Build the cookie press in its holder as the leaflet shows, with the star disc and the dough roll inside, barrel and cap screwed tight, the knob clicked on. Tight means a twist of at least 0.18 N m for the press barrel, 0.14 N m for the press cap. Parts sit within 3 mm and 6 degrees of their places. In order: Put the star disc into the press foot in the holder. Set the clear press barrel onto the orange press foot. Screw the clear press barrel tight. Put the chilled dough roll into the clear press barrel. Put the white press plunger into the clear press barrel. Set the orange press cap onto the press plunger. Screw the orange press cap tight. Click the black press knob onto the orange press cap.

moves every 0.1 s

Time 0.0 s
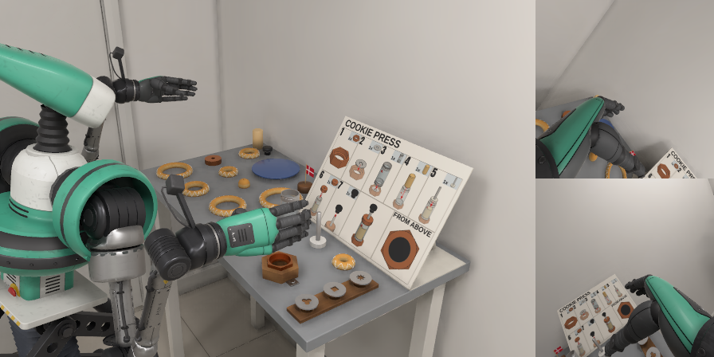C526 R500612443534526591593474473096t515488623i521606624m504606625r487607622l472604602e433686422 L443599594598514484485494401096t515512623i521394624m504394625r487393622l472396602e355668586

hold
L502503507500499503500
L504508517501497507500
L508513528501493514500
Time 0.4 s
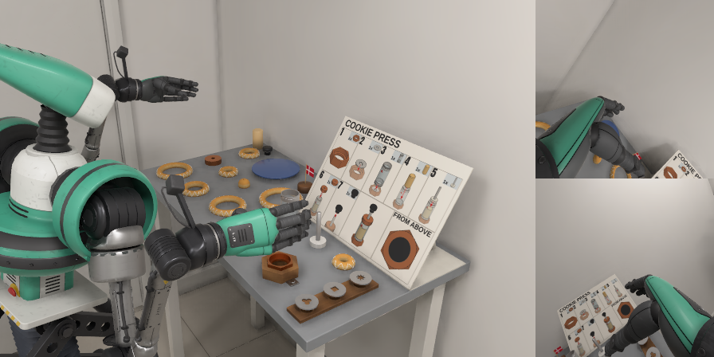C526 R500612443534526591593474473096t515488623i521606624m504606625r487607622l472604602e433686422 L443600596597518486487494401096t515512623i521394624m504394625r487393622l472396602e355666587

L510517536502488521500
L510517538503485524500
L510517535504485522500
L508514529503488517500
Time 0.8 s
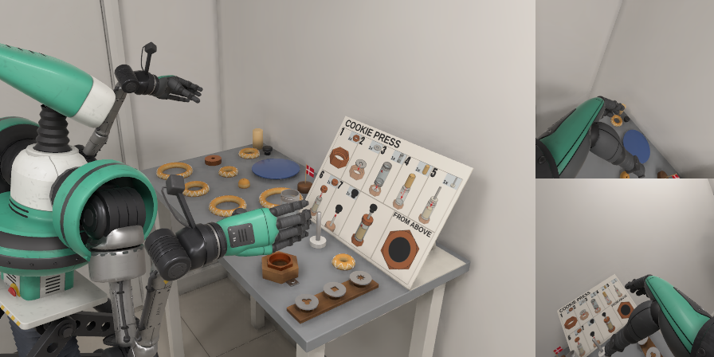C526 R500612443534526591593474473096t515488623i521606624m504606625r487607622l472604602e433686422 L447608612589545504506497400096t515512623i521394624m504394625r487393622l472396602e358656593

L507512523502492511500
L504508515501496505500
hold
hold
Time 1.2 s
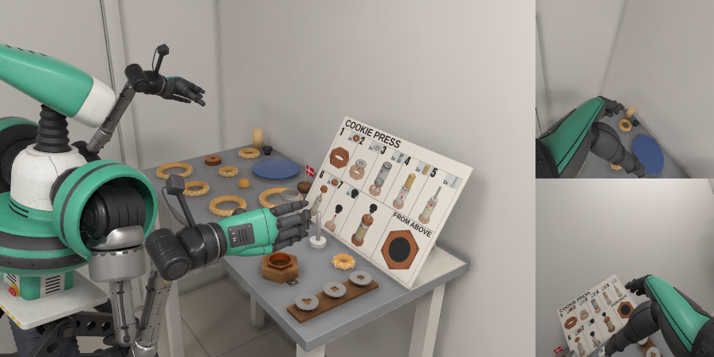C526 R500612443534526591593474473096t515488623i521606624m504606625r487607622l472604602e433686422 L449612619583554511514500401096t515512623i521394624m504394625r487393622l472396602e359653594

hold
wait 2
B501500496
B503500486
B506500472
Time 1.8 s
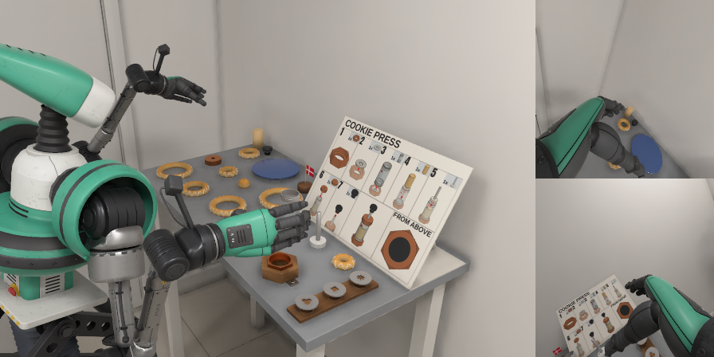C526 R500612443534526590593474472096t515488623i521606624m504606625r487607622l472604602e433686421 L450612618584554511513500401096t515512623i521394624m504394625r487393622l472396602e361653595

B509500457
R501500500 B512499444
B514499434
B515499426
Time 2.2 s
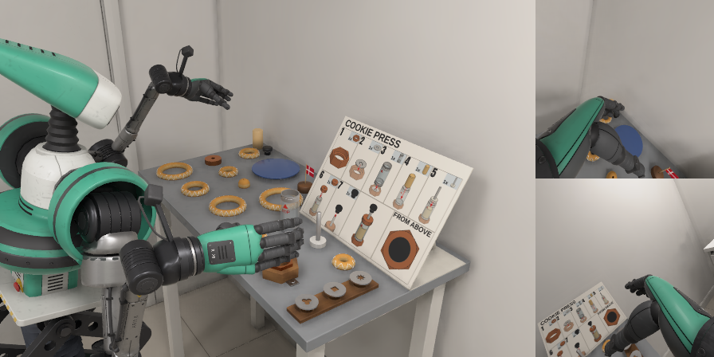C526 R496612427548526584587474458096t515488623i521606624m504606625r487607622l472604602e427686416 L474612608584554498498500400096t515512623i521394624m504394625r487393622l472396602e381653598

B516499421
B517499419
B517499421
B516499425
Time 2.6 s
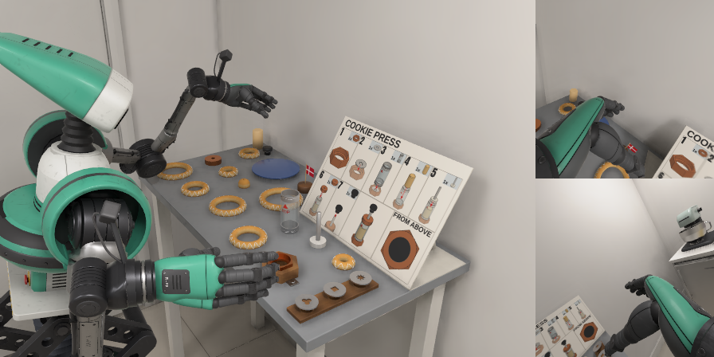C526 R487612405565526572576475440096t515488623i521606624m504606625r487607622l472604602e416686410 L504612587582554480476500403096t515512623i521394624m504394625r487393622l472396602e412653598

B514499432
B512500442
B509500454
B507500468
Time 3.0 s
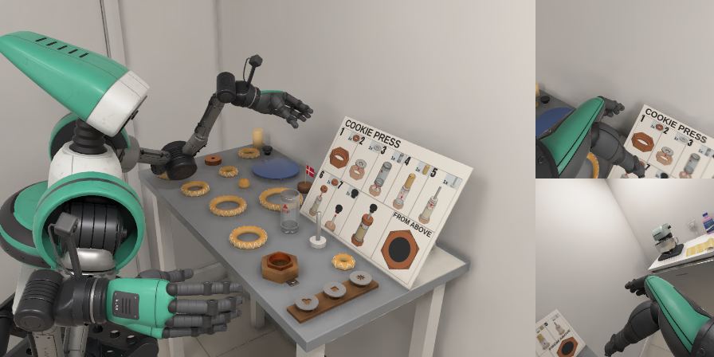C526 R477612392575526561566475429096t515488623i521606624m504606625r487607622l472604602e408686407 L522612568578554468461500408096t515512623i521394624m504394625r487393622l472396602e434653593

B504500483
hold
hold
hold
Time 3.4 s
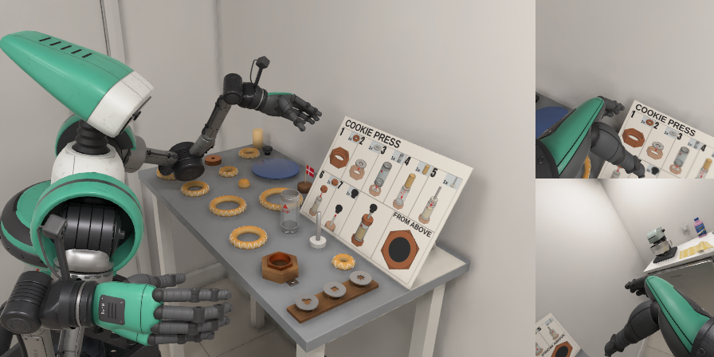C526 R474612388578526557563474426096t515488623i521606624m504606625r487607622l472604602e406686407 L527612563576554464457500410096t515512623i521394624m504394625r487393622l472396602e438653592

hold
hold
hold
Rr500497501
Ri501500500m501500500r500476499l501488505
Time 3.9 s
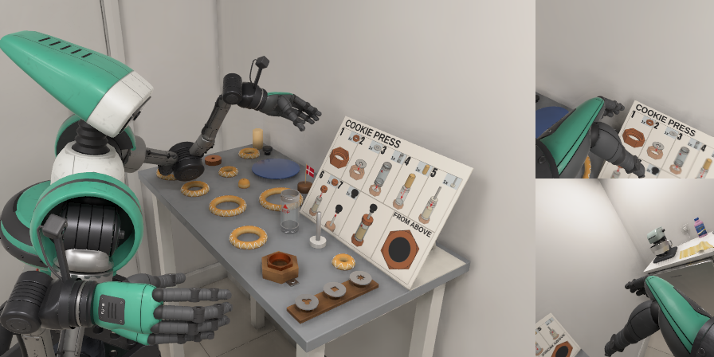C526 R474612388578526558563474427096t515488623i521606624m504606625r487606622l472604602e406686407 L527612563576554464457500410096t515512623i521394624m504394625r487393622l472396602e438653592

Ri502500500m502500500r501442481l504457504
Rr502439455l507437481
Ri502500500r503460449l506449456
Rl503476456
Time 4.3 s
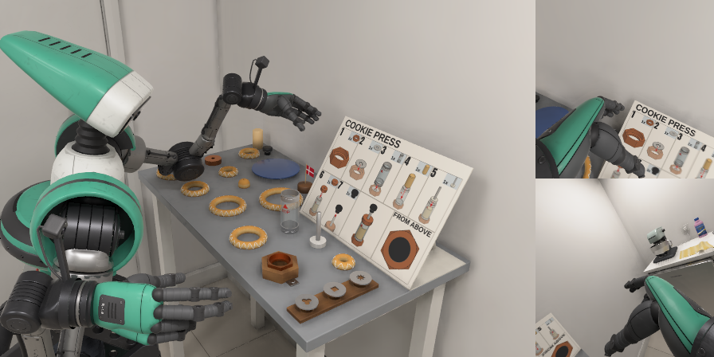C526 R474612388578526558563475427096t515488623i523605624m506606625r489544592l477549598e406686407 L527612563576554464457500409096t515512623i521394624m504394625r487393622l472396602e438653592

Rl500498474
Rr500499496l500500494
R502501501499499499500t500503501i500493501m500496500r500501496l501501497
R508506504497497498500t500509501i500488501m500491500
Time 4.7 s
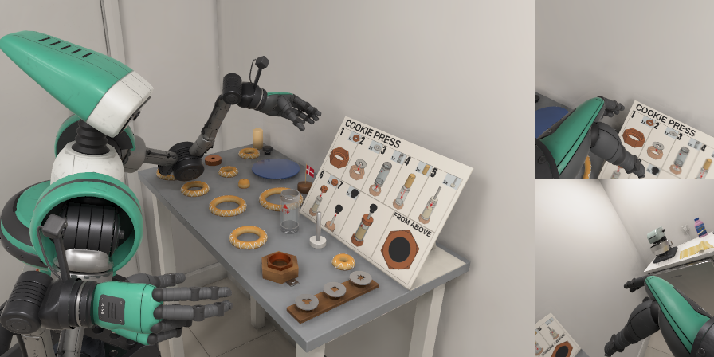C526 R474612388578526558563474427096t515488623i524604625m506606625r490539568l479538562e406686407 L527612563576554464457500410096t515512623i521394624m504394625r487393622l472396602e438653592

R516512509494494496500t500511501i500486501m500488500
R527519517488491493500t500511500i500488500m500488500l500500499
R536523525483488491500t500511500i500489500m500488500
R541525533479486491500t500513500i500491500m500488500
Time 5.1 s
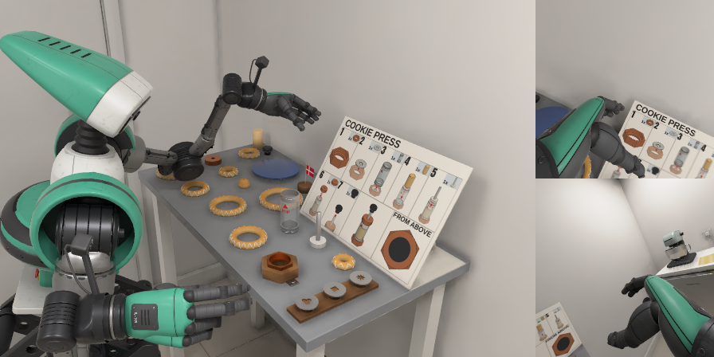C526 R484619395573528563568458440072t515502624i524587626m506591625r490540566l479539560e410690415 L527612563576554464458500409096t515512623i521394624m504394625r487393622l472396602e438653592

R543524537476486492500t500507500i500496500m501495500
R543522541474486493500t500505500i500497500m501495500
R542520543473486494500t500501500i500499500m500499500
R541519545473486496500t500509500i500495500m500495500r500500499l500500499
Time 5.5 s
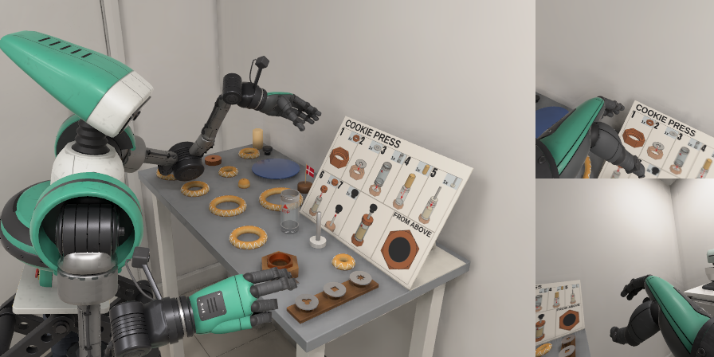C526 R499628408565541564571438467058t515510624i524582626m507584625r490540566l479539560e415692418 L527612563576554464458500409096t515512623i521394624m504394625r487393622l472396602e438653592

R540518547473485497500t500502500i500499500m500498500r500500501l501500500
R539517548472484498500t500507499i500497499m500496499r500500499l500500499
R539516549472483499500t500498500i500502500m500501500r500500501l500500501
R539515549472482501500m500501500e538478466
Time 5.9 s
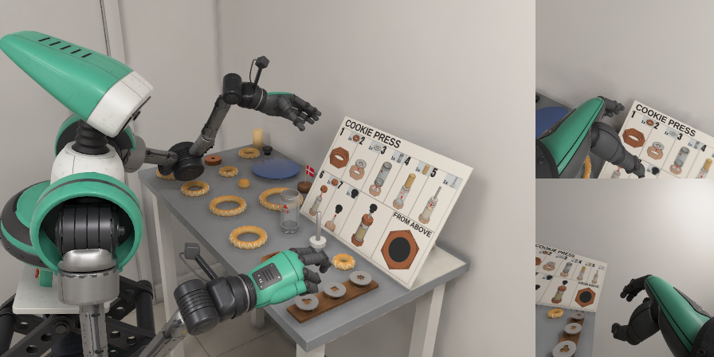C526 R516636429551565556571431514049t515516624i524579625m506580625r490540566l479539559e423688408 L527612563576554464458500409096t515512623i521394624m504394625r487393622l472396602e438653592

R539515551472481502500
R538514552473480503500
R537515552473479504500
R536515551474479506500e563453485
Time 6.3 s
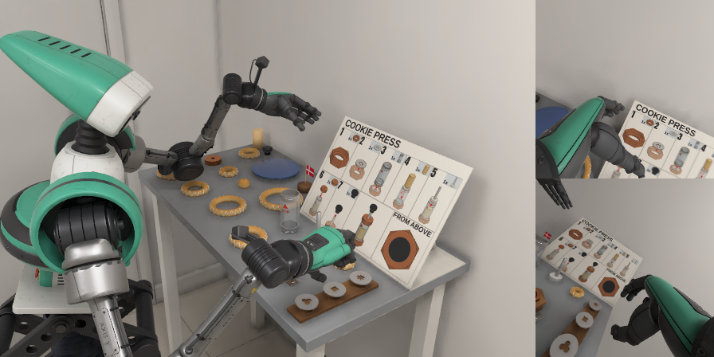C526 R531644449534585540564448557053t515513624i524581626m506582625r490540566l479539560e444674395 L527612563576554464458500409096t515512623i521394624m504394625r487393622l472396602e438653592

R535516549475478507500e566455504
R534517548476477509500e567461525
R532518546477477510500
R526518539481479510500
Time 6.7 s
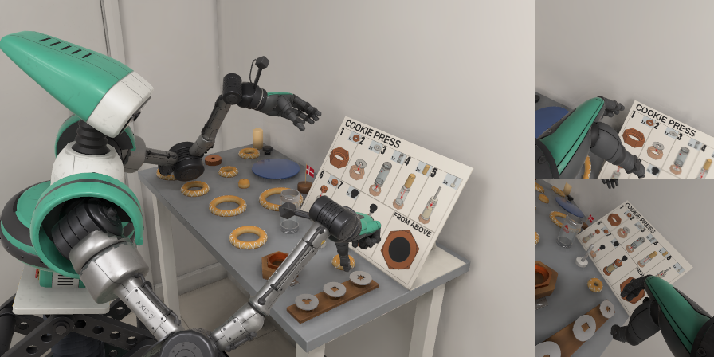C526 R543651465516597519548475584053t515513624i524581626m506582625r490540566l479539560e470657403 L527612563576554464458500409096t515512623i521394624m504394625r487393622l472396602e438654592

R519516530485482509500
R511514519490486507500
R505511510493490505500
R502507503
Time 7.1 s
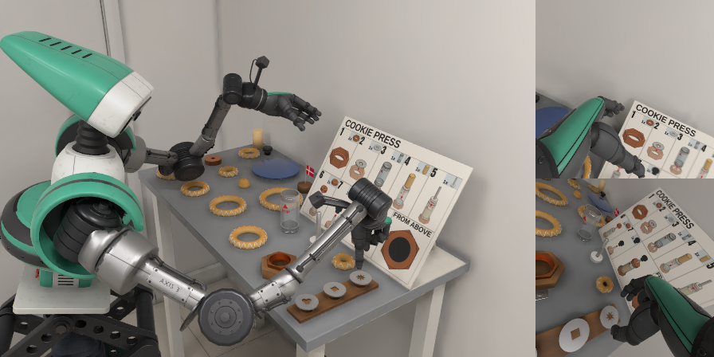C526 R549658476501600501527499596053t515513624i524581626m506582625r490540566l479539560e481650416 L527612563576554464458500409096t515512623i521394624m504394625r487393622l472396602e438653592

R500502500499498501500
R500500500
hold
Rt500501500i500499500
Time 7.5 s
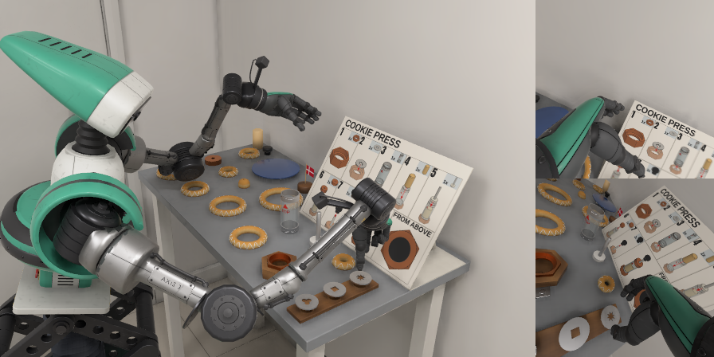C526 R550659476500600500525500597053t515513624i524581626m506582625r490540566l479539560e482649417 L527612563576554464457500410096t515512623i521394624m504394625r487393622l472396602e438654592

R500505500t500502500m500499500
R500513499500501499500t500509499i500496499m500496499r500500498l500500498
R500519498t500502500i500498500m500497500r500500499l500500499
R500521499t500506500i500496500m500497500
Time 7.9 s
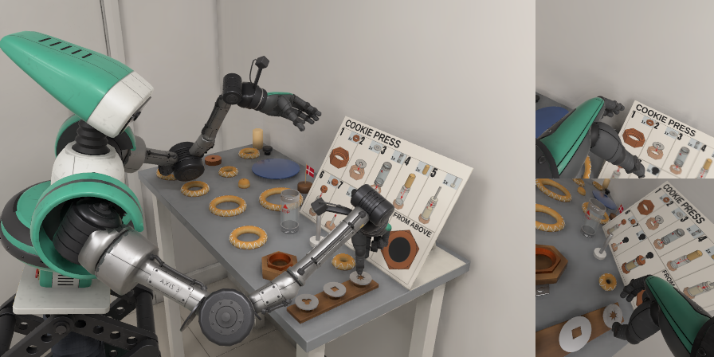C526 R550662476500600500526500597047t515517624i524579625m506579625r490540566l479539559e481651417 L527612563576554464457500410096t515512623i521394624m504394625r487393622l472396602e438654592

R500520499t500497500i500500501m500500501r500500501
R500518500
R500512500i500501500
hold
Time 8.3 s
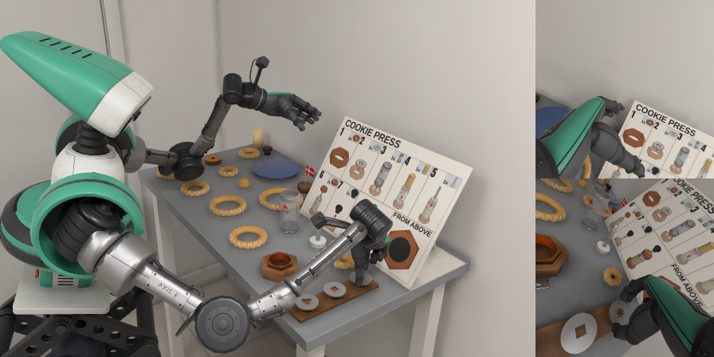C526 R550670476500600500526500597047t515516624i524578626m506579626r490540566l478539559e479654416 L527612563576554464457500409096t515512623i521394624m504394625r487393622l472396602e438654592

hold
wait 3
R500499499
hold
hold
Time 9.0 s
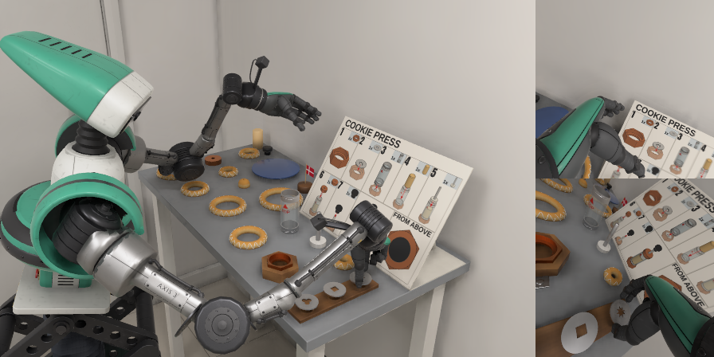C526 R550670475500600500526500597048t515515624i524578626m506579626r490540566l478539559e479655416 L527612563576554464457500410096t515512623i521394624m504394625r487393622l472396602e438654592

hold
Rt500503501i500496500m500496500
Rt500505501i500494500m500494500
hold
Rt500501500i500494500m500494500
Rt500505499i500498499m500498499
Rt500508498i499497499m500498499r500501498l501500499
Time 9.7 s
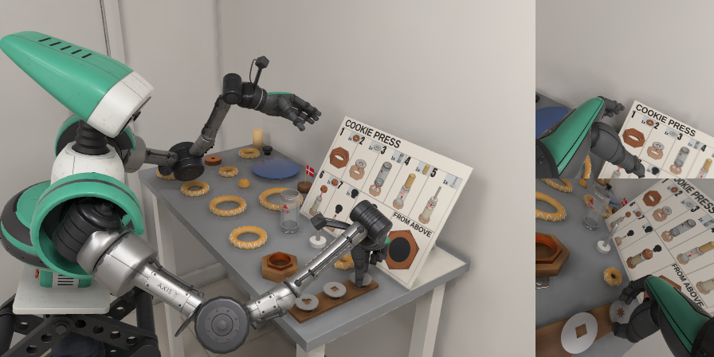C526 R550670475501600500526500597040t515518625i524572626m506573626r490540566l478539559e479654416 L527612563576554464457500409096t515512623i521394624m504394625r487393622l472396602e438654592

Rt501509498i499499499r500500497l501500498
R500500500t500508499i500496500m500496499l501500497
R500500500i500497500r500500497
R500499500t500506499l500501498
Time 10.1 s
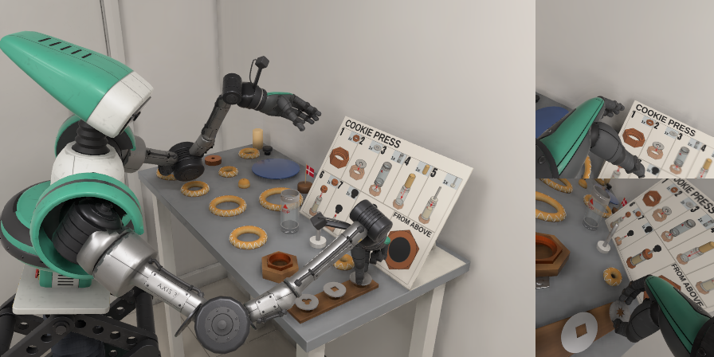C526 R550670475501600500526500597032t515523624i524569625m506572625r490540563l479539556e479654416 L527612563576554464457500410096t515512623i521394624m504394625r487393622l472396602e438654592

Rt501507499i500497499m500496499r500501497l500501498
R500499500t501508499m500495499
R499496500t501507499m500496499r500500497l500500498
R497486501r499500497l500501498
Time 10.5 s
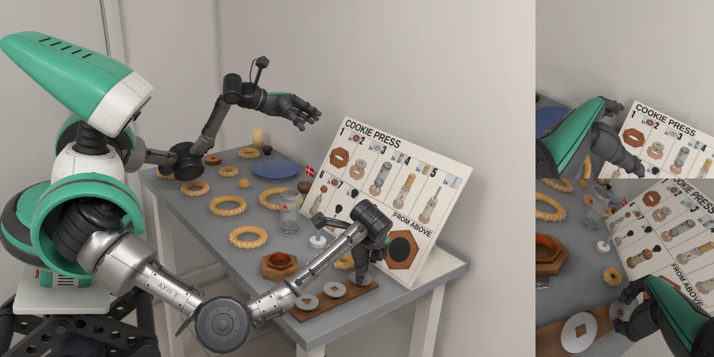C526 R550670475500600500526500597031t515524624i524568625m507572625r491541560l479540555e479654416 L527612563576554464457500409096t515512623i521394624m504394625r487393622l472396602e438654592

R492476502l500501498
R477471508501501500500r500501498l500501498
R460473514
R447480518500500501500
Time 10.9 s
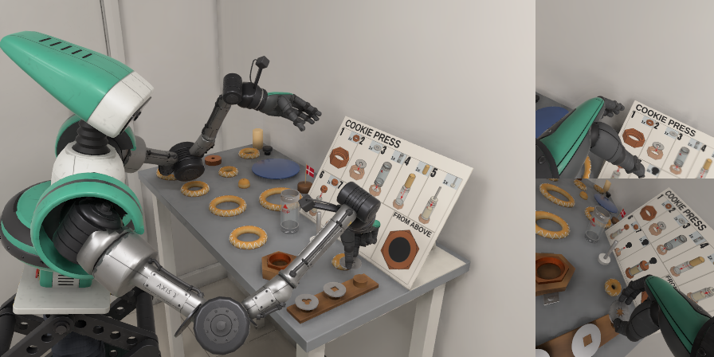C526 R542660478501600501527499596031t515524624i524568625m507572625r490541557l478541552e478654414 L527612563576554464457500410096t515512623i521394624m504394625r487393622l472396602e438654592

R442487519t501508498i499497500m499495499r500501499l500501499
R440495520t501510497m499494498
R441501520t501511497i499496499r499501499
R445509518m500493498r499501499
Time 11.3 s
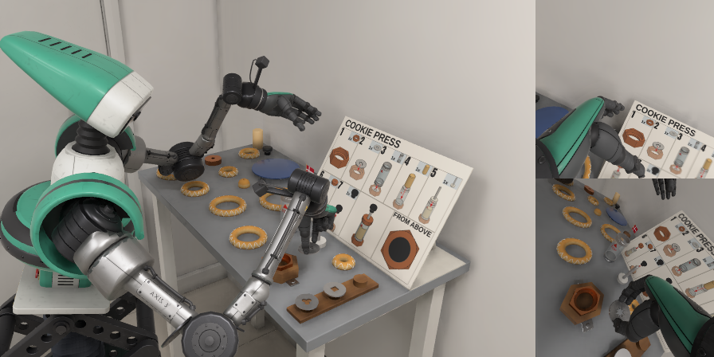C526 R518657486501600500527500596031t515524624i523569625m506572625r490542556l478542551e473659409 L527612563576554464457500410096t515512623i521394624m504394625r487393622l472396602e438654592

R453515516
R470520510
R486519505
R496512501
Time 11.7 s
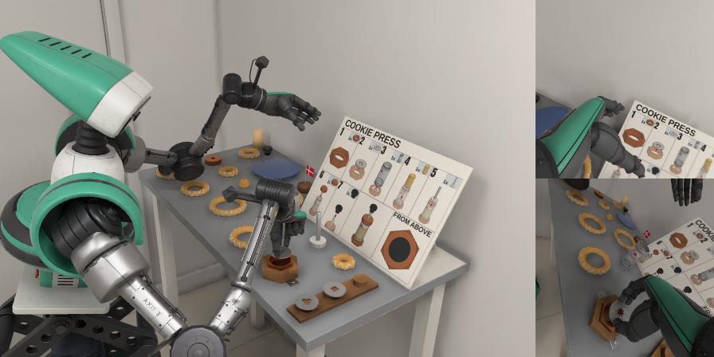C526 R505664491500600500527500596031t515524624i523569625m506572625r490543556l478542551e468664407 L527612563576554464457500410096t515512623i521394624m504394625r487393622l472396602e438654592

R499505500t500507499i500498500m500496499r500501500
hold
hold
hold
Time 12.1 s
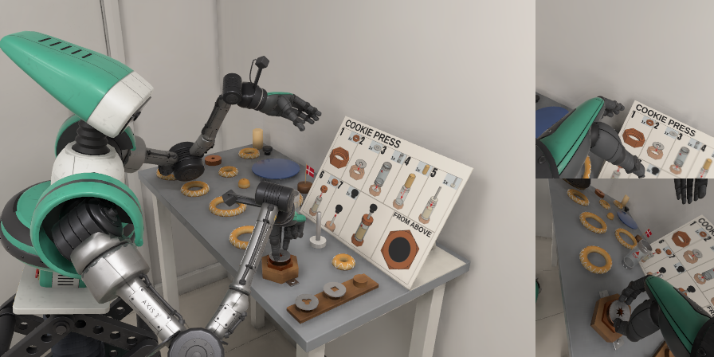C526 R505665491500600500526500596031t515524624i524569625m506572625r490543556l478542551e467664406 L527612563576554464457500410096t515512623i521394624m504394625r487393622l472396602e438654592

R500500500499500501500
R500502501498500502500
R500504501498500502500
R500504500
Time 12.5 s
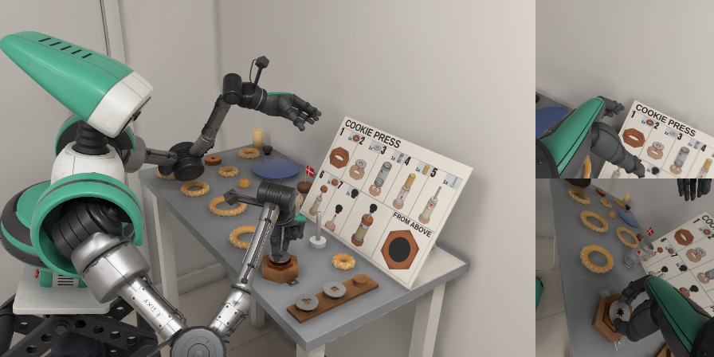C526 R505666491497600498526502596031t515524624i524569625m506572625r490543556l478542551e468664407 L527612563576554464457500409096t515512623i521394624m504394625r487393622l472396602e438654592

R500503500
R500503500
hold
R500502500
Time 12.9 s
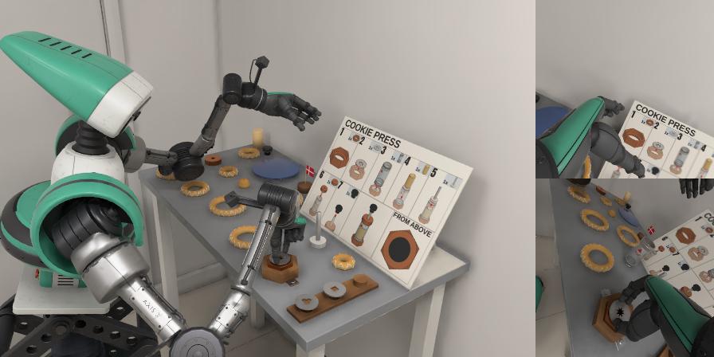C526 R505667491497600498526502596031t515524624i524569625m506572625r490543556l478542551e468664407 L527612563576554464457500410096t515512623i521394624m504394625r487393622l472396602e438654592

R500502500
R500503499
R500500500t501508498i500497499m500495498
R500499499t501509498m500494498
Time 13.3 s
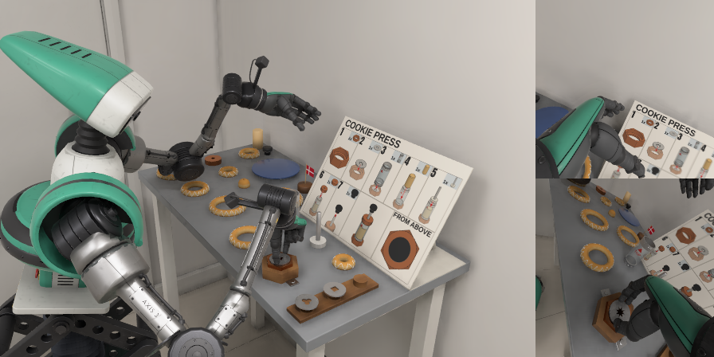C526 R505668491498600499526502596031t515524624i524568625m506572625r490543556l478542551e467665407 L527612563576554464457500410096t515512623i521394624m504394625r487393622l472396602e438654592

hold
hold
hold
hold
L496493512500498500500
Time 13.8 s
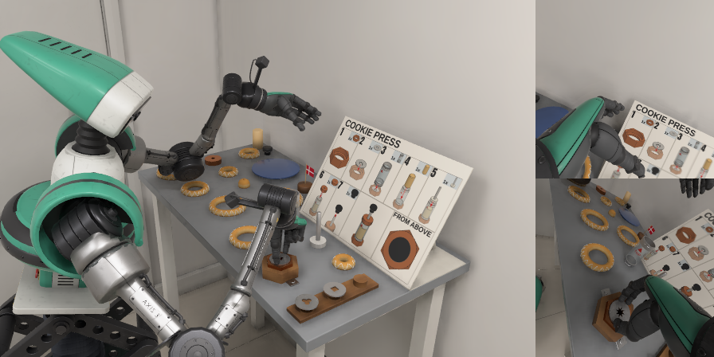C526 R505668491497600498526502596031t515524624i524568625m506572625r490543556l478542551e467664407 L527612563576554464457500409096t515512623i521394624m504394625r487393622l472396602e438654592

Rt500504499i499501500m500498499r500499501l500499501 L493487525500495500500
Rt500494500i500510501m500506500r500498505l501499503 L489485536500492501500
Rt500486500i500516500m500512500r500499506l501497506 L488490539500490501500
Rt500484500i500515500m500512500r500498508l501498507 L489494534501491500500
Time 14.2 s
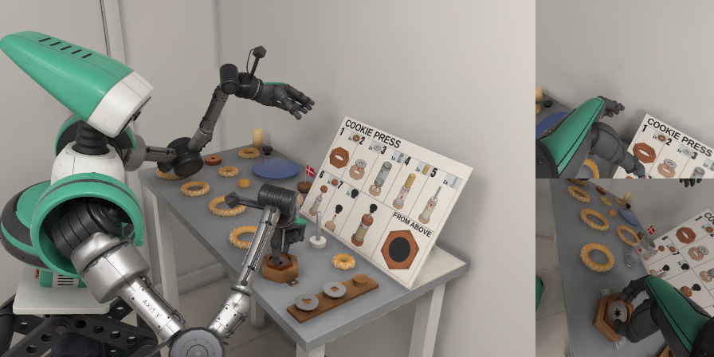C526 R505667491497600498526502596042t515520624i524577626m506577625r490541560l478541554e467664407 L523607576579554471466500406096t515512623i521394624m504394625r487393622l472396602e437651595

R500498500t500489500m500508500 L492498526501494500500
R500486503500499500500i500503500l500500503 L496500514500497500500
R501473508500498500500r500500502 L498500506
R503463523500496499500r500500501
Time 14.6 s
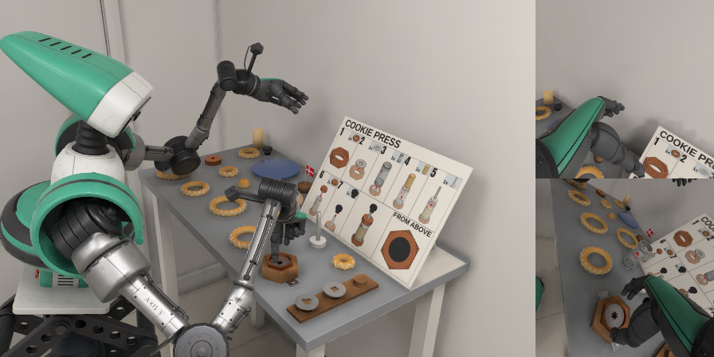C526 R505662492497600498525502597062t515509624i524585625m506585625r490540565l478539559e470663409 L522607583581554476472500404096t515512623i521394624m504394625r487393622l472396602e434651597

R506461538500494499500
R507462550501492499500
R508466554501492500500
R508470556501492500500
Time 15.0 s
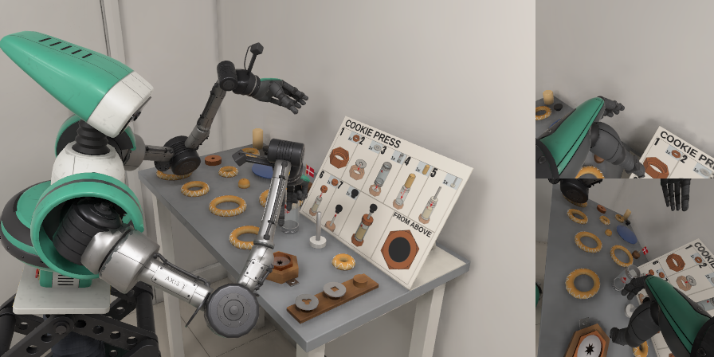C526 R508648510498600499516502599062t515508624i524585625m506585625r490540566l478539559e483654428 L522607583581554476472500404096t515512623i521394624m504394625r487393622l472396602e434651597

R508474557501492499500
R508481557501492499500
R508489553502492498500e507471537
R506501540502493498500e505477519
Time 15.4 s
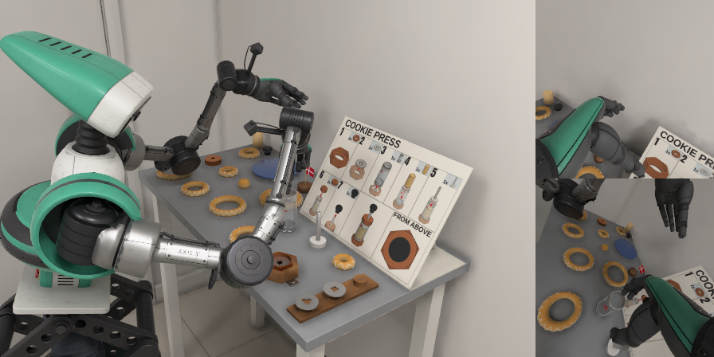C526 R511640532498600499504502600062t515508624i524585625m506585625r490540566l478539559e488642448 L521607583581554476472500404096t515512623i521394624m504394625r487393622l472396602e434651597

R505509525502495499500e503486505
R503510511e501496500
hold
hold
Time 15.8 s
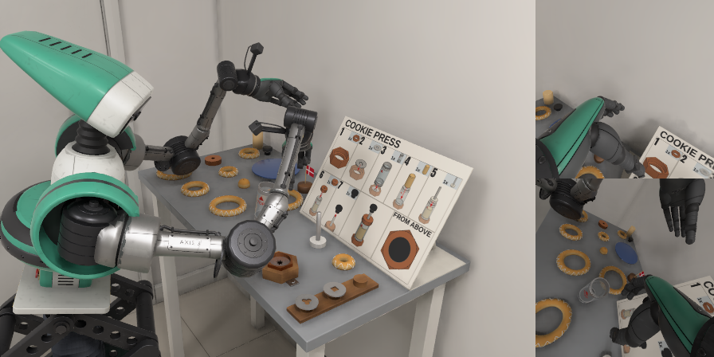C526 R513642539499600500500500600062t515509624i524585625m506585625r490540566l478539559e489638449 L522607583581554476472500404096t515512623i521394624m504394625r487393622l472396602e434651597

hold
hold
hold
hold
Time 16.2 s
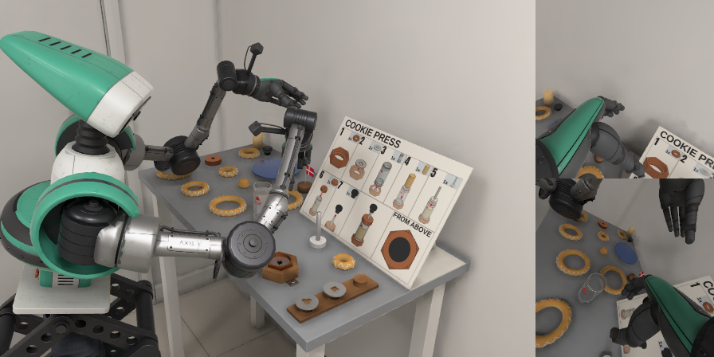C526 R513642539499600500500500600062t515509624i524585625m506585625r490540566l478539559e489638449 L521607583581554476472500404096t515512623i521394624m504394625r487393622l472396602e434651597

hold
R498500501
R490500506
R480499512
R470498518
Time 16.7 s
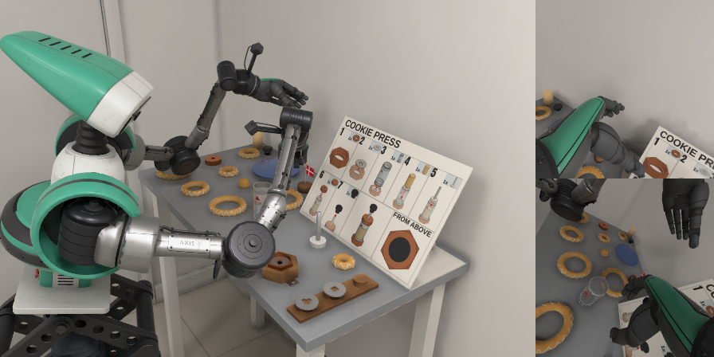C526 R511642540499600500500500600062t515509624i524585625m506585625r490540566l478539559e488639450 L522607583581554476472500404096t515512623i521394624m504394625r487393622l472396602e434651597

R466498521
R466501521
R471507518
R482518511
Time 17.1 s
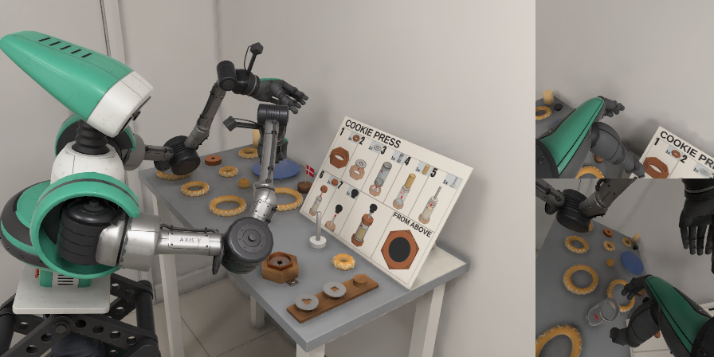C526 R496643549499600500500500600062t515509624i524585625m506585625r490540566l478539559e487640455 L521607583581554476472500404096t515512623i521394624m504394625r487393622l472396602e434651597

R492527504500500500500
R498527500
R500520499
R500510500
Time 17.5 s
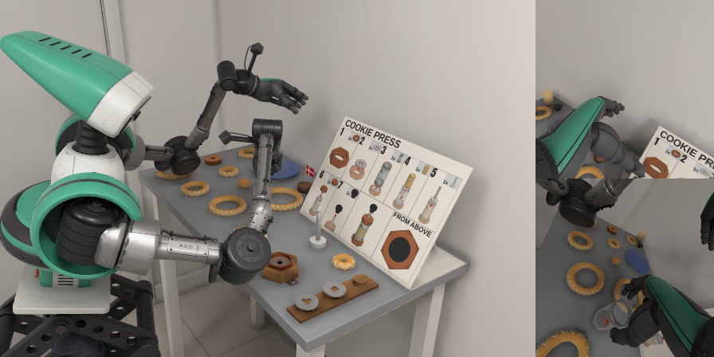C526 R494652550499600500500500600062t515509624i524585625m506585625r490540566l478539559e486646454 L522607583581554476472500404096t515512623i521394624m504394625r487393622l472396602e434651597

hold
hold
hold
Rt500506500i500494500m500495500
hold
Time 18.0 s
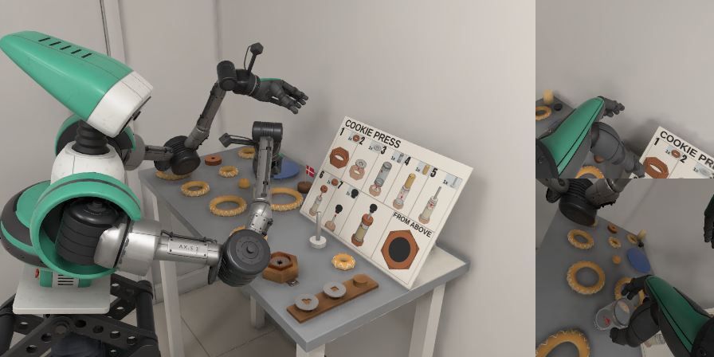C526 R495654550499600500500500600060t515509624i524584625m506584625r490540566l478539559e486646454 L521607583581554476472500404096t515512623i521394624m504394625r487393622l472396602e434651597

Rt500506500m500495500
Rt500504500i500495500m500495500
Rt500504500i500495500m500495500
R500500499t500504500i500495500m500495500
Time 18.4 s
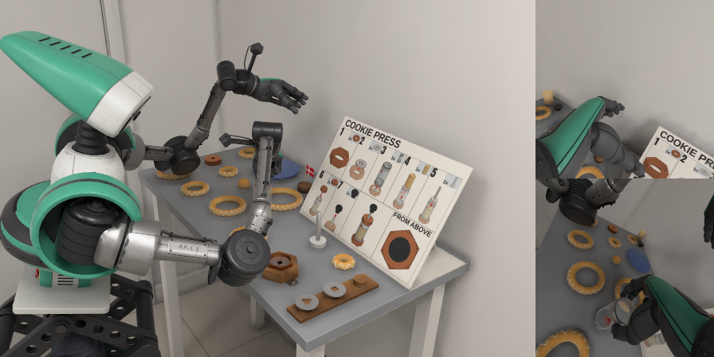C526 R495654550499600500500500600047t515515624i524577625m506578625r490540566l478539559e486646454 L521607583581554476472500404096t515512623i521394624m504394625r487393622l472396602e434651597

Rt500499500i500495500m500495500
Ri500499500m500501500
Rt500507500i500498500m500498500r500500499
Rt501516498i499496499m500496499r500500497l501500498
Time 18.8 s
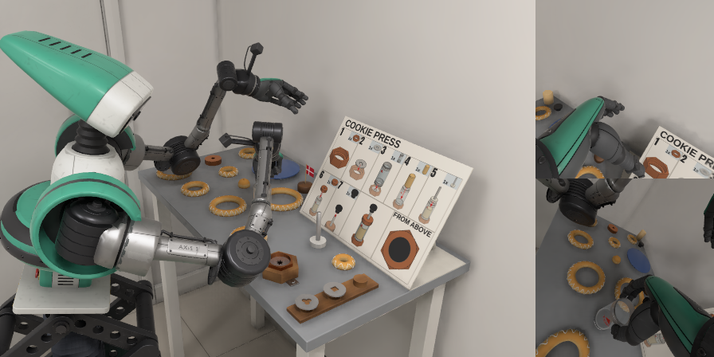C526 R495654550499600500500500600046t515514624i524574625m506576625r490540566l478539559e486646454 L521607583581554476472500404096t515512623i521394624m504394625r487393622l472396602e434651597

Rt501521497i499493499m500492498
Rt501518497m500492498r500500497l501500497
R502495501500499500500t501518497i499490499m500490498r500500497
R505486502500498500500i499490498m500489497l501500498
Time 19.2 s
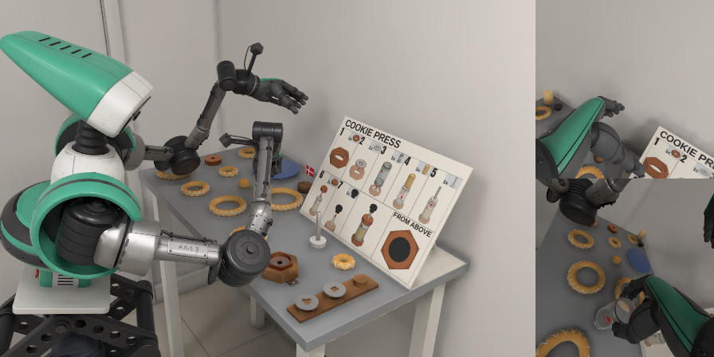C526 R495654550499600500500500600043t515518624i524575625m506576625r490540562l479539556e486646454 L521607583581554476472500404096t515512623i521394624m504394625r487393622l472396602e434651597

R512477497500492500500r500500497l500500498
R522473487500482500500m500490497l500500498
R527473473500473500500e507477496
R527476458500467500500r500501497l500501498e510470482
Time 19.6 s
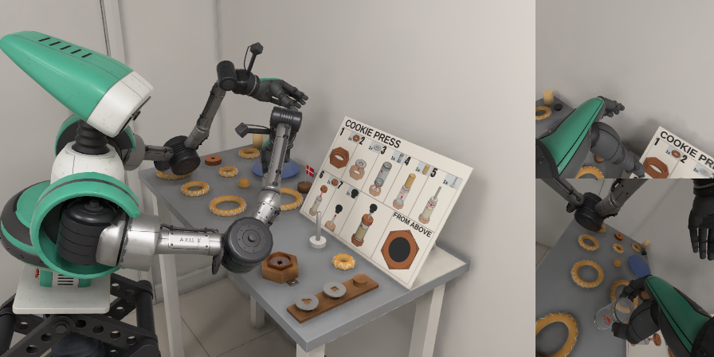C526 R502644545499600499478500598042t515517624i524574625m506575625r490540560l479539554e488639455 L521607583581554476472500404096t515512623i521394624m504394625r487393622l472396602e434651597

R522480446501465500500e510471474
R517484440501465500500e507480475 L500499499
R511488438500465501500m500491498r500501499l500501498e504485476
R508493438499466501500e504481471 Le499498503
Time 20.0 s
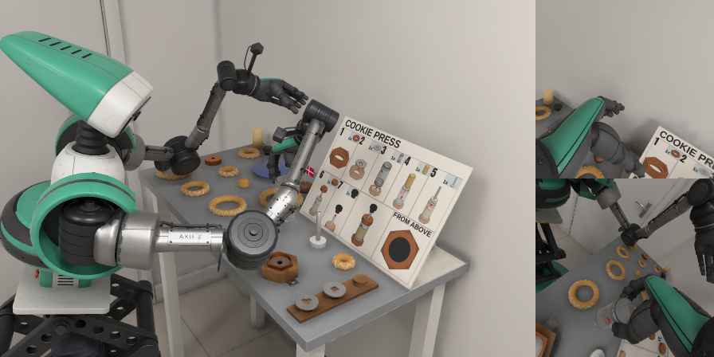C526 R509638523500600501435500576042t515517624i524574625m506575625r490541557l478541552e491630445 L522607583581554476472500404096t515512623i521394624m504394625r487393622l472396602e434651597

R504496438499467500500e502477465
R499501438499469500500r499501499e499479461
R492505444499472501500e497483463
R487510454499477501500e495489465
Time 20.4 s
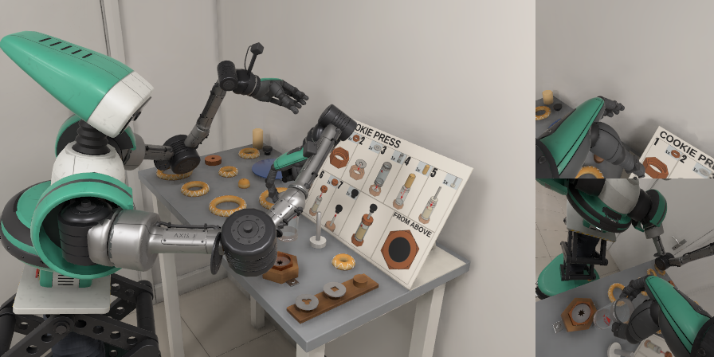C526 R509637499500600501409500542042t515517624i524574625m506575625r490542556l478541551e490622430 L522607583581554476472500404096t515512623i521394624m504394625r487393622l472396602e434650598

R486513469499483501500e495493473
R489515482499490501500e496494481
R493512492e497495488
R496506497499499500500
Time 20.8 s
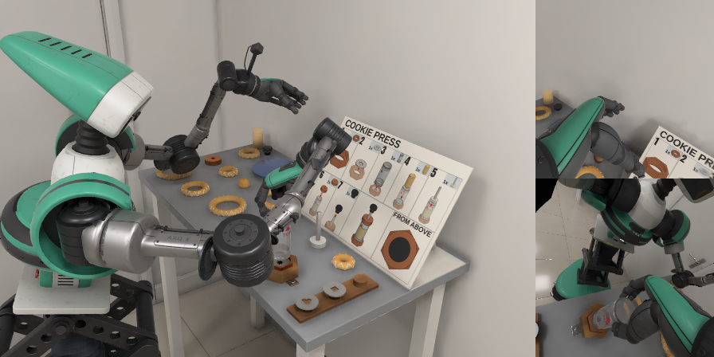C526 R505643490499600500404499527042t515517624i524574625m506575625r490542556l478541551e489620421 L522607583581554476472500404096t515512623i521394624m504394625r487393622l472396602e434650598

hold
hold
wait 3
R499500500
hold
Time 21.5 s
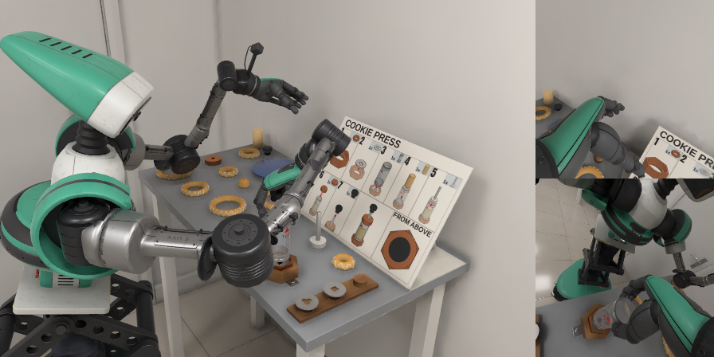C526 R504643490500600500404500527042t515517624i524574625m506575625r490542556l478541551e488619421 L522607583581554476472500404096t515512623i521394624m504394625r487393622l472396602e434650598

R500500500
R500500500
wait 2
R500500500
R501501499501500500500
hold
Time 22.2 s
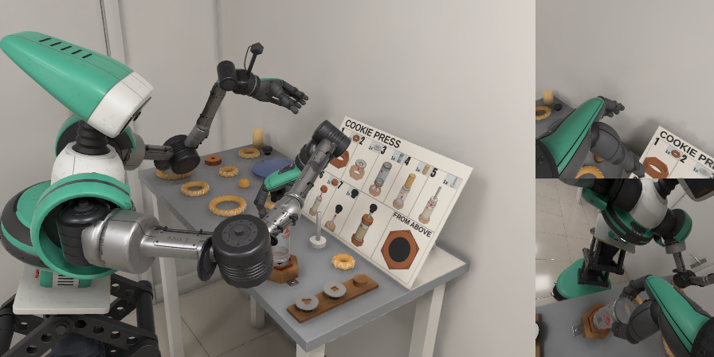C526 R505644490499600501404499527042t515517624i524574625m506575625r490542556l478541551e488620420 L522607583581554476472500404096t515512623i521394624m504394625r487393622l472396602e434650598

R501501499
R500502500
R500503500
R500504500
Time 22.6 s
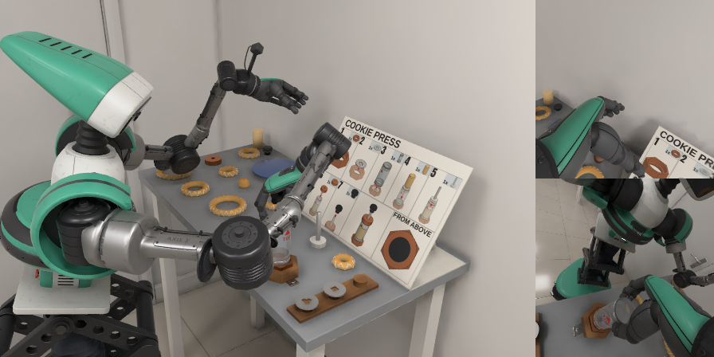C526 R505645490499600501404499527042t515517624i524574625m506575625r490542556l478541551e488620420 L522607583581554476472500404096t515512623i521394624m504394625r487393622l472396602e434650598

R500504500
R500503500
R499502500
R499502500
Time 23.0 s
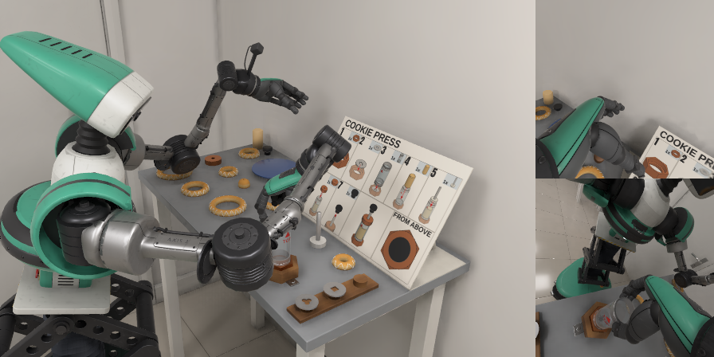C526 R505646490499600501404499526042t515517624i524574625m506575625r490542556l478541551e488621420 L522607583581554476472500404096t515512623i521394624m504394625r487393622l472396602e434650598

R500502500
R500501500
hold
R500499500
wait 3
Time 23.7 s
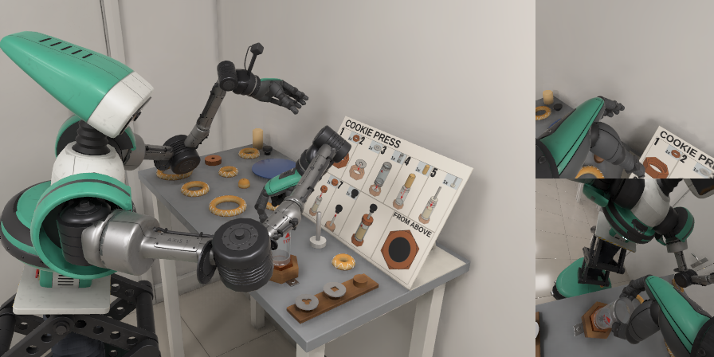C526 R505646490499600501404499527042t515517624i524574625m506575625r490542556l478541551e488621420 L522607583581554476472500404096t515512623i521394624m504394625r487393622l472396602e434650598

hold
hold
R500500500500512500500
R499501500500526500500
R499501499500540500500
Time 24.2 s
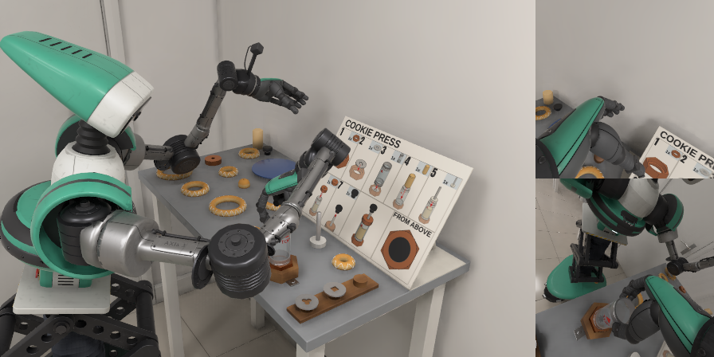C526 R505647490500600500412500548042t515517624i524574625m506575625r490542556l478541551e487622416 L522607583581554476472500404096t515512623i521394624m504394625r487393622l472396602e434650598

R500501500500548500500e482500458
R500501501500553500500
R501500501500555499500
R500501500500555500500
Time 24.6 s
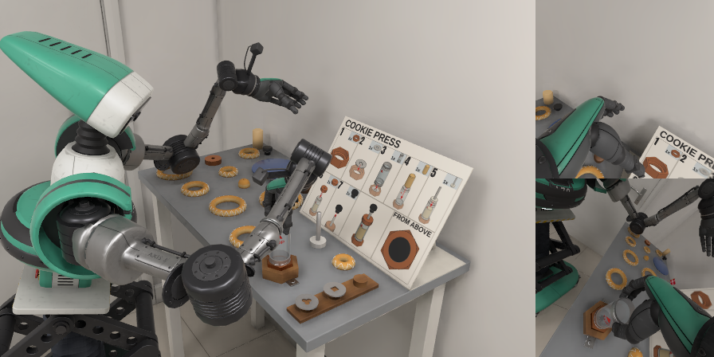C526 R505647490500600500466501594042t515517624i524574625m506575625r490542556l478541551e479621400 L521607583581554476472500404096t515512623i521394624m504394625r487393622l472396602e434650598

R501501500500554500500e476493467
R500501500500554500500
R501501500500554499500
R501501500500554499500
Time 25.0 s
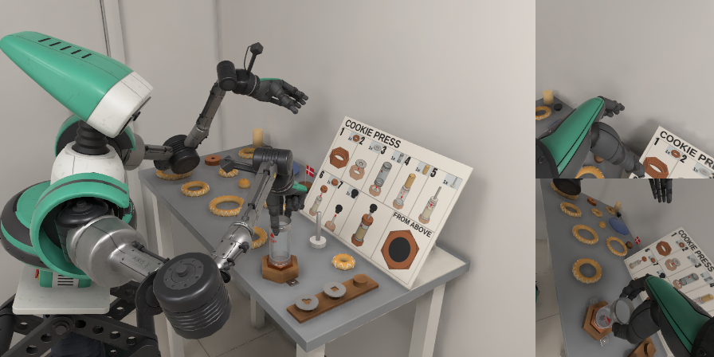C526 R505647490500600500539501592042t515517624i524574625m506575625r490542556l478541551e472618391 L521607583581554476472500404096t515512623i521394624m504394625r487393622l472396602e434650598

R501501501500555499500e501487502
R501501500500555500500
R501501500499555500500
R501501500499555500500
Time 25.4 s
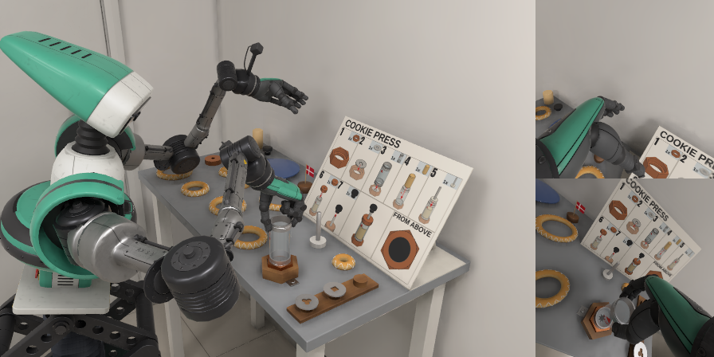C526 R505647490499600500587501549042t515517624i524574625m506575625r490542556l478541551e474614394 L521607583581554476472500404096t515512623i521394624m504394625r487393622l472396602e434650598

R501501500499555499500e525484541
R501501500499555500500
R500501500499554500500t502519497i499492499r500501499e517470547
R500501500498549500500e507458544 Le500500500
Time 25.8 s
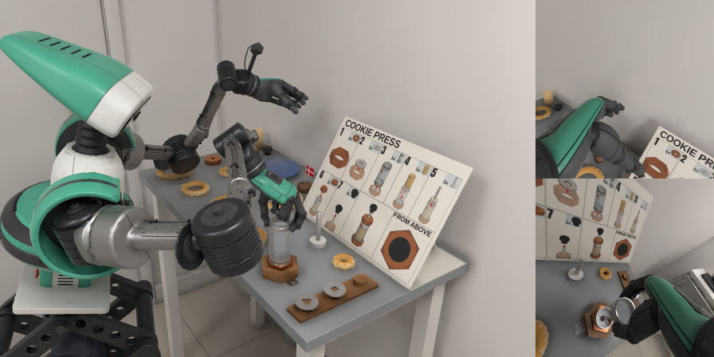C526 R506647490500600501595501468042t515517624i524574625m506575625r490543556l478541551e483607411 L522607583581554476472500404096t515512623i521394624m504394625r487393622l472396602e434650598

R501500499498542500500e499454538
R500500498499526500500
R500499499499511500500
hold
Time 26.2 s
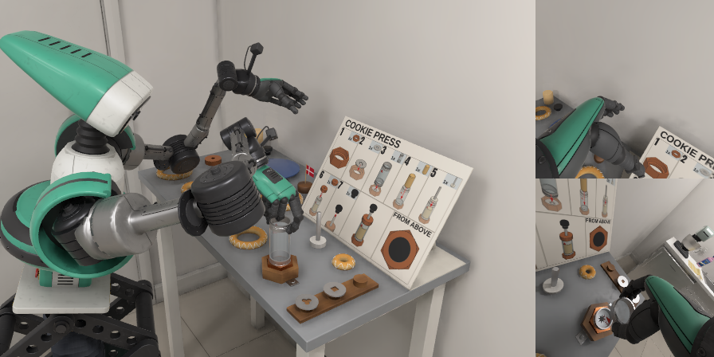C526 R506647490500600499580500440042t515517625i524574625m506575625r490543556l478541551e483595421 L522607583581554476472500404096t515512623i521394624m504394625r487393622l472396602e433650598

hold
R500500500
R500500500500504500500t501510499i499496500m500495499e498493504
R500500499500511500500t500499500i500499500m500499500e497488508
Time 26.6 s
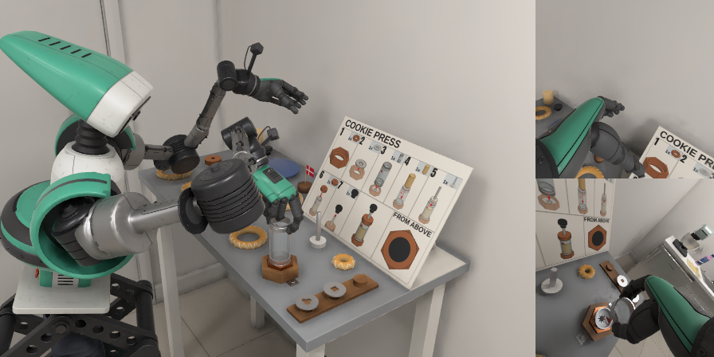C526 R506647490500600499578500438043t515517625i524574626m506575626r490543556l478541551e483594421 L521607583581554476472500404096t515512623i521394624m504394625r487393622l472396602e434650598

R500500499500515500500i500501500m500501500e496485512
R500500499500515500500t500499500i500502500m500502500e495484512
R500500500501508500500t500499500i500503500m500503500e493483507
R499499500501496500500t500498500i500503500m500503500e491484498
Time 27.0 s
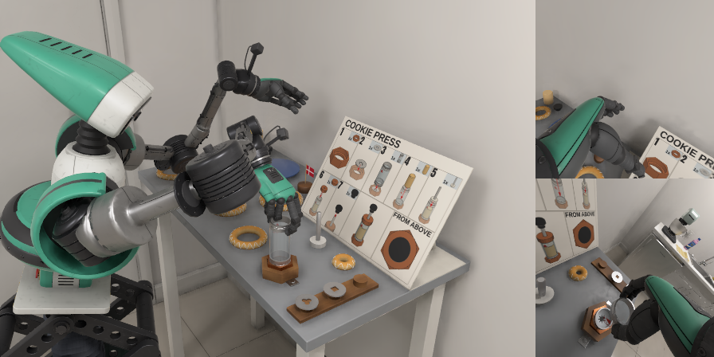C526 R506647490499600500568501426048t515514625i524577626m506578626r490543556l478541551e481588425 L522607583581554476472500404096t515512623i521394624m504394625r487393622l472396602e434650598

R499499500501481500500t501495500i500507500m500506500r500499504l500500502e491490487
R499500500501468500500l500499503
R499499500501458500500t500498500r500498507l501498506
R499500501501450500500
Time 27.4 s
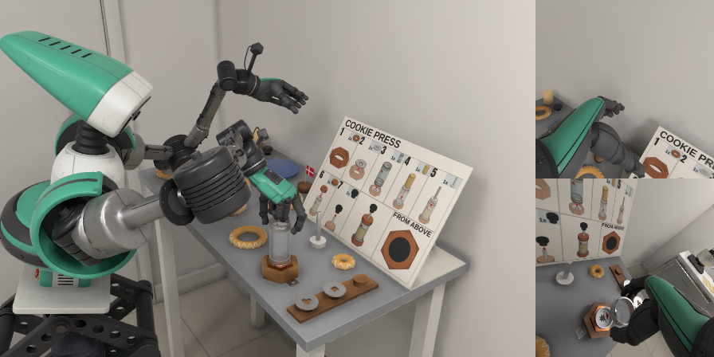C526 R505648490499600501590501457058t515510625i524583626m506583626r490541560l478540554e478587416 L522607583581554476472500404096t515512623i521394624m504394625r487393622l472396602e434650598

R499500501500446500500r500500504l500500503
R499500500500445500500r500500502l500500502
R499499500501445500500r500500502l500500502
R499500500501444500500l501499502e481527460
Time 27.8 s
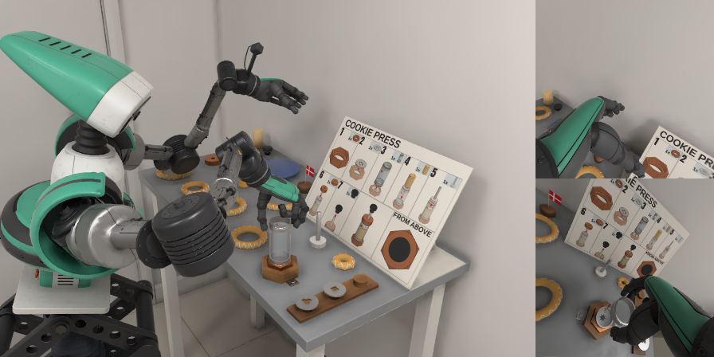C526 R505647491498600500592502539058t515510625i524583626m506583626r490541565l478539558e472597398 L522607583581554476472500404096t515512623i521394624m504394625r487393622l472396602e434650598

R499500500501445500500r500500502
R499499500502446500500r500499501
R499499500502447501500
R499499499501447501500e504513500
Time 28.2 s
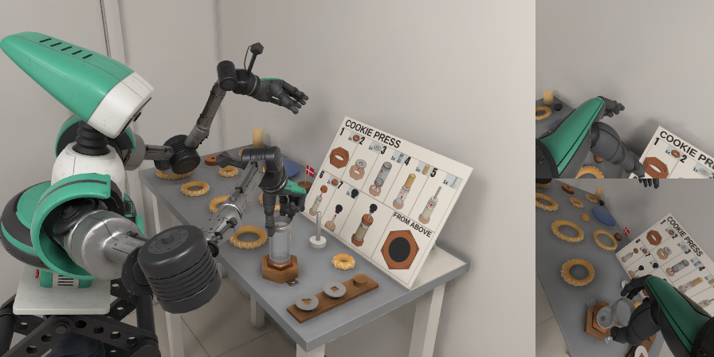C526 R504647491499600499549501587058t515510625i524583626m506583626r490540566l479539559e468606389 L522607583581554476472500404096t515512623i521394624m504394625r487393622l472396602e434650598

R499500499501447501500
R500500499501446501500
R500500499501445501500e523506526
R499499499501444501500
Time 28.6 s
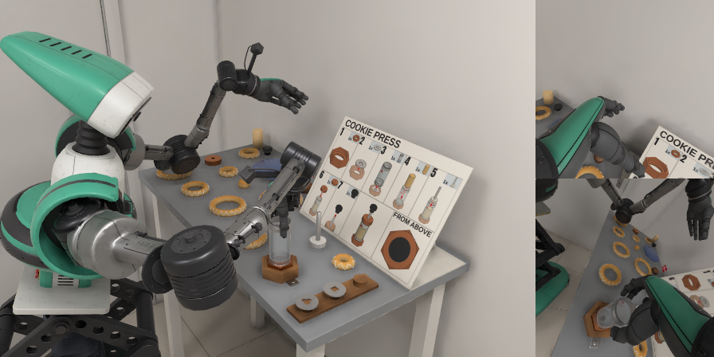C526 R504647490500600499468501595058t515510625i524583626m506583626r490540566l479539559e474609395 L522607583581554476472500404096t515512623i521394624m504394625r487393622l472396602e434650598

R499499500500444501500
R499500500500444501500e525500543
R499500500500447501500
R499499499499454501500e516496539
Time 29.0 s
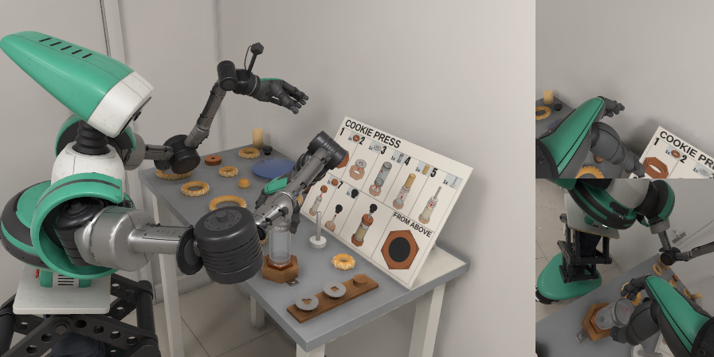C526 R504647490500600501412500548058t515510625i524583626m506583626r490540566l479539559e484610410 L522607583581554476472500404096t515512623i521394624m504394625r487393622l472396602e434650598

R499500499499465500500
R500499500499481500500
hold
hold
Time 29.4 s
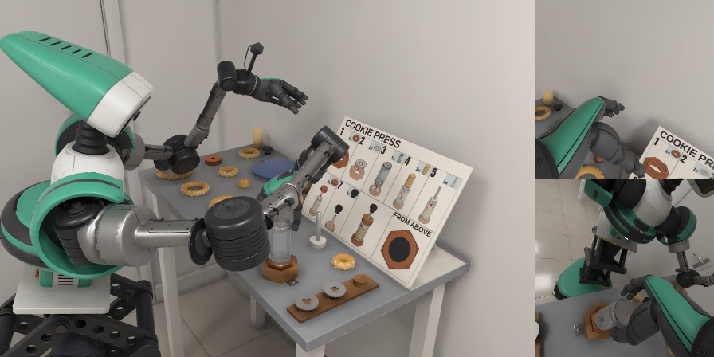C526 R504647490500600500403500526058t515510625i524583626m506583626r490540566l479539559e487609418 L522607583581554476472500404096t515512623i521394624m504394625r487393622l472396602e434650598

hold
Rt500504500i500496500m500495500
Ri500495500
Rt500504500m500495500
Rt500504500i500495500m500494500
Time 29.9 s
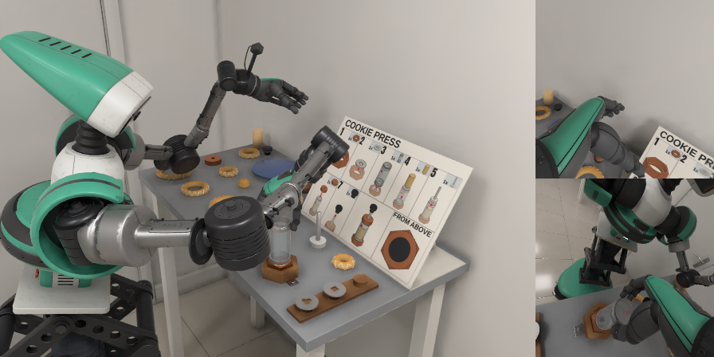C526 R504647490500600500403500526050t515514625i524578626m506578626r490540566l479539559e487609418 L522607583581554476472500404096t515512623i521394624m504394625r487393622l472396602e434650598

Rt500499500i500494500m500494500
Ri500494500m500494500
Ri500494500m500500499
Ri500494500
Ri500494500
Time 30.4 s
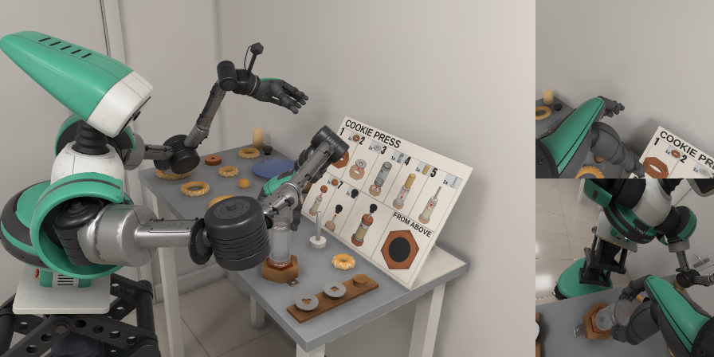C526 R504647490500600499403500526046t515512625i524572626m506574625r490540566l479539559e487609418 L522607583581554476472500404096t515512623i521394624m504394625r487393622l472396602e434650598

Rt500507499i499497499m500496499
Rt501515498i499495498m500492499r500500498l500501498
Rt502521497i498492498m500490498r500500497l501500497
R500500500500505500500i499491498e498496496
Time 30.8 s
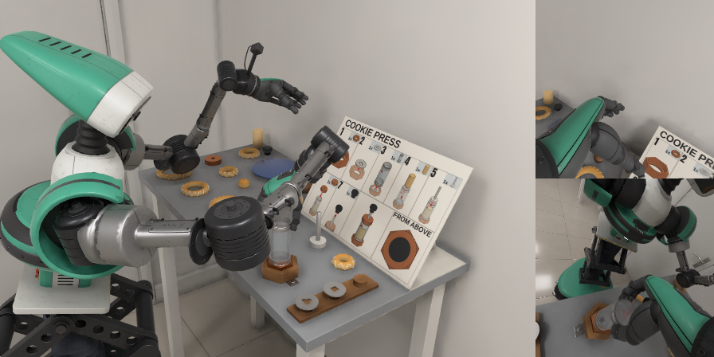C526 R504647490500600499403500526043t515514624i524571625m506573625r490540565l479539558e487609418 L522607583581554476472500404096t515512623i521394624m504394625r487393622l472396602e434650598

R500499500500516500500t501519497i499489498m500490498r500500497l501501497
R500499500500529500500r500500497l501500498
R500500500500542500500l500500498e486500466
R501500500500551500500t502519497r500500497l500500498
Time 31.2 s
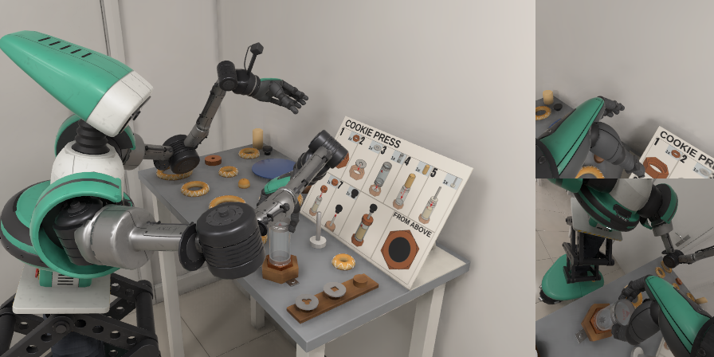C526 R504647490499600499418500558042t514514624i525570626m507573625r490540561l479539555e483609410 L522607583581554476472500404096t515512623i521394624m504394625r487393622l472396602e433650598

R501500500500555500500
R501500500500555500500e475497461
R501500500500555500500m499490497r500501498l500501498
R501500500500554500500
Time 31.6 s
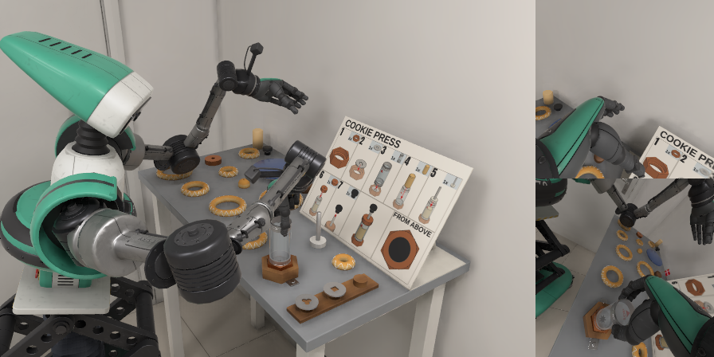C526 R504647491498600499471500596042t514514624i525570626m507573625r490540559l479540553e474608395 L521607583581554476472500404096t515512623i521394624m504394625r487393622l472396602e434651598

R501500500500553499500e479490480
R501500500500553499500r500501499l500501499
R501500500500553499500
R501500500500553500500
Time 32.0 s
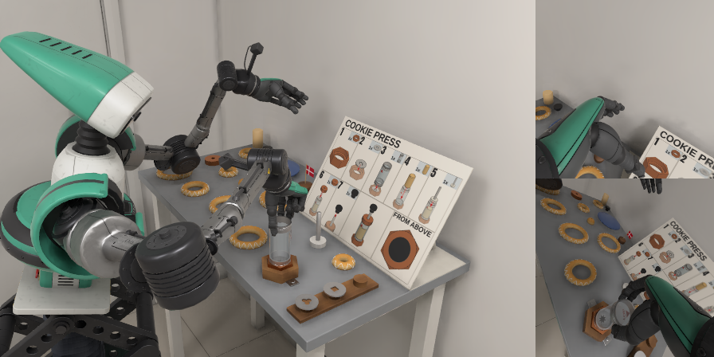C526 R505647491498600501550500586042t515514624i524570626m506572625r490541557l478541551e467604389 L522607583581554476472500404096t515512623i521394624m504394625r487393622l472396602e434650598

R501500500499553500500r500501499e504476514
R501500500499554500500
R501500500499555499500
R500500499499555499500t503520497r499501499e516470543
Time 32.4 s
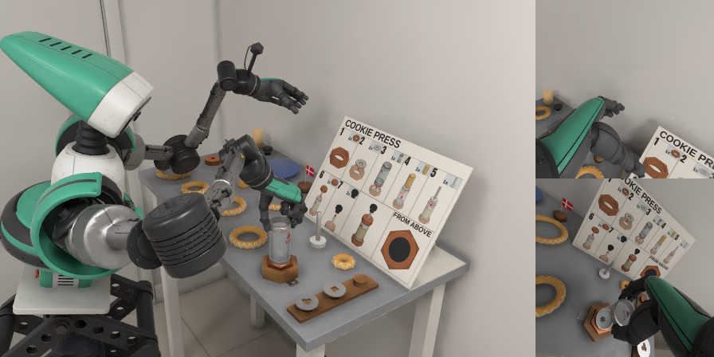C526 R506648491498600502595501530042t515514624i524570626m506572625r490542556l478541551e470594397 L522607583581554476472500404096t515512623i521394624m504394625r487393622l472396602e434650598

R500499499499555500500
R500499499499554500500e514474552
R500500499498550500500
R500499499498541500500
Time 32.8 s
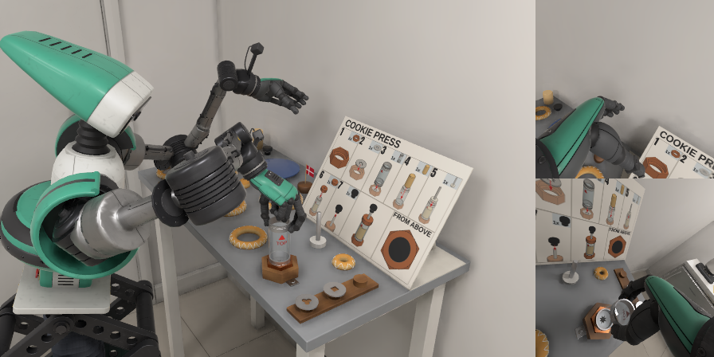C526 R506648490500600502591501459042t516514624i524570626m506572625r490543556l478541551e476585415 L522607583581554476472500404096t515512623i521394624m504394625r487393622l472396602e434650598

R499499500499525500500
hold
Rt501514498i498493498m500493498r500501500
hold
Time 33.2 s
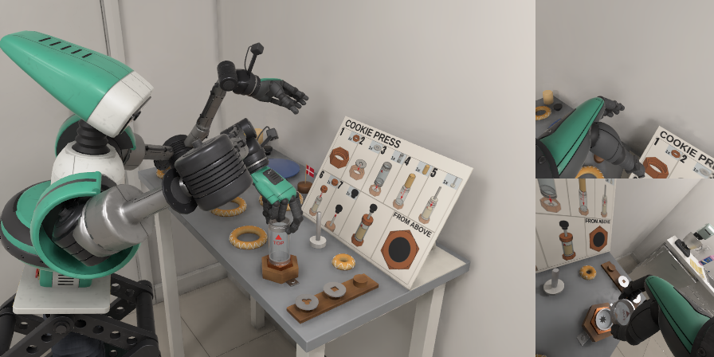C526 R506648490500600501580501440042t516514624i524570626m506572625r490543556l478541551e478584421 L522607583581554476472500404096t515512623i521394624m504394625r487393622l472396602e434650598

R500499500
hold
Rt501515498i499492498
Rt501517498i499491498m500492498
Rt501519497i499490498m500491497
R500498500t501520497
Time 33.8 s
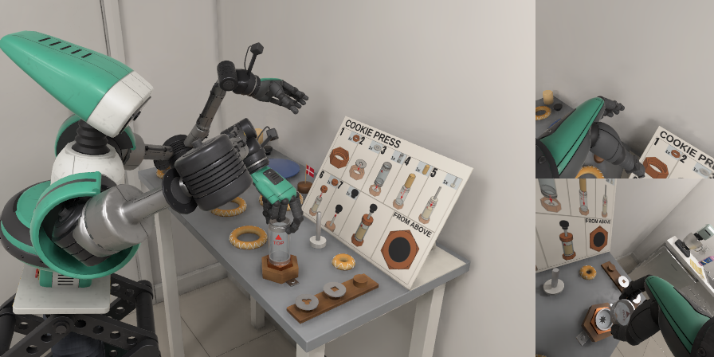C526 R506648490500600501580501440042t515514624i524570625m506572625r490543556l478541551e478584421 L522607583581554476472500404096t515512623i521394624m504394625r487393622l472396602e434650598

hold
Rt500514498i499493498m500493498
Ri499493499
R499500500500505500500t500507499i500497499m500497499
R499500500500512500500t501500500i500500501m499500500e500496510
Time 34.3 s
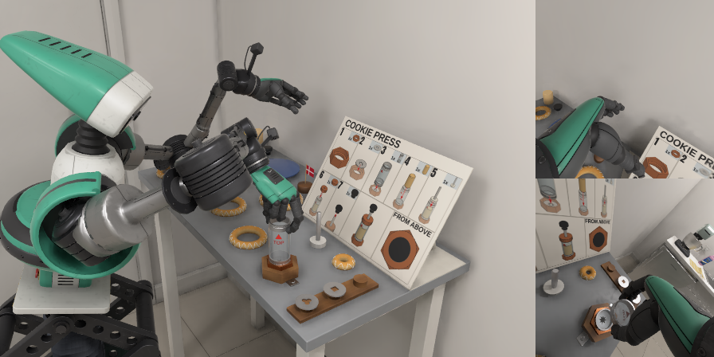C526 R506647490500600501580501440043t515513624i524570626m506572625r490543556l478541551e478584422 L522607583581554476472500404096t515512623i521394624m504394625r487393622l472396602e434650598

R499500500500516500500t501499500i500501500m500501500
R499499500500515500500t501499500i500502500m500501500e499494513
R499499500499506501500t500498500i500502499m500502500e495489508
R498499500500494500500t500497500i500503500m500503500
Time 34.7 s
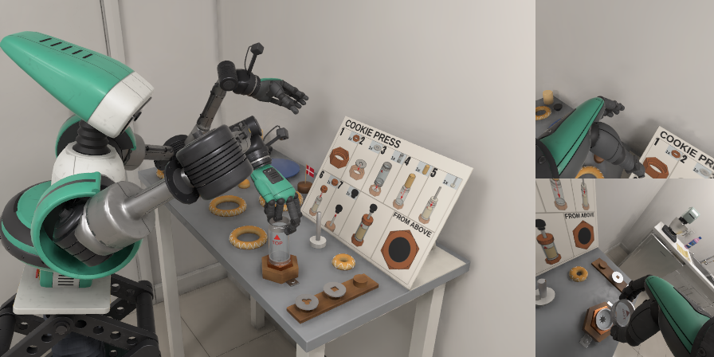C526 R506648490500600501567500426047t515512624i524572626m506574625r490543556l478541551e477581427 L522607583581554476472500404096t515512623i521394624m504394625r487393622l472396602e434650598

R498500500500480500500t500495500i500511500m500509500r500500503l500499501
R498500500500467500500t500498500r500498506l501498505
R499500500500456500500t500501500m500505500r500499504l500499504
R499500500500449500500r500498505l500499503
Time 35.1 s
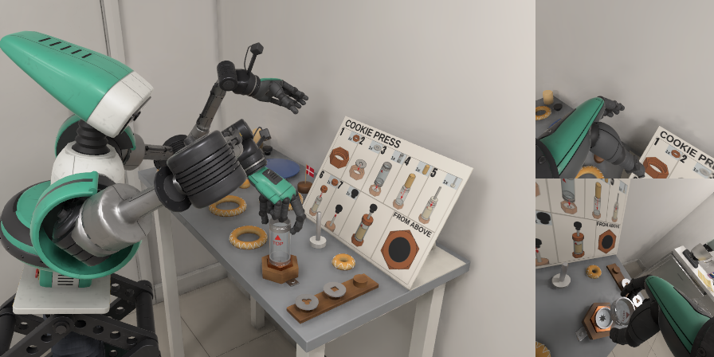C526 R505648490500600501591501459059t515508624i524583626m506583625r490542561l478540555e475583417 L522607583581554476472500404096t515512623i521394624m504394625r487393622l472396602e434650598

R499500500500446500500r500499504l500500502
R499499500501444500500r500498503e484527449
R499500500501444500500t500501500r500499503l501500502
R498500500501444500500r500500502
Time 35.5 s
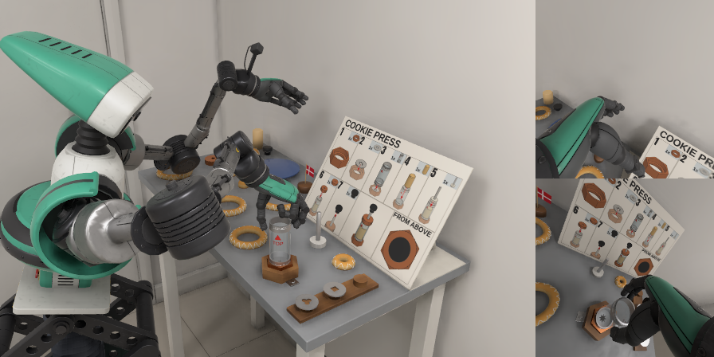C526 R505648491499600500594501533058t515510624i524583626m506583625r490540565l478540557e470593398 L522607583581554476472500404096t515512623i521394624m504394625r487393622l472396602e434650598

R498500500501445500500l500500502
R499499500501447500500l500500502e492522481
R500500500501448501500
R500500499501449501500
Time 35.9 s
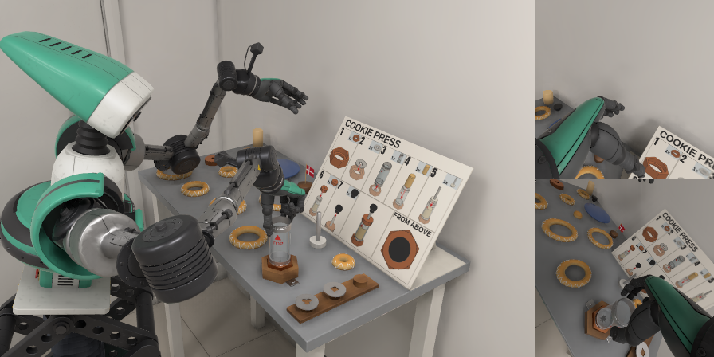C526 R504648491499600499547501588057t515510624i524583626m506583625r490540566l478539559e467602389 L522607583581554476472500404096t515512623i521394624m504394625r487393622l472396602e434650598

R500500499501449501500
R499500499501447501500
R499500499500445501500
R499500499500443501500e526506532
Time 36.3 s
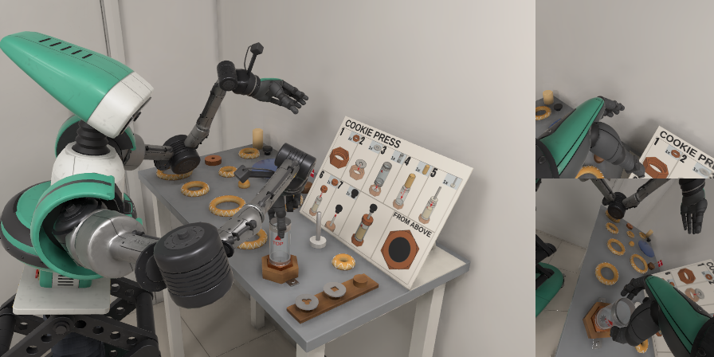C526 R504647490500600499486500599057t515510624i524583626m506583625r490540566l478539559e474607395 L522607583581554476472500404096t515512623i521394624m504394625r487393622l472396602e434650598

R499499500500446501500
R499499500500453502500
R499500500500464502500e517500531
R500500500500479501500
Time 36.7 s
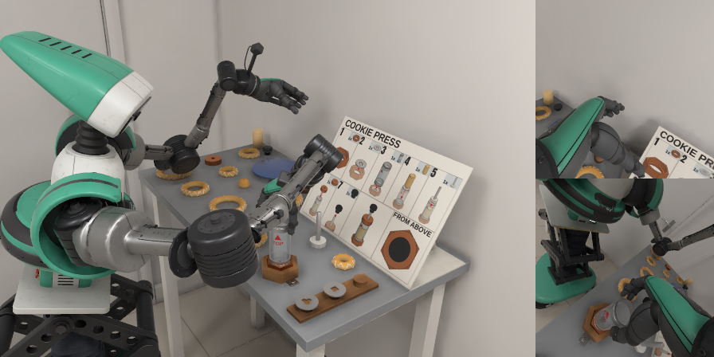C526 R504647490499600500423499563057t515510624i524583626m506583625r490540566l478539559e482609408 L522607583581554476472500404096t515512623i521394624m504394625r487393622l472396602e434650598

hold
hold
hold
hold
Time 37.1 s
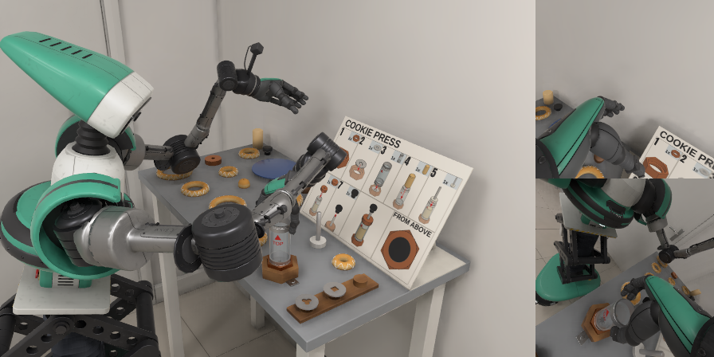C526 R504647490499600500418500558057t515510624i524583626m506583625r490540566l478539559e483608410 L522607583581554476472500404096t515512623i521394624m504394625r487393622l472396602e434650598

hold
R499500500
hold
hold
R500500500
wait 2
Rt500501500i500499500m500499500
Rt500505500i500495500m500495500
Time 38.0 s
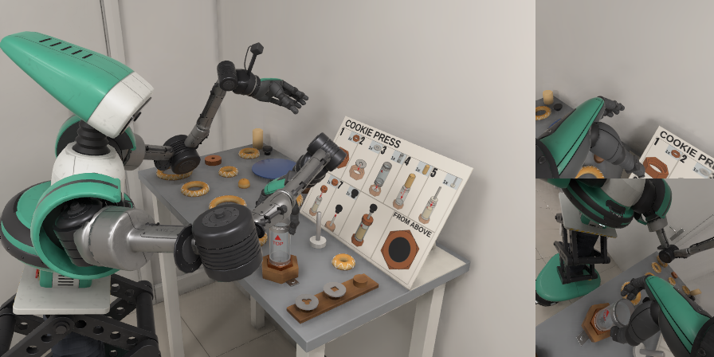C526 R504648490499600500418500558057t515511624i524583626m506582625r490540566l478539559e483608410 L522607583581554476472500404096t515512623i521394624m504394625r487393622l472396602e434650598

hold
Rt500505500i500495500m500495500
Rt500499500i500495500m500495500
Ri500494500m500495500
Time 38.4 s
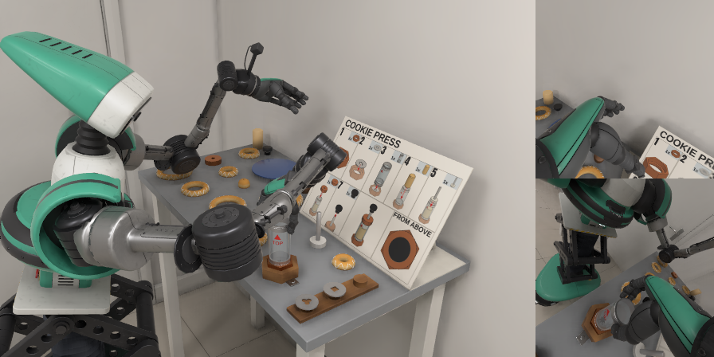C526 R504648490499600500419500558047t515514624i524576626m506576625r490540566l478539559e483608410 L522607583581554476472500404096t515512623i521394624m504394625r487393622l472396602e434650598

Ri500494500m500495500
Ri500494500m500495500
Ri500494500m500501500
Ri500497500
Rt500508499i499498499m500497499r500500499
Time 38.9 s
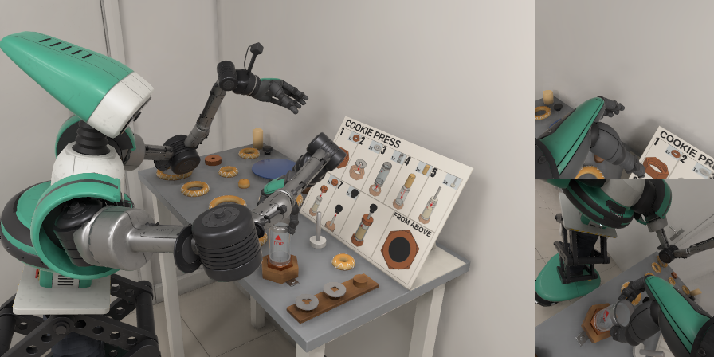C526 R504647490499600500418500558046t515511624i524570626m506574625r490540566l478539559e483608410 L522607583581554476472500404096t515512623i521394624m504394625r487393622l472396602e434650598

Rt501515498i499495498m500493498r500500497l501500498
Rt501521497i499491497m500490497
R500500500500509500500t501519498i499490498r500500497l501501497
R500499500500521500500i499490498m500490498r500500497
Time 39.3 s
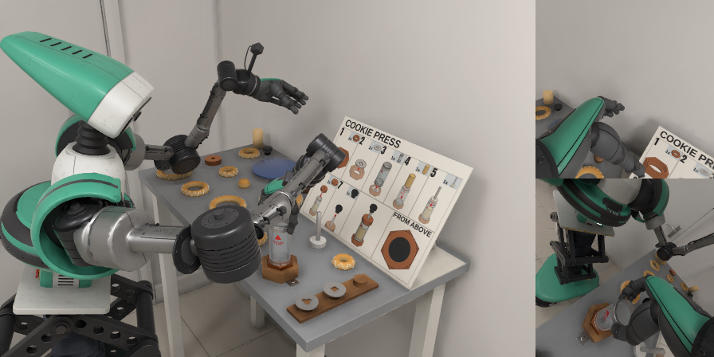C526 R504648490499600500423500564042t515514624i524570625m506573625r490540563l479540557e483608409 L522607583581554476472500404096t515512623i521394624m504394625r487393622l472396602e434650598

R500499500500536500500t501519497l501500498
R500500501500548500500r500500497l500500498e478496465
R501500500500555500500
R501500500500557500500r500501497l500500498
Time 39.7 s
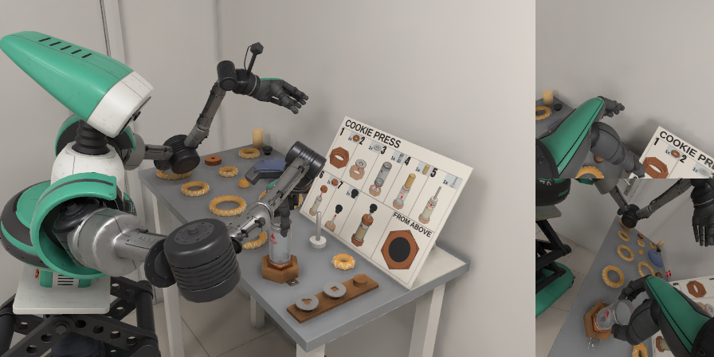C526 R504648490499600499469500595042t515515624i525570625m506573625r490540560l479540554e475607397 L522607583581554476472500404096t515512623i521394624m504394625r487393622l472396602e434650598

R502500500500556500500e476491475
R502500501500554499500t502519497r500501497l500501498
R501500501500552499500
R501500500500552500500
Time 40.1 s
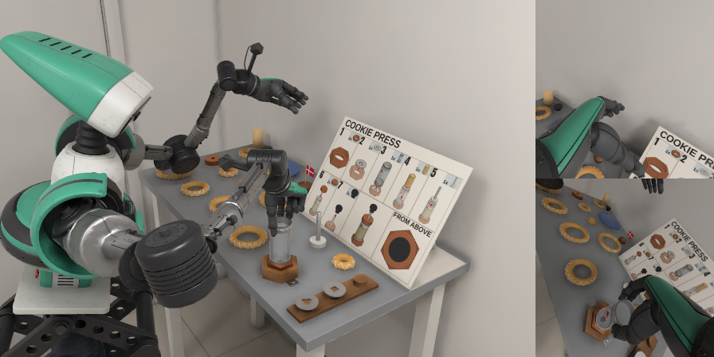C526 R505648491498600500542500591042t515514624i525570625m506573625r490541557l478541552e467604389 L522607583581554476472500404096t515512623i521394624m504394625r487393622l472396602e434650598

R501500500500551500500r500501499l500501499
R501500500499547499500e505477515
R501500500499539499500
R501500499499529499500
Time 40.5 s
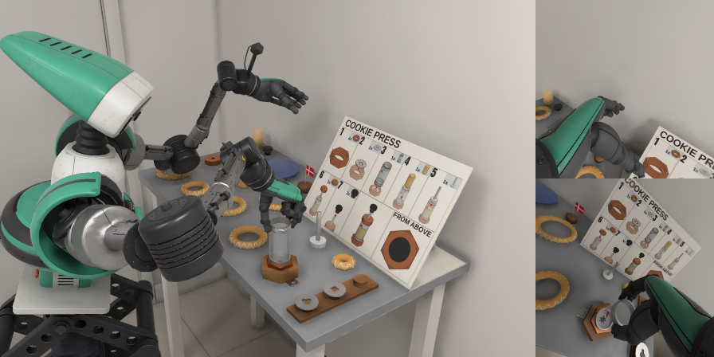C526 R505648491499600501588500548042t515514624i525570625m506573625r490542556l478542551e469596394 L522607583581554476472500404096t515512623i521394624m504394625r487393622l472396602e434650598

R500500500499520500500
R500500499499516500500
R500500499500515500500
R500500500500515500500
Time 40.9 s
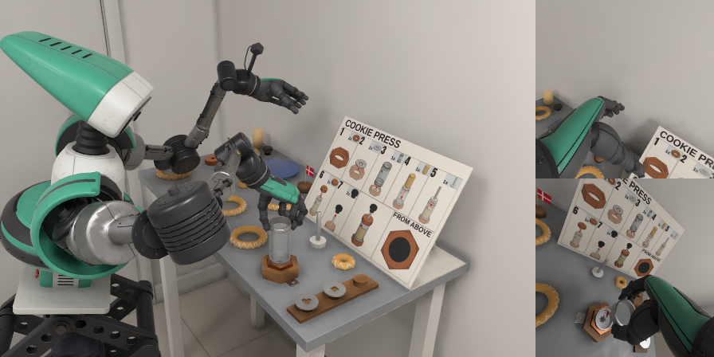C526 R506648491499600501598500522042t515514624i525570625m506573625r490542556l478542551e471593399 L522607583581554476472500404096t515512623i521394624m504394625r487393622l472396602e434650598

R500500500500515500500e504490514
R500500500500515500500
R500499499499515500500t503519497r499501499
R500499499499515501500
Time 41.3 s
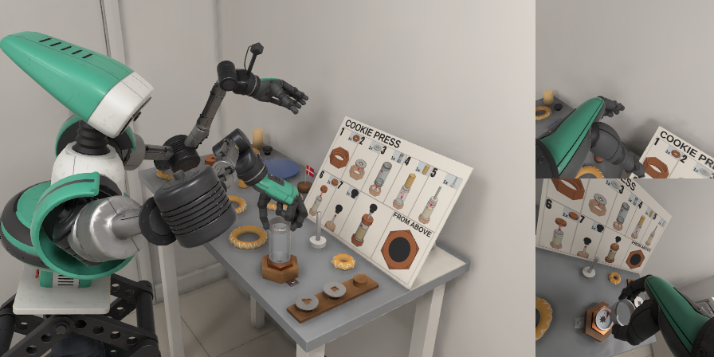C526 R506648491500600501600500504042t514515624i525570625m506573625r490542556l478542551e473589404 L522607583581554476472500404096t515512623i521394624m504394625r487393622l472396602e434650598

R500500500500515500500
R500500500500515500500e503491515
R499500499500516500500t506519497m499489496
R500500499500516500500
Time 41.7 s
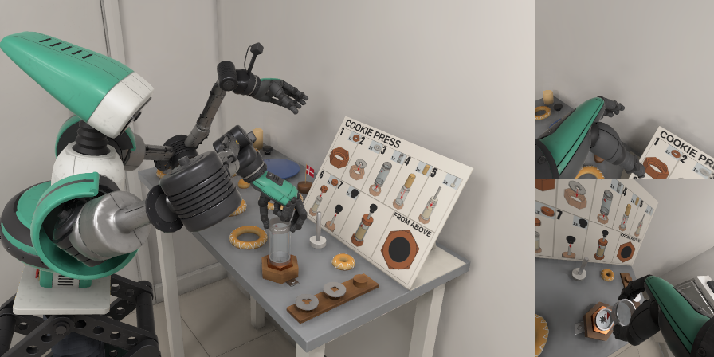C526 R506648491500600501599501483041t512515624i525569625m507573626r489543556l478542551e474586410 L522607583581554476472500404096t515512623i521394624m504394625r487393622l472396602e434650598

R500500499500516500500t509519497i497491498
R500500499500516500500
R500500499500499500500t511519497
hold
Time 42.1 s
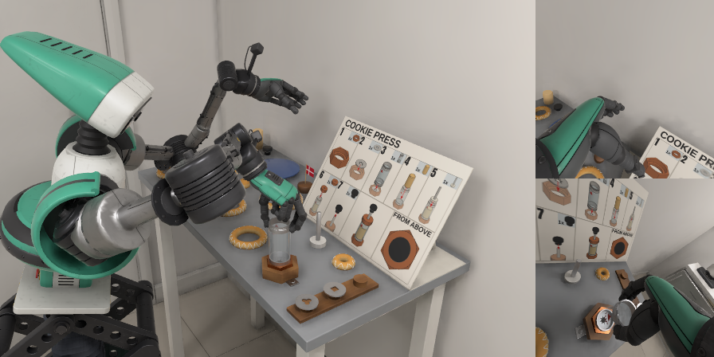C526 R506648491500600501596500473042t513514624i524569625m506573625r489543556l478542551e475585413 L522607583581554476472500404096t515512623i521394624m504394625r487393622l472396602e434650598

hold
hold
hold
R499499500500505500500
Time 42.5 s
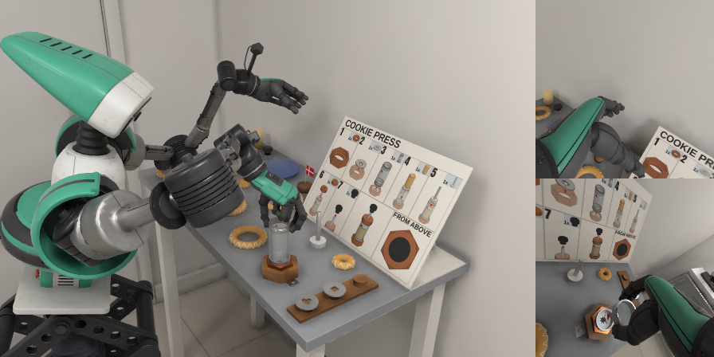C526 R506648491500600501597500475042t514514624i524569625m506573625r489543556l478542551e475586412 L522607583581554476472500404096t515512623i521394624m504394625r487393622l472396602e434650598

R499499499500509500500
R499500499500510500500t510520497
R499500499500510500500
hold
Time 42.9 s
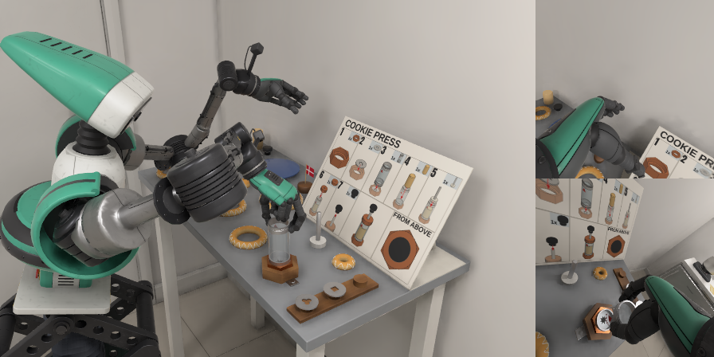C526 R506648491500600502593500463039t519517624i523567625m506573625r489543556l478542551e476585415 L522607583581554476472500404096t515512623i521394624m504394625r487393622l472396602e434650598

Rt503517497
R499500499
Rt497513498i500495499m500489497
Rt496513498
R499500500500504500500
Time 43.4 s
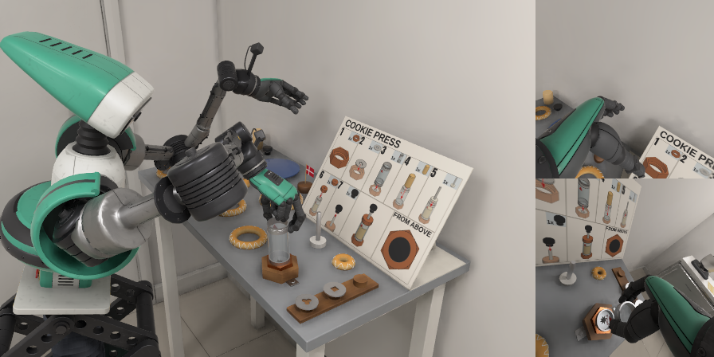C526 R506648490500600501592500462035t522519624i523566625m506572625r489543556l478542551e476585415 L522607583581554476472500404096t515512623i521394624m504394625r487393622l472396602e434650598

R499500500500510500500t495514497e501495510
R499501500500514500500
R500501500500515500500
R499501499500512501500i500498499
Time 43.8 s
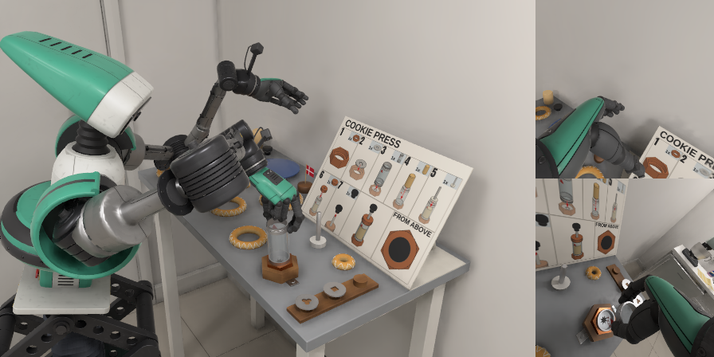C526 R506648490501600501586500450035t517518624i523565624m507572625r489543556l478542551e477583420 L522607583581554476472500404096t515512623i521394624m504394625r487393622l472396602e434650598

hold
hold
R499501499500501500500
hold
hold
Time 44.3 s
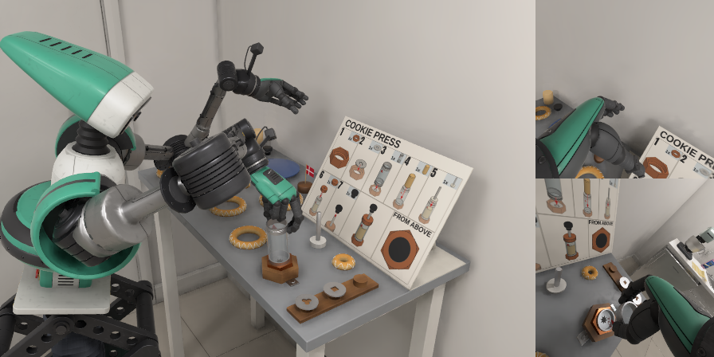C526 R506648490501600501582500443035t515518624i523564624m507573625r489543556l478542551e477583421 L522607583581554476472500404096t515512623i521394624m504394625r487393622l472396602e434650598

R499501500500504500500
R499501499500507500500
R499501499500509500500
R499501499500509501500t504514497i500500501m498487496
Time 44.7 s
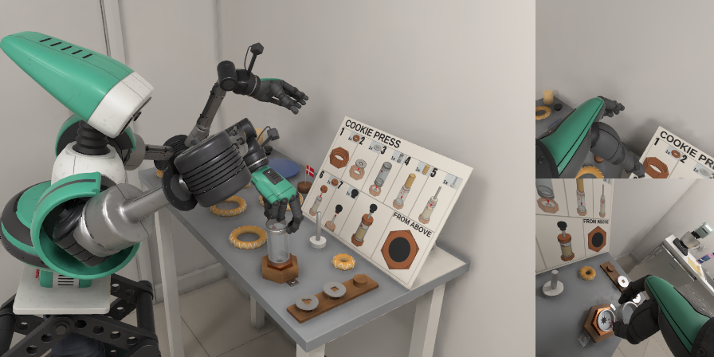C526 R506648490501600501578500437034t514519624i523564624m507573625r489543556l478542551e478583423 L522607583581554476472500404096t515512623i521394624m504394625r487393622l472396602e434650598

R498501499500507501500
R499501500t501514497i499494499m499486496
Rt499513498m500488497
hold
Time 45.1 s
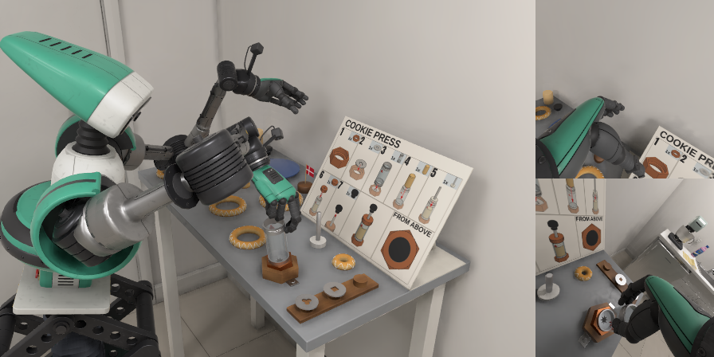C526 R506648490501600501574500432027t518523623i523559623m506569624r489543556l478542551e478583424 L522607583581554476472500404096t515512623i521394624m504394625r487393622l472396602e434650598

Ri500497500
R500500500500500500500t499514497i500498500m499487497
Ri500498500m499486497
hold
Rt498515497i500498500m500486496
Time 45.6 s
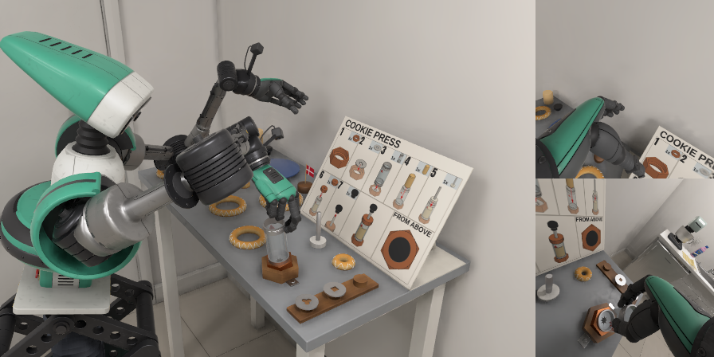C526 R506647490501600501574500432022t518524624i522556623m506567624r489543556l478542551e478583425 L522607583581554476472500404096t515512623i521394624m504394625r487393622l472396602e434650598

Rt498512498m500489497
Rt500496501m500504502
Rt501487503i500501500m500512504
Rt501486502i500503500m500512503
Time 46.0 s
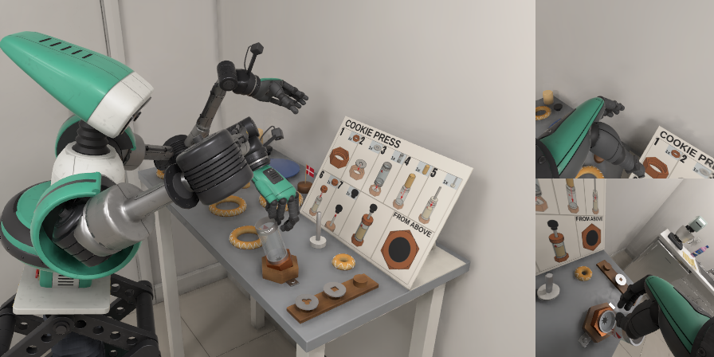C526 R506648490501600501574500432012t517531623i523555623m506561624r489543556l478542551e478583424 L522607583581554476472500404096t515512623i521394624m504394625r487393622l472396602e434650598

Rt501490501i500504500m500509501
Rt500494500i500504500m500505500
Rt500495500i500504500m500505500
Rt499490501i501517502m500510501r500498504l501498503
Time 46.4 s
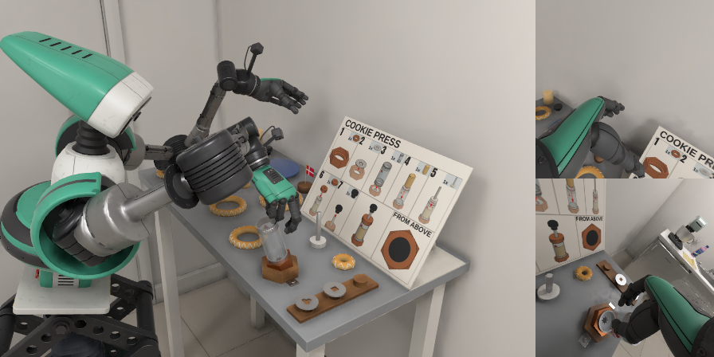C526 R506648490501600501574500432030t518521624i523560623m506571625r489543556l478542551e478583424 L522607583581554476472500404096t515512623i521394624m504394625r487393622l472396602e434650598

Rt498486501i501523502m500513501r500499504l500499503
Rr500498507l501498505
Ri500511500l500499502
Rt499498500r500500504l500500502
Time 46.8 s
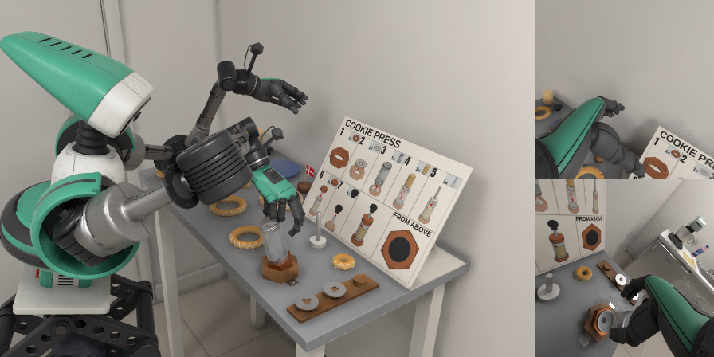C526 R506648490501600501574500432060t516507625i523582625m506584626r490541562l478540556e478583424 L522607583581554476472500404096t515512623i521394624m504394625r487393622l472396602e434650598

Ri500502500r500500502l500500502
Rr500500502
hold
Rr500500502l501500501
Rl501500501
hold
R498500501500499500500t500497500i500504500m500503500l500499501
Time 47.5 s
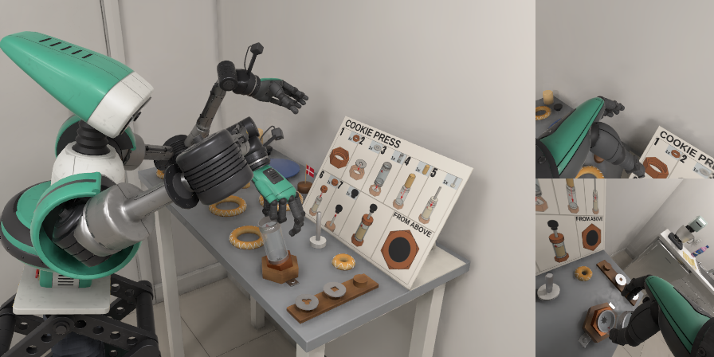C526 R506648490501600501574500432062t515507625i523584625m506584626r490541566l479540559e478583424 L522607583581554476472500404096t515512623i521394624m504394625r487393622l472396602e434650598

R493500504500496498500
R488501507501492496500i500503500
R487500507501489494500t500499500
R489499505500486493500t500501500
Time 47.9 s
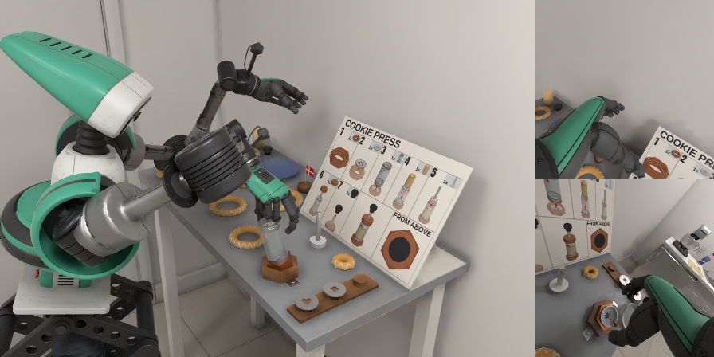C526 R502648493507600502581496441068t515504625i523587625m506587626r490541566l478539559e477583424 L522607583581554476472500404096t515512623i521394624m504394625r487393622l472396602e434650598

R491499502500485493500t500502500
R493499499500485492500
R494499496499485492500
R494500494499485492500
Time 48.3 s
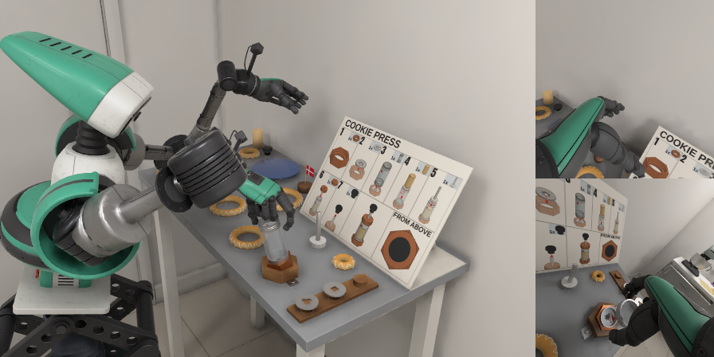C526 R500648492517599503591486460066t515506625i523587625m506587626r490541566l478539559e476582420 L522607583581554476472500404096t515512623i521394624m504394625r487393622l472396602e434650598

R494500491499488494500e492499482
R496499490499491495500
R498499493
hold
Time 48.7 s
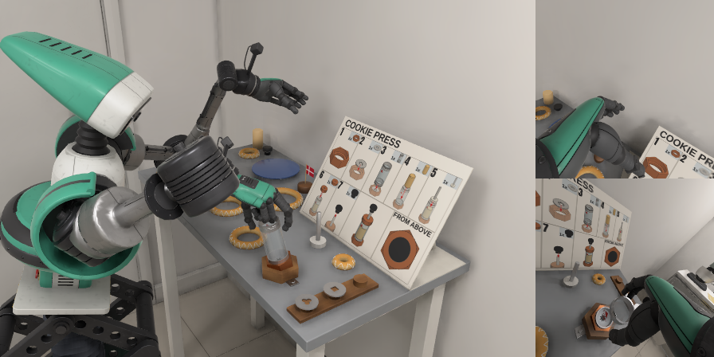C526 R499648489522597504593480470066t515506625i523587625m506587626r490541566l478539559e473582414 L521607583581554476472500404096t515512623i521394624m504394625r487393622l472396602e434651598

hold
Ri500498500m500499500
R501499501t500504500i500495500m500495500
Ri500495500
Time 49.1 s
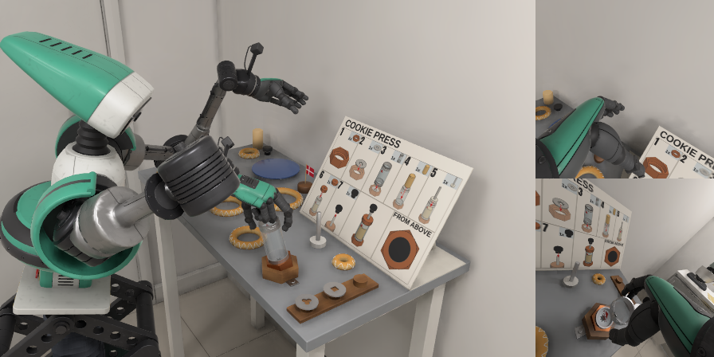C526 R499647490522597504593480470062t516508625i523584625m506584626r490541566l478539559e473582414 L522607583581554476472500404096t515512623i521394624m504394625r487393622l472396602e434650598

R501500501i500495500m500495500
Rt499504500i500495500m500495500
Rt499504500i500495500m500494500
Ri500495500m500494500
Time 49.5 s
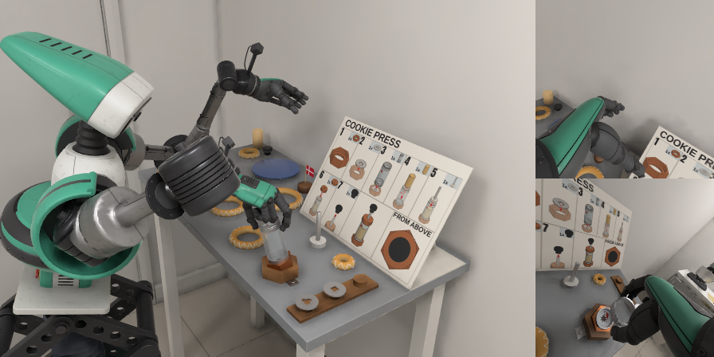C526 R499648490522597504593480470051t515512625i523578625m506578626r490541566l478539559e473582414 L522607583581554476472500404096t515512623i521394624m504394625r487393622l472396602e434650598

Rt500504500i500495500m501494500
Rt500504500i500495500m501494500
Rt500504500i500495500m500499499
Rt500501500i501500500m500498499
Rt501510498i500497499m500495498r500500499l501500499
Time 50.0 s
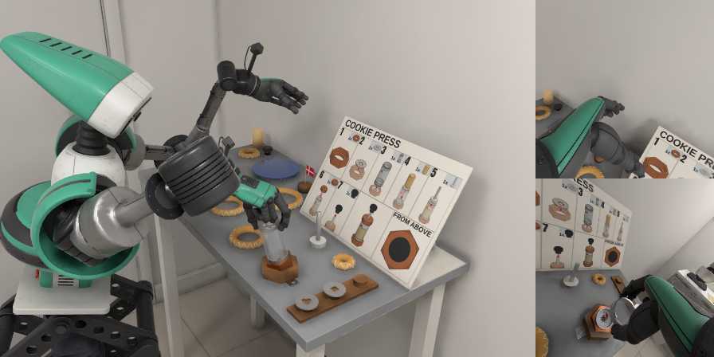C526 R499648490522597504593480470046t515514625i524574625m506574625r490541566l478539559e473582414 L522607583581554476472500404096t515512623i521394624m504394625r487393622l472396602e434650598

Rt501519497i499493499m500490498r500500497l501500497
Rt502524495i498489498m499487496
Rr500500497
R501498500500500502500t502524495i499488497m500486496r500500497l501501497
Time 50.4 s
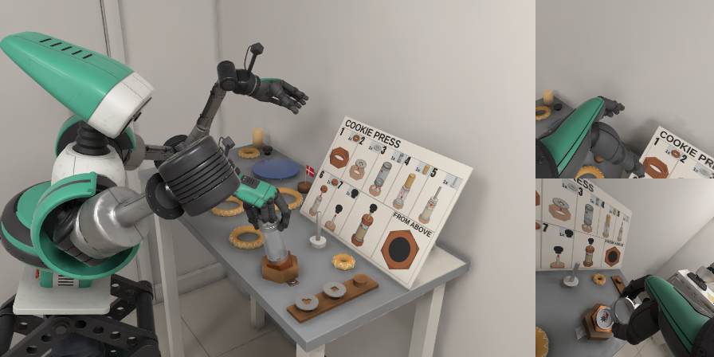C526 R499648490522597504593480470042t515516624i523574625m506573625r490540563l479539557e473582414 L522607583581554476472500404096t515512623i521394624m504394625r487393622l472396602e434650598

R504497500500500505500m500486496
R507497500500500507500i499488498r500500497
R509497500500500508500r500501497l500500498
R509498500500500508500
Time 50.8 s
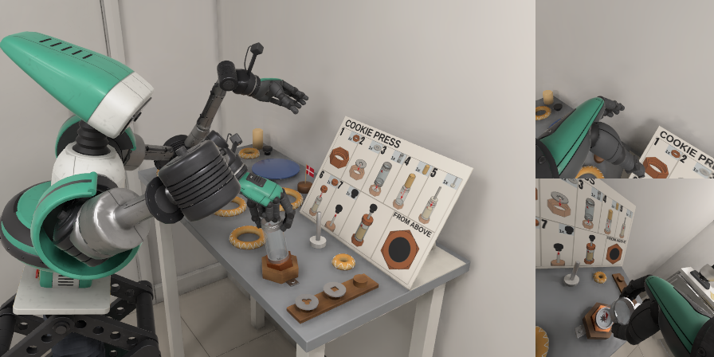C526 R502647490514599504595488470042t515516624i524573625m506573625r490540560l479540554e473583412 L522607583581554476472500404096t515512623i521394624m504394625r487393622l472396602e434650598

R509499501500500509500
R509499500500500508500t501524495m500487496r500501497l500501498
R509500500500500508500
R506501500500500506500
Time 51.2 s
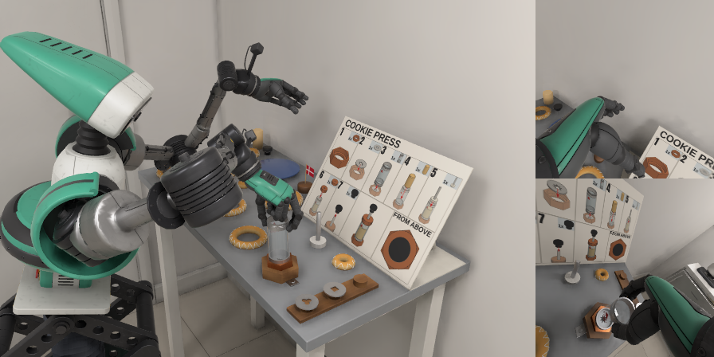C526 R505647490502600504595499470042t515516624i524573625m506573625r490542557l478541551e474585411 L522607583581554476472500404096t515512623i521394624m504394625r487393622l472396602e434650598

hold
Rr500501499l500501500
hold
hold
R500500500t501526494i498488497m500486496
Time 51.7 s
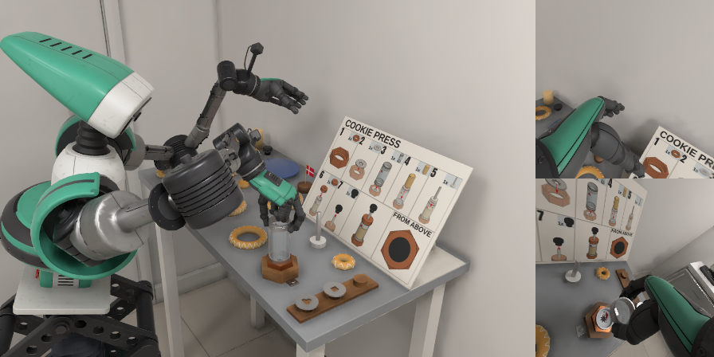C526 R505648490500600504595502470042t515516624i524573625m506573625r490543556l478542551e475586411 L522607583581554476472500404096t515512623i521394624m504394625r487393622l472396602e434650598

R500501500t501527494i498487497
R500502500
R500502500t502527494
hold
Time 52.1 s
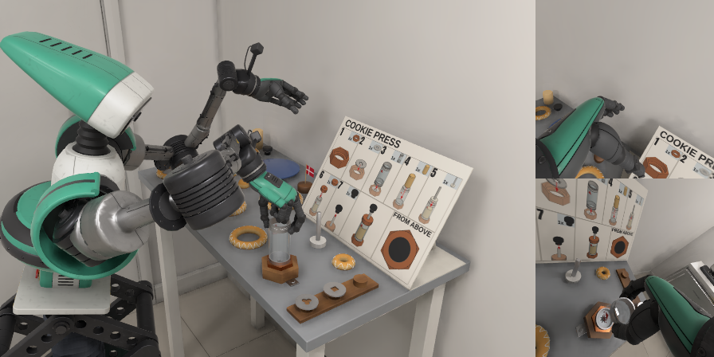C526 R506649490499600504595502470042t515516624i524573625m506573626r490543556l478542551e475586411 L522607583581554476472500404096t515512623i521394624m504394625r487393622l472396602e434650598

R499501500
hold
hold
R500499500
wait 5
R499499499500504500500
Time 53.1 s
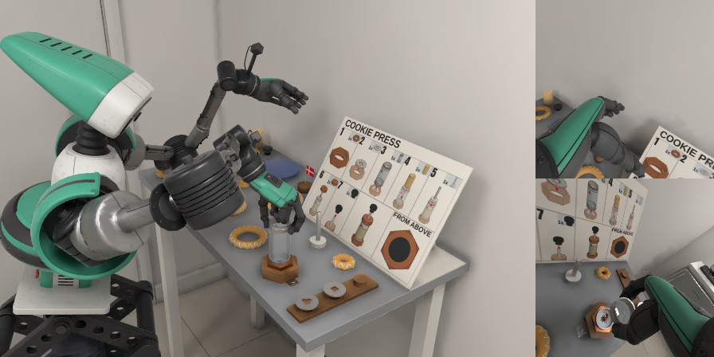C526 R506649490500600504595502470042t515516624i524573625m506573626r490543556l478542551e475586411 L522607583581554476472500404096t515512623i521394624m504394625r487393622l472396602e434650598

R499499499500508500500
R500499500500510500500
R500500500500510500500
R499500500500509500500
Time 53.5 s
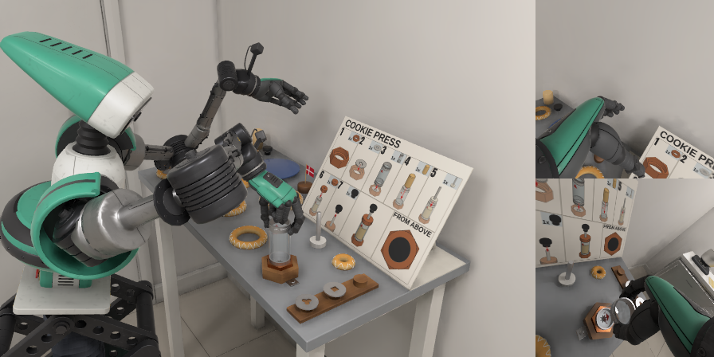C526 R506649490500600504591501458042t512516624i524573625m507573626r490543556l478542551e476586414 L522607583581554476472500404096t515512623i521394624m504394625r487393622l472396602e434650598

R499499500500508500500t506527494
R499500500500508501500
R499500499500507501500
R499500499500505500500t510527494m499484495
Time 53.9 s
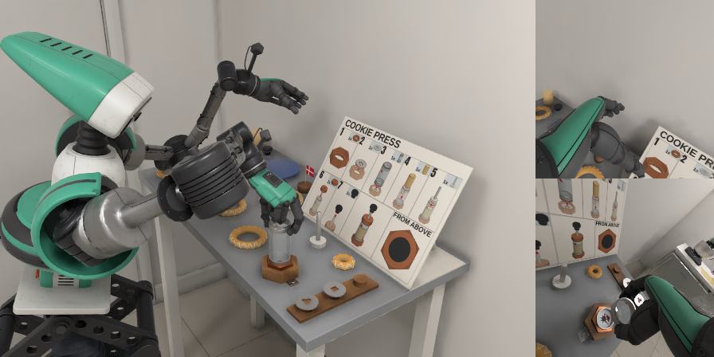C526 R506649490500600504586502450042t510516624i524572625m507574626r490543556l478542551e477585417 L522607583581554476472500404096t515512623i521394624m504394625r487393622l472396602e434650598

R499499500500498500500
hold
Rt512527494m498484495
hold
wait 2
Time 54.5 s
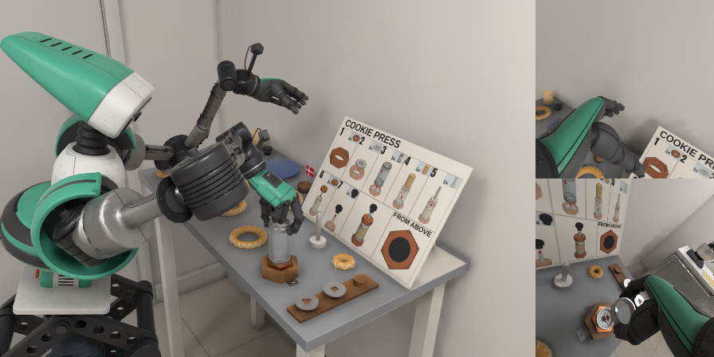C526 R506649490500600504588502453042t511516624i524573625m507574626r490543556l478542551e477585416 L522607583581554476472500404096t515512623i521394624m504394625r487393622l472396602e434650598

Rt512527494 Li501500500r500507501l500501501
Li502500500m501500500r500533498l502518507
Lm502500500r502562474l505549500
Rt513528494i497487497 Li502500500r502556453l507563474
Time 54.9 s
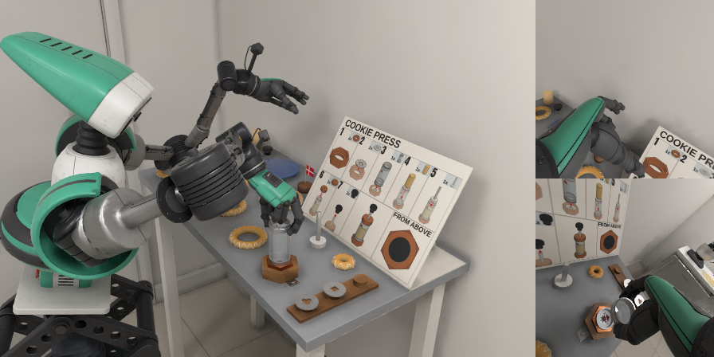C526 R506649490500600504588502453042t512516624i524573625m507574626r490543556l478542551e477585416 L522607583581554476472500404096t515512623i523394624m505394625r487443610l474430608e434650598

Lr503532451l505545454
Ll503517458
Lr500501490l500501479
Rt514528493 Ll501500496
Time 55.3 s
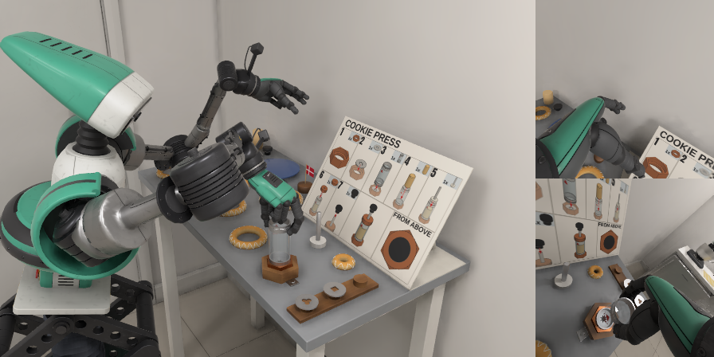C526 R506649490500600504588502453042t512516624i523573625m507574626r490543556l478542551e477585416 L522607583581554476472500404096t515512623i524395624m506394625r490460570l478461561e434650598

Rt508516498i499492499m499491498 L500499506t500495501i500508501m500505500r500500496l501500498
Rt501501500i500499500m500499500 L501499518500498501500t500490501i500514501m500511500
Rt500499500i500501500m500501500 L500500534500496502500t500489501i500514501m500512500l500499498
Rt500499500i500501500m500502500 L497500549500493503500t500487500i500511500m500512500
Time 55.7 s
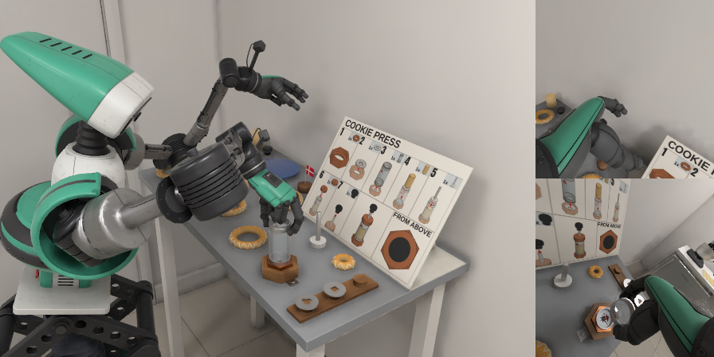C526 R506648490500600504588502452046t511514624i524574626m507575626r490543556l478542551e477585416 L522607592580556479475500403080t515502624i524409626m506405625r490460566l479461560e433650600

R500499500t501498500i500502500m500502500 L493500558500490504500t500488500i500511500m500512500
Rt501498500i500503500m500502500 L488501562500487505500t500488500i500504500m500512500e485490515
R500499500t502493500i499508500m500508500r500498502l500499501 L484502560500485505500t500493500i500504500m500505500e484490515
Rt502497500i500507500m500507499r500498506l501498505 L479503559501483504500t500499500i500499500e483492514
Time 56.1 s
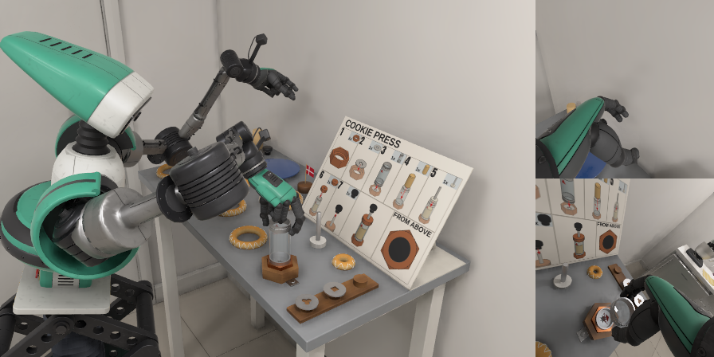C526 R506648490500600504588502452055t513510624i523580626m507580626r490542557l478541551e477585416 L517608617579561493493498400058t515490624i524416626m506416625r490460566l479461560e427647605

R499494500r500500505l500499504 L475506557501482504500t500493500i500505500m500503500r500499499l500500499e483495512
R500483500500501499500t501501500r500499503l500499503 L472509555501481504500t500499500i500501500m500502500r500499500l501500500e481497511
R504472496501505495500t501501500r500500502l500500502 L470511553501479503500t500493500i500503500m500504500e480499511
R511467487502512488500t501501500m499500500r500500502 L467514550502478501500t500501500i500500499m501501500l500500501e477502510
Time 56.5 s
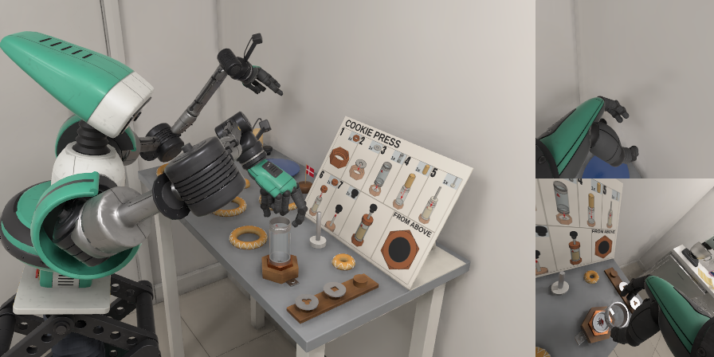C526 R507641489505600505585499448058t514510624i524583626m507583625r490541562l478540556e475583416 L506612640575564515520500402052t515486624i524419626m506419625r490459566l479461559e419645610

R520468476504519481500r500500502 L466519548502478500500
R529469468507523477500r500500502l500500502 L465522545502478498500
R534473463509524476500r500500502e489498482 L465529542503478497500
R538475460510523477500r500500502e490502480 L465535538503479496500i500500501
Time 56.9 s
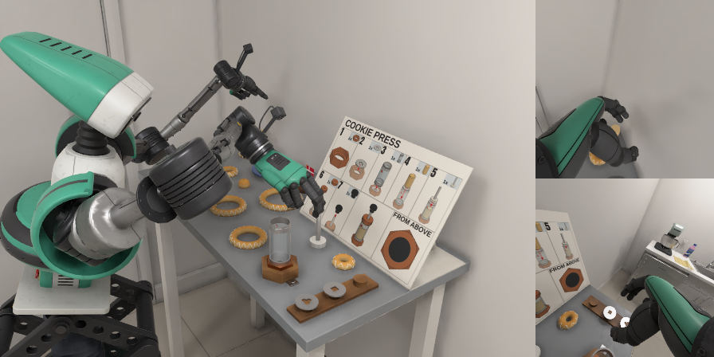C526 R520629476536593508562482424058t515510624i524583626m506583625r490541564l478540558e471581410 L492622659569561539548502412053t515487624i524419625m507419625r490459566l478461560e409649613

R539478459511522478500l501500501e492506479 L467541533503481495500
R540479459512520479500r500499501e494510479 L470548528503483495500
R540480459513518479500l501500501e493511479 L474552521503485495500
R540481459514516480500l500499501e494513480 L480554513503488496500e475522490
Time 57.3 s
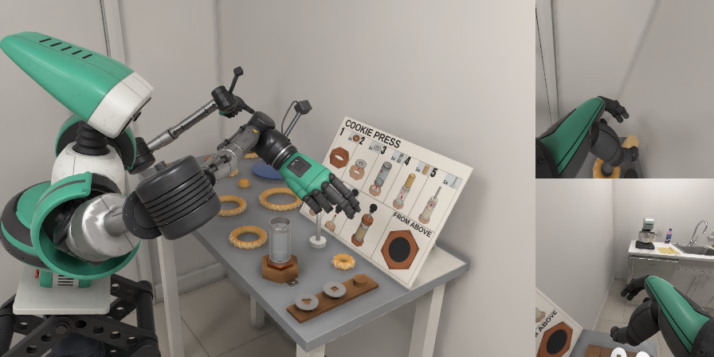C526 R537620460563577510534483407058t515510624i524583626m506583625r490540566l479540559e468584402 L480641670563554555566501425053t515487624i524419626m507419625r490459566l478461560e396657611

R540481459514514482500e496518480 L486549507502491497500e481519490
R541480459514512483500e499521481 L492537504501494498500e488513492
R539482461512510486500 L496525501
R535483466510508488500 L499511500500499499500
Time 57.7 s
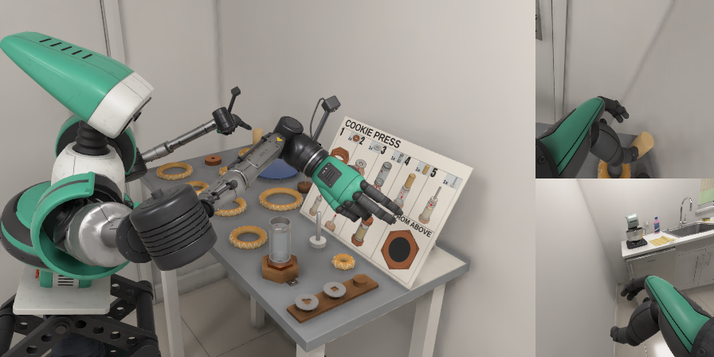C526 R553611444579560511517496401058t515510624i524583626m506583625r490540566l478539560e466592394 L477654672561552560571500429053t515487624i524419626m507419625r490459566l478461560e390663608

R527485473507505491500 L499503500
R519488481505503494500
R512492489503502497500
R506497495
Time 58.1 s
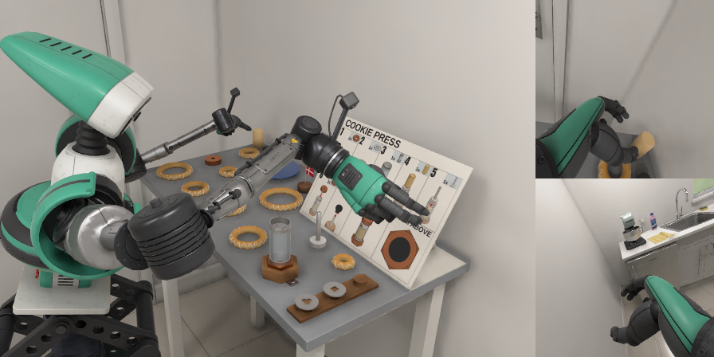C526 R560607437584553511512501401058t515510624i524583626m506583625r490540566l478539560e466594392 L477655672561551560571499429053t515487624i524419626m507419625r490459566l478461560e390663608

hold
hold
hold
L511506506t500499500m500501500
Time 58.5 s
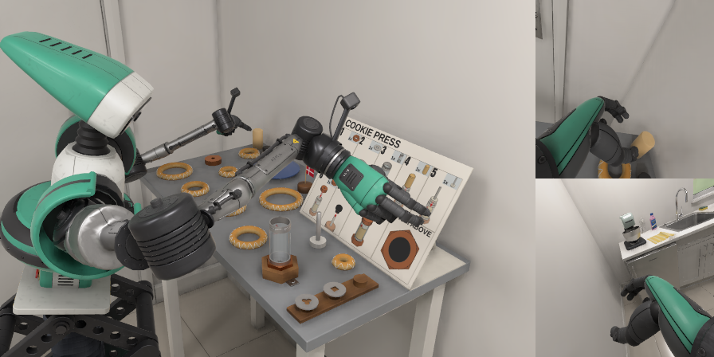C526 R561607437584553511512501401058t515510624i524583626m506583625r490540566l478539560e466594392 L477655672561551560571499429053t515487624i524419626m507419625r490459566l478461560e390663608

L521512514t500493499i500503499m499504499r500500499l501500499
L528517521t500498500i500502500m500502500r500501500l501500500
L528518524t500494500i500503500m500503500r500500499l501500499
L523516521t500502500i500501500m500500501r500500501l500501500
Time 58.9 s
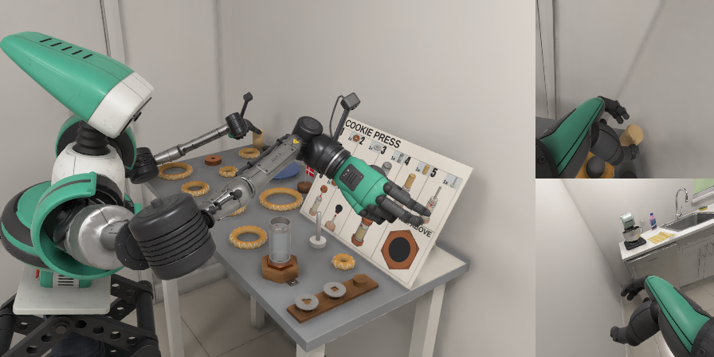C526 R561607437584553511512501401058t515510624i524583626m506583625r490540566l478539559e466594392 L488662681561552560571499429046t515483624i524421626m507422625r490460566l479461559e400663607

L516511515501500500500t500501500l500501500
L508505508m500499500l500500501
hold
Lr500500499l500499500
hold
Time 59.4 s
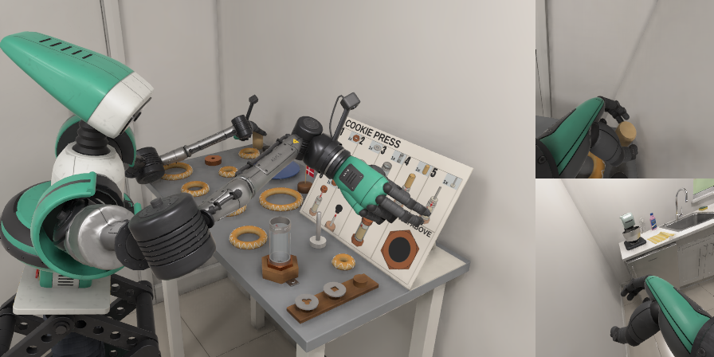C526 R561607437584553511512501401058t515510624i524583626m506583625r490540566l478539559e466594392 L491664683561551561571500429048t515484624i524422625m506421625r490460566l478461560e404663606

hold
Lt500495500i500505500m500505500
hold
L500500500m500505500
Lt500496500i500505500m500505500
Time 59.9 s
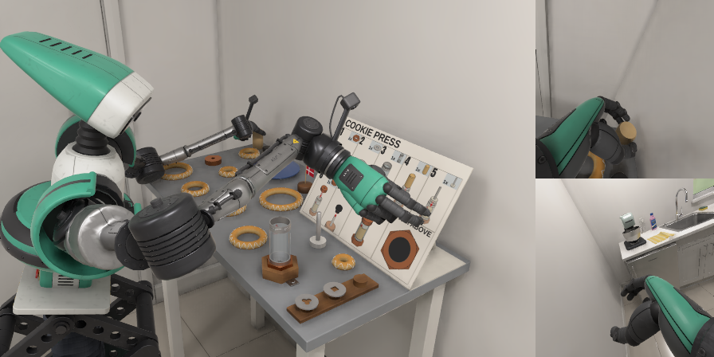C526 R561607437584553511512501401058t515510624i524583626m506583625r490540566l478539559e466594392 L491664684561551561571500429039t515480624i524426625m506426625r490460566l478461560e404663606

L500500500t500497500m500501500
Lt500501500i500504500
Lt500499500i500501500m500502499
Lt500494499i499502500m500504499r500500499l501500499
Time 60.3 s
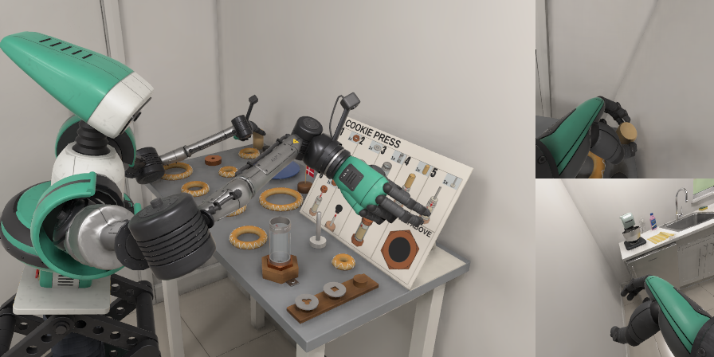C526 R561607437584553511512501401058t515510624i524583626m506583625r490540566l478539559e466594392 L491664684561551561571500429037t515480624i524429625m507427625r490460566l478461560e404663606

Lt501489498i499503499m500506498r500500497l501500497
Lm500505499
L500495500i500505499m500506499r500500497
L501488500500501501500r500500497l501500498
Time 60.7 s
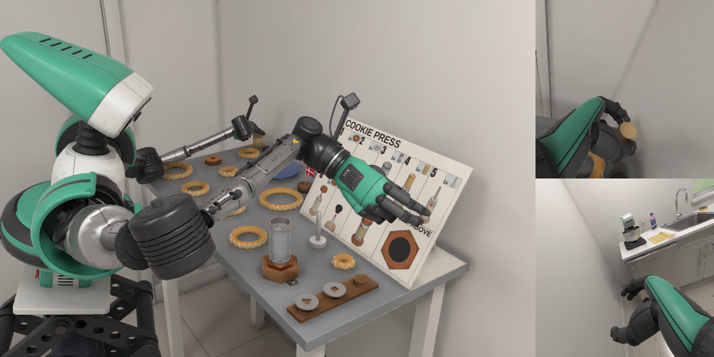C526 R561607437584553511512501401058t515510624i524583626m506583625r490540566l478539560e466594392 L492663684561551561571500429034t515478624i523429625m507428625r490460563l479461557e405663606

L505475497499504504500t500491498l501500498e504488507
L511464491499508510500t500490498r500500497l500500498
L515457479499512514500t500489498i499505499m499506498r500500497l500500498
L517459464498515517500l500500498
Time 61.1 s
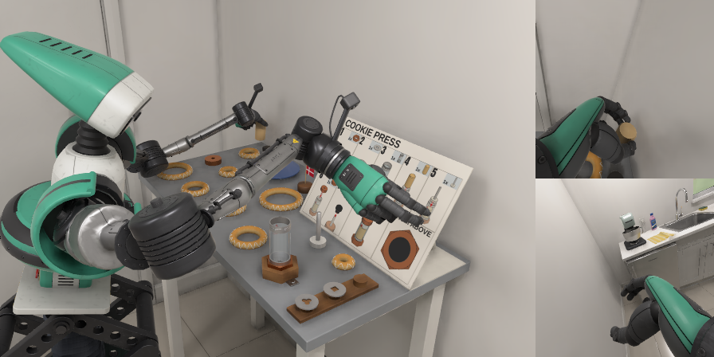C526 R561607437584553511512501401058t515510624i524583626m506583625r490540566l478539560e466594392 L495652680560559555563507423033t515477624i524430625m507429625r490460560l479460554e408658609

L516463453497517518500r500499497l500499498
L514469446497519518500t501490498l500499498e509487504
L513474444497520517500e508488503
L511478442496520515500e510490501
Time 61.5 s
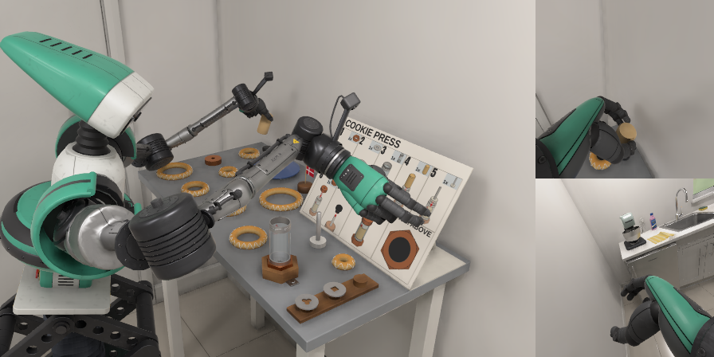C526 R561607437584553511512501401058t515510624i524583626m506583625r490540566l478539559e466594392 L500641662555573540543516411032t515477624i523431625m506429625r490459557l478459552e411653610

L511480441496520513500r500499499l500499499e514492499
L510482440496521512500e516494497
L509484440495521512500e518494495
L509485439495521510500r499498499e520494494
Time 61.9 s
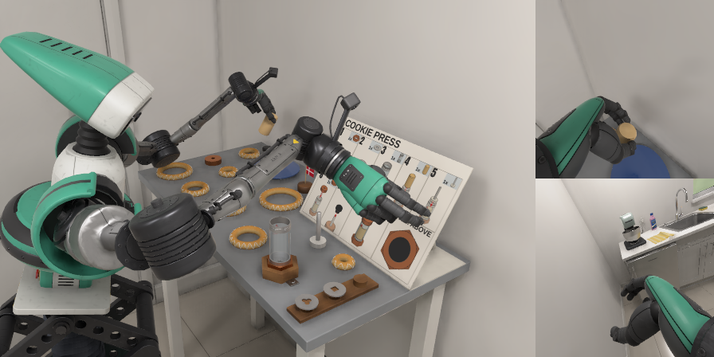C526 R561607437584553511512501401058t515510624i524583626m506583625r490540566l478539560e466594392 L504633638549584522514518403032t515477624i523431625m506429625r490458556l478459551e417650609

L508487439494521509500e521494492
L508488439494521508500e520491494
L508488439494522507500e512480501
L507490438494522506500e507474505
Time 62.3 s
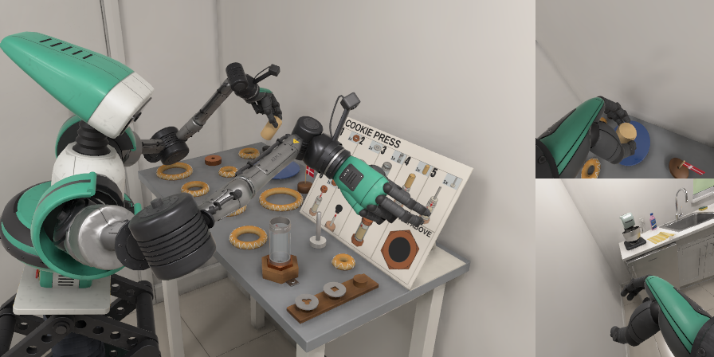C526 R561607437584553511512501401058t515510624i524583626m506583625r490540566l478539559e466594392 L506629613542591503484511402032t515477624i523431625m506429625r490457556l478458551e424646607

L506490439493521505500e508476503
L505491438492521504500e513483497
L506492438491522502500e512483498
L506492437491522501500e507478501
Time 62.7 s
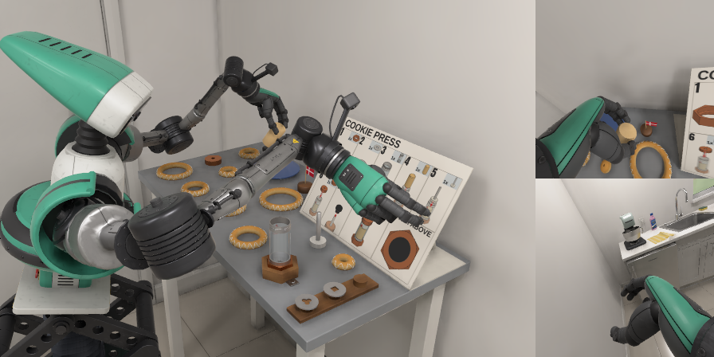C526 R561607437584553511512501401058t515510624i524583626m506583625r490540566l478539559e466594392 L508625584533593482453500412032t515477624i523431625m506429625r490457556l478458551e428637607

L505493439491521501500e505474502
L504492438490521500500e504474501
L504494438489521499500e509485496
L504496437489521497500e513498491
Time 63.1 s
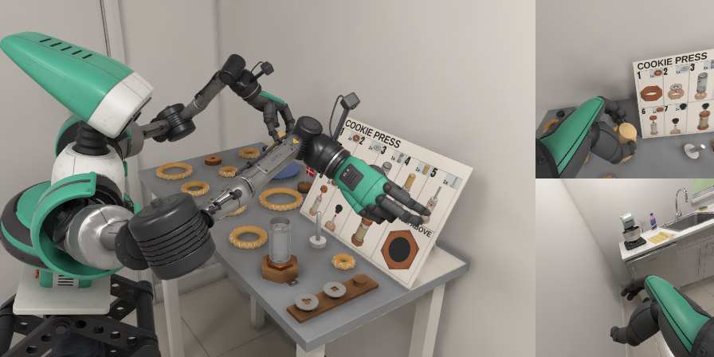C526 R561607437584553511512501401058t515510624i524583626m506583625r490540566l478539559e466594392 L509623562525591466432491427032t515477624i523431625m506429625r490457556l478458551e431628607

L504497437489521497500
L503498437488520496500t499490498m501506498
L503499437488520495500
L502499437487519494500
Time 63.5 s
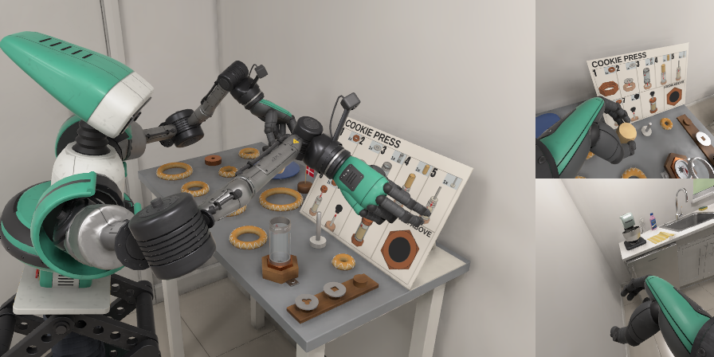C526 R561607437584553511512501401058t515510624i524583626m506583625r490540566l478539559e466594392 L510622534515583446413485454032t514477624i523431625m506429625r490457556l478458551e438632601

L501500438487519493500
L499502438486518492500
L498504439486518491500
L496506442485517490500
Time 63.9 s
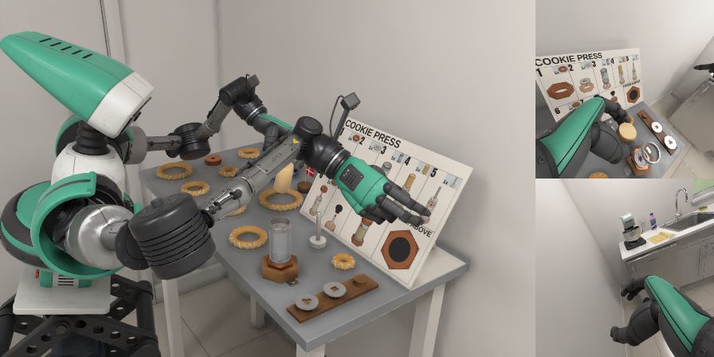C526 R561607437584553511512501401058t515510624i524583626m506583625r490540566l478539560e466594392 L509622511507572431403488477032t514477624i523431625m507429625r490457556l478458551e444639593

L494508450486515490500
L492509461487512491500t502490498
L492509474490508493500
L494510487494505496500
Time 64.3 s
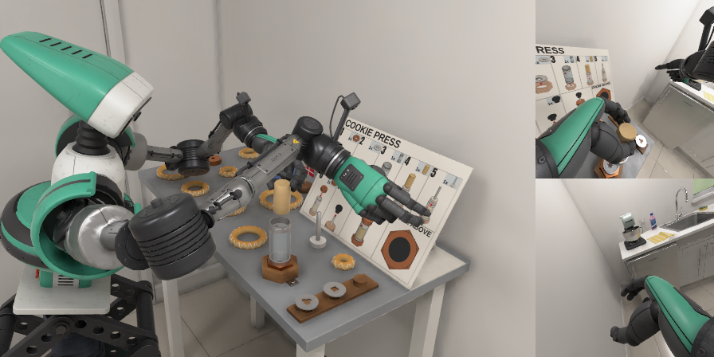C526 R561607437584553511512501401058t515510624i524583626m506583625r490540566l478539559e466594392 L506626491500558419400499499032t515477624i523431625m507429625r490457556l478458551e444650588

L496508495
hold
L500501500499500500500
hold
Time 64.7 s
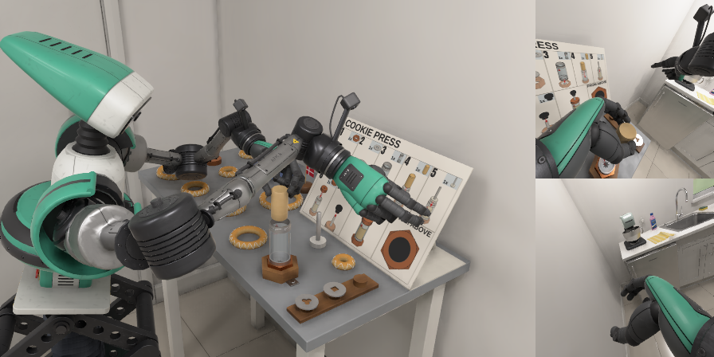C526 R561607437584553511512501401058t515510624i524583626m506583625r490540566l478539559e466594392 L505628490499556417400500501032t515477624i523431625m507429625r490457556l478458551e442653588

hold
hold
L500500499
L500501498
L500502498
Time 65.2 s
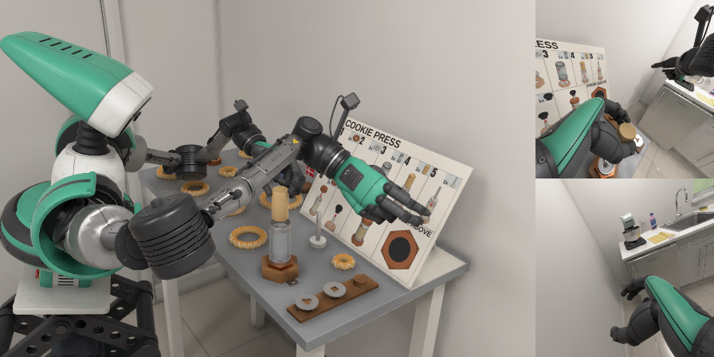C526 R561607437584553511512501401058t515510624i524583626m506583625r490540566l478539559e466594392 L505628490499556417400500501032t515477624i523431625m507429625r490457556l478458551e442653587

L500503500
L500504500
L500505500
L499505500
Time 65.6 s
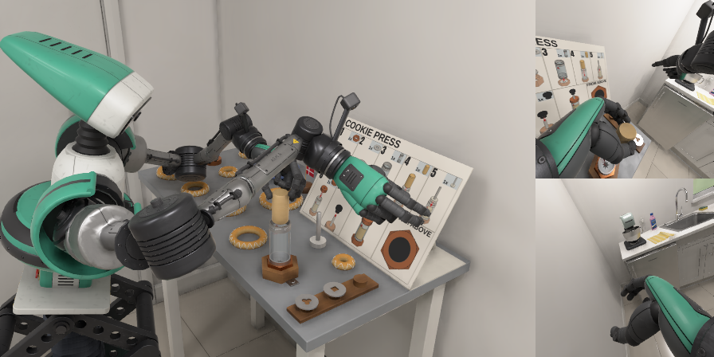C526 R561607437584553511512501401058t515510624i524583626m506583625r490540566l478539559e466594392 L505630490499556417400500501032t515477624i523431625m507429625r490457556l478458551e442654587

L499505500
L500505500
L500505500
L500505501
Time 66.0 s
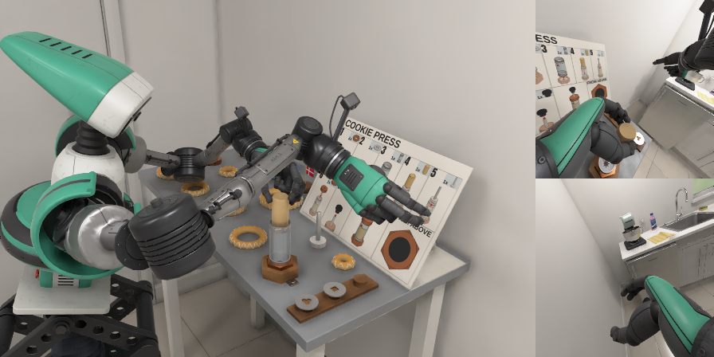C526 R561607437584553511512501401058t515510624i524583626m506583625r490540566l478539559e466594392 L505632490499556417400500501032t515477624i523431625m507429625r490457556l478458551e441655588

L500505500
L500505500
L500505500
L499505500
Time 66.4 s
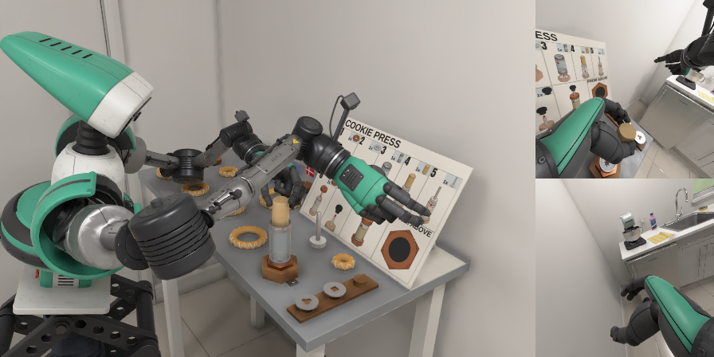C526 R561607437584553511512501401058t515510624i524583626m506583625r490540566l478539559e466594392 L505634490499556417400500501032t515477624i523431625m507429625r490457556l478458551e440656588

L499505500
L499505500
L500505500
L500506500
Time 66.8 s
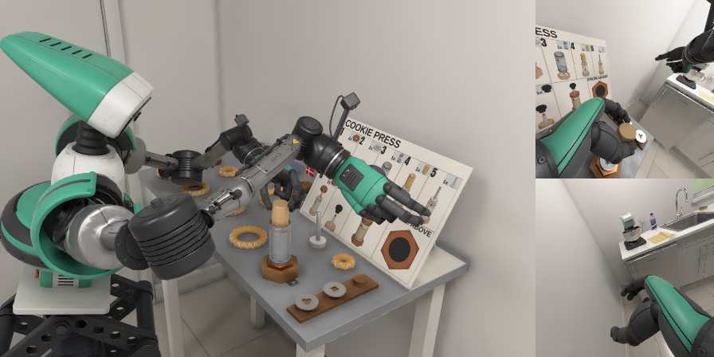C526 R561607437584553511512501401058t515510624i524583626m506583625r490540566l478539559e466594392 L505636490499556417400500501032t515477624i523431625m507429625r490457556l478458551e439657588

L500506500
L500506500
L500504500
L500504501
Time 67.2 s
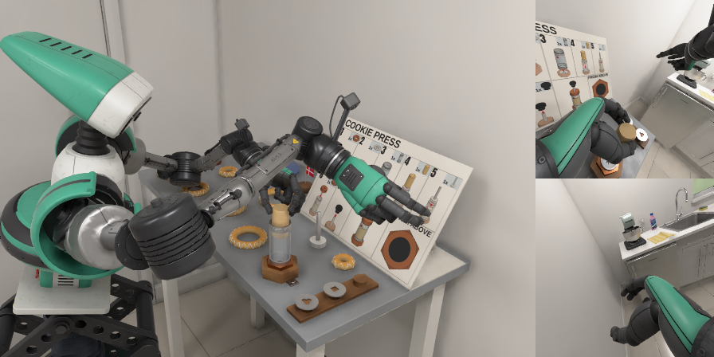C526 R561607437584553511512501401058t515510624i524583626m506583625r490540566l478539559e466594392 L505639490499556417400500501032t515477624i523431625m507429625r490457556l478458551e438659588

hold
L499502500
L499502500
hold
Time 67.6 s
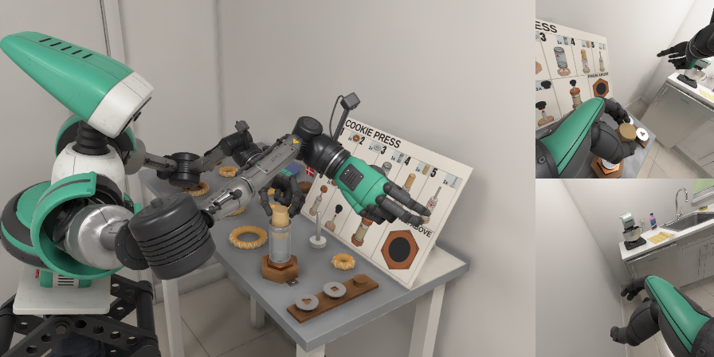C526 R561607437584553511512501401058t515510624i524583626m506583625r490540566l478539559e466594392 L505640490499556417400500501032t515477624i523431625m507429625r490457556l478458551e437659588

L500502500
hold
hold
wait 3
Lt501495499i500502499m500503499
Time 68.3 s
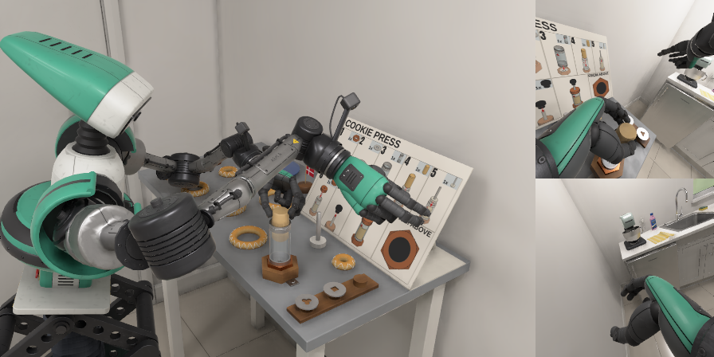C526 R561607437584553511512501401058t515510624i524583626m506583625r490540566l478539559e466594392 L505641490499556417400500501032t515477624i523431625m507429625r490457556l478458551e437660588

L499498500t500499500i500501500m500501500
Lt500501500i500499500m500499500
Lt500501500i500498500m500498500
L500499500t500502500i500497500m500498500
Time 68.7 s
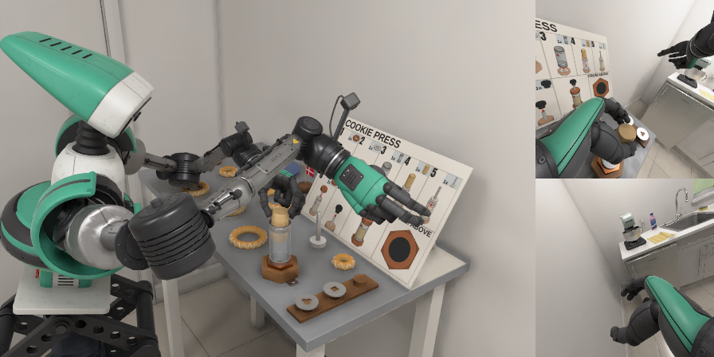C526 R561607437584553511512501401058t515510624i524583626m506583625r490540566l478539559e466594392 L505640490499556417400500501035t515479624i524430625m507428625r490457556l478458551e437659588

L500498502t500503500i500496500m500497500
L500493511t500506500i500493500m500494500r500501502l500501501
L499488522501499500500r500502506l501502505
L499486527504492501500r500502505l500501504
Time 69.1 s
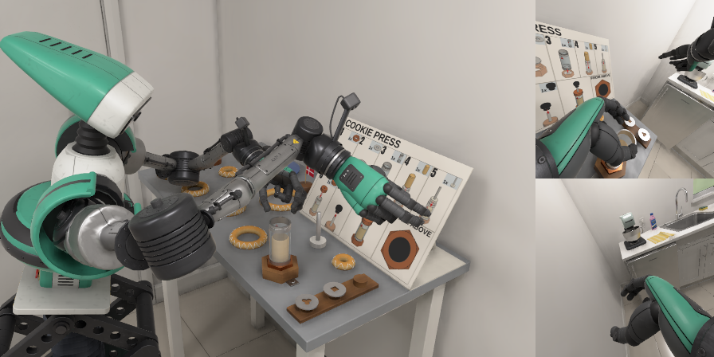C526 R561607437584553511512501401058t515510624i524583626m506583625r490540566l478539559e466594392 L505639492499556417400500501044t515483624i524424625m507423625r490458557l478459551e436658591

L498488527508484503500i500498500r500502507l501502504
L497492525510478504500l501502503
L497496523511474503500r500500504l501501503
L498500522509472502500r500500502
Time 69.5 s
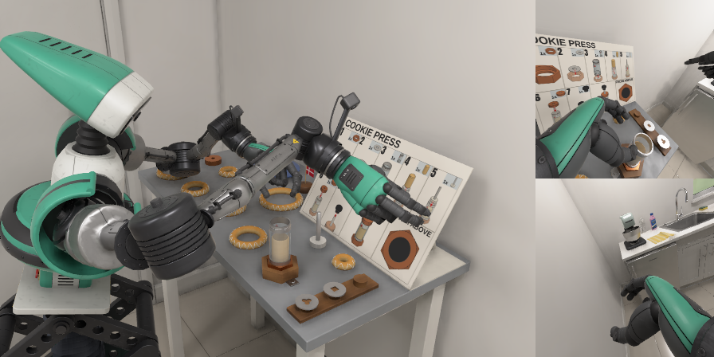C526 R561607437584553511512501401058t515510624i524583626m506583625r490540566l478539559e466594392 L505635505519566427404498474049t515485624i524421625m507421625r490460564l479462557e437652594

L498503521507471501500
L499505520505471500500r500500501l500500501
L499507519504471499500e510494493
L500509517501471497500e509497492
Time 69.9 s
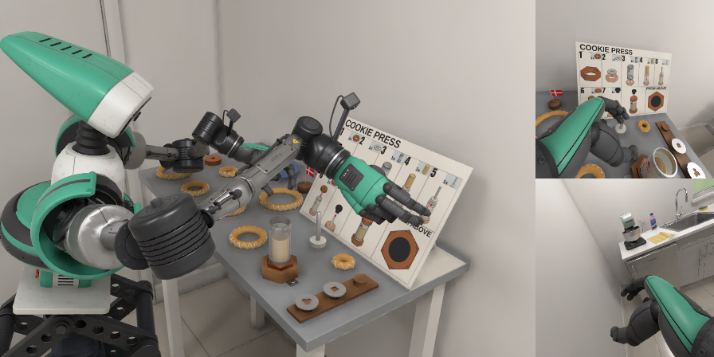C526 R561607437584553511512501401058t515510624i524583626m506583625r490540566l478539559e466594392 L506637514544570444421501438049t515485624i524421625m507421625r490460566l478461559e440650593

L501512517499471495500e508501490
L502515516497472493500
R500499500 L504518514496472492500
L506522511495475492500
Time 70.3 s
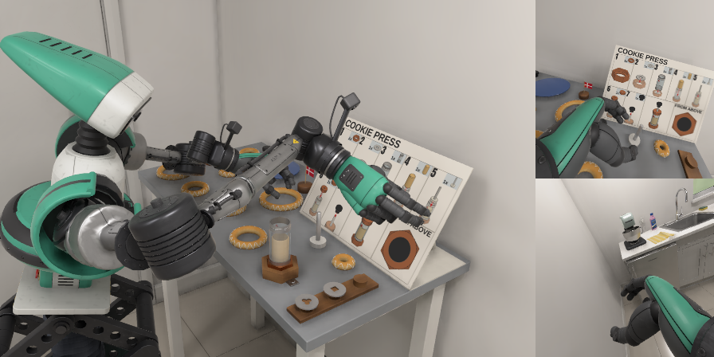C526 R561607437584553511512501401058t515510624i524583626m506583625r490540566l478539559e466594392 L507641520566565461446503416049t515485624i524421625m507421625r490460566l478462559e442652589

L507524507494478492500
L508522504495484493500e501511490
L508518501497490495500
L505511500
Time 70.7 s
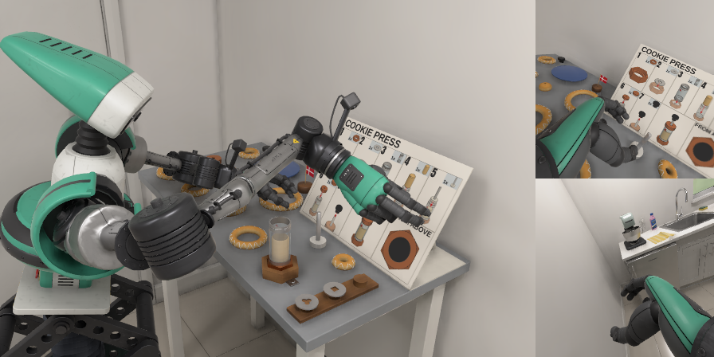C526 R561607437584553511512501401058t515510624i524583626m506583625r490540566l478539559e466594392 L511649524580555476471501404049t515485624i524421625m507421625r490460566l478462559e442656585

hold
L499500500500500500500
hold
hold
L509504497t500494500i500505500m500506500
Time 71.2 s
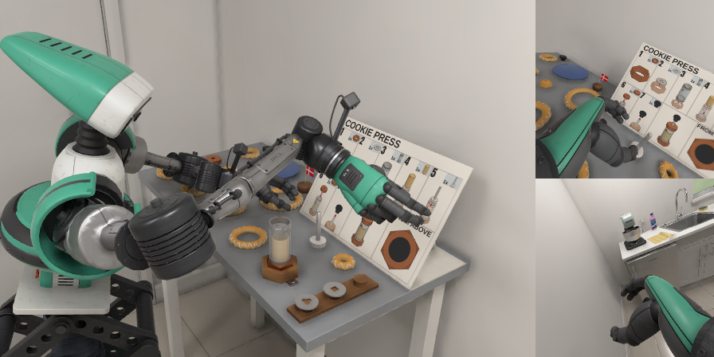C526 R561607437584553511512501401058t515510624i524583626m506583625r490540566l478539559e466594392 L512651524581554478473501404049t515485624i524421625m507421625r490460566l478462559e442657584

L518508495t500489500i500511500m500511500
L523510493499500500500t500488500i500512500m500512500
L523510493t500499500i500500501m499501500
L523510494t501495499i500501500m499502499r500500499l501499499e506499491
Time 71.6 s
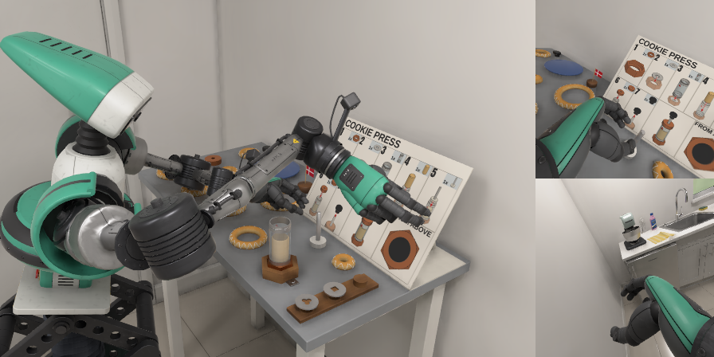C526 R561607437584553511512501401058t515510624i524583626m506583625r490540566l478539559e466594392 L520655521581554477473500404028t515475624i524432625m507432625r490460566l478462559e444658581

L522511494500500499500t500499500i500503500m500503500r501500500l501499501e506498492
L521510495r501500500
L517509495t500498501r500500501l500500501
L510505497t500497500r499500500
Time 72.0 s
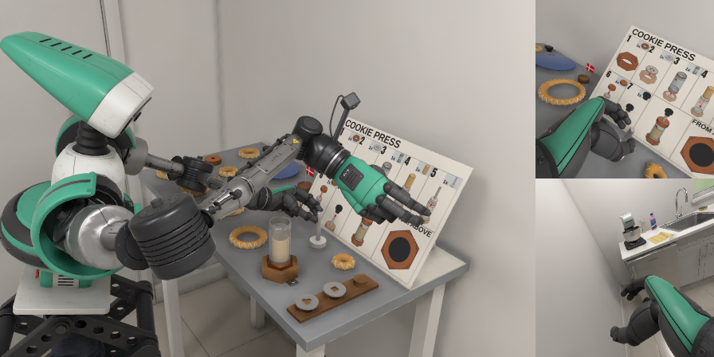C526 R561607437584553511512501401058t515510624i524583626m506583625r490540566l478539559e466594392 L529659519582553478473500404024t515473624i524434625m507435625r491460566l479461560e446658577

Lt500499500
Lt500499500
hold
hold
Lt500496500i500505500m500505500
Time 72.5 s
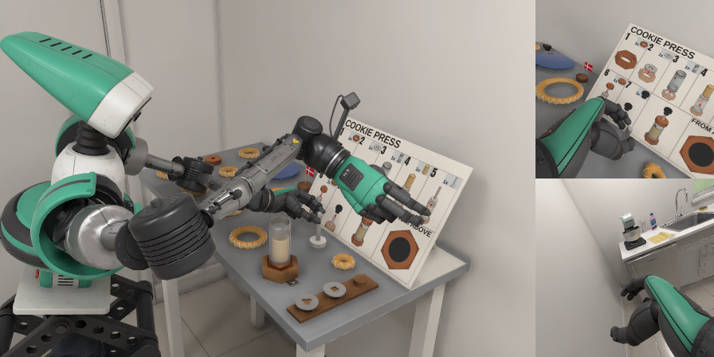C526 R561607437584553511512501401058t515510624i524583626m506583625r490540566l478539559e466594392 L529660518582553477473500404022t515471624i524435625m507435625r490460566l479461560e446658577

Lt500495500
Li500505500m500505500
Lt500496500i500505500m500505500
Lt499496500i500505500m500505500
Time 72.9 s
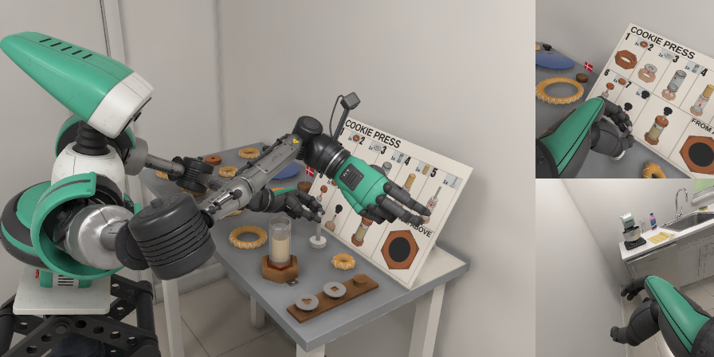C526 R561607437584553511512501401058t515510624i524583626m506583625r490540566l478539559e466594392 L529660519582553477473500404010t516466624i524441626m507441626r490460566l479461560e446658577

Lt499496500i500505500m500505500
Lt500501500i500506500m500500499
Lt500496498i499502499m499503498
Lt501489496i499503498m499505497r500500498l500500498
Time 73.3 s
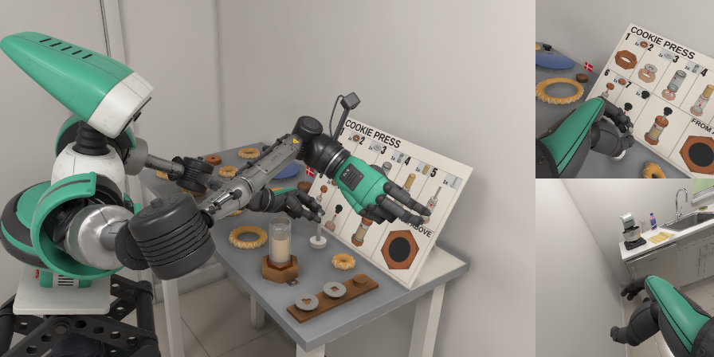C526 R561607437584553511512501401058t515510624i524583626m506583625r490540566l478539559e466594392 L529660519582553477473500404008t515467624i524444626m506443625r490460566l479461560e446658577

Lt501483494i498505497m499507497r500500497l501500497
L500495501t501484495
L502485501t501486496r500500497l501499497
L505470502500502501500i499507498m500507497r500500497
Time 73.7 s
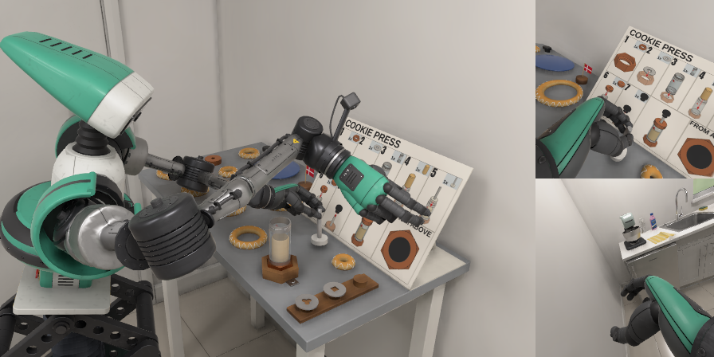C526 R561607437584553511512501401058t515510624i524583626m506583625r490540566l478539559e466594392 L530656519582553477473500404006t515464624i523444625m506443625r490460562l479460556e447657577

L509455504501505502500l500500498e511478503
L508445502502510503500r500500497l500500498e512471505
L504441496503514505500e511469505
L495443487503519505500r500499497l500499498e509472503
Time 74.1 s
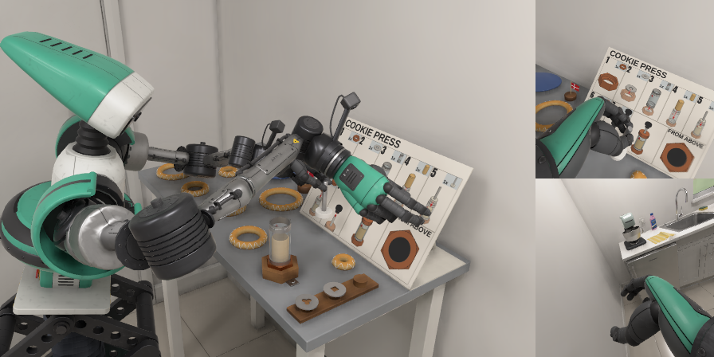C526 R561607437584553511512501401058t515510624i524583626m506583625r490540566l478539559e466594392 L532635518574558468459501409006t515464624i524444626m506443625r490460559l479460554e451647578

L486448479503522505500e507476502
L477458472503525504500r500499498l500499498e505483502
L471467466502527502500e503489501
L466479464500526501500e501498501
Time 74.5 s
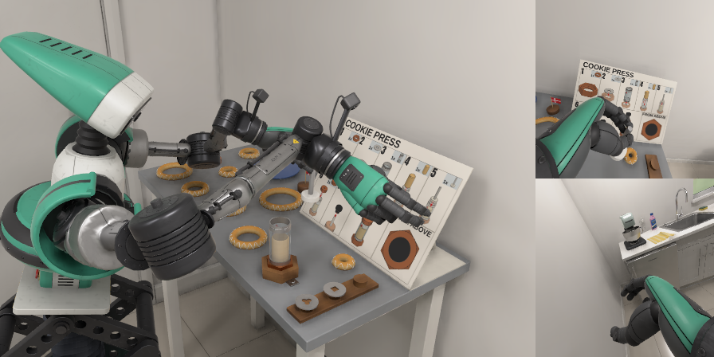C526 R561607437584553511512501401058t515510624i524583626m506583625r490540566l478539559e466594392 L524621508559563450434502425006t515464624i524444626m506443625r490459557l478459552e453640578

L464490464498524500500r500499499l500499499e498505500
L464500468498520500500
L468507473498515499500
L475512480498510499500r500498499
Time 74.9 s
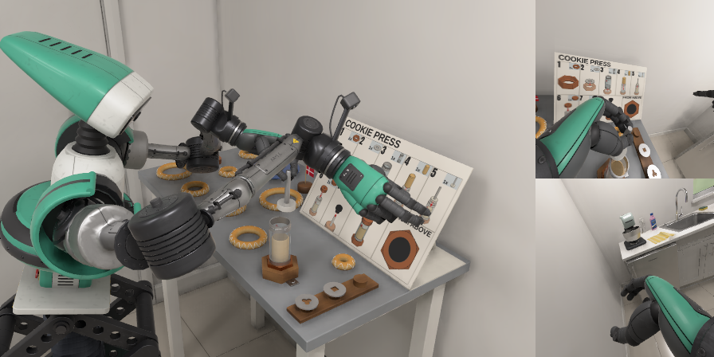C526 R561607437584553511512501401058t515510624i524583626m506583625r490540566l478539560e466594392 L508620493542561433415501447006t515464624i524444626m506443625r490458556l478458551e453643578

L485514488498506499500
L492511495
hold
hold
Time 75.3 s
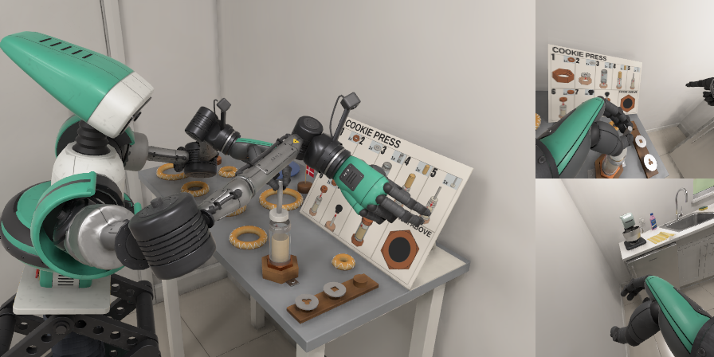C526 R561607437584553511512501401058t515510624i524583626m506583625r490540566l478539559e466594392 L505624491540560431413501450006t515464624i524444626m506443625r490457556l478458551e451647579

hold
L500500500
L500501499499500499500
L500502499497500498500
L500503499
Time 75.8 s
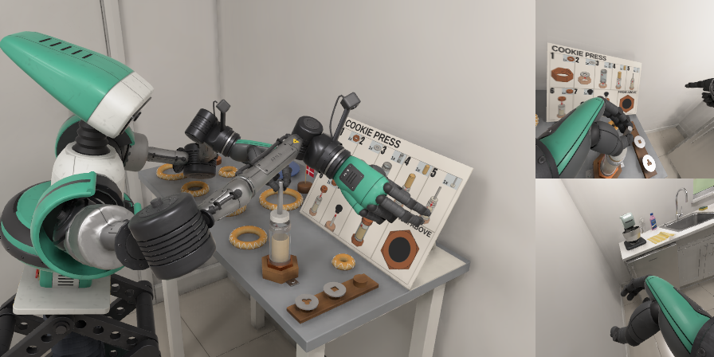C526 R561607437584553511512501401058t515510624i524583626m506583625r490540566l478539559e466594392 L505624490541559430413501450006t515464624i524444626m506443625r490457555l478458551e450648579

L500504500
L500505500
L500505500
L500505500
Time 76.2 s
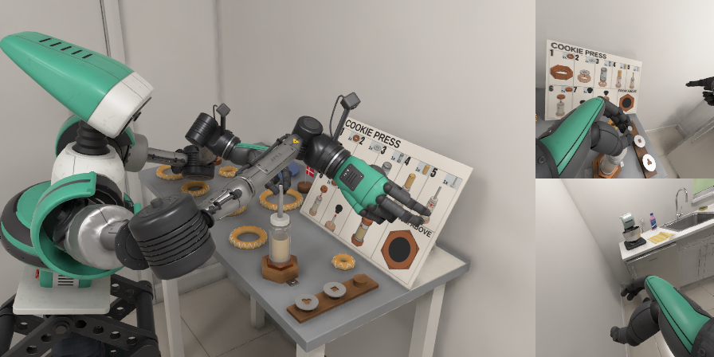C526 R561607437584553511512501401058t515510624i524583626m506583625r490540566l478539559e466594392 L505626490541558429413501451006t515464624i524444626m506443625r490457556l478458551e449649579

L500505501
L499506501
L499506500
L500506499e498501504
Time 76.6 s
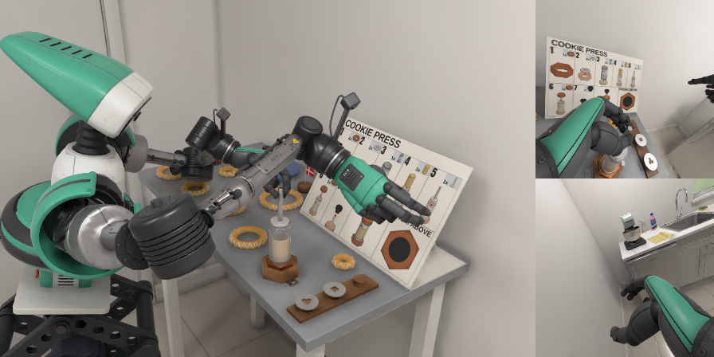C526 R561607437584553511512501401058t515510624i524583626m506583625r490540566l478539559e466594392 L505629490541558429413501450006t515464624i524444626m506443625r490457556l478458551e448651580

L500506500
L500506500
L499505500
L500505500
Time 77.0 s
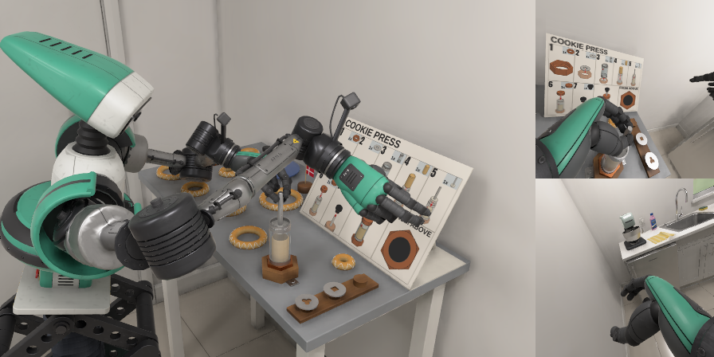C526 R561607437584553511512501401058t515510624i524583626m506583625r490540566l478539559e466594392 L505631490541558429413501450006t515464624i524444626m506443625r490457555l478458551e448651581

L500506500
L500506500
L499506500
L499506500500500499500
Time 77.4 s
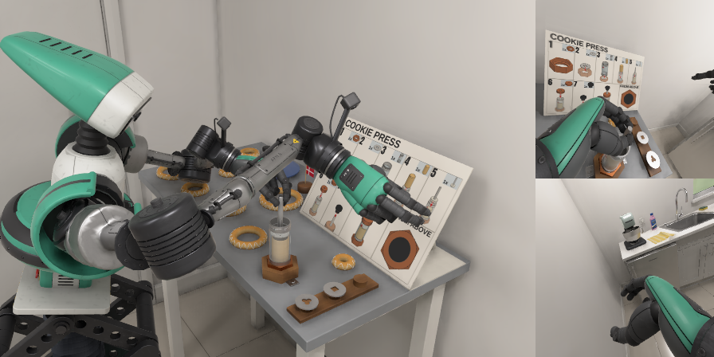C526 R561607437584553511512501401058t515510624i524583626m506583625r490540566l478539559e466594392 L505633490541558429413501451006t515464624i524444626m506443625r490457556l478458551e447653581

L500506500
L500504500
L500503500
hold
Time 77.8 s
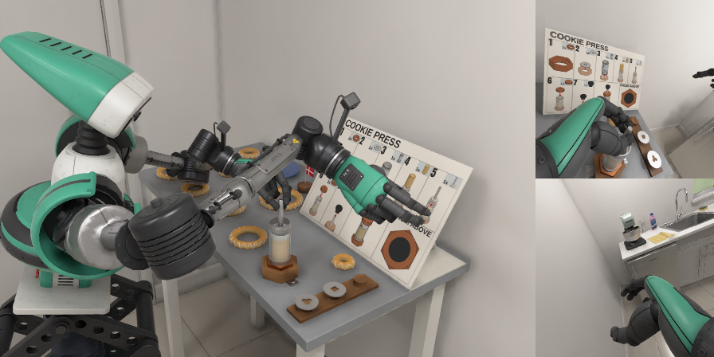C526 R561607437584553511512501401058t515510624i524583626m506583625r490540566l478539559e466594392 L505635490541557429413501451006t515464624i524444626m506443625r490457556l478458551e445654582

L500502500
hold
L500500500
L500499500
hold
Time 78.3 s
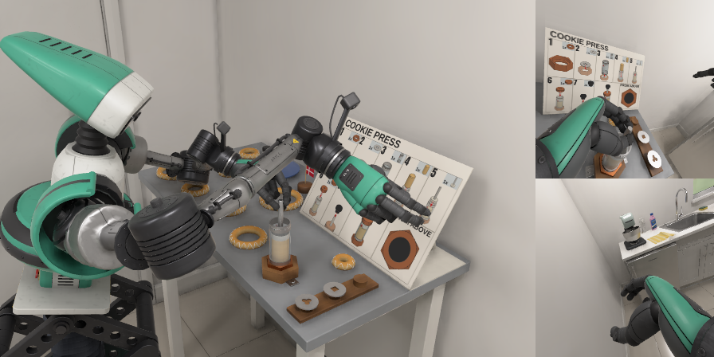C526 R561607437584553511512501401058t515510624i524583626m506583625r490540566l478539559e466594392 L505636490541557429413501451006t515464624i524444626m506443625r490457556l478458551e445654582

hold
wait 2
R500499498 Lt501488496i498507497
R502500491500497500500 Lt501494499i499503499m500504499
R505500481500494500500 Lt500501500i500499500m500499500
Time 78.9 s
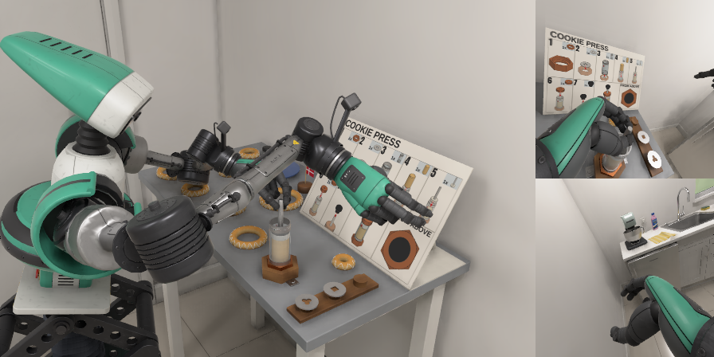C526 R561607435584553513514501401058t515510624i524583626m506583625r490540566l478539559e465595391 L505635490541557429413501451007t515465625i523444625m507443625r490457556l478458551e445654582

R507500472500489500500
R508499467500486500500 Lt500501500i500498500m500498500
R507500467499485499500 Lt500502500i500498500m500498500
R506500470499487498500 L499499502t500503500i500496500m500496500
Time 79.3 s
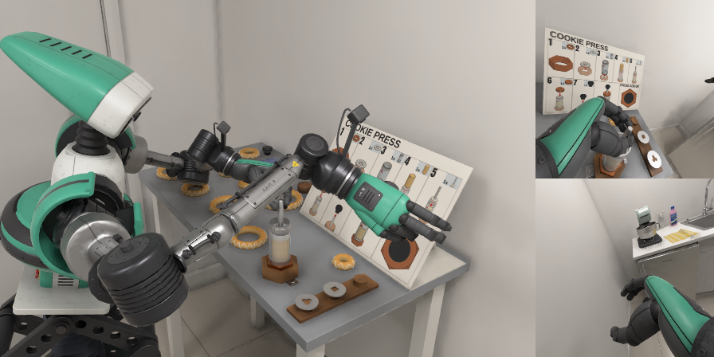C526 R564607423580553527532500405058t515510624i524583626m506583625r490540566l478539559e458604381 L505635490541557429413501451011t515467625i524441626m507441625r490457556l478458551e445654582

R505500477500491498500 L494493509t500509500i500490500m500491500r500501502l500500502
R504499483500494499500 L489486518t500513500i500486500m500486500r500502506l501502505
R502499491 L485475530503501501500t500517500i500483500m500483500r500502504l501504505
L483468539506501503500t500518500i500482500m500482500r500502507l501502505
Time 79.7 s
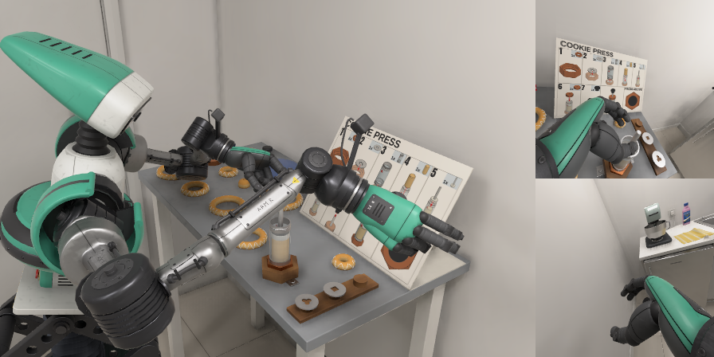C526 R566607418578552533539500408058t515510624i524583626m506583625r490540566l478539559e453609377 L501629499540559430413502451042t515482625i524425626m507425625r490459560l479461556e444653586

L481468547509502503500t500517500i500483500m500483500l500500503e490476528
L480475551510502503500t500511500r500501505l500499503e482479532
L481482555510502503500l500500502e473484534
L480486557510502504500
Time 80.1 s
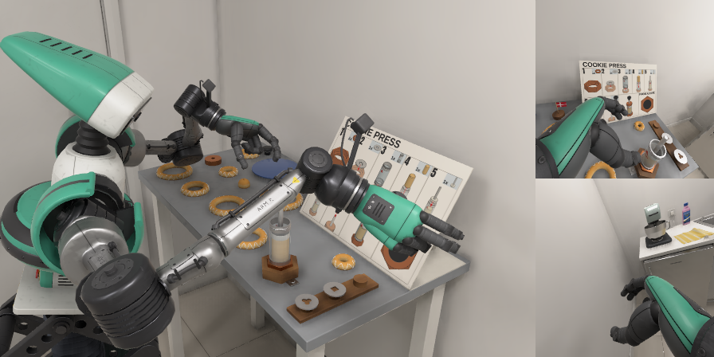C526 R566607418579552533539500408058t515510624i524583626m506583625r490540566l478539559e453609377 L493620520537569438412504453070t515496625i524411626m507411625r490460566l478460559e437645598

L480490558510502504500
L480492558509502504500
L481494558509502504500
L481495559509503504500
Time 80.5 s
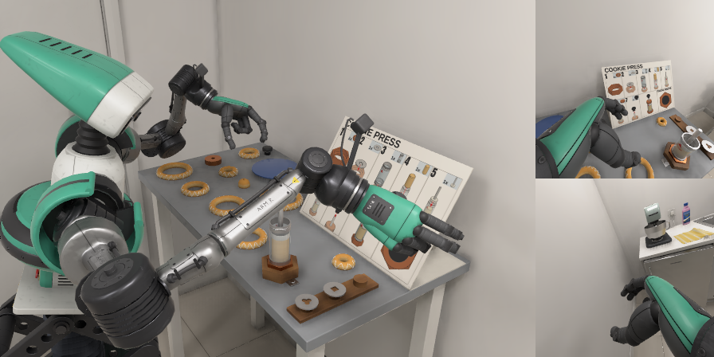C526 R566607418579552533539500408058t515510624i524583626m506583625r490540566l478539559e453609377 L486618540532577445411506456070t515496625i524411626m507411625r490460566l478461559e421642610

L481497559510503504500
L481499558510502504500
L481501558509502504500
L481503558509502504500
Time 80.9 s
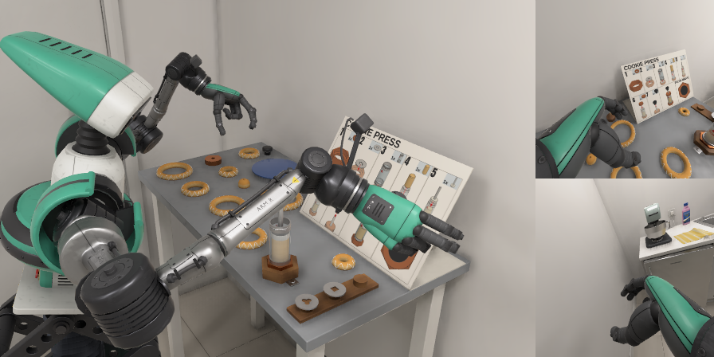C526 R565607418579552533539500408058t515510624i524583626m506583625r490540566l478539559e453609377 L478618567526586456409506460070t515496625i524411626m507411625r490460566l478461559e402641617

L481505558509502504500
R500500500 L482506557509502504500
L482508557509502504500
L482510557510502505500e483510497
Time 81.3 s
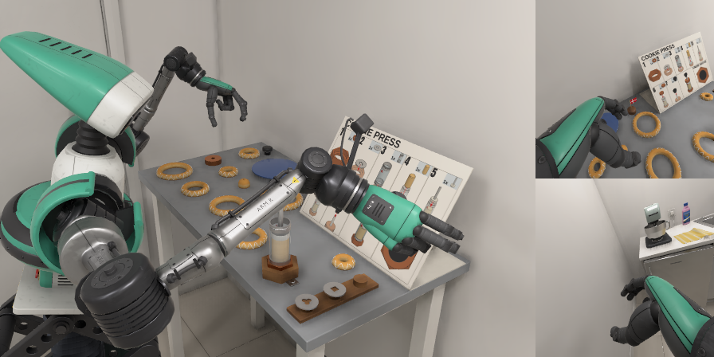C526 R566607418579552533539500408058t515510624i524583626m506583625r490540566l478539559e453609377 L471620590520592466407507463070t515496625i524411626m507411625r490460566l478461559e391645617

L482513557510502505500e482507497
L482514557509502505500e479503498
L483517556509502505500e483506497
L483519555509502505500e487507496
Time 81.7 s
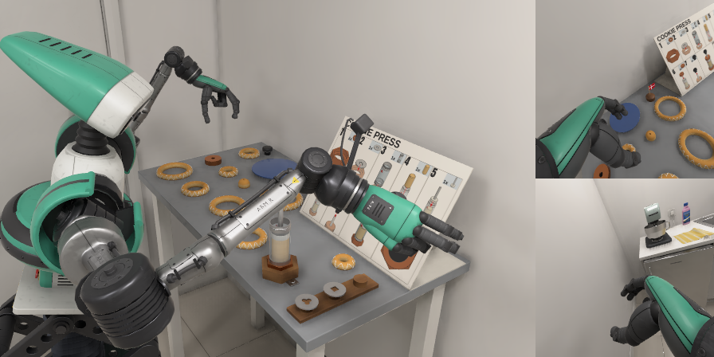C526 R565607418579552533539500408058t515510624i524583626m506583625r490540566l478539559e453609377 L464626613513596477406505467070t515496625i524411626m507411625r490460566l478461559e384648616

L484523554509502505500e485506496
L484526553509502505500e485506496
L485531551509502505500e489510495
L485534548509502504500e492515492
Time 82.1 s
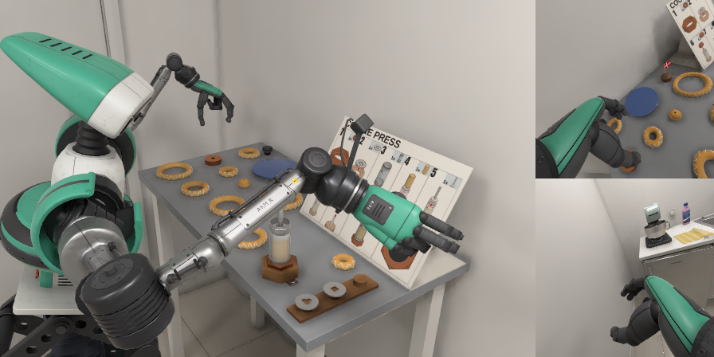C526 R565607418579552533539500408058t515510624i524583626m506583625r490540566l478539559e453609377 L457637635507599488404503471070t515496625i524411626m507411625r490460566l478461559e379651614

L487541543509502504500
L488546538508502504500
L491549529507501504500
L494547520505501504500
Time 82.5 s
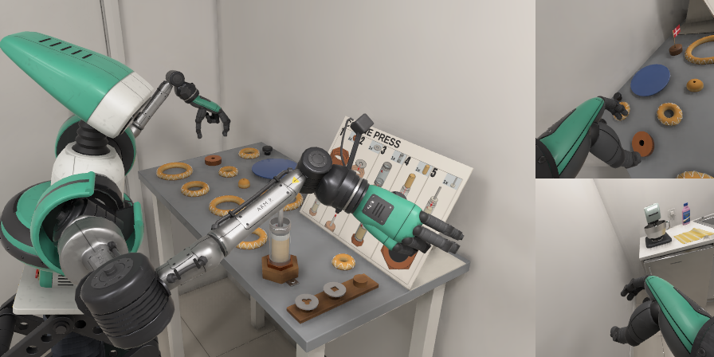C526 R565607418579552533539500408058t515510624i524583626m506583625r490540566l478539559e453609377 L453655649502600498403501474070t515496625i524411626m507411625r490460566l478461559e376658610

L498539510504501503500
L499528504
L500515500
hold
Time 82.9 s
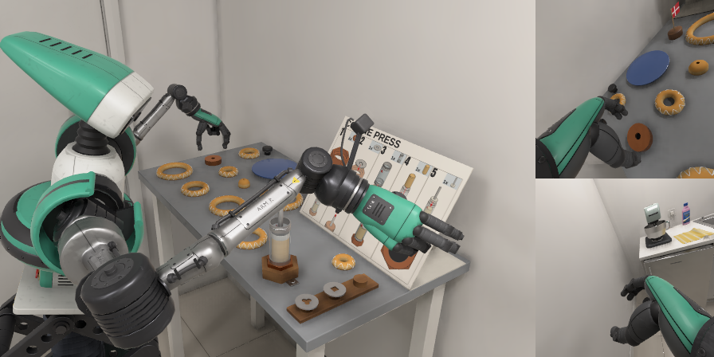C526 R566607418579552533539500408058t515510624i524583626m506583625r490540566l478539559e453609377 L452665651500600500403500475070t515496625i524411626m507411625r490460566l478461559e374663606

L500500500
hold
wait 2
L500508499t500499500i500501500m500502500
L501516498t500498500
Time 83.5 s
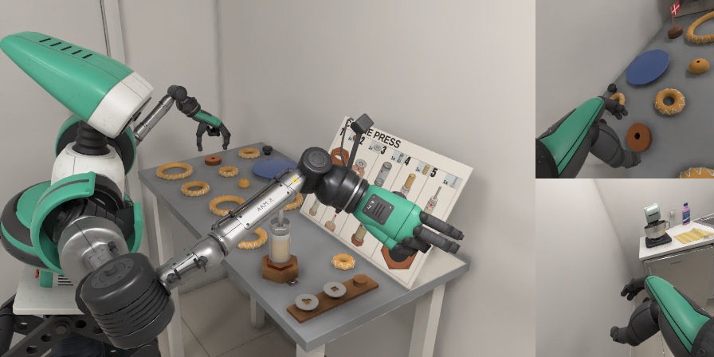C526 R566607418579552533539500408058t515510624i524583626m506583625r490540566l478539559e453609377 L452667651500600500403500475069t515496625i524411626m507411625r490460566l478461559e374664605

L500522498t500493500i500503500m500504500r500499498l501500499
L500521499501500500500t500501500i500499500m500501500r500499500l501500500
L500519499t500495500i500502500m500503500r500500499
L500515499t500502500i500500499m500499500r500500501
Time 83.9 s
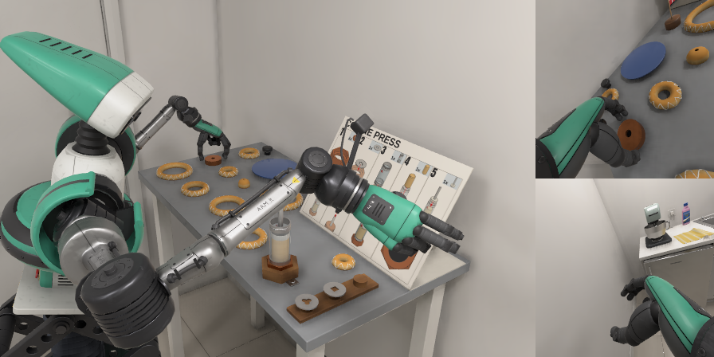C526 R566607418579552533539500408058t515510624i524583626m506583625r490540566l478539559e453609377 L453674650500600501403500475065t515493625i524412626m507414625r490460565l479461559e372668602

L500509500i500501500
hold
hold
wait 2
Lt500497500i500504500m500505500
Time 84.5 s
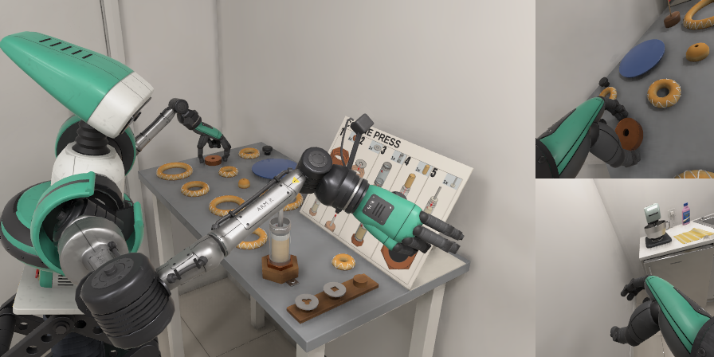C526 R566607418579552533539500408058t515510624i524583626m506583625r490540566l478539559e453609377 L453676650500600501403500475066t515494625i524413626m507413625r490460566l479461559e372669601

hold
Lm500505500
Lt500497500i500504500m500505500
Lt500497500i500504500m500505500
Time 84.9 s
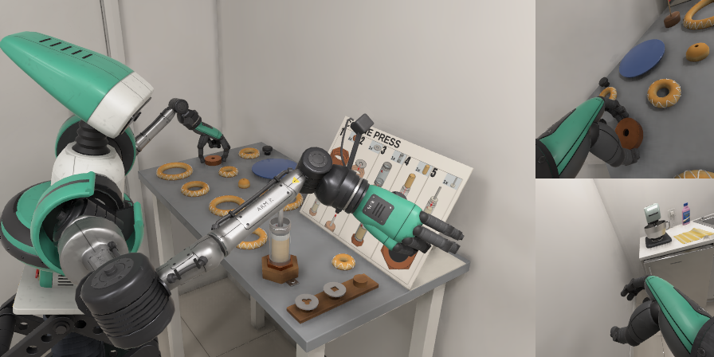C526 R566607418579552533539500408058t515510624i524583626m506583625r490540566l478539559e453609377 L453676650500600501403500475057t515490625i524418626m507419625r490460566l479461559e372669601

Lt500497500i500505500m500505500
Lt500501500i500505500m499500500
Li500505500m500499500
Li500502500
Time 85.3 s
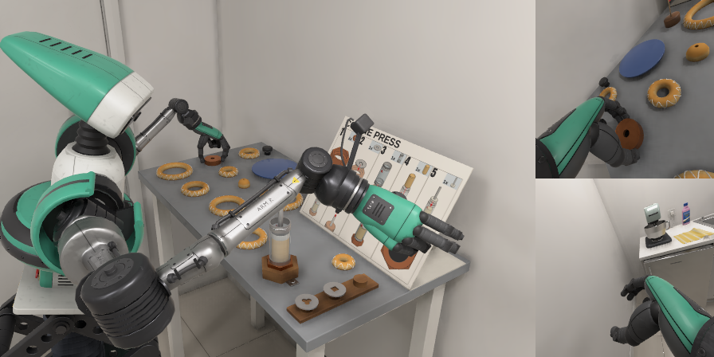C526 R566607418579552533539500408058t515510624i524583626m506583625r490540566l478539559e453609377 L453676650500600501403500475055t515491625i524423626m506420625r490460566l479461559e372669601

Lt500494499i500502499m500504499
Lt501487499i499504499m500507499r500500497l500500498
Lt501483498i499507499m500509498
L501496499499500500500m500507499l500500497
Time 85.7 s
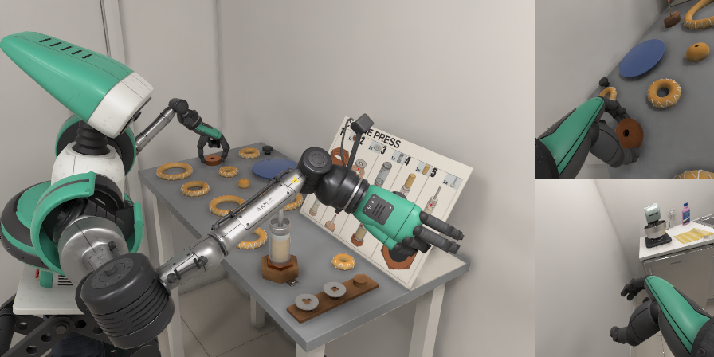C526 R566607418579552533539500408058t515510624i524583626m506583625r490540566l478539559e453609377 L453676650500600501403500475052t515489624i524423625m506422625r491460563l479461557e372669601

L503488498498500500500t500484498i499509499m500509498r499500497
L510479492494501499500l501500498
L520472483487503497500r500500497l501499498
L528469472484504497500r500500497l501499498
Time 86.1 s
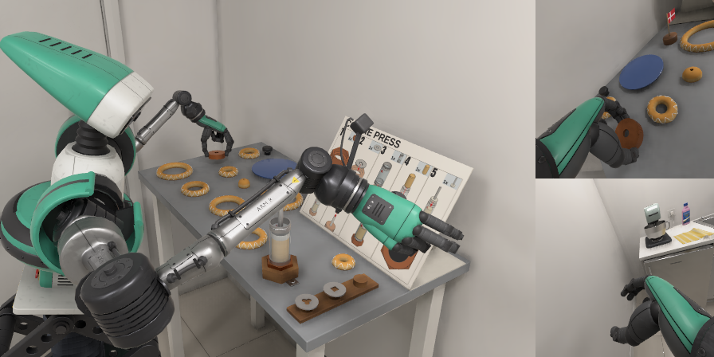C526 R565607418579552533539500408058t515510624i524583626m506583625r490540566l478539559e453609377 L458668645502599489403499477051t515489624i524423625m506422625r490460560l479460555e375665605

L530468463484502498500
L529469456487500499500t501484499r500499497l500500498
L527471451490499500500
L526473449492498501500l500500498
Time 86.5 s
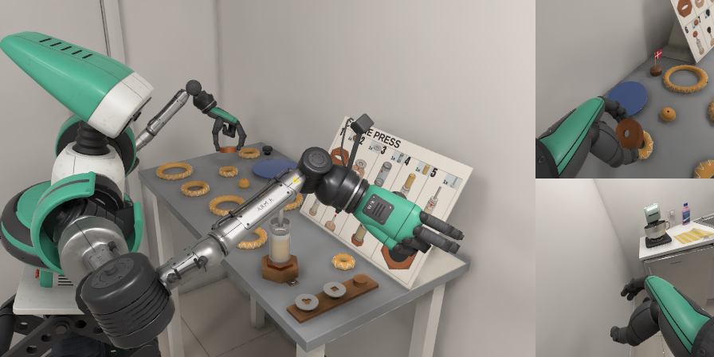C526 R566607418579552533539500408058t515510624i524583626m506583625r490540566l478539559e453609377 L469656627502596473403495478051t515489624i524423625m506422625r490459558l479460553e383660610

L524475447494497502500
L523476446496496502500r499499499l500499499
L522477444497496503500
L521477443498495503500
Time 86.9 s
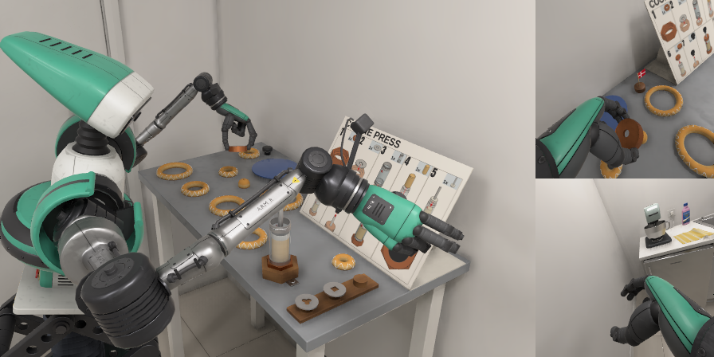C526 R566607418579552533539500408058t515510624i524583626m506583625r490540566l478539559e453609377 L477648608499595469404491474051t515489624i524423625m506422625r490458557l478459551e389654613

L520478442499495504500t502483498r500499499
L520479442499494504500
L520479441500494504500e542478502
L519480440501494504500e546474499
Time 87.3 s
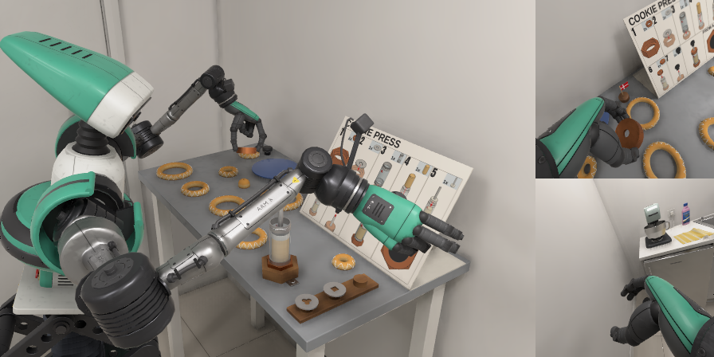C526 R566607418579552533539500408058t515510624i524583626m506583625r490540566l478539559e453609377 L485640584496595468407485466051t516489624i524423625m506422625r490458556l478459551e402645616

L518481440502493504500e547468496
L517482440502493505500e549464491
L517482439503493505500e550459486
L516483439504492505500e549455480
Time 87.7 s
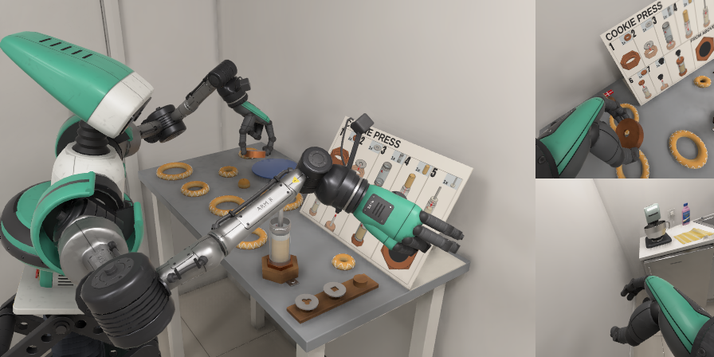C526 R566607418579552533539500408058t515510624i524583626m506583625r490540566l478539559e453609377 L492632558492596472413480456051t516489624i524423625m506422625r490458556l478459551e422631612

L516484438505492504500e547452473
L516483438505491504500e542446467
L515485438506491504500e536442461
L514486438506490504500t500484498e531438453
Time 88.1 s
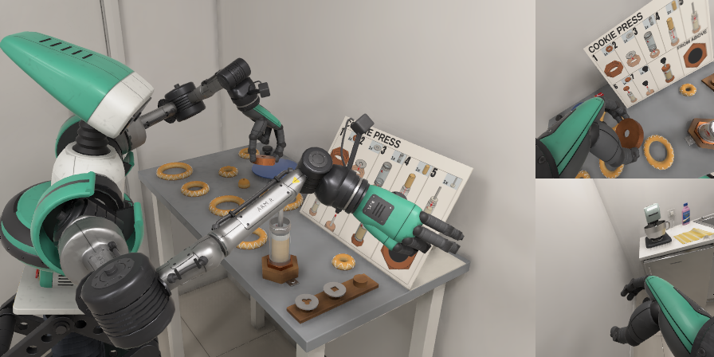C526 R566607418579552533539500408058t515510624i524583626m506583625r490540566l478539559e453609377 L498627533489597479420478443051t516489624i524423625m506422625r490458556l478459551e440609599

L513487437507490503500e524437443
L513488436508489502500e517439434
L512489436509488501500e513449425
L511493437509486500500e513468420
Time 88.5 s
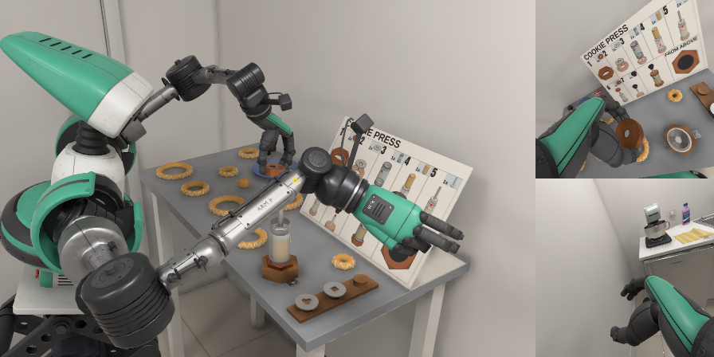C526 R566607418579552533539500408058t515510624i524583626m506583625r490540566l478539559e453609377 L503623512488598487430483431051t515489624i524423625m506422625r490458556l478459551e448586573

L510498439510484498500e513486417
L508504449510484495500e509498428
L503513466509486492500e504502450
L499518483506490492500
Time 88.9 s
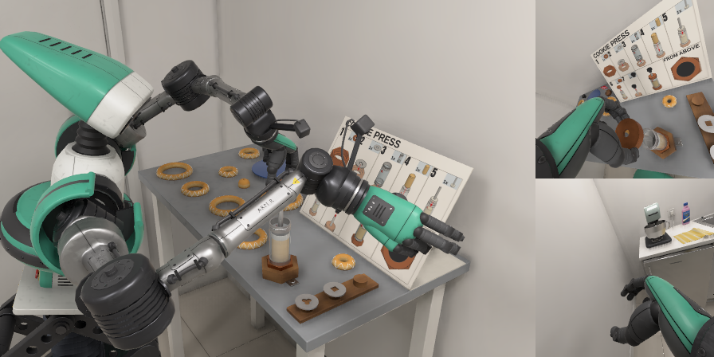C526 R566607417579552533539500408058t515510624i524583626m506583625r490540566l478539559e453609377 L506625491497600500448499415051t515489624i524423625m506422625r490458556l478459551e451583544

L499517495502495495500
L499513500
L500506501
hold
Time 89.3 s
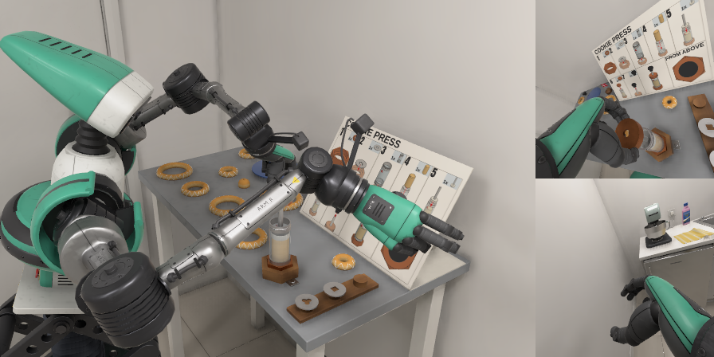C526 R566607418579552533539500408058t515510624i524583626m506583625r490540566l478539559e453609377 L506630491500600501450501413051t515489624i524423625m506422625r490458556l478459551e452584543

L500500499500500500500
hold
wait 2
L500500501501500500500
L501501501502500499500
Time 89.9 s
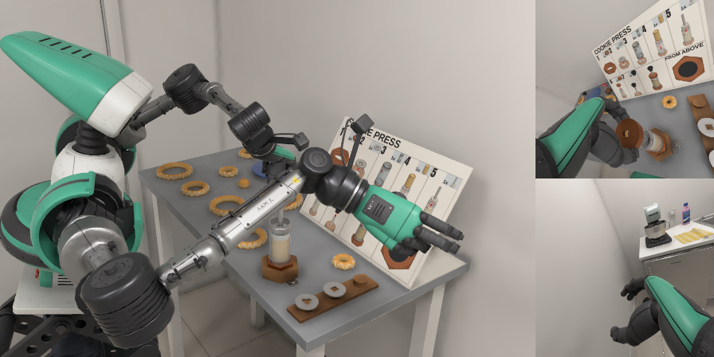C526 R566607418579552533539500408058t515510624i524583626m506583625r490540566l478539559e453609377 L506630490500600501450501413051t515489624i524423625m506422625r490458556l478459551e452584542

L501502501
L500503500
L499504501
L499505501
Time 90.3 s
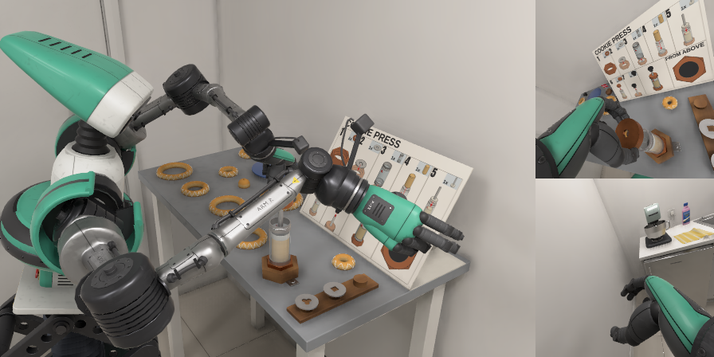C526 R566607418579552533539500408058t515510624i524583626m506583625r490540566l478539559e453609377 L506631491501600503450503413051t515489624i524423625m506422625r490458556l478459551e452585542

L500505500
L500505500
L500505500
L500506500
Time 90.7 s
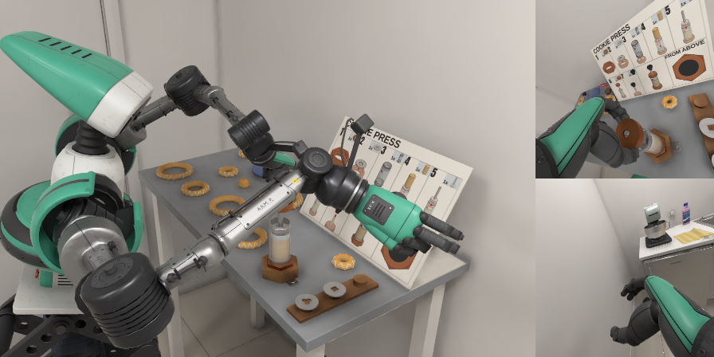C526 R566607418579552533539500408058t515510624i524583626m506583625r490540566l478539559e453609377 L507633491501600503450503413051t515489624i524423625m506422625r490458556l478459551e453586542

L499506500
L499506500
L500505500
L500505500
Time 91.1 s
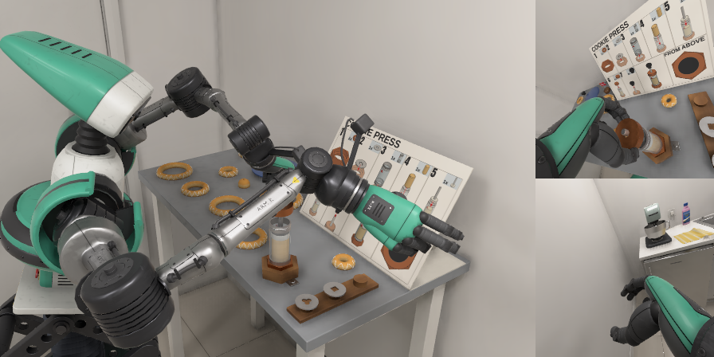C526 R566607418579552533539500408058t515510624i524583626m506583625r490540566l478539559e453609377 L506636491501600503450503413051t515489624i524423625m506422625r490458556l478459551e454587543

L500505500
L500505500
L500505500
L499506500
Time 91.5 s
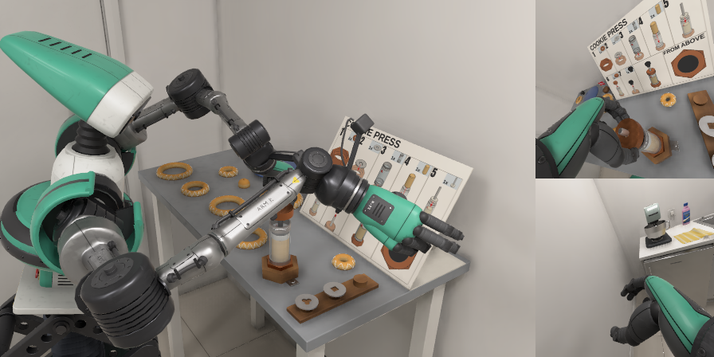C526 R566607418579552533539500408058t515510624i524583626m506583625r490540566l478539559e453609377 L507638491501600503450503413051t515489624i524423625m506422625r490458556l478459551e454588543

L499506500
L500505500
L500505500
L500505500
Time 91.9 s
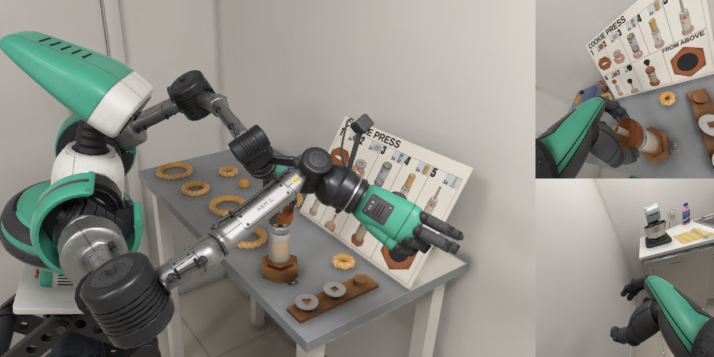C526 R566607418579552533539500408058t515510624i524583626m506583625r490540566l478539559e453609377 L507640491501600503450503413051t515489624i524423625m506422625r490458556l478459551e455589543

hold
hold
L499500500
hold
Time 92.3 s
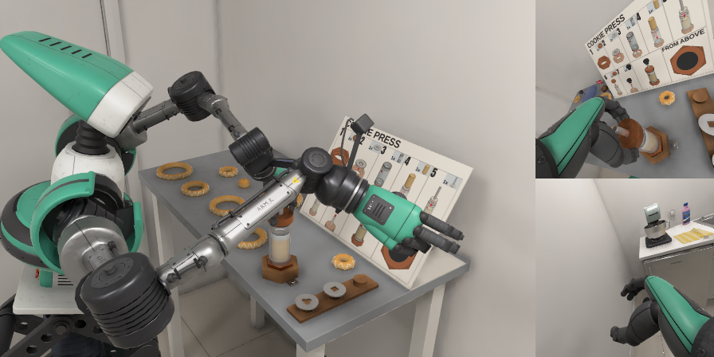C526 R566607418579552533539500408058t515510624i524583626m506583625r490540566l478539559e453609377 L507642491501600503450503414051t515489624i524423625m506422625r490458556l478459551e455589543

hold
L500500501
L500502501
L500504500
L500506500
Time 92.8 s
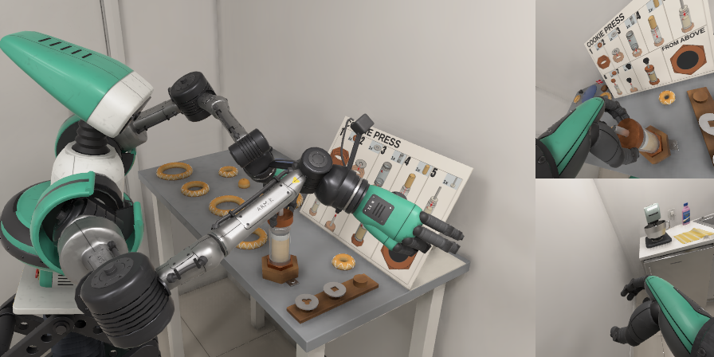C526 R566607418579552533539500408058t515510624i524583626m506583625r490540566l478539559e453609377 L507643491501600503450503413051t515489624i524423625m506422625r490458556l478459551e455590543

L499505500
L499504500
L500502500
L500502500e503507502
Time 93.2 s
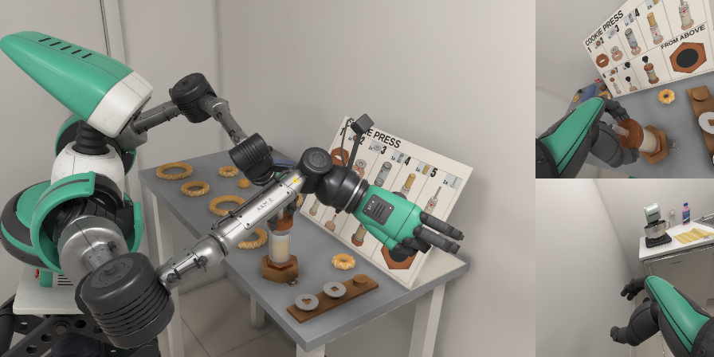C526 R566607418579552533539500408058t515510624i524583626m506583625r490540566l478539559e453609377 L506644491501600503450503413051t515489624i524423625m506422625r490458556l478459551e455590543

Le504508501
hold
hold
hold
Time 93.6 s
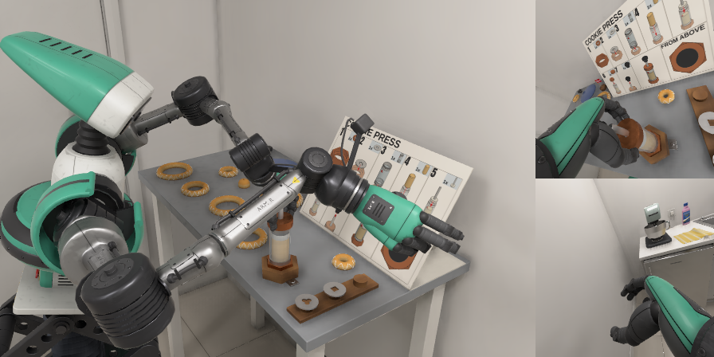C526 R566607418579552533539500408058t515510624i524583626m506583625r490540566l478539559e453609377 L507645491501600503450502413051t515489624i524424625m506423625r490458556l478459551e456592544

L500501500500512500500
L500502500500526500500
L500501500500541500500
L500502500500551500500e494497545
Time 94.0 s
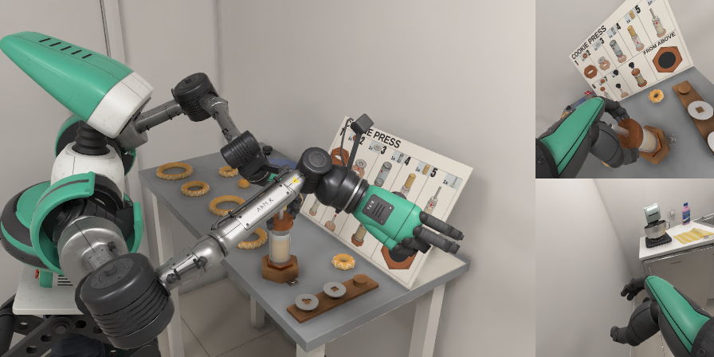C526 R565607418579552533539500408058t515510624i524583626m506583625r490540566l478539559e453609377 L507645490501600502426502433051t515489624i524424625m506423625r490458556l478459551e456591552

L500502499500557500500
L499501499500559500500
L499502499500559500500e490517552
L499502499499558500500
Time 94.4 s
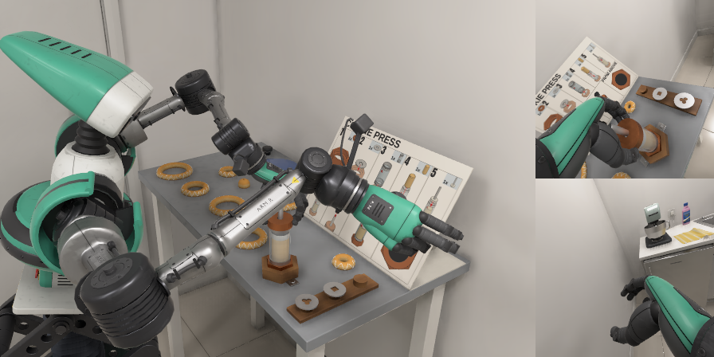C526 R565607418579552533539500408058t515510624i524583626m506583625r490540566l478539559e453609377 L506645490501600502400501495051t515489624i524424625m506423625r490458556l478459551e453595572

L498501499499557500500
L498501499499557500500e496529527
L498502500499556500500
L498501500499556500500
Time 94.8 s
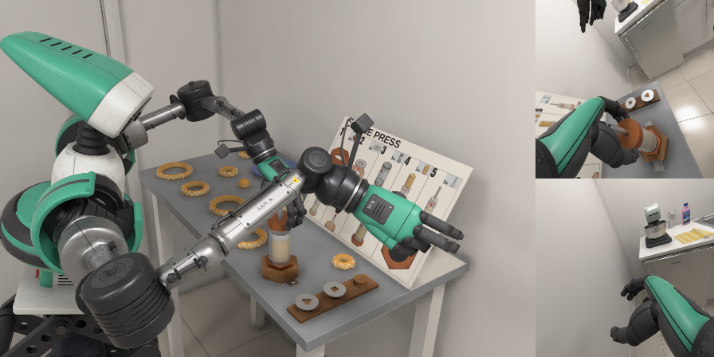C526 R566607418579552533539500408058t515510624i524583626m506583625r490540566l478539559e453609377 L505645489501600501432500574051t515489624i524424625m506423625r490458556l478459551e451605583

L498501500499557500500
L499501500499558500500
L499501501499558500500
L498501501500558501500e518510456
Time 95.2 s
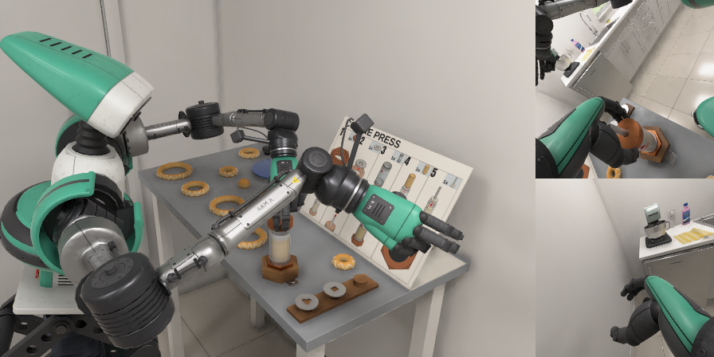C526 R566607418579552533539500408058t515510624i524583626m506583625r490540566l478539559e453609377 L505645489501600500494500600051t515489624i524424625m506423625r490458556l478459551e457617575

L498501501500554501500
L499501501500546500500
L499501500499530500500
L499500500500514500500
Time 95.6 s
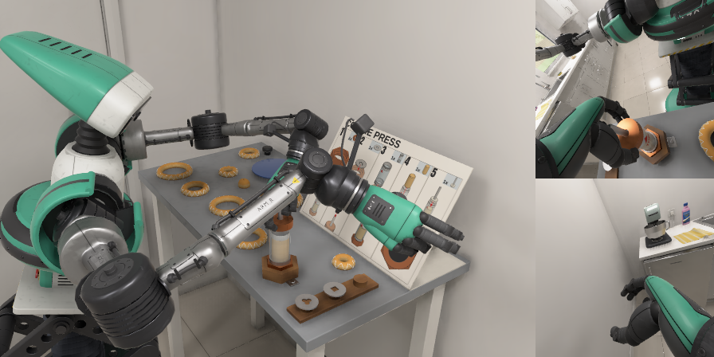C526 R566607418579552533539500408058t515510624i524583626m506583625r490540566l478539559e453609377 L505645490500600499561501579051t515489624i524424625m506423625r490458556l478459551e462617559

hold
hold
L500500500500507500500t500486499i500506499m500507498e501493492
L500500500500515500500t500494500i500503500m500503500e501488484
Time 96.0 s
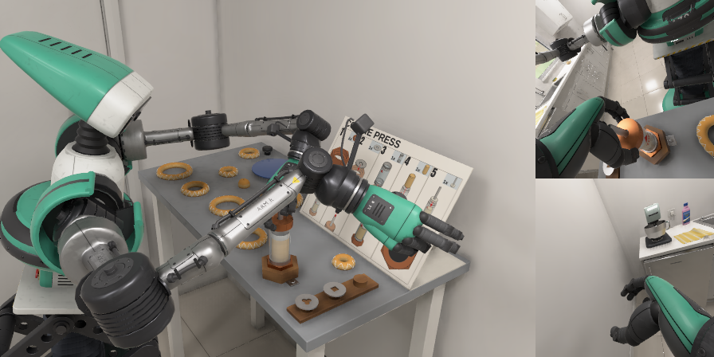C526 R566607418579552533539500408058t515510624i524583626m506583625r490540566l478539559e453609377 L505645490500600499566500575051t515490624i524424625m506423625r490458556l478459551e462616557

L500500500500517500500t500501500i500499500m500499500
L500500501501513500500t500501500
L500500501501502500500t500501500i500498500m500498500
L500500501501489500500t500502500i500498500m500498500
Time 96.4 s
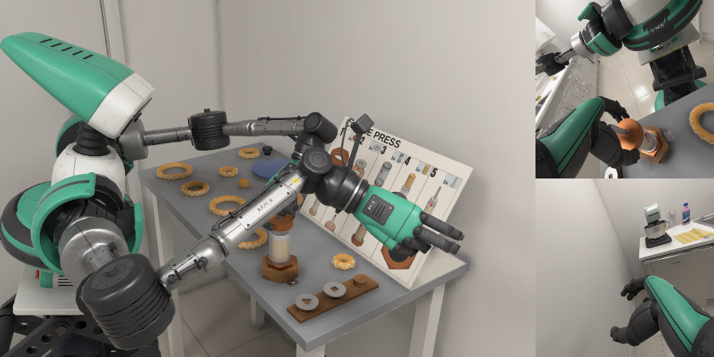C526 R566607418579552533539500408058t515510624i524583626m506583625r490540566l478539559e453609377 L505645490500600500578500563054t516491624i524422625m506421625r490458556l478459551e462614551

L501500501501474500500t500504500i500495500m500495500r500500501
L501499500501462500500t500505500i500492500m500493500r500502503l500501504
L500499499500452500500t500501500r500502506l500501503
L500499499500445500500m500496500r500501504l501503504e483497554
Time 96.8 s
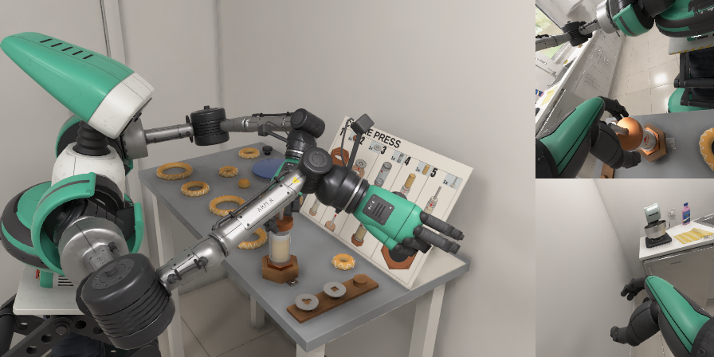C526 R566607418579552533539500408058t515510624i524583626m506583625r490540566l478539559e453609377 L505646490500600502548498588065t515495624i524416626m506416625r490459558l478459553e460616566

L500499499499441500500l501501504
L500499499499441499500r500500502l501501504
L499499499499443499500t499499500e481471527
L500499499499445500500r500500502l500500502
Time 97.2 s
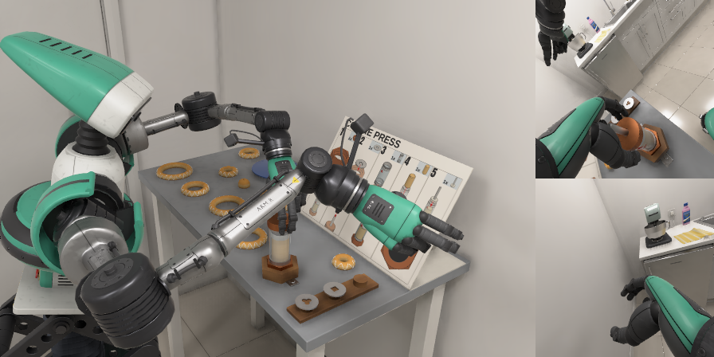C526 R566607418579552533539500408058t515510624i524583626m506583625r490540566l478539559e453609377 L505646490499600502471498596066t515494624i524414625m506413625r490459562l479461558e453609581

L500499499499446500500r500500502
L501500499500446499500r500500502
L501499499501445499500r500500502e497462476
L502499500501443500500
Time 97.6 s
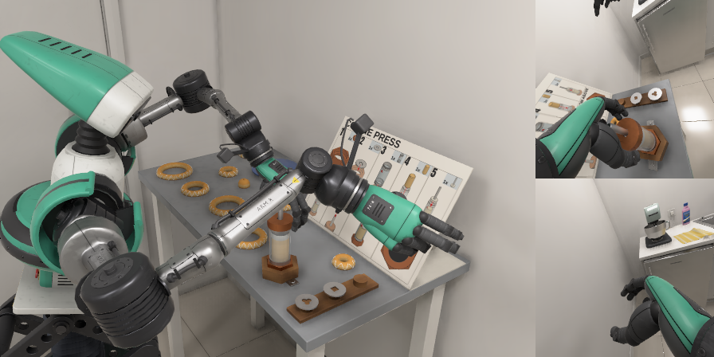C526 R566607418579552533539500408058t515510624i524583626m506583625r490540566l478539559e453609377 L506646490499600500409499541065t515494624i524414625m506413625r490459565l479461559e450594578

L501499500501441500500e504471456
L502499501501440499500
L501499501501440499500e506484445
L500500501501441500500e512503447
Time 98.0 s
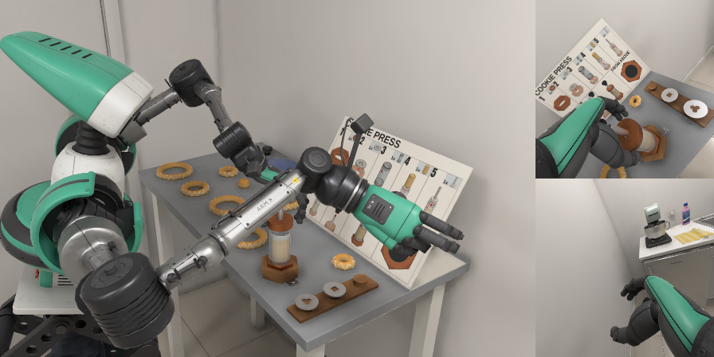C526 R566607418579552533539500408058t515510624i524583626m506583625r490540566l478539559e453609377 L507646490499600500404499472065t515494624i524414625m506413625r490459566l479461559e452586560

L500499501501446500500e515517454
L499501501501455501500
L499500501501470501500
L499500500501486501500
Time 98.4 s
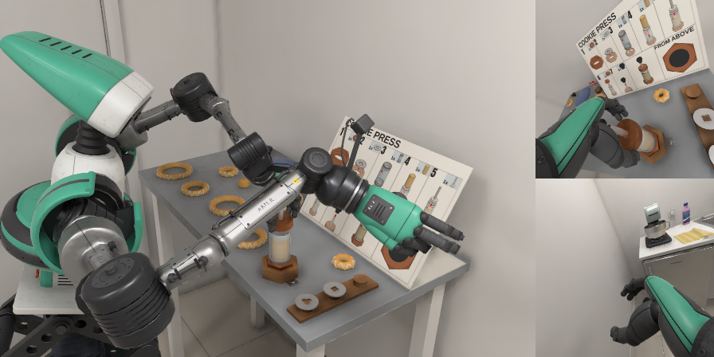C526 R566607418579552533539500408058t515510624i524583626m506583625r490540566l478539559e453609377 L507645491500600500444500417065t515494624i524414625m506413625r490459566l479461559e456591545

L499499500
hold
hold
Lt500496500i500503500m500503500
Lt500494500i500505500m500505500
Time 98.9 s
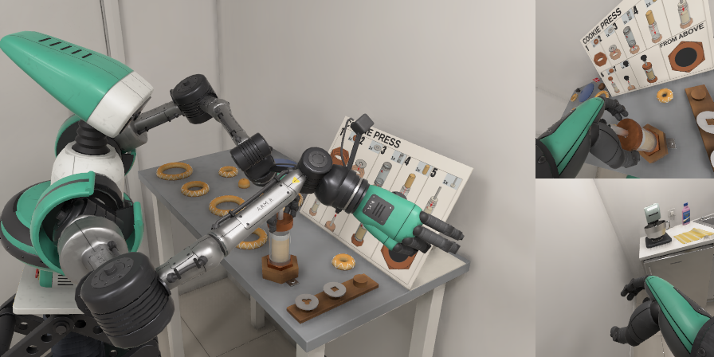C526 R566607418579552533539500408058t515510624i524583626m506583625r490540566l478539559e453609377 L507645491500600500450500414064t515493624i524414625m506414625r490459566l479461559e456591544

hold
Lt500499500i500505500m500505500
Lt500501500i500505500m500505500
Li500505500m500505500
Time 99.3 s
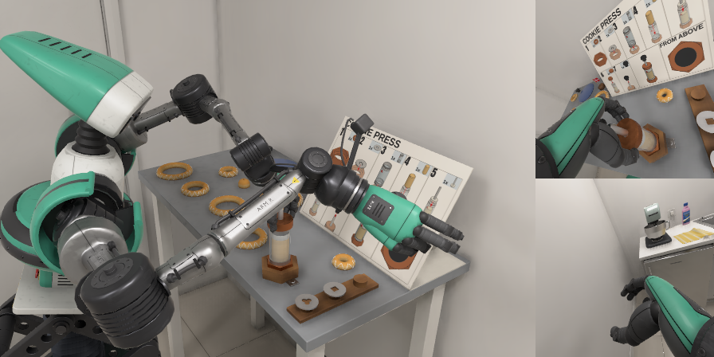C526 R566607418579552533539500408058t515510624i524583626m506583625r490540566l478539559e453609377 L507645490500600501450500414056t515490624i524420625m506419625r490459566l479461559e456591544

Li500505500m500505500
Li500505500m500499500
Lt500499500i500501500m501500500
Lt501492500i499502499m500503499
Lt501486499i499505499m500507499r500500497l501500498
Lt501483499i499508499m500508499
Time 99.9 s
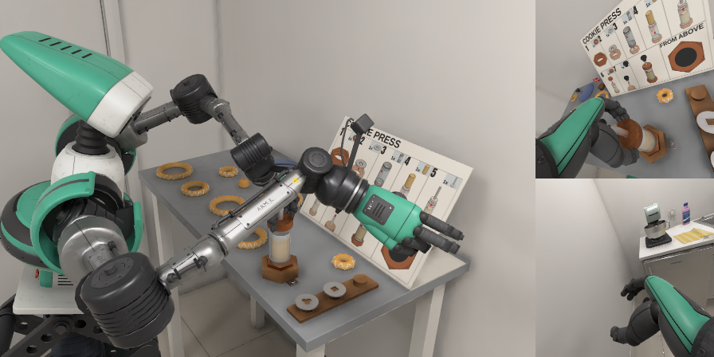C526 R566607418579552533539500408058t515510624i524583626m506583625r490540566l478539559e453609377 L507645491500600501450500414052t515490624i524424625m506422625r490459565l479461559e456591544

L499500500500503500500m500508498r500500497l501500497
L499500500500513500500t501484498i499509499m500509498r500500497l501500497
L499500500500527500500t500484498
L499500499500542500500r500500497l500500498
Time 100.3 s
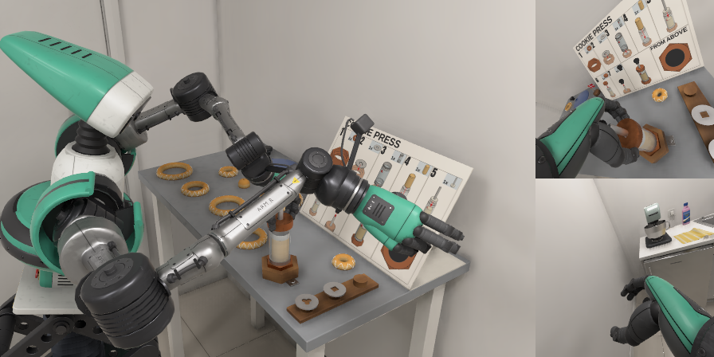C526 R566607418579552533539500408058t515510624i524583626m506583625r490540566l478539559e453609377 L507645490500600501435500424051t516489624i524424625m506422625r490460561l479461555e456591549

L499500499500552500500r500500497l500500498e497506547
L498500499500557500500
L498500499499558500500r500499497l500499498
L498500499499558500500
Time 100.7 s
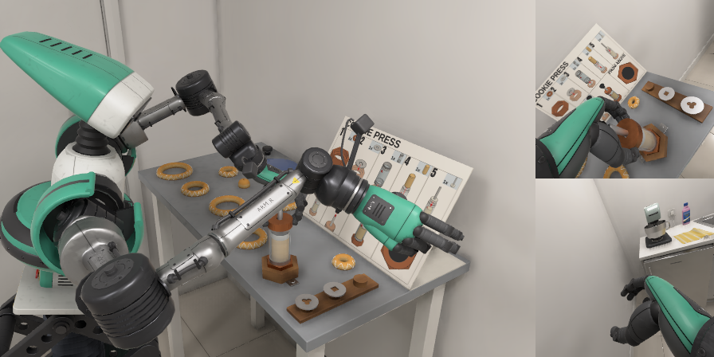C526 R566607418579552533539500408058t515510624i524583626m506583625r490540566l478539559e453609377 L506646490499600501401500488051t516489624i524424625m506422625r490460558l479461553e454594568

L497500500499558500500e491524544
L497500500499558500500t499484498r499499499l500499499
L498500500499558500500
L499500500499557500500
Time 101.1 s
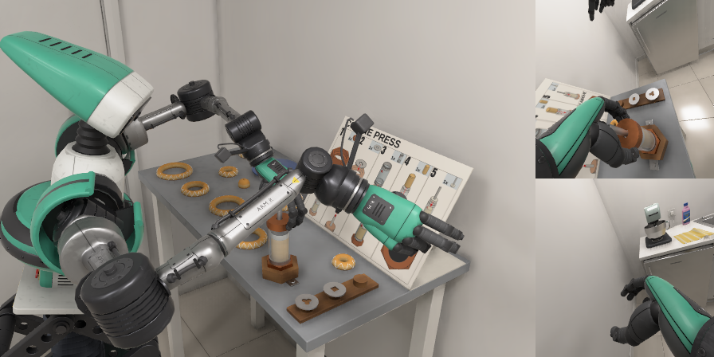C526 R566607418579552533539500408058t515510624i524583626m506583625r490540566l478539559e453609377 L505646489500600502416499555051t515489624i524424625m506422625r490458557l478460552e452605582

L499500501499556500500r500498499l500499499
L499500501499556501500e511528488
L499500501499558501500
L499500501499558501500e517511465
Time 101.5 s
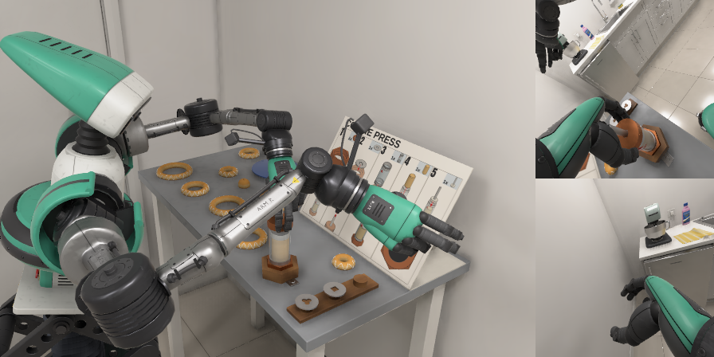C526 R566607418579552533539500408058t515510624i524583626m506583625r490540566l478539559e453609377 L505646489500600501479499598051t515489624i524424625m506422625r490457556l478458551e456616578

L499500501499557501500
L500499501500552500500
L499499500500543501500
L499499500500526501500
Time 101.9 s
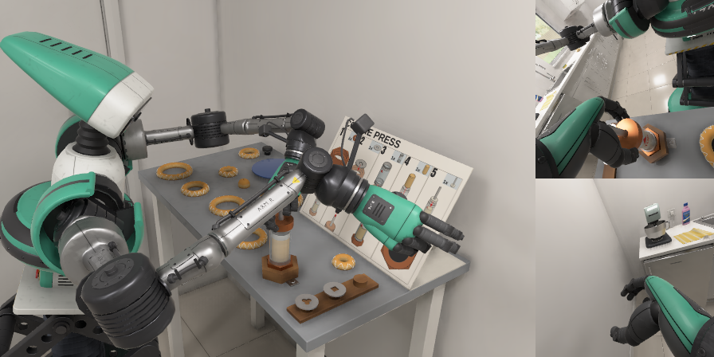C526 R566607418579552533539500408058t515510624i524583626m506583625r490540566l478539559e453609377 L505646490500600500556500583051t515489624i524424625m506422625r490457556l478458551e461617561

hold
L499499501500502500500
hold
hold
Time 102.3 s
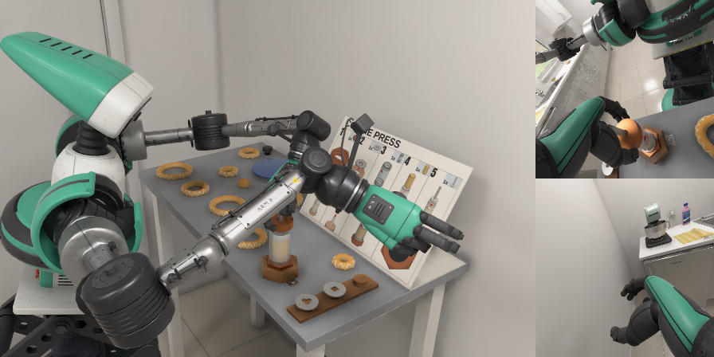C526 R566607418579552533539500408058t515510624i524583626m506583625r490540566l478539559e453609377 L505646490500600500564500577051t515489624i524424626m506423625r490457556l478458551e462617558

hold
L500499500501508500500t500492499i500504499m500504499e500490491
L500499500501515500500t501500500i500500501m500501500
L501498500501517499500t500501500i500499500m500499500
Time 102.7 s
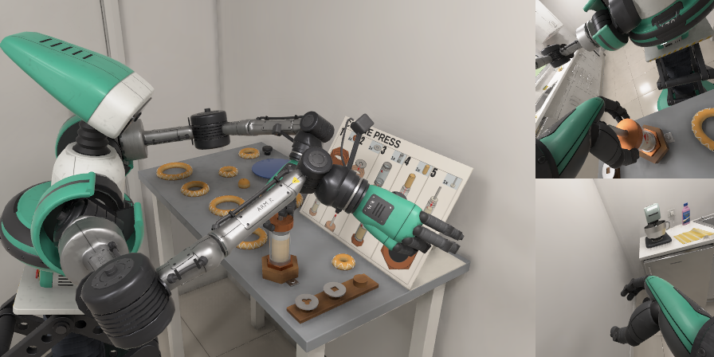C526 R566607418579552533539500408058t515510624i524583626m506583625r490540566l478539559e453609377 L505646490500600501571499570052t515490624i524424626m506422625r490457556l478458551e462615554

L501499500500513500500t500501500i500498500m500498500
L501499500500501500500t499502500i500498499m500498500
L500499500501488500500t499503500i500498500m500497500
L500499500501474499500t499505500i500490500m500493500r500502504l500501503
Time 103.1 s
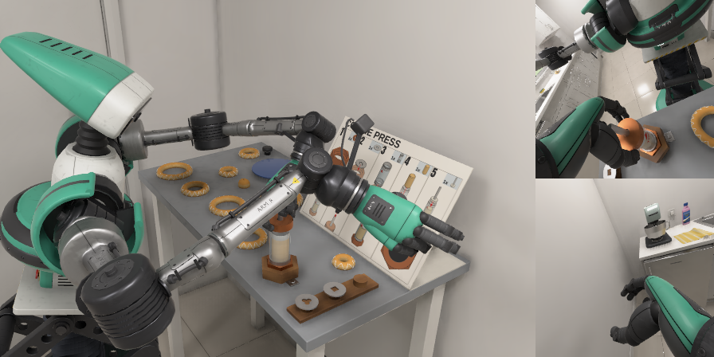C526 R566607418579552533539500408058t515510624i524583626m506583625r490540566l478539559e453609377 L505645490500600502571498571058t515493624i524420626m506419626r490457556l478458551e462614552

L500500500501463500500t500503500i500491500r500501503e493502543
L500500500500453500500t501500500i500494500r500502507l501502506
L500500499500447500500t500498500r500501504l501501504
L500500499499444500500r500500504l500500503e482489547
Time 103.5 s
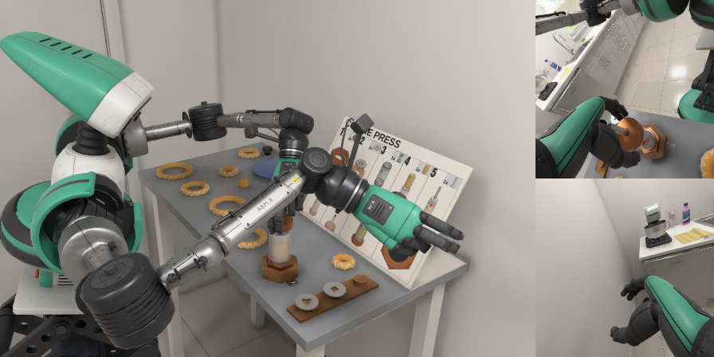C526 R566607418579552533539500408058t515510624i524583626m506583625r490540566l478539559e453609377 L505646490500600503523497597066t515494624i524413626m506414626r490459562l478460556e459615570

L500499499499443500500t500499500r500500502l500500502
L500499499499444499500r500500502
L500500499499445499500r500500502
L500500499499446499500r500500502l501500501
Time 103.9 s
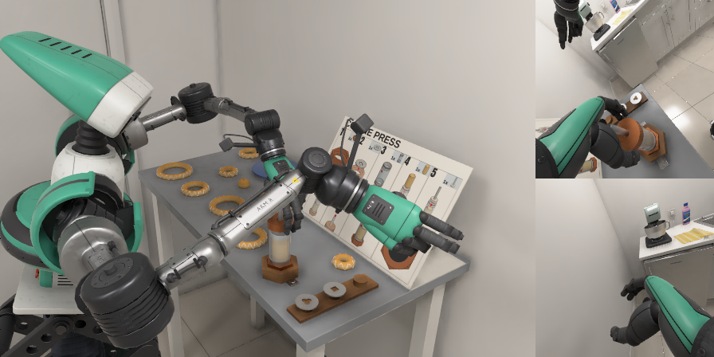C526 R566607418579552533539500408058t515510624i524583626m506583625r490540566l478539559e453609377 L505646489499600502441498580065t515493624i524413626m506413626r490459565l478460558e452605582

L501499499500446500500r500501501e491461491
L501499499500446500500r500501501
L501500500501444500500l500501501e499464467
L501500501501443499500
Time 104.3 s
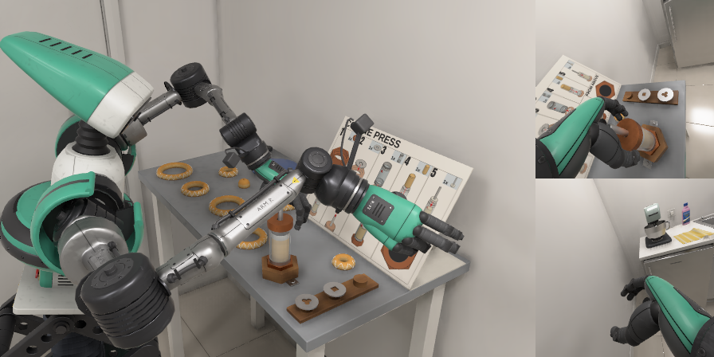C526 R566607418579552533539500408058t515510624i524583626m506583625r490540566l478539559e453609377 L506646490498600500402498518065t515493624i524413626m506413626r490460566l479461559e450591575

L502499501501443499500
L501499501501444500500e506484449
L501500501501444500500e510498450
L500499501502449500500e516518459
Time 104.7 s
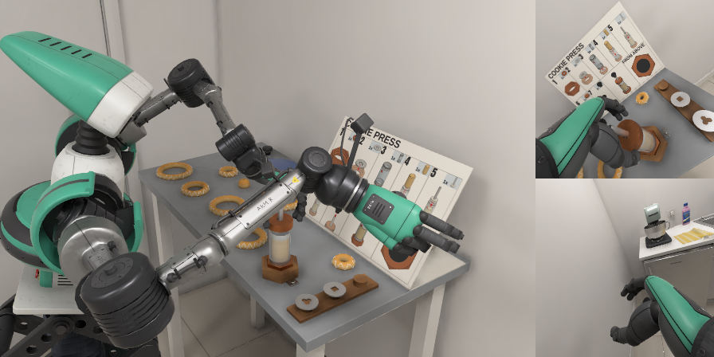C526 R565607418579552533539500408058t515510624i524583626m506583625r490540566l478539559e453609377 L507645490500600499417499444065t515493624i524413626m506413626r490460566l479461560e452585557

L499500501501458501500e518528468
L499501502501473501500
hold
hold
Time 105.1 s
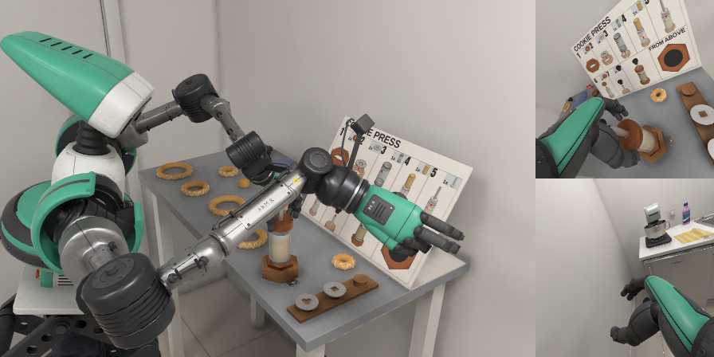C526 R566607418579552533539500408058t515510624i524583626m506583625r490540566l478539559e453609377 L507645491500600500439500421065t515493624i524413626m506413626r490460566l479461560e456592548

L499499500
hold
Lt500495500i500503500m500505500
hold
Lt500495500i500504500m500505500
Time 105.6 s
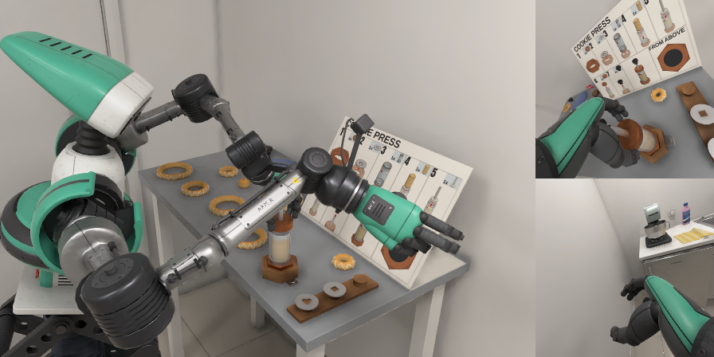C526 R566607418579552533539500408058t515510624i524583626m506583625r490540566l478539559e453609377 L507645490499600500439500421060t515491624i524415626m506417626r490460566l479461560e456592548

Lt500501500i500504500m500505500
Lt500501500i500504500m500505500
Li500505500m500505500
L500500500i500505500m500501500
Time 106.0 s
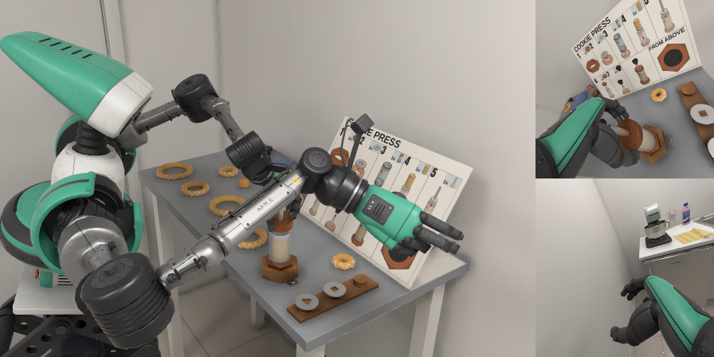C526 R566607418579552533539500408058t515510624i524583626m506583625r490540566l478539559e453609377 L507645491499600500439500421056t515492624i524420626m506422626r490460566l479461560e456592548

Li500505500
Li500506499
Li500506499
Lt500491500i499504499m500504499
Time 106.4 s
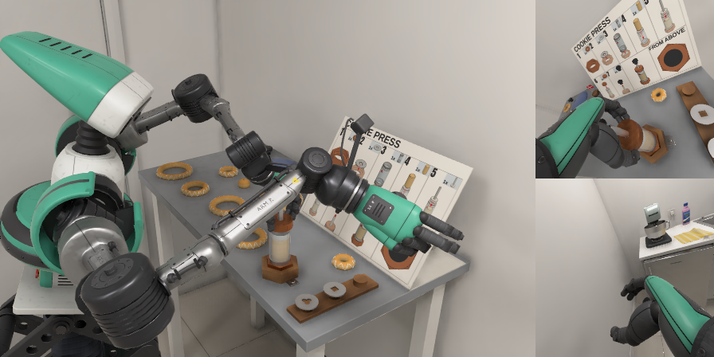C526 R566607418579552533539500408058t515510624i524583626m506583625r490540566l478539559e453609377 L507645491499600500439500421055t515492624i524424625m506421626r490460566l479461560e456592548

Lt501482499i499507499m500508498r500500497l501499498
Lt501473497i499510499m500512497
Lt501475497i499512498r500500497l501500497
L500499500500504500500i499513498m500513497r500500497l501500497
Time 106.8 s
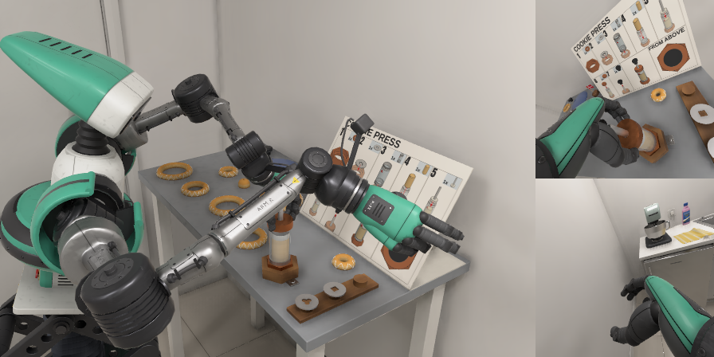C526 R566607418579552533539500408058t515510624i524583626m506583625r490540566l478539559e453609377 L507645490499600500439500421051t515489625i524424626m506422625r490460563l479461557e456592548

L500500500500516500500r500500497
L500500500500530499500t502476496r500500497l500500498
L499500499500544499500t502475496r500500497l500500498
L498500499500553500500e492503548
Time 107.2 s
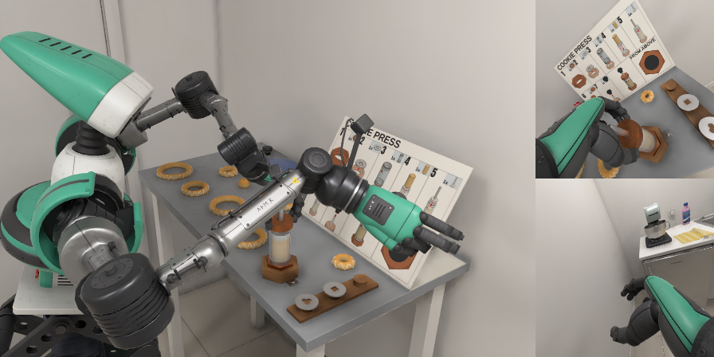C526 R566607418579552533539500408058t515510624i524583626m506583625r490540566l478539559e453609377 L507646490500600500414500448050t515489625i525425626m506423625r490460560l479461554e455592557

L498500499500557500500r500499497l500499498
L498500499500558500500
L498500499500558499500e491521544
L497501500499557500500r499499499l500499499
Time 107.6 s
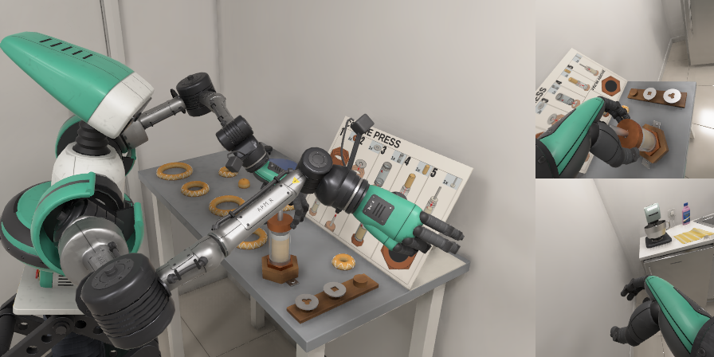C526 R566607418579552533539500408058t515510624i524583626m506583625r490540566l478539559e453609377 L506646489499600502403499525050t516489625i525425626m507423625r490459557l479460552e452597575

L497500500499556500500
L499501500499554500500
L499501501499549500500r500499499l500499499
L499500501499541500500e506522498
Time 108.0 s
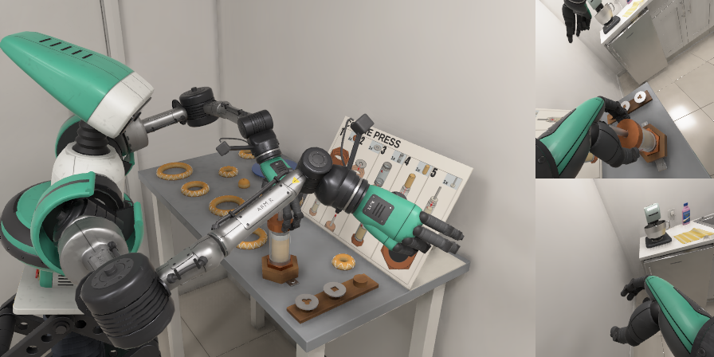C526 R566607418579552533539500408058t515510624i524583626m506583625r490540566l478539559e453609377 L505646489500600502445499584050t516489625i525425626m507423626r490458557l478459552e452609582

L499500501499529501500
L500500501499520501500
L500500501499516501500
L499500500500515500500
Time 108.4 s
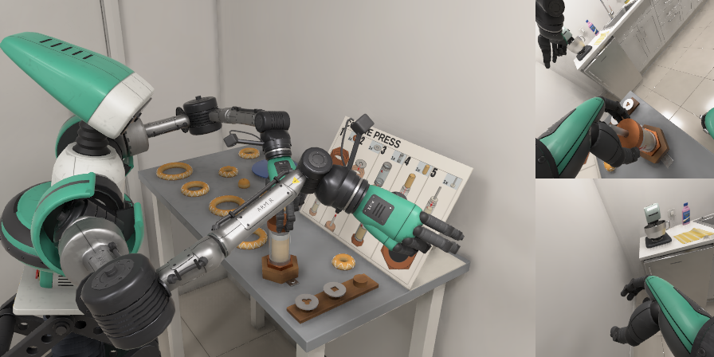C526 R566607418579552533539500408058t515510624i524583626m506583625r490540566l478539559e453609377 L505646489500600501473499596050t517489625i525425626m506423626r490458556l478458551e455614580

L499500500500515500500t499476496i498513497r500499500
L499500500500516500500
L499500500500516500500
L499500501500514500500
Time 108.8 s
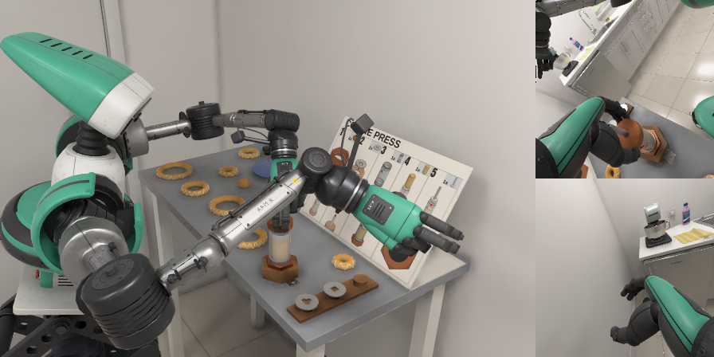C526 R566607418579552533539500408058t515510624i524583626m506583625r490540566l478539559e453609377 L505646489500600501497499600050t517489625i524425625m506423626r490457556l478458551e456617577

L500500501500511500500t497475496
L500500500500508500500e502499494
L499500500500506500500
L499499501500498500500
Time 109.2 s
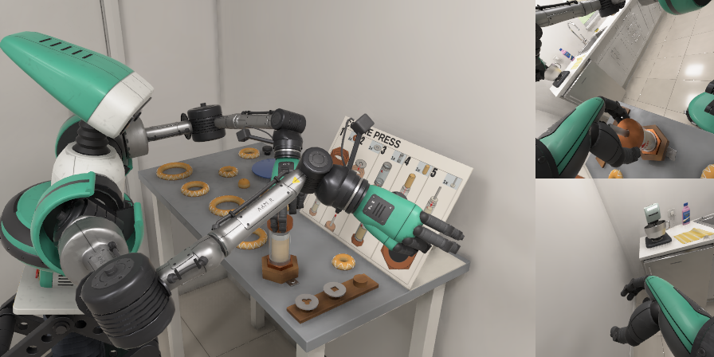C526 R566607418579552533539500408058t515510624i524583626m506583625r490540566l478539559e453609377 L505646489500600501507499600050t518489625i524424625m506424625r490457556l478458551e457617574

Lt495476496
hold
hold
hold
L500500500500506500500
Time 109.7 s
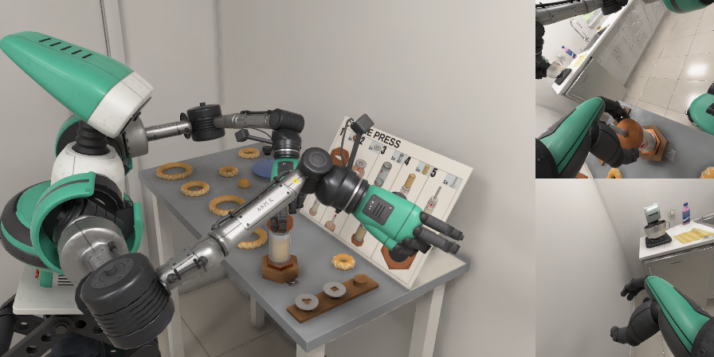C526 R566607418579552533539500408058t515510624i524583626m506583625r490540566l478539559e453609377 L505646489500600501504499600050t515489624i524425625m506423626r490457556l478458551e457617575

L500500500500511500500
L499499500500514500500
L499499501500514500500
L499499501500514500500
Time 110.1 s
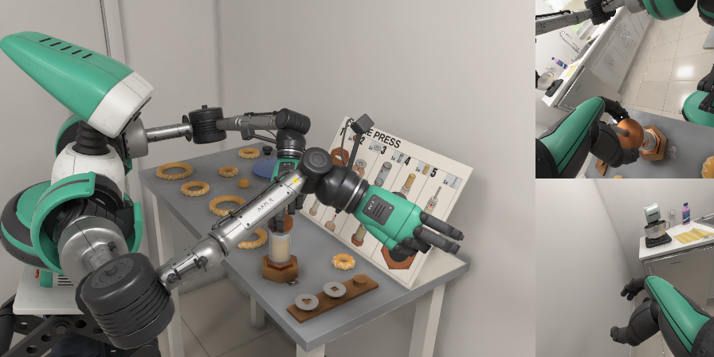C526 R566607418579552533539500408058t515510624i524583626m506583625r490540566l478539559e453609377 L505646489500600501520499598050t516489624i524424625m506423626r490457556l478458551e458618571

L499499501500513500500
L499500501500509500500
hold
hold
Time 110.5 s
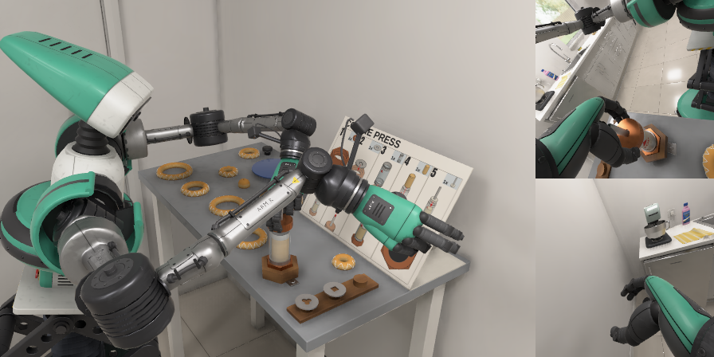C526 R566607418579552533539500408058t515510624i524583626m506583625r490540566l478539559e453609377 L505646489500600501531499595050t517489624i524424625m506424625r490457556l478458551e459619569

L499499500t496482498i499510499m501509498
Lt498494500i500503500m500503500
Lt500501500i500499500m500499500
Lt500501500i500499500m500499500
L500499501t500502500i500498500m500498500
Lt500502500i500498500m500498500
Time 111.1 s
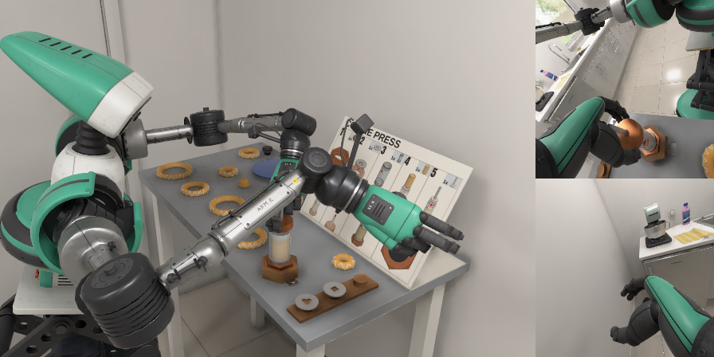C526 R566607418579552533539500408058t515510624i524583626m506583625r490540566l478539559e453609377 L505646490500600501532499595055t517491625i524422626m506421626r490457556l478458551e460618568

L500498500t499505500i500493500m500493500r500501501l500501501
L499497500t499504500i500491500m500490499r500500503l500500503
L499489500t498501500i500493500m500493500r500501504l500501504
L499478501500499500500r500502507l501503504
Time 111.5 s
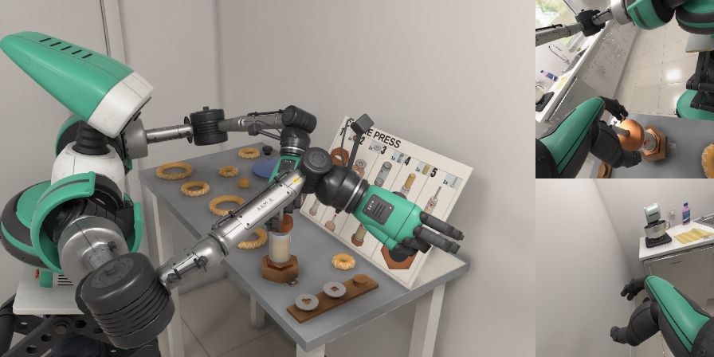C526 R566607418579552533539500408058t515510624i524583626m506583625r490540566l478539559e453609377 L505643490500600501532499595067t516495625i524413626m506412626r490458559l478459554e460618568

L499461505500493500500m500501500l501502505
L499451513500486499500t499499500r500501504
L498449528500477499500r500500502e485475530
L497456542500470499500r500500502l500500502e477476543
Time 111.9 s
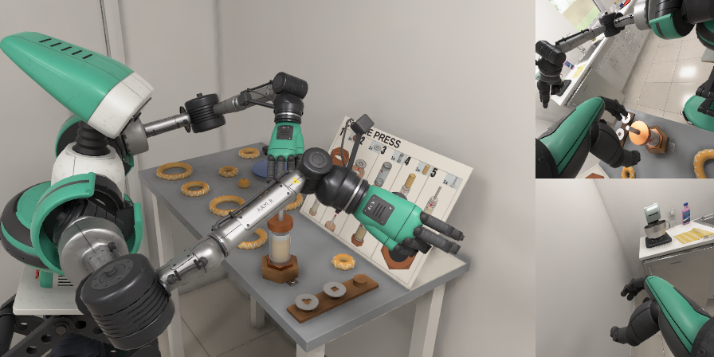C526 R566607417579552533539500408058t515510624i524583626m506583625r490540566l478539559e453609377 L505627495501600501515499599066t515494625i524413626m506413625r490460564l479461558e457610573

L497465553500466499500
L497472557499466498500
L496480560499467499500
L496483561499467499500e461492542
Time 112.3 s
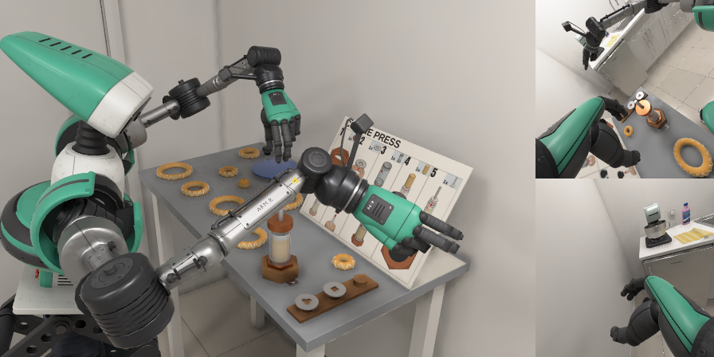C526 R565607418579552533539500408058t515510624i524583626m506583625r490540566l478539559e453609377 L504615517503600501468500595066t515494625i524413626m506413625r490460566l478461560e444605592

L497486562499467499500
L497488562499467499500
L496492562499468499500
L496494563499468499500
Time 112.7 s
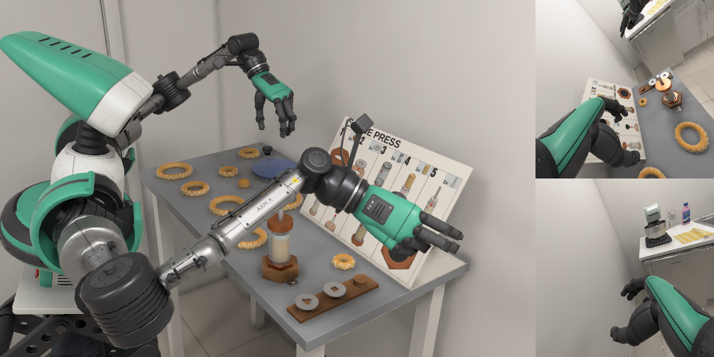C526 R566607418579552533539500408058t515510624i524583626m506583625r490540566l478539559e453609377 L503610545505600500426504567066t515494625i524413626m506413625r490460566l478461560e428604606

L497496563499468499500e461501521
L497498563499468499500
L496500563499468499500
L496501563499468499500
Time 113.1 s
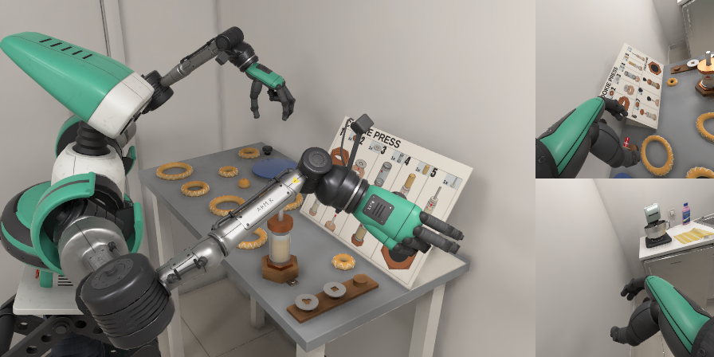C526 R566607418579552533539500408058t515510624i524583626m506583625r490540566l478539559e453609377 L502610567506600500406506533066t515494625i524413626m506413625r490460566l478461560e414605614

L496503563498469499500
L497505563498469499500
L497508563498468499500
L497509562498468499500e482504504
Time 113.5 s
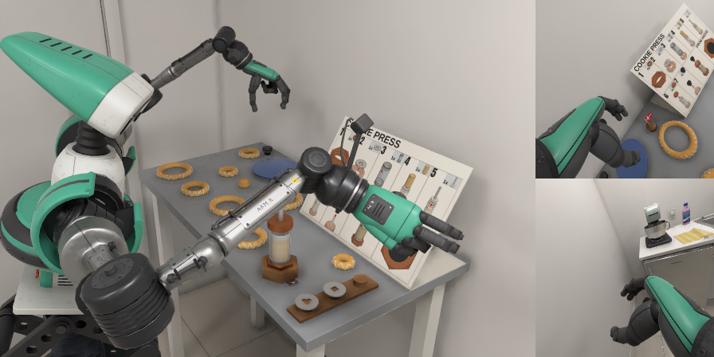C526 R566607418579552533539500408058t515510624i524583626m506583625r490540566l478539559e453609377 L500612596508600500402508483066t515494625i524413626m506413625r490460566l478461560e405608617

L497511562498469499500
L497513562498469499500
L497516561498469499500
L497518561498468499500
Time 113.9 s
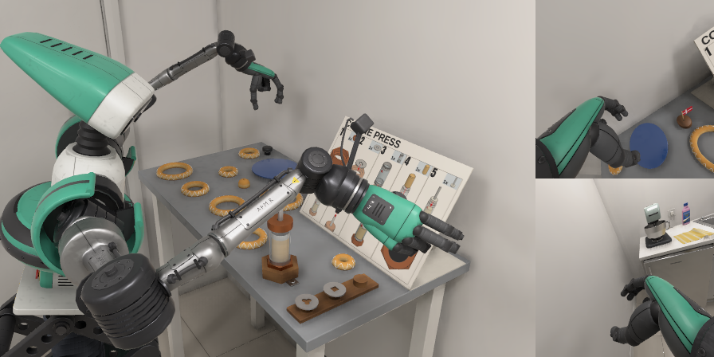C526 R566607418579552533539500408058t515510624i524583626m506583625r490540566l478539559e453609377 L500617617510600500415508448066t515494625i524413626m506413625r490460566l478461560e400611619

L498522560497469499500
L498525558497469499500
L498528556497469499500e504503501
L498531555497469498500e506502499
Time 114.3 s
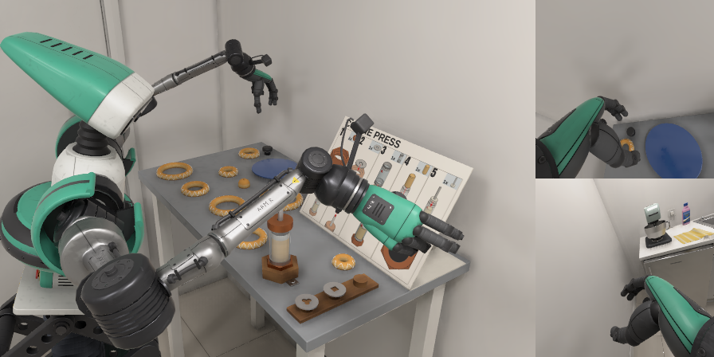C526 R566607418579552533539500408058t515510624i524583626m506583625r490540566l478539559e453609377 L498627644512599500450506414066t515494625i524413626m506413625r490460566l478461560e400613619

L498536552497470498500
L498542548497472499500
L499548541497474500500
L500551534498476499500
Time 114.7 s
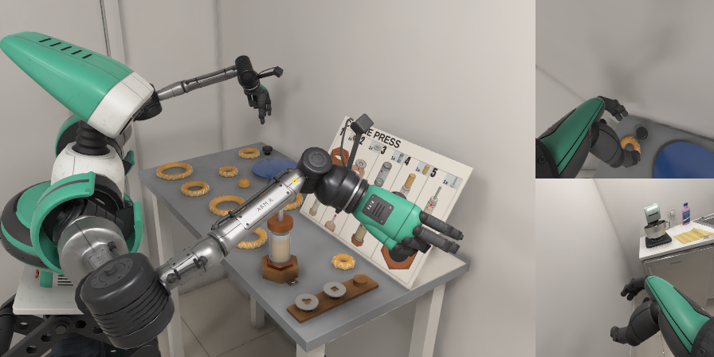C526 R565607418579552533539500408058t515510624i524583626m506583625r490540566l478539559e453609377 L498642661514599500481502402066t515494625i524413626m506413625r490460566l478461560e405615618

L500550524498480499500
L500546515499484499500
L500536507499490500500
L500526503500494500500e505503499
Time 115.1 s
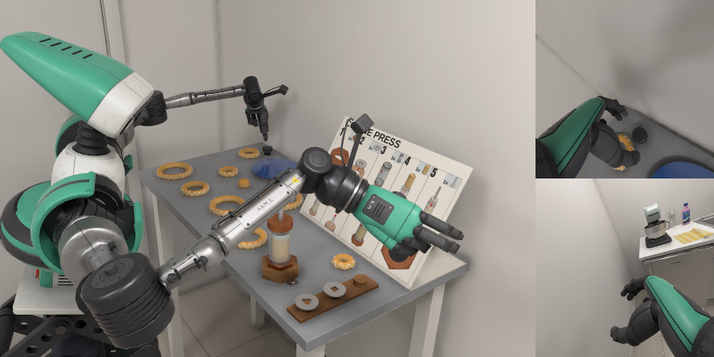C526 R566607418579552533539500408058t515510624i524583626m506583625r490540566l478539559e453609377 L498661668515599501505500400066t515494625i524413626m506413625r490460566l478461560e409620618

L500513500
L501504499
hold
L500500500
hold
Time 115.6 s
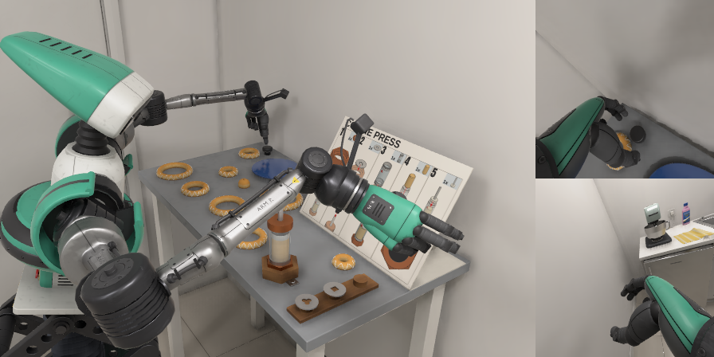C526 R566607418579552533539500408058t515510624i524583626m506583625r490540566l478539559e453609377 L498663668515599501507500400066t515494625i524413626m506413625r490460566l478461560e410620617

L501502501t500496500i500505500m501505500
L503507502t500490500i500510500
L505512502499499500500t500490500m500505500
L505514502t500497500i500504500m500505500
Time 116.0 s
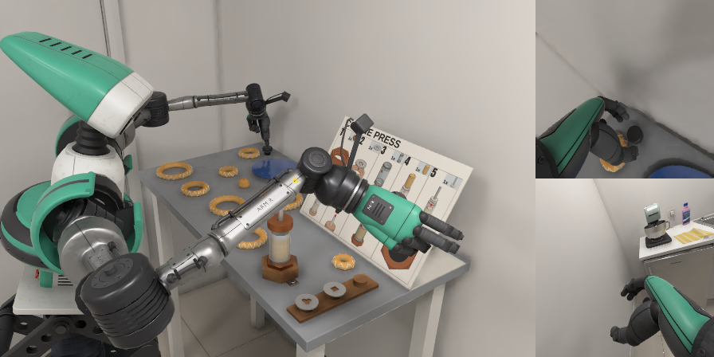C526 R565607418579552533539500408058t515510624i524583626m506583625r490540566l478539559e453609377 L499666669515599501507500400052t515486625i524421626m507418626r490460566l478461560e411620617

L504514502t500497500i500502500m500505500
L502515501t500497499i500503499m500503499
L500514500t500499500i500501500m500502500
L500513500t500496500i500502500m500503500
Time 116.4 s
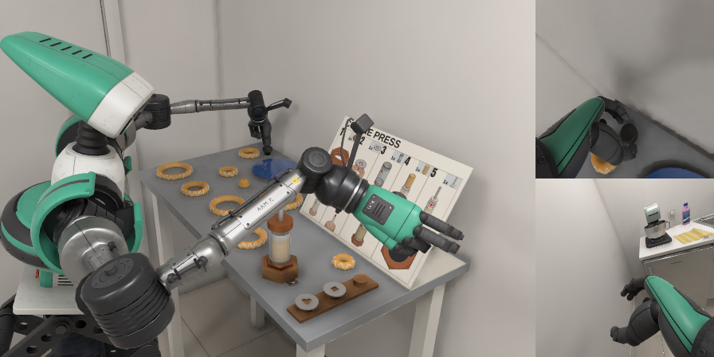C526 R566607418579552533539500408058t515510624i524583626m506583625r490540566l478539559e453609377 L500673669515599501507499400045t515483624i524424625m506423625r490460566l478461560e413622617

L500510500t500501500i500499500m500501500
L500505500
Lt500501500m500499500
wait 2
Lt500495500i500504500m500505500
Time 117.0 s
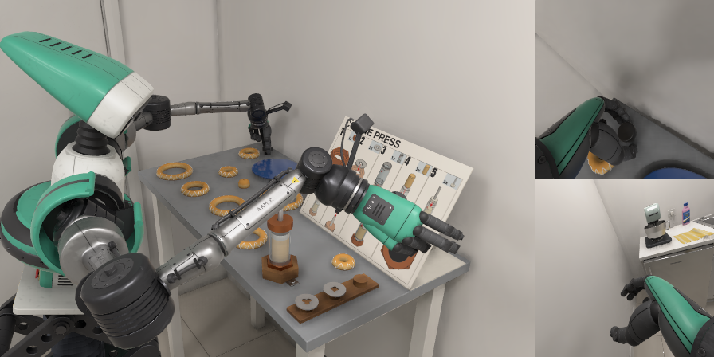C526 R566607418579552533539500408058t515510624i524583626m506583625r490540566l478539559e453609377 L500675669515599501507500400045t515483624i524423625m506423625r490460566l478461560e413623617

hold
Lt500495500i500505500m500505500
Lt500495500i500504500m500505500
Lt500496500i500504500m500505500
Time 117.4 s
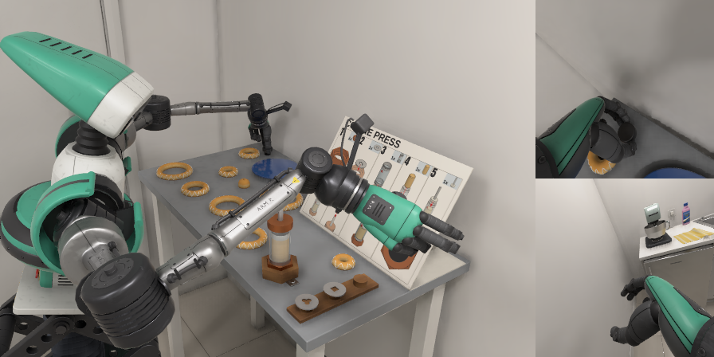C526 R566607418579552533539500408058t515510624i524583626m506583625r490540566l478539559e453609377 L500675669515599501507500400035t515478625i524428625m506429625r490460566l478461560e413623617

Lt500501500i500504500m500501500
Li500504500
Li500504500m500499499
Lt500498500i500499500m500501500
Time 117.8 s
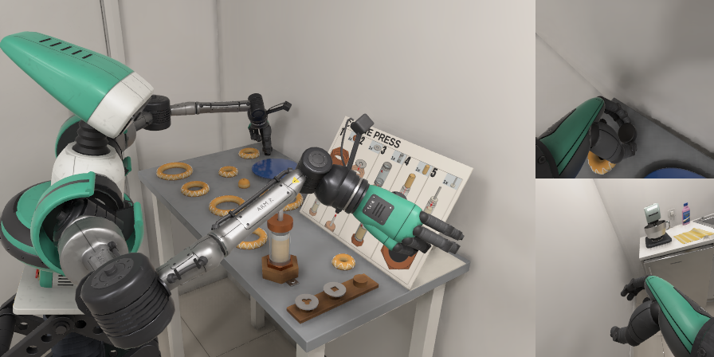C526 R566607418579552533539500408058t515510624i524583626m506583625r490540566l478539559e453609377 L500675669515599501507500400034t515480625i524432625m506429625r490460566l478461560e413623617

Lt501489498i500502499m500505499r500500499l501500499
Lt501485497i499504499m500507498r500500497l501500497
Lt501486497i499506499
L500495499t501485496i499508498m499508497r500500497
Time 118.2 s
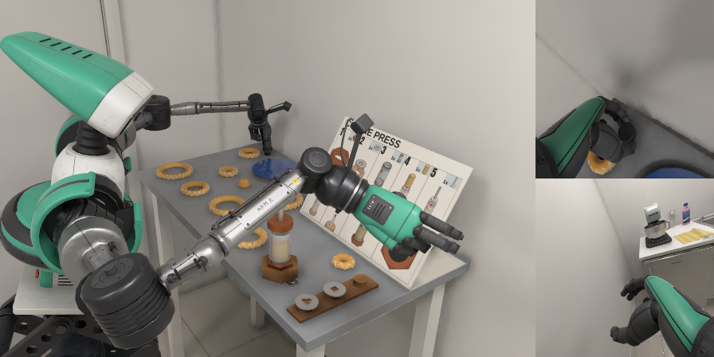C526 R566607418579552533539500408058t515510624i524583626m506583625r490540566l478539559e453609377 L500675669515599501507500400031t516477624i524432625m507430625r490460564l479461557e413623617

L500487498500502500500t501483496i499509498m499509497r500500497l501500497
L500479488501506500500t501482496
L500473471501512501500t501481496i499509498m500510497r500500497
L502472455501515501500t501481495r500500497l500500498
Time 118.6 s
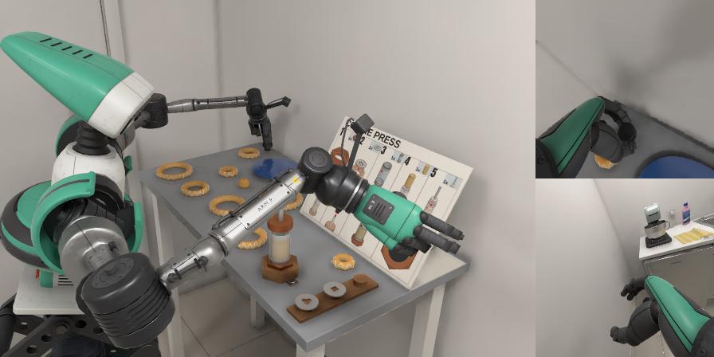C526 R566607418579552533539500408058t515510624i524583626m506583625r490540566l478539559e453609377 L500668664514599500499501400030t515476624i524432625m506431625r490460561l480461555e409621618

L502473446500517502500t501478494i499511497m500512496l500500498
L503475441500517502500t502476493i498512497m500513496r500499497e486492503
L503477440500516502500t502475492i498512496m500513495l500499498e489493502
L503479439500515501500e494494501
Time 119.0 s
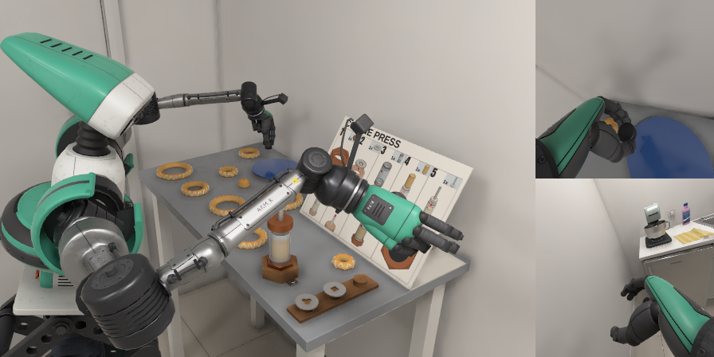C526 R565607418579552533539500408058t515510624i524583626m506583625r490540566l478539559e453610377 L501658642512599499477502403029t515476624i524433625m506431625r491459557l479460552e403619619

L503479439499515501500r499499499e498495500
L503479438499516501500e502494499
L502480437499516502500r499498499l500499500e507493498
L503481437500515502500e511491497
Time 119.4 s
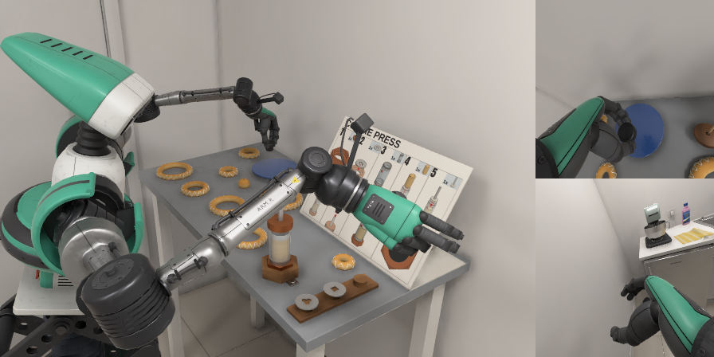C526 R565607418579552533539500408058t515510624i524583626m506583625r490540566l478539559e453609377 L501650617511599496457501410029t515476624i524433625m506431625r490458556l479459551e404617619

L503482438500515501500
L503481438499515501500
L503482438499515501500
L503482438499514501500
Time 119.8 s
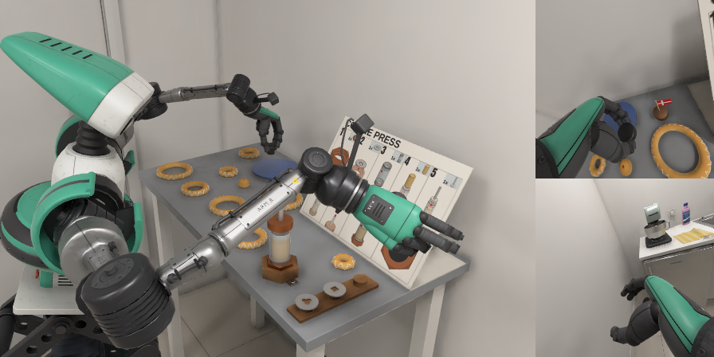C526 R566607418579552533539500408058t515510624i524583626m506583625r490540566l478539559e453609377 L502642592509599494440501420029t515476624i524433625m506431625r490457556l478459551e410613617

L503483437499514500500e523488491
L502482437499515500500e525486488
L502483438499515501500e527486486
L503483438499515501500e530488483
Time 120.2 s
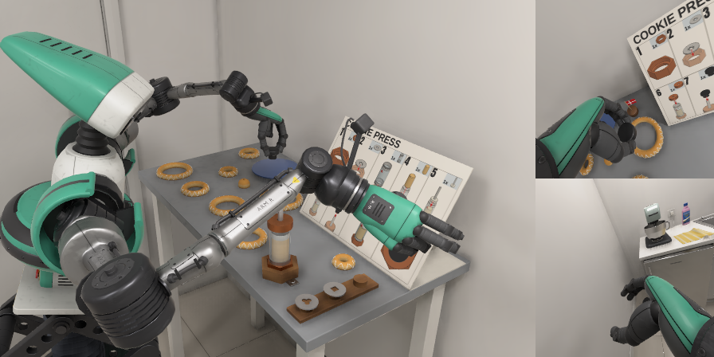C526 R566607418579552533539500408058t515510624i524583626m506583625r490540566l478539559e453609377 L503635567507599492425500434029t515476624i524433625m506431625r490457556l478459551e420608612

L503485438499515500500e530489481
L503484438499515500500e530487478
L502485438499515500500e529486476
L502485438499515500500e530488473
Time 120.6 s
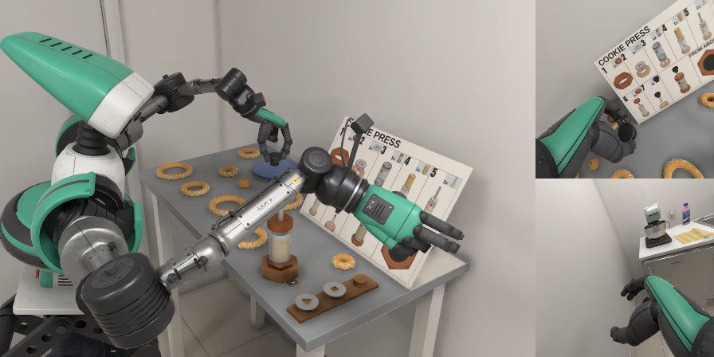C526 R566607418579552533539500408058t515510624i524583626m506583625r490540566l478539559e453609377 L504630542504599491413499451029t515476624i524433625m506431625r490457556l478459551e433603603

L502485437498515499500e528488470
L502487438498515499500e526490470
L502488438498516499500e525489466
L502489437498517499500
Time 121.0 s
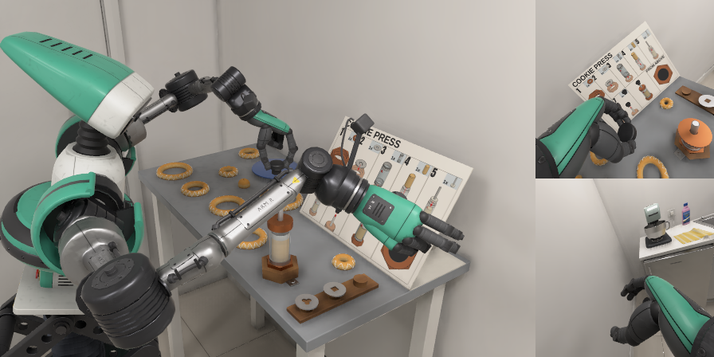C526 R566607418579552533539500408058t515510624i524583626m506583625r490540566l478539559e453609377 L505625520503599489405499467029t515476624i524433625m506431625r490457556l478459551e444599590

L502490437498517499500
L502494443498516499500
L502498452498515499500
L502503467498513499500
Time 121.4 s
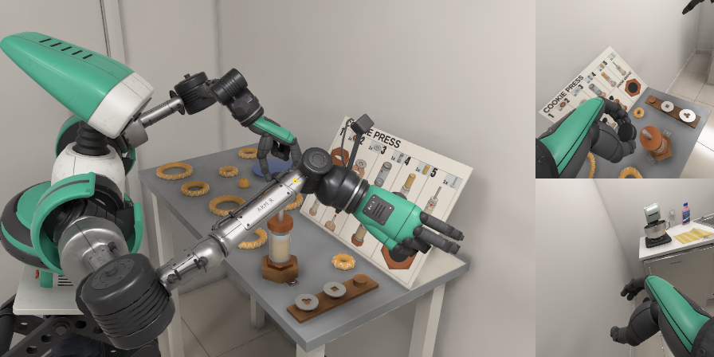C526 R566607418579552533539500408058t515510624i524583626m506583625r490540566l478539559e453609377 L505622496501599486401499490029t515476624i524433625m506431625r490457556l478459551e452597577

L501508483499509499500e505504495
L500509495499504499500e500503502
hold
hold
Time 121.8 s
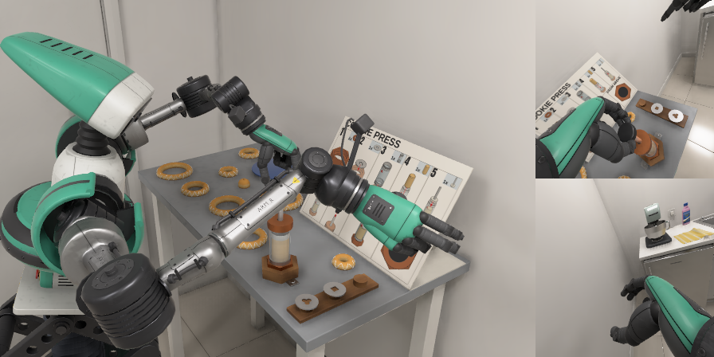C526 R566607418579552533539500408058t515510624i524583626m506583625r490540566l478539559e453609377 L506625489500599485400500500029t515476624i524433625m506431625r490457556l478459551e453598575

hold
hold
hold
L501501501
L501502502
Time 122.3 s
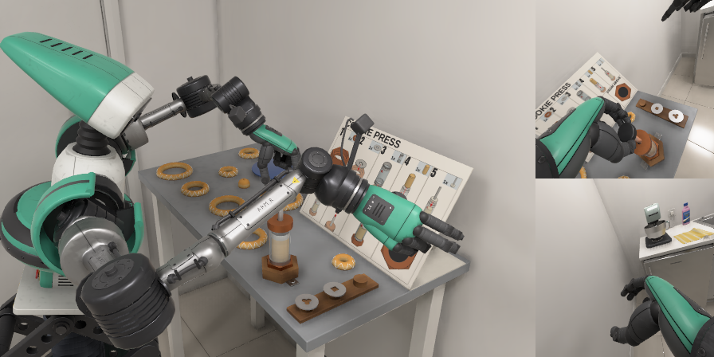C526 R566607418579552533539500408058t515510624i524583626m506583625r490540566l478539559e453609377 L506625490500599485400500500029t515476624i524433625m506431625r490457556l478459551e453599576

L500503501
L499503500
L500504500
L500505500
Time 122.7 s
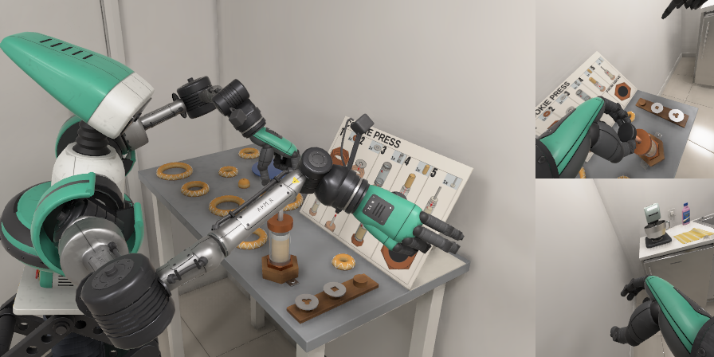C526 R566607418579552533539500408058t515510624i524583626m506583625r490540566l478539559e453609377 L506626490500599485400500500029t515476624i524433625m506431625r490457556l478459551e453599576

L500506500
L500506500
L500506500
L499505500
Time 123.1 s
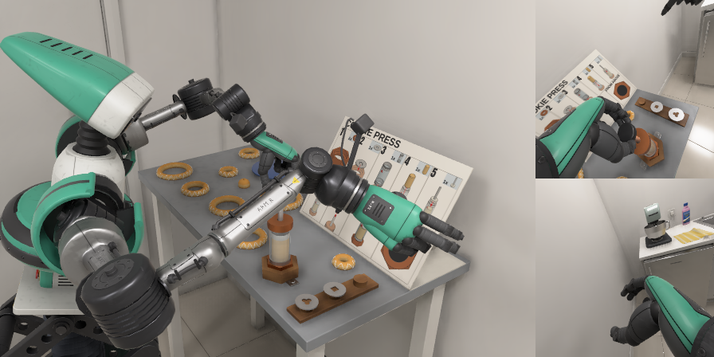C526 R566607418579552533539500408058t515510624i524583626m506583625r490540566l478539559e453609377 L506629490500599485400500500029t515476624i524433625m506431625r490457556l478459551e453601576

L499503500
L500502501
L500502501
L500503500
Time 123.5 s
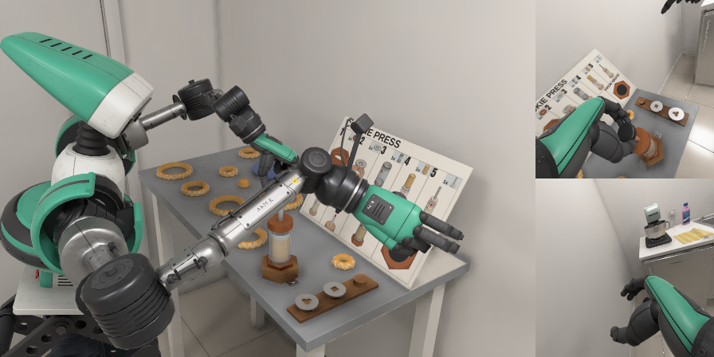C526 R565607418579552533539500408058t515510624i524583626m506583625r490540566l478539559e453609377 L506630490500599485400500500029t515476624i524433625m506431625r490457556l478459551e453601577

L500503500
L500503500
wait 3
Lt501487497i499506499m500507498
L500502500t500501500i500501500m500501500
Li500499500m500499500
Lt500501500i500498500m500498500
L500501500t500501500i500497500m500497500
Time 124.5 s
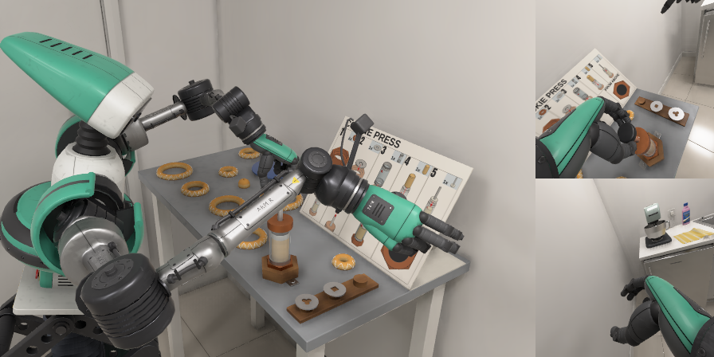C526 R566607418579552533539500408058t515510624i524583626m506583625r490540566l478539559e453609377 L506630490500599485400500500033t515479624i524431625m506429625r490457556l478459551e453601577

L500498500t500502500i500497500m500497500
L499487500t500507500i500493500m500493500r500500503l500501502
L499477502500499499500t500505500m500495500r500501503l500502505
L501473510498491495500i500495500r500502507
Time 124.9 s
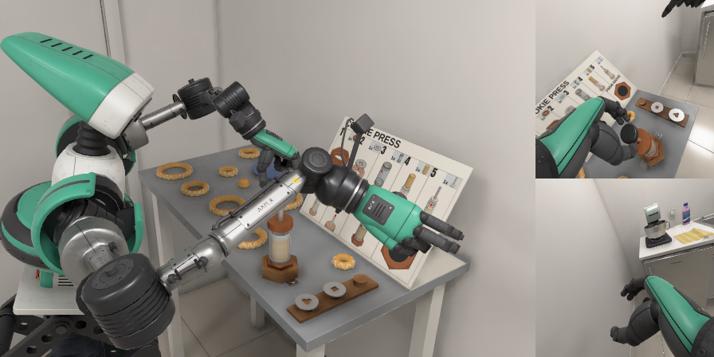C526 R566607418579552533539500408058t515510624i524583626m506583625r490540566l478539559e453609377 L506626490501599485400501500045t515484624i524425625m507423625r490458558l478460553e453600576

L503478521495483490500
L506486536491476486500r500500504l501500502e484494525
L509494547489472484500r500500502l501500502
L511499554486471484500r500500502
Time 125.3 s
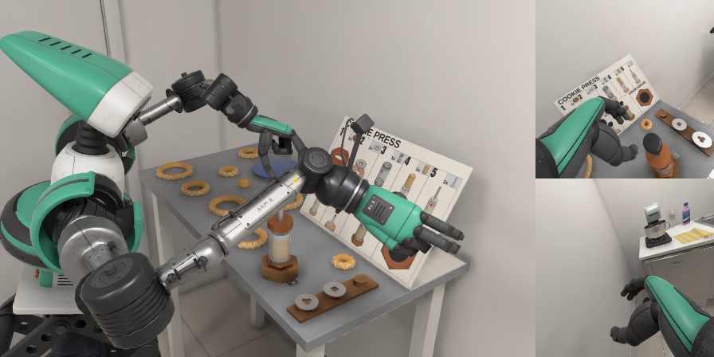C526 R566607418579552533539500408058t515510624i524583626m506583625r490540566l478539559e453608377 L509619502523595478406516470046t515484624i524423625m507423625r490459564l478461557e447597585

L513505557484472485500l500500502
L514507559483473486500t500499500r500500502e477520536
L515508560482475487500r500501501e475520533
L514508561481477488500e473521531
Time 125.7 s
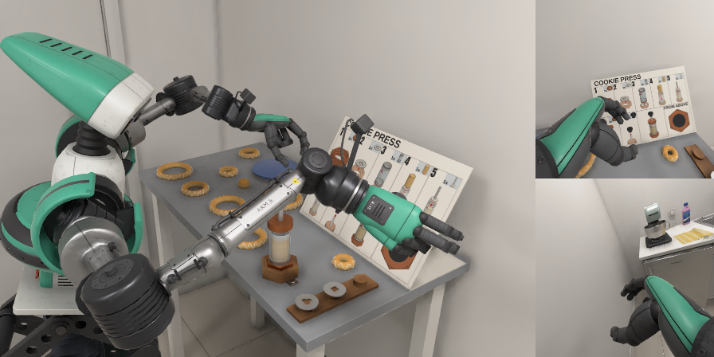C526 R566608418578552533539500408058t515510624i524583626m506583625r490540566l478539559e453610377 L516621525551581470428521434046t515484624i524423625m507423625r490459566l478461559e438605599

L514506561480480488500e471522528
L514509560481483489500e470524526
L514507558482485490500e470520522
L513507552485488493500
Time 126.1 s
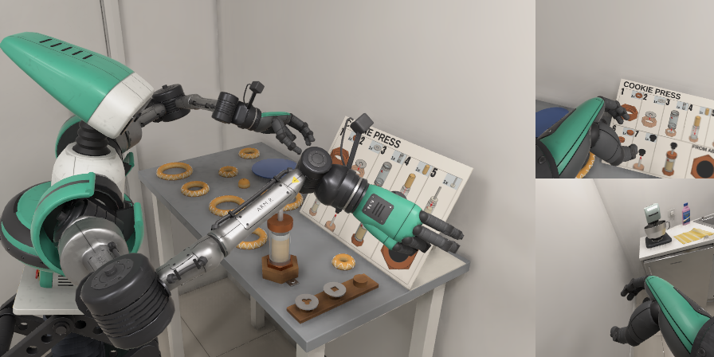C526 R565607418579552533539500408058t515510624i524583626m506583625r490540566l478539559e453609377 L523624549570563465449509414046t515484624i524423625m506423625r490460566l478461559e426614610

L511504544489491495500
L509502532493495496500
L506501522495497497500
L502500512
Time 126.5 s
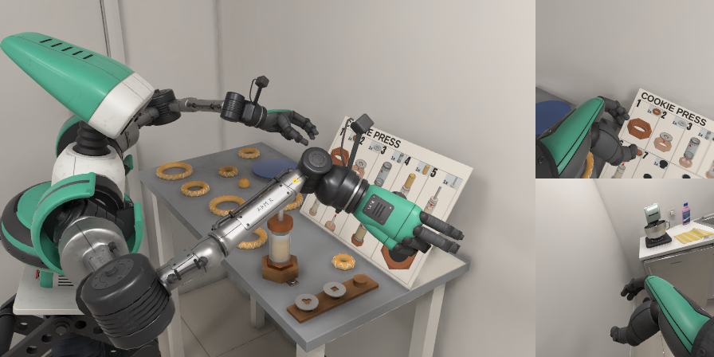C526 R566607418579552533539500408058t515510624i524583626m506583625r490540566l478539559e453609377 L527625563576554464457501410046t515484624i524423625m506423625r490460566l478461559e419618614

hold
hold
hold
hold
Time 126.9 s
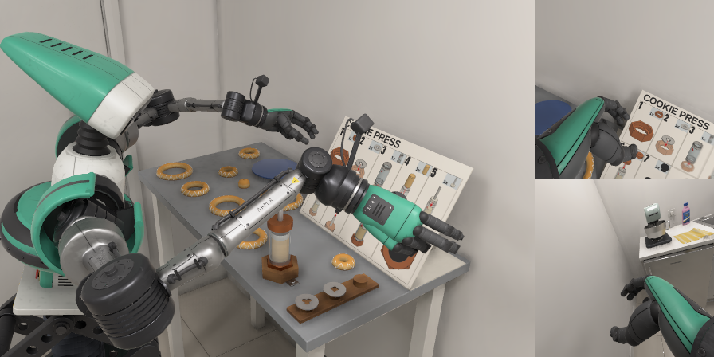C526 R566607418579552533539500408058t515510624i524583626m506583625r490540566l478539559e453609377 L527625564576554464458500409046t515484624i524423625m506423625r490460566l478461559e419618614

hold
hold
hold
hold
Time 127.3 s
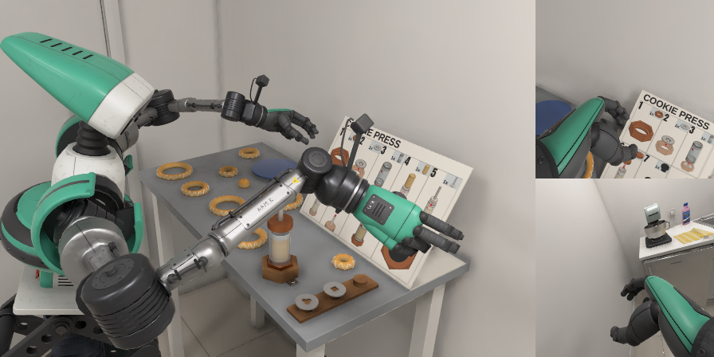C526 R566607418579552533539500408058t515510624i524583626m506583625r490540566l478539559e453609377 L527625564576554465458500409046t515484624i524423625m506423625r490460566l478461559e419618614

hold
hold
hold
hold
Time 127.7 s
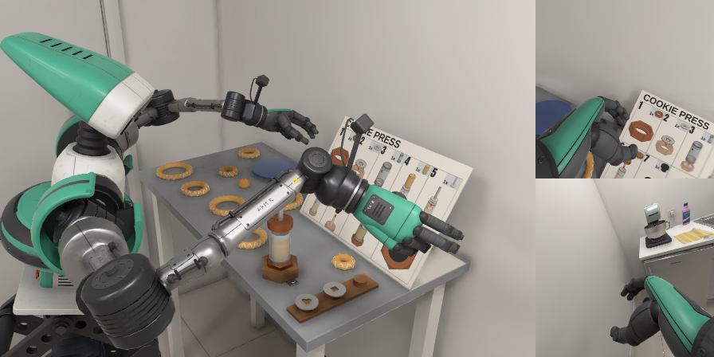C526 R566607418579552533539500408058t515510624i524583626m506583625r490540566l478539559e453609377 L527624564576554465458500409046t515484624i524423625m506423625r490460566l478461559e419618614

done
